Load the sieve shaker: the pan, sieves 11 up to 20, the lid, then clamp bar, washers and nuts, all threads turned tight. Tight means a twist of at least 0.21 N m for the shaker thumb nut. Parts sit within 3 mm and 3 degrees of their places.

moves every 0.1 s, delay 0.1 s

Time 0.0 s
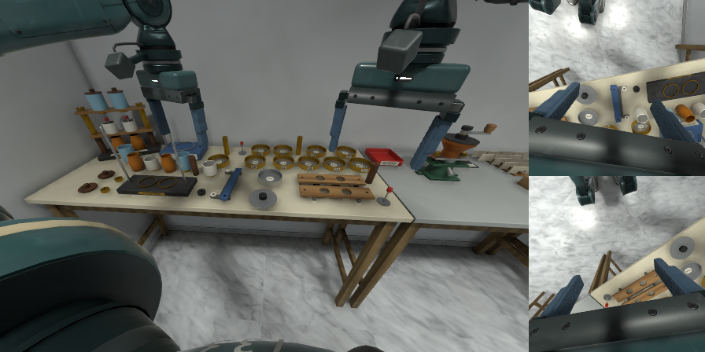C535 R542536317500600500412500547110e586493256 L454539345500600501412500548110e397501299 E528535

hold
R500498500 L500497500
R500491500e500491500 L500491500e500491500
R500483500e500482500 L500483500e500483500
R500476500e500477500 L500477500e500477500
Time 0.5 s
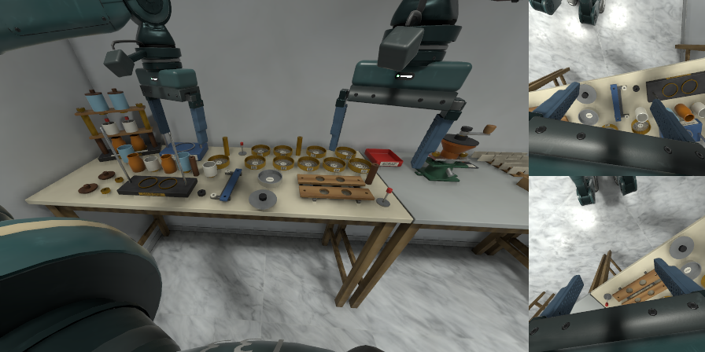C535 R542536317500600500412500547110e586494256 L454539345500600501412500548110e397502299 E528535

R500473500e499477500 L500473500e501476499
R500474500e499477500 L500473500e501476499
R500477500e499478500 L500477500e500477500
R500480500e500478500 L500480500e500479500
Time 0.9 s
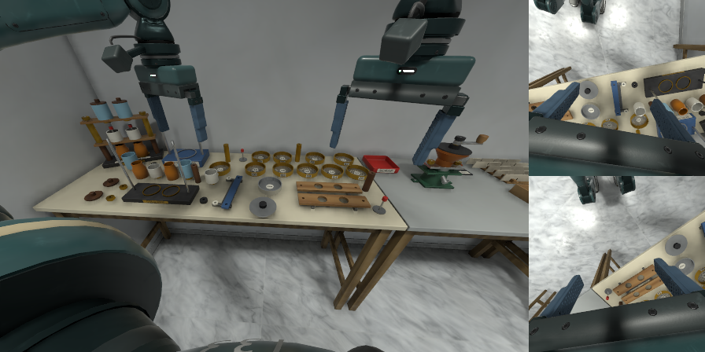C535 R542535317500600500412500547110e586494256 L454537345500600501412500548110e397501299 E528535

R500480500e500479500 L500480500e500479500
R499481500e501480500 L500481500e499480500
R500486500e502481501 L500486500e498483501
R500494500
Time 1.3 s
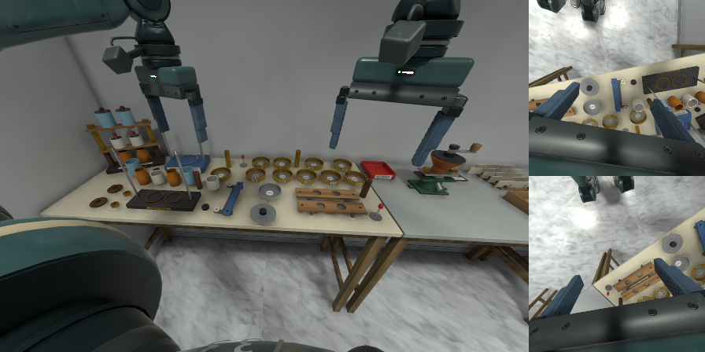C535 R542535317500600500412500547110e586494256 L454538345500600501412500548110e397501299 E528535

hold
hold
hold
hold
hold
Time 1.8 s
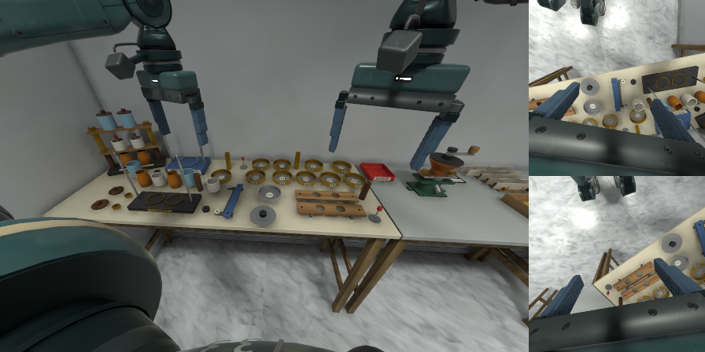C535 R542537317500600500412500547110e586493256 L454539345500600501412500548110e397501299 E528535

B503503504
B508507510
B513512518
B518516525
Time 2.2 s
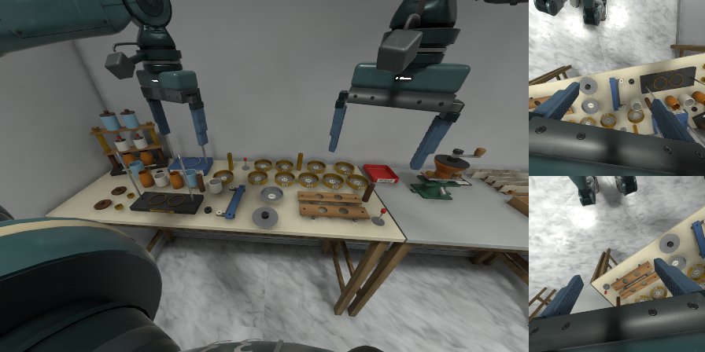C535 R542536317499600500412500547110e586493255 L454539345500600501412500548110e397501299 E528535

B523521531
B528525537
B532529542
B535532547
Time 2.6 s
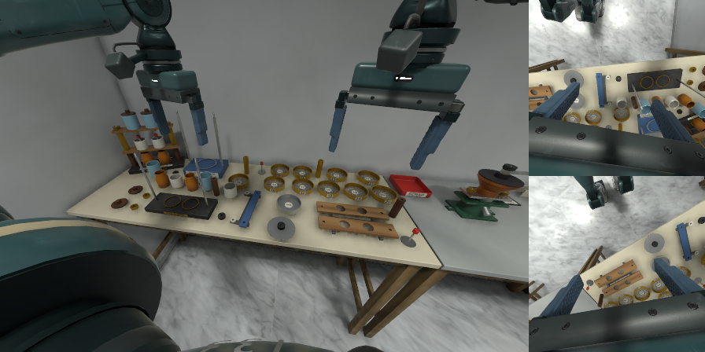C535 R542536317500600500412500547110e586493256 L454539345500600501412500548110e397501299 E528535

B537536552
B539538555
B541540558
B543541559
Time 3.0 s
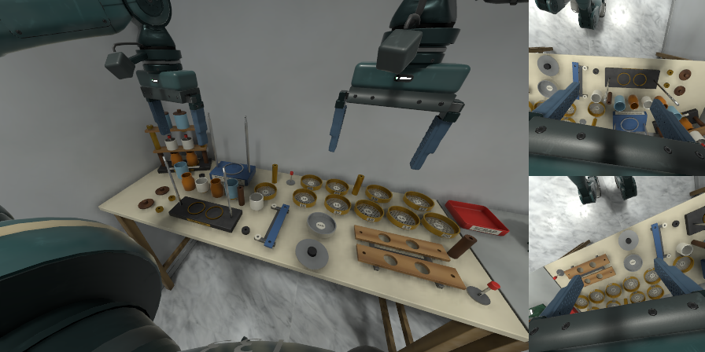C535 R542536317500600500412500547110e587493251 L454539345500600501412500548110e399501298 E528535

B543541560
B543542560
B543541560
B542540558
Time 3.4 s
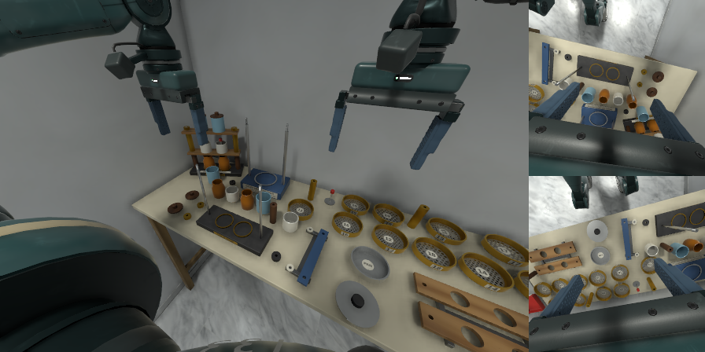C535 R542536317500600500412500547110e586493256 L454539345500600501412500548110e397501299 E528535

B540538555
B537536551
B534533548
B531529543
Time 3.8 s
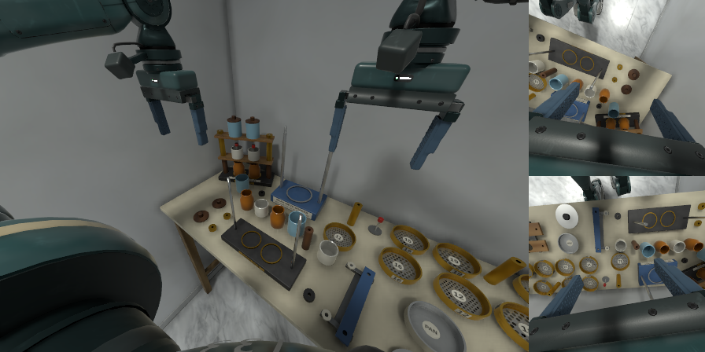C535 R542536317500600500412500547110e587493252 L454539345501600501412500548110e399501298 E528535

B528525538
B524521531
B519517525
B513512518
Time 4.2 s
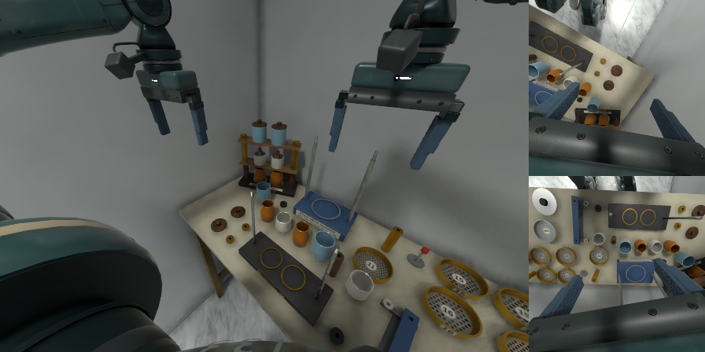C535 R542537317500600499412500547110e587493254 L454539345501600501412500548110e398501298 E528535

B508507512
hold
hold
hold
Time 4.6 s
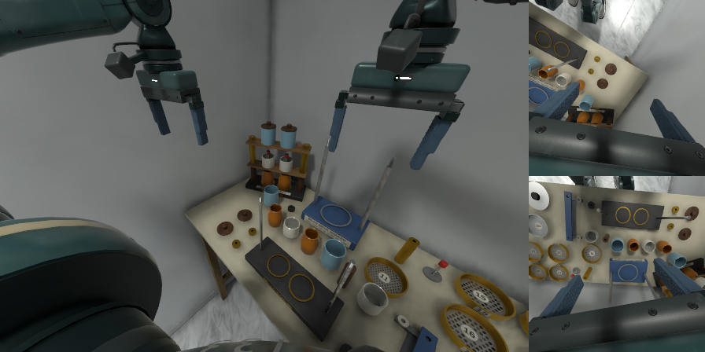C535 R542536317500600500412500547110e586493256 L454539345500600501412500548110e397501299 E528535

hold
hold
E497501
E480504
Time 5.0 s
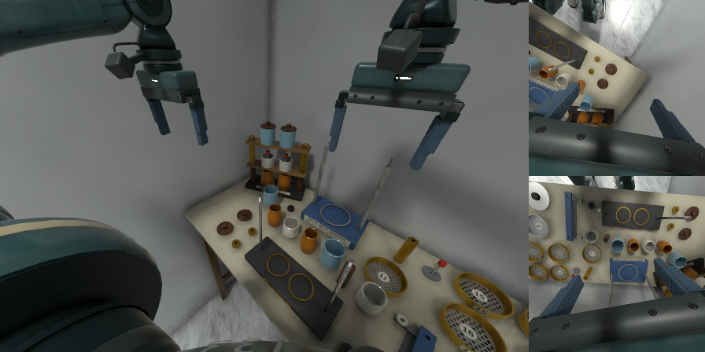C535 R542536317500600500412500547110e586493256 L454539345500600501412500548110e397501299 E528535

E450509
E415515
E386520
E372522
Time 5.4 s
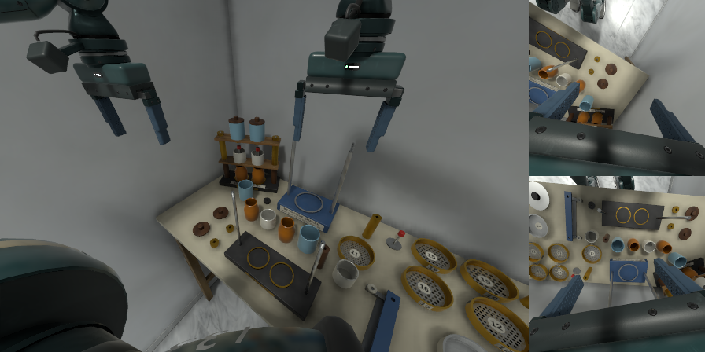C537 R522536324500600500404500527110e578493275 L430538333500600501404500528110e384500275 E516537

E376521
E397518
E432512
hold
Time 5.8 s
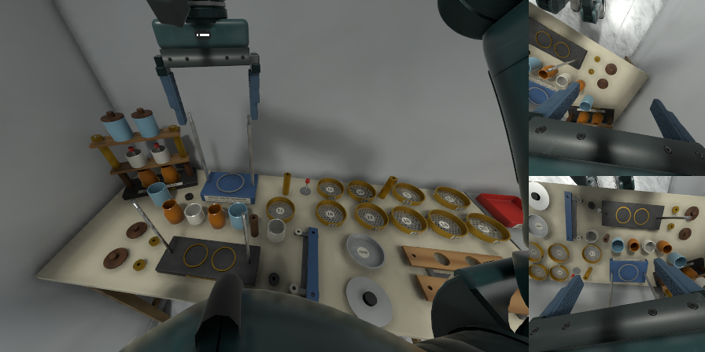C542 R475534325500600499402500478110e548491308 L389537289500600501402500479110e377498216 E487542

hold
hold
hold
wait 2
R506507502498507502460 L494502501500501505460
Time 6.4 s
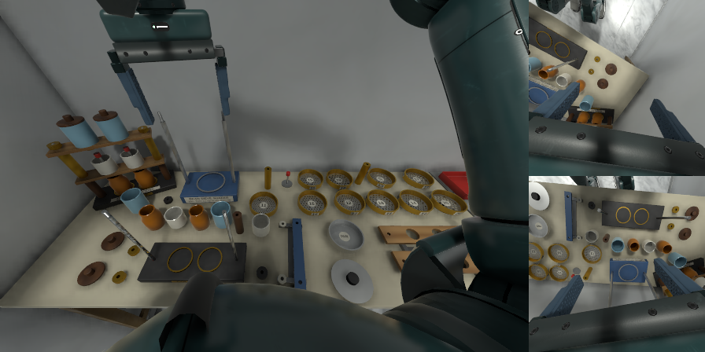C543 R467534323500600499405500470110e541491312 L385536280500600501404500471110e378498207 E483543

R514517505497515504460 L485503501501502512460
R525531510495528507460 L471505501500505523460
R533541514493540511460e557514510 L459505501500508532460
R538547516493547513460e566516505 L453503500499514536460
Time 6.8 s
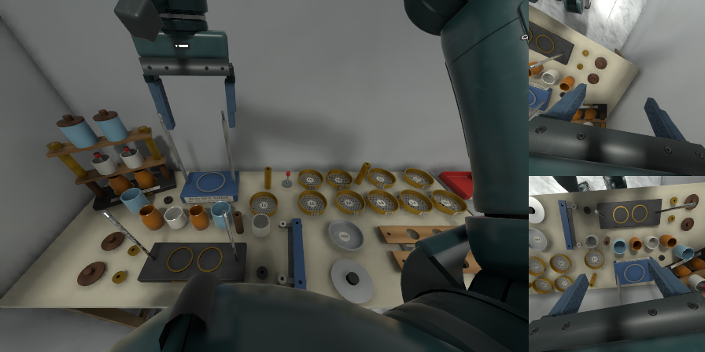C543 R473540325494600496401494491088e550493315 L378538280483599502405484474086e379497206 E483543

R539548517495549514460e565516498 L454498499497520537460
R536547516497550513460e559515492 L460495499495524534460
R534544516499549513460e550513488 L468493501493527531460
R532540514500547511466e539508486 L476492505491529527468
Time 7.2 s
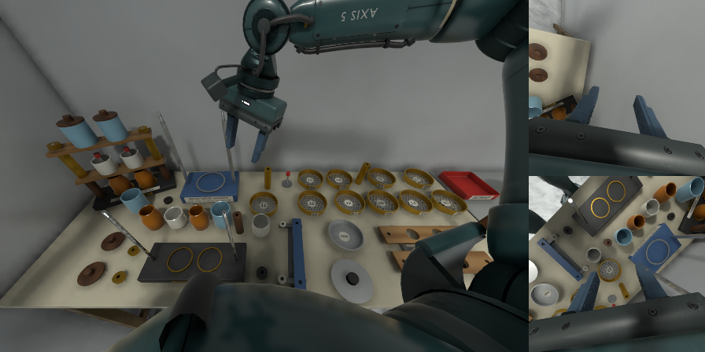C543 R488560332473596501421478557052e576500315 L360537280438578510421438498050e379499202 E483543

R530537513500545510500e531510489 L482490510490530526500
R526533511501542508500e525520497 L486487515491531525500
R524529510501539507500e521528502 L489484520492532525500e500517479
R523526509502537506500e515526503 L491482525495532524500e504514478
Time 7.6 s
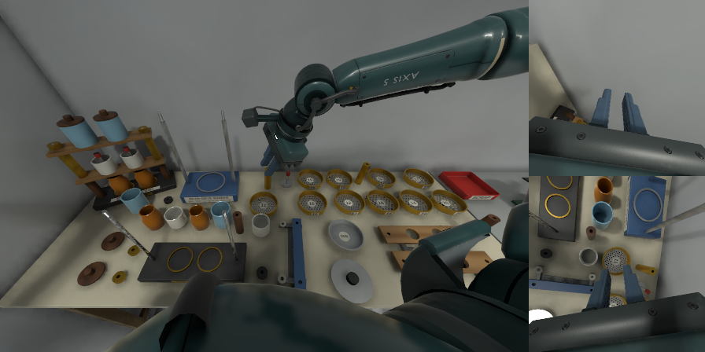C543 R502578338467591524481469593018e593509311 L351532285421550536463415538018e377510191 E483543

R522524508502536505500e508518503 L496481528499532523500e506511477
R522524507502536505500e504519505 L504485531503533520500
R524525506502538505500e502522507 L515491533505535517500
R526526505502541506500 L530501534507536512500
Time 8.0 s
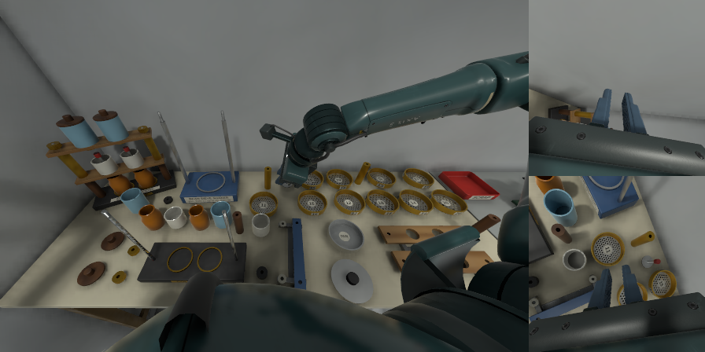C543 R512588341477588541532467589018e596517313 L351526297434526570512411544018e379514183 E483543

R529527503502544506500 L542508534507538508500
R531527499502547507500 L553516533506538506500
R533527495503549509500e494518509 L560521532505538506500
R535526492505550511500e496519507 L565524530505537506500
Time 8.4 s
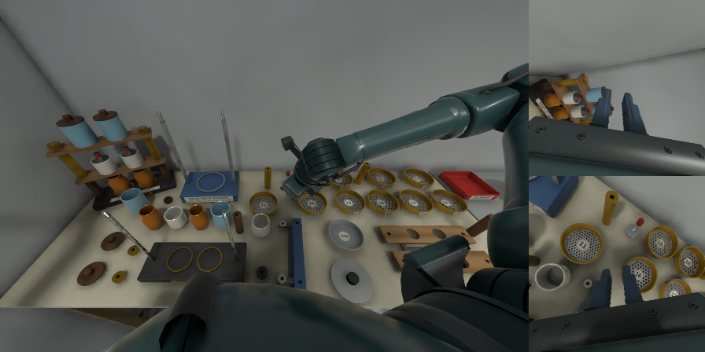C543 R522598341497586550576469557018e595524316 L366528309471513595539411525018e378519182 E483543

R536525489507550512500e499522505 L565525527505535506500
R538525485509549512500e503526502 L565524525506532508500
R539524482511548512500e504527499 L566523524508530509500
R535521483512543510500e503524500 L566519520511527510500
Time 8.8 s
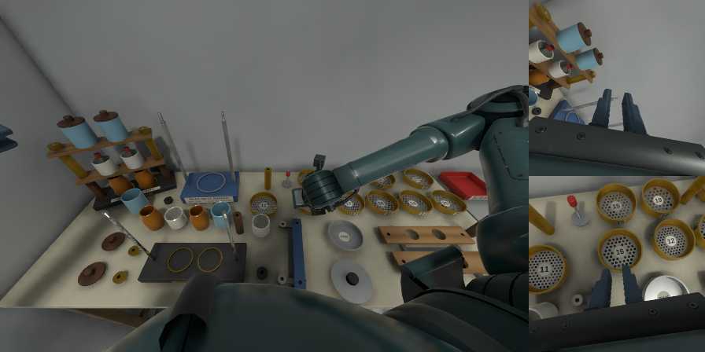C543 R540611336523582552597484481018e595536317 L397540322525505597555417490018e368536197 E483543

R530519484512537508500 L568516515513526511500
R522516488509526505500 L570511510516526514500
R513512493505516502500 L571506504518527516500e499528546
R506507497502507501500 L571504495520527518500e501518543
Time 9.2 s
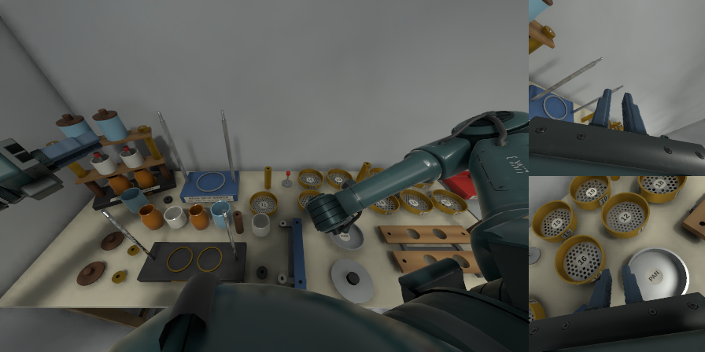C543 R550617330539578550580498441018e596542317 L422545328555495583558430458018e366549211 E483543

R502503499501502500500 L571502485520529521500e502509541
L567504473519530525500
L560508465518531528500
L548514458515531530500
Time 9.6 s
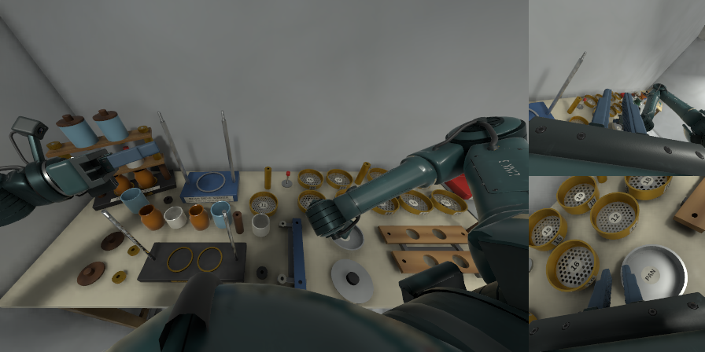C543 R552619329541577549576500435018e595544317 L454547320588501547545470416018e367553232 E483543

L535520455511530532500
L521526455508528535500
L508529458506525536500
L496529463505521537500
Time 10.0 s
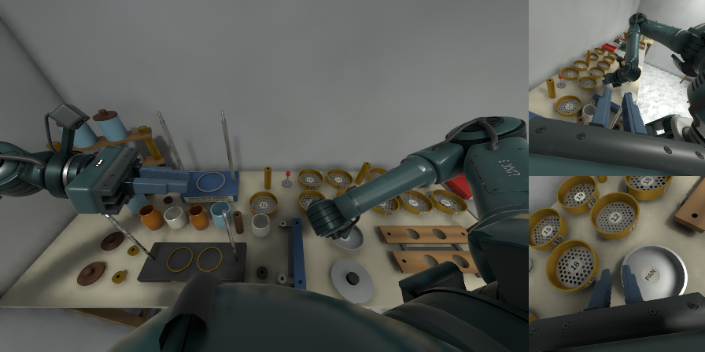C543 R552619329541577549576500436018e595544317 L467555304593534515517497402018e368546239 E483543

L487527469504519538500
L479523475503517538500
L475518480503514537500
L474511486504511534500
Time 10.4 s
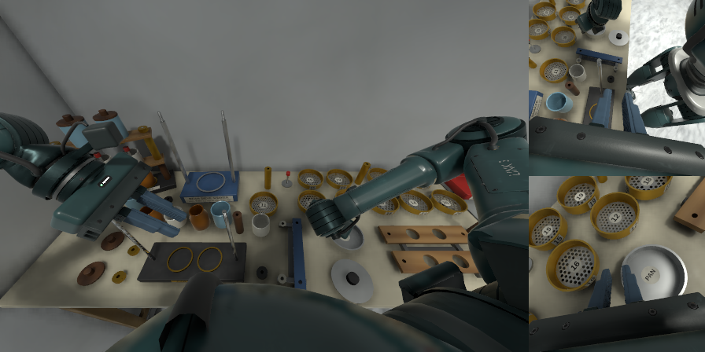C543 R552619329541577549576500436018e595544317 L461567290558581495486504401018e371534249 E483543

L477505491503509529500
L483501496502507521500
L489500498501504513500e506486508
L494500499501502506500
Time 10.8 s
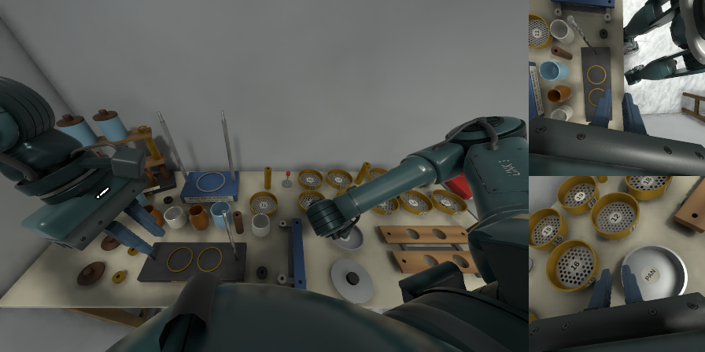C543 R552619329541577549576500436018e595544317 L453569287526596494474501403018e374528254 E483543

hold
hold
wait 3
L501500500
hold
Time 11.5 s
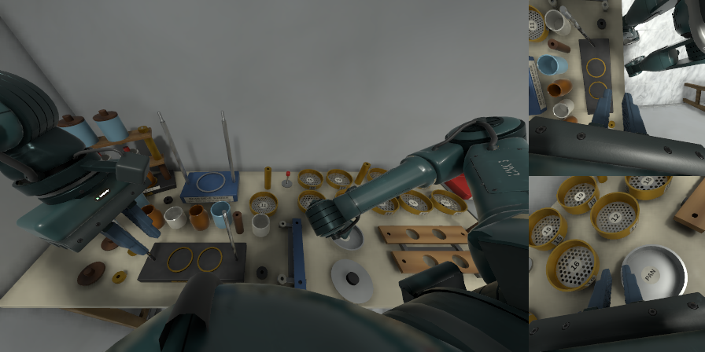C543 R552619329541577549577500436018e595544317 L452569286521598495472501404018e375526255 E483543

hold
hold
R500504498499500500500
R501508496
R501512496499499500500
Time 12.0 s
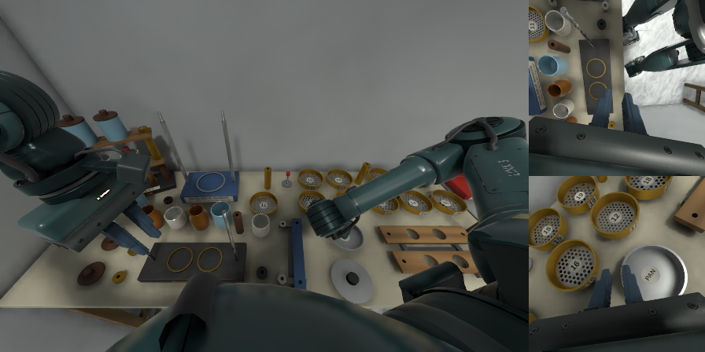C543 R552619329541577549576500436018e595544317 L452569286521598495472501404018e375526255 E483543

R501513498
R501511499499500500500
R500509500
hold
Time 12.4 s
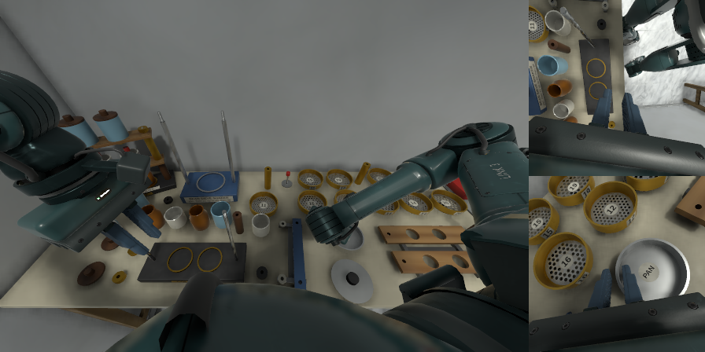C543 R552625328541578548577499436018e594547318 L452569286521598495472501404018e375526255 E483543

R500502500
hold
R500500500500500500482
hold
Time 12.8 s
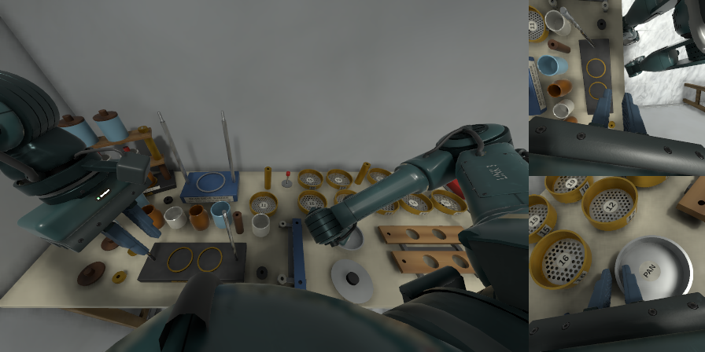C543 R552626328541578548577499436018e594548318 L452569286521598495472501404018e375526255 E483543

hold
hold
hold
hold
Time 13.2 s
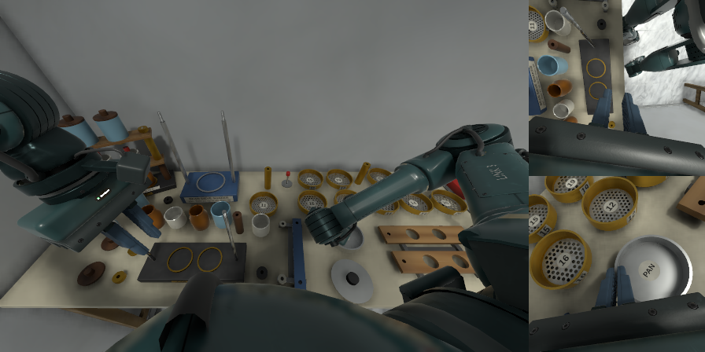C543 R552626328541578548577499436004e594548318 L452569286521598495472501404018e375526255 E483543

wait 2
R498491500500499500500
R492481502500497501500
R475471505499492502500e490483507
R458466508499486502500 L500500499
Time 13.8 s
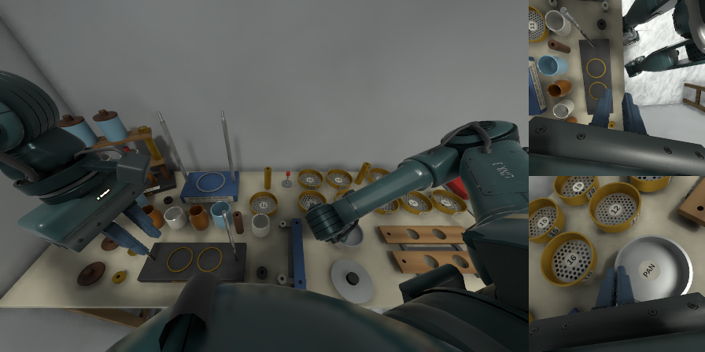C543 R548619329537579550580500440004e593544319 L452569286521598495472501404018e374526255 E483543

R443467511499481503500
R437473512498479503500 L500500500
R434479511498478503500e462485516
R431481511498477504500e462485513
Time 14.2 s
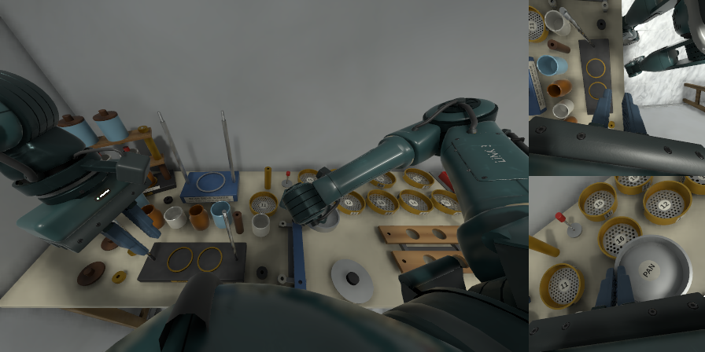C543 R526608333521581555592502462004e584539324 L452569286521598495472501404018e375526255 E483543

R430484510498477504500e464486511
R431486509497477504500e466490508
R430487508498477503500e465493507
R429489508498477503500e464496505
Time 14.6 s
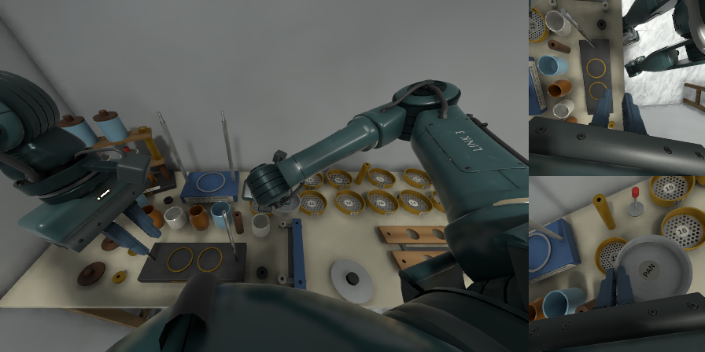C543 R497602337498583555600506494004e568533329 L452569286521598495472501404018e375526255 E483543

R429491508499477503500e463496503
R430494510500477503500e466500502
R431497514501477503500e464504500
R433502519502477502500e465508499
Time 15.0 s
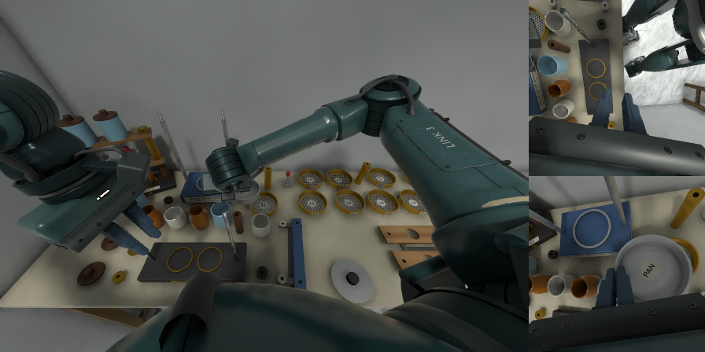C543 R467598340477584550596510526004e552532330 L452569286521598495472501404018e375526255 E483543

R439508530505478500500e464509497
R449514539508480499500
R463520542509484498500
R475522539508488498500
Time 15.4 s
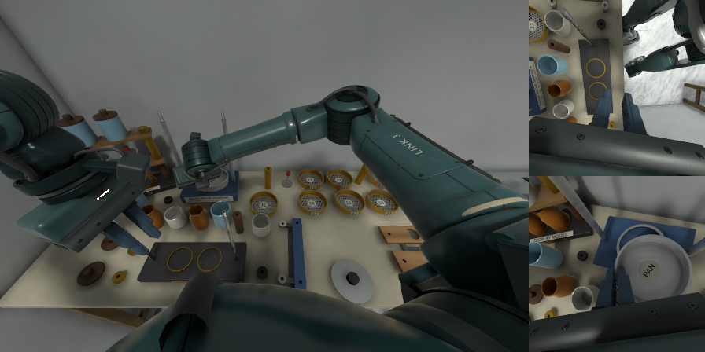C543 R443602353463580547584507554004e538535329 L452569286521598495472501404018e375526255 E483543

R487520527506493498500
R496516514504497499500
R501510506
hold
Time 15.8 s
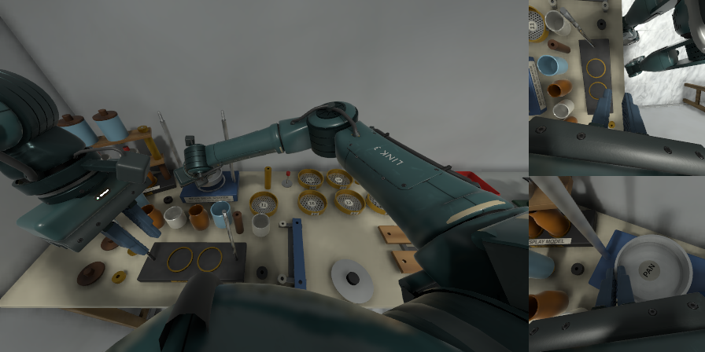C543 R438609362460577549578501562004e531542328 L452569286521598495472501404018e375526255 E483543

hold
hold
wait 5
R501506500
R501511500
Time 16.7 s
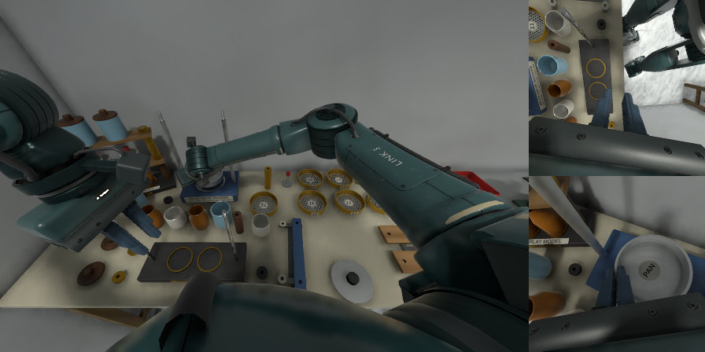C543 R438610363460577549578501562004e531542328 L452569286521598495472501404018e375526255 E483543

R500512500
R500510499500500500514
hold
hold
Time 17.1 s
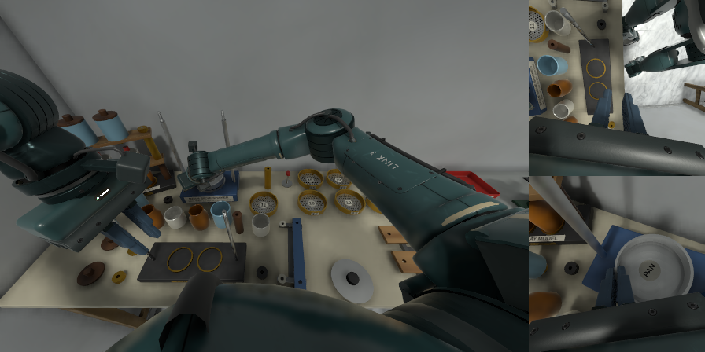C543 R438614363460577550579501562008e531545328 L452569286521598495472501404018e375526255 E483543

hold
hold
hold
R503492500500501500500
R510484500500503500500e508486503
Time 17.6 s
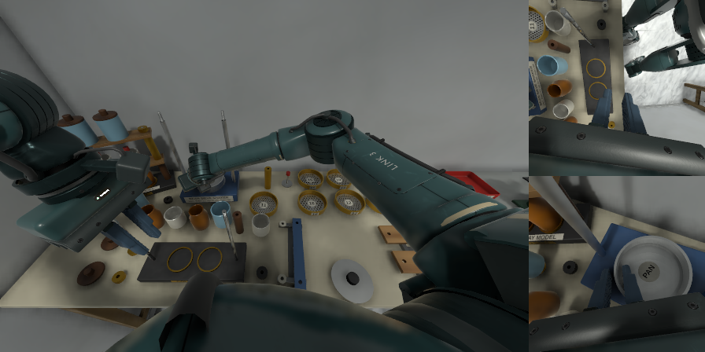C543 R439614362460577549579501562018e531545328 L452569286521598495472501404018e375526255 E483543

R529478498500510500500e521480506
R549480495499517499500e534482507 L501500501
R563486494499521499500e539484506 L505503506498497500500
R569493493499523499500 L511507513497494499500
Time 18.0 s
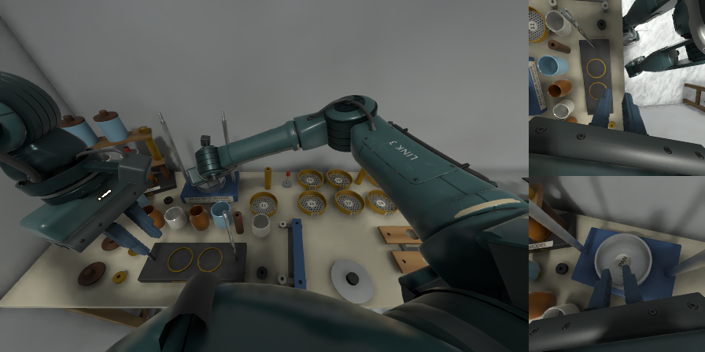C543 R453607361469578555588501548018e539540330 L452570287521598495473501404018e375526255 E483543

R572500492499524499500 L519513525495490497500
R572501492499525500500 L528517536494486496500
R572503492499525499500e539498497 L534522543493482495500
R572504492499525499500e539498495 L537524545494481495500e528510536
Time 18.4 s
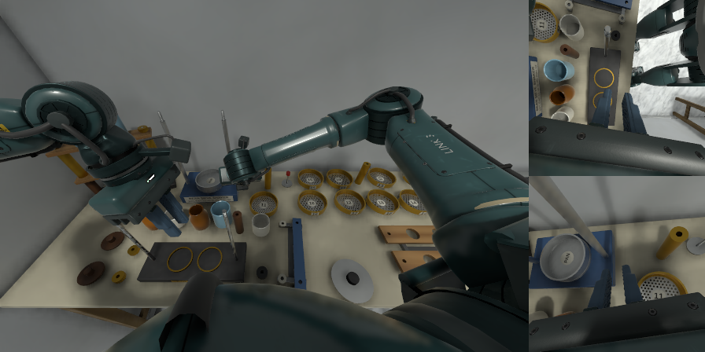C543 R486605358493579561599501511018e561535330 L463575301528596490492492401018e383529268 E483543

R572504491500524499500e540500493 L537526545496480495500e529510533
R572505490500525499500e541501491 L539527545497479495500e531510531
R572508489499525499500e541504488 L540531543499478496500
R571506490499525499500e541504485 L541531541501478497500
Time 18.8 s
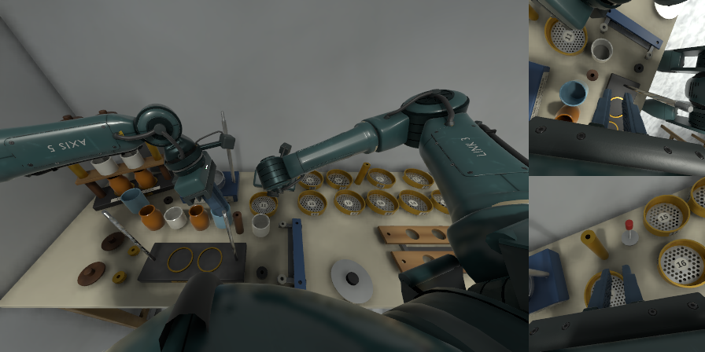C543 R512608354512579561598500481018e573536328 L477586317536593493517486402018e393533279 E483543

R572506489500525499500e542504482 L542533538504478498500
R571507488500524499500e542506478 L542535534507478499500
R570507488500524499500e541505475 L541537532509478500500
R570507488500525499500e540505472 L540540529509478501500
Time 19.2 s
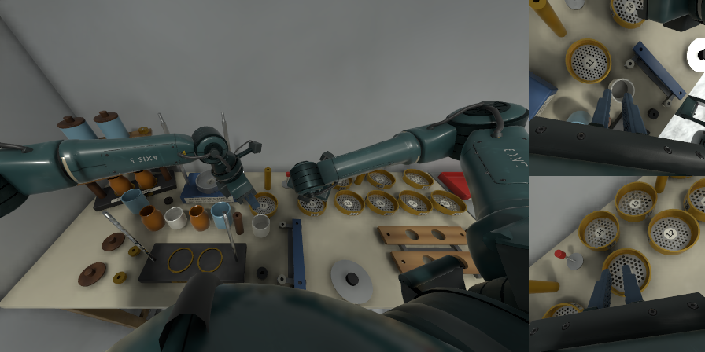C543 R545610349535579551583499444018e596539317 L497602334537592512549492413018e412540291 E483543

R569507488501525499500e539505470 L533536523509483501500
R568510488501524499500e536504467 L524534515507487501500
R560512489501521499500 L513525509
R548512491500517499500 L505517504502497500500
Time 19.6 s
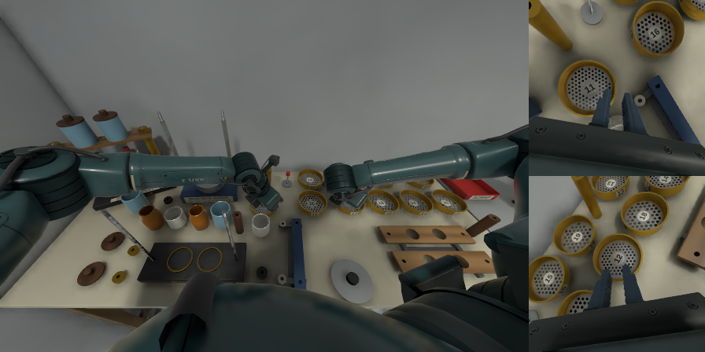C543 R573614344551578537560499420018e611540304 L507616341532591527565500424018e425545295 E483543

R531513494500511499500 L501509501
R517511497500506500500 L500503500
R507507499
R502502499500501500500
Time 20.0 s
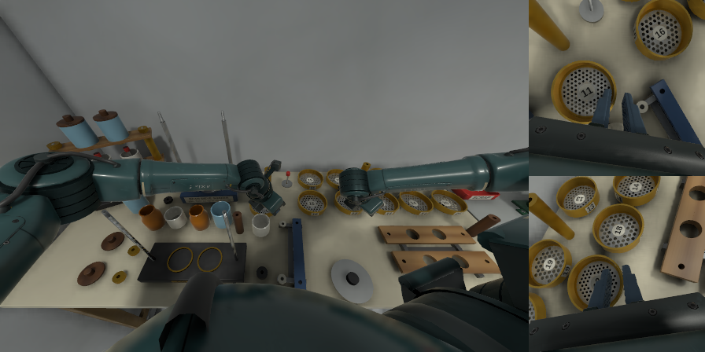C543 R582618342555578531551499414018e614542299 L508618341531591528566500425018e426546295 E483543

hold
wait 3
R499500500
hold
hold
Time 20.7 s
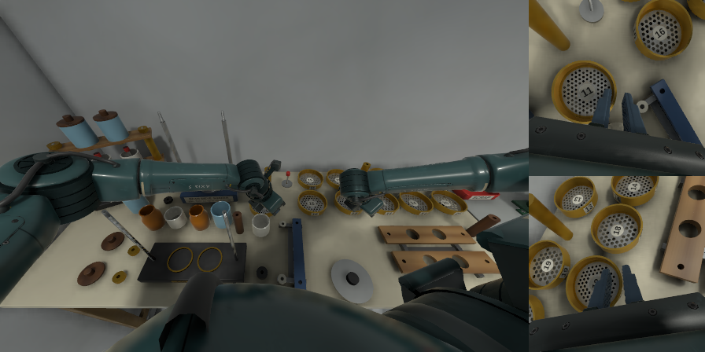C543 R582619342555577531550499414018e614542299 L507618341531591528566500425018e426546295 E483543

hold
L500508501500499500500
L499515501
L499516500
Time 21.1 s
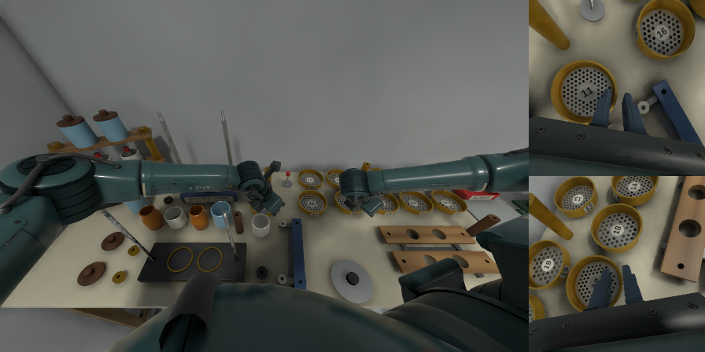C543 R582619342555577531550499414018e614542300 L507620341531591528566500425018e426547295 E483543

L500512500
L501507500
hold
hold
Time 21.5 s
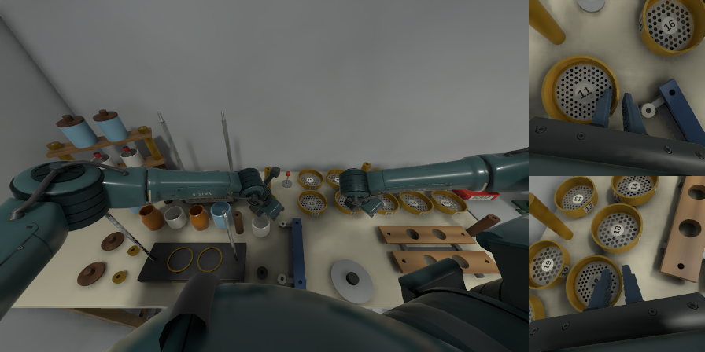C543 R582619342555577531550499414018e614542299 L507625341531591528566500425018e427550295 E483543

L500500500500500500482
hold
hold
hold
hold
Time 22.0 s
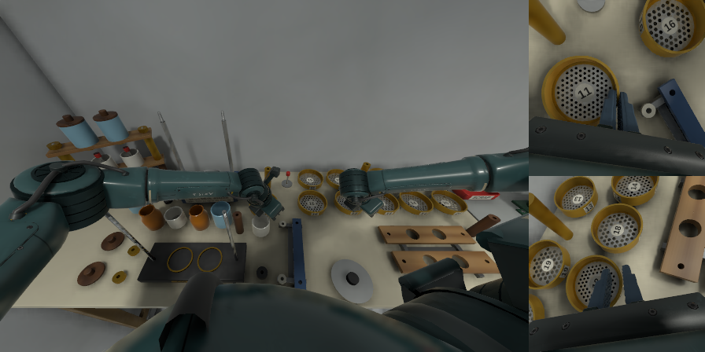C543 R582619342555577531550499414018e614542300 L507625341531591528566500425004e427550295 E483543

hold
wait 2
L499490500
L496479500
L488462501500500502500
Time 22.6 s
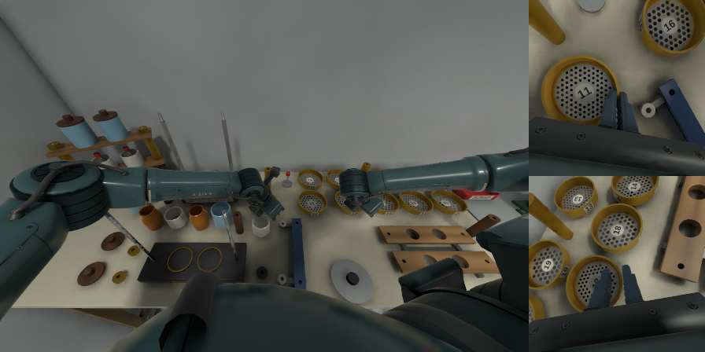C543 R582619342555577531550499414018e614542299 L507622341531591528566500425004e425548295 E483543

L476452502499499504500
L461451503497498505500
L448461503496498506500
L439473505496497505500
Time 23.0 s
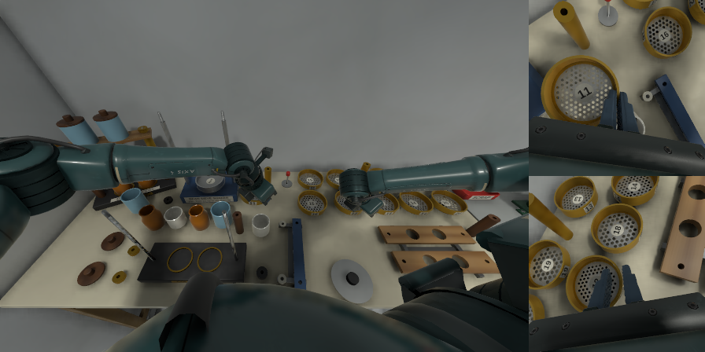C543 R582619342555577531550499414018e614542300 L498606342527592527567502426004e418538293 E483543

L435483508496496503500
L437494517498499500500
L443502528501503496500
L456509534503507494500
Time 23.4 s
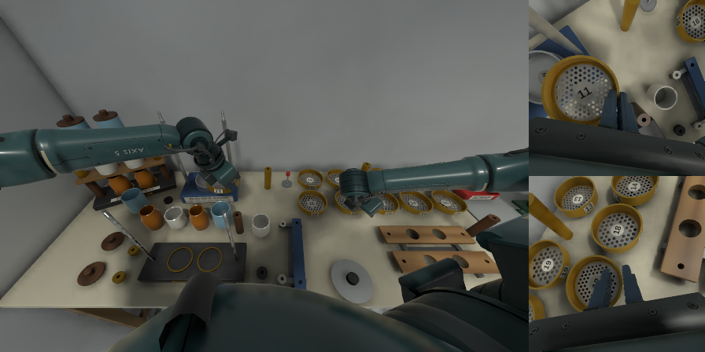C543 R582619342555577531550499414018e614542300 L469598347523594523569501428004e400536284 E483543

L469512535504508494500
L483512526504507495500
L492511515503504497500
L498506506502502499500
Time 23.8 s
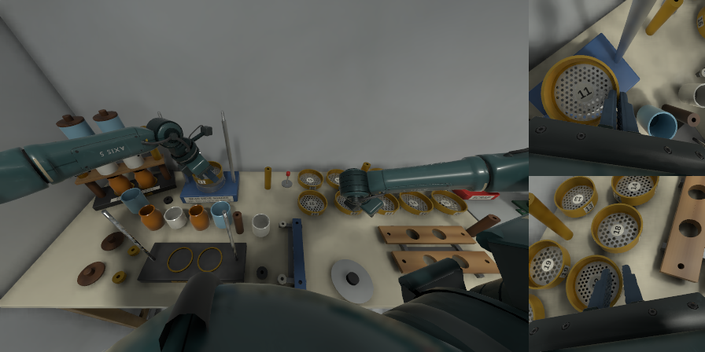C543 R582619342555577531550499414018e614542299 L458602359533591524562498422004e399543283 E483543

L500502502
hold
hold
R500509499 L500505500
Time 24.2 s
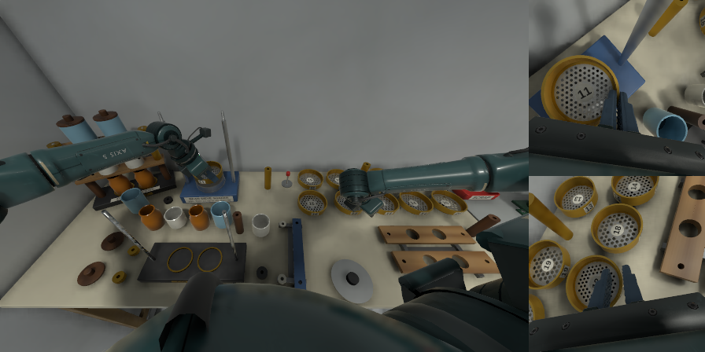C543 R582619342555577531550499414018e614542299 L457604361534590525561499421004e399544284 E483543

R501516499500500499500 L500511500
R501518499 L500512500
R501514500 L500509499
R500508499 L500505499
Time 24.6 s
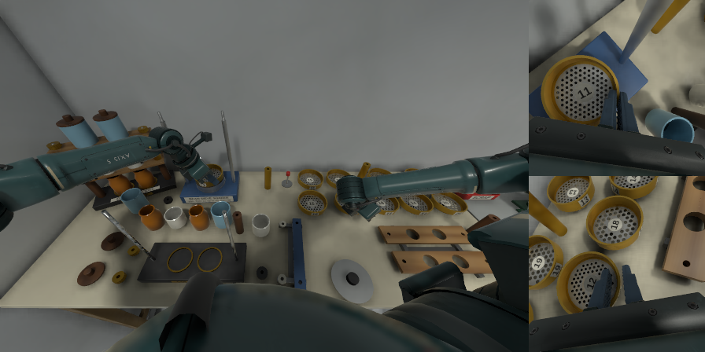C543 R582625342556577531550499414018e612544302 L457608361534590525561499421004e399546284 E483543

L500502500
hold
R500500501500500500482 L500500500500500500514
hold
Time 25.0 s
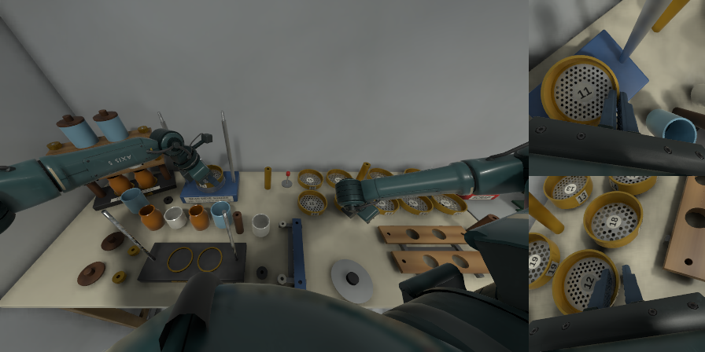C543 R582626341556577531550499414018e612544302 L457608361534591525561499421004e399547284 E483543

hold
hold
hold
hold
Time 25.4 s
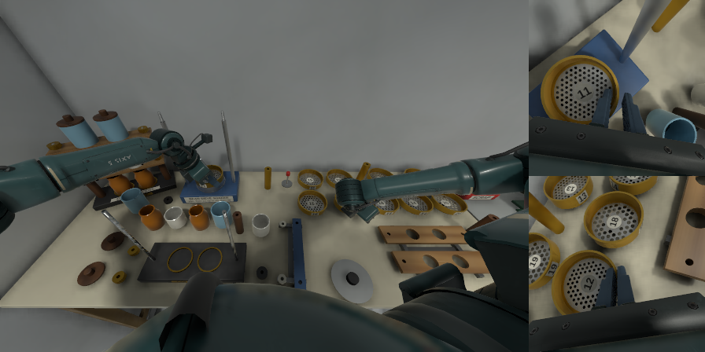C543 R582626342556577531550499414004e612544302 L457608361534591525561499421018e399546284 E483543

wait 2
R497491500 L500492498
R491481499500499500500 L499482493499501500520
R474472498498496500500 L498469479499505501500
R457468496497494500500e481490522 L497462463498508502500e478473483
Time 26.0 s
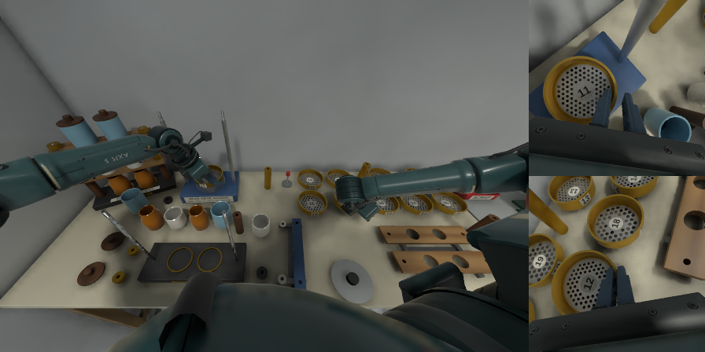C543 R581622342555577531551499414004e612543302 L457605359534591525561499420022e398545283 E483543

R443470495497492500500e468489534 L496460451498510503500
R438476495496492500500e459491538 L495464444497511503500
R434482495496491500500e450494538 L495467440497512503500e485487484
R433485495496491500500e446495535 L494468439497513503500e477483471
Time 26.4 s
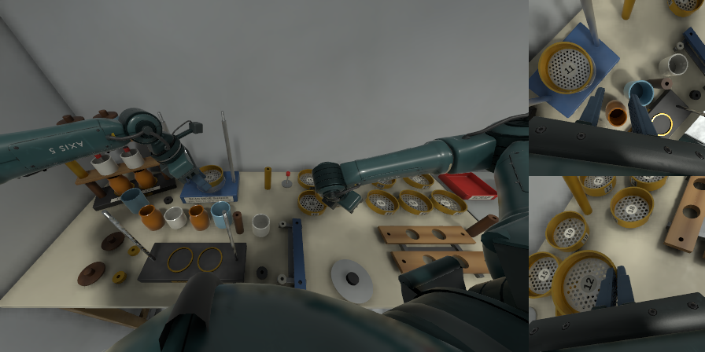C543 R559611340552579533560494420004e600540314 L456590341534592518549499413038e388534274 E483543

R433487496497490500500e442493530 L494469438498513503500
R432487496497489500500e436486525 L494467438498512504500
R432489497498489501500e434476518 L494468438498512504500
R432489498498489501500e437480512 L494468439498512504500
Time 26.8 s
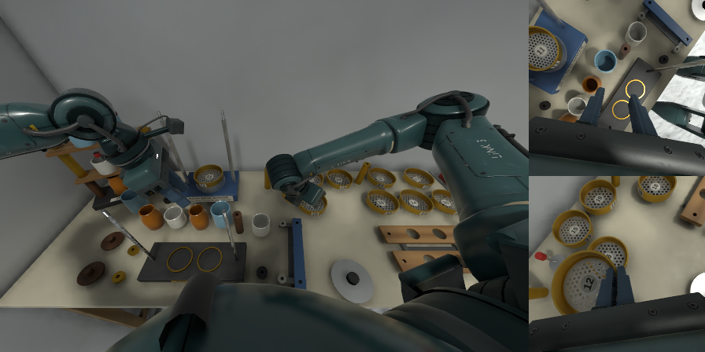C543 R531604338548580536570490429004e576536327 L454576315531595510534499406038e379527262 E483543

R431489500499489502500e440489506 L494469439498512504500
R431490502499489502500e444495502 L495469441499512504500
R432491506500489502500 L495473447499511504500
R432491511501489502500 L495477455500509503500
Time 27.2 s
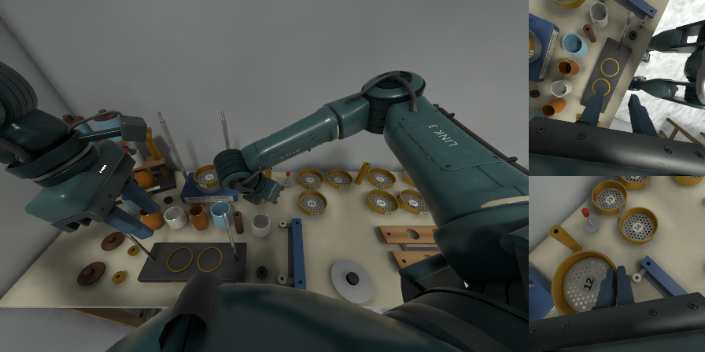C543 R503600338541582541580490441004e550530330 L451564291526596505518500402038e373521249 E483543

R435493520503492502500 L497484469499506502500
R438494529504494502500 L499490480499503501500
R447496538505497502500 L500495491
R457499542506500501500 L500498497500501500500
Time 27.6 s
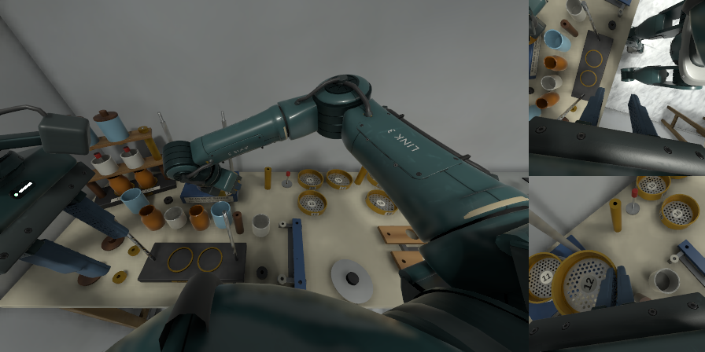C543 R472597347533581548587493451004e524532325 L450557276523597503509501400038e371519241 E483543

R470503540506502501500
R480506533506503500500 L500500500
R489508524
R495507514503501500500
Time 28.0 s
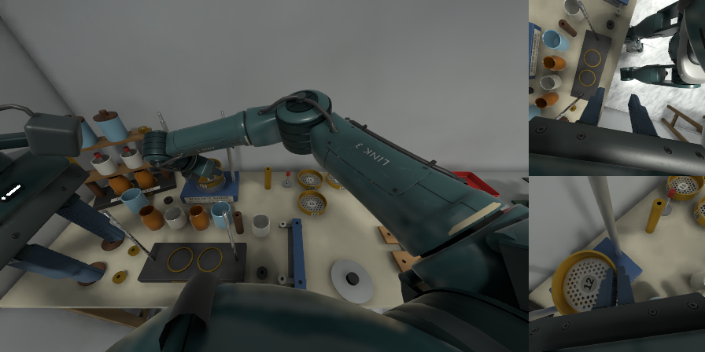C543 R460598361535577553585497448004e512537320 L450556276523597503508501400038e371519241 E483543

R500505508
R501502503
hold
hold
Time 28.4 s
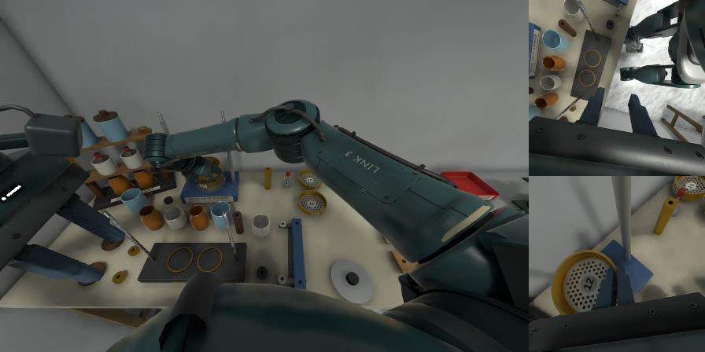C543 R460600364535577554585498448004e512538320 L450556276523597503508501400038e371519241 E483543

R501506500
R501511500500501500500
R500512500
R499509500500500500514
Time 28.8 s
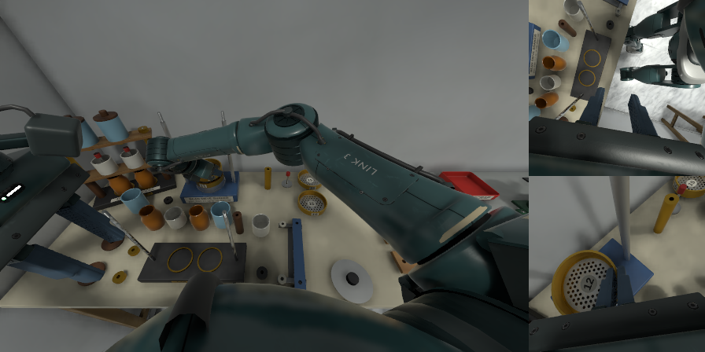C543 R460603364535577554585498447004e511539319 L450556276523597503508501400038e371519241 E483543

R500505500
hold
hold
hold
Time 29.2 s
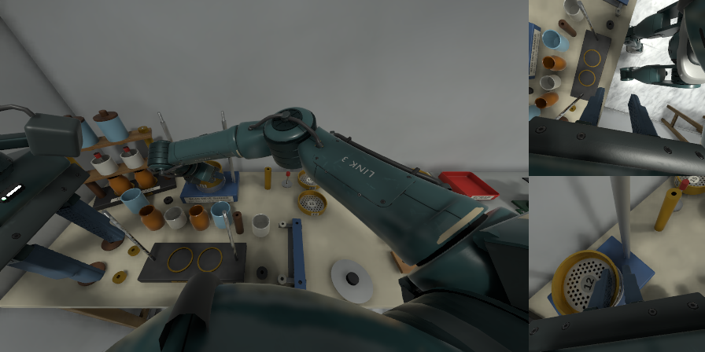C543 R460605364535577554585498447018e511541319 L450556276523597503508501400038e371519241 E483543

hold
R504492499
R511484497
R527481493498502500500
R544485489497503500500
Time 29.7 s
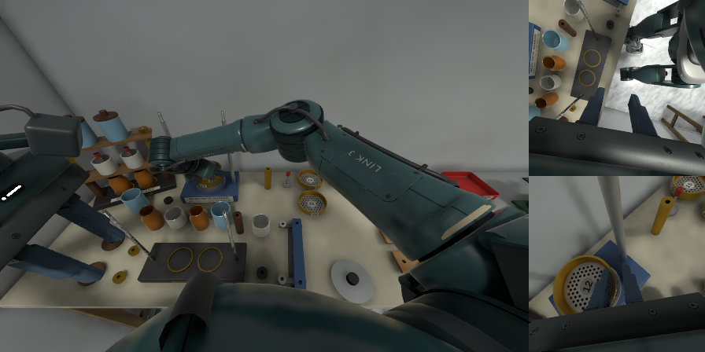C543 R463601363535577554585498447018e514538321 L450556276523597503508501400038e371519241 E483543

R559491486496503500500
R567498485496503500500
R571503487496504499500
R571506488497505499500
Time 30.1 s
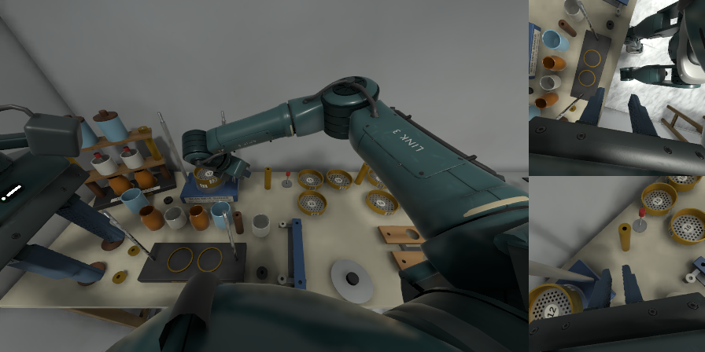C543 R487598357537579548583495444018e535532329 L450556276523597503508501400038e371519241 E483543

R571508491497505499500
R571509494497504500500
R572509498497504500500
R571509500498503500500
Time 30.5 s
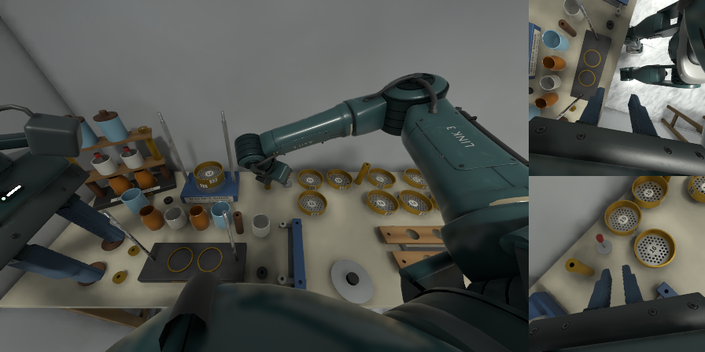C543 R517601354540581543579493440018e562531330 L450556276523597503508501400038e371519241 E483543

R570508503499503499500
R569508506500503499500
R569508509500503500500
R569508511501503500500e552504465
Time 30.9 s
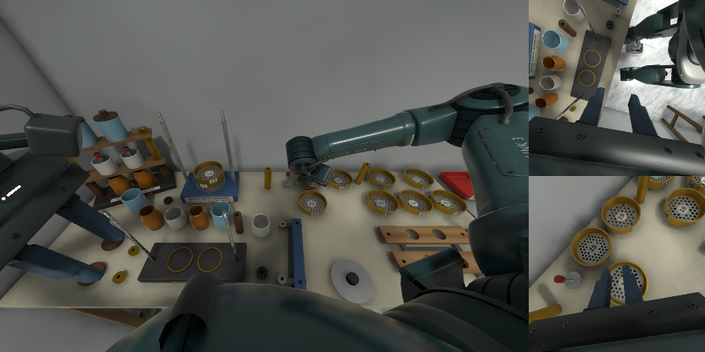C543 R546604356542581540577492436018e589532321 L450556276523597503508501400038e371519241 E483543

R568508513501503500500e546504463
R568508515502502500500e543507460
R568508515502502500500e537512460
R568508516502502499500e531513462
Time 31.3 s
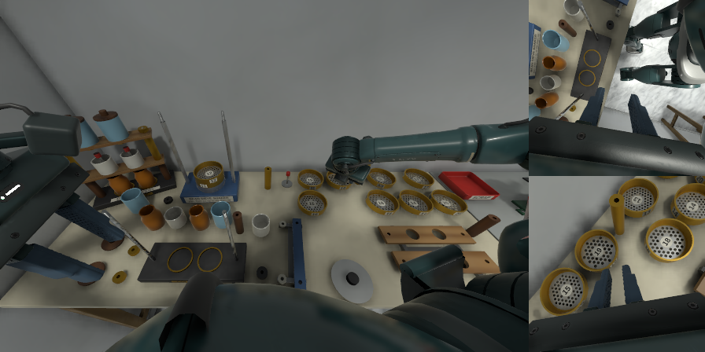C543 R574608362543581541575494434018e609535305 L450556276523597503508501400038e371519241 E483543

R567507517503502499500
R568507518503501500500
R567509517504501500500
R565511517504501500500
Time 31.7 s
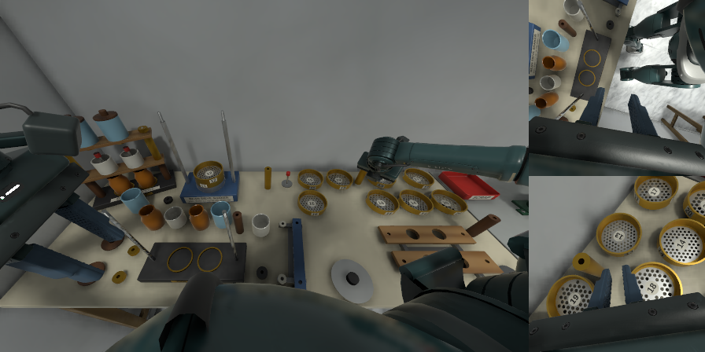C543 R603611369544579542573496432018e620540290 L450556276523597503508501400038e371519241 E483543

R558512516503501500500
R548513514503501500500
R532513510
R517511506
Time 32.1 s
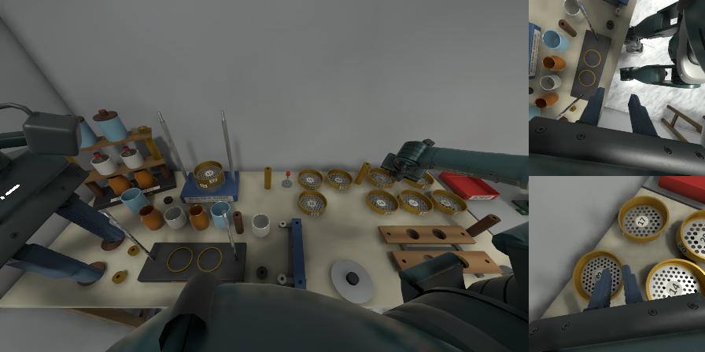C543 R626616375545577545572499431018e623541285 L450556276523597503508501400038e371518241 E483543

R505506503
hold
hold
R499509500
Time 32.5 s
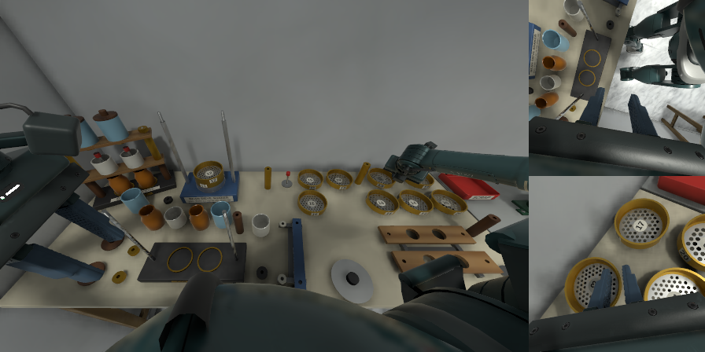C543 R629618376544577545572499431018e622542286 L450556276523597503508501400038e371518241 E483543

R498517499
R498518499
R499513500
R500508500
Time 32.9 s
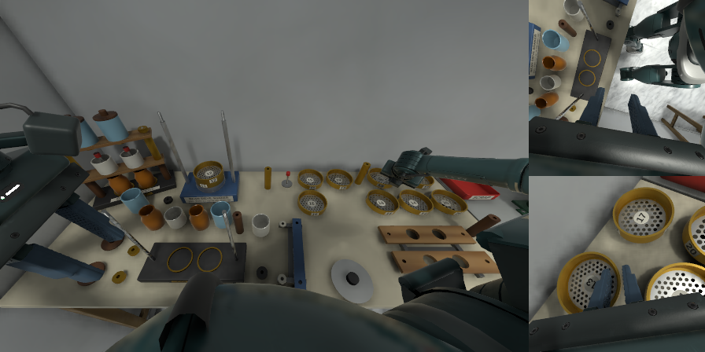C543 R628624376544577545572499431018e621542288 L450556276523597503508501400038e371518241 E483543

hold
hold
R500500500500500500482
hold
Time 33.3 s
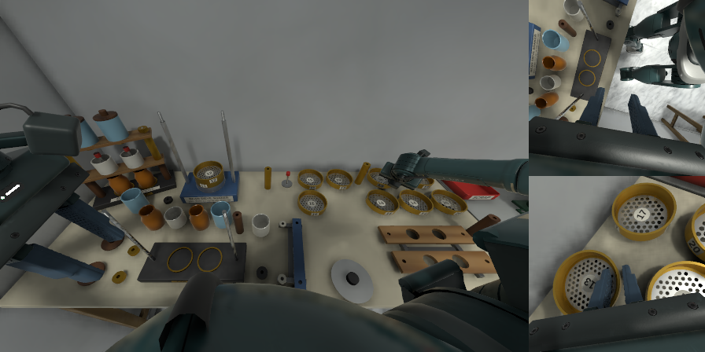C543 R628626376544577545572499431018e621543289 L450556276523597503508501400038e371518241 E483543

hold
hold
hold
hold
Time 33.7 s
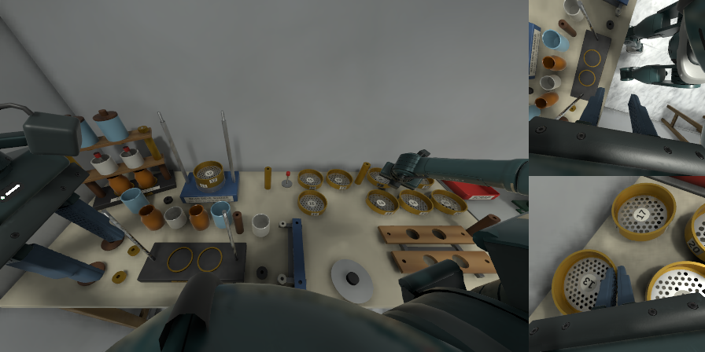C543 R628626376545577545572499431004e621543289 L450556276523597503508501400038e371518241 E483543

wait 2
R498491496
R496482490498501499500
R488473475493503498500
R479470459489505497500
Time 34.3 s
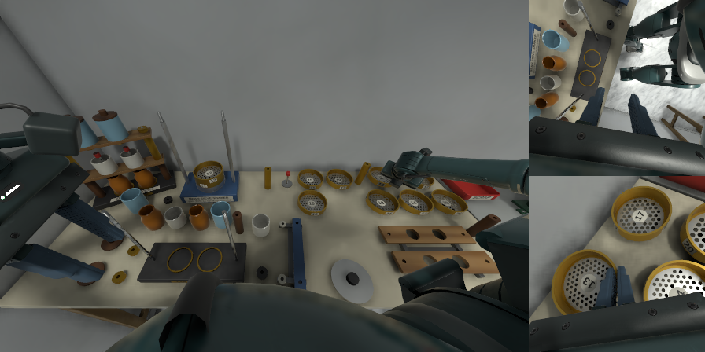C543 R627622374545577544572498430004e622542286 L450556276523597503508501400038e371518241 E483543

R471472448487506496500
R465477444486506496500
R460481445486505497500
R456483447486504498500
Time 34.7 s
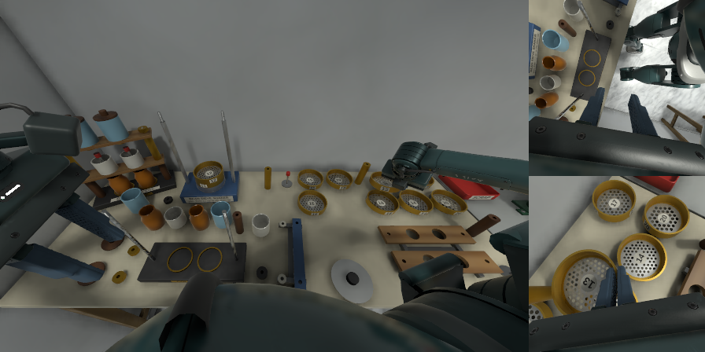C543 R614610351552582525566480427004e625542278 L450556276523597502508501400038e371518241 E483543

R452485450487502499500
R447487454489500500500
R444488461491498500500
R440489465492496501500e482492538 Le500500500
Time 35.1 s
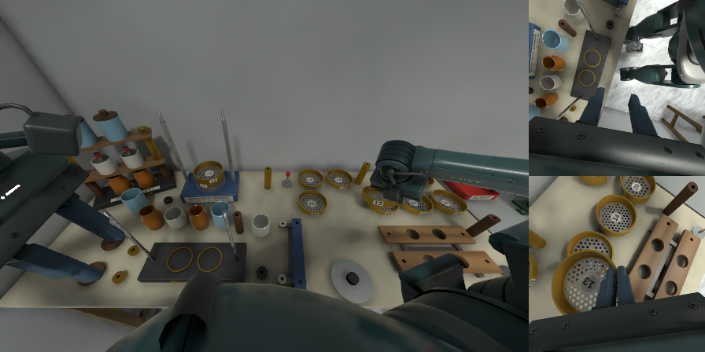C543 R594604332554584511564468431004e623541284 L450556276523597503508501400038e371518241 E483543

R437490471494494502500e474490546
R434489477496493503500e467487551
R432491482497491504500e458487554
R431491487498490504500e449483554
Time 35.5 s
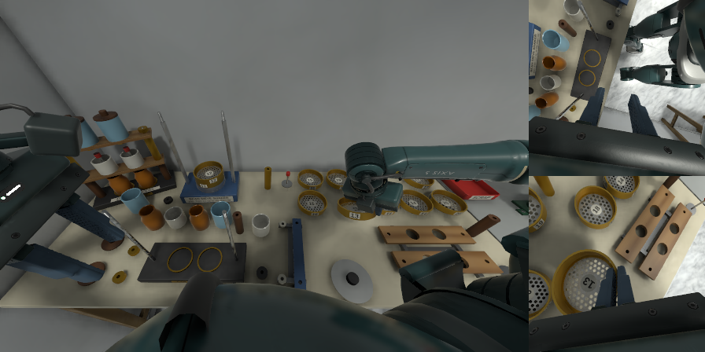C543 R568599321551586509571464439004e610536305 L450556276523597503508501400038e371518241 E483543

R429492492499490505500e439473550
R428492496501489505500e432472544
R429493501502489505500e431478534
R429494505502490506500
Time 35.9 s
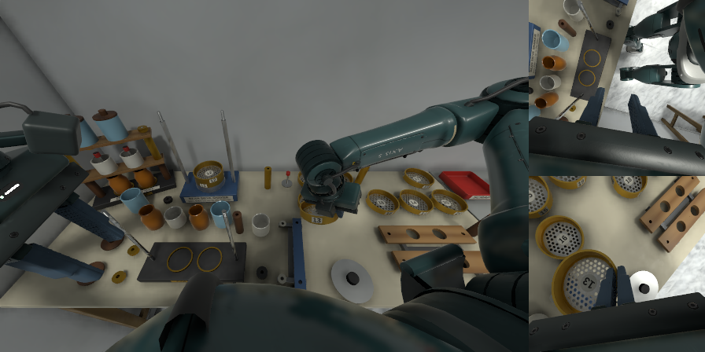C543 R539596318544588517582469451004e583526323 L450556276523597503508501400038e371519241 E483543

R429494511503491506500
R429494516504491506500
R431495521506493506500
R432495526507495505500
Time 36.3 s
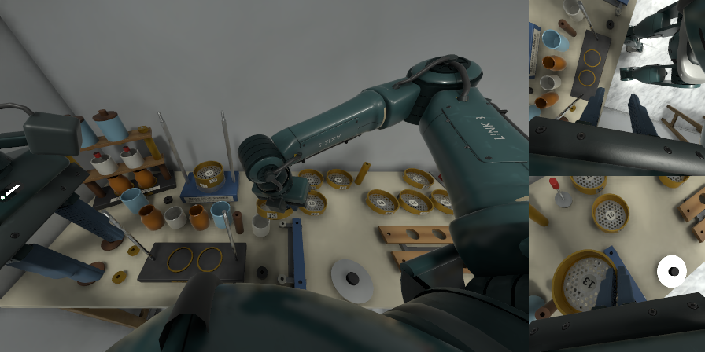C543 R514593322536590525588476460004e565525328 L450556276523597503508501400038e371518241 E483543

R435496532508497505500
R437497537510499504500
R442498542511502504500
R445498546512504503500e452503491
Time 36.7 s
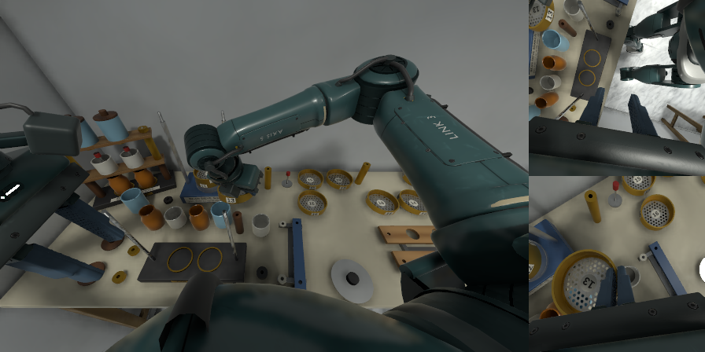C543 R487592335530588536591485462004e543525329 L450556276523597503508501400038e371518241 E483543

R451500548513506502500e452506488
R456502546513507501500e452510485
R466504540511506500500
R475506532509505500500
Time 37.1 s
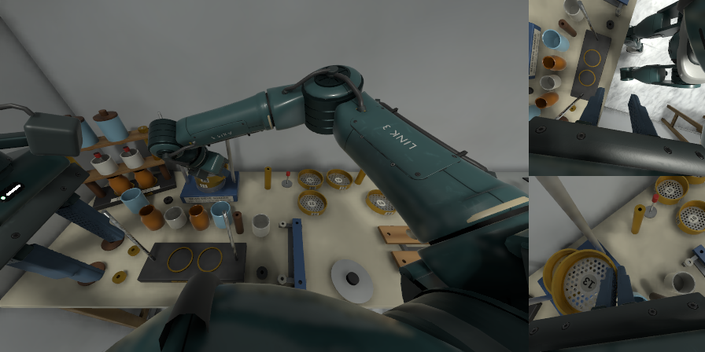C543 R467592354532582548588493453004e523528324 L450556276523597503508501400038e371519241 E483543

R485508521506504501500
R491508512504502501500
R496505506
hold
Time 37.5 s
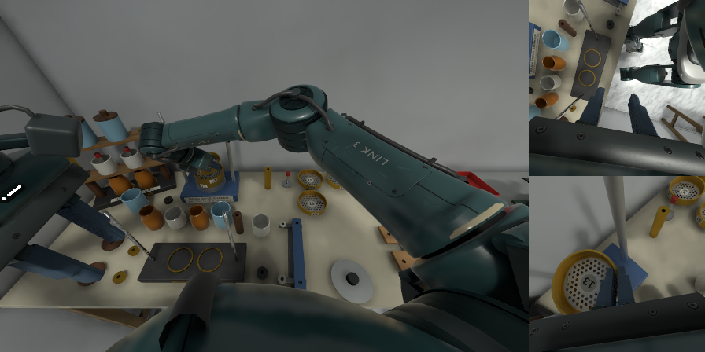C543 R460595363535577553585498448004e513533320 L450556276523597503508501400038e371519241 E483543

hold
hold
R500506500
R500511500
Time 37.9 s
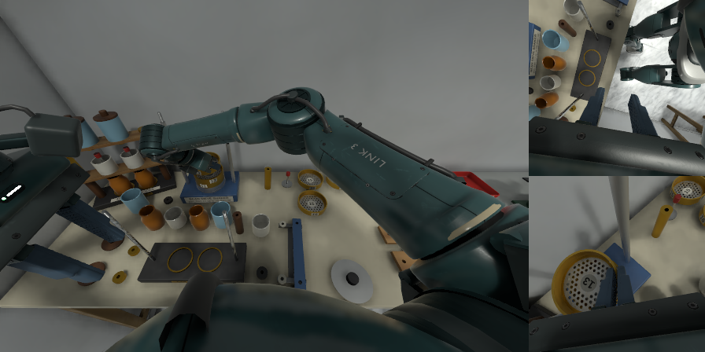C543 R460595364534577554585498448004e512534320 L450556276523597503508501400038e371519241 E483543

R499512500
R499509500500500500514
R500505500
hold
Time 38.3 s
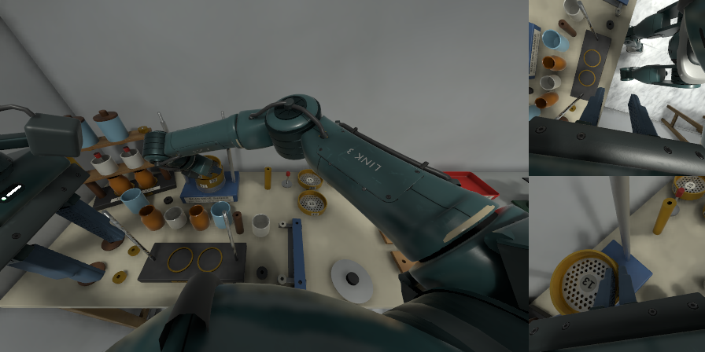C543 R460600364534577553585498448012e512536320 L450556276523597503508501400038e371519241 E483543

hold
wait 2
R500500500500500500482
R500499500
hold
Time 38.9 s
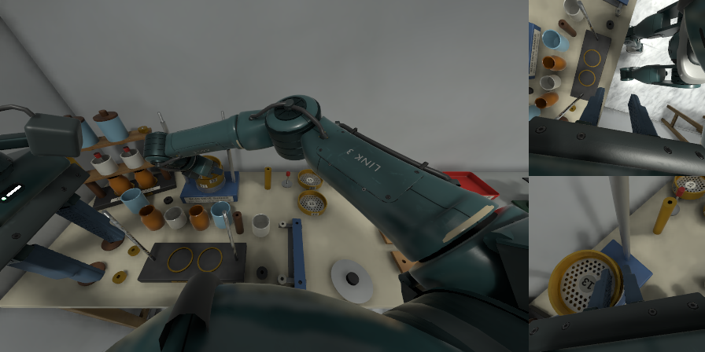C543 R460600364534577554585498448015e512536320 L450556276523597503508501400038e371519241 E483543

hold
hold
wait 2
R501495500500501497500
R502491499499501494500
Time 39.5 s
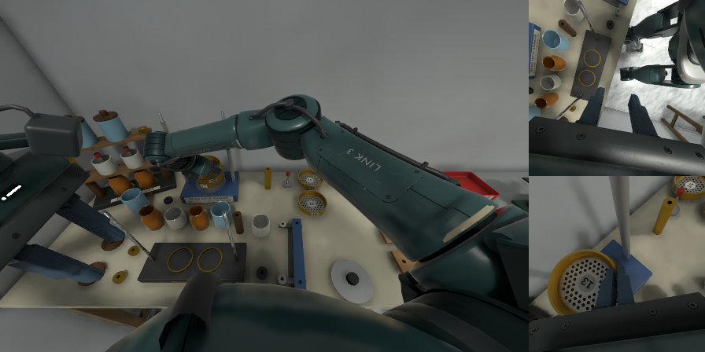C543 R460600364534577553585498448004e512536320 L450556276523597503508501400038e371519241 E483543

R501490498498500492500
R502492498498500493500
R501495499499500495500
hold
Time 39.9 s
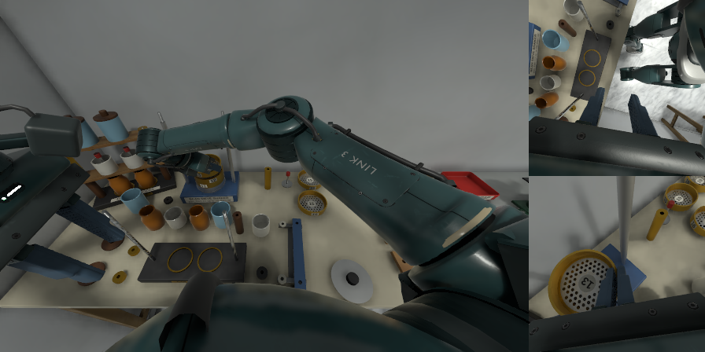C543 R461596363543574551584488447004e508536317 L450556276523597503508501400038e371519241 E483543

R500499500500500499500
hold
hold
R500503500
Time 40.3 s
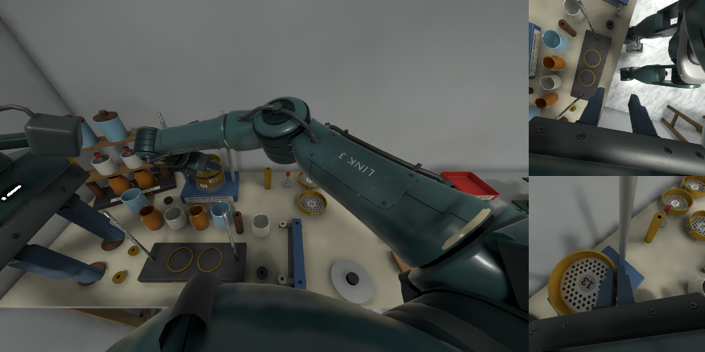C543 R461596363544574551584486447004e507536316 L450556276523597503508501400038e371519241 E483543

R500507500499500500500
R500508500
R500506500
hold
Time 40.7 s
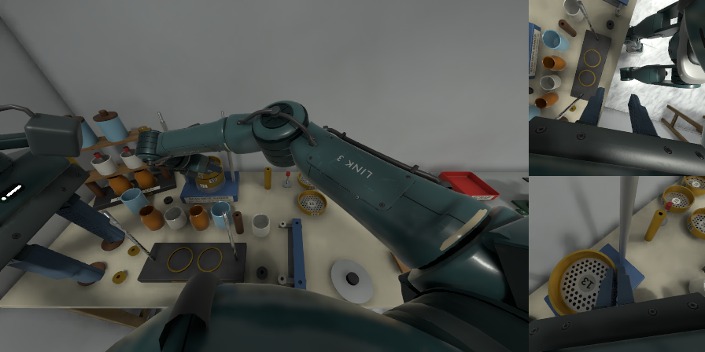C543 R461598363544574550584486447004e507537316 L450556276523597503508501400038e371519241 E483543

hold
hold
R499500501500500501500
R498500501
R497500501
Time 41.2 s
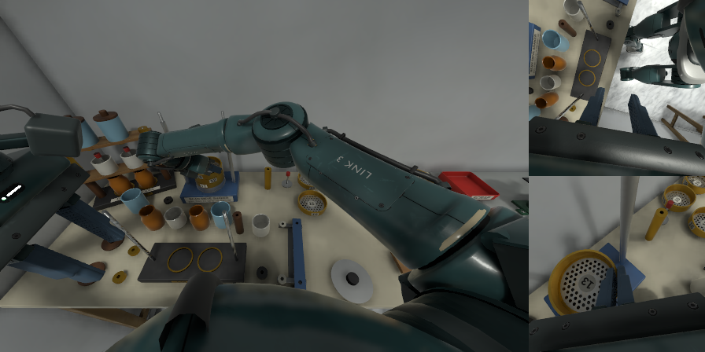C543 R460599363544575550584486447004e507538316 L450556276523597503508501400038e371519241 E483543

R496500501
hold
hold
hold
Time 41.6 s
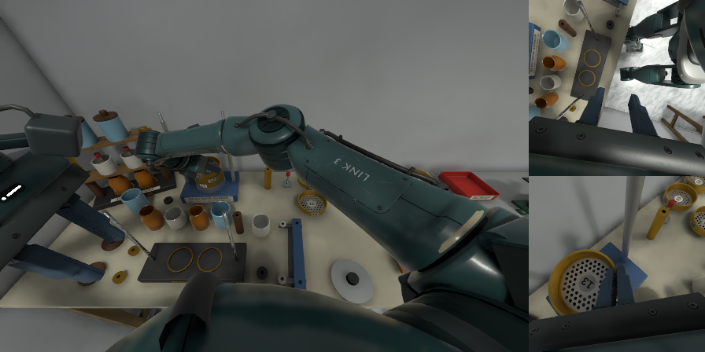C543 R459599364544575550584486447004e505539315 L450556276523597503508501400038e371519241 E483543

R501500499
hold
hold
hold
R500500500500500500514
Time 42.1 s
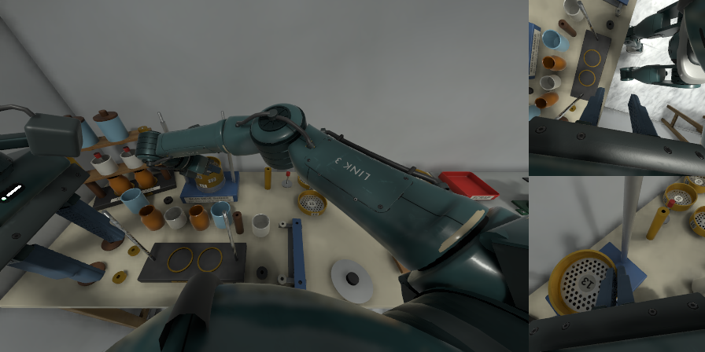C543 R460599363543575550584486447004e506538316 L450556276523597503508501400038e371519241 E483543

hold
hold
hold
hold
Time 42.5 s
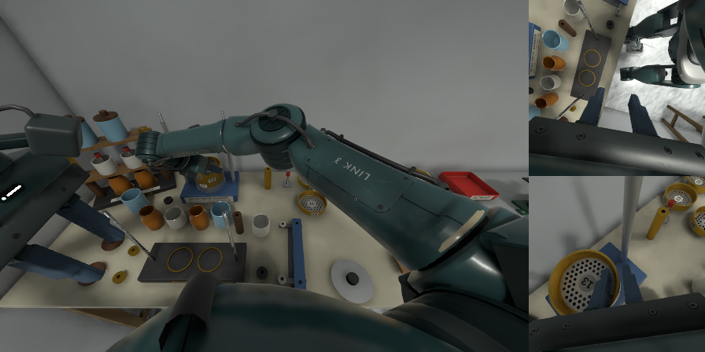C543 R460599363543575550584486448018e506538316 L450556276523597503508501400038e371519241 E483543

hold
R500491500
R501482500
R505480499500498501500
R511484497499496502500
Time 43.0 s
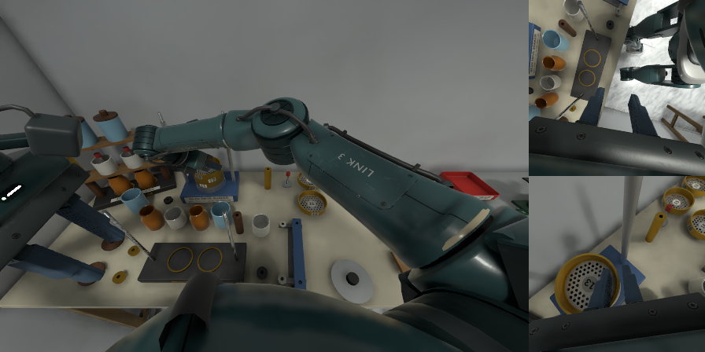C543 R460593363543575551585487448018e508534317 L450556276523597503508501400038e371519241 E483543

R521491495497492503500
R529497492495489503500
R537502489494486504500
R543504487493484504500
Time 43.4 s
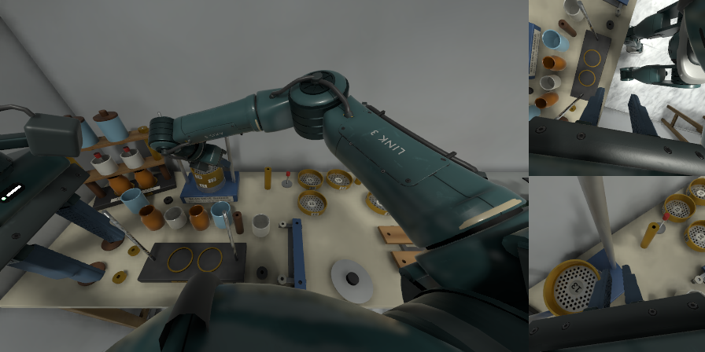C543 R469591361533579552591488460018e520529323 L450556276523597503508501400038e371519241 E483543

R549505485492482504500
R554507485491480504500
R558508484490479504500
R560509485491479503500e583500490
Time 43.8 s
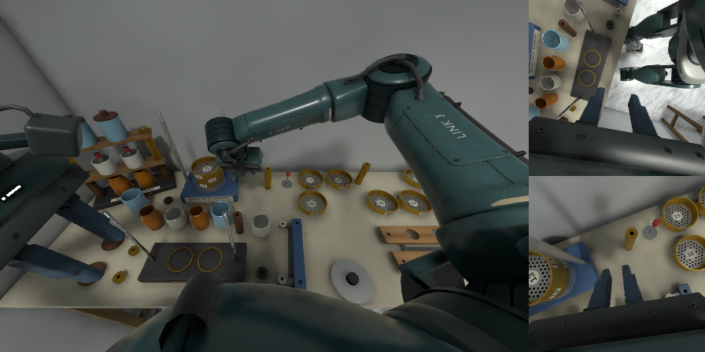C543 R490593355514586549599491487018e551524329 L450556276523597503508501400038e371519241 E483543

R561509486492479502500e582501480
R561509487492479501500
R560509489493480501500
R561509491495481500500
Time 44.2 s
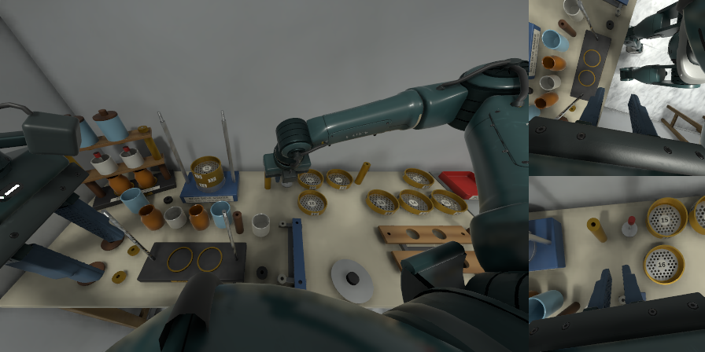C543 R518597349496592539598495521018e593526318 L450556276523597503508501400038e371519241 E483543

R561509492496482500500
R561508493497482500500
R562509494497482501500
R563509496499482501500
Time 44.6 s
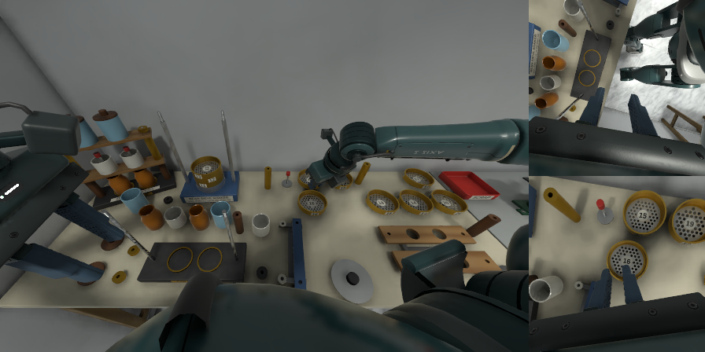C543 R541600346486593534590498543018e613533300 L450556276523597503508501400038e371519241 E483543

R563509497500482501500
R563509497500482501500
R563509497501483501500e513522446
R563509497502483502500e507521454
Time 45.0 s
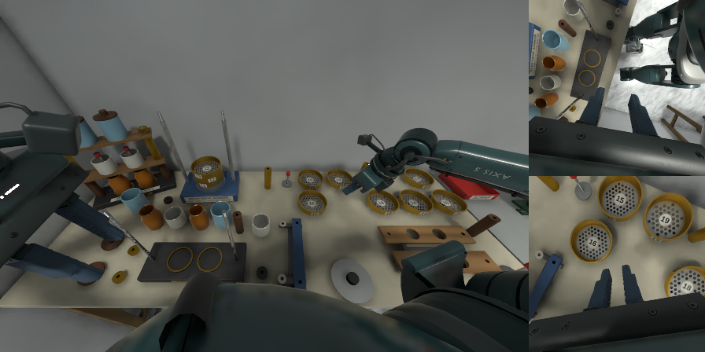C543 R567603344476593528577500564018e627543273 L450556276523597503508501400038e371519241 E483543

R564510496502482503500e503519462
R566511496503482503500e501513471
R566511496503482503500e500508481
R566511496503482504500e499507493
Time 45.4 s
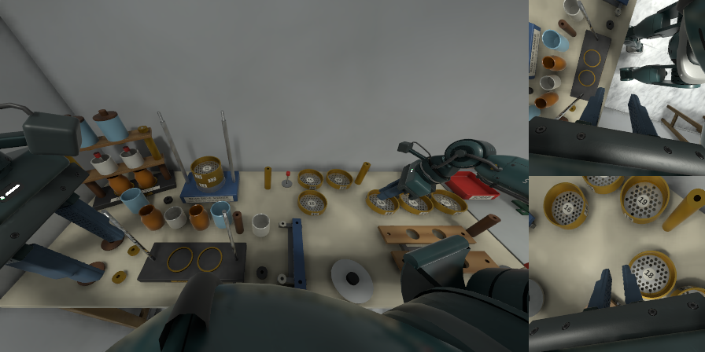C543 R594607343465590525559501581018e629551257 L450556276523597503508501400038e371519241 E483543

R564513496503483505500e499504504
R561514496503484504500e499501513
R551515497502487503500
R538515498502490503500
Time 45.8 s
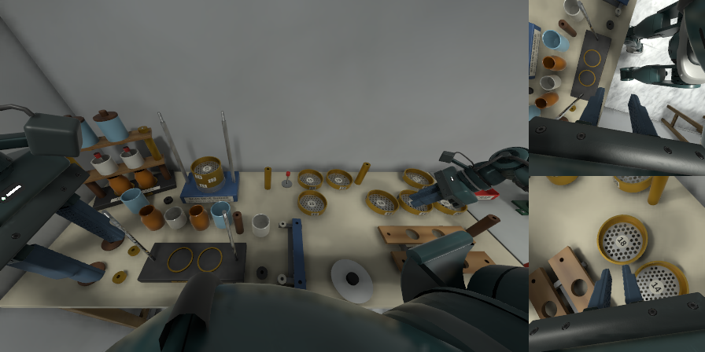C543 R620613341453586519539501592018e628553257 L450556276523597503508501400038e371519241 E483543

R524514499501494502500
R513510499501497500500
R505506500
hold
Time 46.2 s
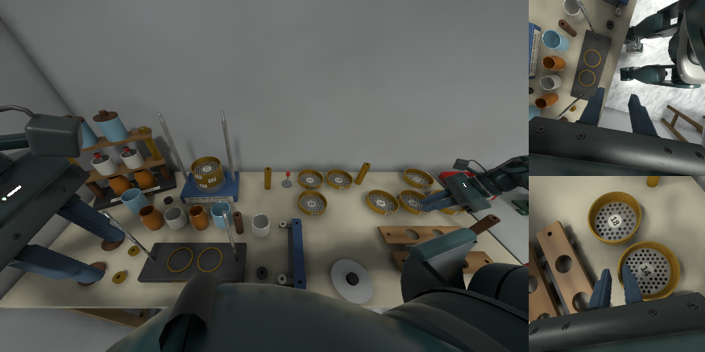C543 R629618340450585516531500595018e628551264 L450556276523597503508501400038e371519241 E483543

hold
hold
R500508499e501494506
R500516499e500490508
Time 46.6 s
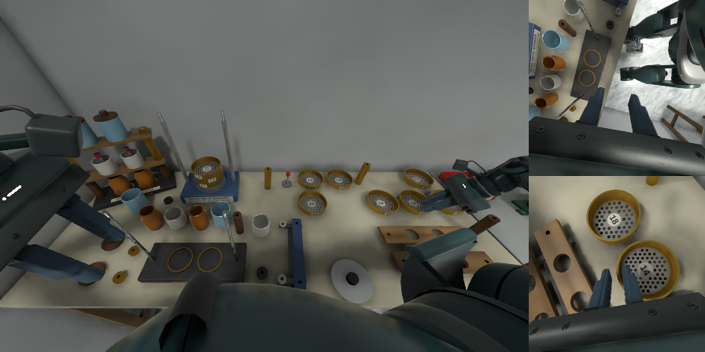C543 R629618341450585517531500595018e628551265 L450556276523597503508501400038e371519241 E483543

R500518499e500493511
R500514500e499495509
hold
R500502500
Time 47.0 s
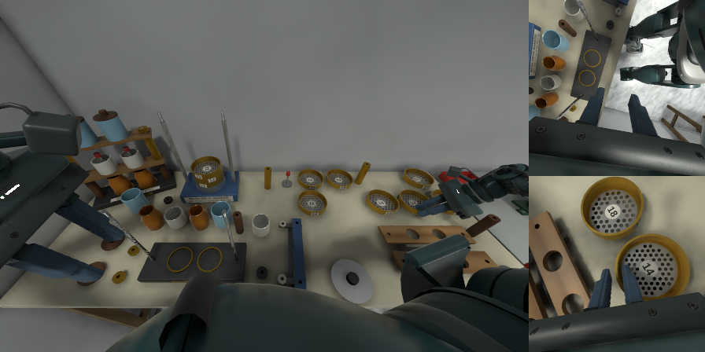C543 R629625340450585516531500595018e628547269 L450556276523597503508501400038e371519241 E483543

hold
R500500500500500500482
hold
hold
hold
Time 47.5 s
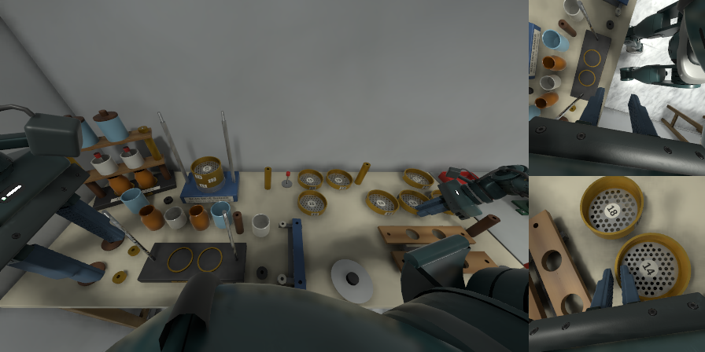C543 R629625340450585516531500595008e628547269 L450556276523597503508501400038e371519241 E483543

hold
hold
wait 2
R498494500
R494486500500499500500
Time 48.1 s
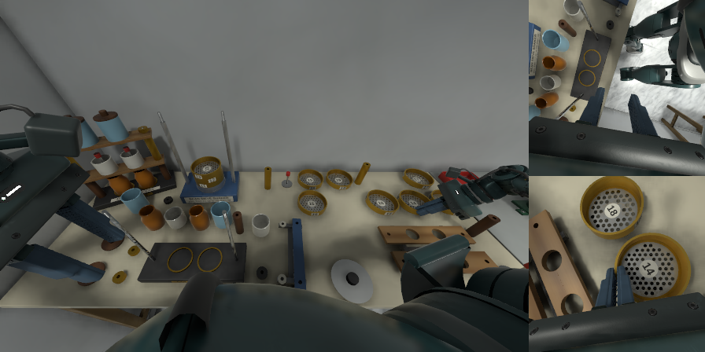C543 R629625340450585516531500595004e628547269 L450556276523597503508501400038e371519241 E483543

R481475498499498501500
R466466496499497502500
R452466494498497502500
R443470492498496502500
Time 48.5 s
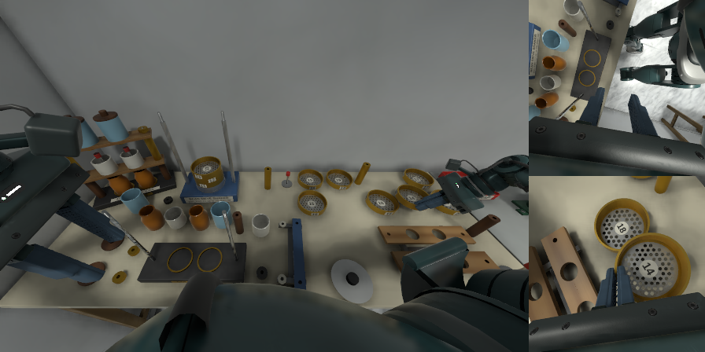C543 R621616340449585514529502596004e628548262 L450556276523597503508501400038e371519241 E483543

R437476492498495502500
R435480492498495503500
R434483492497495503500e500499503
R433484492497496503500e500498508
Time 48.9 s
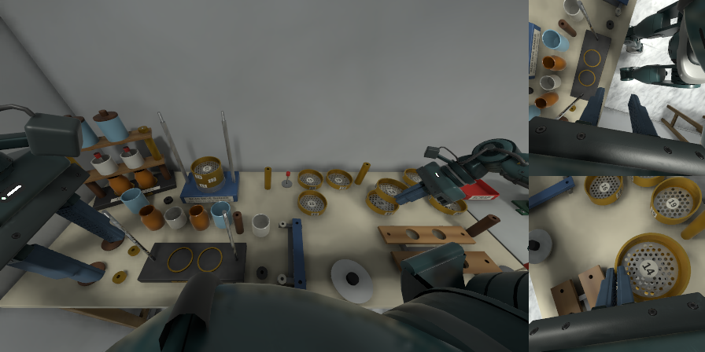C543 R596605336446584508523505597004e629547257 L450556276523597503508501400038e371519241 E483543

R434486493498496503500e499497514
R433487492498496503500e498495520
R433488493498496503500e497492526
R433489493497496502500e494491534
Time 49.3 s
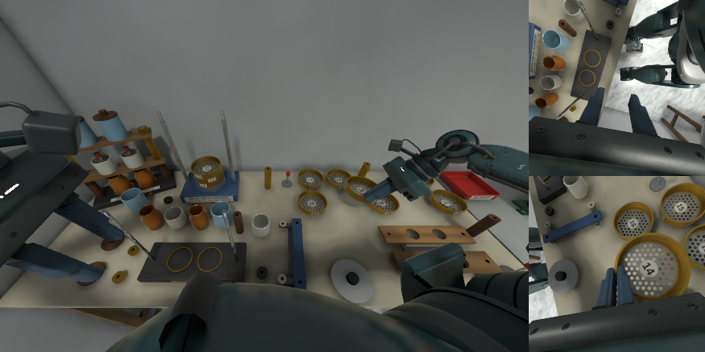C543 R568599333443582502517510598004e629546263 L450556276523597503508501400038e371518241 E483543

R433489493497497502500
R433488494498497503500
R433489494498497503500
R433490495498498502500
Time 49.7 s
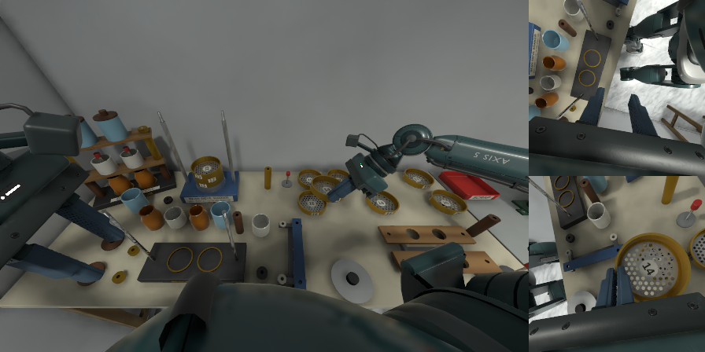C543 R537594330440580495511514598004e623540284 L450556276523597503508501400038e371519241 E483543

R433490496499499502500
R434491497499500502500e463482552
R433491499499500502500e458480551
R433491502499501501500e450479549
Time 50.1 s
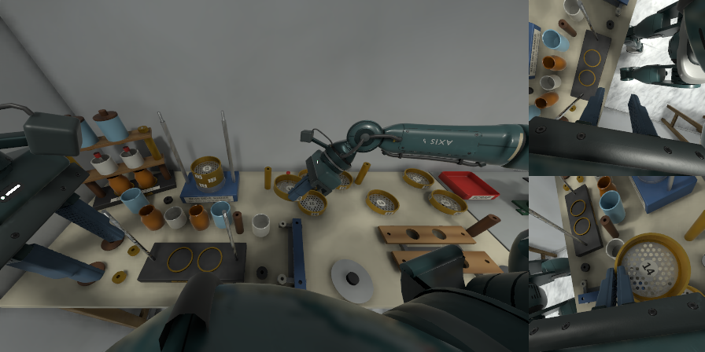C543 R513591328439579492509517598004e613535300 L450556276523597503508501400038e371519241 E483543

R433491505500503501500e444482544
R433492508501505501500e440482538
R433493513502508500500e436481532
R434494519503511499500e433479525
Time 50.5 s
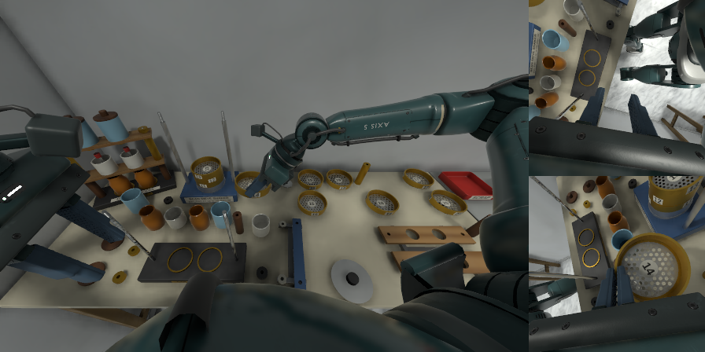C543 R481587329438578494513518597004e584525322 L450556276523597503508501400038e371519241 E483543

R437494528504515498500e431478517
R440496536505518497500e429479510
R445498544505522495500e428481503
R452500549506525493500
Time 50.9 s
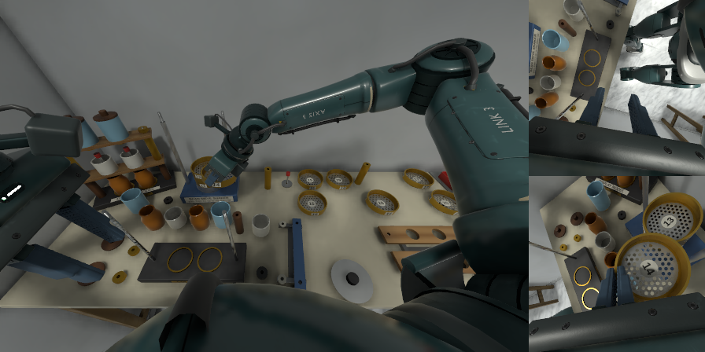C543 R459586338441581508531514594004e563519327 L450556276523597503508501400038e371519241 E483543

R462502548506525493500
R472506542505522493500
R484508530503515495500
R492508519503509497500
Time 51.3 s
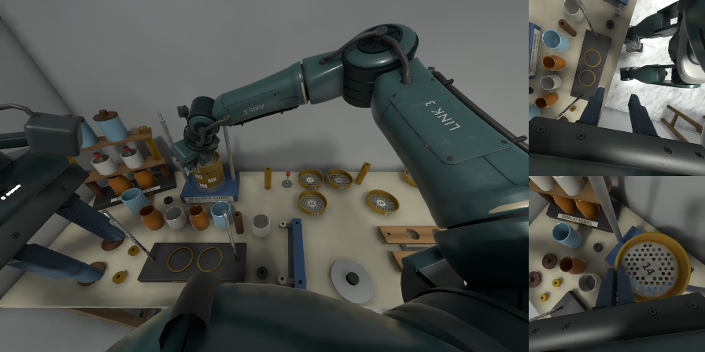C543 R441588357458585531563503578004e533517325 L450556276523597503508501400038e371519241 E483543

R498504510
L500500500
hold
hold
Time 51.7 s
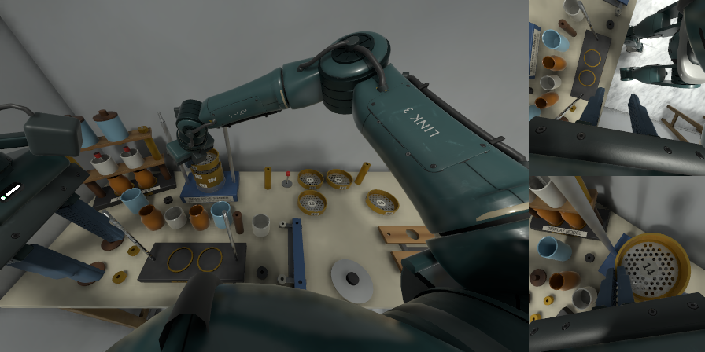C543 R440590360461585535567500575004e531518325 L450556276523597503508501400038e371519241 E483543

hold
hold
R501500501
hold
R501500501
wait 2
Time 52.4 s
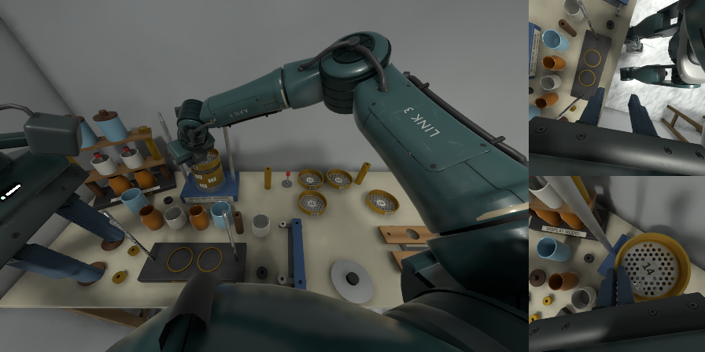C543 R440590361461585535567500575004e531518325 L449556276523597503508501400038e371519241 E483543

hold
R500506500
R500511499
R500512499500500501500
R500509500500500501514
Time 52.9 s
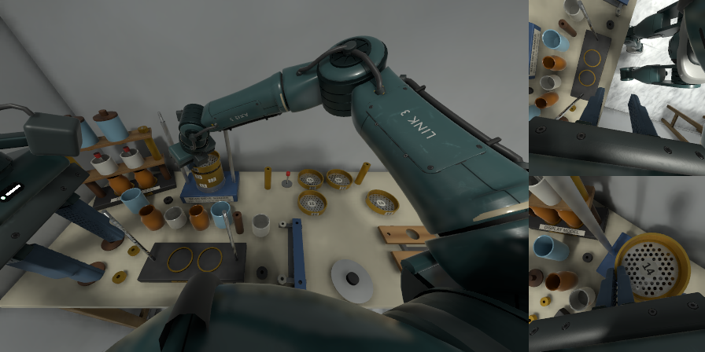C543 R440593361460585535567500575004e531519325 L449556276523597503508501400038e371519241 E483543

R500505500
hold
hold
R500500500
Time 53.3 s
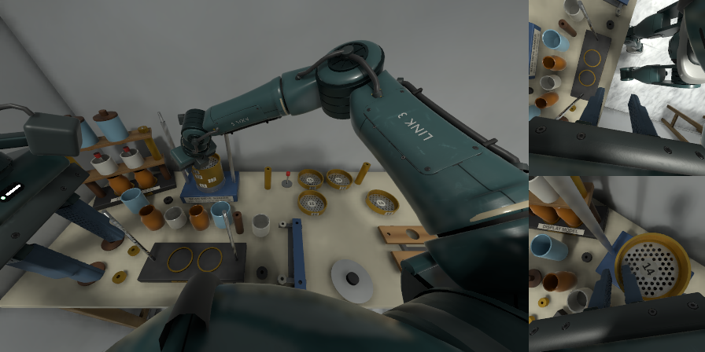C543 R440594361460585535567501575018e531520325 L449556276523597503508501400038e371519241 E483543

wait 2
R500490500
R501481500
R509478499501502501500
R520482497502505502500e518478497
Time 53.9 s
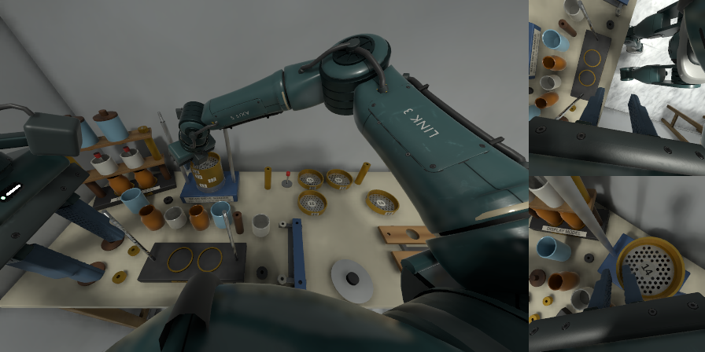C543 R441588360460584536567501574018e533517325 L449556276523597503508501400038e371519241 E483543

R537491495504509505500
R553500493505513506500
R564508493505516507500e551489501
R568511495505518507500e558508505
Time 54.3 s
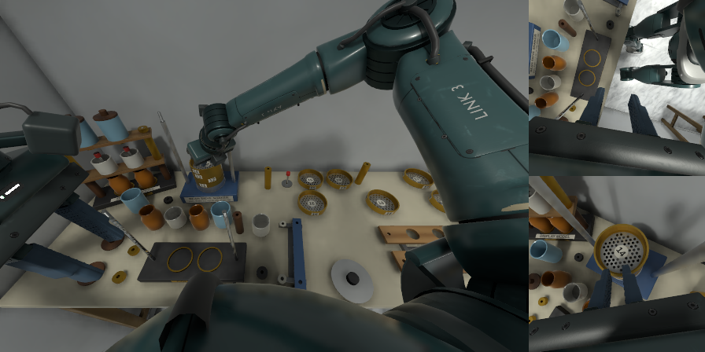C543 R461587358461578548579502562018e549508324 L449556276523597503508501400038e371519241 E483543

R570514500505520506500e557518504
R571516504504522505500e555525501
R571518509503523503500e551530499
R572519513502525501500
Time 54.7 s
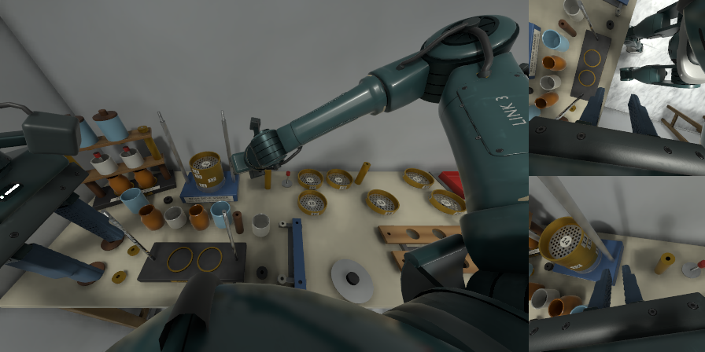C543 R490593359471573563593505536018e573517325 L449556276523597503508501400038e371519241 E483543

R572520517501527500500e540530493
R571521518500528499500e534526491
R571521519499530498500e527518491
R571521519498531498500e519512492
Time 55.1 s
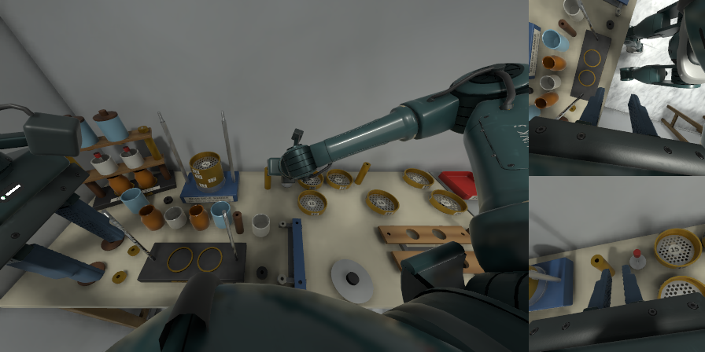C543 R516601365495572569600505502018e585526322 L449556276523597503508501400038e371519241 E483543

R569522518496532498500e519518492
R568524518495532498500e516521493
R560525515495528499500e511516495
R549524512497523499500
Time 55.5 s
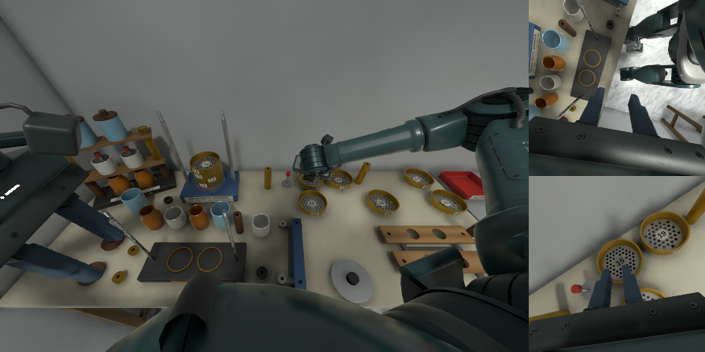C543 R548612373529576558589501454018e594535318 L449556276523597503508501400038e371519241 E483543

R531521507498515499500
R515516503499508499500
R505508502499503500500
hold
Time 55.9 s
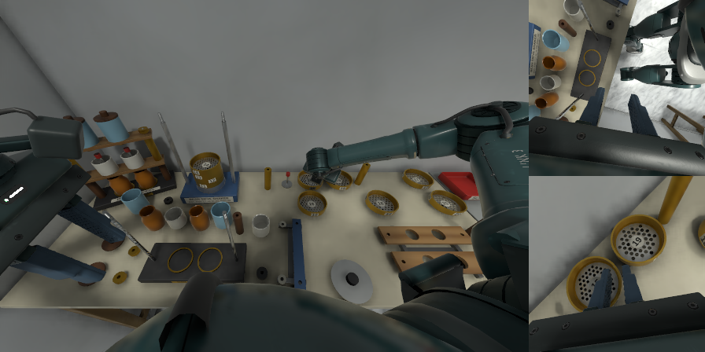C543 R557619375538577552581499442018e594538318 L449557276523597503508501400038e371519241 E483543

R500500500
hold
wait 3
R499500499
hold
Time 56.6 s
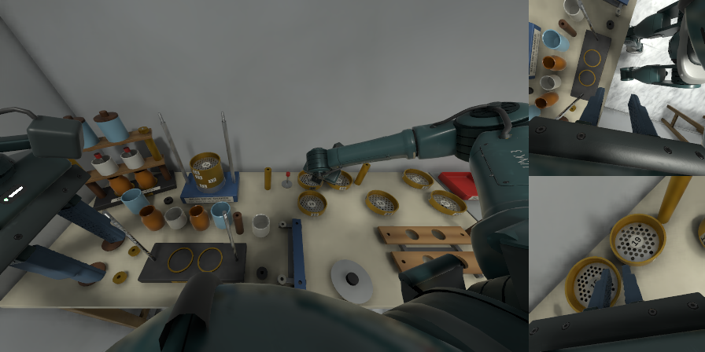C543 R557619375538577551581499441018e594538318 L449557276523597503508501400038e371519241 E483543

hold
hold
R500509500
R500516501
R500518501
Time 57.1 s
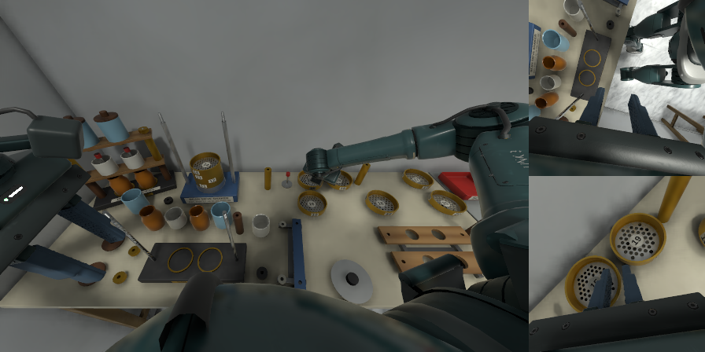C543 R556620375538577551581499441018e594539318 L449557276523597503508501400038e371519241 E483543

R499514500
R499508499
hold
hold
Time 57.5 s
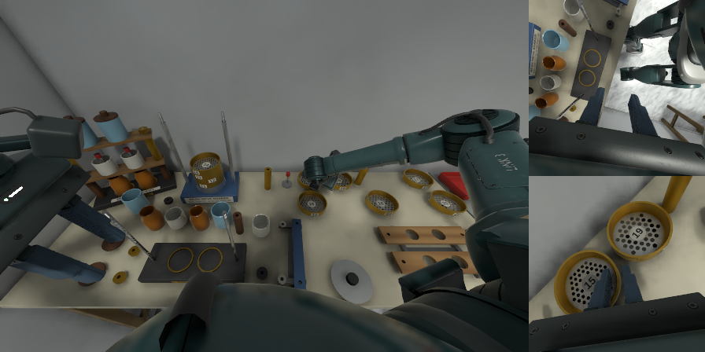C543 R556626375538577551581499441018e592542320 L449557276523597503508501400038e371519241 E483543

R501500500500500500482
hold
hold
hold
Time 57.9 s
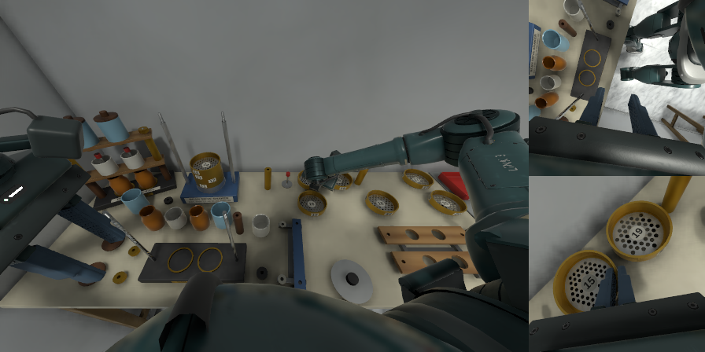C543 R556626375538577551581499441004e592542319 L449557276523597503508501400038e371519241 E483543

hold
hold
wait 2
R499490500
R497477500501500500500
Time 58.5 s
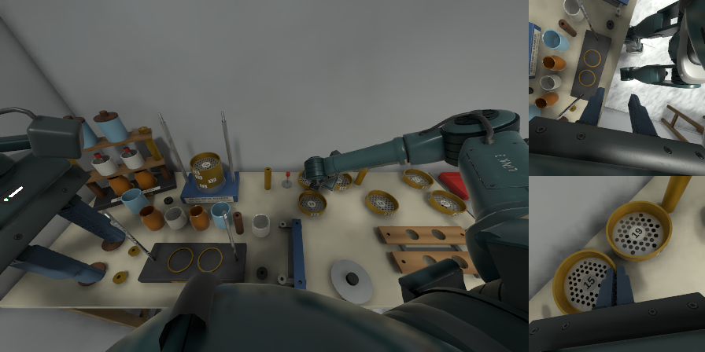C543 R557626375538577551581499441003e593541319 L449557276523597503508501400038e371519241 E483543

R492457500502500500500e505480496
R486443498503500500500e504475496
R479435497505501500500e499474498
R473434496506502500500e492474502
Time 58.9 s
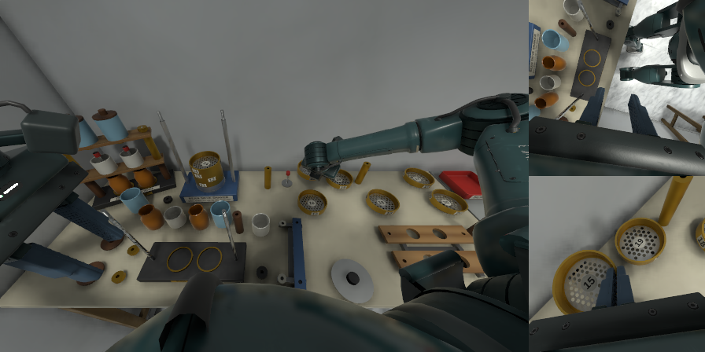C543 R553609375538576553581500442003e594534318 L449556276523597502508501400038e371518241 E483543

R468437496507501500500e485476505
R463439496507501500500e479474507
R460441496507501500500e473473508
R457442496508501500500e466474509
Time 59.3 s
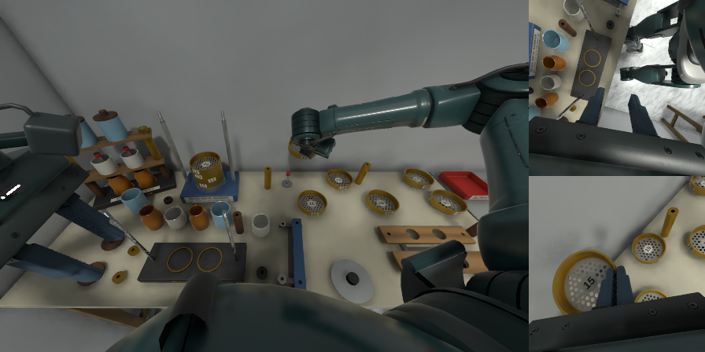C543 R540583373539571559580506441003e589524319 L449556276523597503508501400038e371519241 E483543

R453446497508501500500e462475508
R450449497508501500500e458474506
R447453498507500501500e452469501
R444455498507499501500e448466496
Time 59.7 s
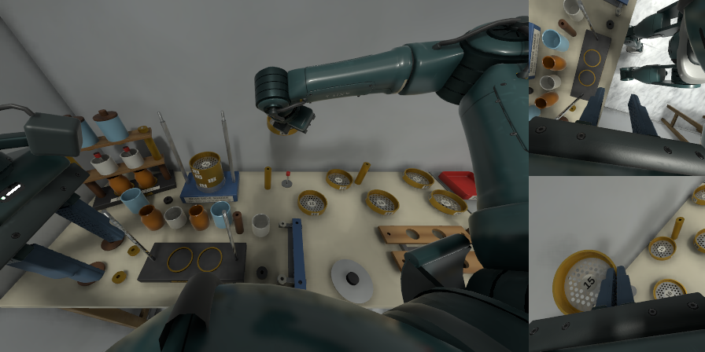C543 R521560372540564566579512440003e573513323 L449556276523597502508501400038e371519241 E483543

R441460499506499501500e443467490
R438465500505498500500e441476489
R435473501504497500500e440489490
R432481501502496501500
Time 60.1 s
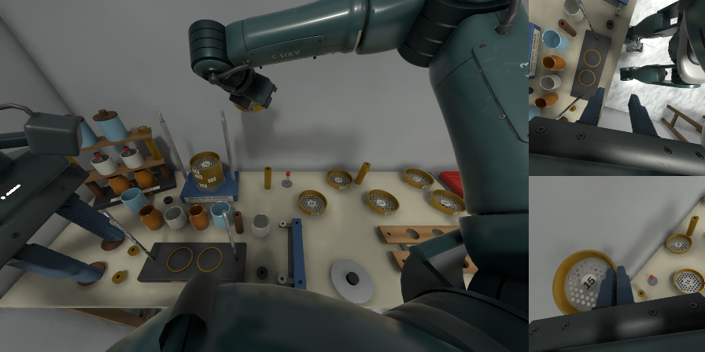C543 R497543371539559571580518442003e550500320 L449556276523597502508501400038e371519241 E483543

R433497499499496501500
R437513496495495500500
R450536492489495499500
R466554490485496498500
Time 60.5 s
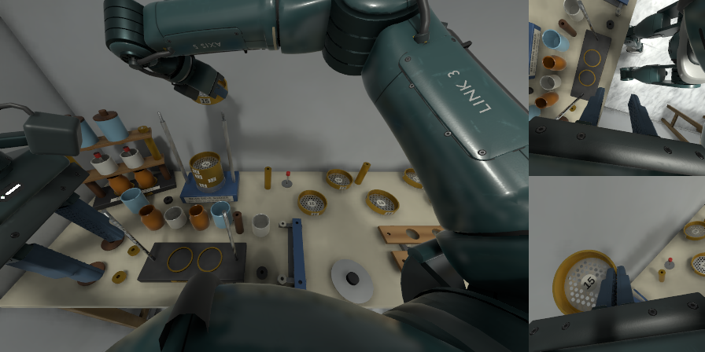C543 R469541370535560572583517446003e524503316 L450556276523597503508501400038e371519241 E483543

R482567488484498498500
R492570488485499498500
R498565490489499498500
R500555494493500499500
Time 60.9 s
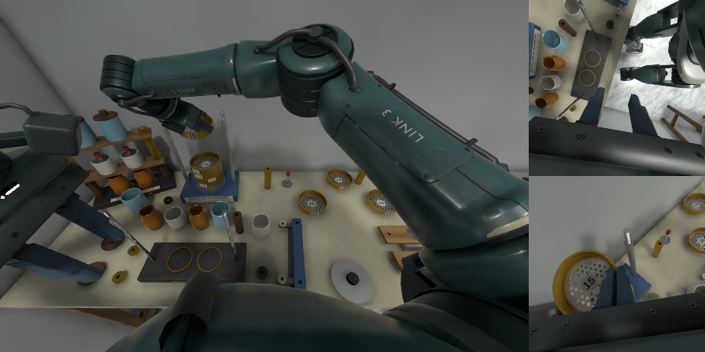C543 R459570365535575557585501447003e513521318 L449556276523597503508501400038e371519241 E483543

R501539497496500500500
R501524498
R501510499
R500503500
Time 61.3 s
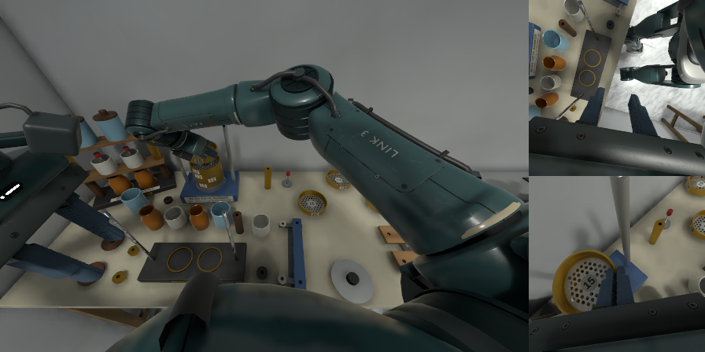C543 R460584364535577553585498447003e513526319 L449556276523597503508501400038e371519241 E483543

hold
hold
R500505500
R500510500501500499500
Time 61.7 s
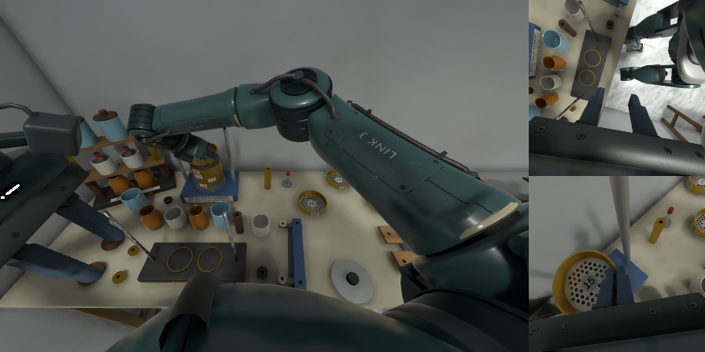C543 R460585364535577553585498447003e513527319 L449556276523597503508501400038e371519241 E483543

R500512500
R500509500500500500514
R500505500
hold
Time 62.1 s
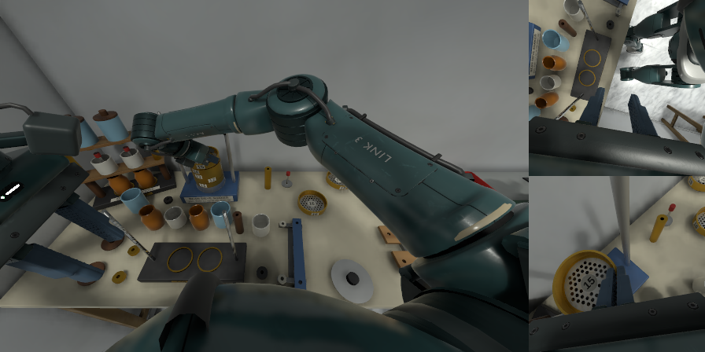C543 R460589364535577554585498447011e512529319 L449556276523597503508501400038e371519241 E483543

hold
hold
hold
R500491500
R501483500
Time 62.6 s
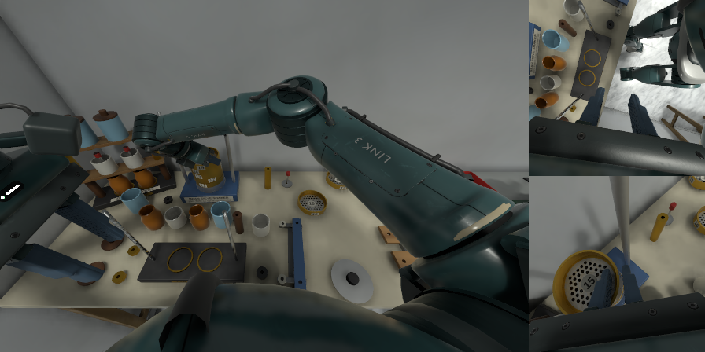C543 R460589364535577554585498447017e512529319 L449556276523597503508501400038e371519241 E483543

R504479498500499500500
R509481497500497500500
R518490494499493501500
R527500491498490501500
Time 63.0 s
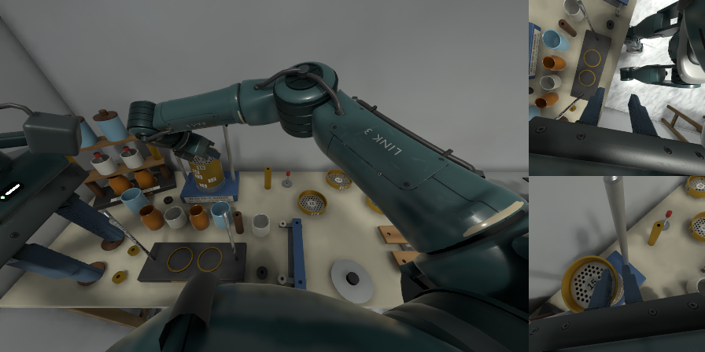C543 R461582363534577554586498449017e515524320 L449556276523597503508501400038e371519241 E483543

R535509488497488501500
R541514487496486501500
R547519487496484501500e560493511
R552523487496483501500
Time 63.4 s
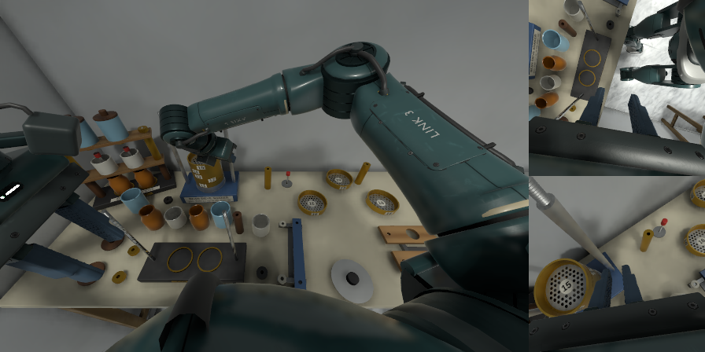C543 R475584359523579557593498464017e535520326 L449556276523597503508501400038e371519241 E483543

R554527487496483501500
R555528489496483501500
R555529491497483500500
R555530492497484500500e567513486
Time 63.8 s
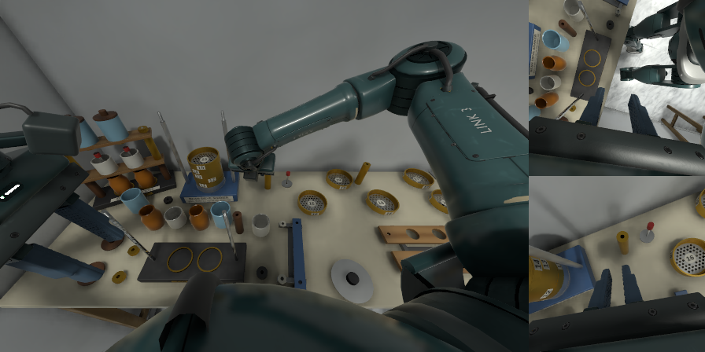C543 R497594354508582556599499489017e563521328 L449556276523597503508501400038e371519241 E483543

R554532492497485500500e565515480
R552532493497485501500e566526472
R544532494498488500500e560536470
R535530496498491500500e543532473
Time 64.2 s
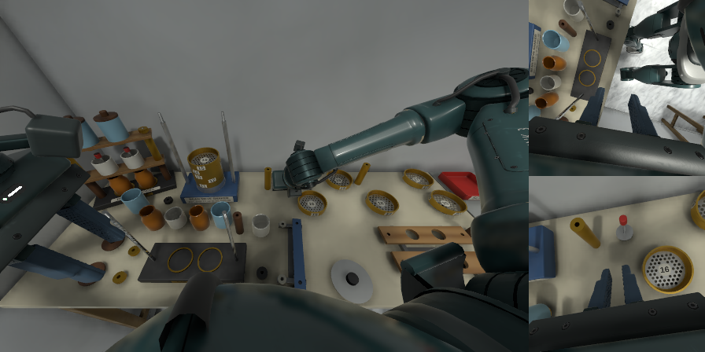C543 R519608350494585553599500512017e591529319 L449557276523597503508501400038e371519241 E483543

R521524498499494500500e523520483
R510516500e508511493
R503509500e501505499
Re500503500
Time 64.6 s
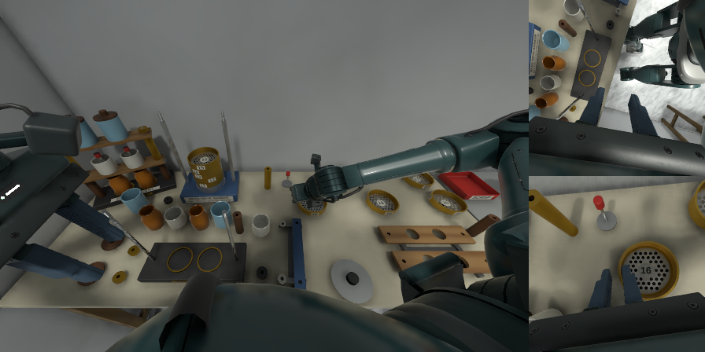C543 R529618349489585551598500521017e603538312 L449556276523597503508501400038e371519241 E483543

hold
hold
R500508500
R499516500
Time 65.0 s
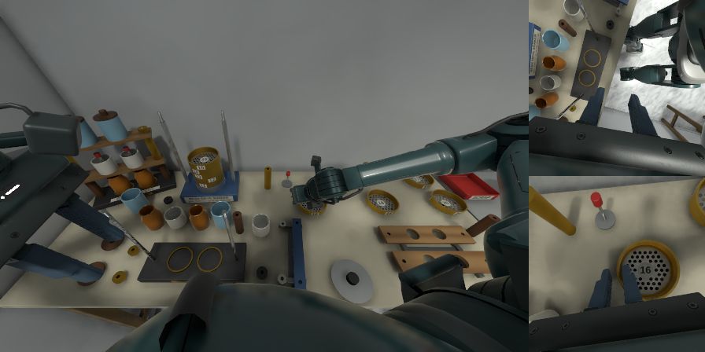C543 R530618349489585551598500521017e603539311 L449556276523597503508501400038e371519241 E483543

R499518500
R500514500
hold
R500502500
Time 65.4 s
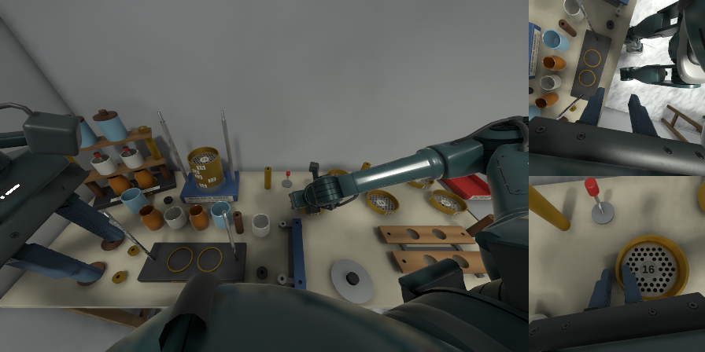C543 R529625349489585551598500521017e602542313 L449556276523597503508501400038e371519241 E483543

hold
R500500500500500500482
hold
hold
hold
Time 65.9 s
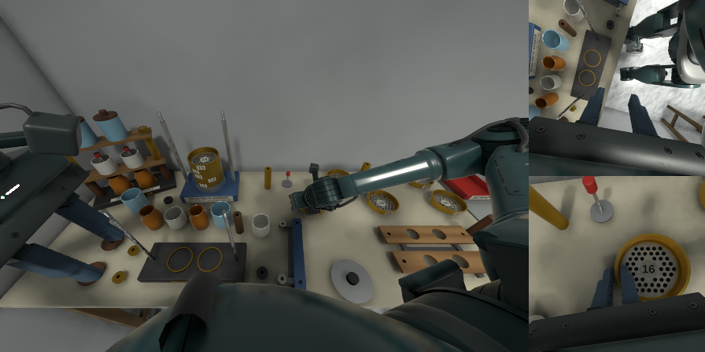C543 R529625349489585551598500521008e601542313 L449556276523597503508501400038e371519241 E483543

hold
hold
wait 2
R498491500
R494479499500499500500e500489501
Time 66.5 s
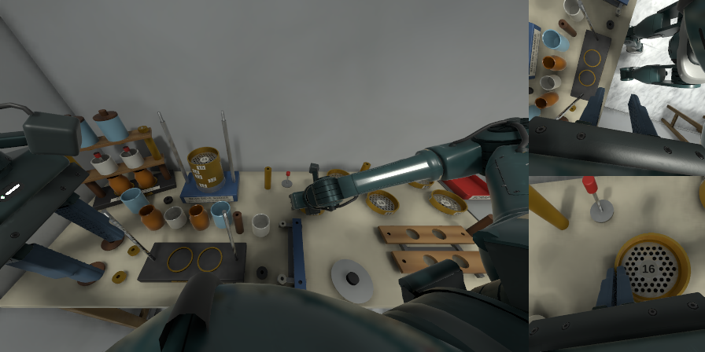C543 R529625349489585551598500521003e602542313 L449556276523597503508501400038e371519241 E483543

R481464496501496500500e495482504
R468454493502494500500e487480510
R455453490502492501500e477480516
R446456489502490502500e467479520
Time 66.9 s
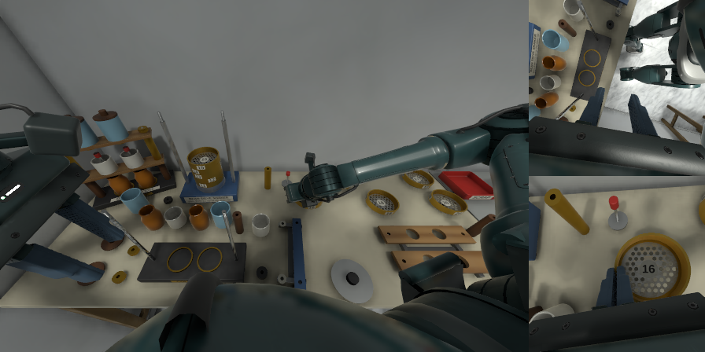C543 R520610347485584552596500527003e597534316 L449556276523597502508501400038e371519241 E483543

R440462488503489502500e458480522
R438466488503488502500e454481521
R436468488502488502500e451482518
R435469489502488503500e451483514
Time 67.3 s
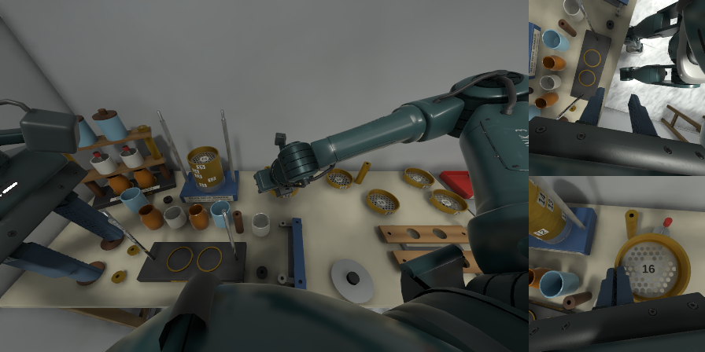C543 R495594342475582551591502542003e578526325 L450556276523597503508501400038e371518241 E483543

R434472492501487503500e452486510
R435473495501487502500e453486506
R435475503500487501500e452489503
R435477512500487500500
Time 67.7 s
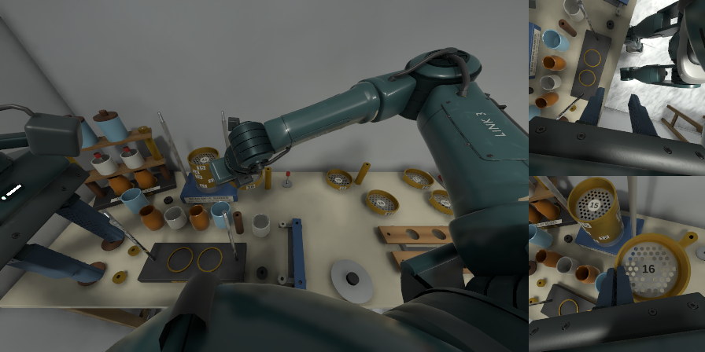C543 R468583339464581547582504558003e557520328 L449556276523597502508501400038e371519241 E483543

R443484526499487499500
R453491536498488497500
R466498541499491496500
R477503537499494496500
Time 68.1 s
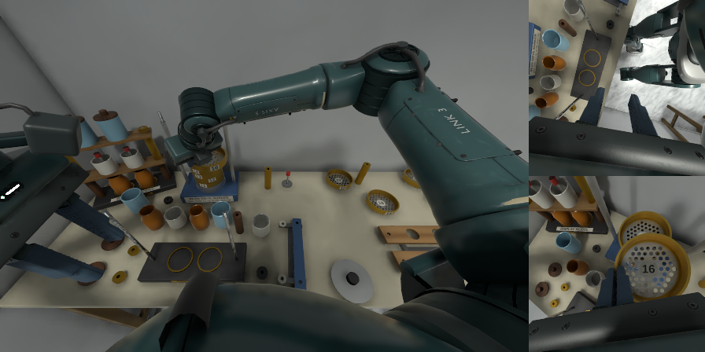C543 R447577348459583538572503570003e544521328 L449556276523597503508501400038e371519241 E483543

R488507527500496497500
R496508518500498498500
R500506509
hold
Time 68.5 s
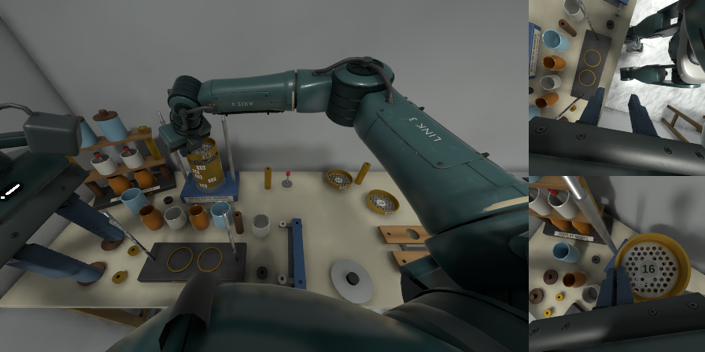C543 R440579360460585535567501574003e536526328 L449556276523597503508501400038e371519241 E483543

hold
hold
R501506500
R501511500
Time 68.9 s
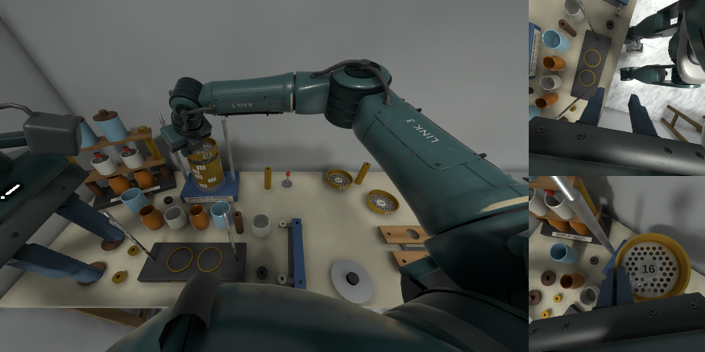C543 R440580360460585535567501574003e536526328 L449556276523597503508501400038e371519241 E483543

R500512500
R500509501500500500515
hold
R500502500
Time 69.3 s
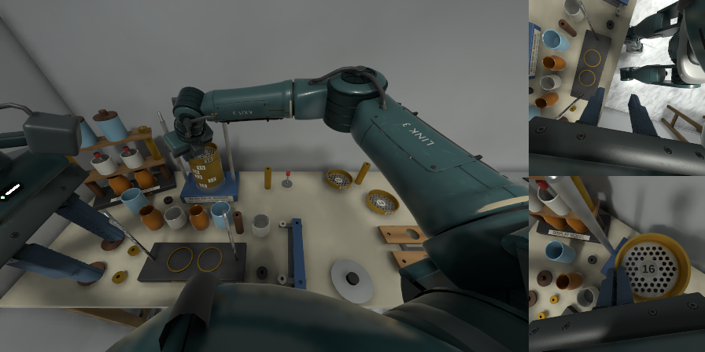C543 R440584361460585535567501574003e536528328 L449556276523597503508501400038e371519241 E483543

hold
hold
hold
hold
hold
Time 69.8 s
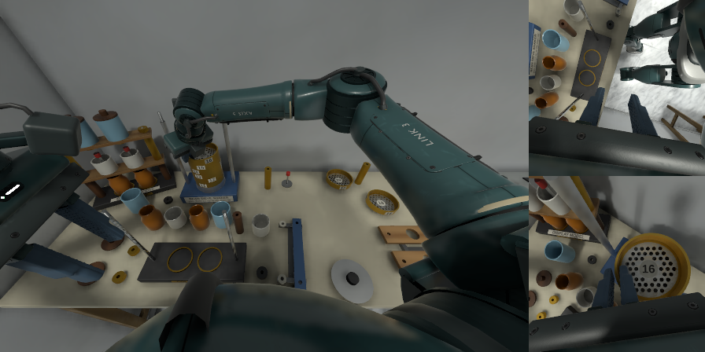C543 R440584361460585535567501574015e536528328 L449556276523597503508501400038e371519241 E483543

hold
hold
R500491500 L507506506500501500500
R502482500 L516513512500503500500
R510479499501502500500 L525521519500505501500
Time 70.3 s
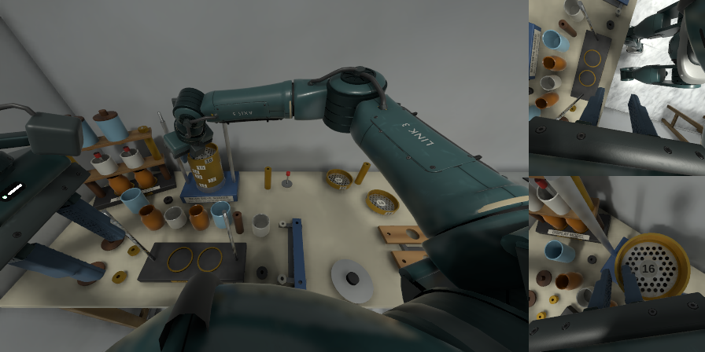C543 R440582361460585535567501574018e536527328 L451558277523597502507501400038e373518246 E483543

R521483497501504499500 L530526523500506502500e522495543
R540491494501507498500e532483501 L524524519500504502500e519498535
R556498493501509498500e546486501 L514517511500502501500
R566504492501511497500e553490499 L506509504
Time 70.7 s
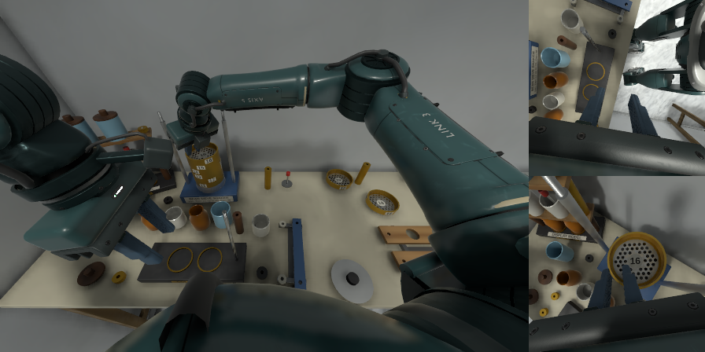C543 R452576359464585539572498569018e549521328 L461567285521598500500500400038e380518260 E483543

R568508492501511497500e554495496
R570510494500511497500e555497492 L500500500
R570510495500510497500e555501489
R570510497499510497500e556503485
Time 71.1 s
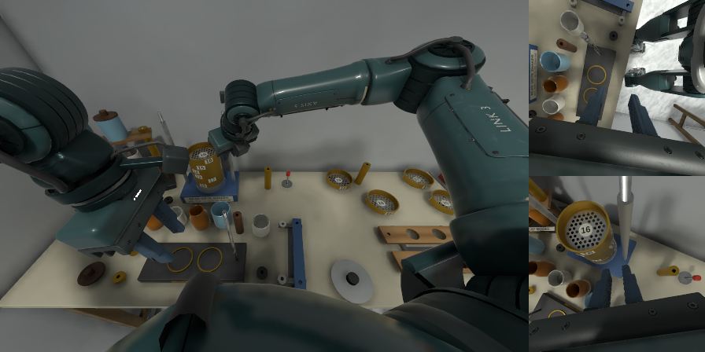C543 R477579356472585544581495559018e566519327 L462569286521598500500500400038e380518260 E483543

R570511498499510498500e557505480
R570512500499509498500
R569511503499508499500
R568511505498507499500
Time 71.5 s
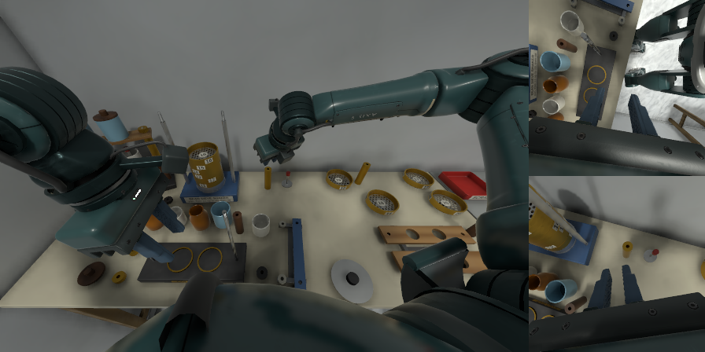C543 R509584355482586547588493546018e596524315 L462569286521598500500500400038e380518260 E483543

R568512507498507500500
R567513508498506500500
R567513510499506500500
R566513512499506500500
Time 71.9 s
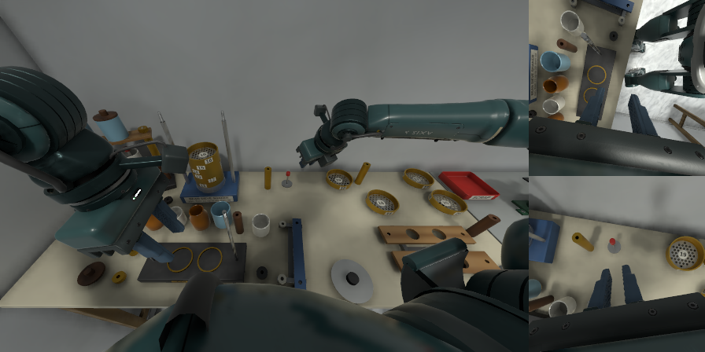C543 R534588358485587546592495539018e611531303 L462569286521598500500500400038e380518260 E483543

R566513513499506501500
R566512513499505501500
R566513514500505501500
R566514515500505501500
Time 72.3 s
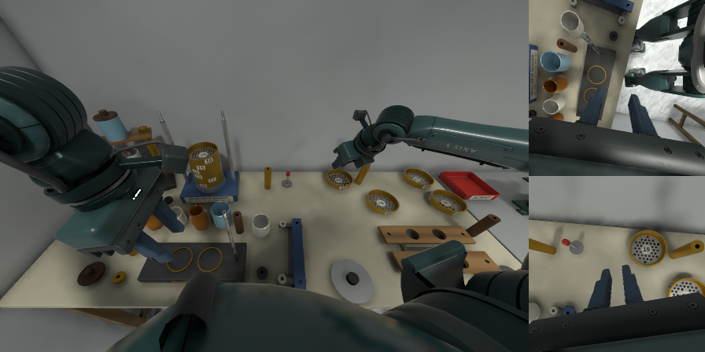C543 R562593363488588546595497532018e623539285 L462569286521598500500500400038e380518260 E483543

R564514515500506501500
R565514515500506501500e504508483
R565514515501505501500e502507488
R565514516501505501500e501505492
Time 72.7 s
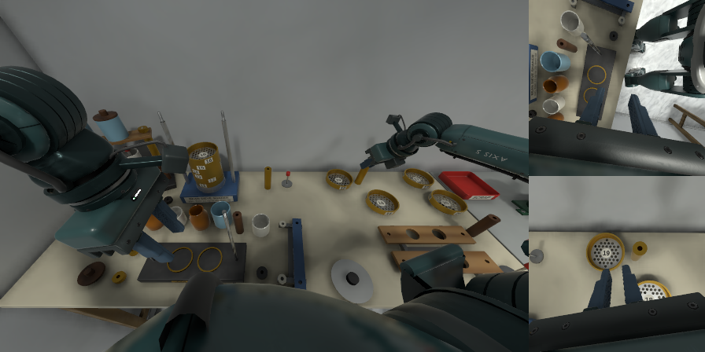C543 R589599369490588547597499524018e626542275 L462568286521598500500500400038e380518260 E483543

R564515516502506501500
R565517516502506500500
R564519515501506500500
R561520515501506500500
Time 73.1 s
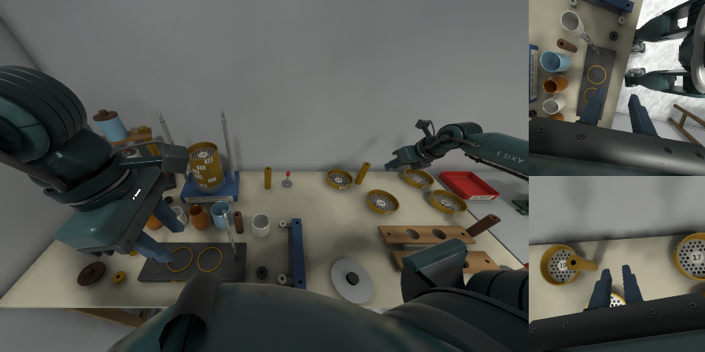C543 R616605376492586550599500516018e627543275 L462568286521598500500500400038e380518260 E483543

R556521514502505500500
R545520512502504500500
R530518508501503500500
R515515505
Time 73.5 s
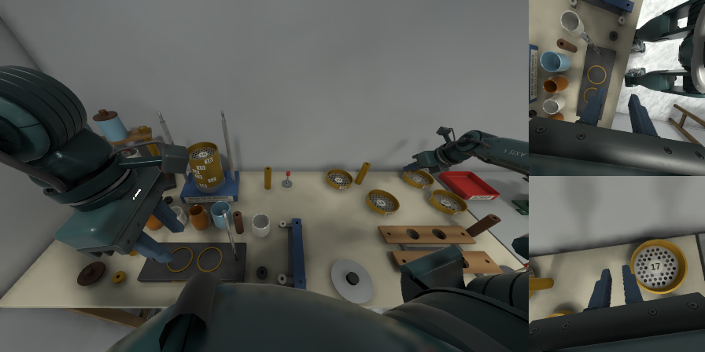C543 R641614382496585552600500508018e622541286 L462568286521598500500500400038e380518260 E483543

R507511502500501499500
hold
hold
hold
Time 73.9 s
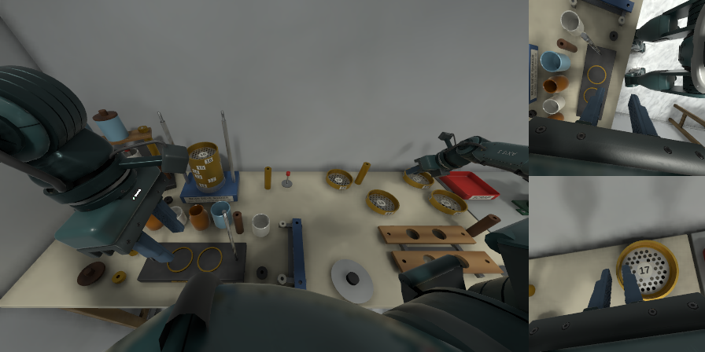C543 R644618382497585552600499507018e621542289 L462568286521598500500500400038e380518260 E483543

hold
R499509500
R499517500
R499519500
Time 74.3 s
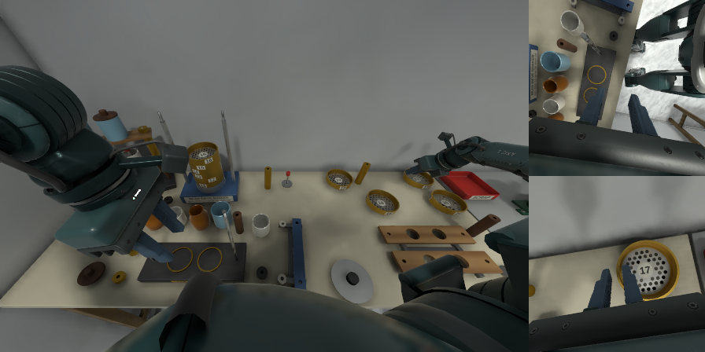C543 R644620382497585552600499507018e620543290 L462568286521598500500500400038e380518260 E483543

R500514500
R500508500
hold
hold
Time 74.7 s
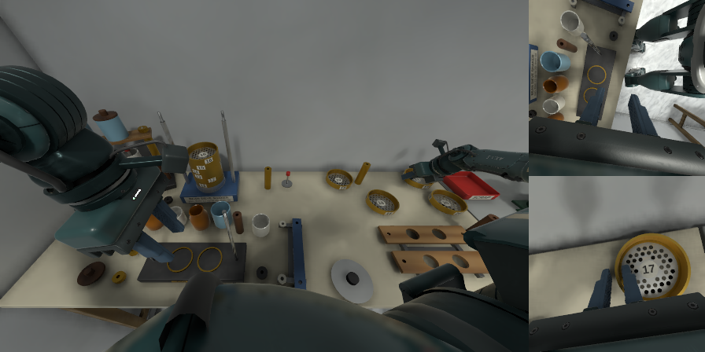C543 R644625382497585552600499507018e619544292 L462568286521598500500500400038e380518260 E483543

R500500500500500500482
hold
hold
hold
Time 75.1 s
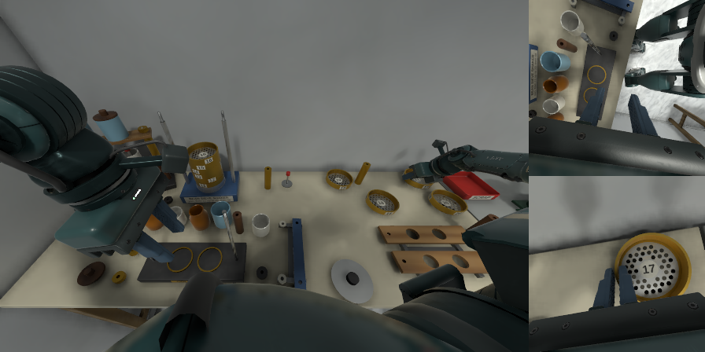C543 R644625382497585552600499507005e619544292 L462568286521598500500500400038e380518260 E483543

hold
hold
R500494500
R498487499
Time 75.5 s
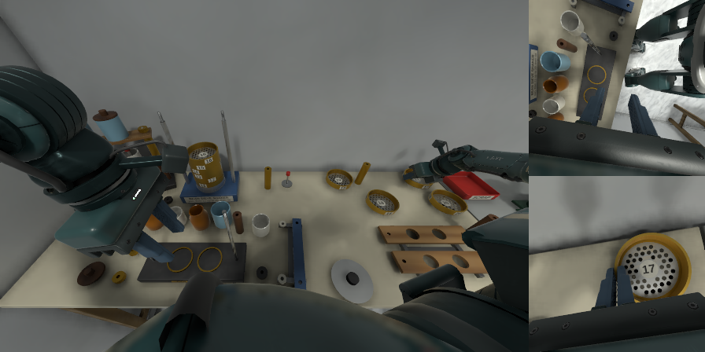C543 R644625382497585552600499507004e619544292 L462568286521598500500500400038e380518260 E483543

R490476496500498500500
R480468493501496500500
R468463489501494501500
R458463485500492501500
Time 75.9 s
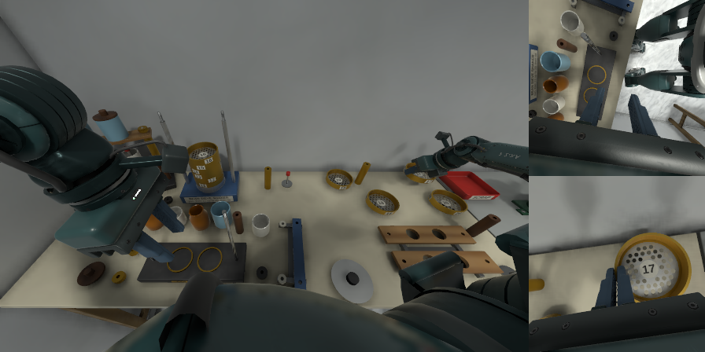C543 R638615380495585553599499510004e623542285 L462569286521598500500500400038e380518260 E483543

R450466482500490500500
R444469481500489500500
R441472479500488501500
R439475479500487501500
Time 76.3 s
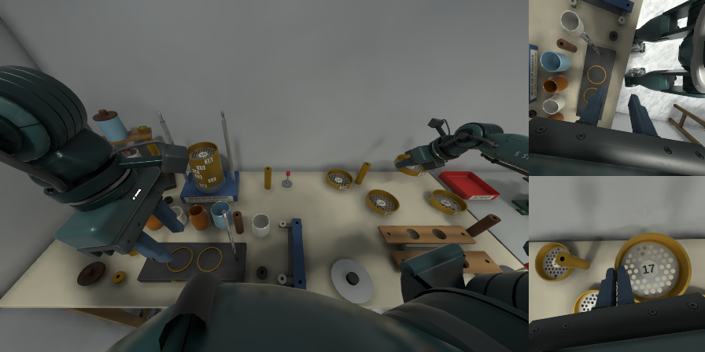C543 R617601373487585552597500524004e627543271 L462568286521598500500500400038e380518260 E483543

R438478478500487501500
R437479478500488501500
R437481478499488501500
R436483478499488501500e498502506
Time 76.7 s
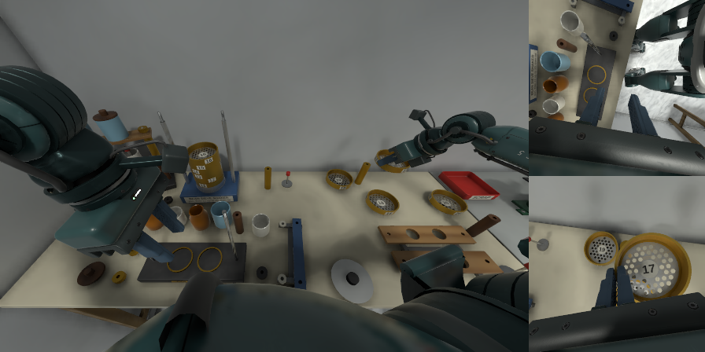C543 R591591364477584549592501540004e628544266 L462568286521598500500500400038e380518260 E483543

R436484479500487502500
R436484479500487502500
R435486478499488501500
R436487479499488501500
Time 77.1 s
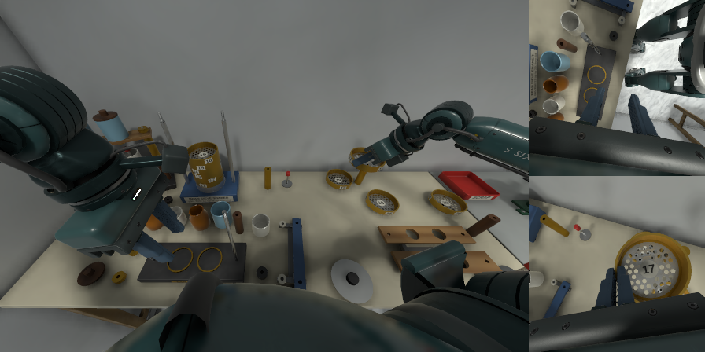C543 R565584355468584544583503556004e628543270 L462569286521598500500500400038e380518260 E483543

R435487479499488502500
R435488480499488502500
R435489480500489502500
R435490481500489502500e477483543
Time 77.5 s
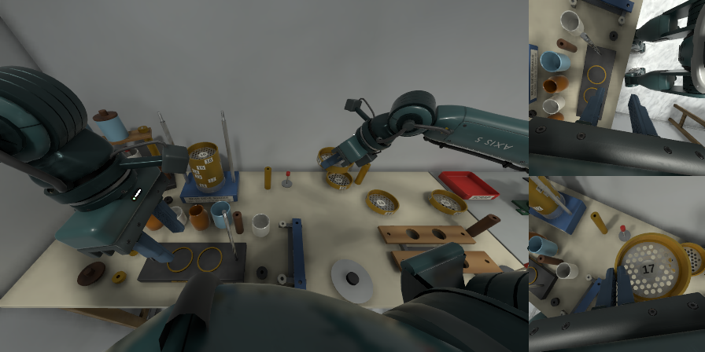C543 R534579346459584536571505570004e622537287 L462569286521598500500500400038e380518260 E483543

R435490482499489502500e470478546
R435490484499489501500e463478548
R434492485499490501500e458481547
R434493486499491501500e453483544
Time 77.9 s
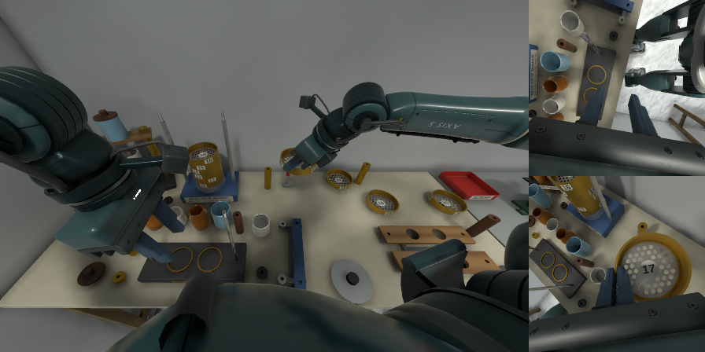C543 R507575338452584528560508580004e607529307 L462569286521598500500500400038e380518260 E483543

R433493490500492502500e447483540
R434494493500492501500e442485535
R433495498500494501500e437489531
R433496503500496500500e436491525
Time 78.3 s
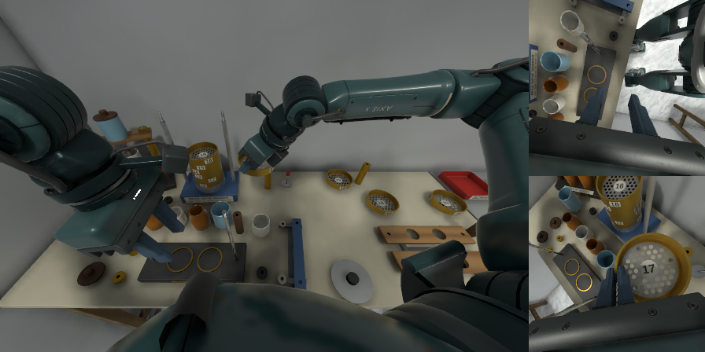C543 R483573335449583522551509585004e589524319 L462569286521598500500500400038e380518260 E483543

R435497513501500500500e435495519
R439498522502503499500e437495512
R444499533502507498500
R451501541503510497500
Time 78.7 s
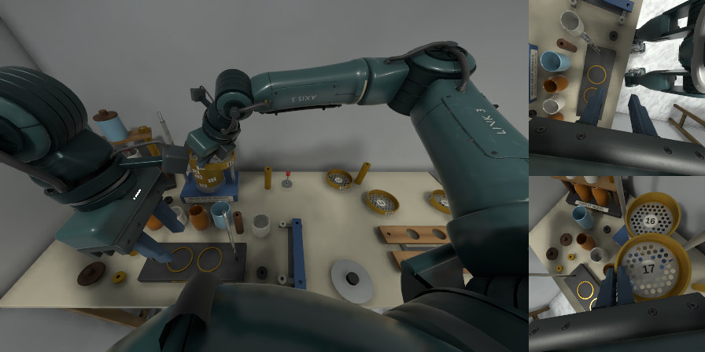C543 R456572341451584523552507585004e562521328 L462569286521598500500500400038e380518260 E483543

R463502543503511497500
R474503540503511498500
R485504531503508498500
R493505520502506498500
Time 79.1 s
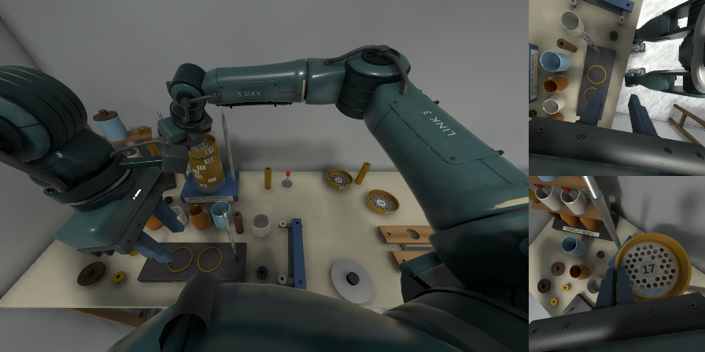C543 R440574358458585533565502576004e537522327 L462568286521598500500500400038e380518260 E483543

R499503511
hold
R502500502501500500500
hold
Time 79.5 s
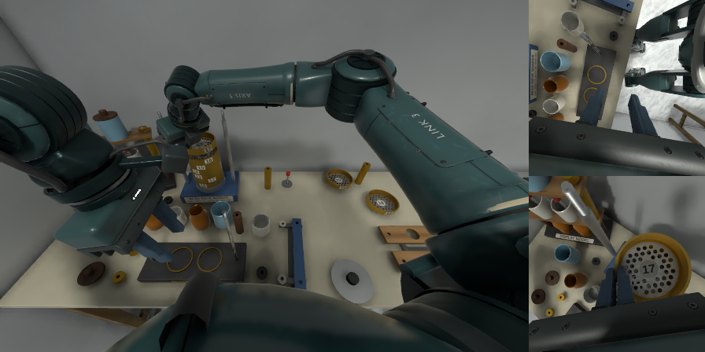C543 R440575361460585535567501574004e536523327 L462568286521598500500500400038e380518260 E483543

hold
R500505500
R500510500
R500512500
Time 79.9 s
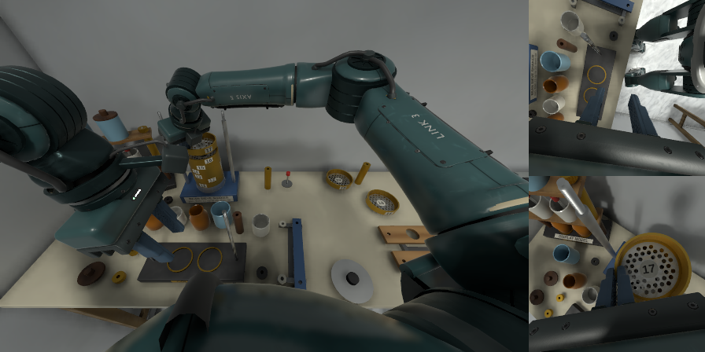C543 R440576361460585535567501574004e536523327 L462569286521598500500500400038e380518260 E483543

R500509500500500500514
R500505499
hold
R500501500
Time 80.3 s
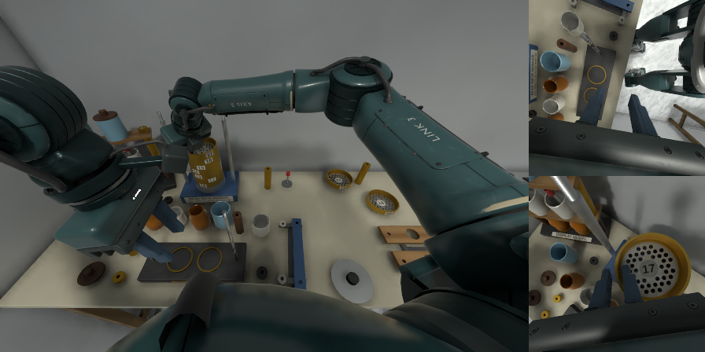C543 R440579360460585535567501575018e536525328 L462569286521598500500500400038e380518260 E483543

hold
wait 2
R500491500
R501482500
R507477499500501500500
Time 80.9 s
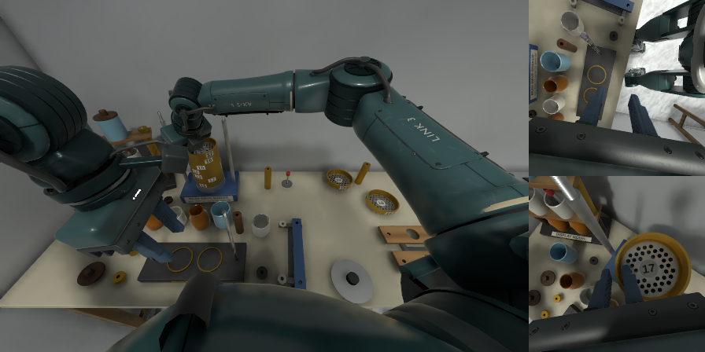C543 R440577361460585535567501574018e536524327 L462569286521598500500500400038e380518260 E483543

R518481497500503499500
R537490494500505498500
R554500492500508497500e545486501
R565508491499509497500e553489499
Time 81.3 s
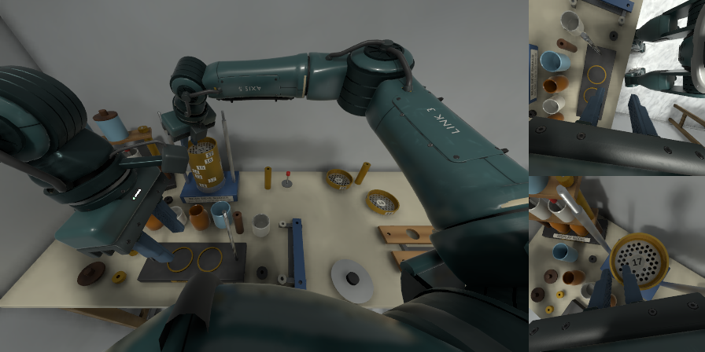C543 R448571359463585537570500572018e543520328 L462569286521598500500500400038e380518260 E483543

R568512490499510497500
R569515490499510497500
R569516491499509497500
R569518492498509497500e555505486
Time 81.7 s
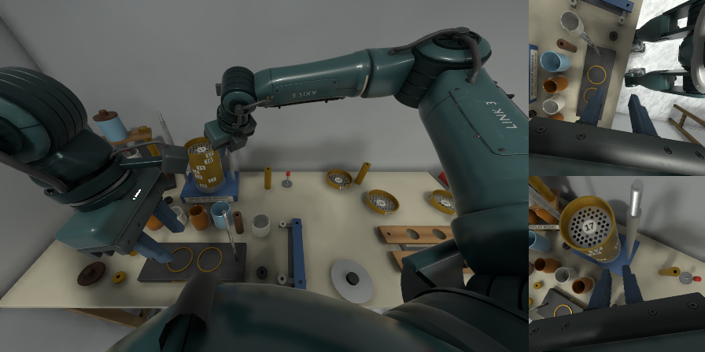C543 R478576355472587541580497560018e571518325 L462569286521598500500500400038e380518260 E483543

R568518494498509497500
R569519495498509498500
R568520496497509498500
R567521497497509499500e552518469
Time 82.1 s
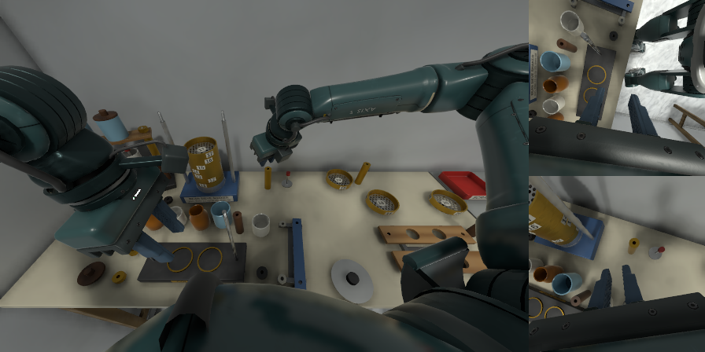C543 R503582353479588542586496551018e589521319 L462569286521598500500500400038e380518260 E483543

R566521497498508499500e550518463
R566522498498508500500
R566522499498508500500
R567522499498509500500
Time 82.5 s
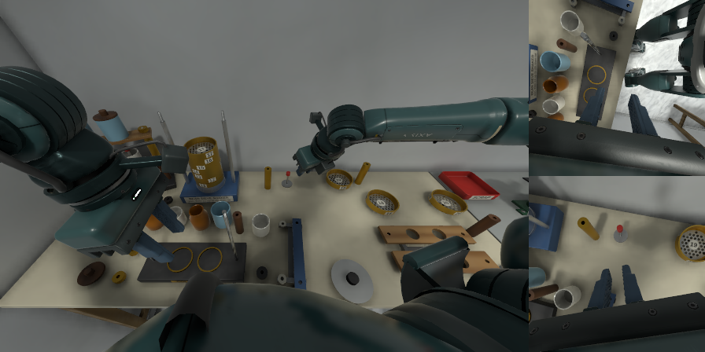C543 R531591351484590541591497541018e610529304 L462569286521598500500500400038e380518260 E483543

R566522499499509500500
R565523499499509500500
R565524500499509500500
R565526500499509500500
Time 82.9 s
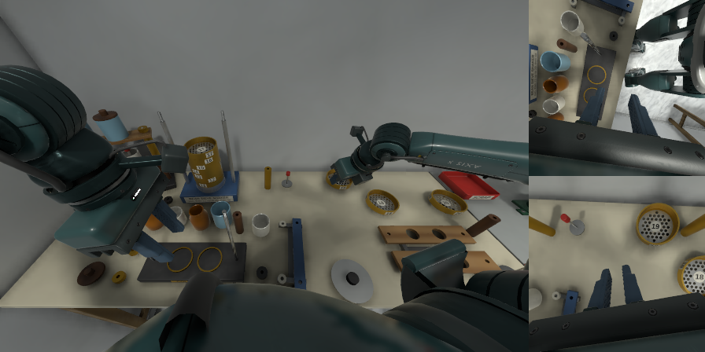C543 R559600351489590541596499529018e624540282 L462568286521598500500500400038e380518260 E483543

R562527499499508501500e509515460
R554527499499507501500e505512471
R543526500500506500500e503507480
R528523500500504500500
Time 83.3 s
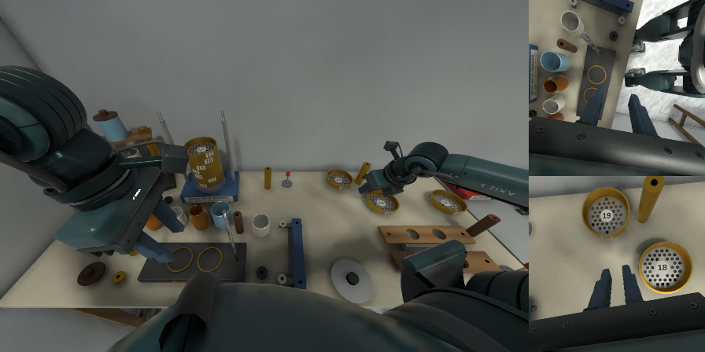C543 R586613351492591541599501517018e628547264 L462568286521598500500500400038e380518260 E483543

R514516500500502500500
R505509500
hold
hold
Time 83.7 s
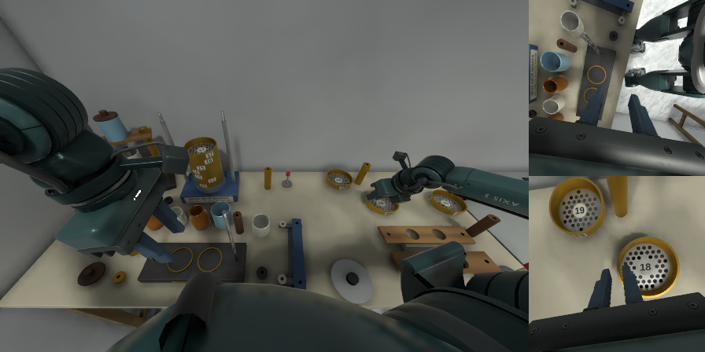C543 R592619350494591541599500514018e629547264 L462569286521598500500500400038e380518260 E483543

hold
R499508500e500495505
R500516500e499492510
R500518499
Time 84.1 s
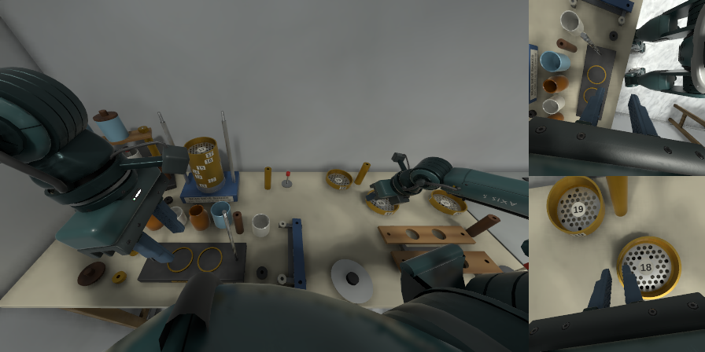C543 R592621351494591541599500514018e628546265 L462569286521598500500500400038e380518260 E483543

R500513500
R500507500
hold
hold
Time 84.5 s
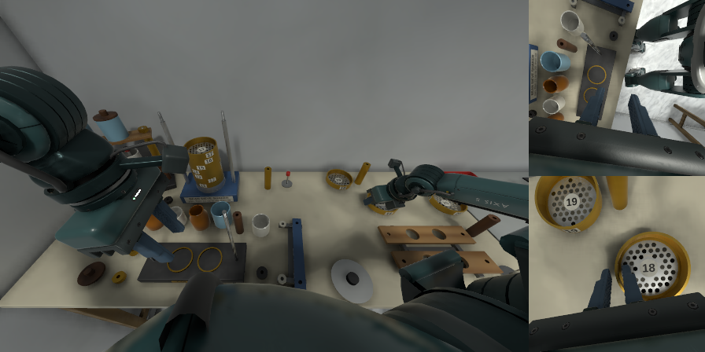C543 R592626350494591541599500514018e628544267 L462569286521598500500500400038e380518260 E483543

R500500499500500500482
hold
R500500500
hold
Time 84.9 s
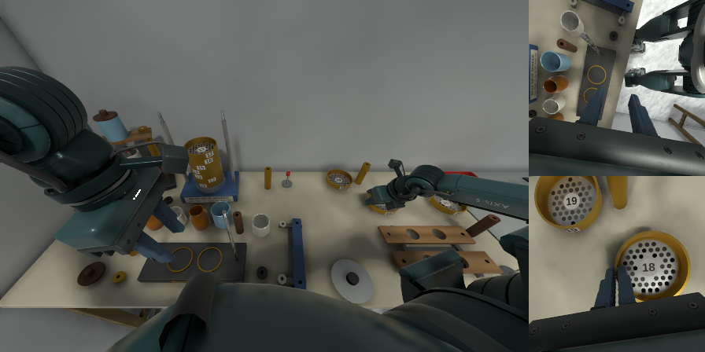C543 R592626350494591541599500514004e628544267 L462569286521598500500500400038e380518260 E483543

hold
hold
R498491500
R493481499500499500500
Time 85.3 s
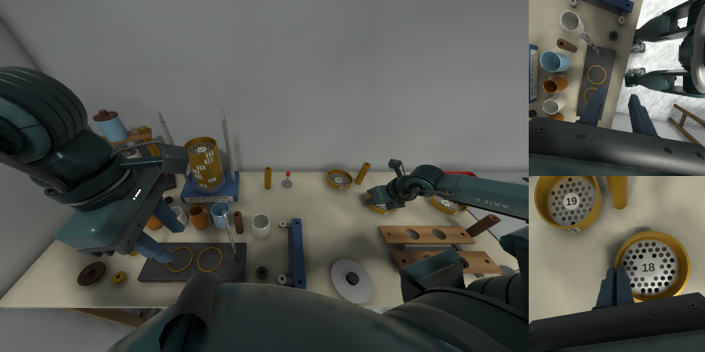C543 R592625350494591541599500514003e628544267 L462569286521598500500500400038e380518260 E483543

R479468497501496501500
R464461494501493501500
R451460492501490502500
R444464491501489502500
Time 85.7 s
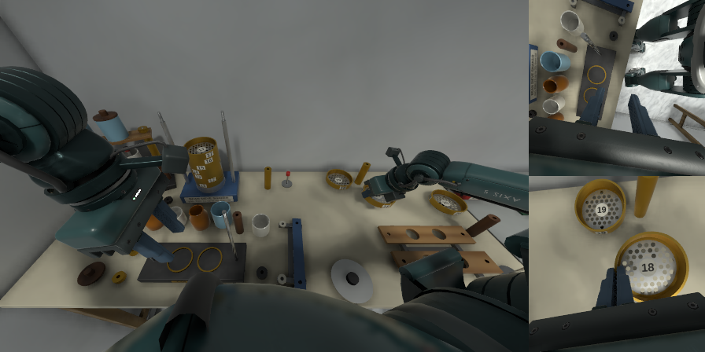C543 R581612349490590541598501521003e628544265 L462569286521598500500500400038e380518260 E483543

R440468490502488503500
R439471489502488503500
R438474489501488503500
R436475489501487503500
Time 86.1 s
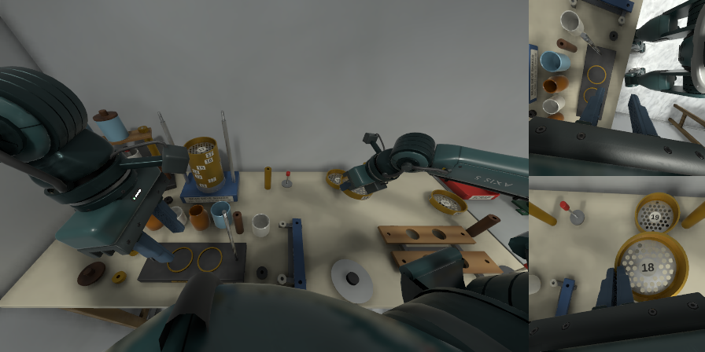C543 R556599344479589541593504537003e627542273 L462569286521598500500500400038e380518260 E483543

R435476489501487503500
R436477489501488503500e475481547
R435477490501488503500e469477549
R437478490501488503500e464476546
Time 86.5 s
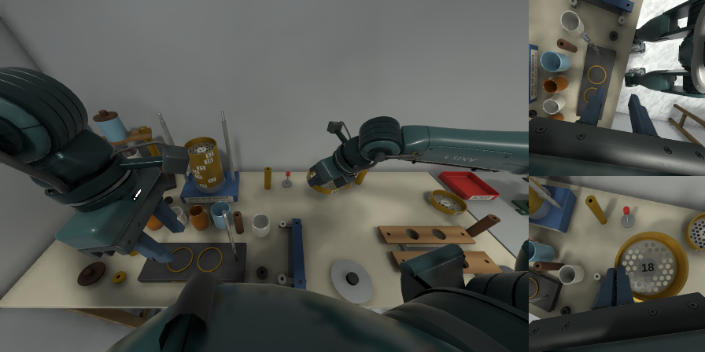C543 R529589340469588537584507553003e619537292 L462569286521598500500500400038e380519260 E483543

R436479490500488503500e460478544
R436478491500489503500e454478541
R434478492501489503500e450480538
R435479494501490503500e447481532
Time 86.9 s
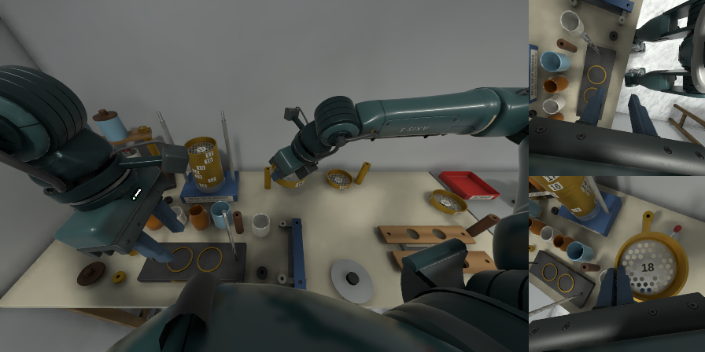C543 R499579335459586531573510568003e597525315 L462568286521598500500500400038e380518260 E483543

R436480496500490502500e445483527
R435481500500491502500e443486523
R435482505501492501500e441487518
R437484511501494499500
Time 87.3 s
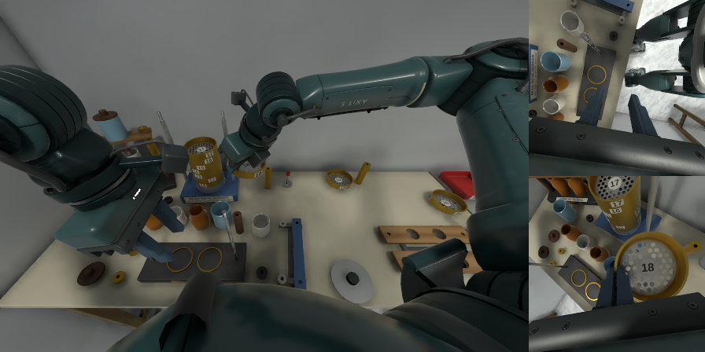C543 R475572335454585526564512576003e579520323 L462568286521598500500500400038e380518260 E483543

R442485521501497497500
R447489530501499496500
R455493537501501494500
R464497540501503493500
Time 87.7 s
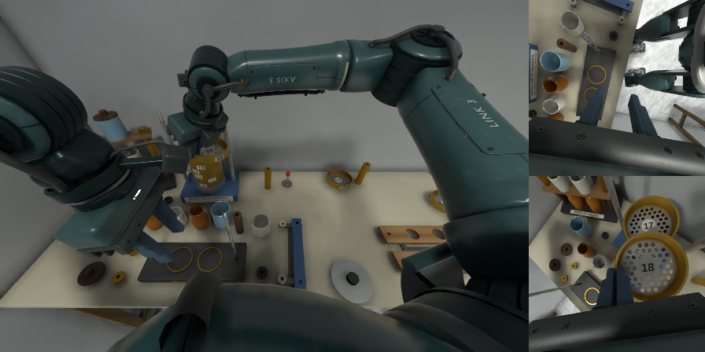C543 R451567344457587524561508579003e553516327 L462569286521598500500500400038e380518260 E483543

R475502537502504494500
R483506533502505494500
R491508524501504496500
R496509515501502497500
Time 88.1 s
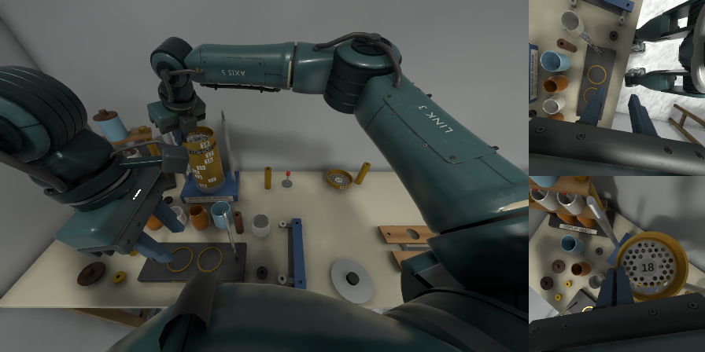C543 R440567358466590527566502575003e534518326 L462569286521598500500500400038e380518260 E483543

R500507507
hold
R501500501
hold
hold
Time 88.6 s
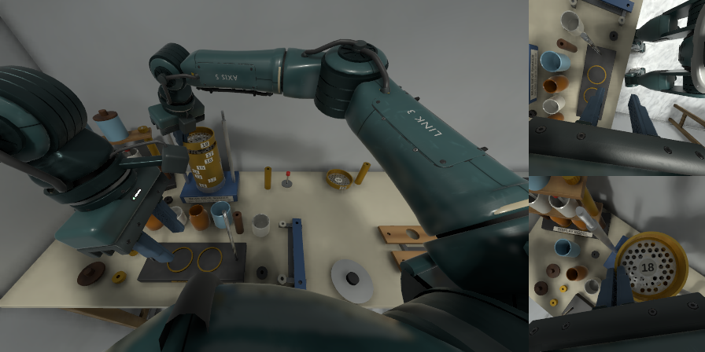C543 R440570360468591528566500575003e530520325 L462569286521598500500500400038e380518260 E483543

hold
R501505500500500499500
R501510500500500497500
R500511500
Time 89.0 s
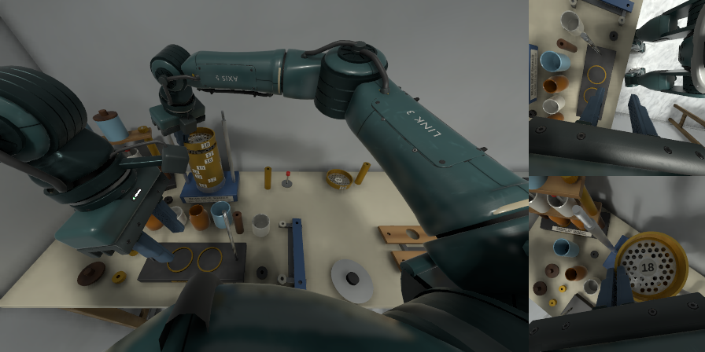C543 R440572361470591528566499575003e529521325 L462569286521598500500500400038e380518260 E483543

R500508500500500499515
R500505500
hold
hold
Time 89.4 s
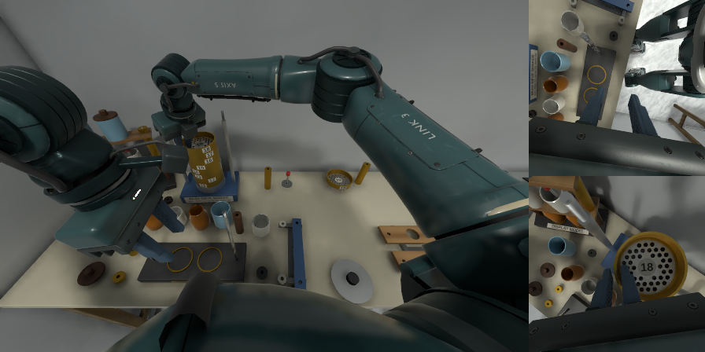C543 R440574361471591528566499575018e529522325 L462569286521598500500500400038e380518260 E483543

hold
hold
R500490500
R502480500501501500500
R510476499500502500500
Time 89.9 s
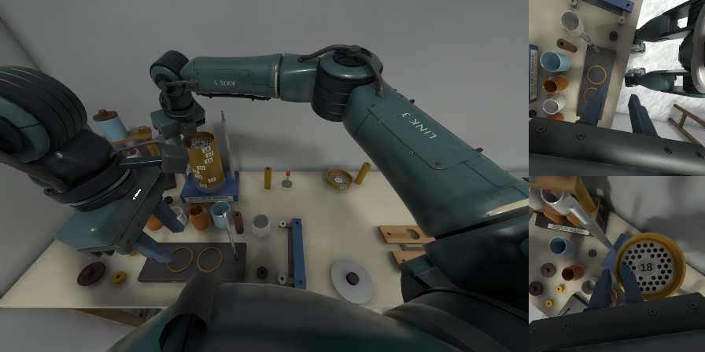C543 R440572361471591528567498575018e529521325 L462569286521598500500500400038e380518260 E483543

R522481497500504500500
R541493497499508499500
R558506496499512498500
R568515497498514498500e558492503
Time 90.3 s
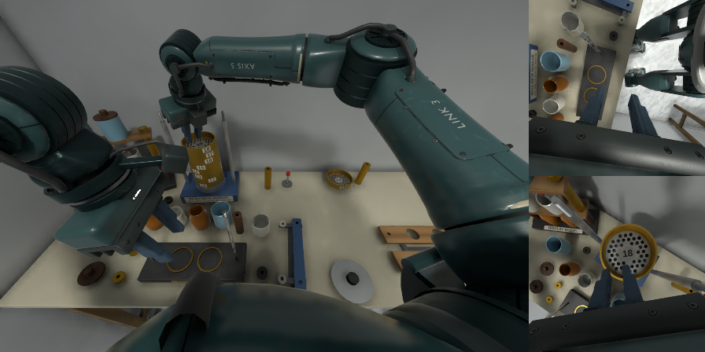C543 R452566360474592530573498569018e538516326 L462569286521598500500500400038e380518260 E483543

R570520498499513499500
R570523501498513499500
R568525504498513499500
R568527508499513499500
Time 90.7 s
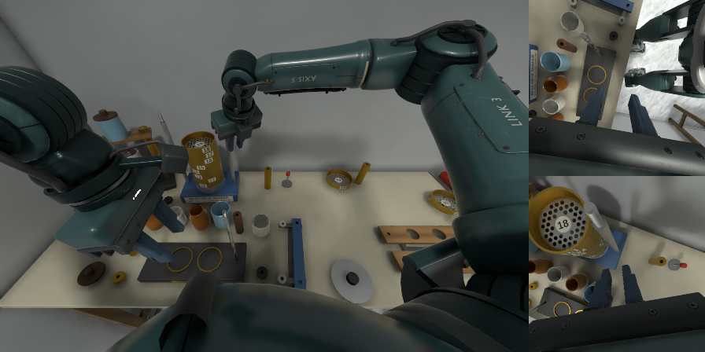C543 R481574359481592533584498554018e562515326 L462569286521598500500500400038e380518260 E483543

R566528511499512500500
R566528513499511500500e549515485
R565529515500511500500e546515482
R563529517501511500500e541517481
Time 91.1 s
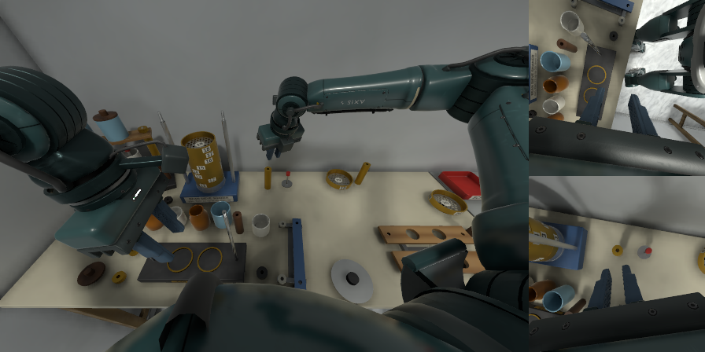C543 R512587365487593535593499537018e589523319 L462569286521598500500500400038e380518260 E483543

R562530519500511501500e537518480
R562529520501511501500
R562530520501511501500
R560532519502510500500
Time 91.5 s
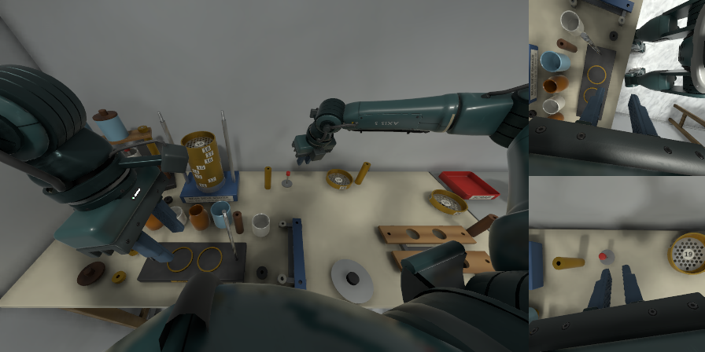C543 R535598372491592538597500523018e600529313 L462568286521598500500500400038e380518260 E483543

R559534520502510500500
R551534517502509500500e513511488
R541532514501507500500
R525526509501504500500
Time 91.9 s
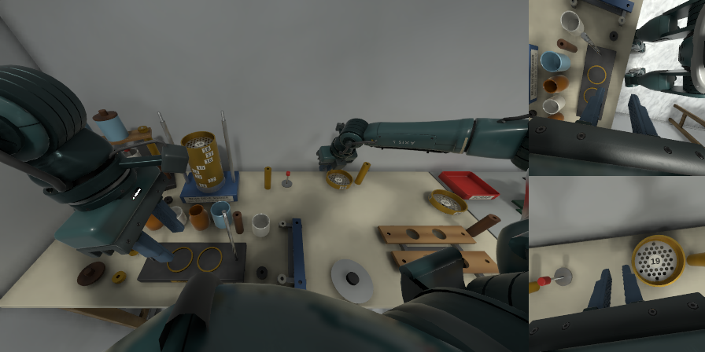C543 R560614380496591541600500509018e609536305 L462569286521598500500500400038e380518260 E483543

R512519504501502500500
R503509501
hold
hold
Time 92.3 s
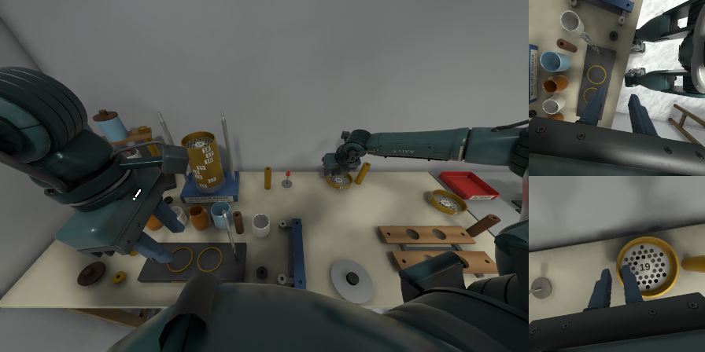C543 R563619381497591542600500507018e609538305 L462569286521598500500500400038e380518260 E483543

R500500500
R500501501
R500508501
R500516500
R500518499
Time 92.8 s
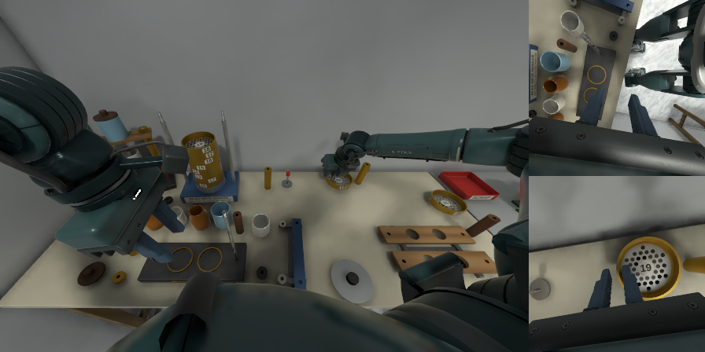C543 R563621381497591542600500507018e609539306 L462569286521598500500500400038e380518260 E483543

R500514500
R500507500
hold
hold
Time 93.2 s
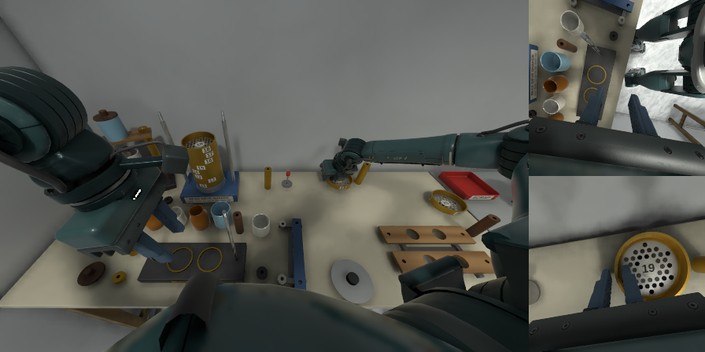C543 R563626381497591542600500507018e608540307 L462569286521598500500500400038e380518260 E483543

R500500500500500500482
hold
hold
hold
hold
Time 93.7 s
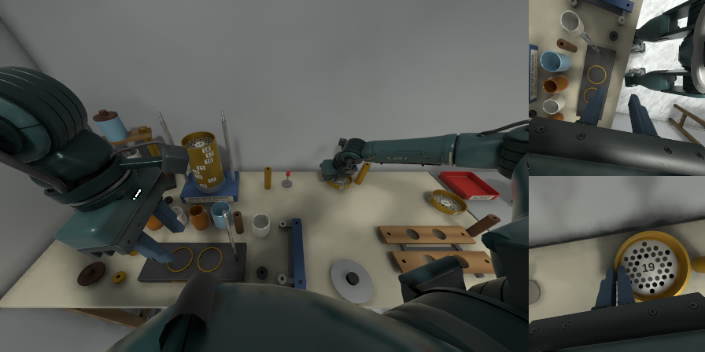C543 R563626381497591542600500507004e608540307 L462569286521598500500500400038e380518260 E483543

hold
R498490499
R494479497500499500500
R481464492501497501500
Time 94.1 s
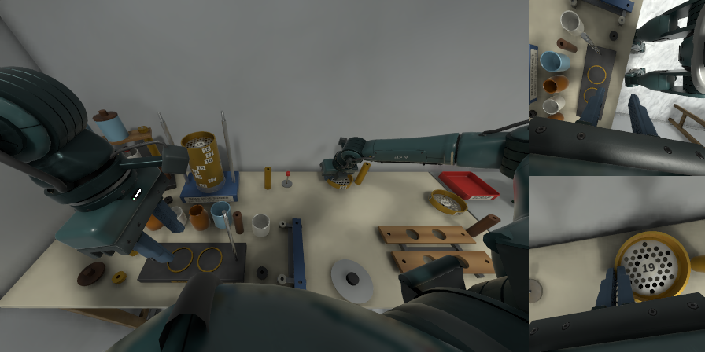C543 R562623381497591542600500507004e608540307 L462569286521598500500500400038e380518260 E483543

R468455486501494501500e503486496
R456454480501492501500e498484501
R449458477501491501500e493486506
R445462475502491501500e487486511
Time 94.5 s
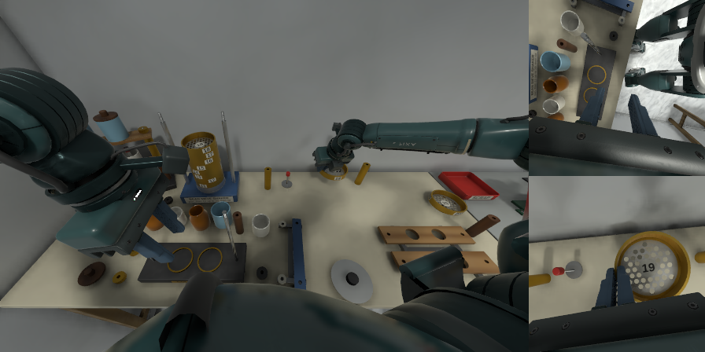C543 R548606374492590542599501516004e609535305 L462569286521598500500500400038e380518260 E483543

R443465475502490501500e482485515
R442468474502490501500e479484517
R441470474501489502500e473484519
R440471474501489502500e471482519
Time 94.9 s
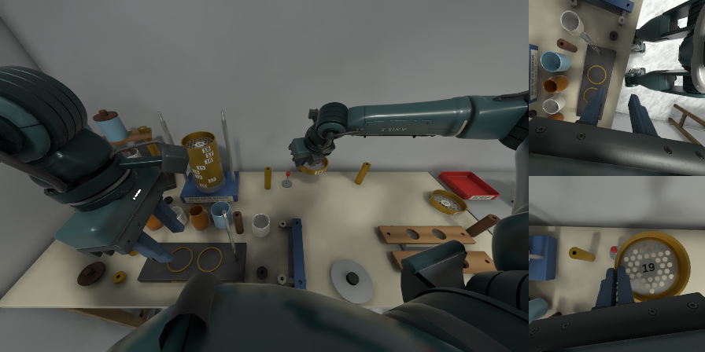C543 R521590362483589543595502532004e600527313 L462569286521598500500500400038e380518260 E483543

R440471474502489502500e465481519
R439472474502490502500e461481519
R439472474501490502500e458481517
R439473476501489502500e455483515
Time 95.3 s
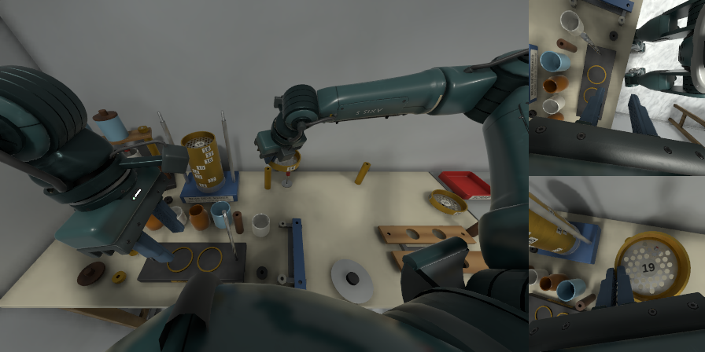C543 R499580353476587542590504544004e588521319 L462569286521598500500500400038e380518260 E483543

R438474478501489502500e452483512
R436474481501489502500e449484509
R435475485500489501500e447486506
R436477494500488500500
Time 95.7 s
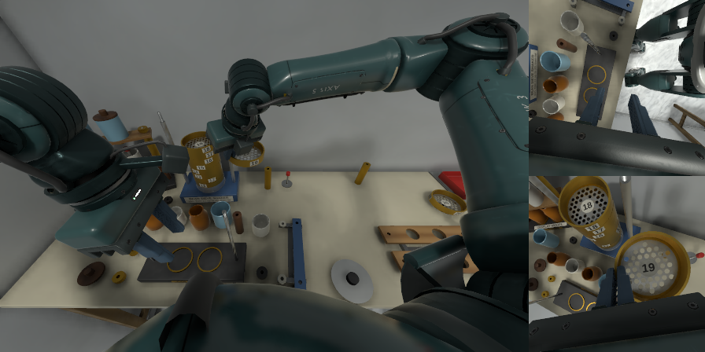C543 R472569344467586538582505558004e568513324 L462569286521598500500500400038e380518260 E483543

R437479505500488499500
R446486520499489497500
R457492532499491496500
R470500536499493495500
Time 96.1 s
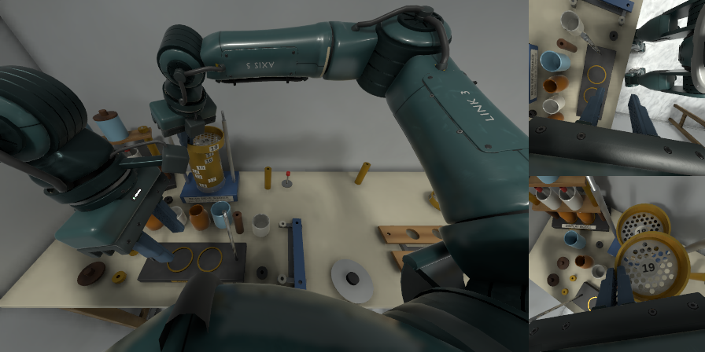C543 R446561350465589530570503571004e540513325 L462569286521598500500500400038e380518260 E483543

R481505534499496495500
R490508526500498497500
R496509516501499498500
R500507508
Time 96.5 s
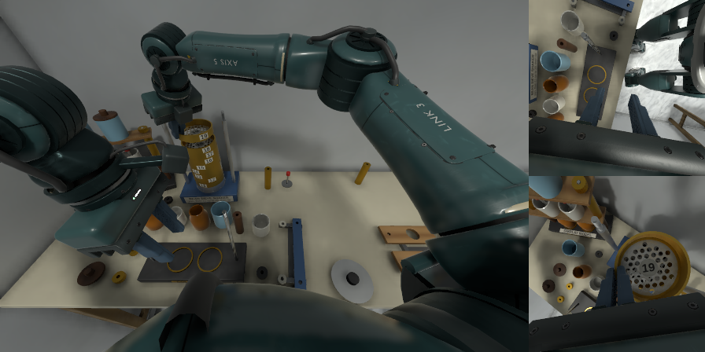C543 R440563359468590528567501574004e531517324 L462569286521598500500500400038e380518260 E483543

hold
R501501501500500500500
hold
hold
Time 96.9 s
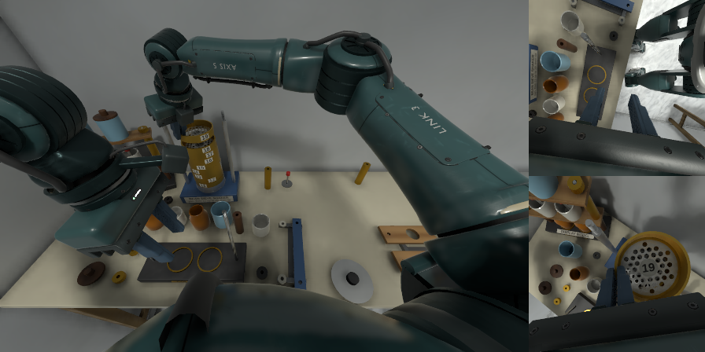C543 R440565361468591528567500574004e530518324 L462569286521598500500500400038e380518260 E483543

R500505500
R500510500
R501512500
R501510500500500500514
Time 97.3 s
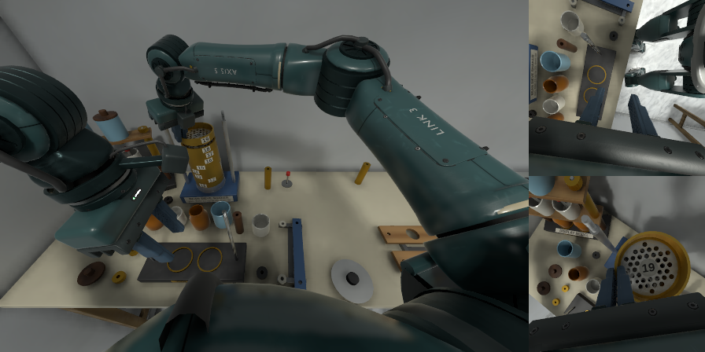C543 R440568360468591528567500574004e530520325 L462569286521598500500500400038e380518260 E483543

R500505500
hold
hold
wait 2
R500491500
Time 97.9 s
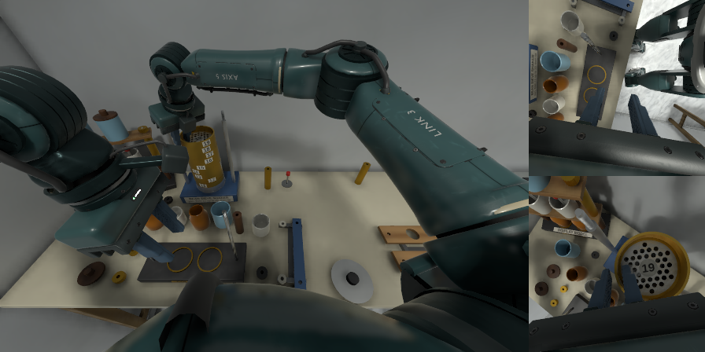C543 R440569361468591528567500574018e530520325 L462569286521598500500500400038e380518260 E483543

R502482500
R510478500500501500500
R521482499499502500500
R540490498498503499500
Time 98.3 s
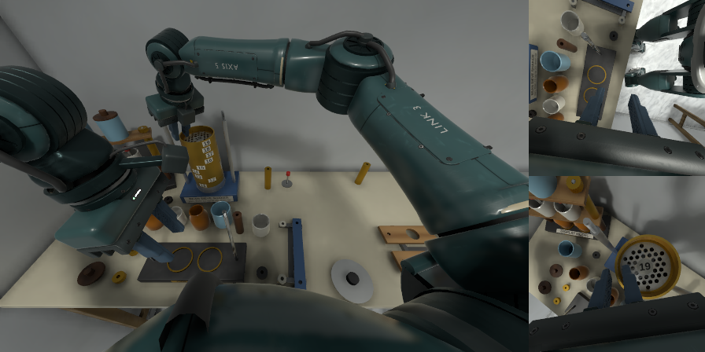C543 R441564360468591528567500574018e532518325 L462569286521598500500500400038e380518260 E483543

R557499497498504499500
R567507496497505499500
R569510496497505499500e564499499
R569512496497506499500
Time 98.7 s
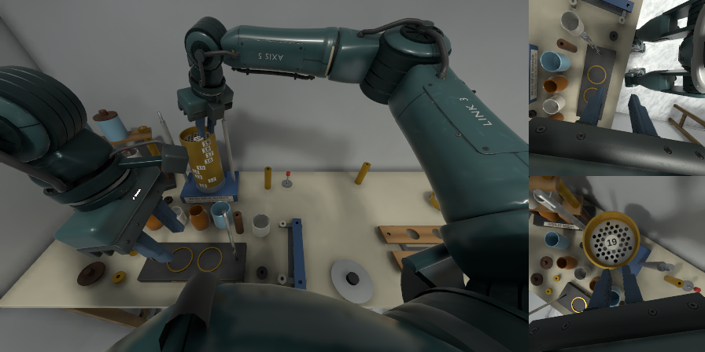C543 R462562359471592527571502570018e552516327 L462569286521598500500500400038e380518260 E483543

R569513496497506499500
R569514496497506499500
R568514497498506498500
R569515497498506498500
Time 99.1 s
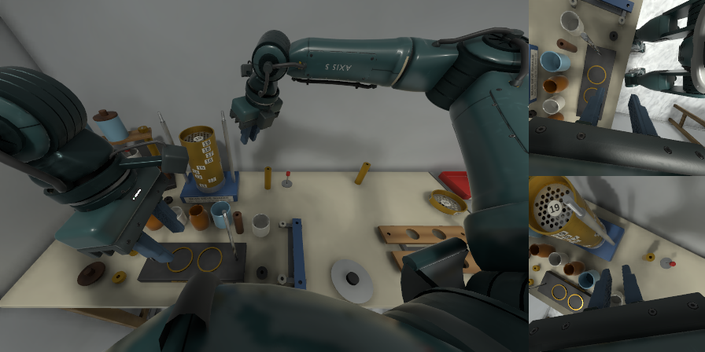C543 R491567358473593526577504564018e578518323 L462569286521598500500500400038e380518260 E483543

R569516497498506499500e555514471
R568517497498506500500
R567516497498506500500
R567517497498506499500
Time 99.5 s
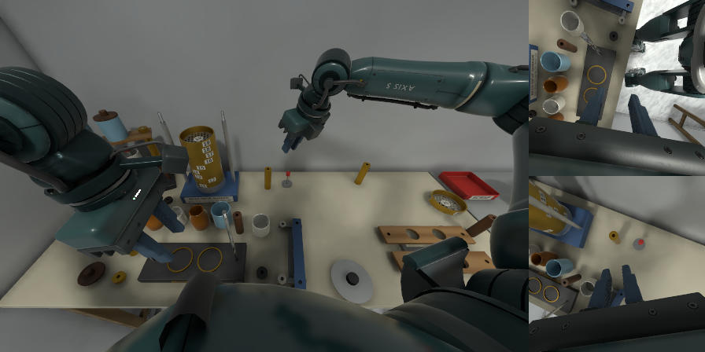C543 R519573356476593527582505557018e601525311 L462569286521598500500500400038e380518260 E483543

R567518497499507499500
R567518498499507499500
R566518498500507500500
R566518498500507500500
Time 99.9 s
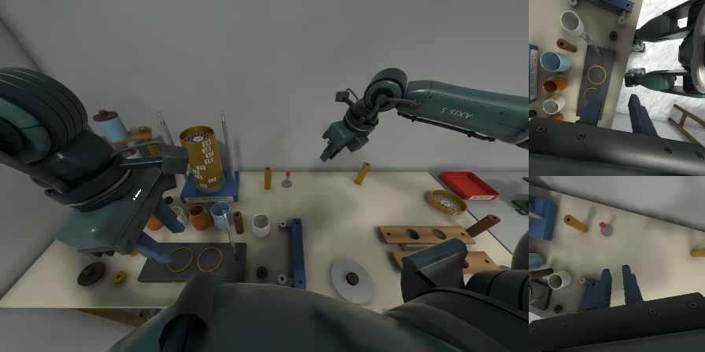C543 R547581355479594527587505549018e618534294 L462569286521598500500500400038e380518260 E483543

R566519498501508499500
R566519499501508499500
R566519498501508500500e510517460
R566519498501508500500e508516464
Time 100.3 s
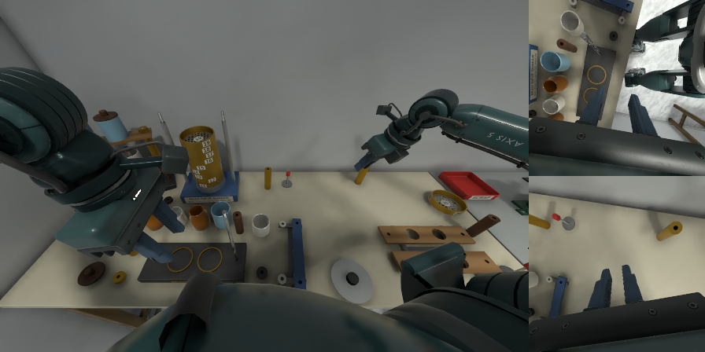C543 R575589354482594530592505539018e626541275 L462569286521598500500500400038e380518260 E483543

R567520498502508499500e505513469
R567521498502509499500e503510473
R566521498502509499500
R566521498502509499500
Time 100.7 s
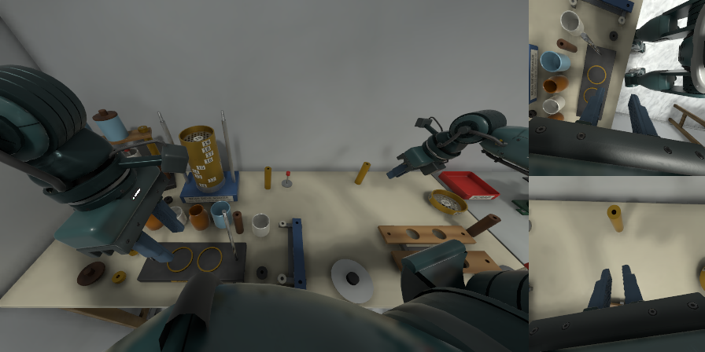C543 R603596354486593534596504528018e629547262 L462568286521598500500500400038e380518260 E483543

R565522497502508499500
R564524497503508499500e500505493
R562525497503508499500e499507497
R555526498502508499500
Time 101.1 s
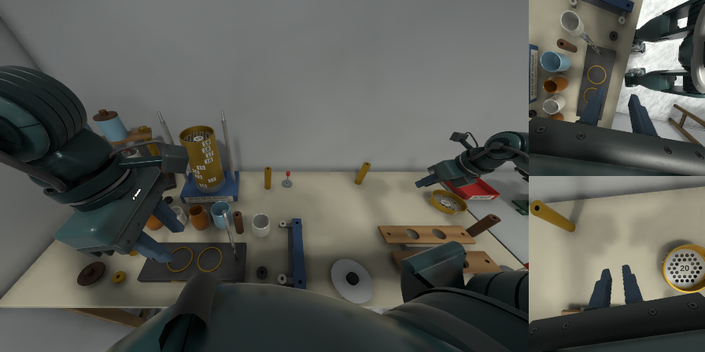C543 R630606352492592538599502517018e629548256 L462568286521598500500500400038e380518260 E483543

R544525499502506498500
R528521500501504498500
R514515500501502499500
R505508500
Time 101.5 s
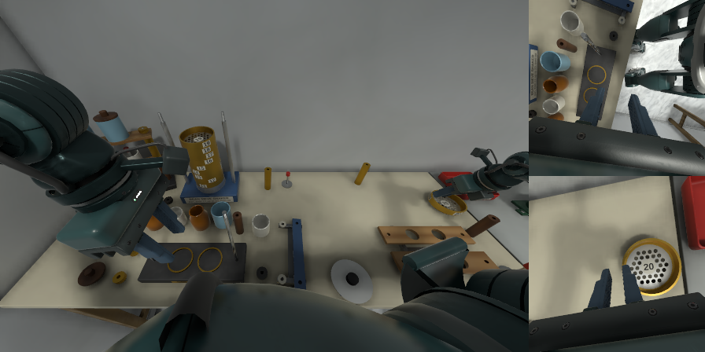C543 R649617351497591541600500508018e629550259 L462569286521598500500500400038e380519260 E483543

hold
hold
hold
R500509500
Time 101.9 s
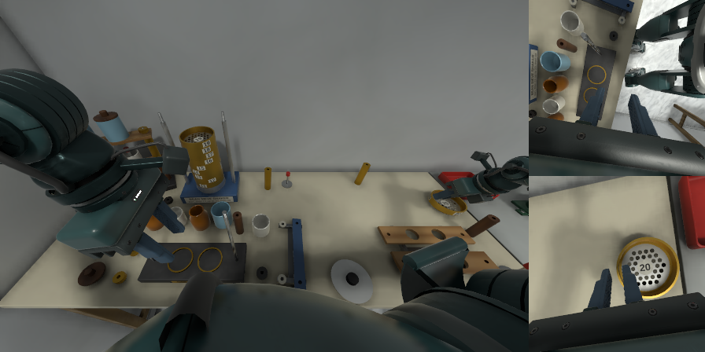C543 R651619351497591542600500507018e629550259 L462569286521598500500500400038e380519260 E483543

R500517500
R500518500
R499513500
R499507500
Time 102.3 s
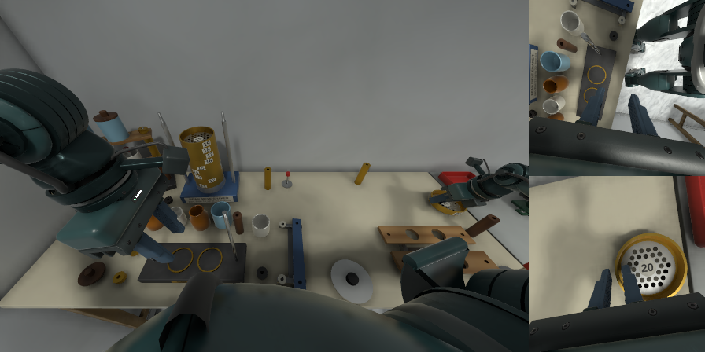C543 R651625351497591542600500507018e629549261 L462569286521598500500500400038e380519260 E483543

hold
hold
R500500500500500500482
hold
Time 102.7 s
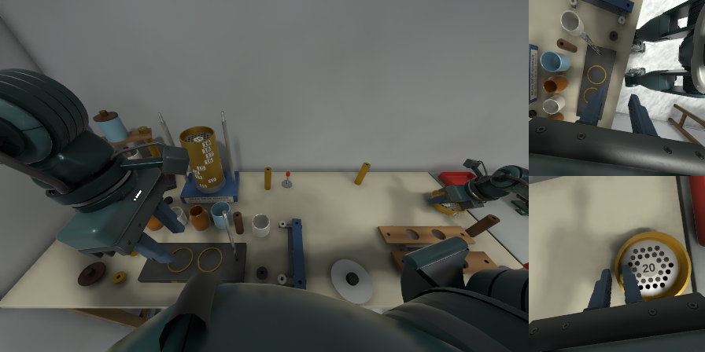C543 R651626351497591542600500507018e628549262 L462569286521598500500500400038e380519260 E483543

hold
hold
hold
hold
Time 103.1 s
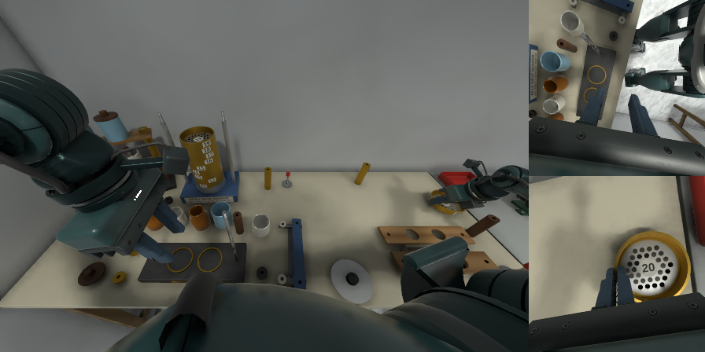C543 R651626351497591542600500507004e628549262 L462569286521598500500500400038e380519260 E483543

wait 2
R498492500
R493482499500499500500
R479471497501495501500
R463463495501492502500
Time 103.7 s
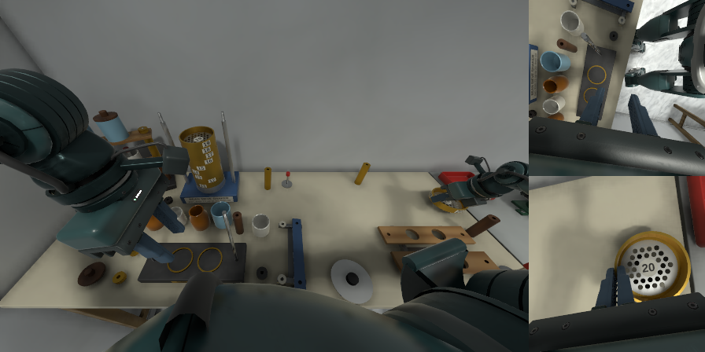C543 R648621351497591542600500509004e629549260 L462569286521598500500500400038e380519260 E483543

R450462493501490502500e500504475
R442465492501488502500e500503480
R439470491502487502500e499504483
R436473490501486503500e499502490
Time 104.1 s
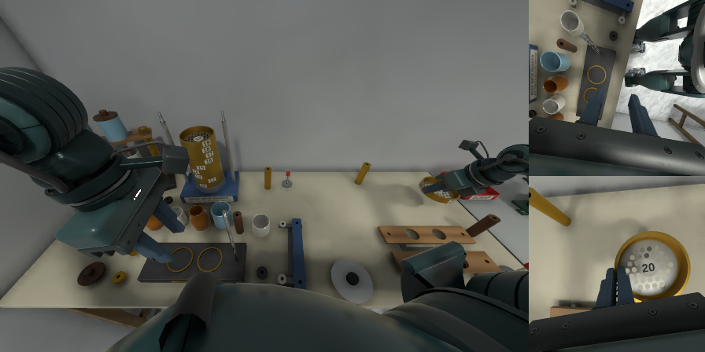C543 R624604348486590542597502526004e629550249 L462569286521598500500500400038e380518260 E483543

R436475491501487503500e500499494
R435476491501487503500e500500501
R434478490501486503500e500500506
R433478490501486503500e501498509
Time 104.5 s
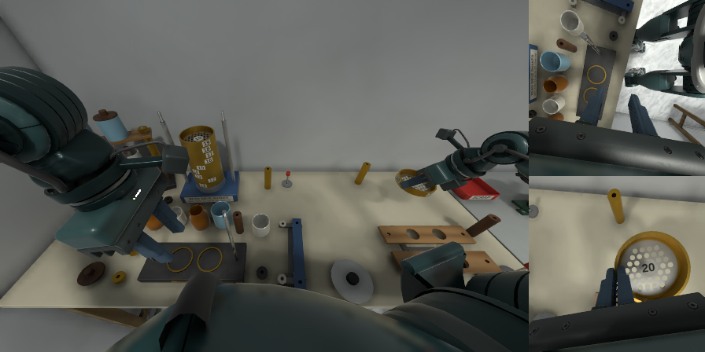C543 R601596344477589540591505541004e629550248 L462569286521598500500500400038e380518260 E483543

R433479490501486503500e501498515
R434479490501487503500
R434480490501487504500
R434481490500487504500
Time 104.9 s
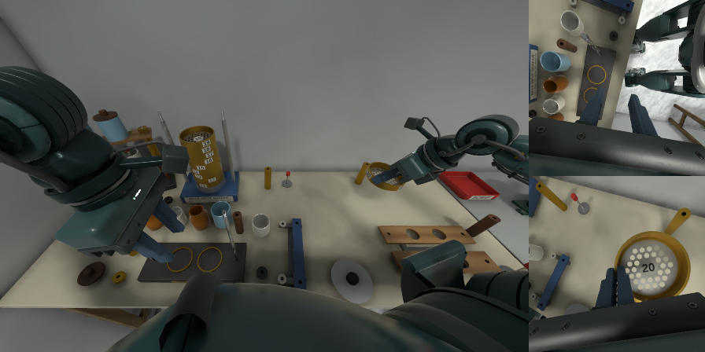C543 R573587340466587536581508558004e629549254 L462569286521598500500500400038e380518260 E483543

R435481491500487503500
R434481490501487503500
R435481490501488503500
R435481490500488503500
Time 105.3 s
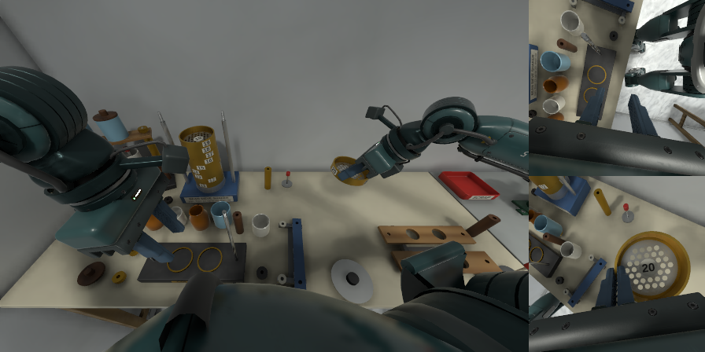C543 R546579336456585529569511572004e628543269 L462569286521598500500500400038e380518260 E483543

R434481492500488503500
R435482492501489503500e471475554
R435481493501489503500
R436481495501490502500
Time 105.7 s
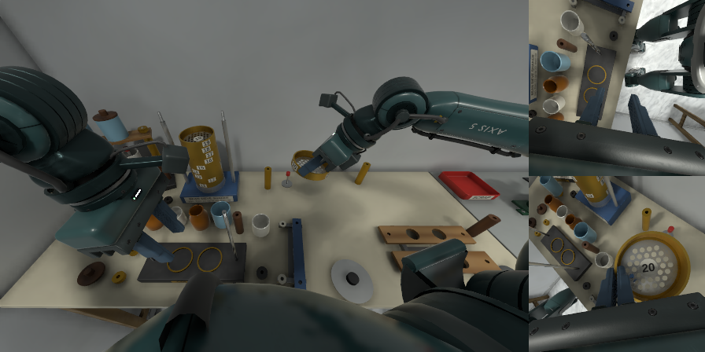C543 R518572332449583521556513582004e619534292 L462569286521598500500500400038e380518260 E483543

R435482496500490502500
R434482498500491502500e448475543
R435482501501492501500e443475537
R435483505502494500500e440479532
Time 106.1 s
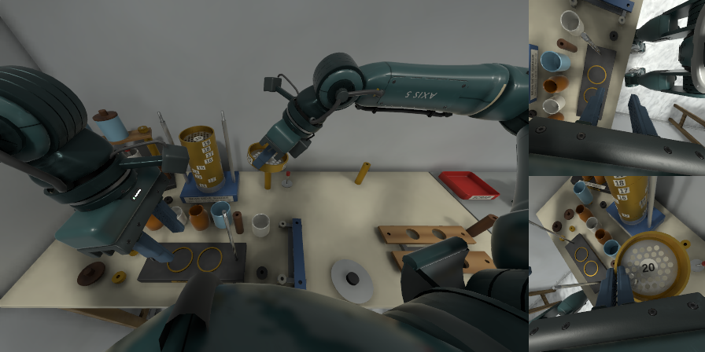C543 R488563331445582513542514590004e593521316 L462569286521598500500500400038e380518260 E483543

R437484511501496499500e438483526
R439485518501497498500e436486520
R442487527502500496500e435486513
R446490534503503495500
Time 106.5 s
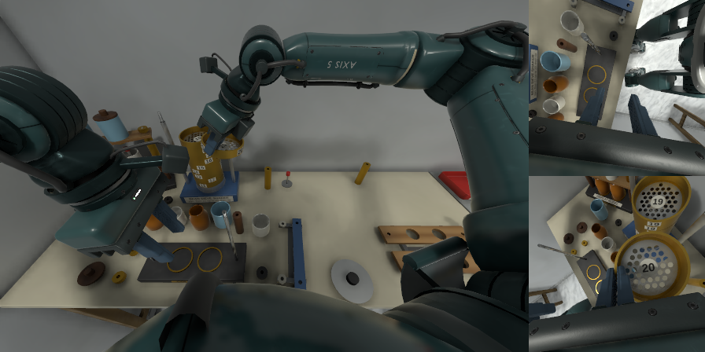C543 R465558335446584511538512592004e573516324 L462569286521598500500500400038e380518260 E483543

R454493540503506493500
R462497542503508492500
R472502539502509492500
R481506533502508493500
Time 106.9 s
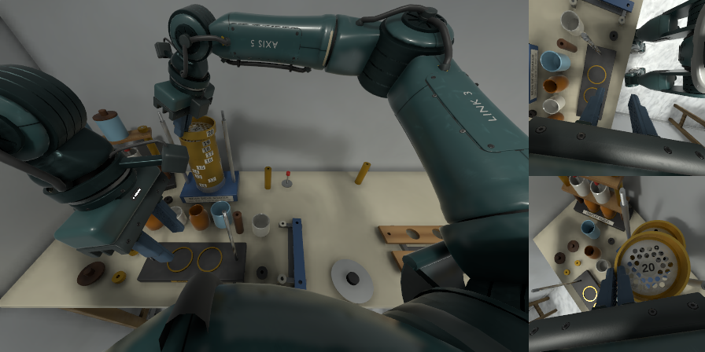C543 R446556350457588518546505589004e546512325 L462568286521598500500500400038e380518260 E483543

R490508525502506495500
R496509516
R500506508501502499500
R501502504
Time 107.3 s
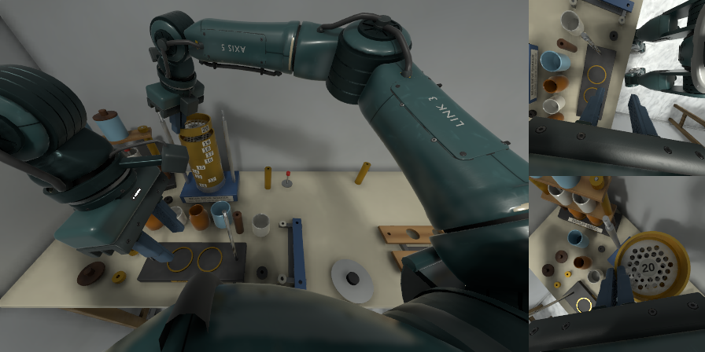C543 R441559359463590522552501585004e534514324 L462568286521598500500500400038e380518260 E483543

hold
hold
R501505500
R501510500
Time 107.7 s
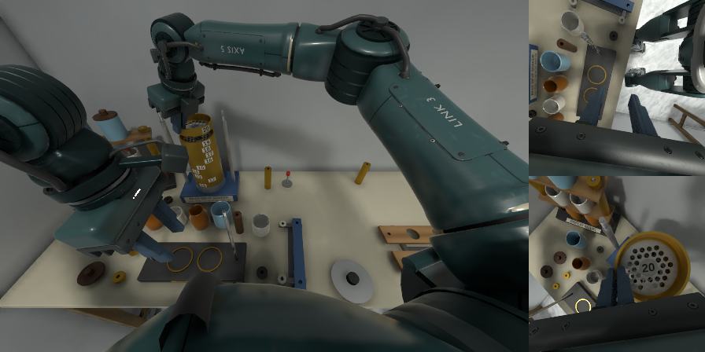C543 R442560359464591522553500585004e533515324 L462568286521598500500500400038e380518260 E483543

R500512500
R500509500500500500514
R500505500
hold
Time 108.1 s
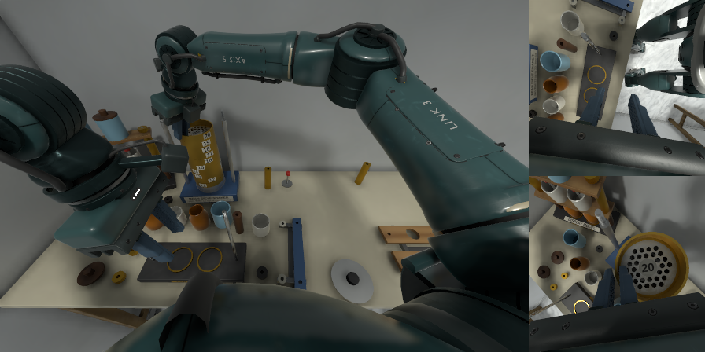C543 R442564359464591522553501585014e534516325 L462568286521598500500500400038e380518260 E483543

hold
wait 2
R500492500
R501483499500500500526
R504477497500498500500
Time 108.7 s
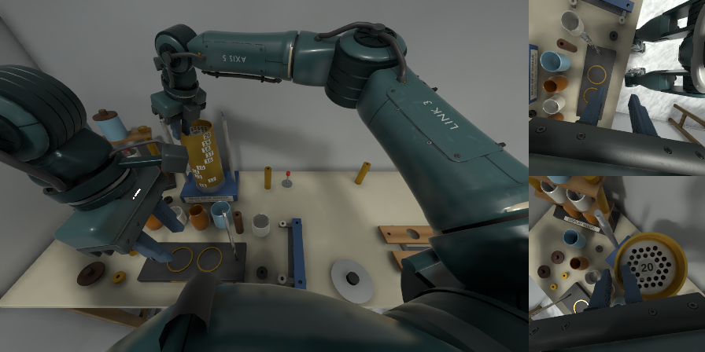C543 R442562359464591522553501585018e534516325 L462568286521598500500500400038e380518260 E483543

R510479493500496500500
R521489485501492500500
R533503478501487499500
R543516474501483499500
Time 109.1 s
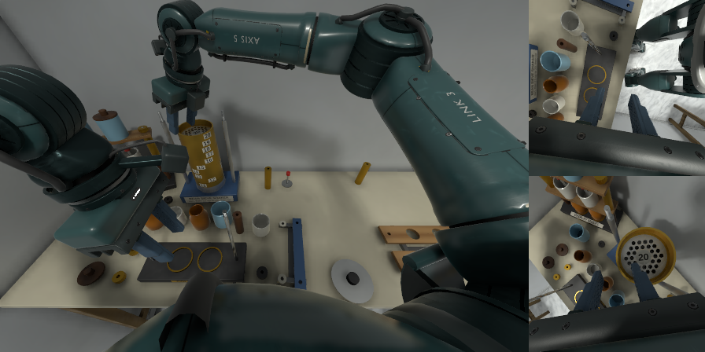C543 R450556354462590519543499590044e544512325 L462568286521598500500500400038e380518260 E483543

R547527474500481500500e557512505
R547536476499481501500
R545540480499482501500
R538540485499485500500
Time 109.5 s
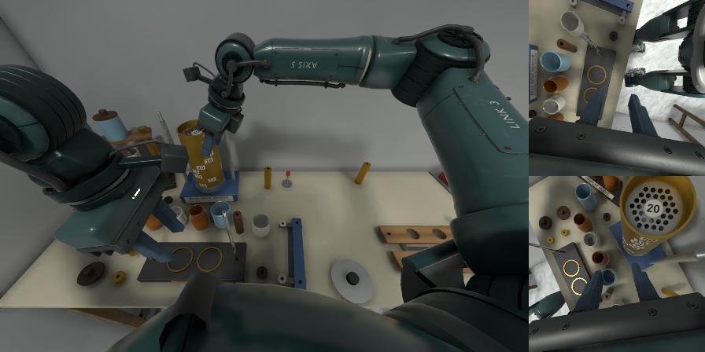C543 R467567345458590510521499598044e562517327 L462568286521598500500500400038e380518260 E483543

R528535489499488500500
R517527493499492500500
R508517497
R503508499499499500500
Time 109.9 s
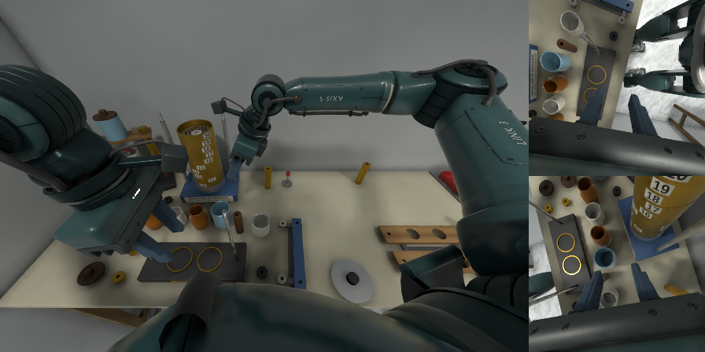C543 R477580341456590503506500600044e575526326 L462568286521598500500500400038e380518260 E483543

hold
hold
hold
B501502497
B504507489
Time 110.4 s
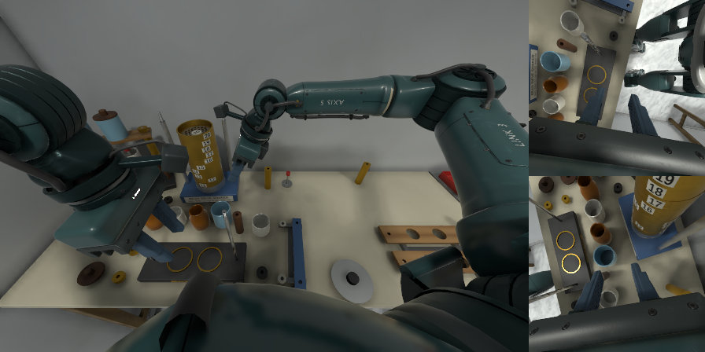C543 R478582340456590502506501600044e576527326 L462568286521598500500500400038e380518260 E483543

B509514477
B514522465
B519528456
B521531450
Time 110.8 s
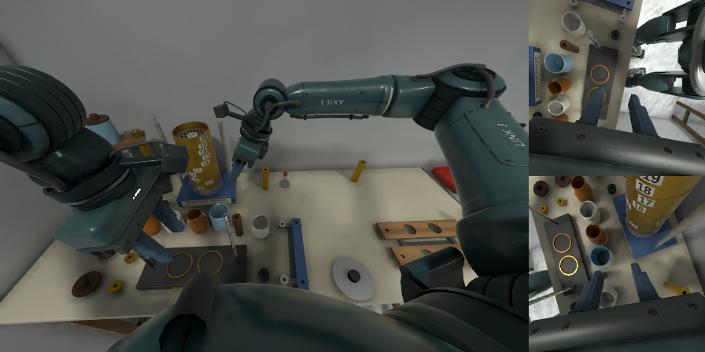C543 R477581340456590502506501600044e576527326 L462568286521598500500500400038e380518260 E483543

B522532448
B521532449
B520529453
B517525460
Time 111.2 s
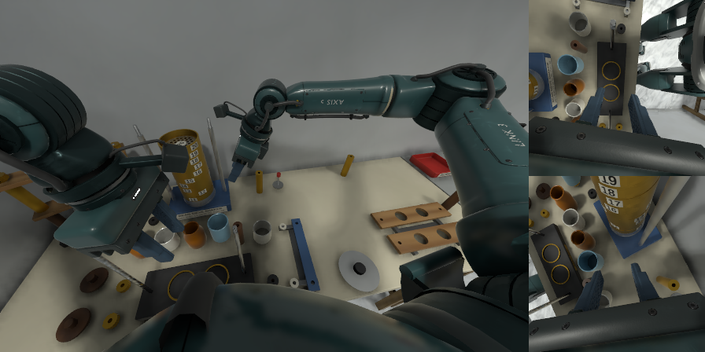C543 R478581340456590502506501600044e576527326 L462568286521598500500500400038e380518260 E483543

B512518470
B507511482
hold
hold
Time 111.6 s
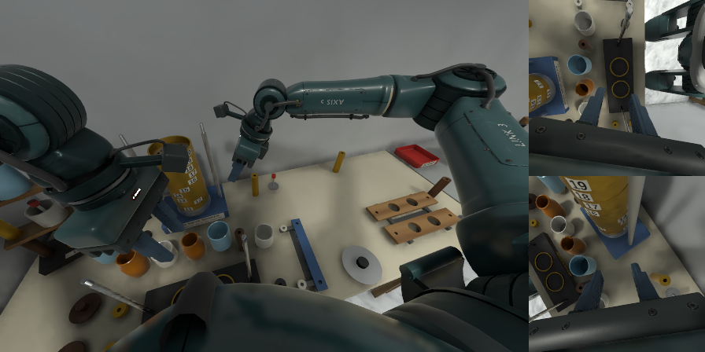C543 R478581340456590502506501600044e576527326 L462568286521598500500500400038e380518260 E483543

hold
hold
hold
R508503496500497500500 L491497504
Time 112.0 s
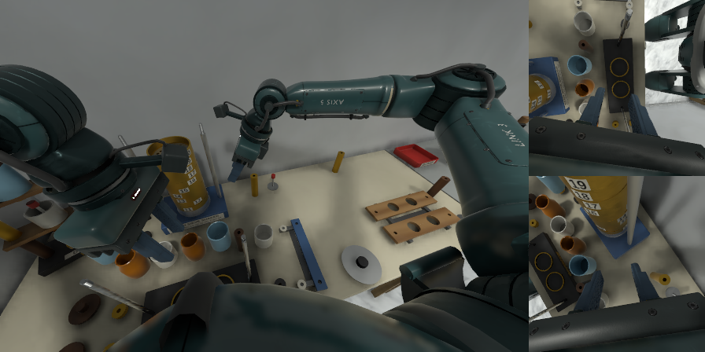C543 R478581340456590502506501600044e576527326 L462568286521598500500500400038e380518260 E483543

R518507491500493499500 L484495507
R534513483499487498500 L482497507500501500500
R547518476499482498500 L485500506
R557521472499478498500 L492501504
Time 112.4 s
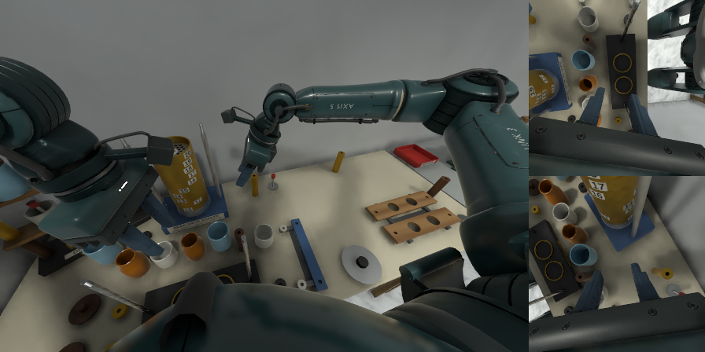C543 R488585335458591495492501600044e587531322 L457567288521598500499500400038e377520256 E483543

R559521471499477498500
R560521471499476499500 L499500500
R559521471499476500500
R560521471499477500500
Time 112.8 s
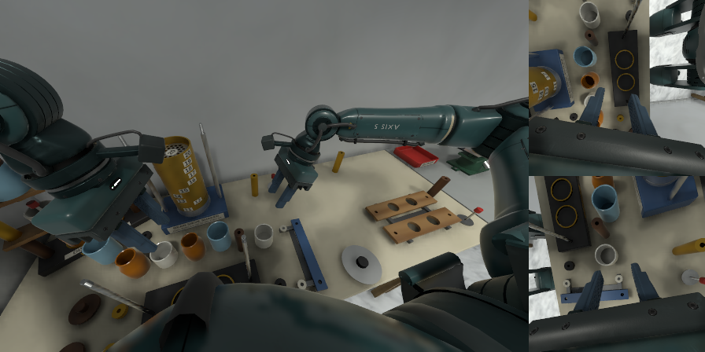C543 R509593325462591483465502593044e602536312 L455567289521598500499500400038e376521256 E483543

R560521470499477500500
R560521470499477501500
R561521470499476501500
R560521471498477502500
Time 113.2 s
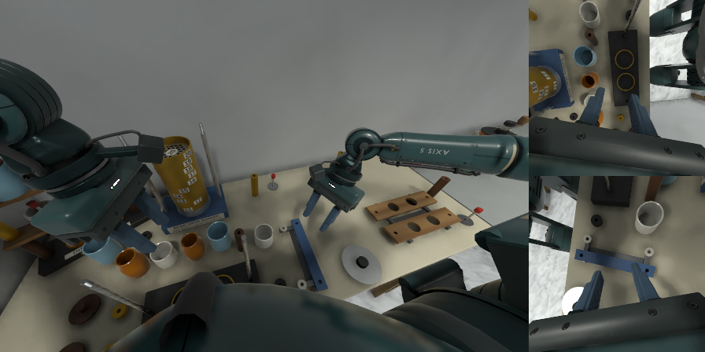C543 R537602311469590470433502574044e621541289 L455567289521598500499500400038e376521255 E483543

R558521472498477502500
R551523476498481502500
R541523481499485501500
R527521488499490500500
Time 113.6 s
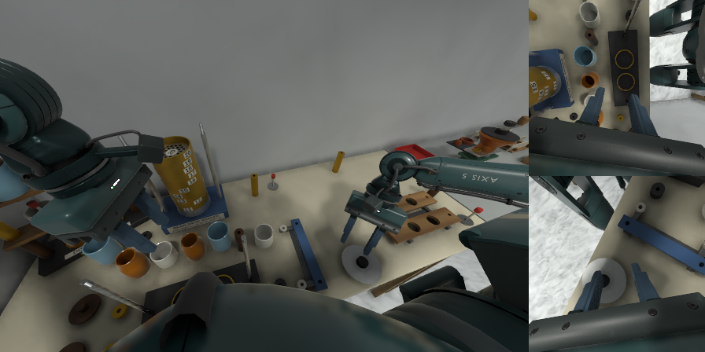C543 R557610301475588460416500553044e626541276 L455567289521598500499500400038e376521256 E483543

R514516494
R504509499500498500500
hold
hold
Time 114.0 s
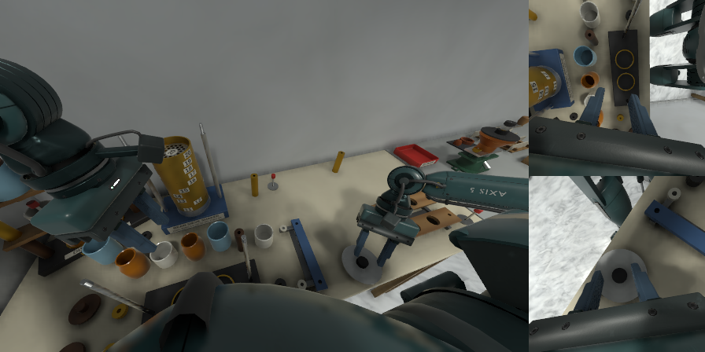C543 R564617298478588457411500545044e627541272 L455567289521598500499500400038e376521255 E483543

hold
hold
R500509500
R500519501
R501521500
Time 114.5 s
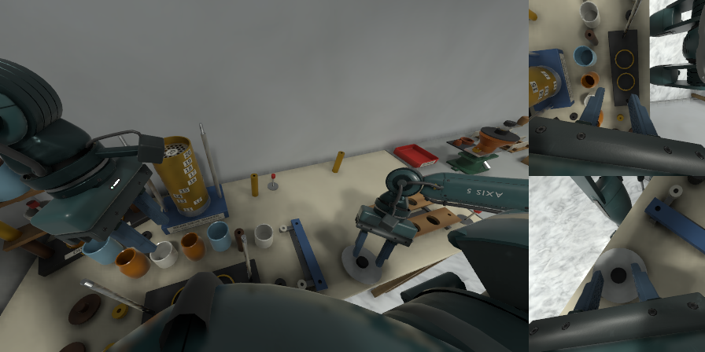C543 R564619298478588458411500545044e627541273 L455567289521598500499500400038e376521256 E483543

R501516500
R500508500
hold
R500500500
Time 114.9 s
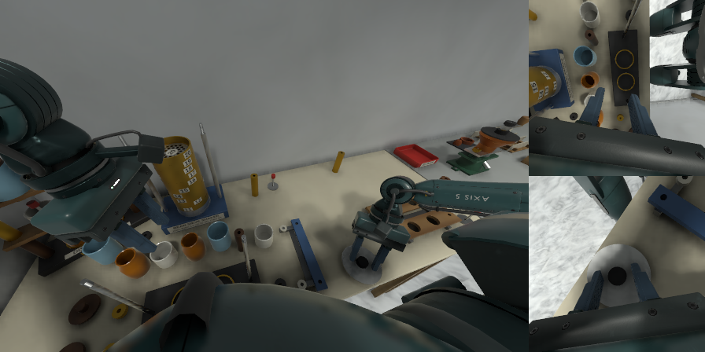C543 R564625298478588458411500545044e626542276 L455567289521598500499500400038e376521255 E483543

R500500500500500499460
R500500500500500499460
R500500500500500500460
R500500500500500500467
hold
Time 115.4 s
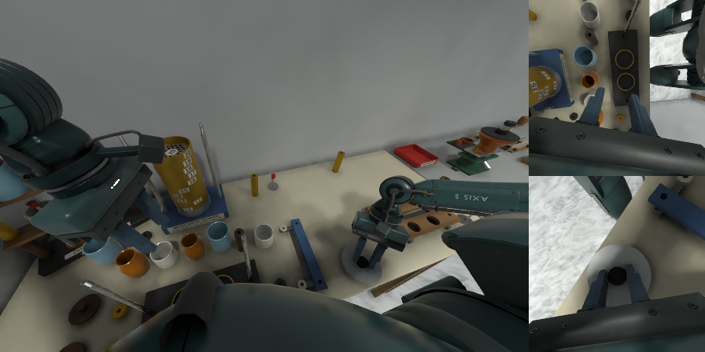C543 R564625298479588458411500545027e626542276 L455567289521598500499500400038e376521255 E483543

hold
hold
hold
R498490500
R495478501500501500500
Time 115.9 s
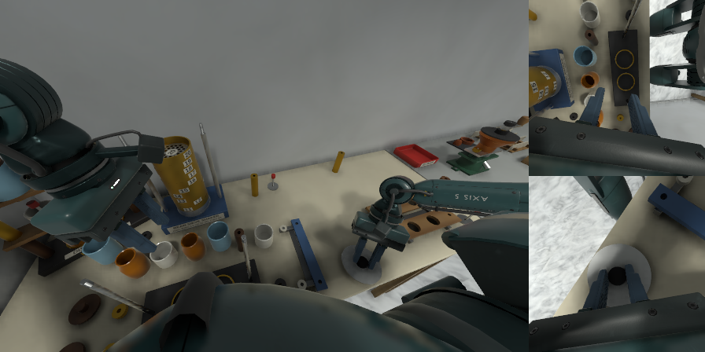C543 R564625298479588457411501545027e626542277 L455567289521598500499500400038e376521255 E483543

R484462503499502501500
R471452504498503501500
R459448505498504501500
R451450507497505501500
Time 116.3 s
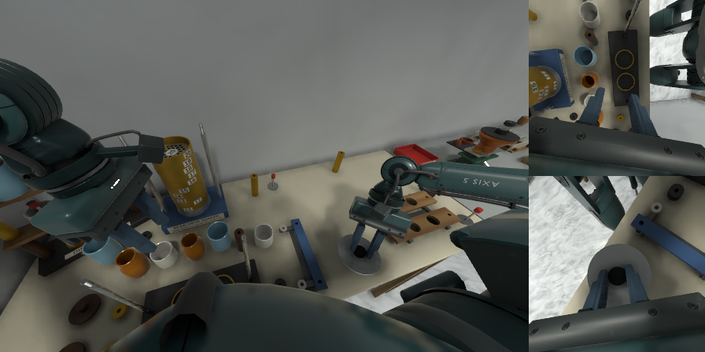C543 R556608299477587457412500548027e626541276 L455567289521598500499500400038e376521256 E483543

R445455508497505501500e480494545 Le500500500
R443459509497506501500
R442461509498507502500
R439462509497507502500
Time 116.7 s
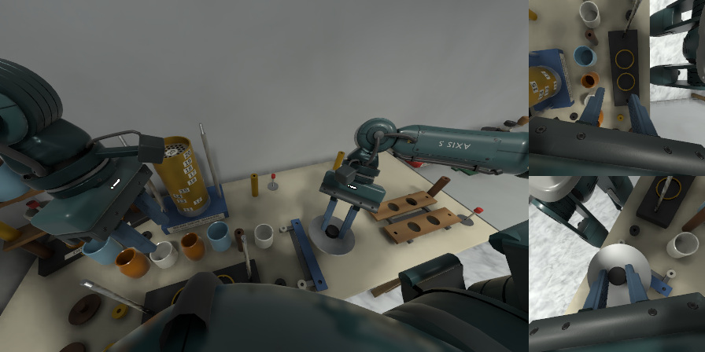C543 R530588303472585456417502556027e615538298 L455567289521598500499500400038e376521256 E483543

R439463510498507502500e460482544
R438464512498507502500e457479540
R438466513498508502500e454479535
R438467515499508502500
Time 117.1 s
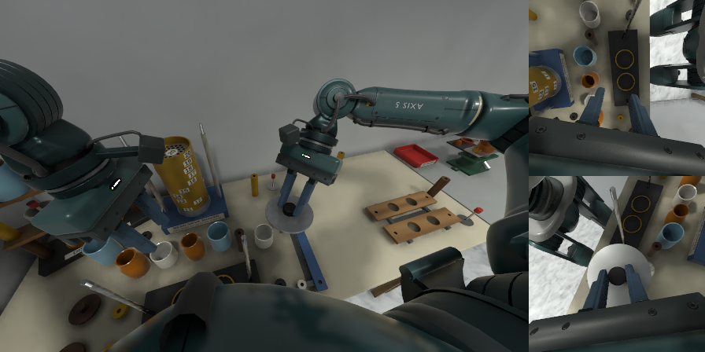C543 R508574307467584456422502562027e602532312 L455567289521598500499500400038e377521256 E483543

R438468518500509501500
R438470520500510501500
R438473524501510501500
R438475529501510501500e445480511
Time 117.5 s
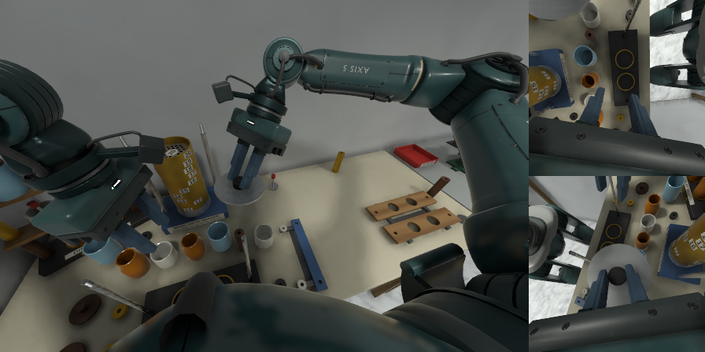C543 R482562314462583460430503572027e580524324 L455567289521598500499500400038e377521256 E483543

R439477534502511499500
R442480538503512498500
R445485541504512498500
R449490542504511498500
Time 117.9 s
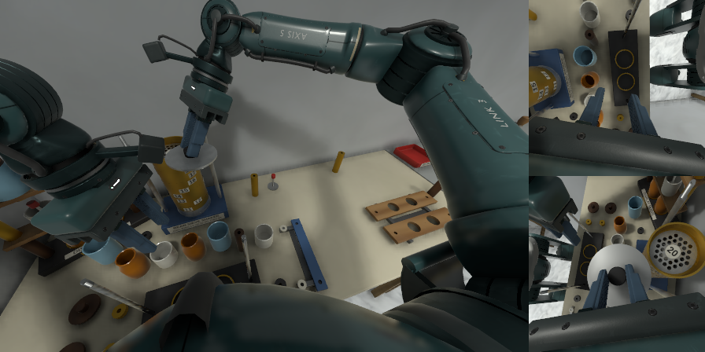C543 R454551330458585469444502583027e550515327 L455567289521598500499500400038e377521256 E483543

R457497538504510497500
R466503532503508497500
R479509522502505499500
R490513515502503500500
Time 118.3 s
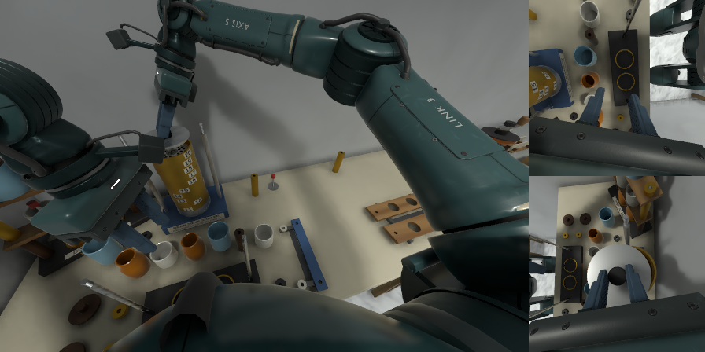C543 R439552342458588476453501588027e530516324 L455567289521598500499500400038e377521256 E483543

R498510508
R500504503
hold
hold
R501506501
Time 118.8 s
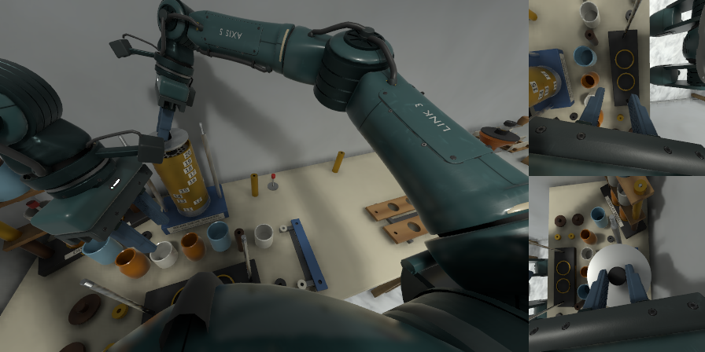C543 R439554344458588478454500589027e529517324 L455567289521598500499500400038e376521256 E483543

R501511501
R501512500
R500509500500500500513
R500505500
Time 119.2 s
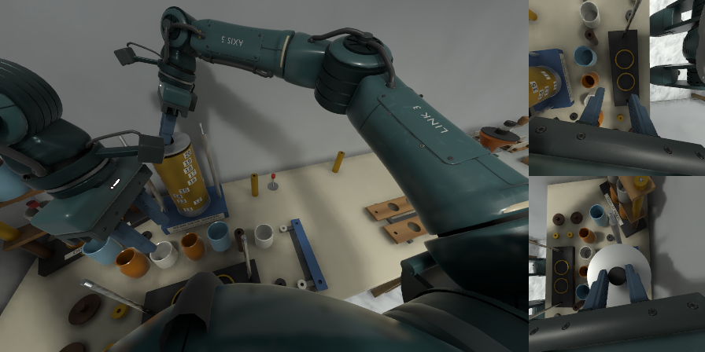C543 R439558344458588478454500589027e530518324 L455567289521598500499500400038e376521255 E483543

R500502500
hold
hold
hold
R500491500500501500506
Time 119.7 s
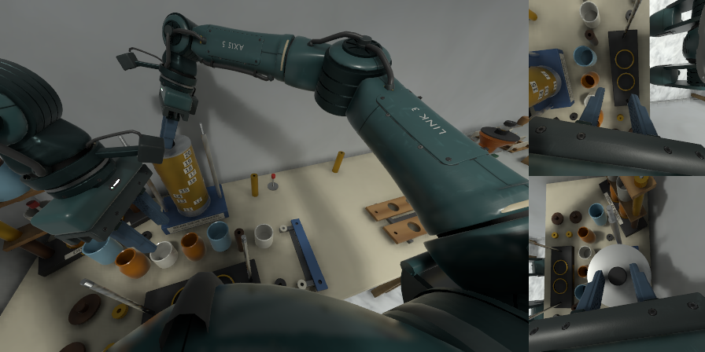C543 R439559344458588478454500589040e530519325 L455567289521598500499500400038e376521255 E483543

R501482500500500500500
R508479496500496500500
R519485492500492500500
R537497484500484500500e533496507
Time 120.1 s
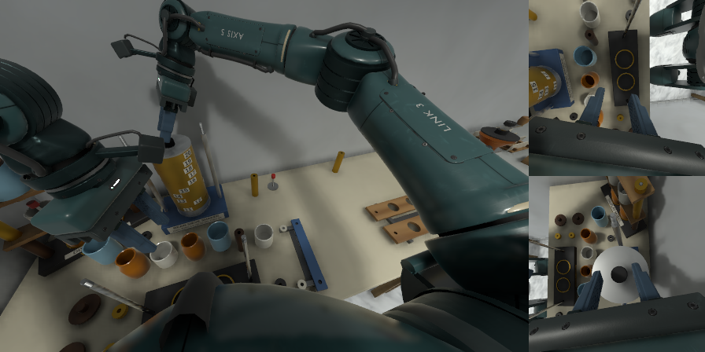C543 R440553343458588477452500588046e531517324 L455567289521598500499500400038e377521256 E483543

R553509478500477500500e547503510
R561518474500474500500e554510509
R563523473499473499500e552515506
R563527473499473499500e548517503
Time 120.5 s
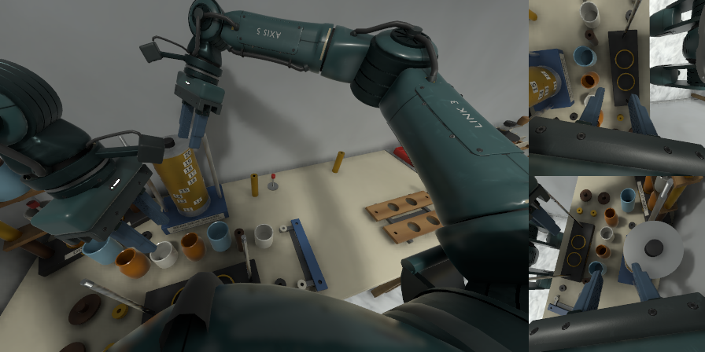C543 R459555335466588467430499571046e548517327 L455567289521598500499500400038e376521255 E483543

R563530474499473499500e547519500
R561534475499474499500e543521498
R558537476500475499500e541520495
R557542477500476499500e538521493
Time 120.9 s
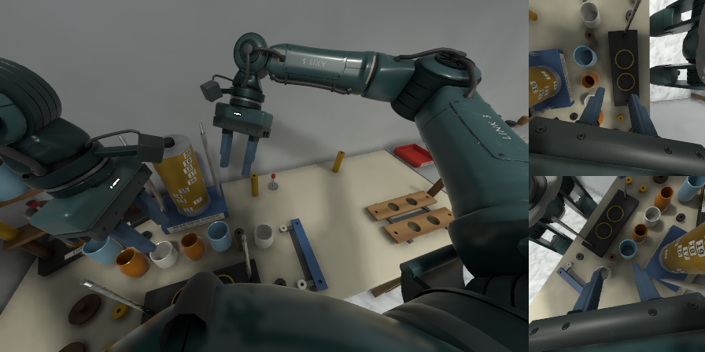C543 R485567324481588456409500540046e568525328 L455567289521598500499500400038e376521255 E483543

R555544478499477500500e536522491
R552547479499479500500e534523489
R549549480500480499500e531522488
R546551482500481499500e526521488
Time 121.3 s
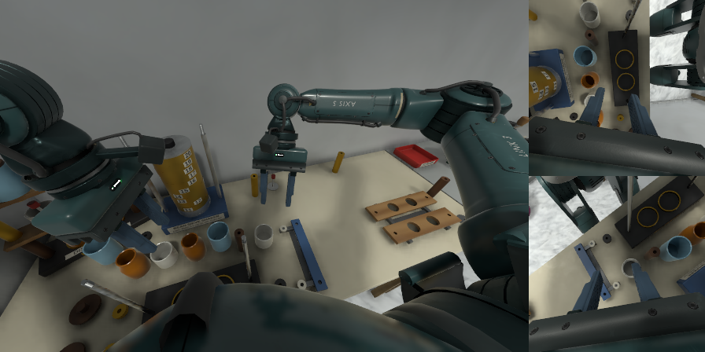C543 R510588314497588452400500505046e587536322 L455568289521598500499500400038e376521255 E483543

R542552484500483500500e522520487
R533550487500487500500e516518490
R525546490500490500500
R514534495500494500500
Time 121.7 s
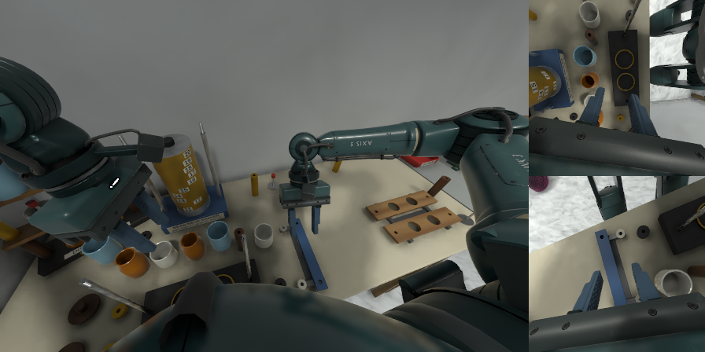C543 R526609307508588453401500483046e594544318 L455567289521598500499500400038e376520255 E483543

R507523498
R502510500501499500500
hold
hold
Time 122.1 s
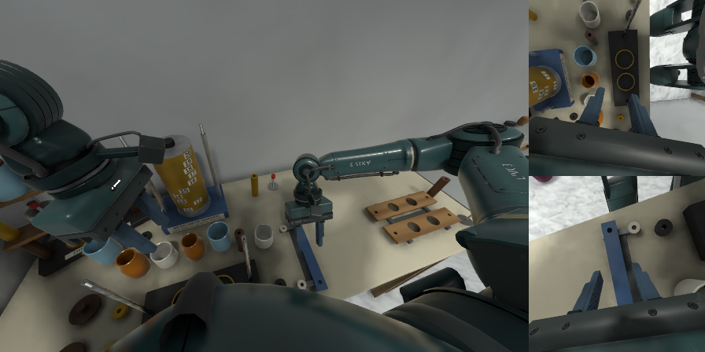C543 R529618306510588453402499479046e595547318 L455568289521598500499500400038e376521255 E483543

hold
R499509500
R499519500
R500521500
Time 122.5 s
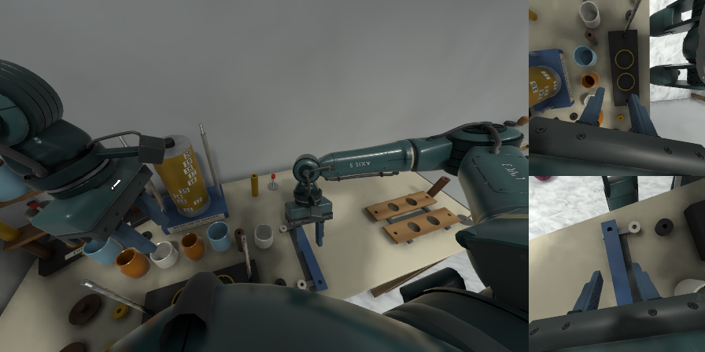C543 R529619306510588454402499479046e594547318 L455567289521598500499500400038e376521256 E483543

R500515501
R500508500
R500503500
hold
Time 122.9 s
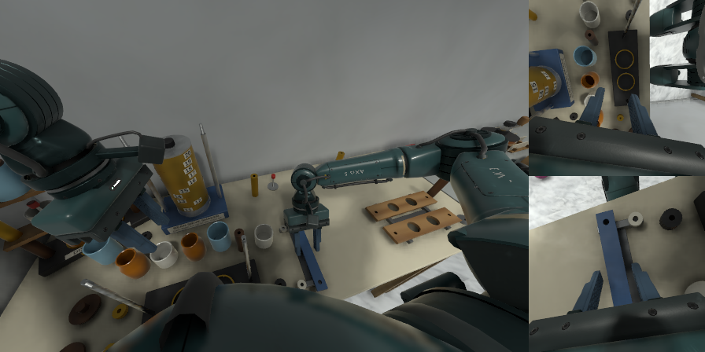C543 R529625306510588453402499479046e593550318 L455567289521598500499500400038e376521256 E483543

R500500500500500500460
R500500500500500500460
R500500500500500500460
hold
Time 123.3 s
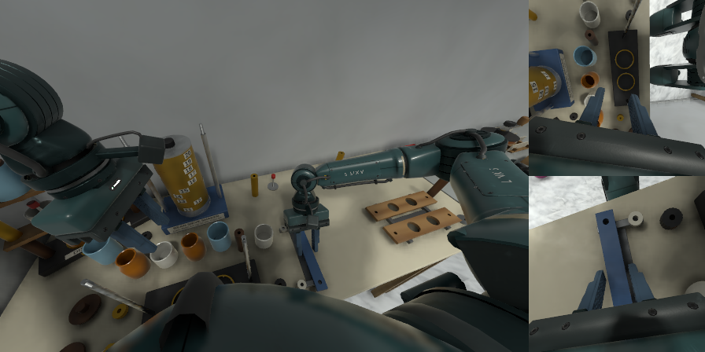C543 R529626306510588453402499479032e593550318 L455567289521598500499500400038e376521256 E483543

hold
hold
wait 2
R499491501500501500500
R497479501500502500500
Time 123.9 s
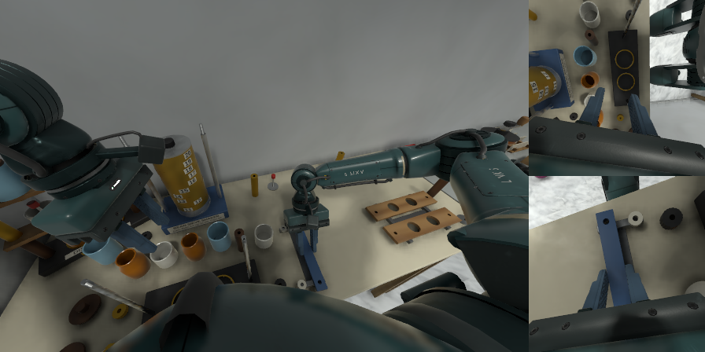C543 R529625306510588453402500479027e593550318 L455567289521598500499500400038e376521256 E483543

R489461504500505500500
R481448508501509499500e496477505
R472442512501514499500e490475508 L500500500
R464443514501518500500e485477509
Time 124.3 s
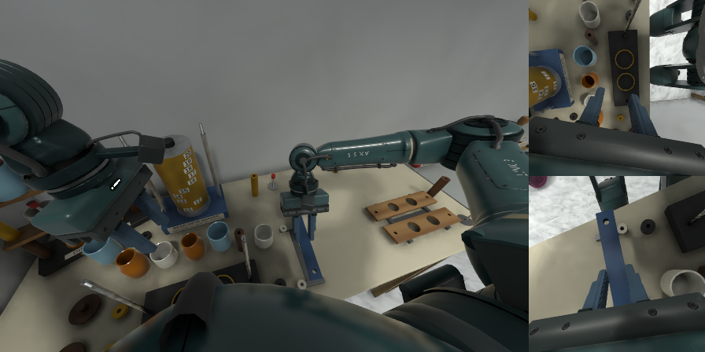C543 R523608309506589454401500488027e593544319 L455567289521598500499500400038e376521255 E483543

R458445517501521500500e479479511
R456449518501522500500e476477511
R455451518501523500500e474477510
R453451519501524500500e471476509
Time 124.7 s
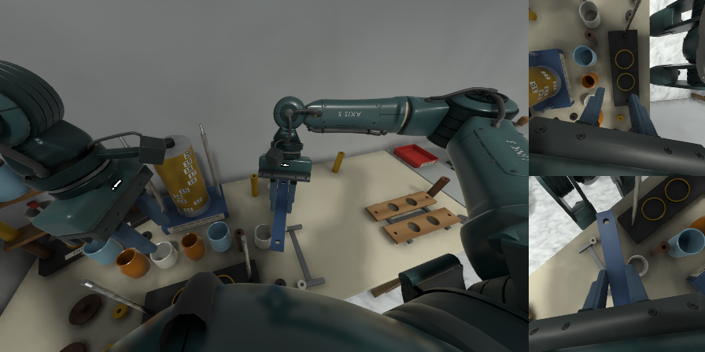C543 R506586316492589455402501519027e585535323 L455568289521598500499500400038e376521256 E483543

R451453520501524499500e468476508
R450455520501525500500e466475506
R448456520501525500500
R447458521501525500500
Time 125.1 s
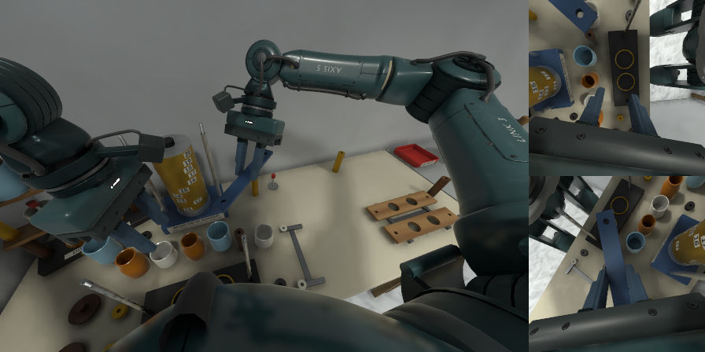C543 R486566324479590462414502552027e572524326 L455567289521598500499500400038e377520255 E483543

R445461522500525501500
R443465523500525502500
R441469525499525502500
R441473525499524502500
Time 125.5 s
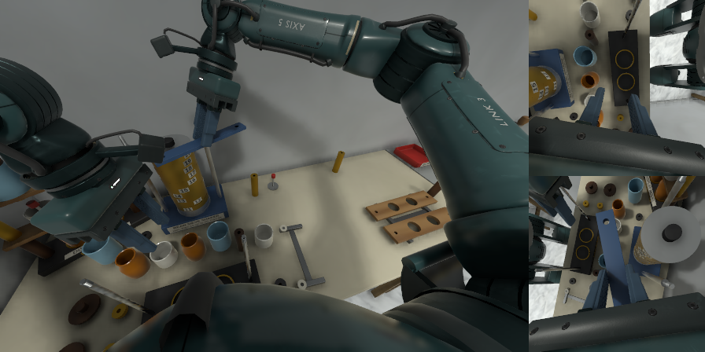C543 R459549335465589472441502581027e549514326 L455567289521598500499500400038e376520256 E483543

R445482524500522503500
R453492521501519503500
R469503515500513502500
R485509509500507501500
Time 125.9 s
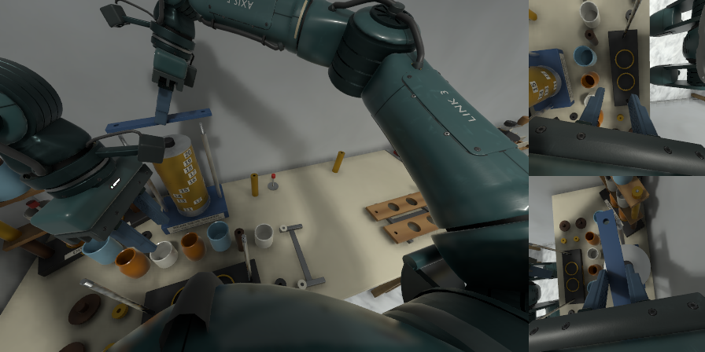C543 R441543342456588482463501593027e534511323 L455567289521598500499500400038e377520256 E483543

R496509505
hold
R500501500
hold
hold
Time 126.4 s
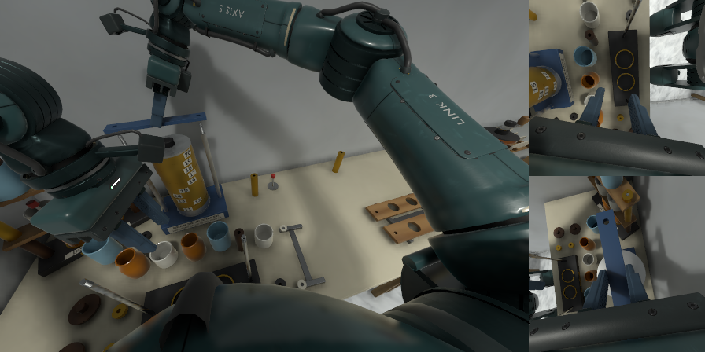C543 R439546344455588484467501594027e531513323 L455567289521598500499500400038e377521256 E483543

hold
R501501500
R501504500500500501500e504498501
R501508500
R500510500
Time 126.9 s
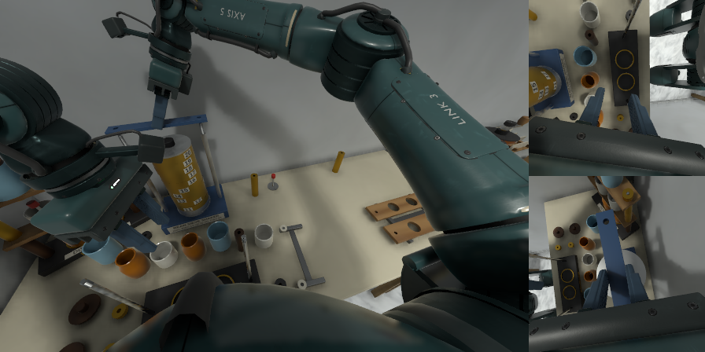C543 R439548344455588484467501594027e531513323 L455567289521598500499500400038e377521256 E483543

R500507500
hold
R500500500
hold
R500501500
R500507500
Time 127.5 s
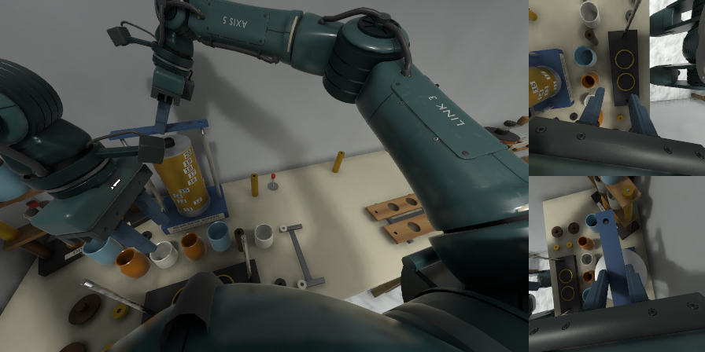C543 R439550344455588484467501594027e532514324 L455567289521598500499500400038e376521256 E483543

R500513500
R500514500
R500511500500500500517
hold
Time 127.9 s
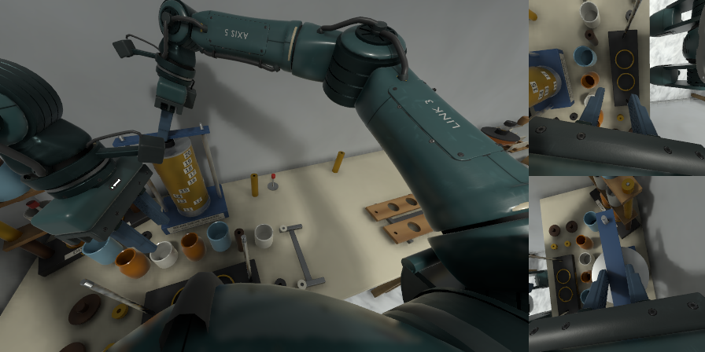C543 R439555344455588484467500594027e533515324 L455567289521598500499500400038e376521255 E483543

hold
hold
hold
hold
R503492498500499500500
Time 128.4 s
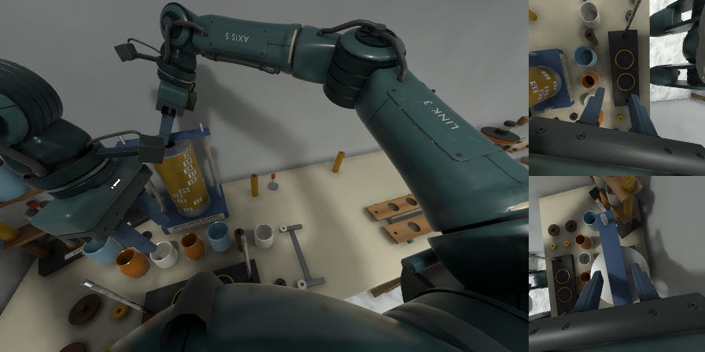C543 R439556344455588484467500594044e533516325 L455567289521598500499500400038e376521256 E483543

R509484494500497500494
R525480483500493500500
R540481471500489499500
R552487464501486499500
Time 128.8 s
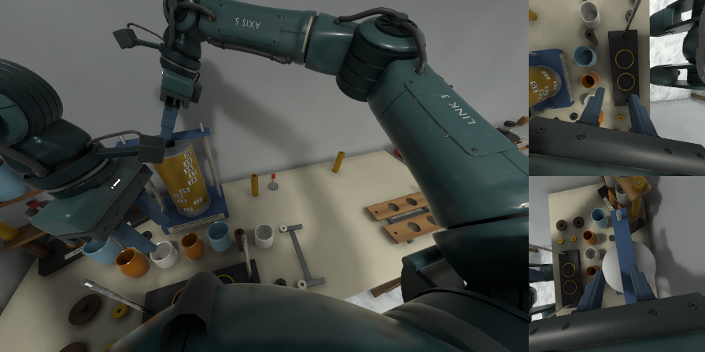C543 R448549337457588480458501591038e543512325 L455567289521598500499500400038e377521256 E483543

R556493461501484499500
R558498459500484499500e554499497
R558500458500484498500e551501494 L501501501
R559501458500484498500e549504492 L508504505
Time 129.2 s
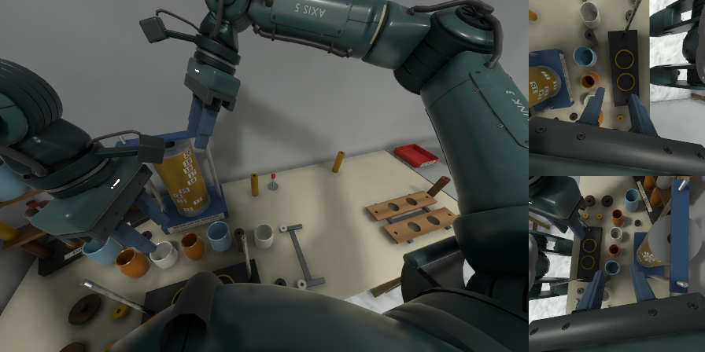C543 R469547323462588473442500581038e560511325 L455567289521598500499500400038e376521255 E483543

R558502459500484498500e547506490 L517509510500500499500
R558502459500484498500e546507487 L531517519499501498500
R558503458500484498500e545509484 L542523526499501498500
R558503458500485499500e544511481 L550528530499500498500
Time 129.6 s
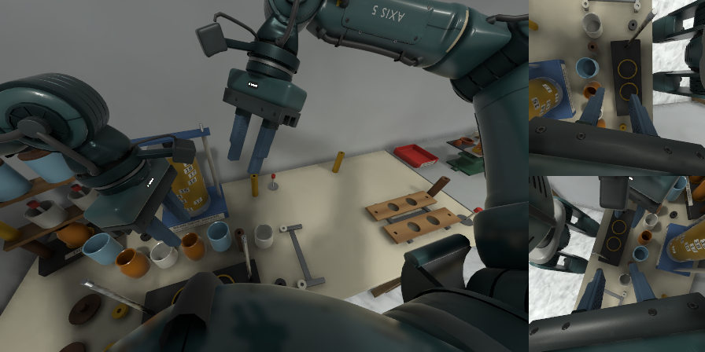C543 R492547306470589466425500566038e580514321 L464572294523597499498499400038e381521263 E483543

R557503460500485499500e543512479 L553530531499500498500
R551504464501487499500e538511478 L554531531500500498500
R543504469501489499500e531510479 L553532531
R530504478500492499500 L552533531
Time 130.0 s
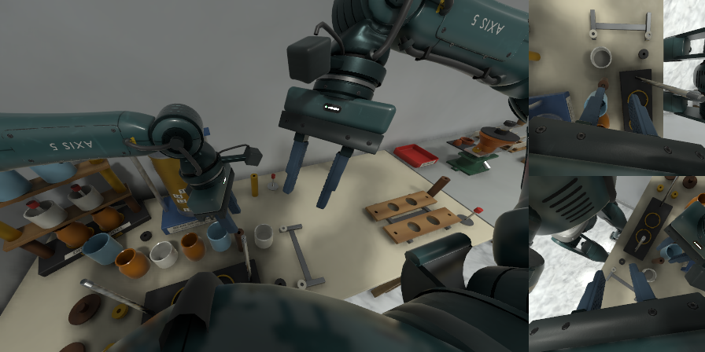C543 R516549289478590463413500550038e601519310 L489586309525597497498498400038e404527286 E483543

R519504487500494499500 L550535530501499500500
R509503494 L547539530502499501500
L542543528502500502500
L534544523502501503500
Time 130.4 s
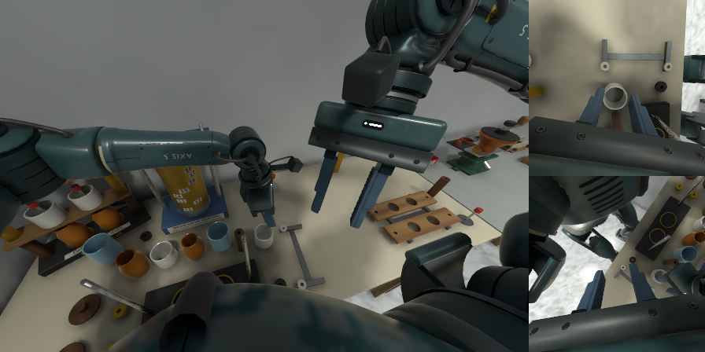C543 R521550285481591462411500545038e604521307 L508602321523597498499499400038e427537295 E483543

L523541516502501502500
L512532509
L504521505
L501510502501500500500
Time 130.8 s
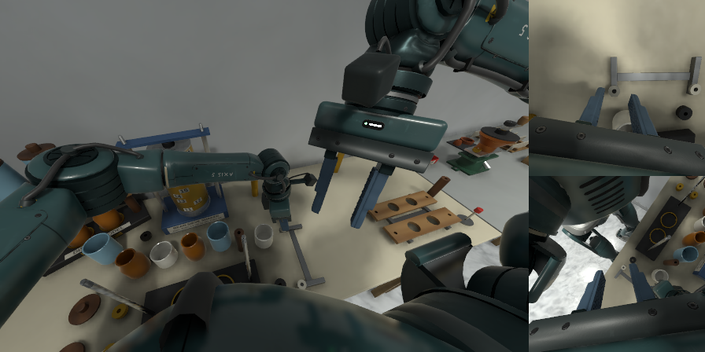C543 R521550285481590462411500545038e604521307 L515615325521598499498500400038e436544297 E483543

hold
hold
hold
hold
hold
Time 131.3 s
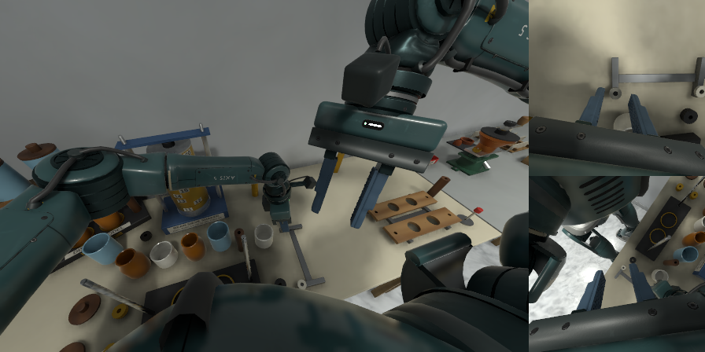C543 R521550285481590462411500545038e604521307 L515617326521598500498501400038e437545297 E483543

L499500500
hold
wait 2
L500509500
L500518500
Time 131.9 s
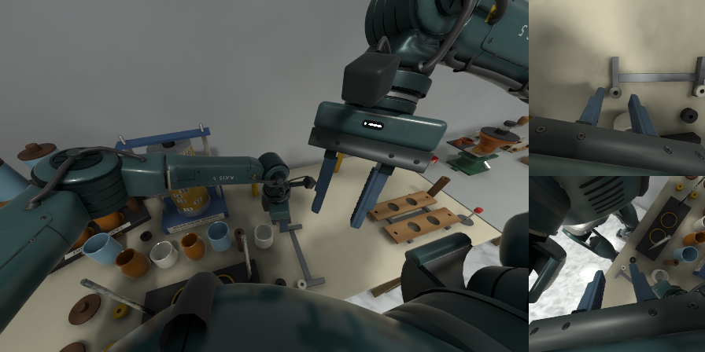C543 R521550285481590462411500545038e604521307 L515617326521598500498501400038e436545297 E483543

L501519500
L501514500
L500509500
hold
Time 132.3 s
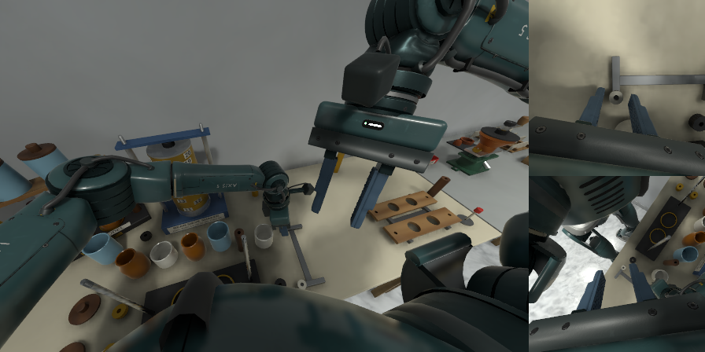C543 R521550285481590462411500545038e604521307 L515624326521598500498500400038e438549296 E483543

hold
L500499500500500500462
hold
hold
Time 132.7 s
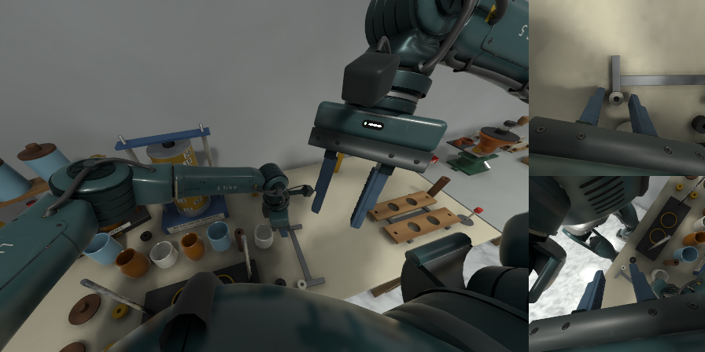C543 R521550285481590462411500545038e604521307 L515625326521598500498501400036e438550296 E483543

hold
hold
hold
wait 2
L499491500
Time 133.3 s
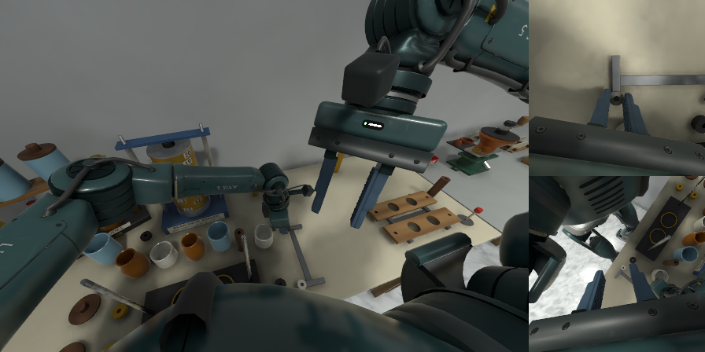C543 R521550285481590462411500545038e604521307 L515624326521598500498500400020e438550296 E483543

L498478500
L492460501
L485448502499500500500e480468500
L475440503499500499500e472464496
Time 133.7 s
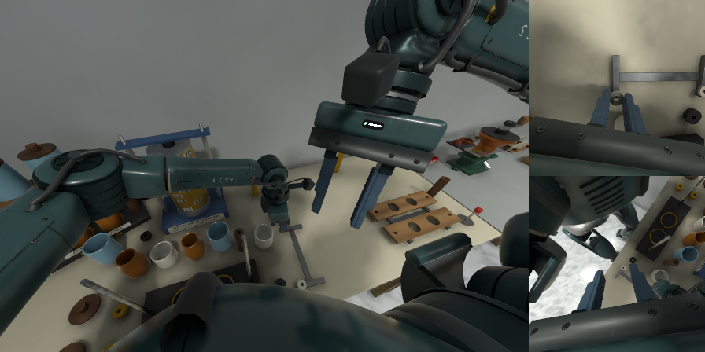C543 R521550285481590462411500545038e604521307 L513616326521598500498501400020e435545297 E483543

L468440502498501499500
L462444502
L458447503498501499500
L453450503
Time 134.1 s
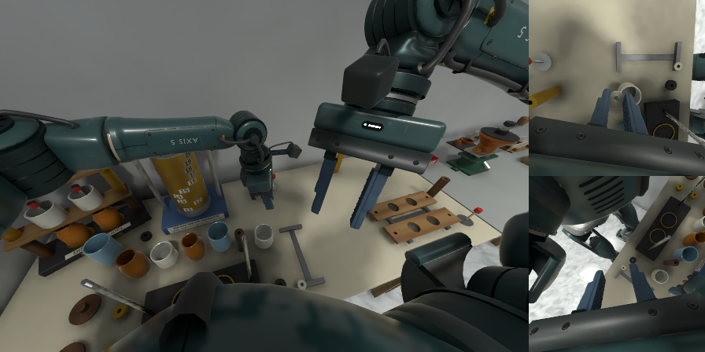C543 R521550285481590462411500545038e604521307 L501591327522597499497500400020e422531294 E483543

L450452504499501500500
L448455504499501500500
L447458504499501500500
L444461505
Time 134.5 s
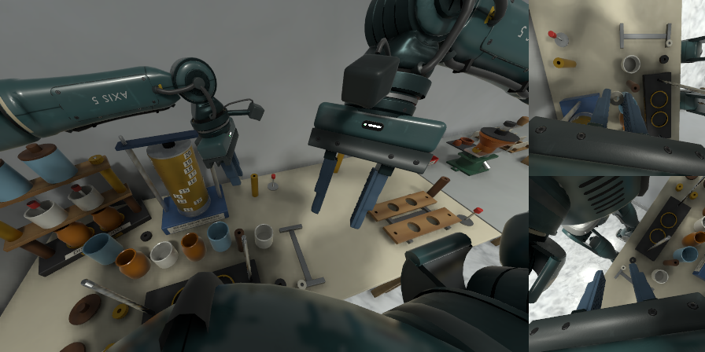C543 R521550285481590462411500545038e604521307 L478569328524597497496498400020e403522284 E483543

L442464506500501501500
L440467508
L439470510500501502500
L437474511501500502500e485491483
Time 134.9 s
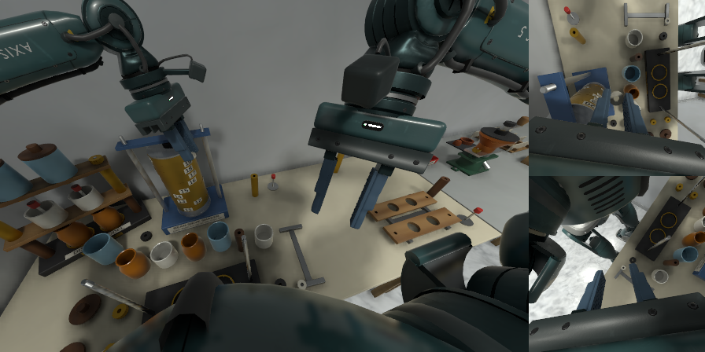C543 R521550285481590462411500545038e604521307 L453553331523597497494499400020e393518276 E483543

L437477512e488492485
L443482512501500501500e492495489
L452489511501500501500
L467498508
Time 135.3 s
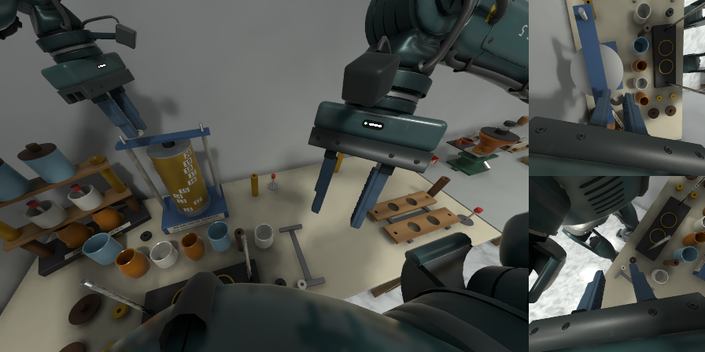C543 R521550285481590462411500545038e604521307 L431545335522598499494500400020e390516271 E483543

L480504505501500501500
L491505502
hold
hold
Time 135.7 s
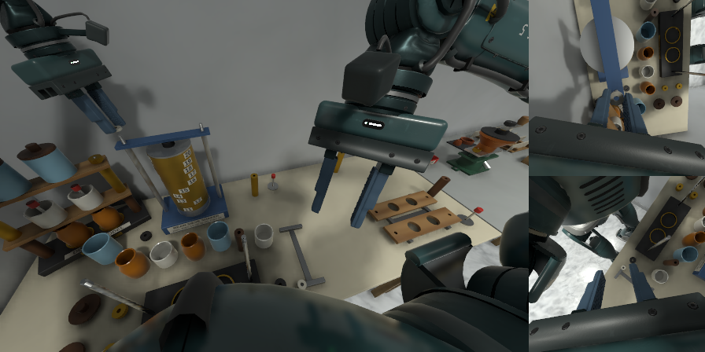C543 R521550285481590462411500545038e604521307 L421545337521598500494501400020e389516270 E483543

hold
hold
L501507500
L501513500
L500512500
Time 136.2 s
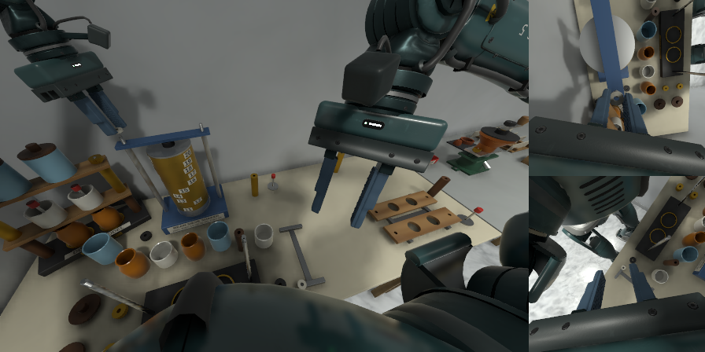C543 R521550285481590462411500545038e604521307 L421547337521598500494501400020e388517270 E483543

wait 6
L501504500
L501503499
L500503499
L499503500
hold
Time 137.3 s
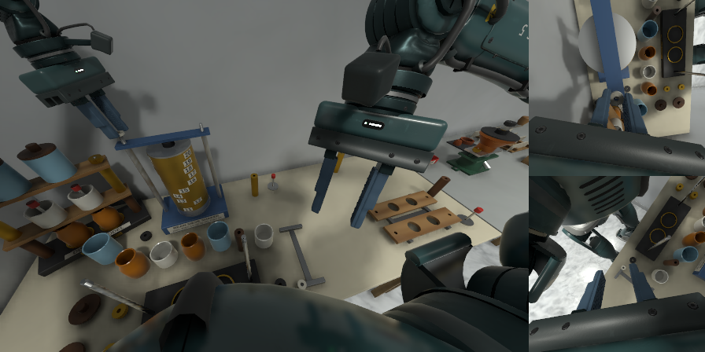C543 R521550285481590462411500545038e604521307 L421548338521598500494501400020e387518270 E483543

hold
L500503501
L500503502
hold
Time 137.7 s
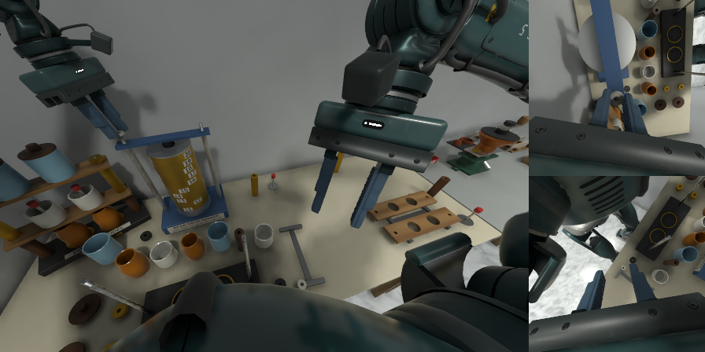C543 R521550285481590462411500545038e604521307 L421548338521598500494501400020e388518270 E483543

L500503500
hold
L500504500
hold
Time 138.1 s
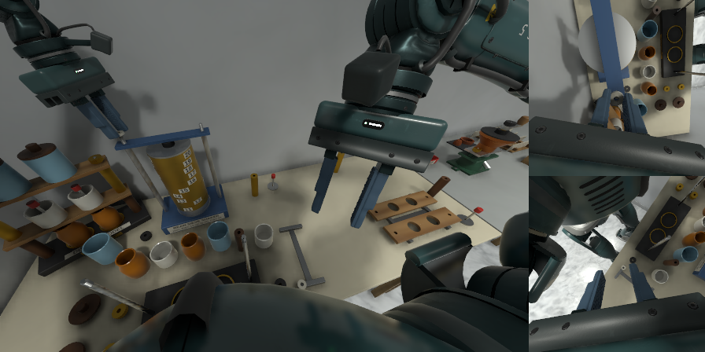C543 R521550285481590462411500545038e604521307 L421548338521598500494501400019e387518270 E483543

L500503500
L501503500
L502503501
L503503500
L503503499
hold
L500501501
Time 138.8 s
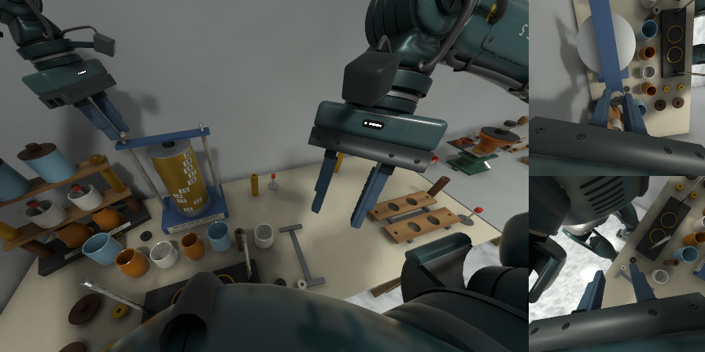C543 R521550285481590462411500545038e604521307 L421549337521598500494501400019e388518270 E483543

L500501501
L500502501
L500503501
L500503501
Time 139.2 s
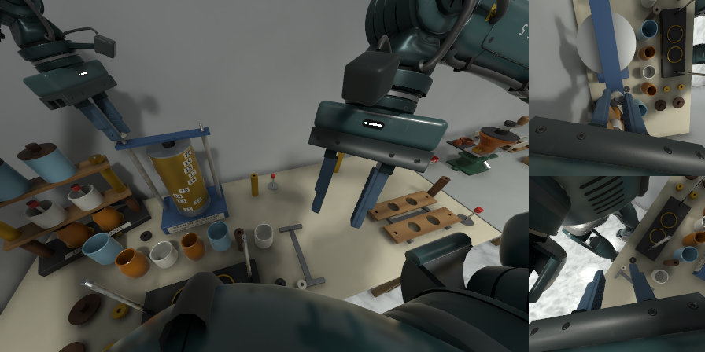C543 R521550285481590462411500545038e604521307 L421549337521598500494501400019e388518270 E483543

L500503500
L500503500
L500503500
L500503500
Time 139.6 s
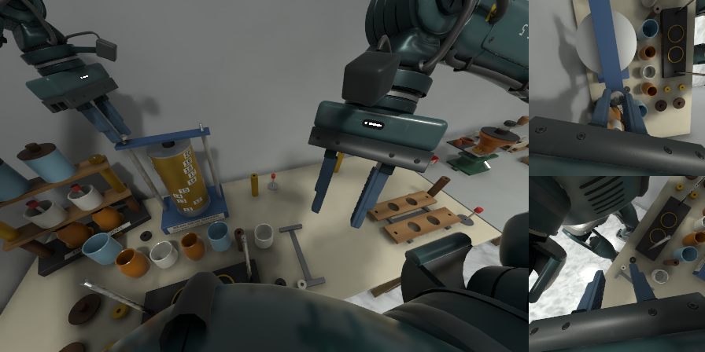C543 R521550285481590462411500545038e604521307 L421550337521598500494501400019e387519270 E483543

L500503500
L500503500
L500502500
L500503500
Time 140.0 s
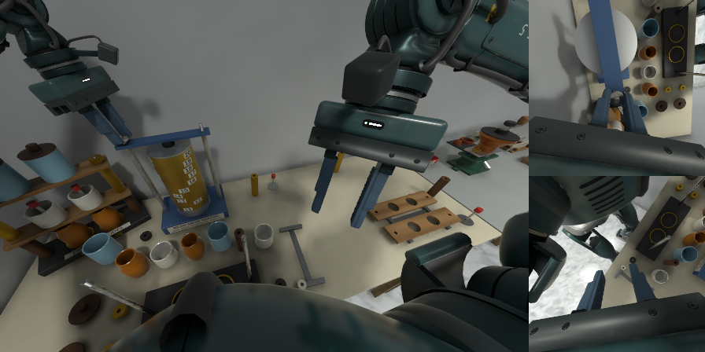C543 R521550285481590462411500545038e604521307 L421551337521598500494501400019e387520270 E483543

L500503500
L500503500
L500503500
L500503500
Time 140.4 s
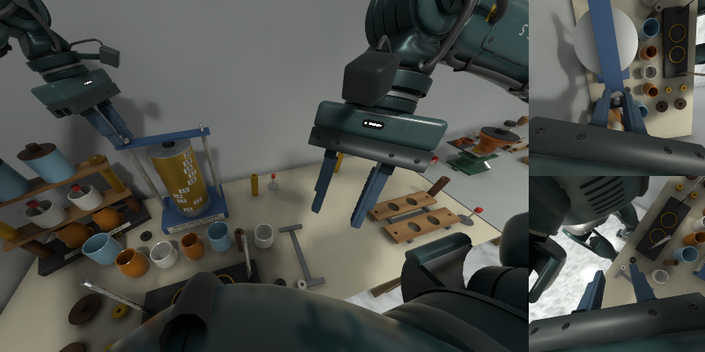C543 R521550285481590462411500545038e604521307 L421552337521598500494501400019e386520270 E483543

L500504500
L500505500
hold
L499504500499500501500
hold
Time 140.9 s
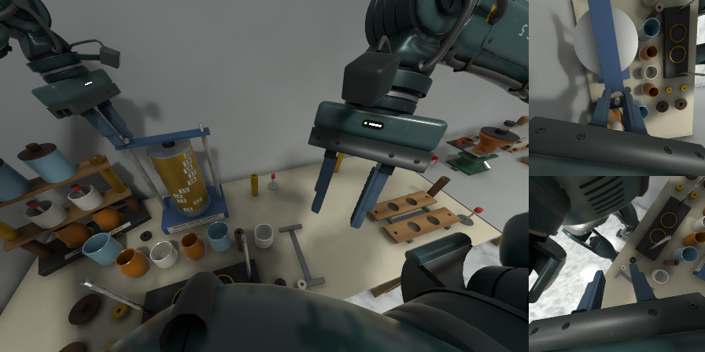C543 R521550285481590462411500545038e604521307 L421553338521598500494501400020e386520270 E483543

hold
hold
L500500500500500500500
hold
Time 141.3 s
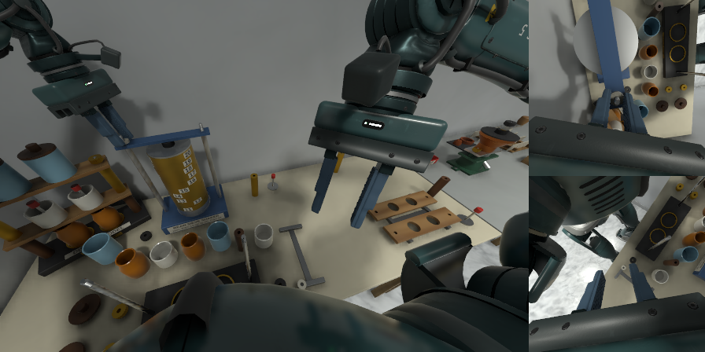C543 R521550285481590462411500545038e604521307 L421553337520598500494501400019e387520270 E483543

hold
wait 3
L500500500500500499500
hold
L500500500500500499514
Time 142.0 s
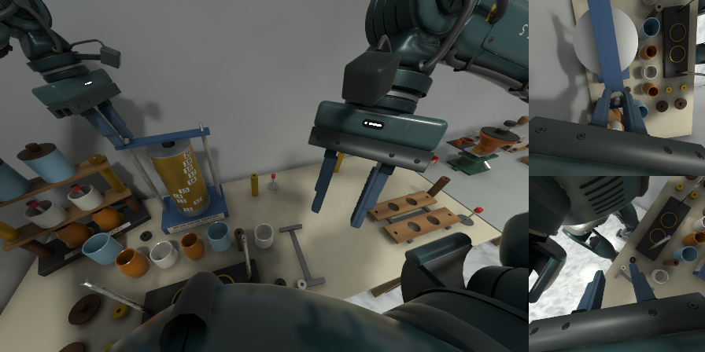C543 R521550285481590462411500545038e604521307 L421553337521598500494501400019e386520270 E483543

hold
hold
hold
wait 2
R500509501499499500500 L499492498
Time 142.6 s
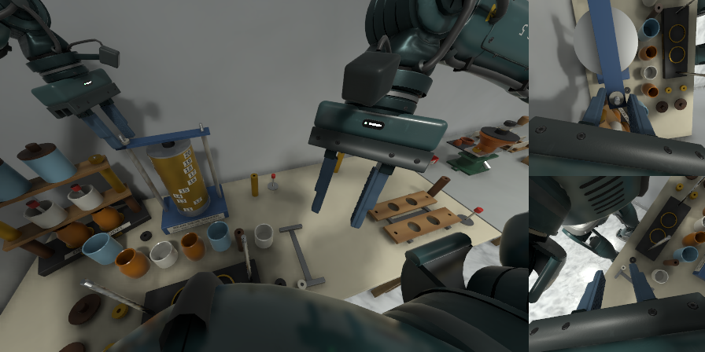C543 R521550285481590462411500545038e604521307 L421553337521598500494501400033e386520269 E483543

R499520502497499499500 L498484495500503501514
R498537504494498498500 L495482483500510504500
R498551506492497497500 L491489470500518506500
R498560506491496497500e496525509 L486508459501527508500e480495472
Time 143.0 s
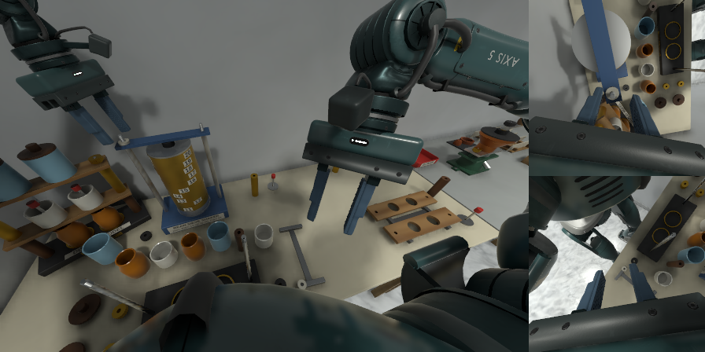C543 R521561286484588456410505543038e604528310 L420547332517598498485501401047e384518266 E483543

R498563506492497497500e494524509 L485528455501534510500e476502466
R498565505493497498500e493525509 L488546462502537509500
R499565504495498499500 L491557475502537507500
R501566500502501501500 L493563488502536505500
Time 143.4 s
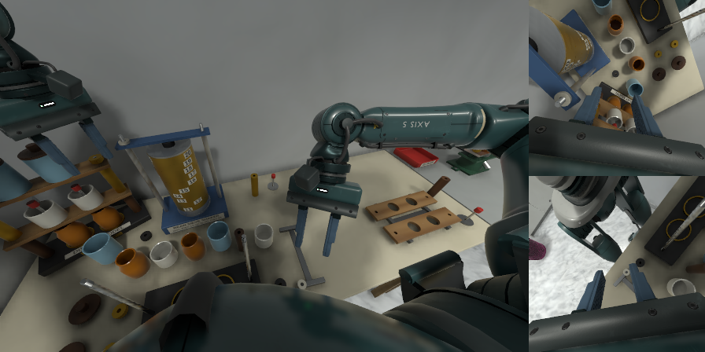C543 R520584288489583446408512538038e602535313 L415557318504600496446499416047e377520256 E483543

R503563495509503503500 L494564496502534503500
R503552492512504504500 L494564502502533501500
R503539492512505503500 L492565506501532499500
R502525495510504502500e507505494 L491565509501530498500
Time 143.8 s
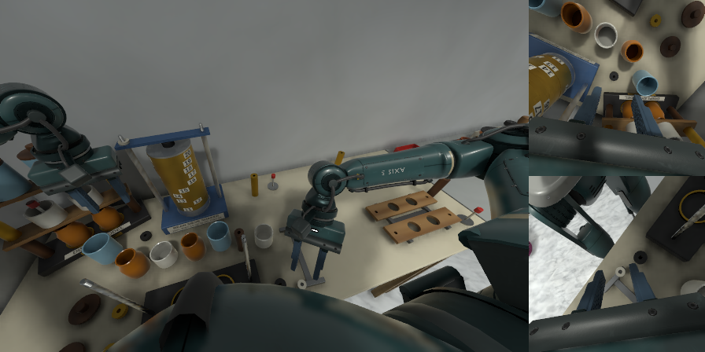C543 R521610286485587453409507541038e603546311 L412584315497600499413497451047e373532253 E483543

R501515497506502502500e503501497 L492562510501527498500
R500507499 L494555509501523498500
L495546507500517499500
L497532504500510500500
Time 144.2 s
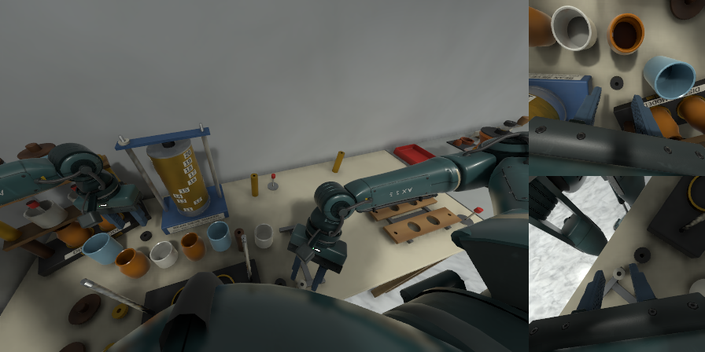C543 R522617285481590462410500544038e605547310 L409610319500600501401500489047e373543254 E483543

L498520501500504500500
L500508500
L500502501
hold
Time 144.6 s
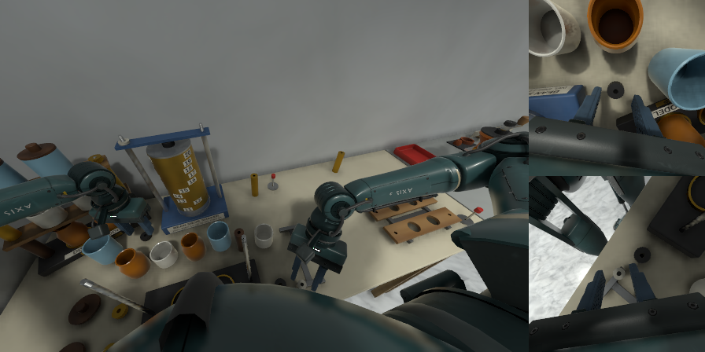C543 R522617285481590462410500544038e605547310 L408619320500600500400500498047e374547255 E483543

hold
R500509501500501500500
R500518501
R500520500
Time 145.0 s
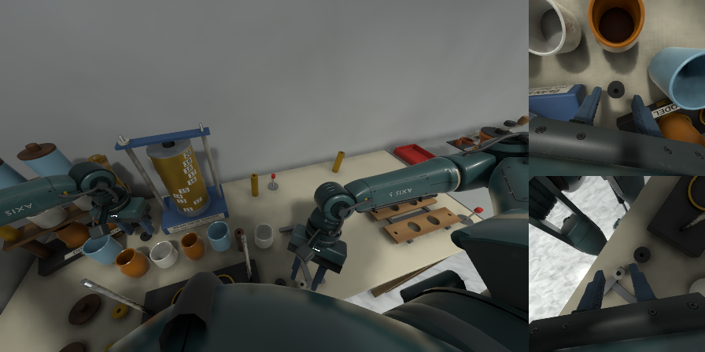C543 R522619285481590462411500545038e605548310 L408619320500600501400500498047e374547256 E483543

R500515500
R501508500
R501503500
hold
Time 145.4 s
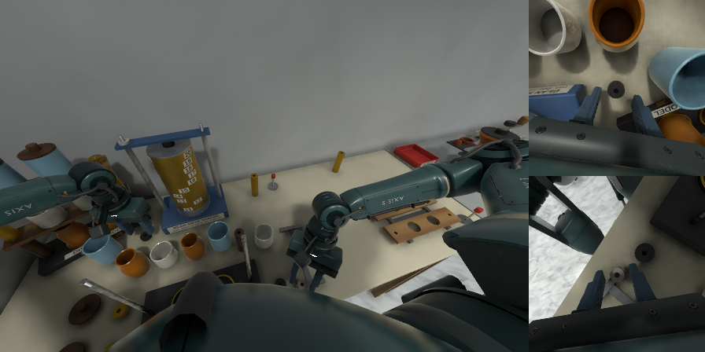C543 R522625285481590462411500545038e604551310 L408619320500600501400500498047e374547255 E483543

R500500500500500500462
hold
hold
hold
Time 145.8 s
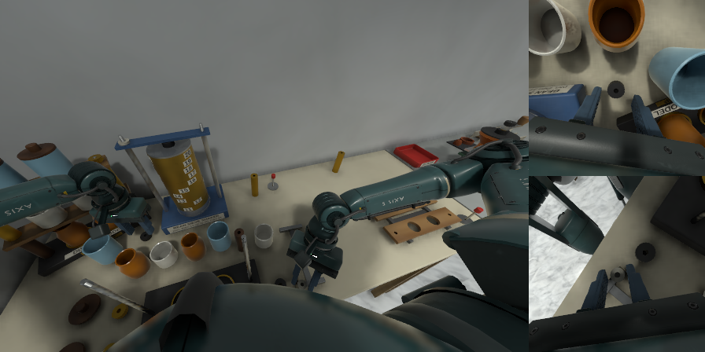C543 R522625285481590462411500545025e604551310 L408619320500600501400500498047e374547255 E483543

hold
hold
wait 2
R499491501
R497480503
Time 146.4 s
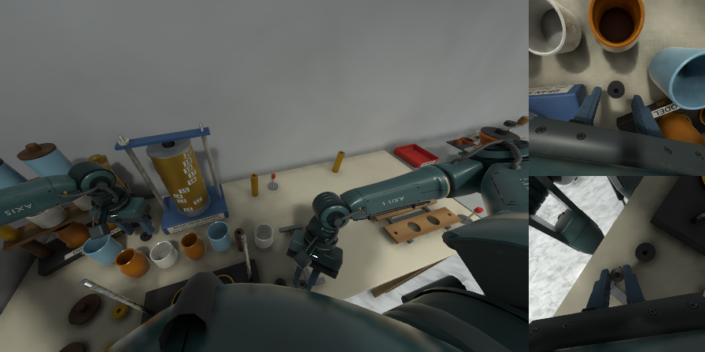C543 R522625285481590462411500545020e604551310 L408619320500600501400500498047e374547255 E483543

R492465509499502499500
R485454516499504499500
R478449524498505499500
R473449530497506500500e482478516
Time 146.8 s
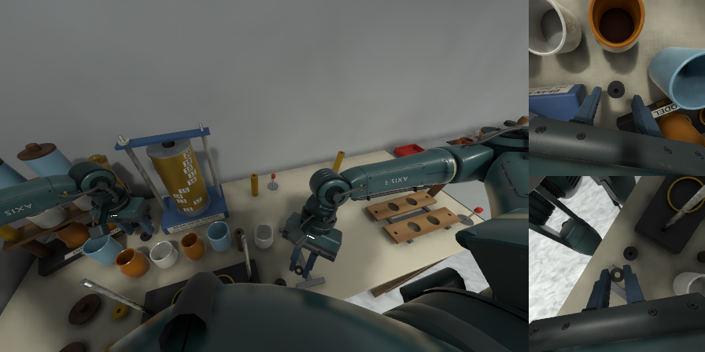C543 R516607291480590462413502549020e601544313 L408619320500600501400500498047e374547256 E483543

R470451534497508500500e478477517 Le500501500
R468453536498509500500
R466454536499509500500
R466455536499509500500
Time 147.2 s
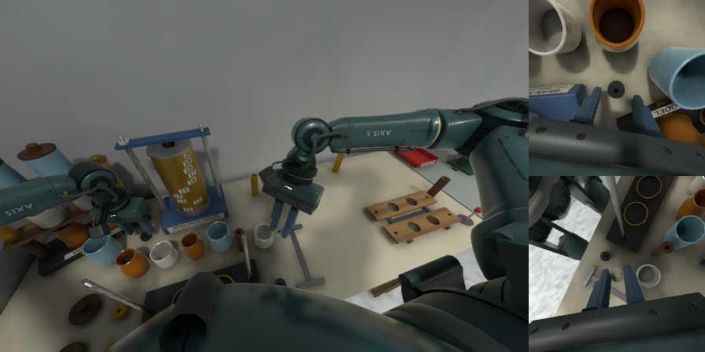C543 R505589304476589461419504558020e594537318 L408619320500600501400500498047e374547255 E483543

R466456537500510500500
R466456537500511500500
R465457537501511500500e466477510
R463458538502512500500e465476508
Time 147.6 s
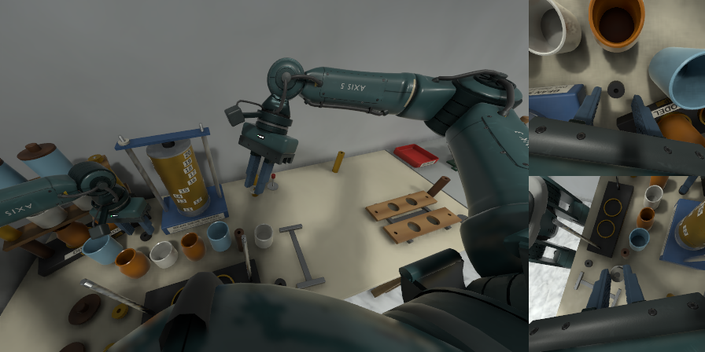C543 R490570320471589464428505569020e582529324 L408619320500600501400500498047e374547255 E483543

R462460538502512500500e462477506
R461461539502512500500e459478504
R460464540503512500500
R460467539503512500500
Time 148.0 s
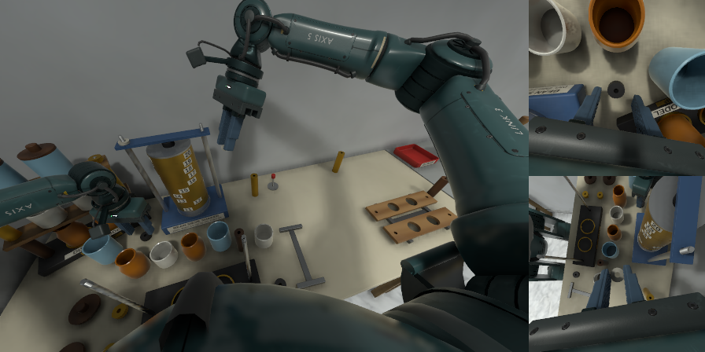C543 R475554336466590472441503580020e566520327 L408619320500600501400500498047e374547255 E483543

R465476534502511500500
R471486529502509500500
R481497520502506500500
R489505512
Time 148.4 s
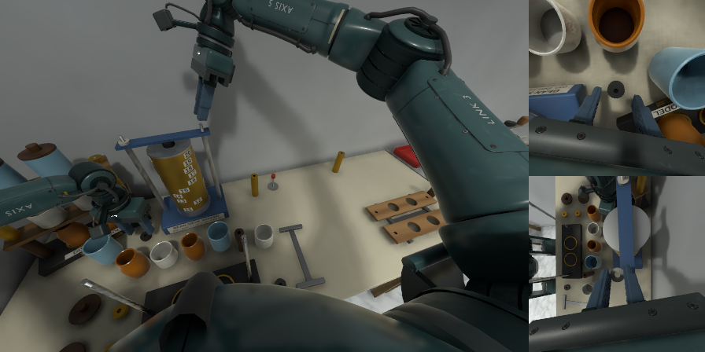C543 R461544349463591479453501588020e547514326 L408619320500600501400500498047e374547255 E483543

R496506506501501501500
R499503502
hold
hold
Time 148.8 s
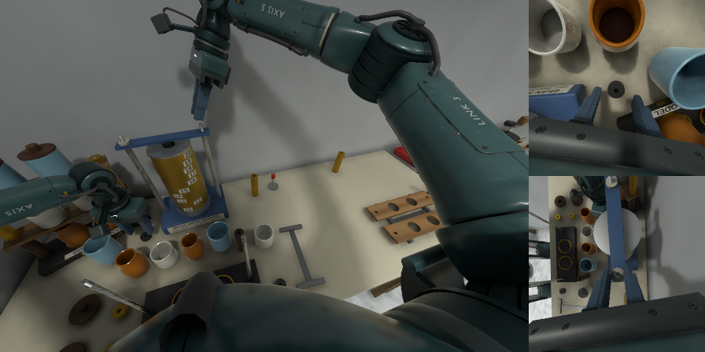C543 R459546351462591481454500589020e544515326 L408619320500600501400500498047e374547255 E483543

R500508500
R501514500
R501511500
R500504500
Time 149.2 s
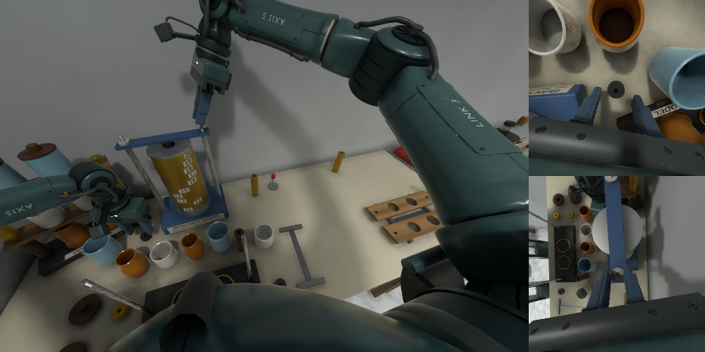C543 R459550351462591481454500589020e545517327 L408619320500600501400500498047e374547255 E483543

hold
hold
R500505500 L500510500
R500509500 L501519500500501500500
R500510500 L501521500
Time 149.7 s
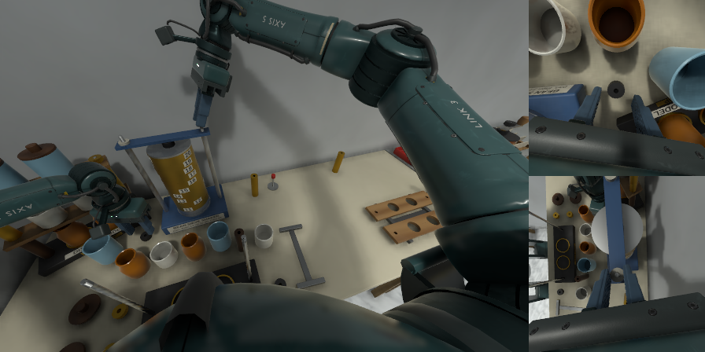C543 R459551351462591481454500589020e545517327 L408621320500600501400500498047e374547256 E483543

R500507500 L500515500
L500509499
hold
hold
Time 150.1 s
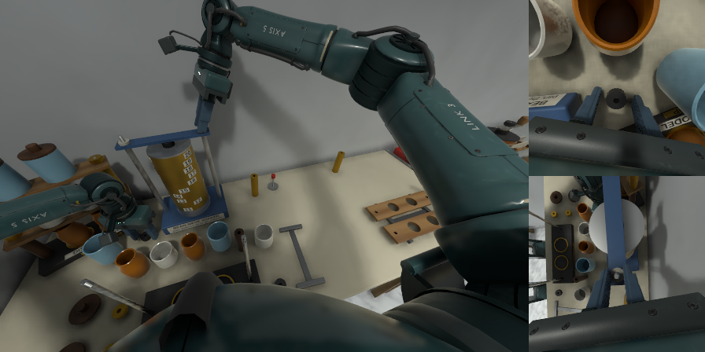C543 R459554351462591481454500589020e546518327 L408627320500600500400500499047e375550256 E483543

R500500501500500499513 L500500500501500500460
L500500500501500500460
R500500500 L499500500500500500460
L500500500499500500465
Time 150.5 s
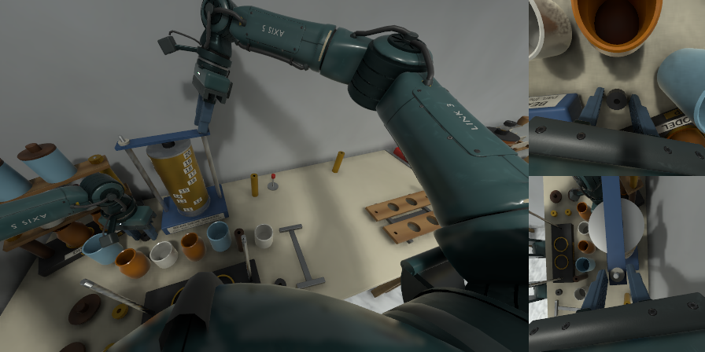C543 R459554351463591480454500589034e545518327 L408627320500600501400500499035e375550256 E483543

hold
hold
hold
hold
R500490500500500500514 L500490500500498500500
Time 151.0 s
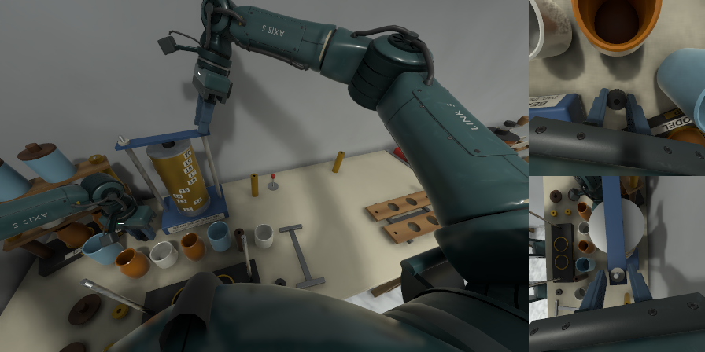C543 R459554351463591481454500589033e545518327 L408627320500600501400500499028e375550256 E483543

R501481499 L501478498500494500500
R505476496500500501500 L503461495500481501500
R511480491500499503500 L506451490500467502500e495478494
R522494484500497505500 L508449488499457502500
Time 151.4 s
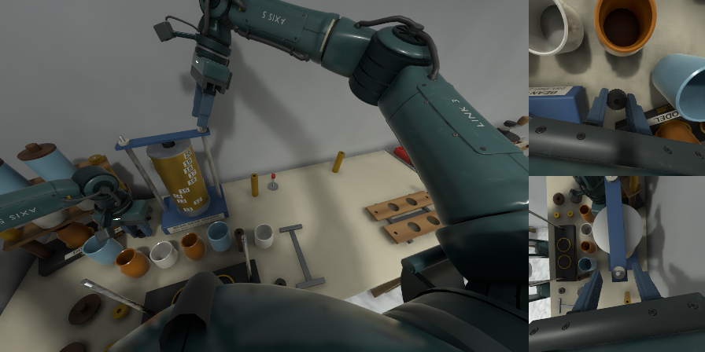C543 R460548350463591481454500589047e545516327 L409619319500600501401500487028e374547255 E483543

R531510477500495506500e551508501 L509455486498452502500
R538524471500494507500e561516499 L509460488498449501500
R542532466499493508500e565525495 L509463489498448501500
R543539463499493508500e563529490 L508465490498447501500
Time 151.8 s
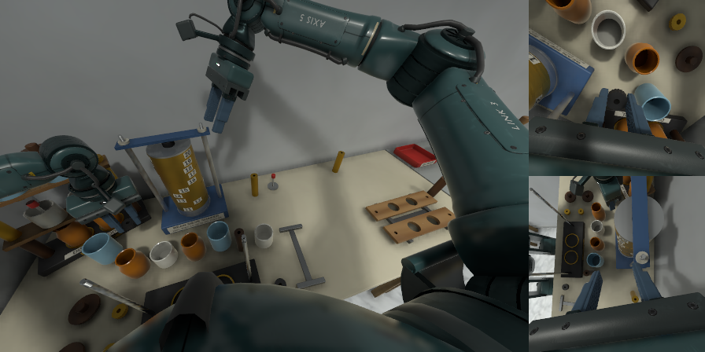C543 R474551340455587478448495585047e571521326 L413597313498600498437497422028e372537252 E483543

R541542463499493508500 L508467491498447502500
R538545461498493506500 L508468492499446502500
R535547460498492505500 L508468494499446501500
R531549459498492502500 L506469497499447501500e502484500
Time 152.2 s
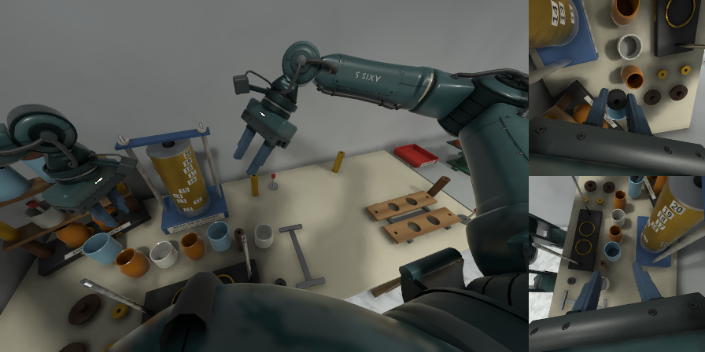C543 R489566326449582473442490581047e589531321 L416585310499600495499495400028e372533252 E483543

R528551458498493500500 L505469500499446502500e503482501
R523551457499494497500 L505471502499447502500e505483504
R520552456500494495500 L505472504499447502500e505484504
R517553456501495493500 L504473506499447501500e506484505
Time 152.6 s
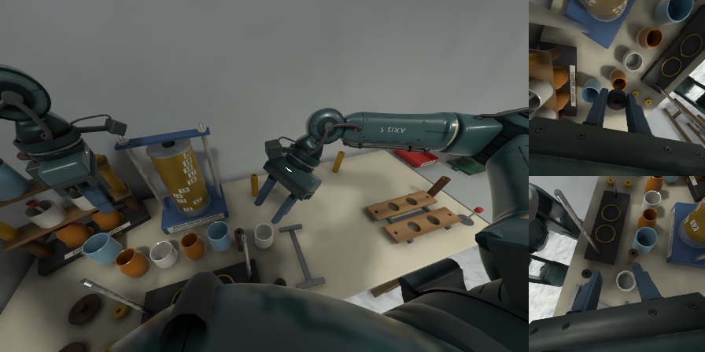C543 R500587308451581467434491575047e601540313 L418572309502600494569494428028e373527252 E483543

R515554457501495491500 L503474508498446501500e505485503
R511549462502496491500 L503476510498447501500e507484505
R508543470502496493500 L503478512499447502500
R505532481501498495500 L502479514499446502500
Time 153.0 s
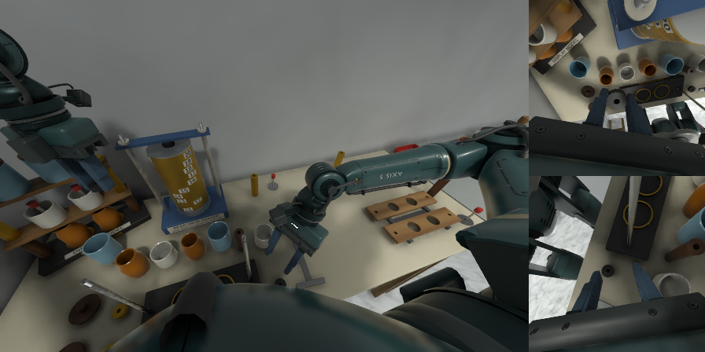C543 R507611289465587465428498569047e599548314 L420560313506600495600494505028e377518254 E483543

R503521490500499497500 L502479515500447501500
R501510497 L501480516500447501500
L501482517500447501500
L500484518500447502500
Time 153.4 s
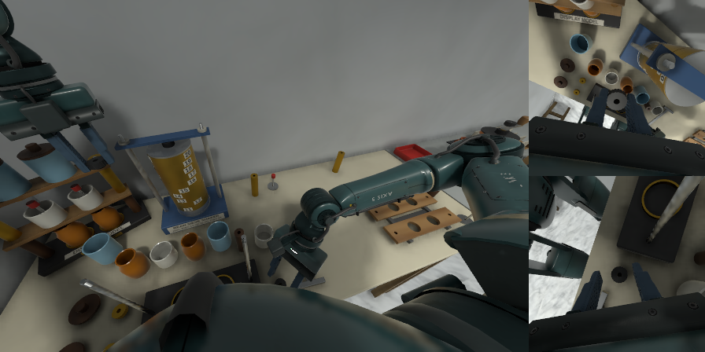C543 R508619285468588465427501568047e598551315 L421552318507600499575495566028e379514256 E483543

L500484519500446502500e514482509
L500486519499447502500e515482509
R500500500 L499487520499446502500e517483511
L499490520499446502500
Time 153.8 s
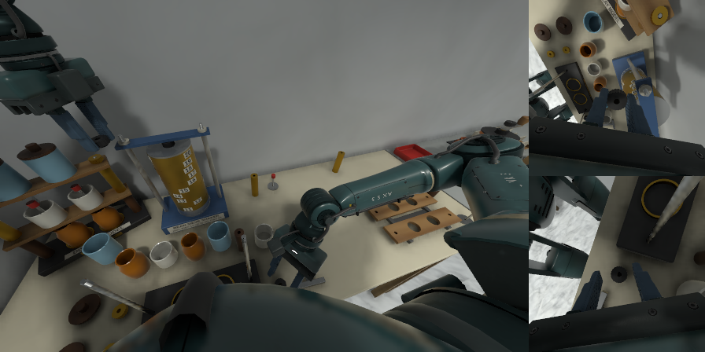C543 R508619285468588465427501568047e598551315 L421546326505600503508497600028e384508260 E483543

L500492519499448502500
L500496517498453501500
L500500515498460501500
L499506511499473501500
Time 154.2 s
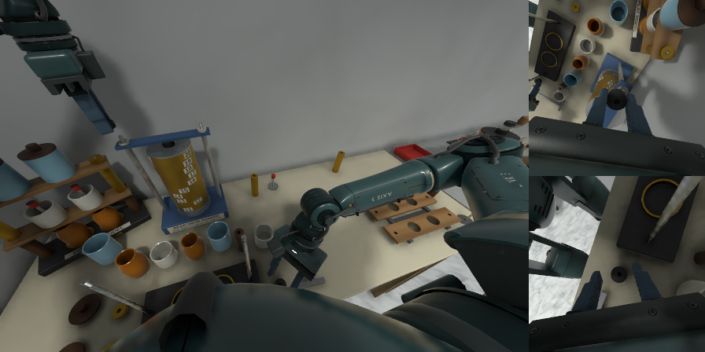C543 R508619285468588465427501568047e598551315 L421542335501600502433499574028e393503266 E483543

L499509506500484501500
L500507502500493500500
L500503501
hold
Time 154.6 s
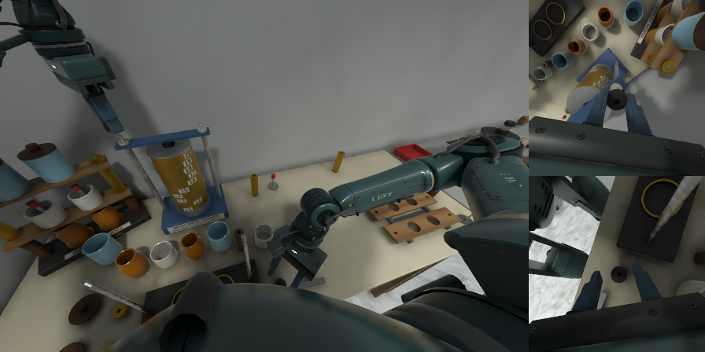C543 R508619285468588465427501568047e598551315 L421545337500600501419499559027e394503268 E483543

L500500500
L500501499500500500500
L500507500
L500513500
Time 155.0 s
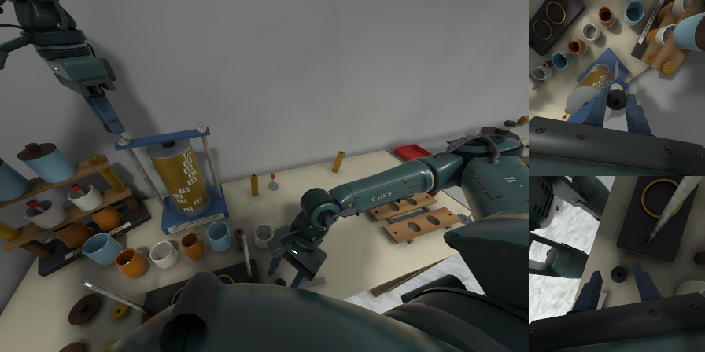C543 R508619285468588465427501568047e598551315 L421545337500600501419499559027e394503268 E483543

L500511500
hold
hold
hold
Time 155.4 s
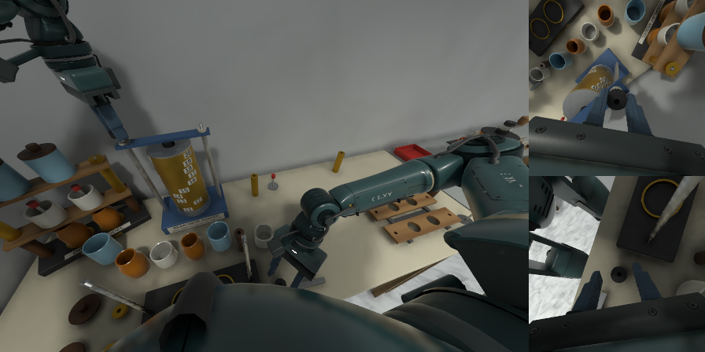C543 R508619285468588465427501568047e598551315 L421549337500600501419500559027e393505268 E483543

R500505500
R499510500e497502502
R499515500e497505502
R500516500e495505502
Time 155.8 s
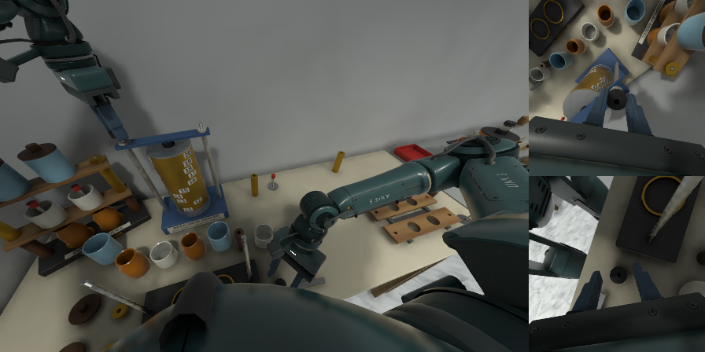C543 R508622285468588465427501568047e597552315 L421549337500600501419500559027e393505268 E483543

R501515500e496505501
R500511500e498505500
R500506500
hold
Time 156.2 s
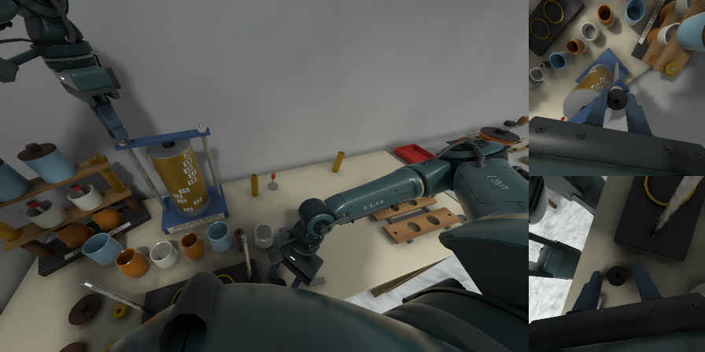C543 R508628285468588465427501568047e596554316 L421549337500600501419500559027e393505268 E483543

hold
R500500500500500500460
R500500500500500500460
R500500500500500500460
R500500500500500500464
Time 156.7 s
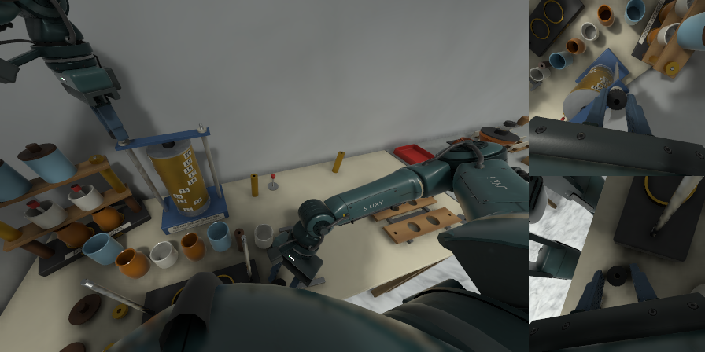C543 R508628285468588465427501568036e596555316 L421549337500600501419500559027e393505268 E483543

hold
hold
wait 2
R500490501
R499478503500500501500
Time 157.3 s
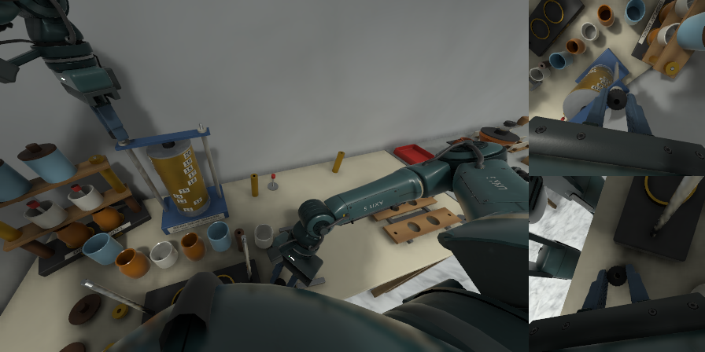C543 R508628285468588465427501568028e596555316 L421549337500600501419500559027e393505268 E483543

R497462511500501504500
R495449519500502506500
R493442528500502508500
R490442534500502510500
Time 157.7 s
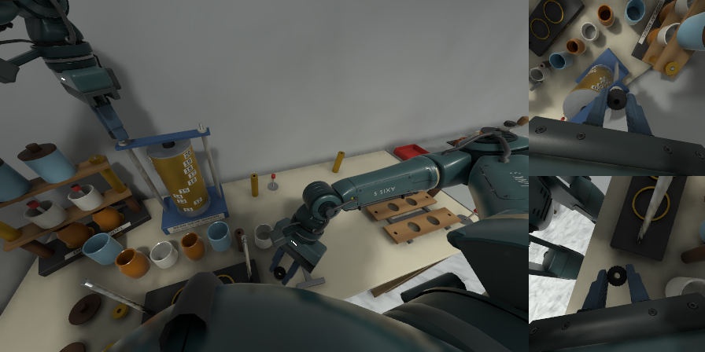C543 R507613289463586466428497569028e600548313 L421549337500600501419500559027e393505268 E483543

R487444538499503510500e506480496
R484446540499504509500
R480447541500504507500
R476448541500504504500
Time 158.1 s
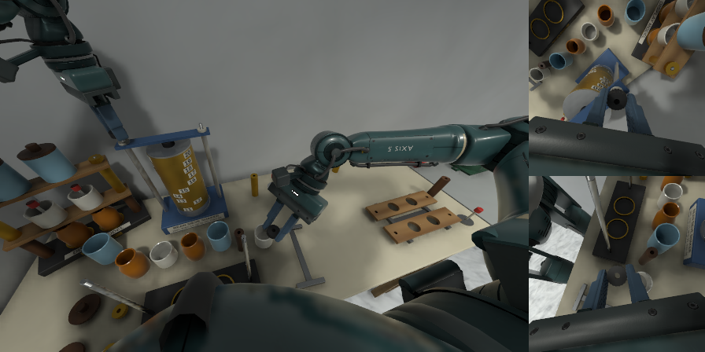C543 R502589305451581467432488572028e603540311 L421549337500600501419500559027e393505268 E483543

R472450541500504501500
R469453540501505498500
R466456538501505496500e459473521
R463457538500506495500
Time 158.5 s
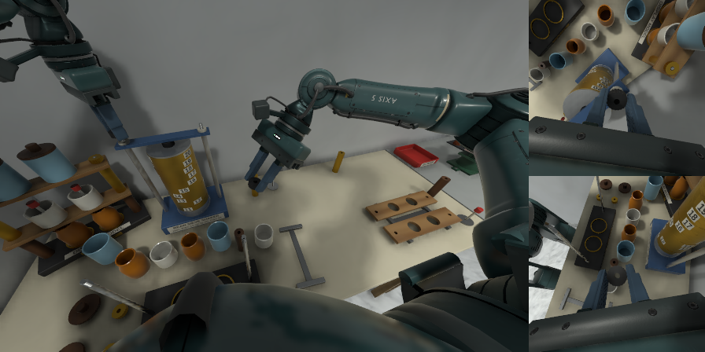C543 R491569321447580470436486576028e592533319 L421549337500600501419499559027e393505268 E483543

R461460538499506493500
R460463537499506493500
R461468535500505493500
R463474532500505493500
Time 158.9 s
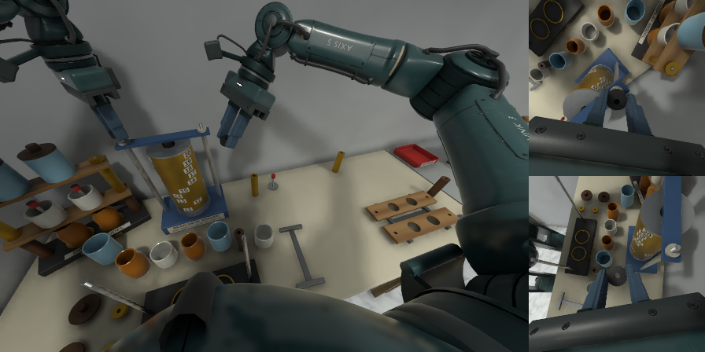C543 R475552337453584473441493581028e570522326 L421549337500600501419499559027e393505268 E483543

R469483527499504494500
R475492522499503495500
R484502515500503497500
R491507509
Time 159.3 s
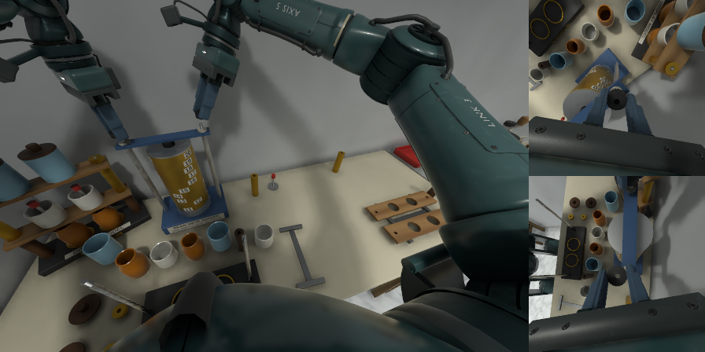C543 R462544348459588474445500584028e547516327 L421549337500600501419500559027e393505268 E483543

R497506505500501499500 L501500500
R499503502
hold
hold
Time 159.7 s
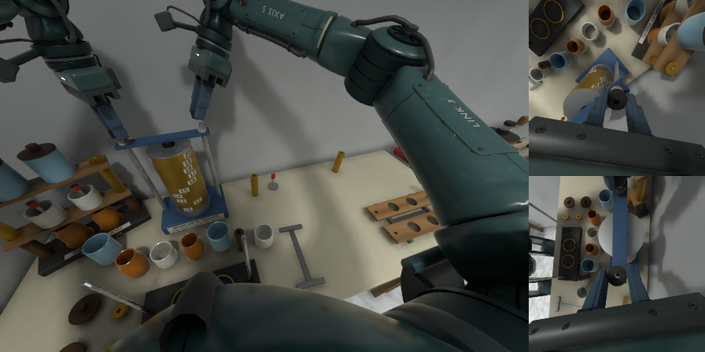C543 R459545351461588475447501585028e543516326 L421549337500600501419500559027e393505268 E483543

R500507500
R500513500
R500512500
hold
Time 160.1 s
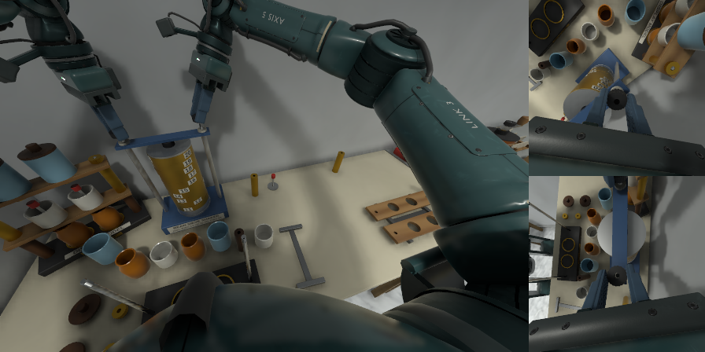C543 R459548351461588475447501585028e543517327 L421549337500600501419500559027e393505268 E483543

hold
hold
R500502500
R500505500500500500511
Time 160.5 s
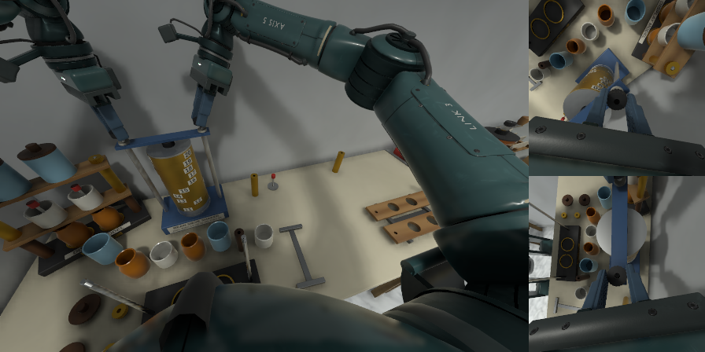C543 R459549351461588475447501585028e544518327 L421549337500600501419500559027e393505268 E483543

hold
hold
R500500500
hold
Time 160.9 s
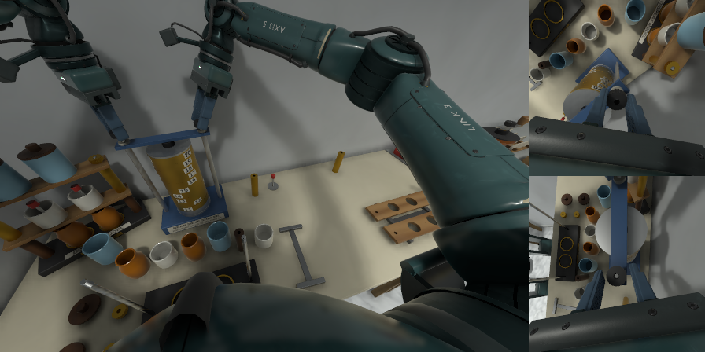C543 R459551351461588475447501585039e544519327 L421549337500600501419500559027e393505268 E483543

hold
R500492500
R500483500501499500500
R500475499502496499500
R501474499505491496500
R502482498510482492500
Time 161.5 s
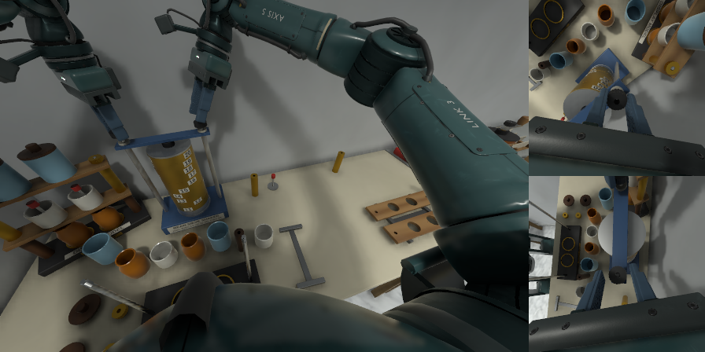C543 R459545351462589475445500583039e542516326 L421549337500600501419500559027e393505268 E483543

R503493498514473488500
R502501499517467486500
R501503501518465487500
R500505503516468489500
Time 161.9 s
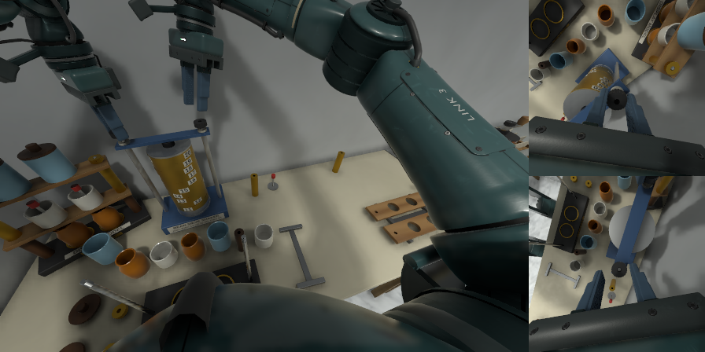C543 R460541350483597482419497559039e530510321 L421549337500600501419500559027e393505268 E483543

R500508503513474492500
R500511502509483495500e499496498
R500511502505492498500
R500507501
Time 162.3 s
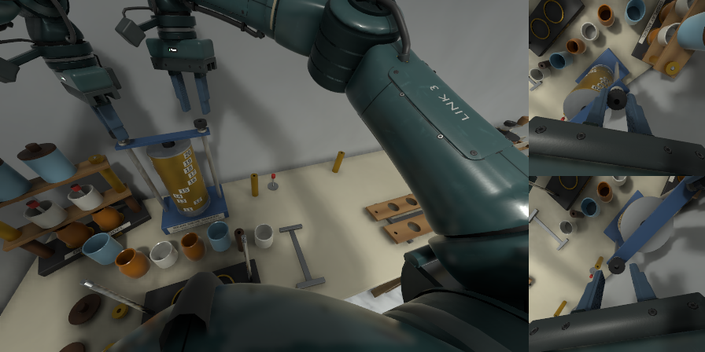C543 R460544351499600498403500524039e525508319 L421549337500600501419500559027e393505268 E483543

R500504500500499500500
hold
hold
R500507500
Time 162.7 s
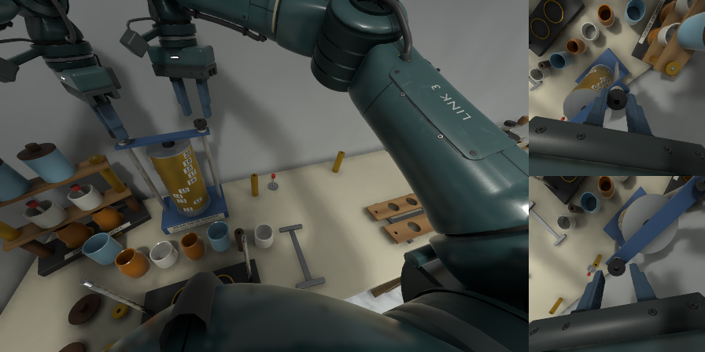C543 R460546351500600500402500522039e526508319 L421549337500600501419500559027e393505268 E483543

R500515500
R500517500
R500513500
R500507500
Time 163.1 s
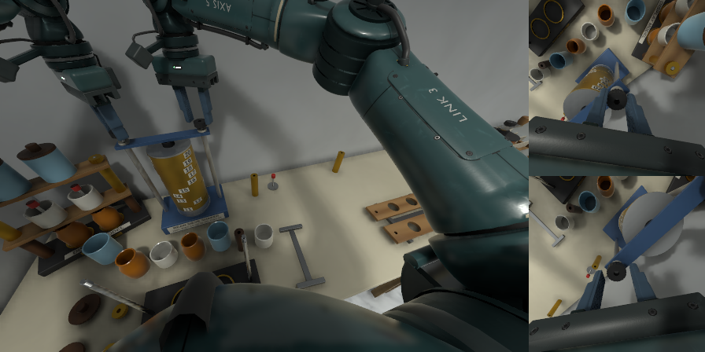C543 R460550351500600500402500522039e527510320 L421549337500600501419500559027e393505268 E483543

hold
hold
R500500500500500500460
hold
hold
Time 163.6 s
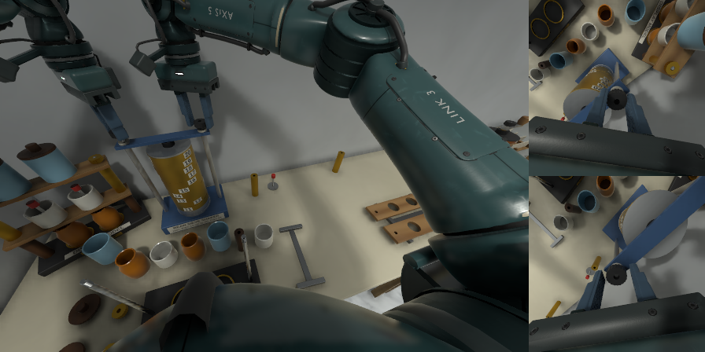C543 R460552351500600500402500522033e528511321 L421549337500600501419500559027e393505268 E483543

hold
hold
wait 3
L500503500
R499500500500504500500 L500506500500503500500
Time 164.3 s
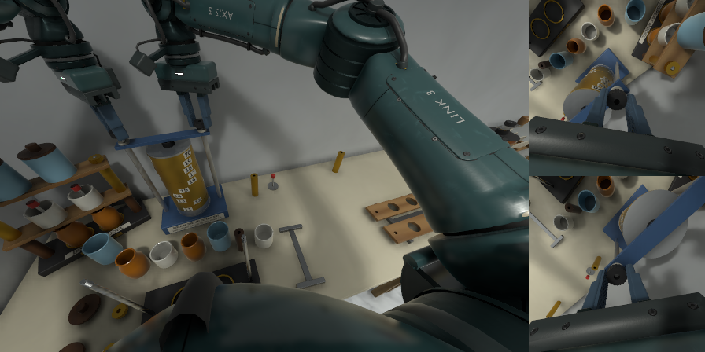C543 R460552351500600499402500522028e528511321 L421549337500600501419500559027e393505268 E483543

R499500500500523500500 L499505500500522500500
R499500500500543500500 L500502500500543500500
R499500500500554500500 L500501500500555500500
R499500500500557500500 L500501500499556500500
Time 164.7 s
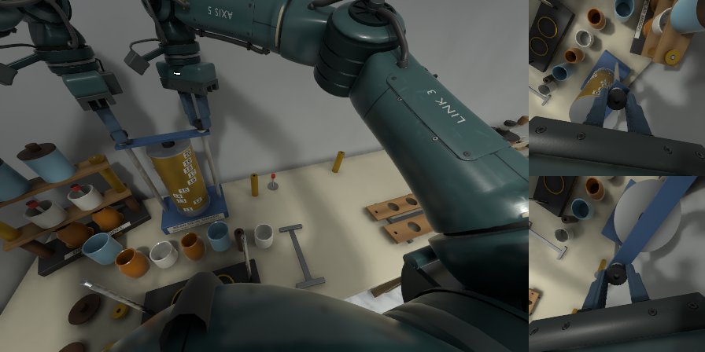C543 R460552351500600499414500550028e528510321 L421550337500600501440499580027e392507268 E483543

R499500500500557500500 L500501500499557500500e499504501
R499500500500557500500 L500501500500557500500
R499500500500557500500 L501501499500557500500
R499500500500557500500e498491495 L500501499499556500500
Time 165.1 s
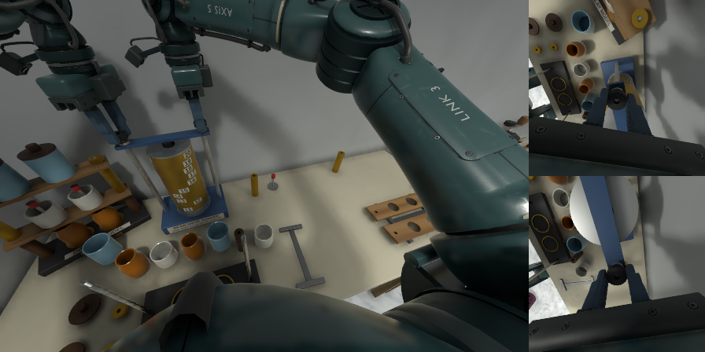C543 R460552351500600500477500597028e528508320 L420550337500600501517499599027e391509269 E483543

R499500501500557500500 L501501499499557500500
R499500501500557500500 L500501499499557500500
R499500501500557500500 L500501499499557500500
R499500501500557500500 L500501499499556500500
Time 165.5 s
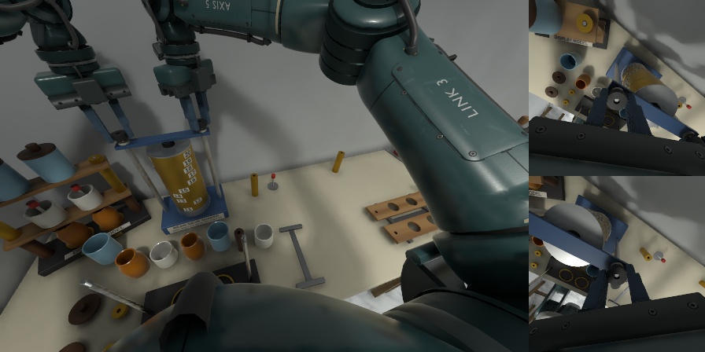C543 R460552351500600499563500578028e527505318 L421550337500600501588500547027e390512270 E483543

R499500501500557500500 L500501499499557500500
R499500501501557500500 L500501499499557500500
R499500501501557500500 L500501499499556500500e499503500
R499500501500557500500 L500501499499557500500
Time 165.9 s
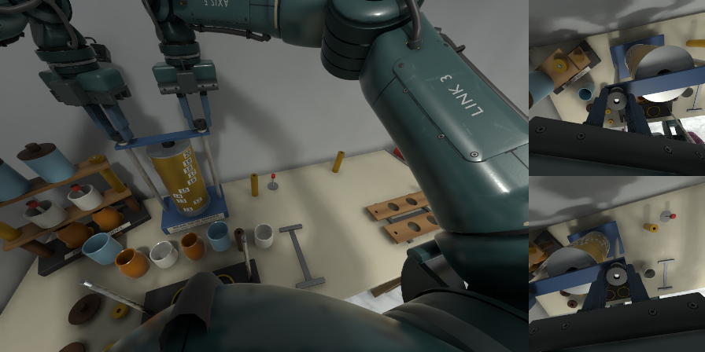C543 R460552351500600500598500519028e527503317 L421550337500600502598500478027e390515271 E483543

R499500501500557500500 L500501499499557500500
R499500501500557500500 L499501499499556500500
R499500501500557500500 L499501499499556500500
R500500501500553500512e496491492 L499501499499553501514
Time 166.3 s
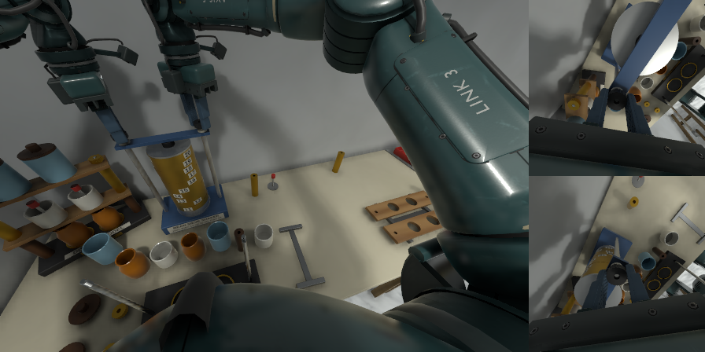C543 R460552351500600499574500433028e526501315 L421551337501600501542501409027e390517272 E483543

R500500501500533500500 L499500500500533501500
R500500500500508499500 L500500500500508500500
R500500500500476500500 L500499500500477500500
R500500500500453500500 L500500500500455500500e501494499
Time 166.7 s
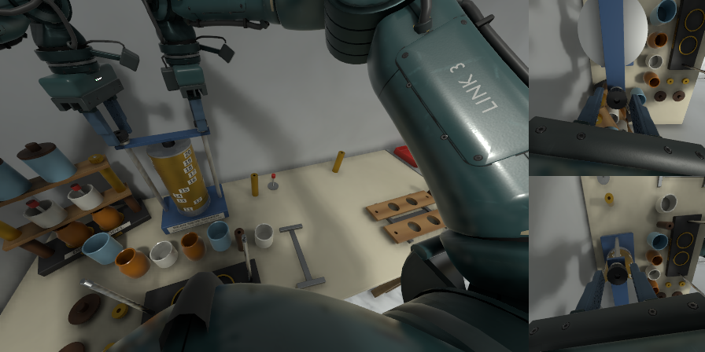C543 R460552351500600500545500411040e525499313 L421550337500600501506501400041e390517272 E483543

R501500500500442500500 L500500501500444500500
R500500500500440500500 L500500501500443500500
R500501500500440500500 L500500500500443500500
R500500500500439500500 L500500500500442500500
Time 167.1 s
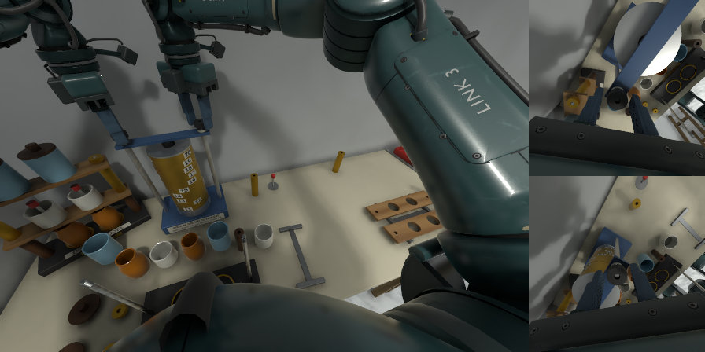C543 R460552351500600499594500465040e526501315 L421550337500600501570501429041e390516271 E483543

R500500500500440500500 L500500500500443500500e501493497
R500500501500440500500 L500500500500443500500
R500500500500440500500 L500499500500443500500
R500500500500439500500 L500500500500442501500
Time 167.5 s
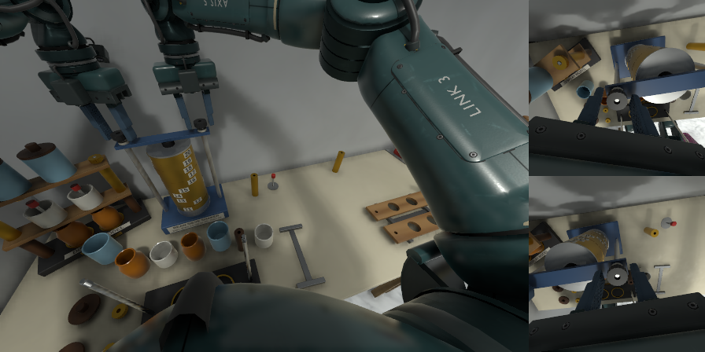C543 R460552351500600499587500549040e527505318 L421550337500600500600500503041e391513271 E483543

R500500500500440500500 L500500500500443501500
R500500500500440501500 L500500500500443500500
R500500500500440501500e503501502 L500500500501442500500
R500500500500440500500 L500500500501443500500
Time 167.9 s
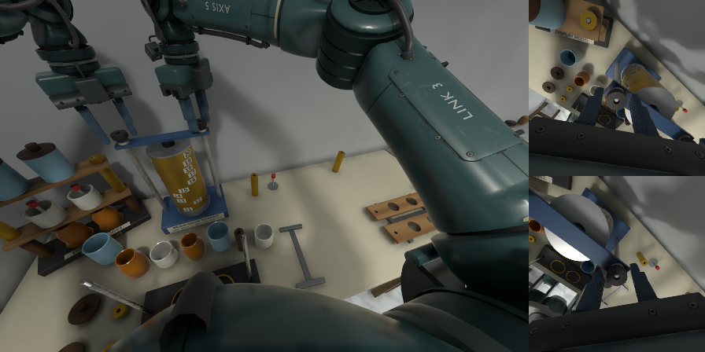C543 R460552351500600500518500598040e527507319 L421550337500600500565500576041e391511270 E483543

R500500500500440500500 L500500499500442500500e502491497
R500501500500443500460 L500500500500445500460
R500500500500462500500 L500500500500463500500
R500500500500487500500 L500500500500488500500
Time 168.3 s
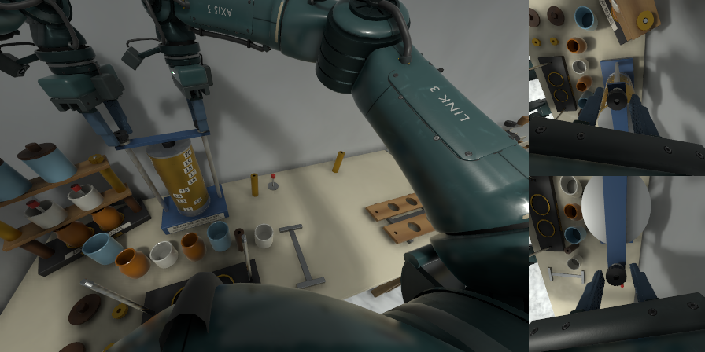C543 R460552351500600500439500579038e528509320 L421551337500600501490499599041e392508269 E483543

R499500500500520500500 L500500500500519500500
R499500501500546500500 L500500500499544500500
R499500500500558500500 L500500500499556500500
R499500500500562500500 L500500500500559500500
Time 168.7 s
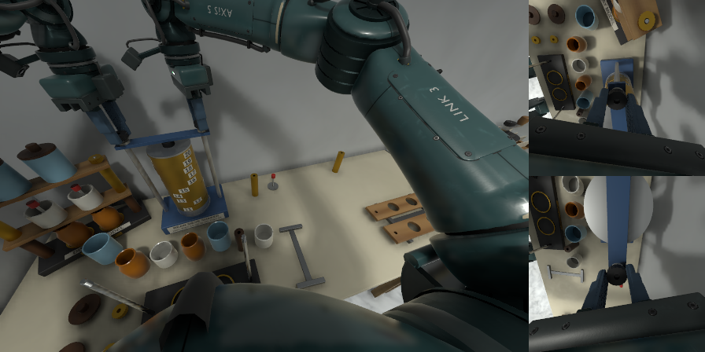C543 R460552351500600499453500589029e528509320 L421551337500600501507499600027e391509269 E483543

R499500500500562500500 L500500500500558500500
R499500500500562500500 L500500500500559500500
R499500501500561500500e498491495 L500500500500558500500e500503501
R499500501500561500500 L500500500499558500500
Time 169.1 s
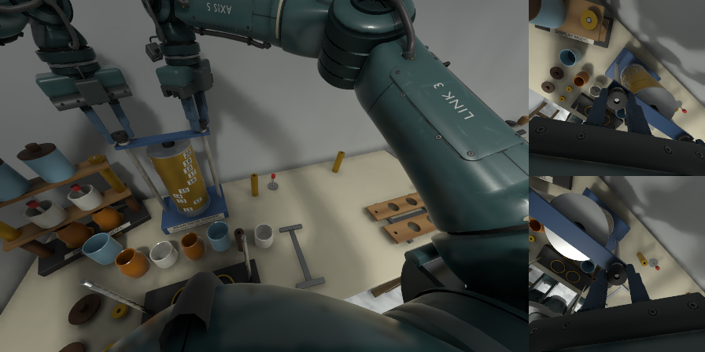C543 R460552351500600500539500592029e528507319 L421551337500600501579499561027e390512270 E483543

R499500501500562500500 L500500500499559500500
R499500500500562500500 L500500500499558500500
R499500500500562500500 L500500500499558500500
R499500500500562500500 L500500500499558500500
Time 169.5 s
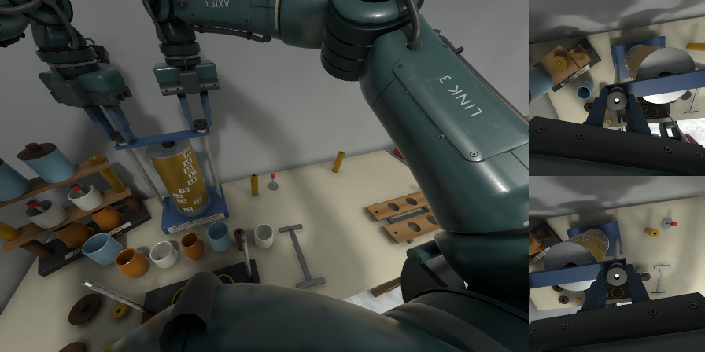C543 R460552351500600499596500529029e527504317 L421551337500600501598500482027e390514271 E483543

R499500500500562500500 L500500500499559500500
R499500500500562500500 L500500500500559500500
R499500500500562500500 L500500500500559500500e500502501
R499500500500558500500 L500500500499554500500
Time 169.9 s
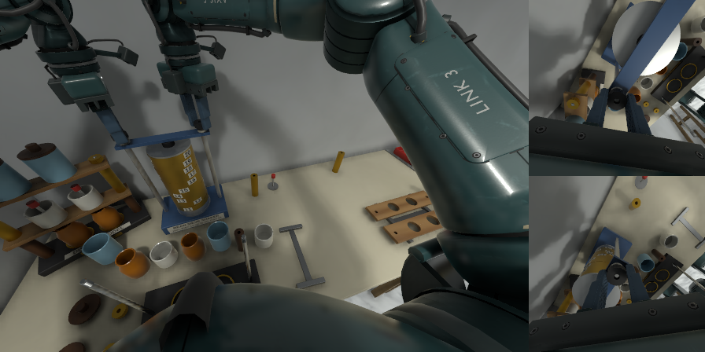C543 R460552351500600500583500445029e526501316 L421551337500600501553501415027e390517272 E483543

R499500500500538500500e496493494 L500500500500535500500
L500500500500514500500
R499500500500502500500
hold
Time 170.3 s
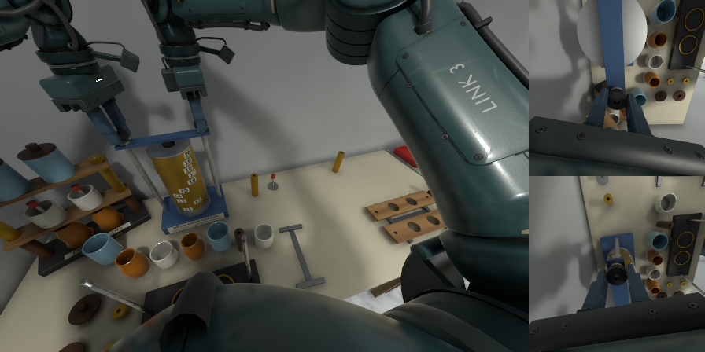C543 R460552351500600500542500409029e525499313 L421551337500600501503501400027e390517272 E483543

R499500500500500500512 L500500500500500500514
R499500500500498500500 L500500500500498500500
R500500501500493500500 L500500500500494500500
R501500501500473500500 L500500500500476500500
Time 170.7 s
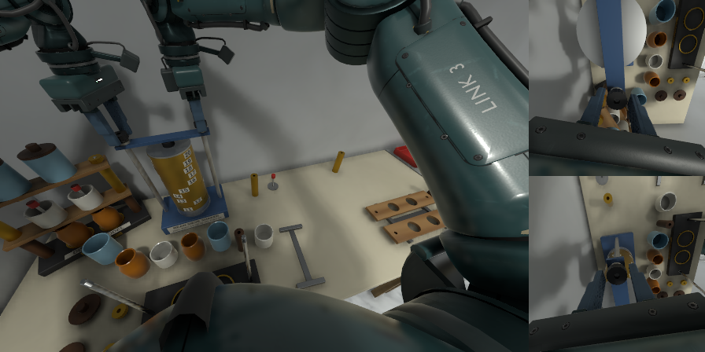C543 R460552351500600500542500409041e525499313 L421551337500600501504501400041e390517272 E483543

R501500500500453500500 L500500500500458500500
R500500500500442500500 L500500500500448500500
R500500500500440500500 L500499500500446500500
R500500500500440500500 L500500500500445500500
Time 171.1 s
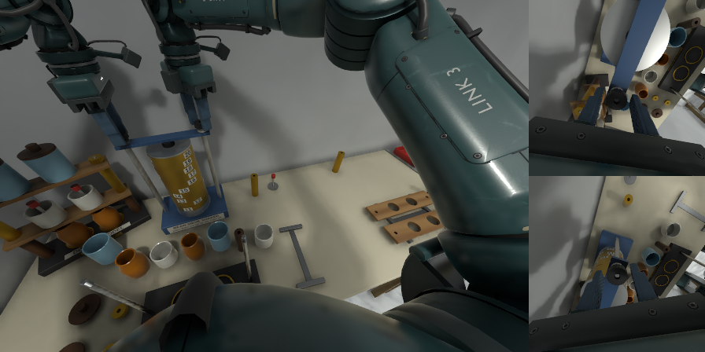C543 R460552351500600500584500446041e526501315 L421551337500600501551501414041e390517271 E483543

R500500500500440500500 L500500500500445500500e501493498
R500500500500440500500 L500500500500446500500
R500500500500440500500 L500500500500446500500
R500500499500440500500 L500500500500446500500
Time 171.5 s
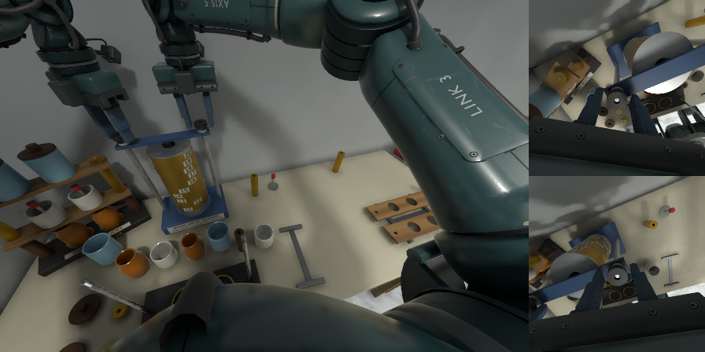C543 R460552351500600499592500539041e527505318 L421551337500600501599500485041e390514271 E483543

R499500500500440500500 L500500500500446500500
R500500500500440500500e500503502 L500500500500446501500
R500500500500439500500 L500500500500446501500
R500500500500440500500 L500500500500446500500e502492497
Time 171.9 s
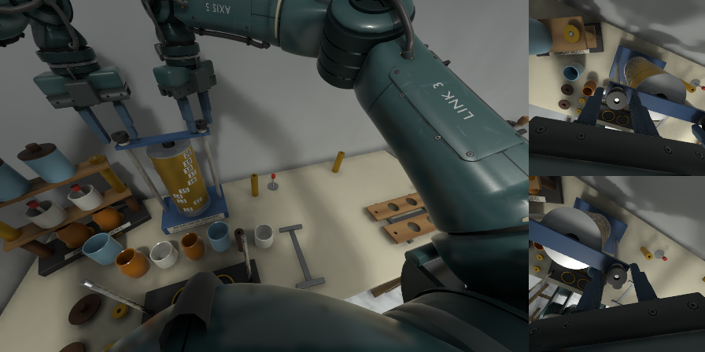C543 R460553351500600499540500592041e527507319 L421551337500600501586500551041e390513270 E483543

R500500500500441500500 L500500500500446500500
R500500500500439500500 L499500500500445500500
R500500500500443500460 L500500500500449500460
R500500500500462500500 L500500500500466500500
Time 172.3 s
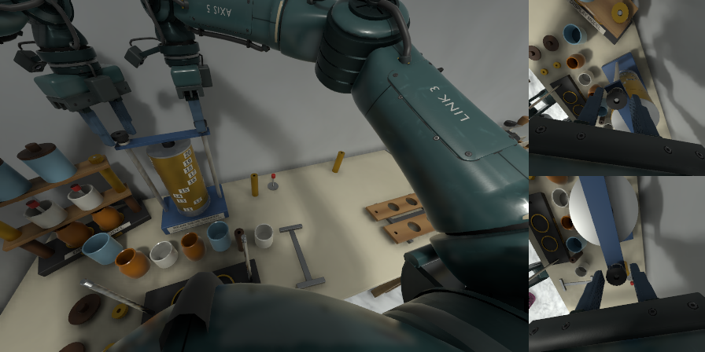C543 R460552351500600500457500590041e527509320 L421551337500600500526499597041e391510269 E483543

R500500500500488500500 L500500500500489500500
R500500501500520500500 L500500500500517500500
R500500501500546500500 L500500500500541500500
R500500501500559500500e500492496 L500500500500553500500
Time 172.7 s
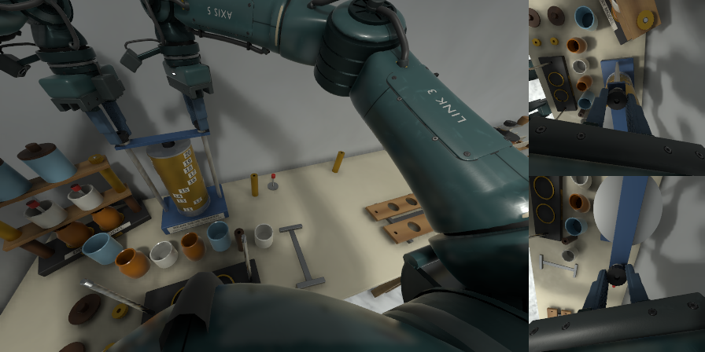C543 R460552351500600500438500578027e527510320 L421551337500600501506499600027e391509269 E483543

R500500501500562500500 L500500500500555500500
R500500501500562500500 L500500500500555500500
R500500501500561500500 L500500500500555500500
R500500500500561500500 L500500500500555500500e499503501
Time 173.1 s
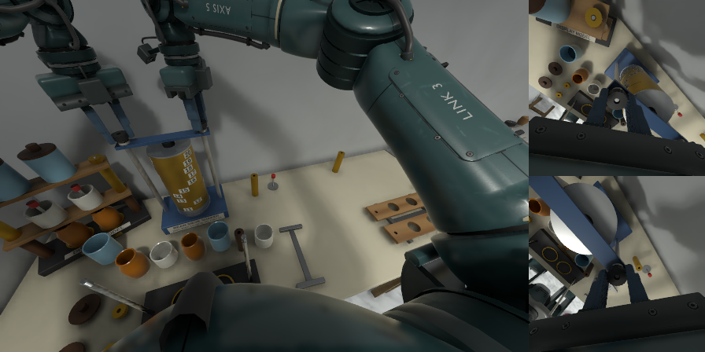C543 R460552351500600499519501598027e527507319 L421551337500600501574500567027e391512270 E483543

R500500500500561500500 L500500500500555500500
R500500500500561500500 L500500500500556500500
R500500500500561500500 L500500500500556500500
R500500500500561500500 L500500500499555500500
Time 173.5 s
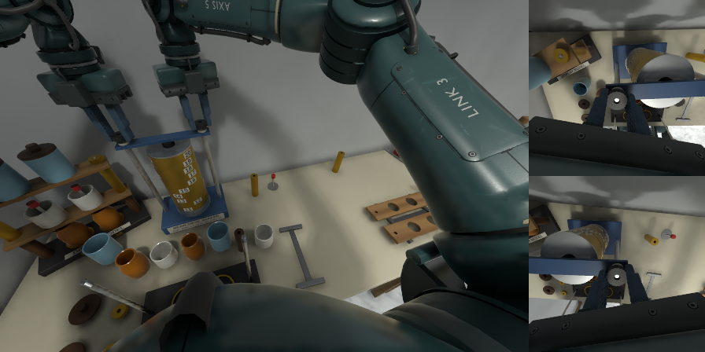C543 R460552351500600500587500549027e527505318 L421551337500600501600500494027e390514271 E483543

R500500500500561500500e497491494 L500500500499555500500
R499500499500562500500 L500500500500555500500
R499500499500561500500 L500500500500555499500
R499500500500561500500 L500500500499556500500e500502501
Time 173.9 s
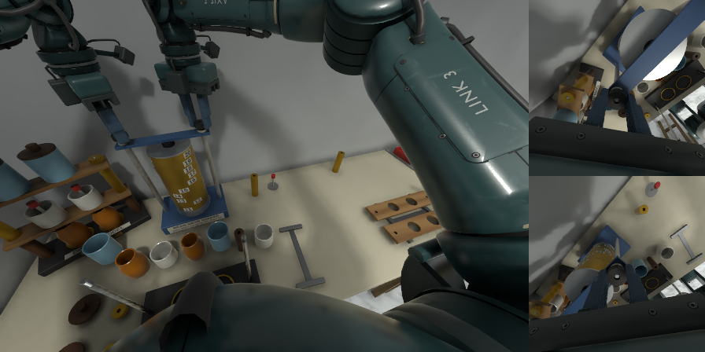C543 R460552351500600500589500454027e526501315 L421551337500600501559501419027e390517272 E483543

R499500500500557500500 L500500500499552500500
R499500500500537500500 L500500500499533500500
R499500500500515500500 L500500500499513500500
hold
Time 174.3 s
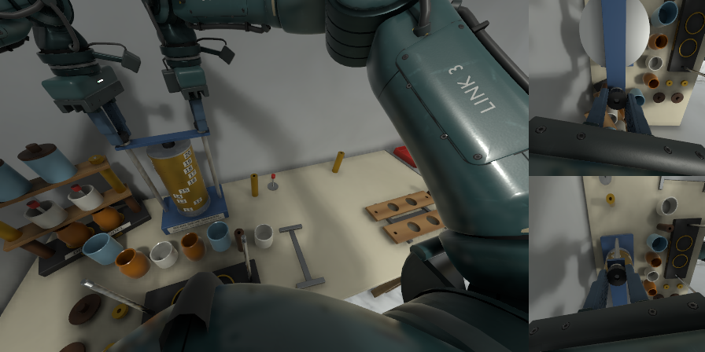C543 R460553351500600500544500410027e526499314 L421551337500600501505501400027e390518272 E483543

hold
R498500500500498500514 L500500500500499500514
R498500500500493500500 L500500500500493500500
R498500500500473500500 L499500500499473500500
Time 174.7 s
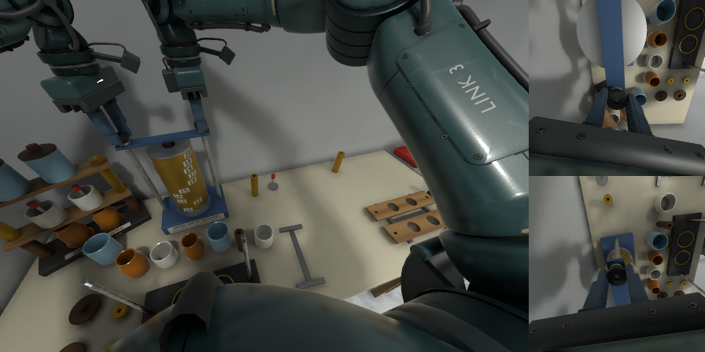C543 R460553351500600500542500409027e526499314 L421551337500600502503502400033e389518272 E483543

R498500500500452500500 L499500500499453500500
R499500500500440500500 L500500500500442500500
R501501500500439500500 L500500500501440500500e500494497
R501500500500439500500 L500500500500439500500
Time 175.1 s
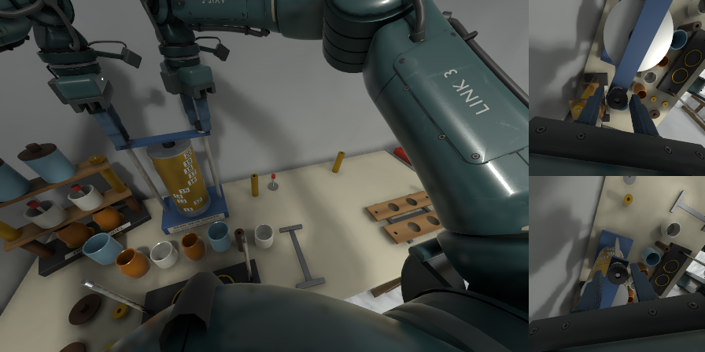C543 R460553351500600500584500446041e526502316 L421551337500600501556501417041e390517272 E483543

R501500500500440500500 L500500500500440500500
R500500501500440500500e501504503 L500500500500440500500
R500501500500439500500 L500500500500440500500
R499500500500440500500 L500500500500440500500
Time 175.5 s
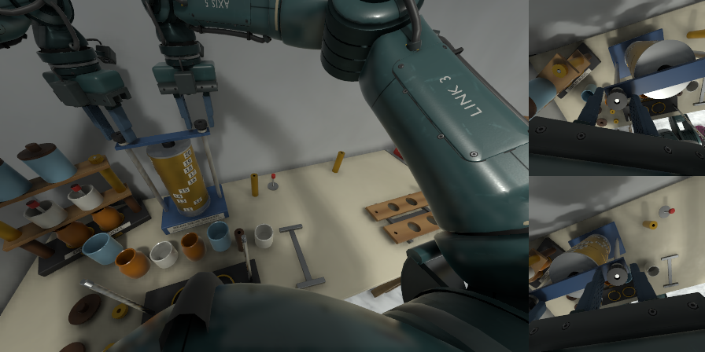C543 R460553351500600500595500530041e527504317 L421551337500600501599500490041e390514271 E483543

R500500500500439500500 L500500500500439501500e502492497
R500500501500439500500 L500500500500439501500
R500500500500439500500 L500500500500440500500
R500500500500440500500 L500500500501440500500
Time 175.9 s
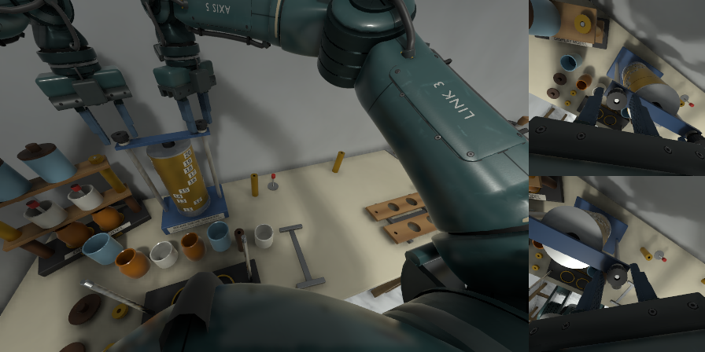C543 R460553351500600500538500592041e527507319 L421551337500600500572500570041e391512270 E483543

R500500500500440500500 L500500500500440500500
R501500500500439500500 L500500500500439500500
R500500500500440500500 L500500500500440500500e503490497
R500500500500440500500 L500500500500440500500
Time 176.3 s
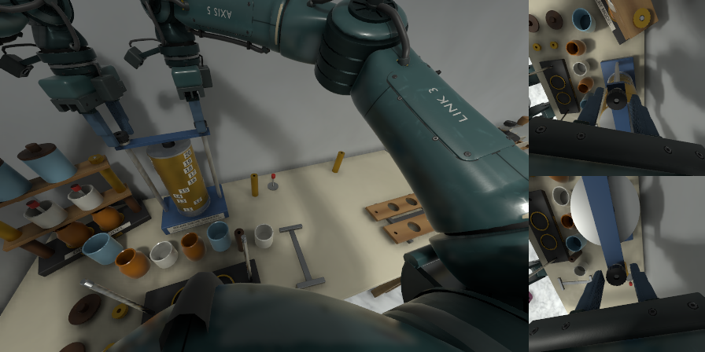C543 R460553351500600500454500589041e528510320 L421551337500600501494499600041e391510269 E483543

R500500500500443500460 L500500500500443501460
R500500500500462500500 L500500500500462500500
R500500500500487500500 L500500500500487500500
R499500500500518500500e499495497 L500499500500518500500
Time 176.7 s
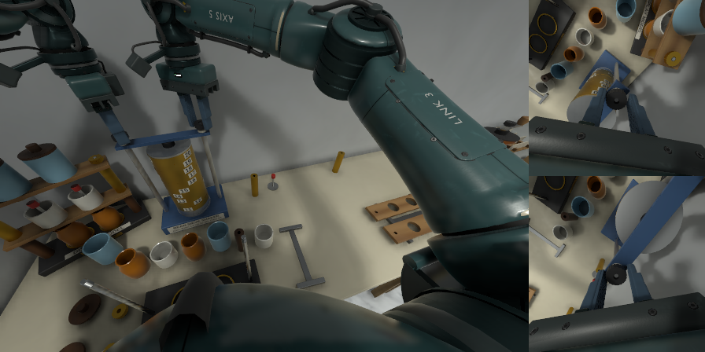C543 R460553351500600500406500534029e528512321 L421551337500600501428499569029e392506268 E483543

R499500500500542500500 L500500500500542500500
R499500500500553500500 L500500500500553500500
R499500500500555500500 L500500500500554500500
R499500500500556500500 L500500500500556500500
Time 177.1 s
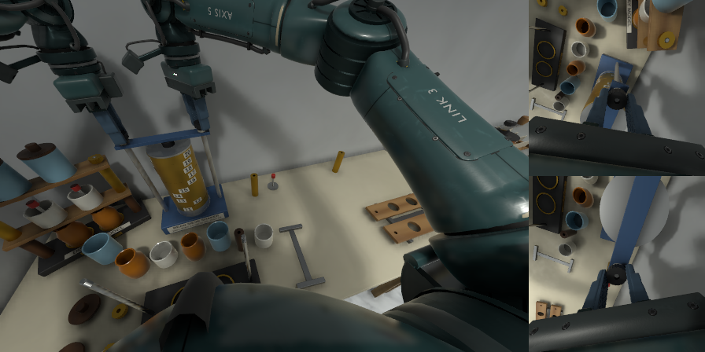C543 R460552351500600500430500572028e528510320 L421551337500600501465499594027e392508269 E483543

R499500500500556500500 L500500500500555500500
R499500500500556500500 L499500500499555500500
R499500500500556501500 L499500500499555500500e500503502
R499500501500556500500 L499500500500555500500
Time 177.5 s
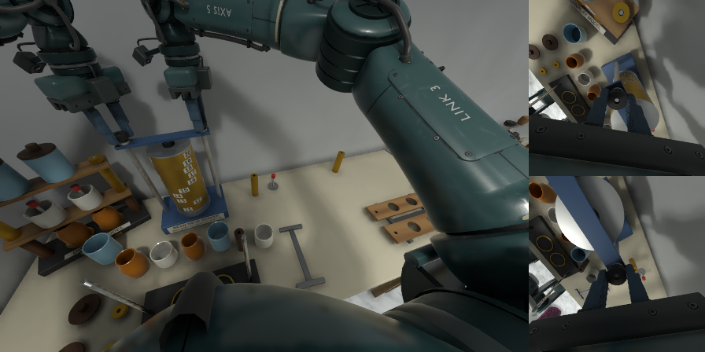C543 R460553351501600499503501600028e527508320 L421551337500600501543499590027e391511270 E483543

R499500501500556500500e499492495 L500500500500555500500
R499500501501556500500 L500500500499555500500
R499500501501555500500 L500500500499555500500
R499500501501555500500 L500500500499556500500
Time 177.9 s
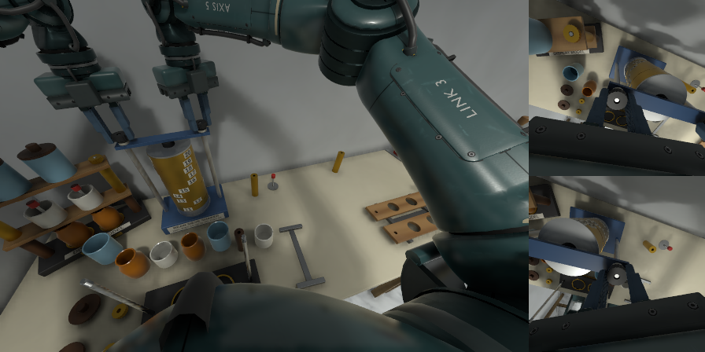C543 R460553351500600499574500568028e527505318 L421551337500600501594500533027e390513270 E483543

R499500501500555500500 L500500500499556500500
R499500501500555500500 L500500500499555500500
R499500501501556500500 L500499500499555500500
R499500501501556500500 L500500500499555500500
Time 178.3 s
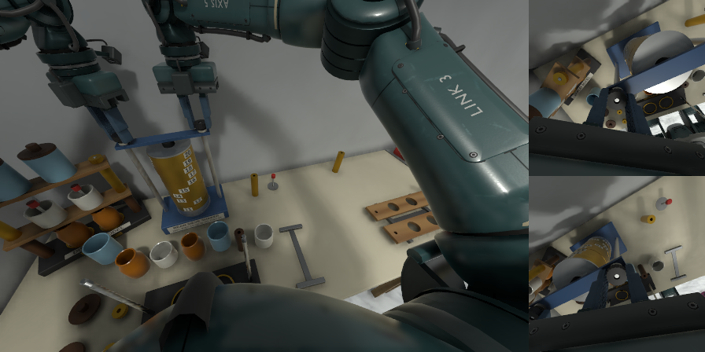C543 R460553351500600499600500496027e527503317 L421551337500600501590500456027e390516271 E483543

R499500501501555500500e497491493 L500500500500555500500e501501501
R499500501500555500500 L500500500500555500500
R499500501500552500500 L500500500499552500500
R499500501500534500500 L500500500499533500500
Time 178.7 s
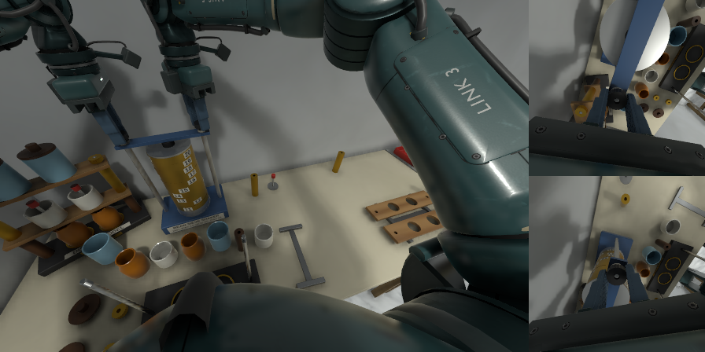C543 R460553351500600500567500426027e526500315 L421551337500600501532501405027e390517271 E483543

L500499500500513500500
hold
hold
R500500501
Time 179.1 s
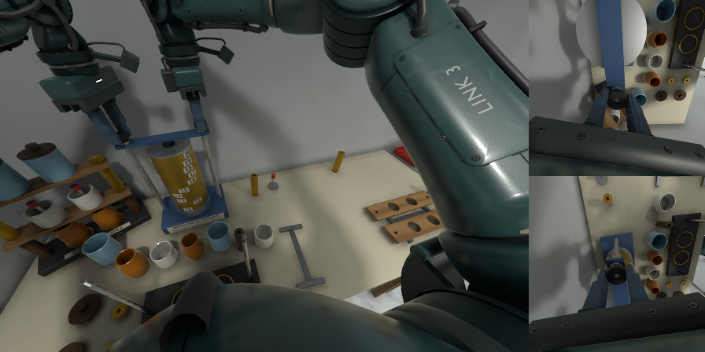C543 R460553351500600499542499409027e525500314 L421551337500600501503501400027e389518272 E483543

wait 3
R500500501501500500500
hold
hold
R500500501501498500514 L500499500500498500514
R500500501501493500500 L500499500500493500500
R500500500500474500500 L500499500500474500500
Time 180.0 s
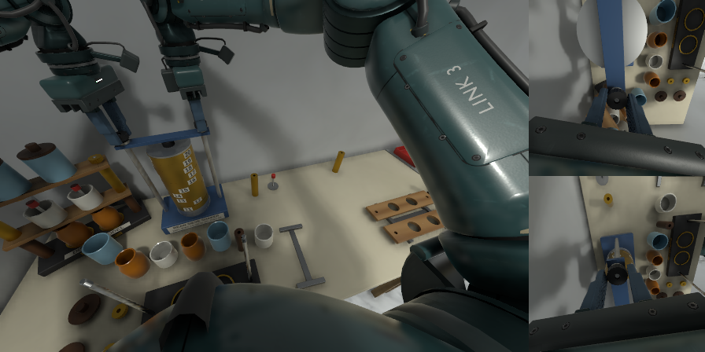C543 R460553351500600500543500410036e525499314 L421551337500600501505501400034e390518272 E483543

R500500500500453500500 L500500500500453500500
R500500500500442500500 L500500500500442500500
R500500500500439500500 L500500500500440500500
R500500500500440500500 L500500500500440500500e502491499
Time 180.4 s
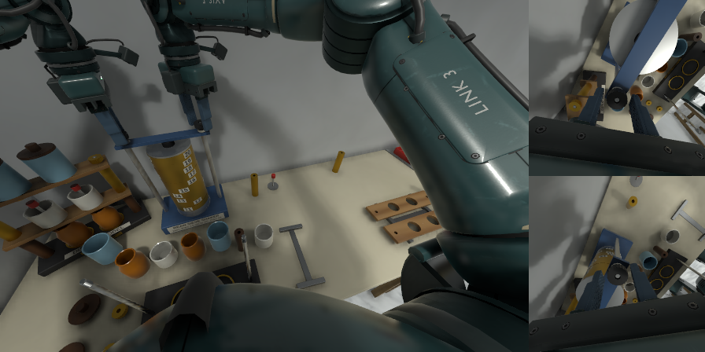C543 R460552351500600500594500465041e526502316 L421551337500600501572501431041e390516271 E483543

R500500500500439500500 L500500500500439500500
R500500500500439500500 L500500500500439500500
R500501500500440500500 L500500500500440500500
R500500500500440500500e501504502 L500500500500440500500
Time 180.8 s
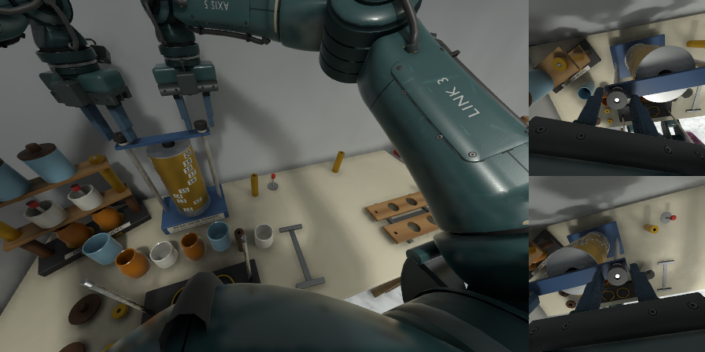C543 R460553351500600500592500540041e527505318 L421551337500600501600500500041e390514271 E483543

R500500500500440500500 L500500500500439500500
R500500500500440500500 L500500500500439500500
R500500500500440500500 L500500500500440500500
R500500500500439500500 L500500500500440501500e503491498
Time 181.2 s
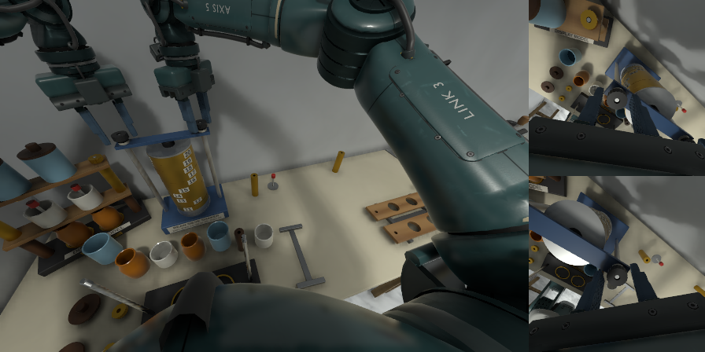C543 R460553351500600500518500598041e527507319 L421551337500600501555499583041e391512270 E483543

R500500500500440500500 L500500500500440501500
R501500500500440500500 L500500500500439500500
R500500500500440500500 L500500500500440500500
R500500500500439500500 L500500500500440500500
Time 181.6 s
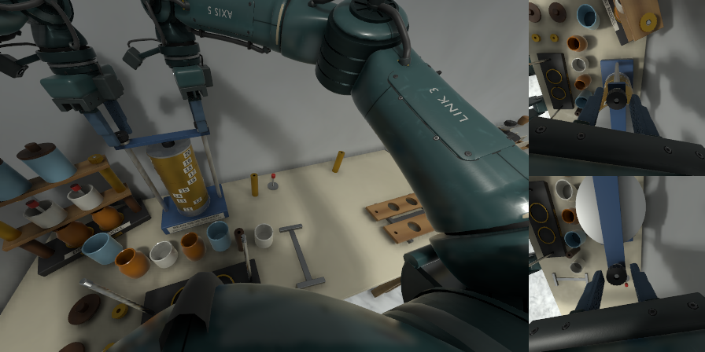C543 R460552351500600500446500584041e528509320 L421551337500600501483499599041e391509269 E483543

R500500500500443500460 L500500500500444500460
R500500500500462500500 L500500500500462500500
R500500500500488500500 L500500500500487500500
R499500500500520500500e498495498 L500500500500520500500e500499500
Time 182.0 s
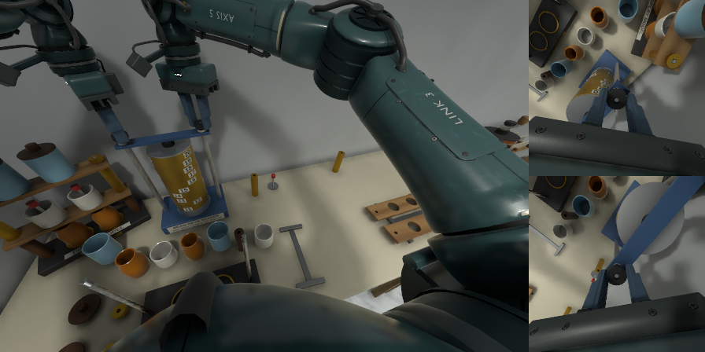C543 R460553351500600500406500534028e528512321 L421551337500600501427500568027e392507269 E483543

R499500500500546500500 L500500500500546500500
R499500500500559500500 L500500500500559500500
R499500501500562500500 L500500500500561500500
R499500501500562500500 L500500500500562500500
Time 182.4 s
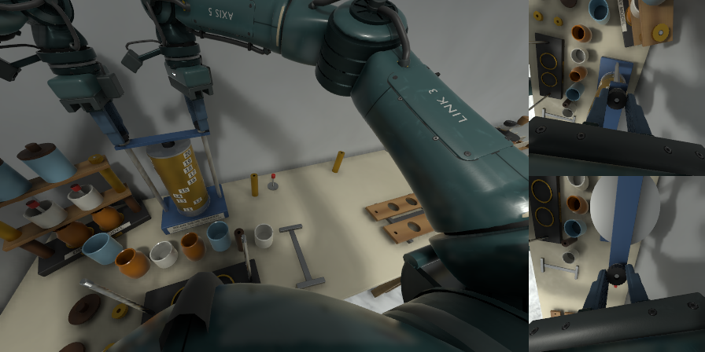C543 R460553351500600500444500583027e528510321 L421551337500600501481499598027e392508269 E483543

R499500501500562500500 L500500500500562500500
R499500501500562500500e499492495 L500500500500562500500
R499500501500562500500 L500500500499561500500
R499500500500562500500 L500500500499561500500
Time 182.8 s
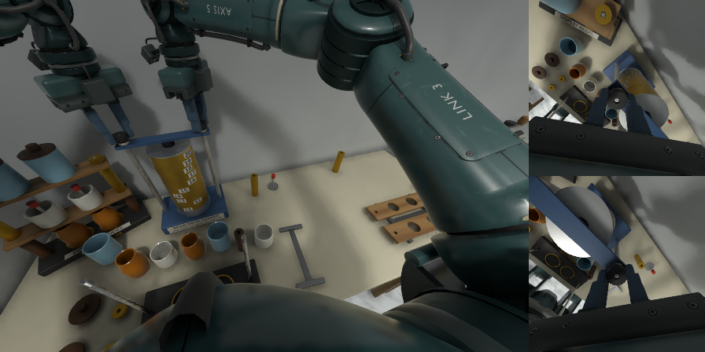C543 R460553351500600500528500596027e527508319 L421551337500600501564499577027e391511270 E483543

R499500501500562500500 L500500500499561500500
R499500501500562500500 L500500500499561500500e500503502
R499500501500561500500 L500500500499561500500
R499500501501561500500 L500500500499561500500
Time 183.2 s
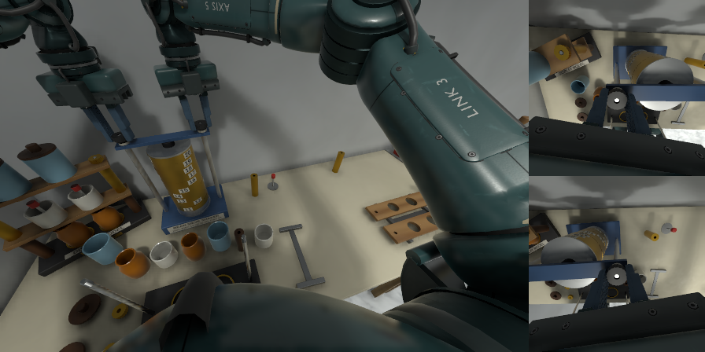C543 R460553351500600499592500539027e527505318 L421551337500600501600500500027e390514271 E483543

R499500501501562500500 L500500500499562500500
R499500501501562500500e497491493 L500500500499562500500
R499500501500562500500 L500500500499562500500
R499500501500562500500 L500500500499561500500
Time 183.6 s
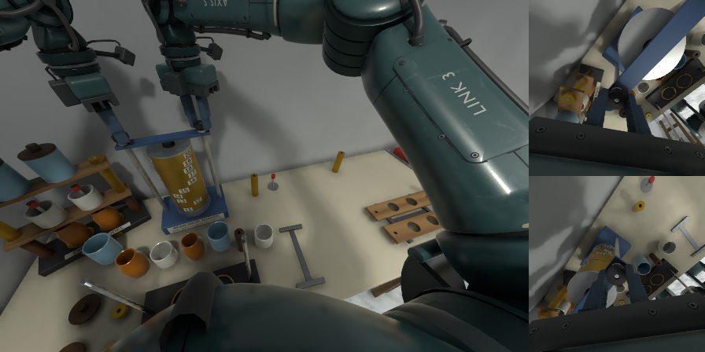C543 R460553351500600499583500445027e526501316 L421551337500600501555501416027e390517272 E483543

R499500501500558500500 L500500500499557500500
R499500501500537500500 L500500500499537500500
R499500500500515500500
hold
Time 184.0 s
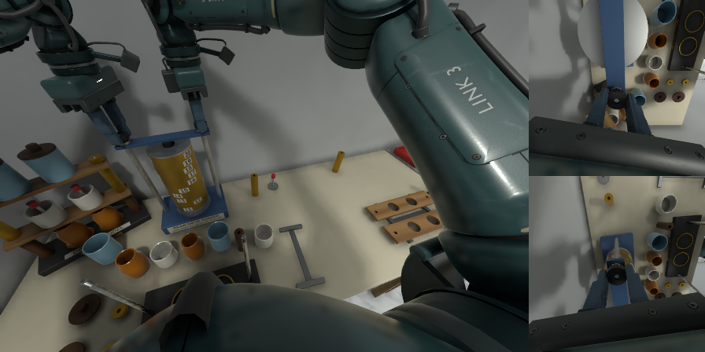C543 R460553351500600500542500409027e526500314 L421551337500600501503501400027e389519272 E483543

hold
R499500501500499500514 L500500500499499500514
R499500501500493500500 L500500500499494500500e501495499
R500500500500473500500 L499500500499474500500
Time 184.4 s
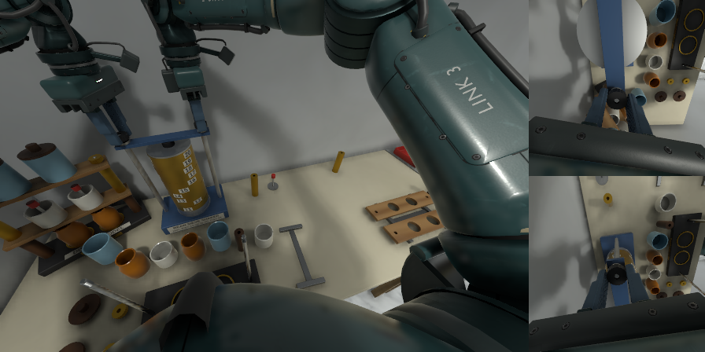C543 R460553351500600500545500411037e526500314 L421551337500600501506501400038e390518272 E483543

R500501499500453500500 L500500500500453500500
R500501500500443500500 L500500500500442501500
R500500501500440500500 L500500500500440501500
R501499500500439500500 L500500500500439500500
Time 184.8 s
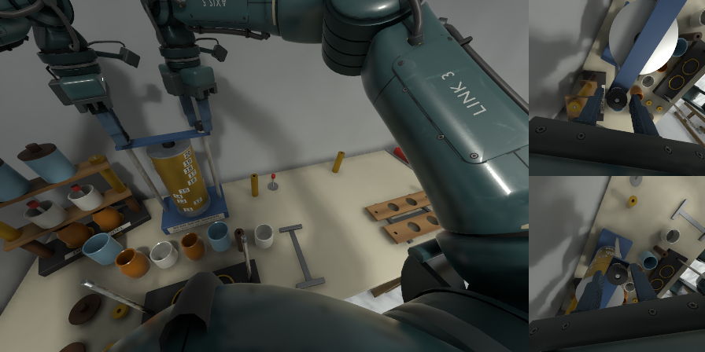C543 R460553351500600499589500455041e526502316 L421551337500600501565501424041e390517271 E483543

R500499500500439500500 L500500500500439500500
R500500500500440500500e501504502 L500500500500440500500e501493497
R500501500500440500500 L500500500500440500500
R500500500500440500500 L500500500500440500500
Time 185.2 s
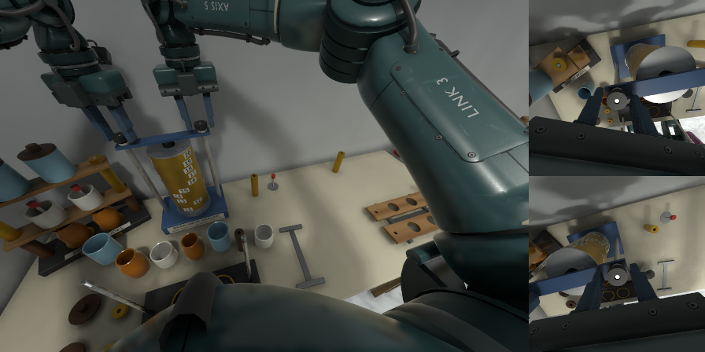C543 R460553351500600500587500549041e527505318 L421551337500600500599500511041e390514271 E483543

R500500500500440500500 L500500500500440501500
R500500500500439500500 L500500500500439501500
R500500500500440500500 L500500500501440500500
R500500500500439500500 L500500500501439500500e501492497
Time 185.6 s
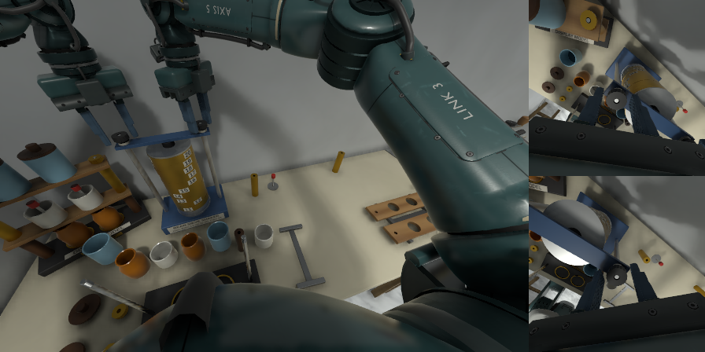C543 R460553351500600500519500598041e527508320 L421551337500600501556499583041e391512270 E483543

R500500500499440500500 L499500500500439500500
R500500500499440500500 L500499500500440500500
R500500500500439500500 L500500500500439500500
R500500500500439500500 L500500500500439500500
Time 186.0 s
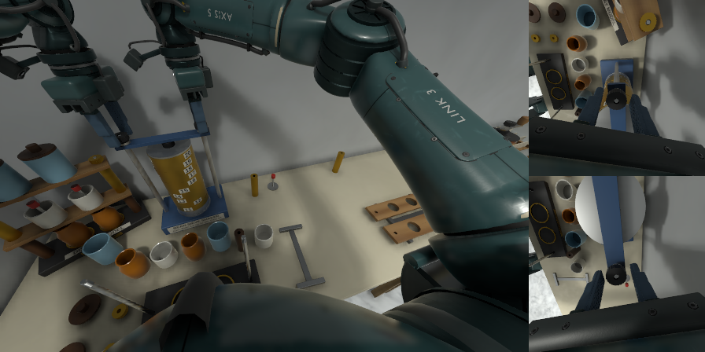C543 R460553351500600500437500578041e528511321 L421551337500600501473499596041e391509269 E483543

R500500500500443500460 L500500500500443500460e504491498
R500500500500463500500 L500500500500463500500
R500500500500487500500 L500500500500487500500
R500500500500520500500e500495498 L500500500500520500500
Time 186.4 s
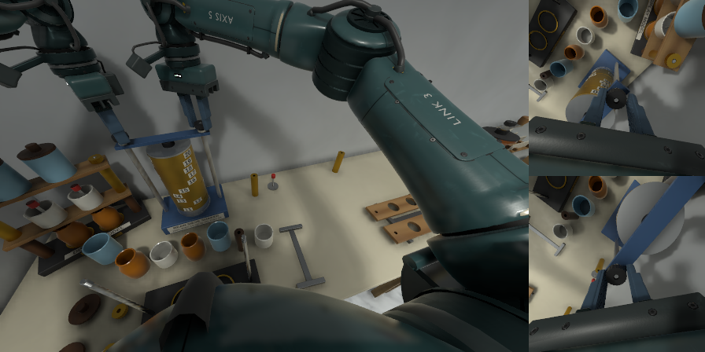C543 R460553351500600500406500534028e528512321 L421551337500600501427500568028e392506268 E483543

R499500501500546500500 L500500500500546500500
R499500500500559500500 L500500500500559500500
R499500500500561500500 L500500500500561500500
R499500500500562500500 L500500500500561500500
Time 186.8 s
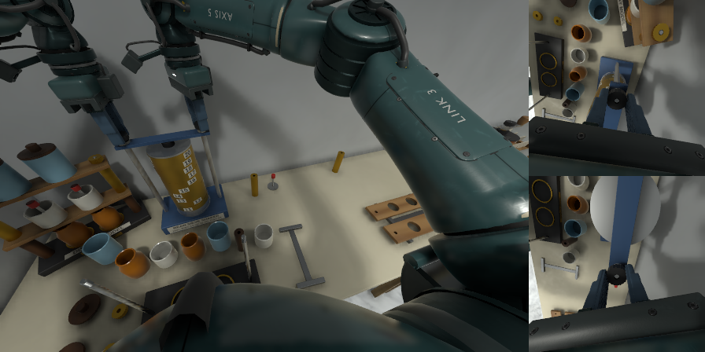C543 R460553351500600500444500583027e528510321 L421551337500600501481499598027e391508269 E483543

R499500501500562500500 L500500500500562500500
R499500501500562500500 L500500500500562500500
R499500501500562500500e498491495 L500500500499561500500
R499500501500562500500 L500500500499562500500
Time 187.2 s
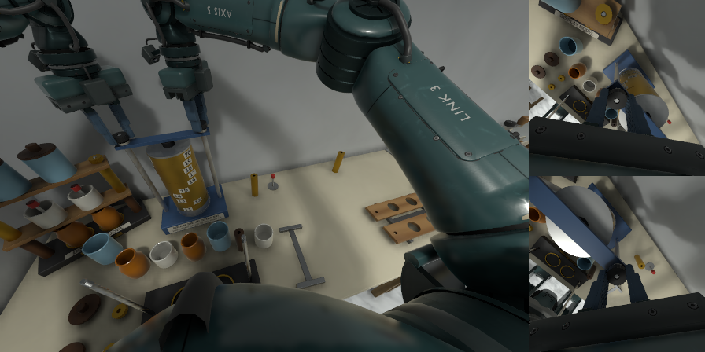C543 R460553351500600499539501592027e527507319 L421551337500600501572499569027e390513270 E483543

R499500501500561500500 L500500500499561500500e500503502
R499500501501561500500 L500500500499561500500
R499500501501562500500 L500500500499562500500
R499500501500562500500 L500500500499561500500
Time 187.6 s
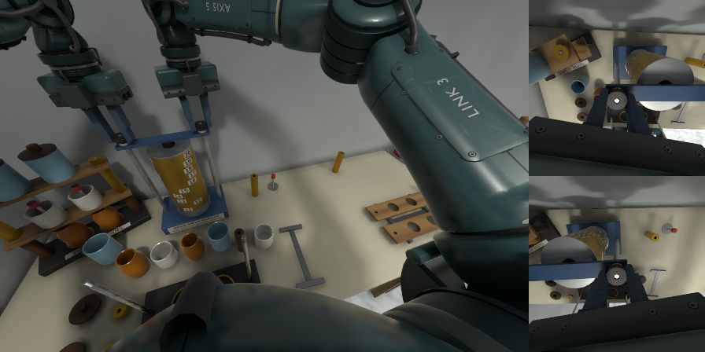C543 R460553351500600499592500540027e527505318 L421551337500600501600500500027e390514271 E483543

R499500501500562500500 L500500500499562500500
R499500500500561500500 L500500500499561500500
R499500500500562499500 L500500500499561500500
R499500500500562499500 L500500500499562500500
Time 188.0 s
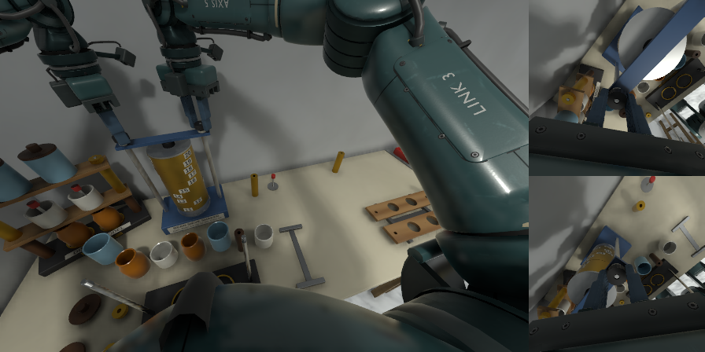C543 R460553351500600500589500454027e527503317 L421552337500600501564501423027e389517271 E483543

R499500500500557500500e495492492 L500500500500557500500e500501502
R499500501500537500500 L500500500500537500500
hold
hold
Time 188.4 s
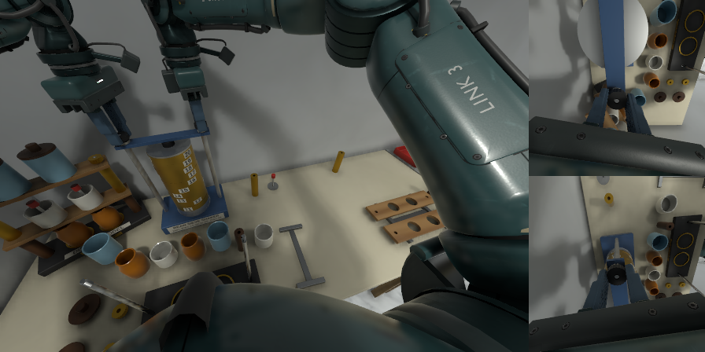C543 R460553351500600500542500409027e526500314 L421551337500600501503501400027e389518272 E483543

R499500500500500500500
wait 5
L500501500
hold
hold
R499500501500498500514 L500501500500499500514
R499500501500493500500 L500501500500494500500
R500500500500473500500 L500501500500474500500
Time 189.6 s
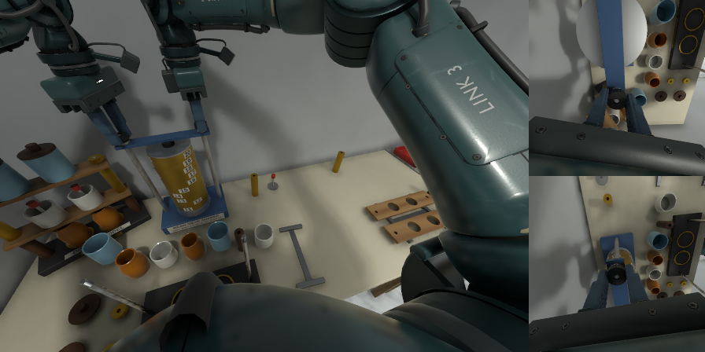C543 R460553351500600500542500409028e525500314 L421551337500600501504501400028e389518272 E483543

R500501500500453500500 L500500500500453500500
R501501500500442500500 L500499500500442500500
R500500500500440500500 L499499501500440500500
R500500500500440500500 L499499500500440500500e501492498
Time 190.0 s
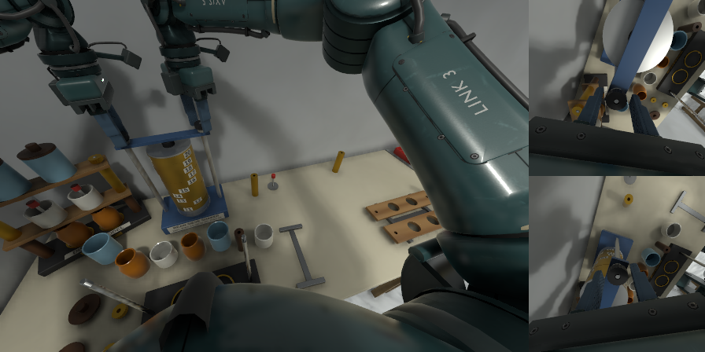C543 R460553351500600500584500446041e526502316 L421551337500600501556501417041e390517271 E483543

R500500500500440500500 L500500500500439500500
R500500500500439500500 L501500500500439500500
R500500500500439500500 L500500500500439501500
R500500500500440500500 L500500500500440501500
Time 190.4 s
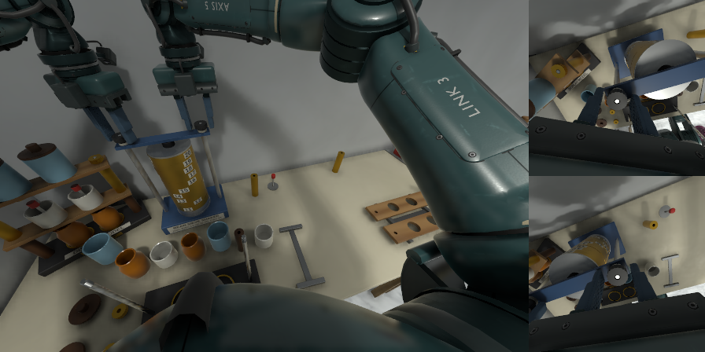C543 R460553351500600500596500530041e527505318 L421552337500600501599500490041e390515271 E483543

R500500500500440500500 L500500500500440500500
R500500500500439500500e501503502 L500500500500439500500
R500500500500440500500 L499500500500439500500
R500500500500440500500 L500500500500440500500e502491497
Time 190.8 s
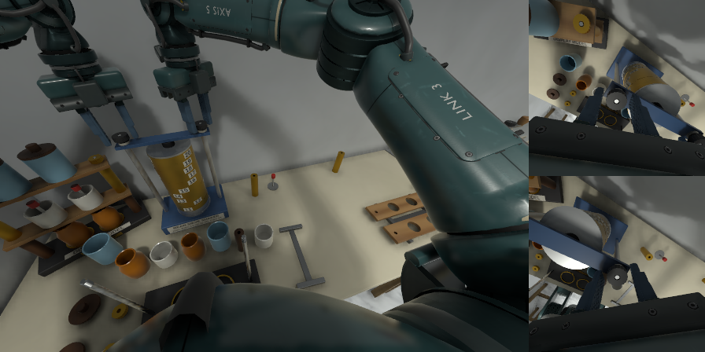C543 R460553351500600500539500592041e527508319 L421552337500600501572500569041e390513270 E483543

R500500500500440500500 L500500500500440500500
R500500501500440500500 L500499500500440501500
R500500500500439500500 L500500500500439501500
R500500500499440500500 L500500500501440500500
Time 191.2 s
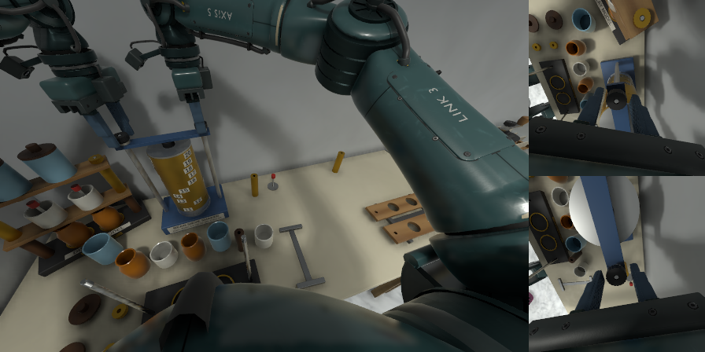C543 R460553351500600500455500589041e528510320 L421552337500600500494500600041e391510269 E483543

R501500500500443500460 L500500500500443500460
R500500500500463500500 L500500500500463500500
R500500500500486500500 L501500500500487500500
R499500500500514500500 L500500500500517500500
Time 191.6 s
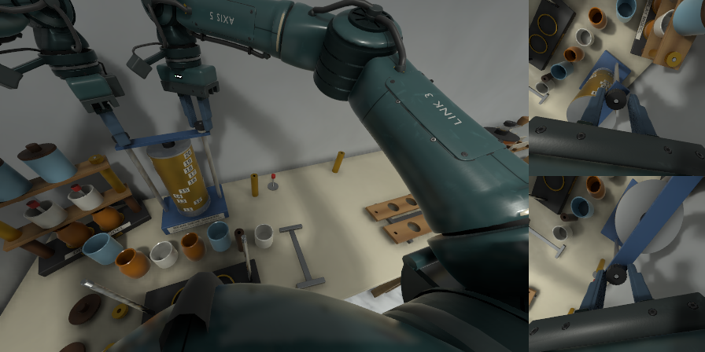C543 R460553351500600500406500534028e528512322 L421552337500600501427499568028e392507269 E483543

R499500500500535500500 L499500500500540500500
R499500500500545500500 L499500500500551500500
R499500500500547500500e500493497 L499500500500553500500e499503501
R499500500500547500500 L499500500500553500500
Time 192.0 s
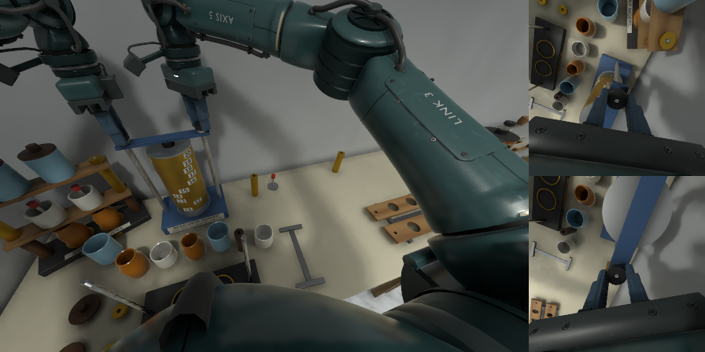C543 R460553351500600500426500567027e528511321 L421552337500600501464499593027e391509269 E483543

R499500500500547500500 L499500500499553500500
R499500500500547500500 L499500500499553500500
R499500500500546500500 L499500500499552500500
R499500500500547500500 L499500500499553500500
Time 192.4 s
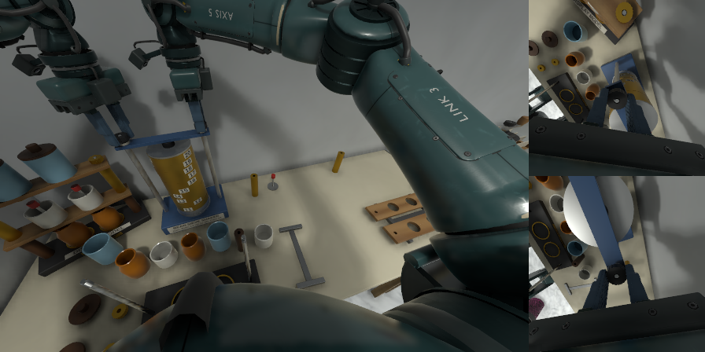C543 R460553351500600500484500599027e528509320 L421552337500600501538499592027e390511270 E483543

R499500501500547500500 L499500500499553500500
R499500501500547500500 L499500501499553500500
R499500501500547500500 L500500501499553500500
R499500501500546500500e497492495 L500500501499553500500
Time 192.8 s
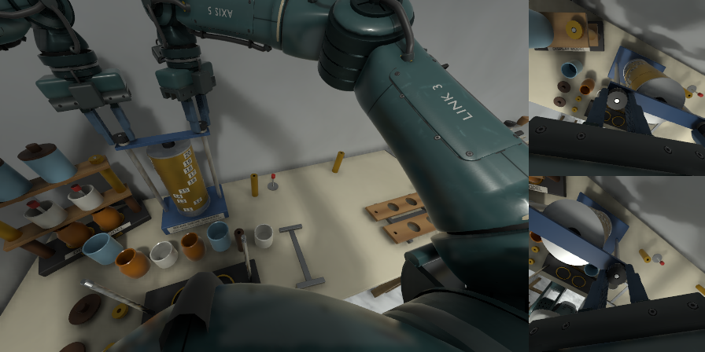C543 R460553351500600500549500587027e528508320 L421552337500600501592499540027e390514271 E483543

R499500501500546500500 L500500501500552500500e501501501
R499500501500544500500 L500500501500550500500
R499500501500539500500 L500500501500545500500
R499500501500533500500 L500500501500538500500
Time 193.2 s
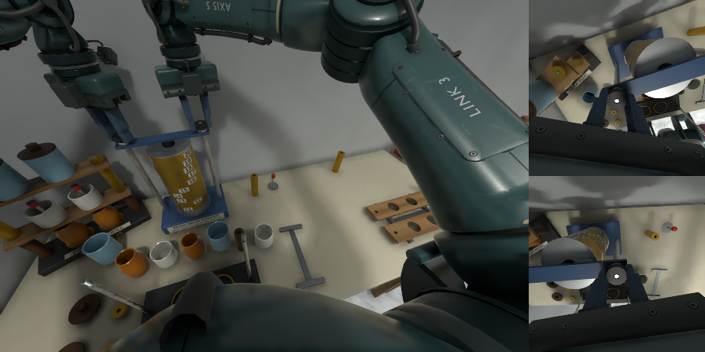C543 R460553351500600500591500541027e527505318 L421551337500600501595500468027e390515271 E483543

R499500501500527500500 L500500501500530500500
R499500501500521500500 L500500501500522500500
R499500501500515500500 L500500501500515500500
R499500501500509500500 L500500501500508500500
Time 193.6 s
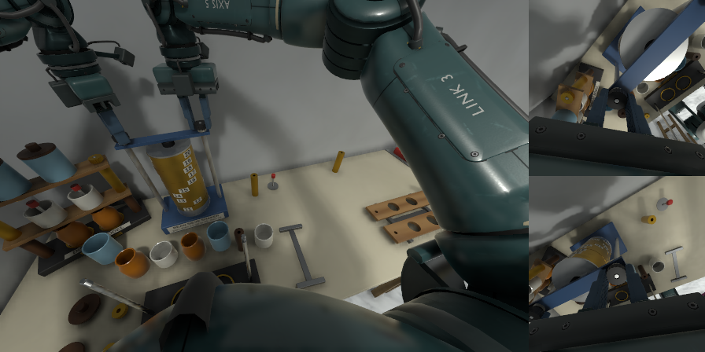C543 R460553351500600500600500504027e527504317 L421551337500600501572501430027e389516271 E483543

L500500501500504500500
hold
hold
R499500501500502500519 L500500501500501500519
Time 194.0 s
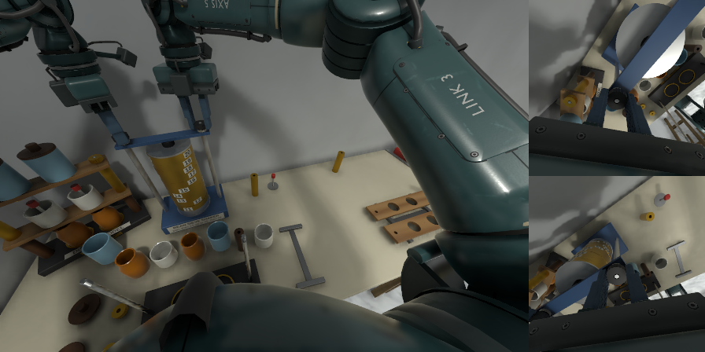C543 R460553351500600500600500498027e527503317 L420551337500600501567501426027e389517271 E483543

hold
hold
hold
R501498500 L501499499
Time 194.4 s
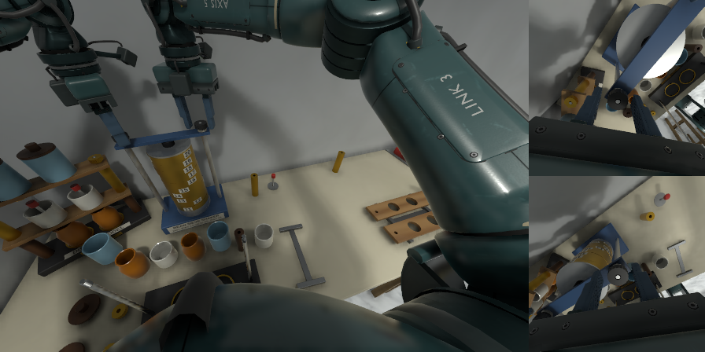C543 R460553351500600500600500496046e527503317 L421551337500600501567501425046e390516271 E483543

R500492500 L500493499
R501483499 L500484499
R507473496 L498474494e504481495
R516468493 L496469487e502471487
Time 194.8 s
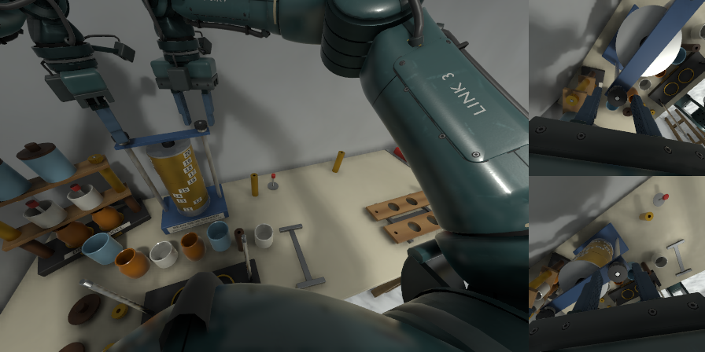C543 R460550351500600500600500496046e526502316 L421548337500600501566501425046e390515271 E483543

R532473486 L491472472e490474473
R544483479 L487481459e480483464
R547491478 L486490456e478490461
R541496480 L488495461e481496466
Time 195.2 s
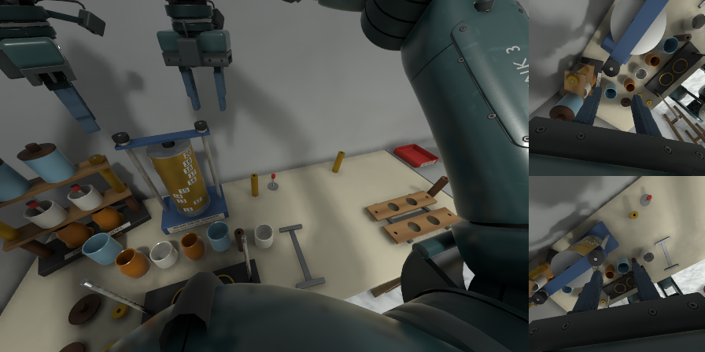C543 R474539345500600500600500496046e546493315 L416537324500600501566501425046e384505257 E483543

R529499486 L491499473e486501477
R518500492 L494500483
R508500496 L497500492
R503501499
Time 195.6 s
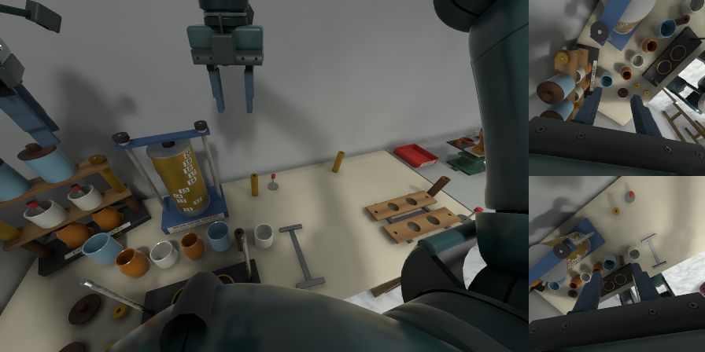C543 R485538340499600500600501496046e555491314 L413537314500600501566501425046e380505250 E483543

L500500500
hold
hold
hold
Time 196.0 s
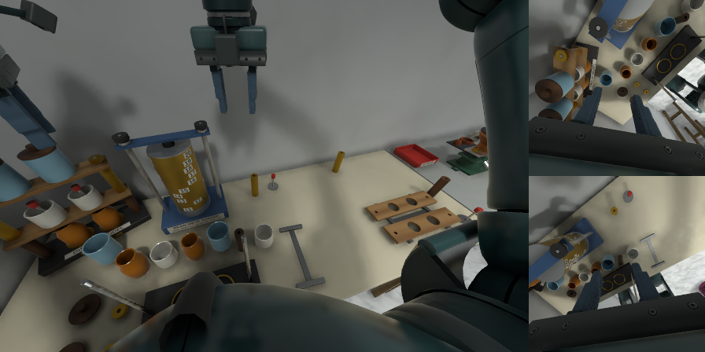C543 R485538339500600499600500496046e556491314 L413537314500600501566501425046e380505250 E483543

hold
hold
hold
hold
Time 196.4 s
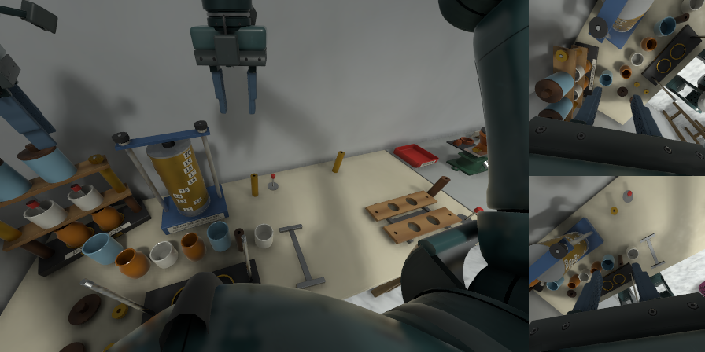C543 R485538339500600499600500496046e556492314 L413537314500600501566501425046e380505250 E483543

hold
hold
hold
hold
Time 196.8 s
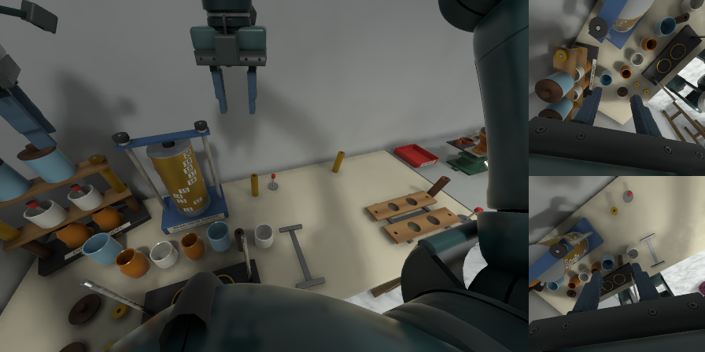C543 R485538339500600499600500496046e556492314 L413537314500600501566501425046e380505250 E483543

done
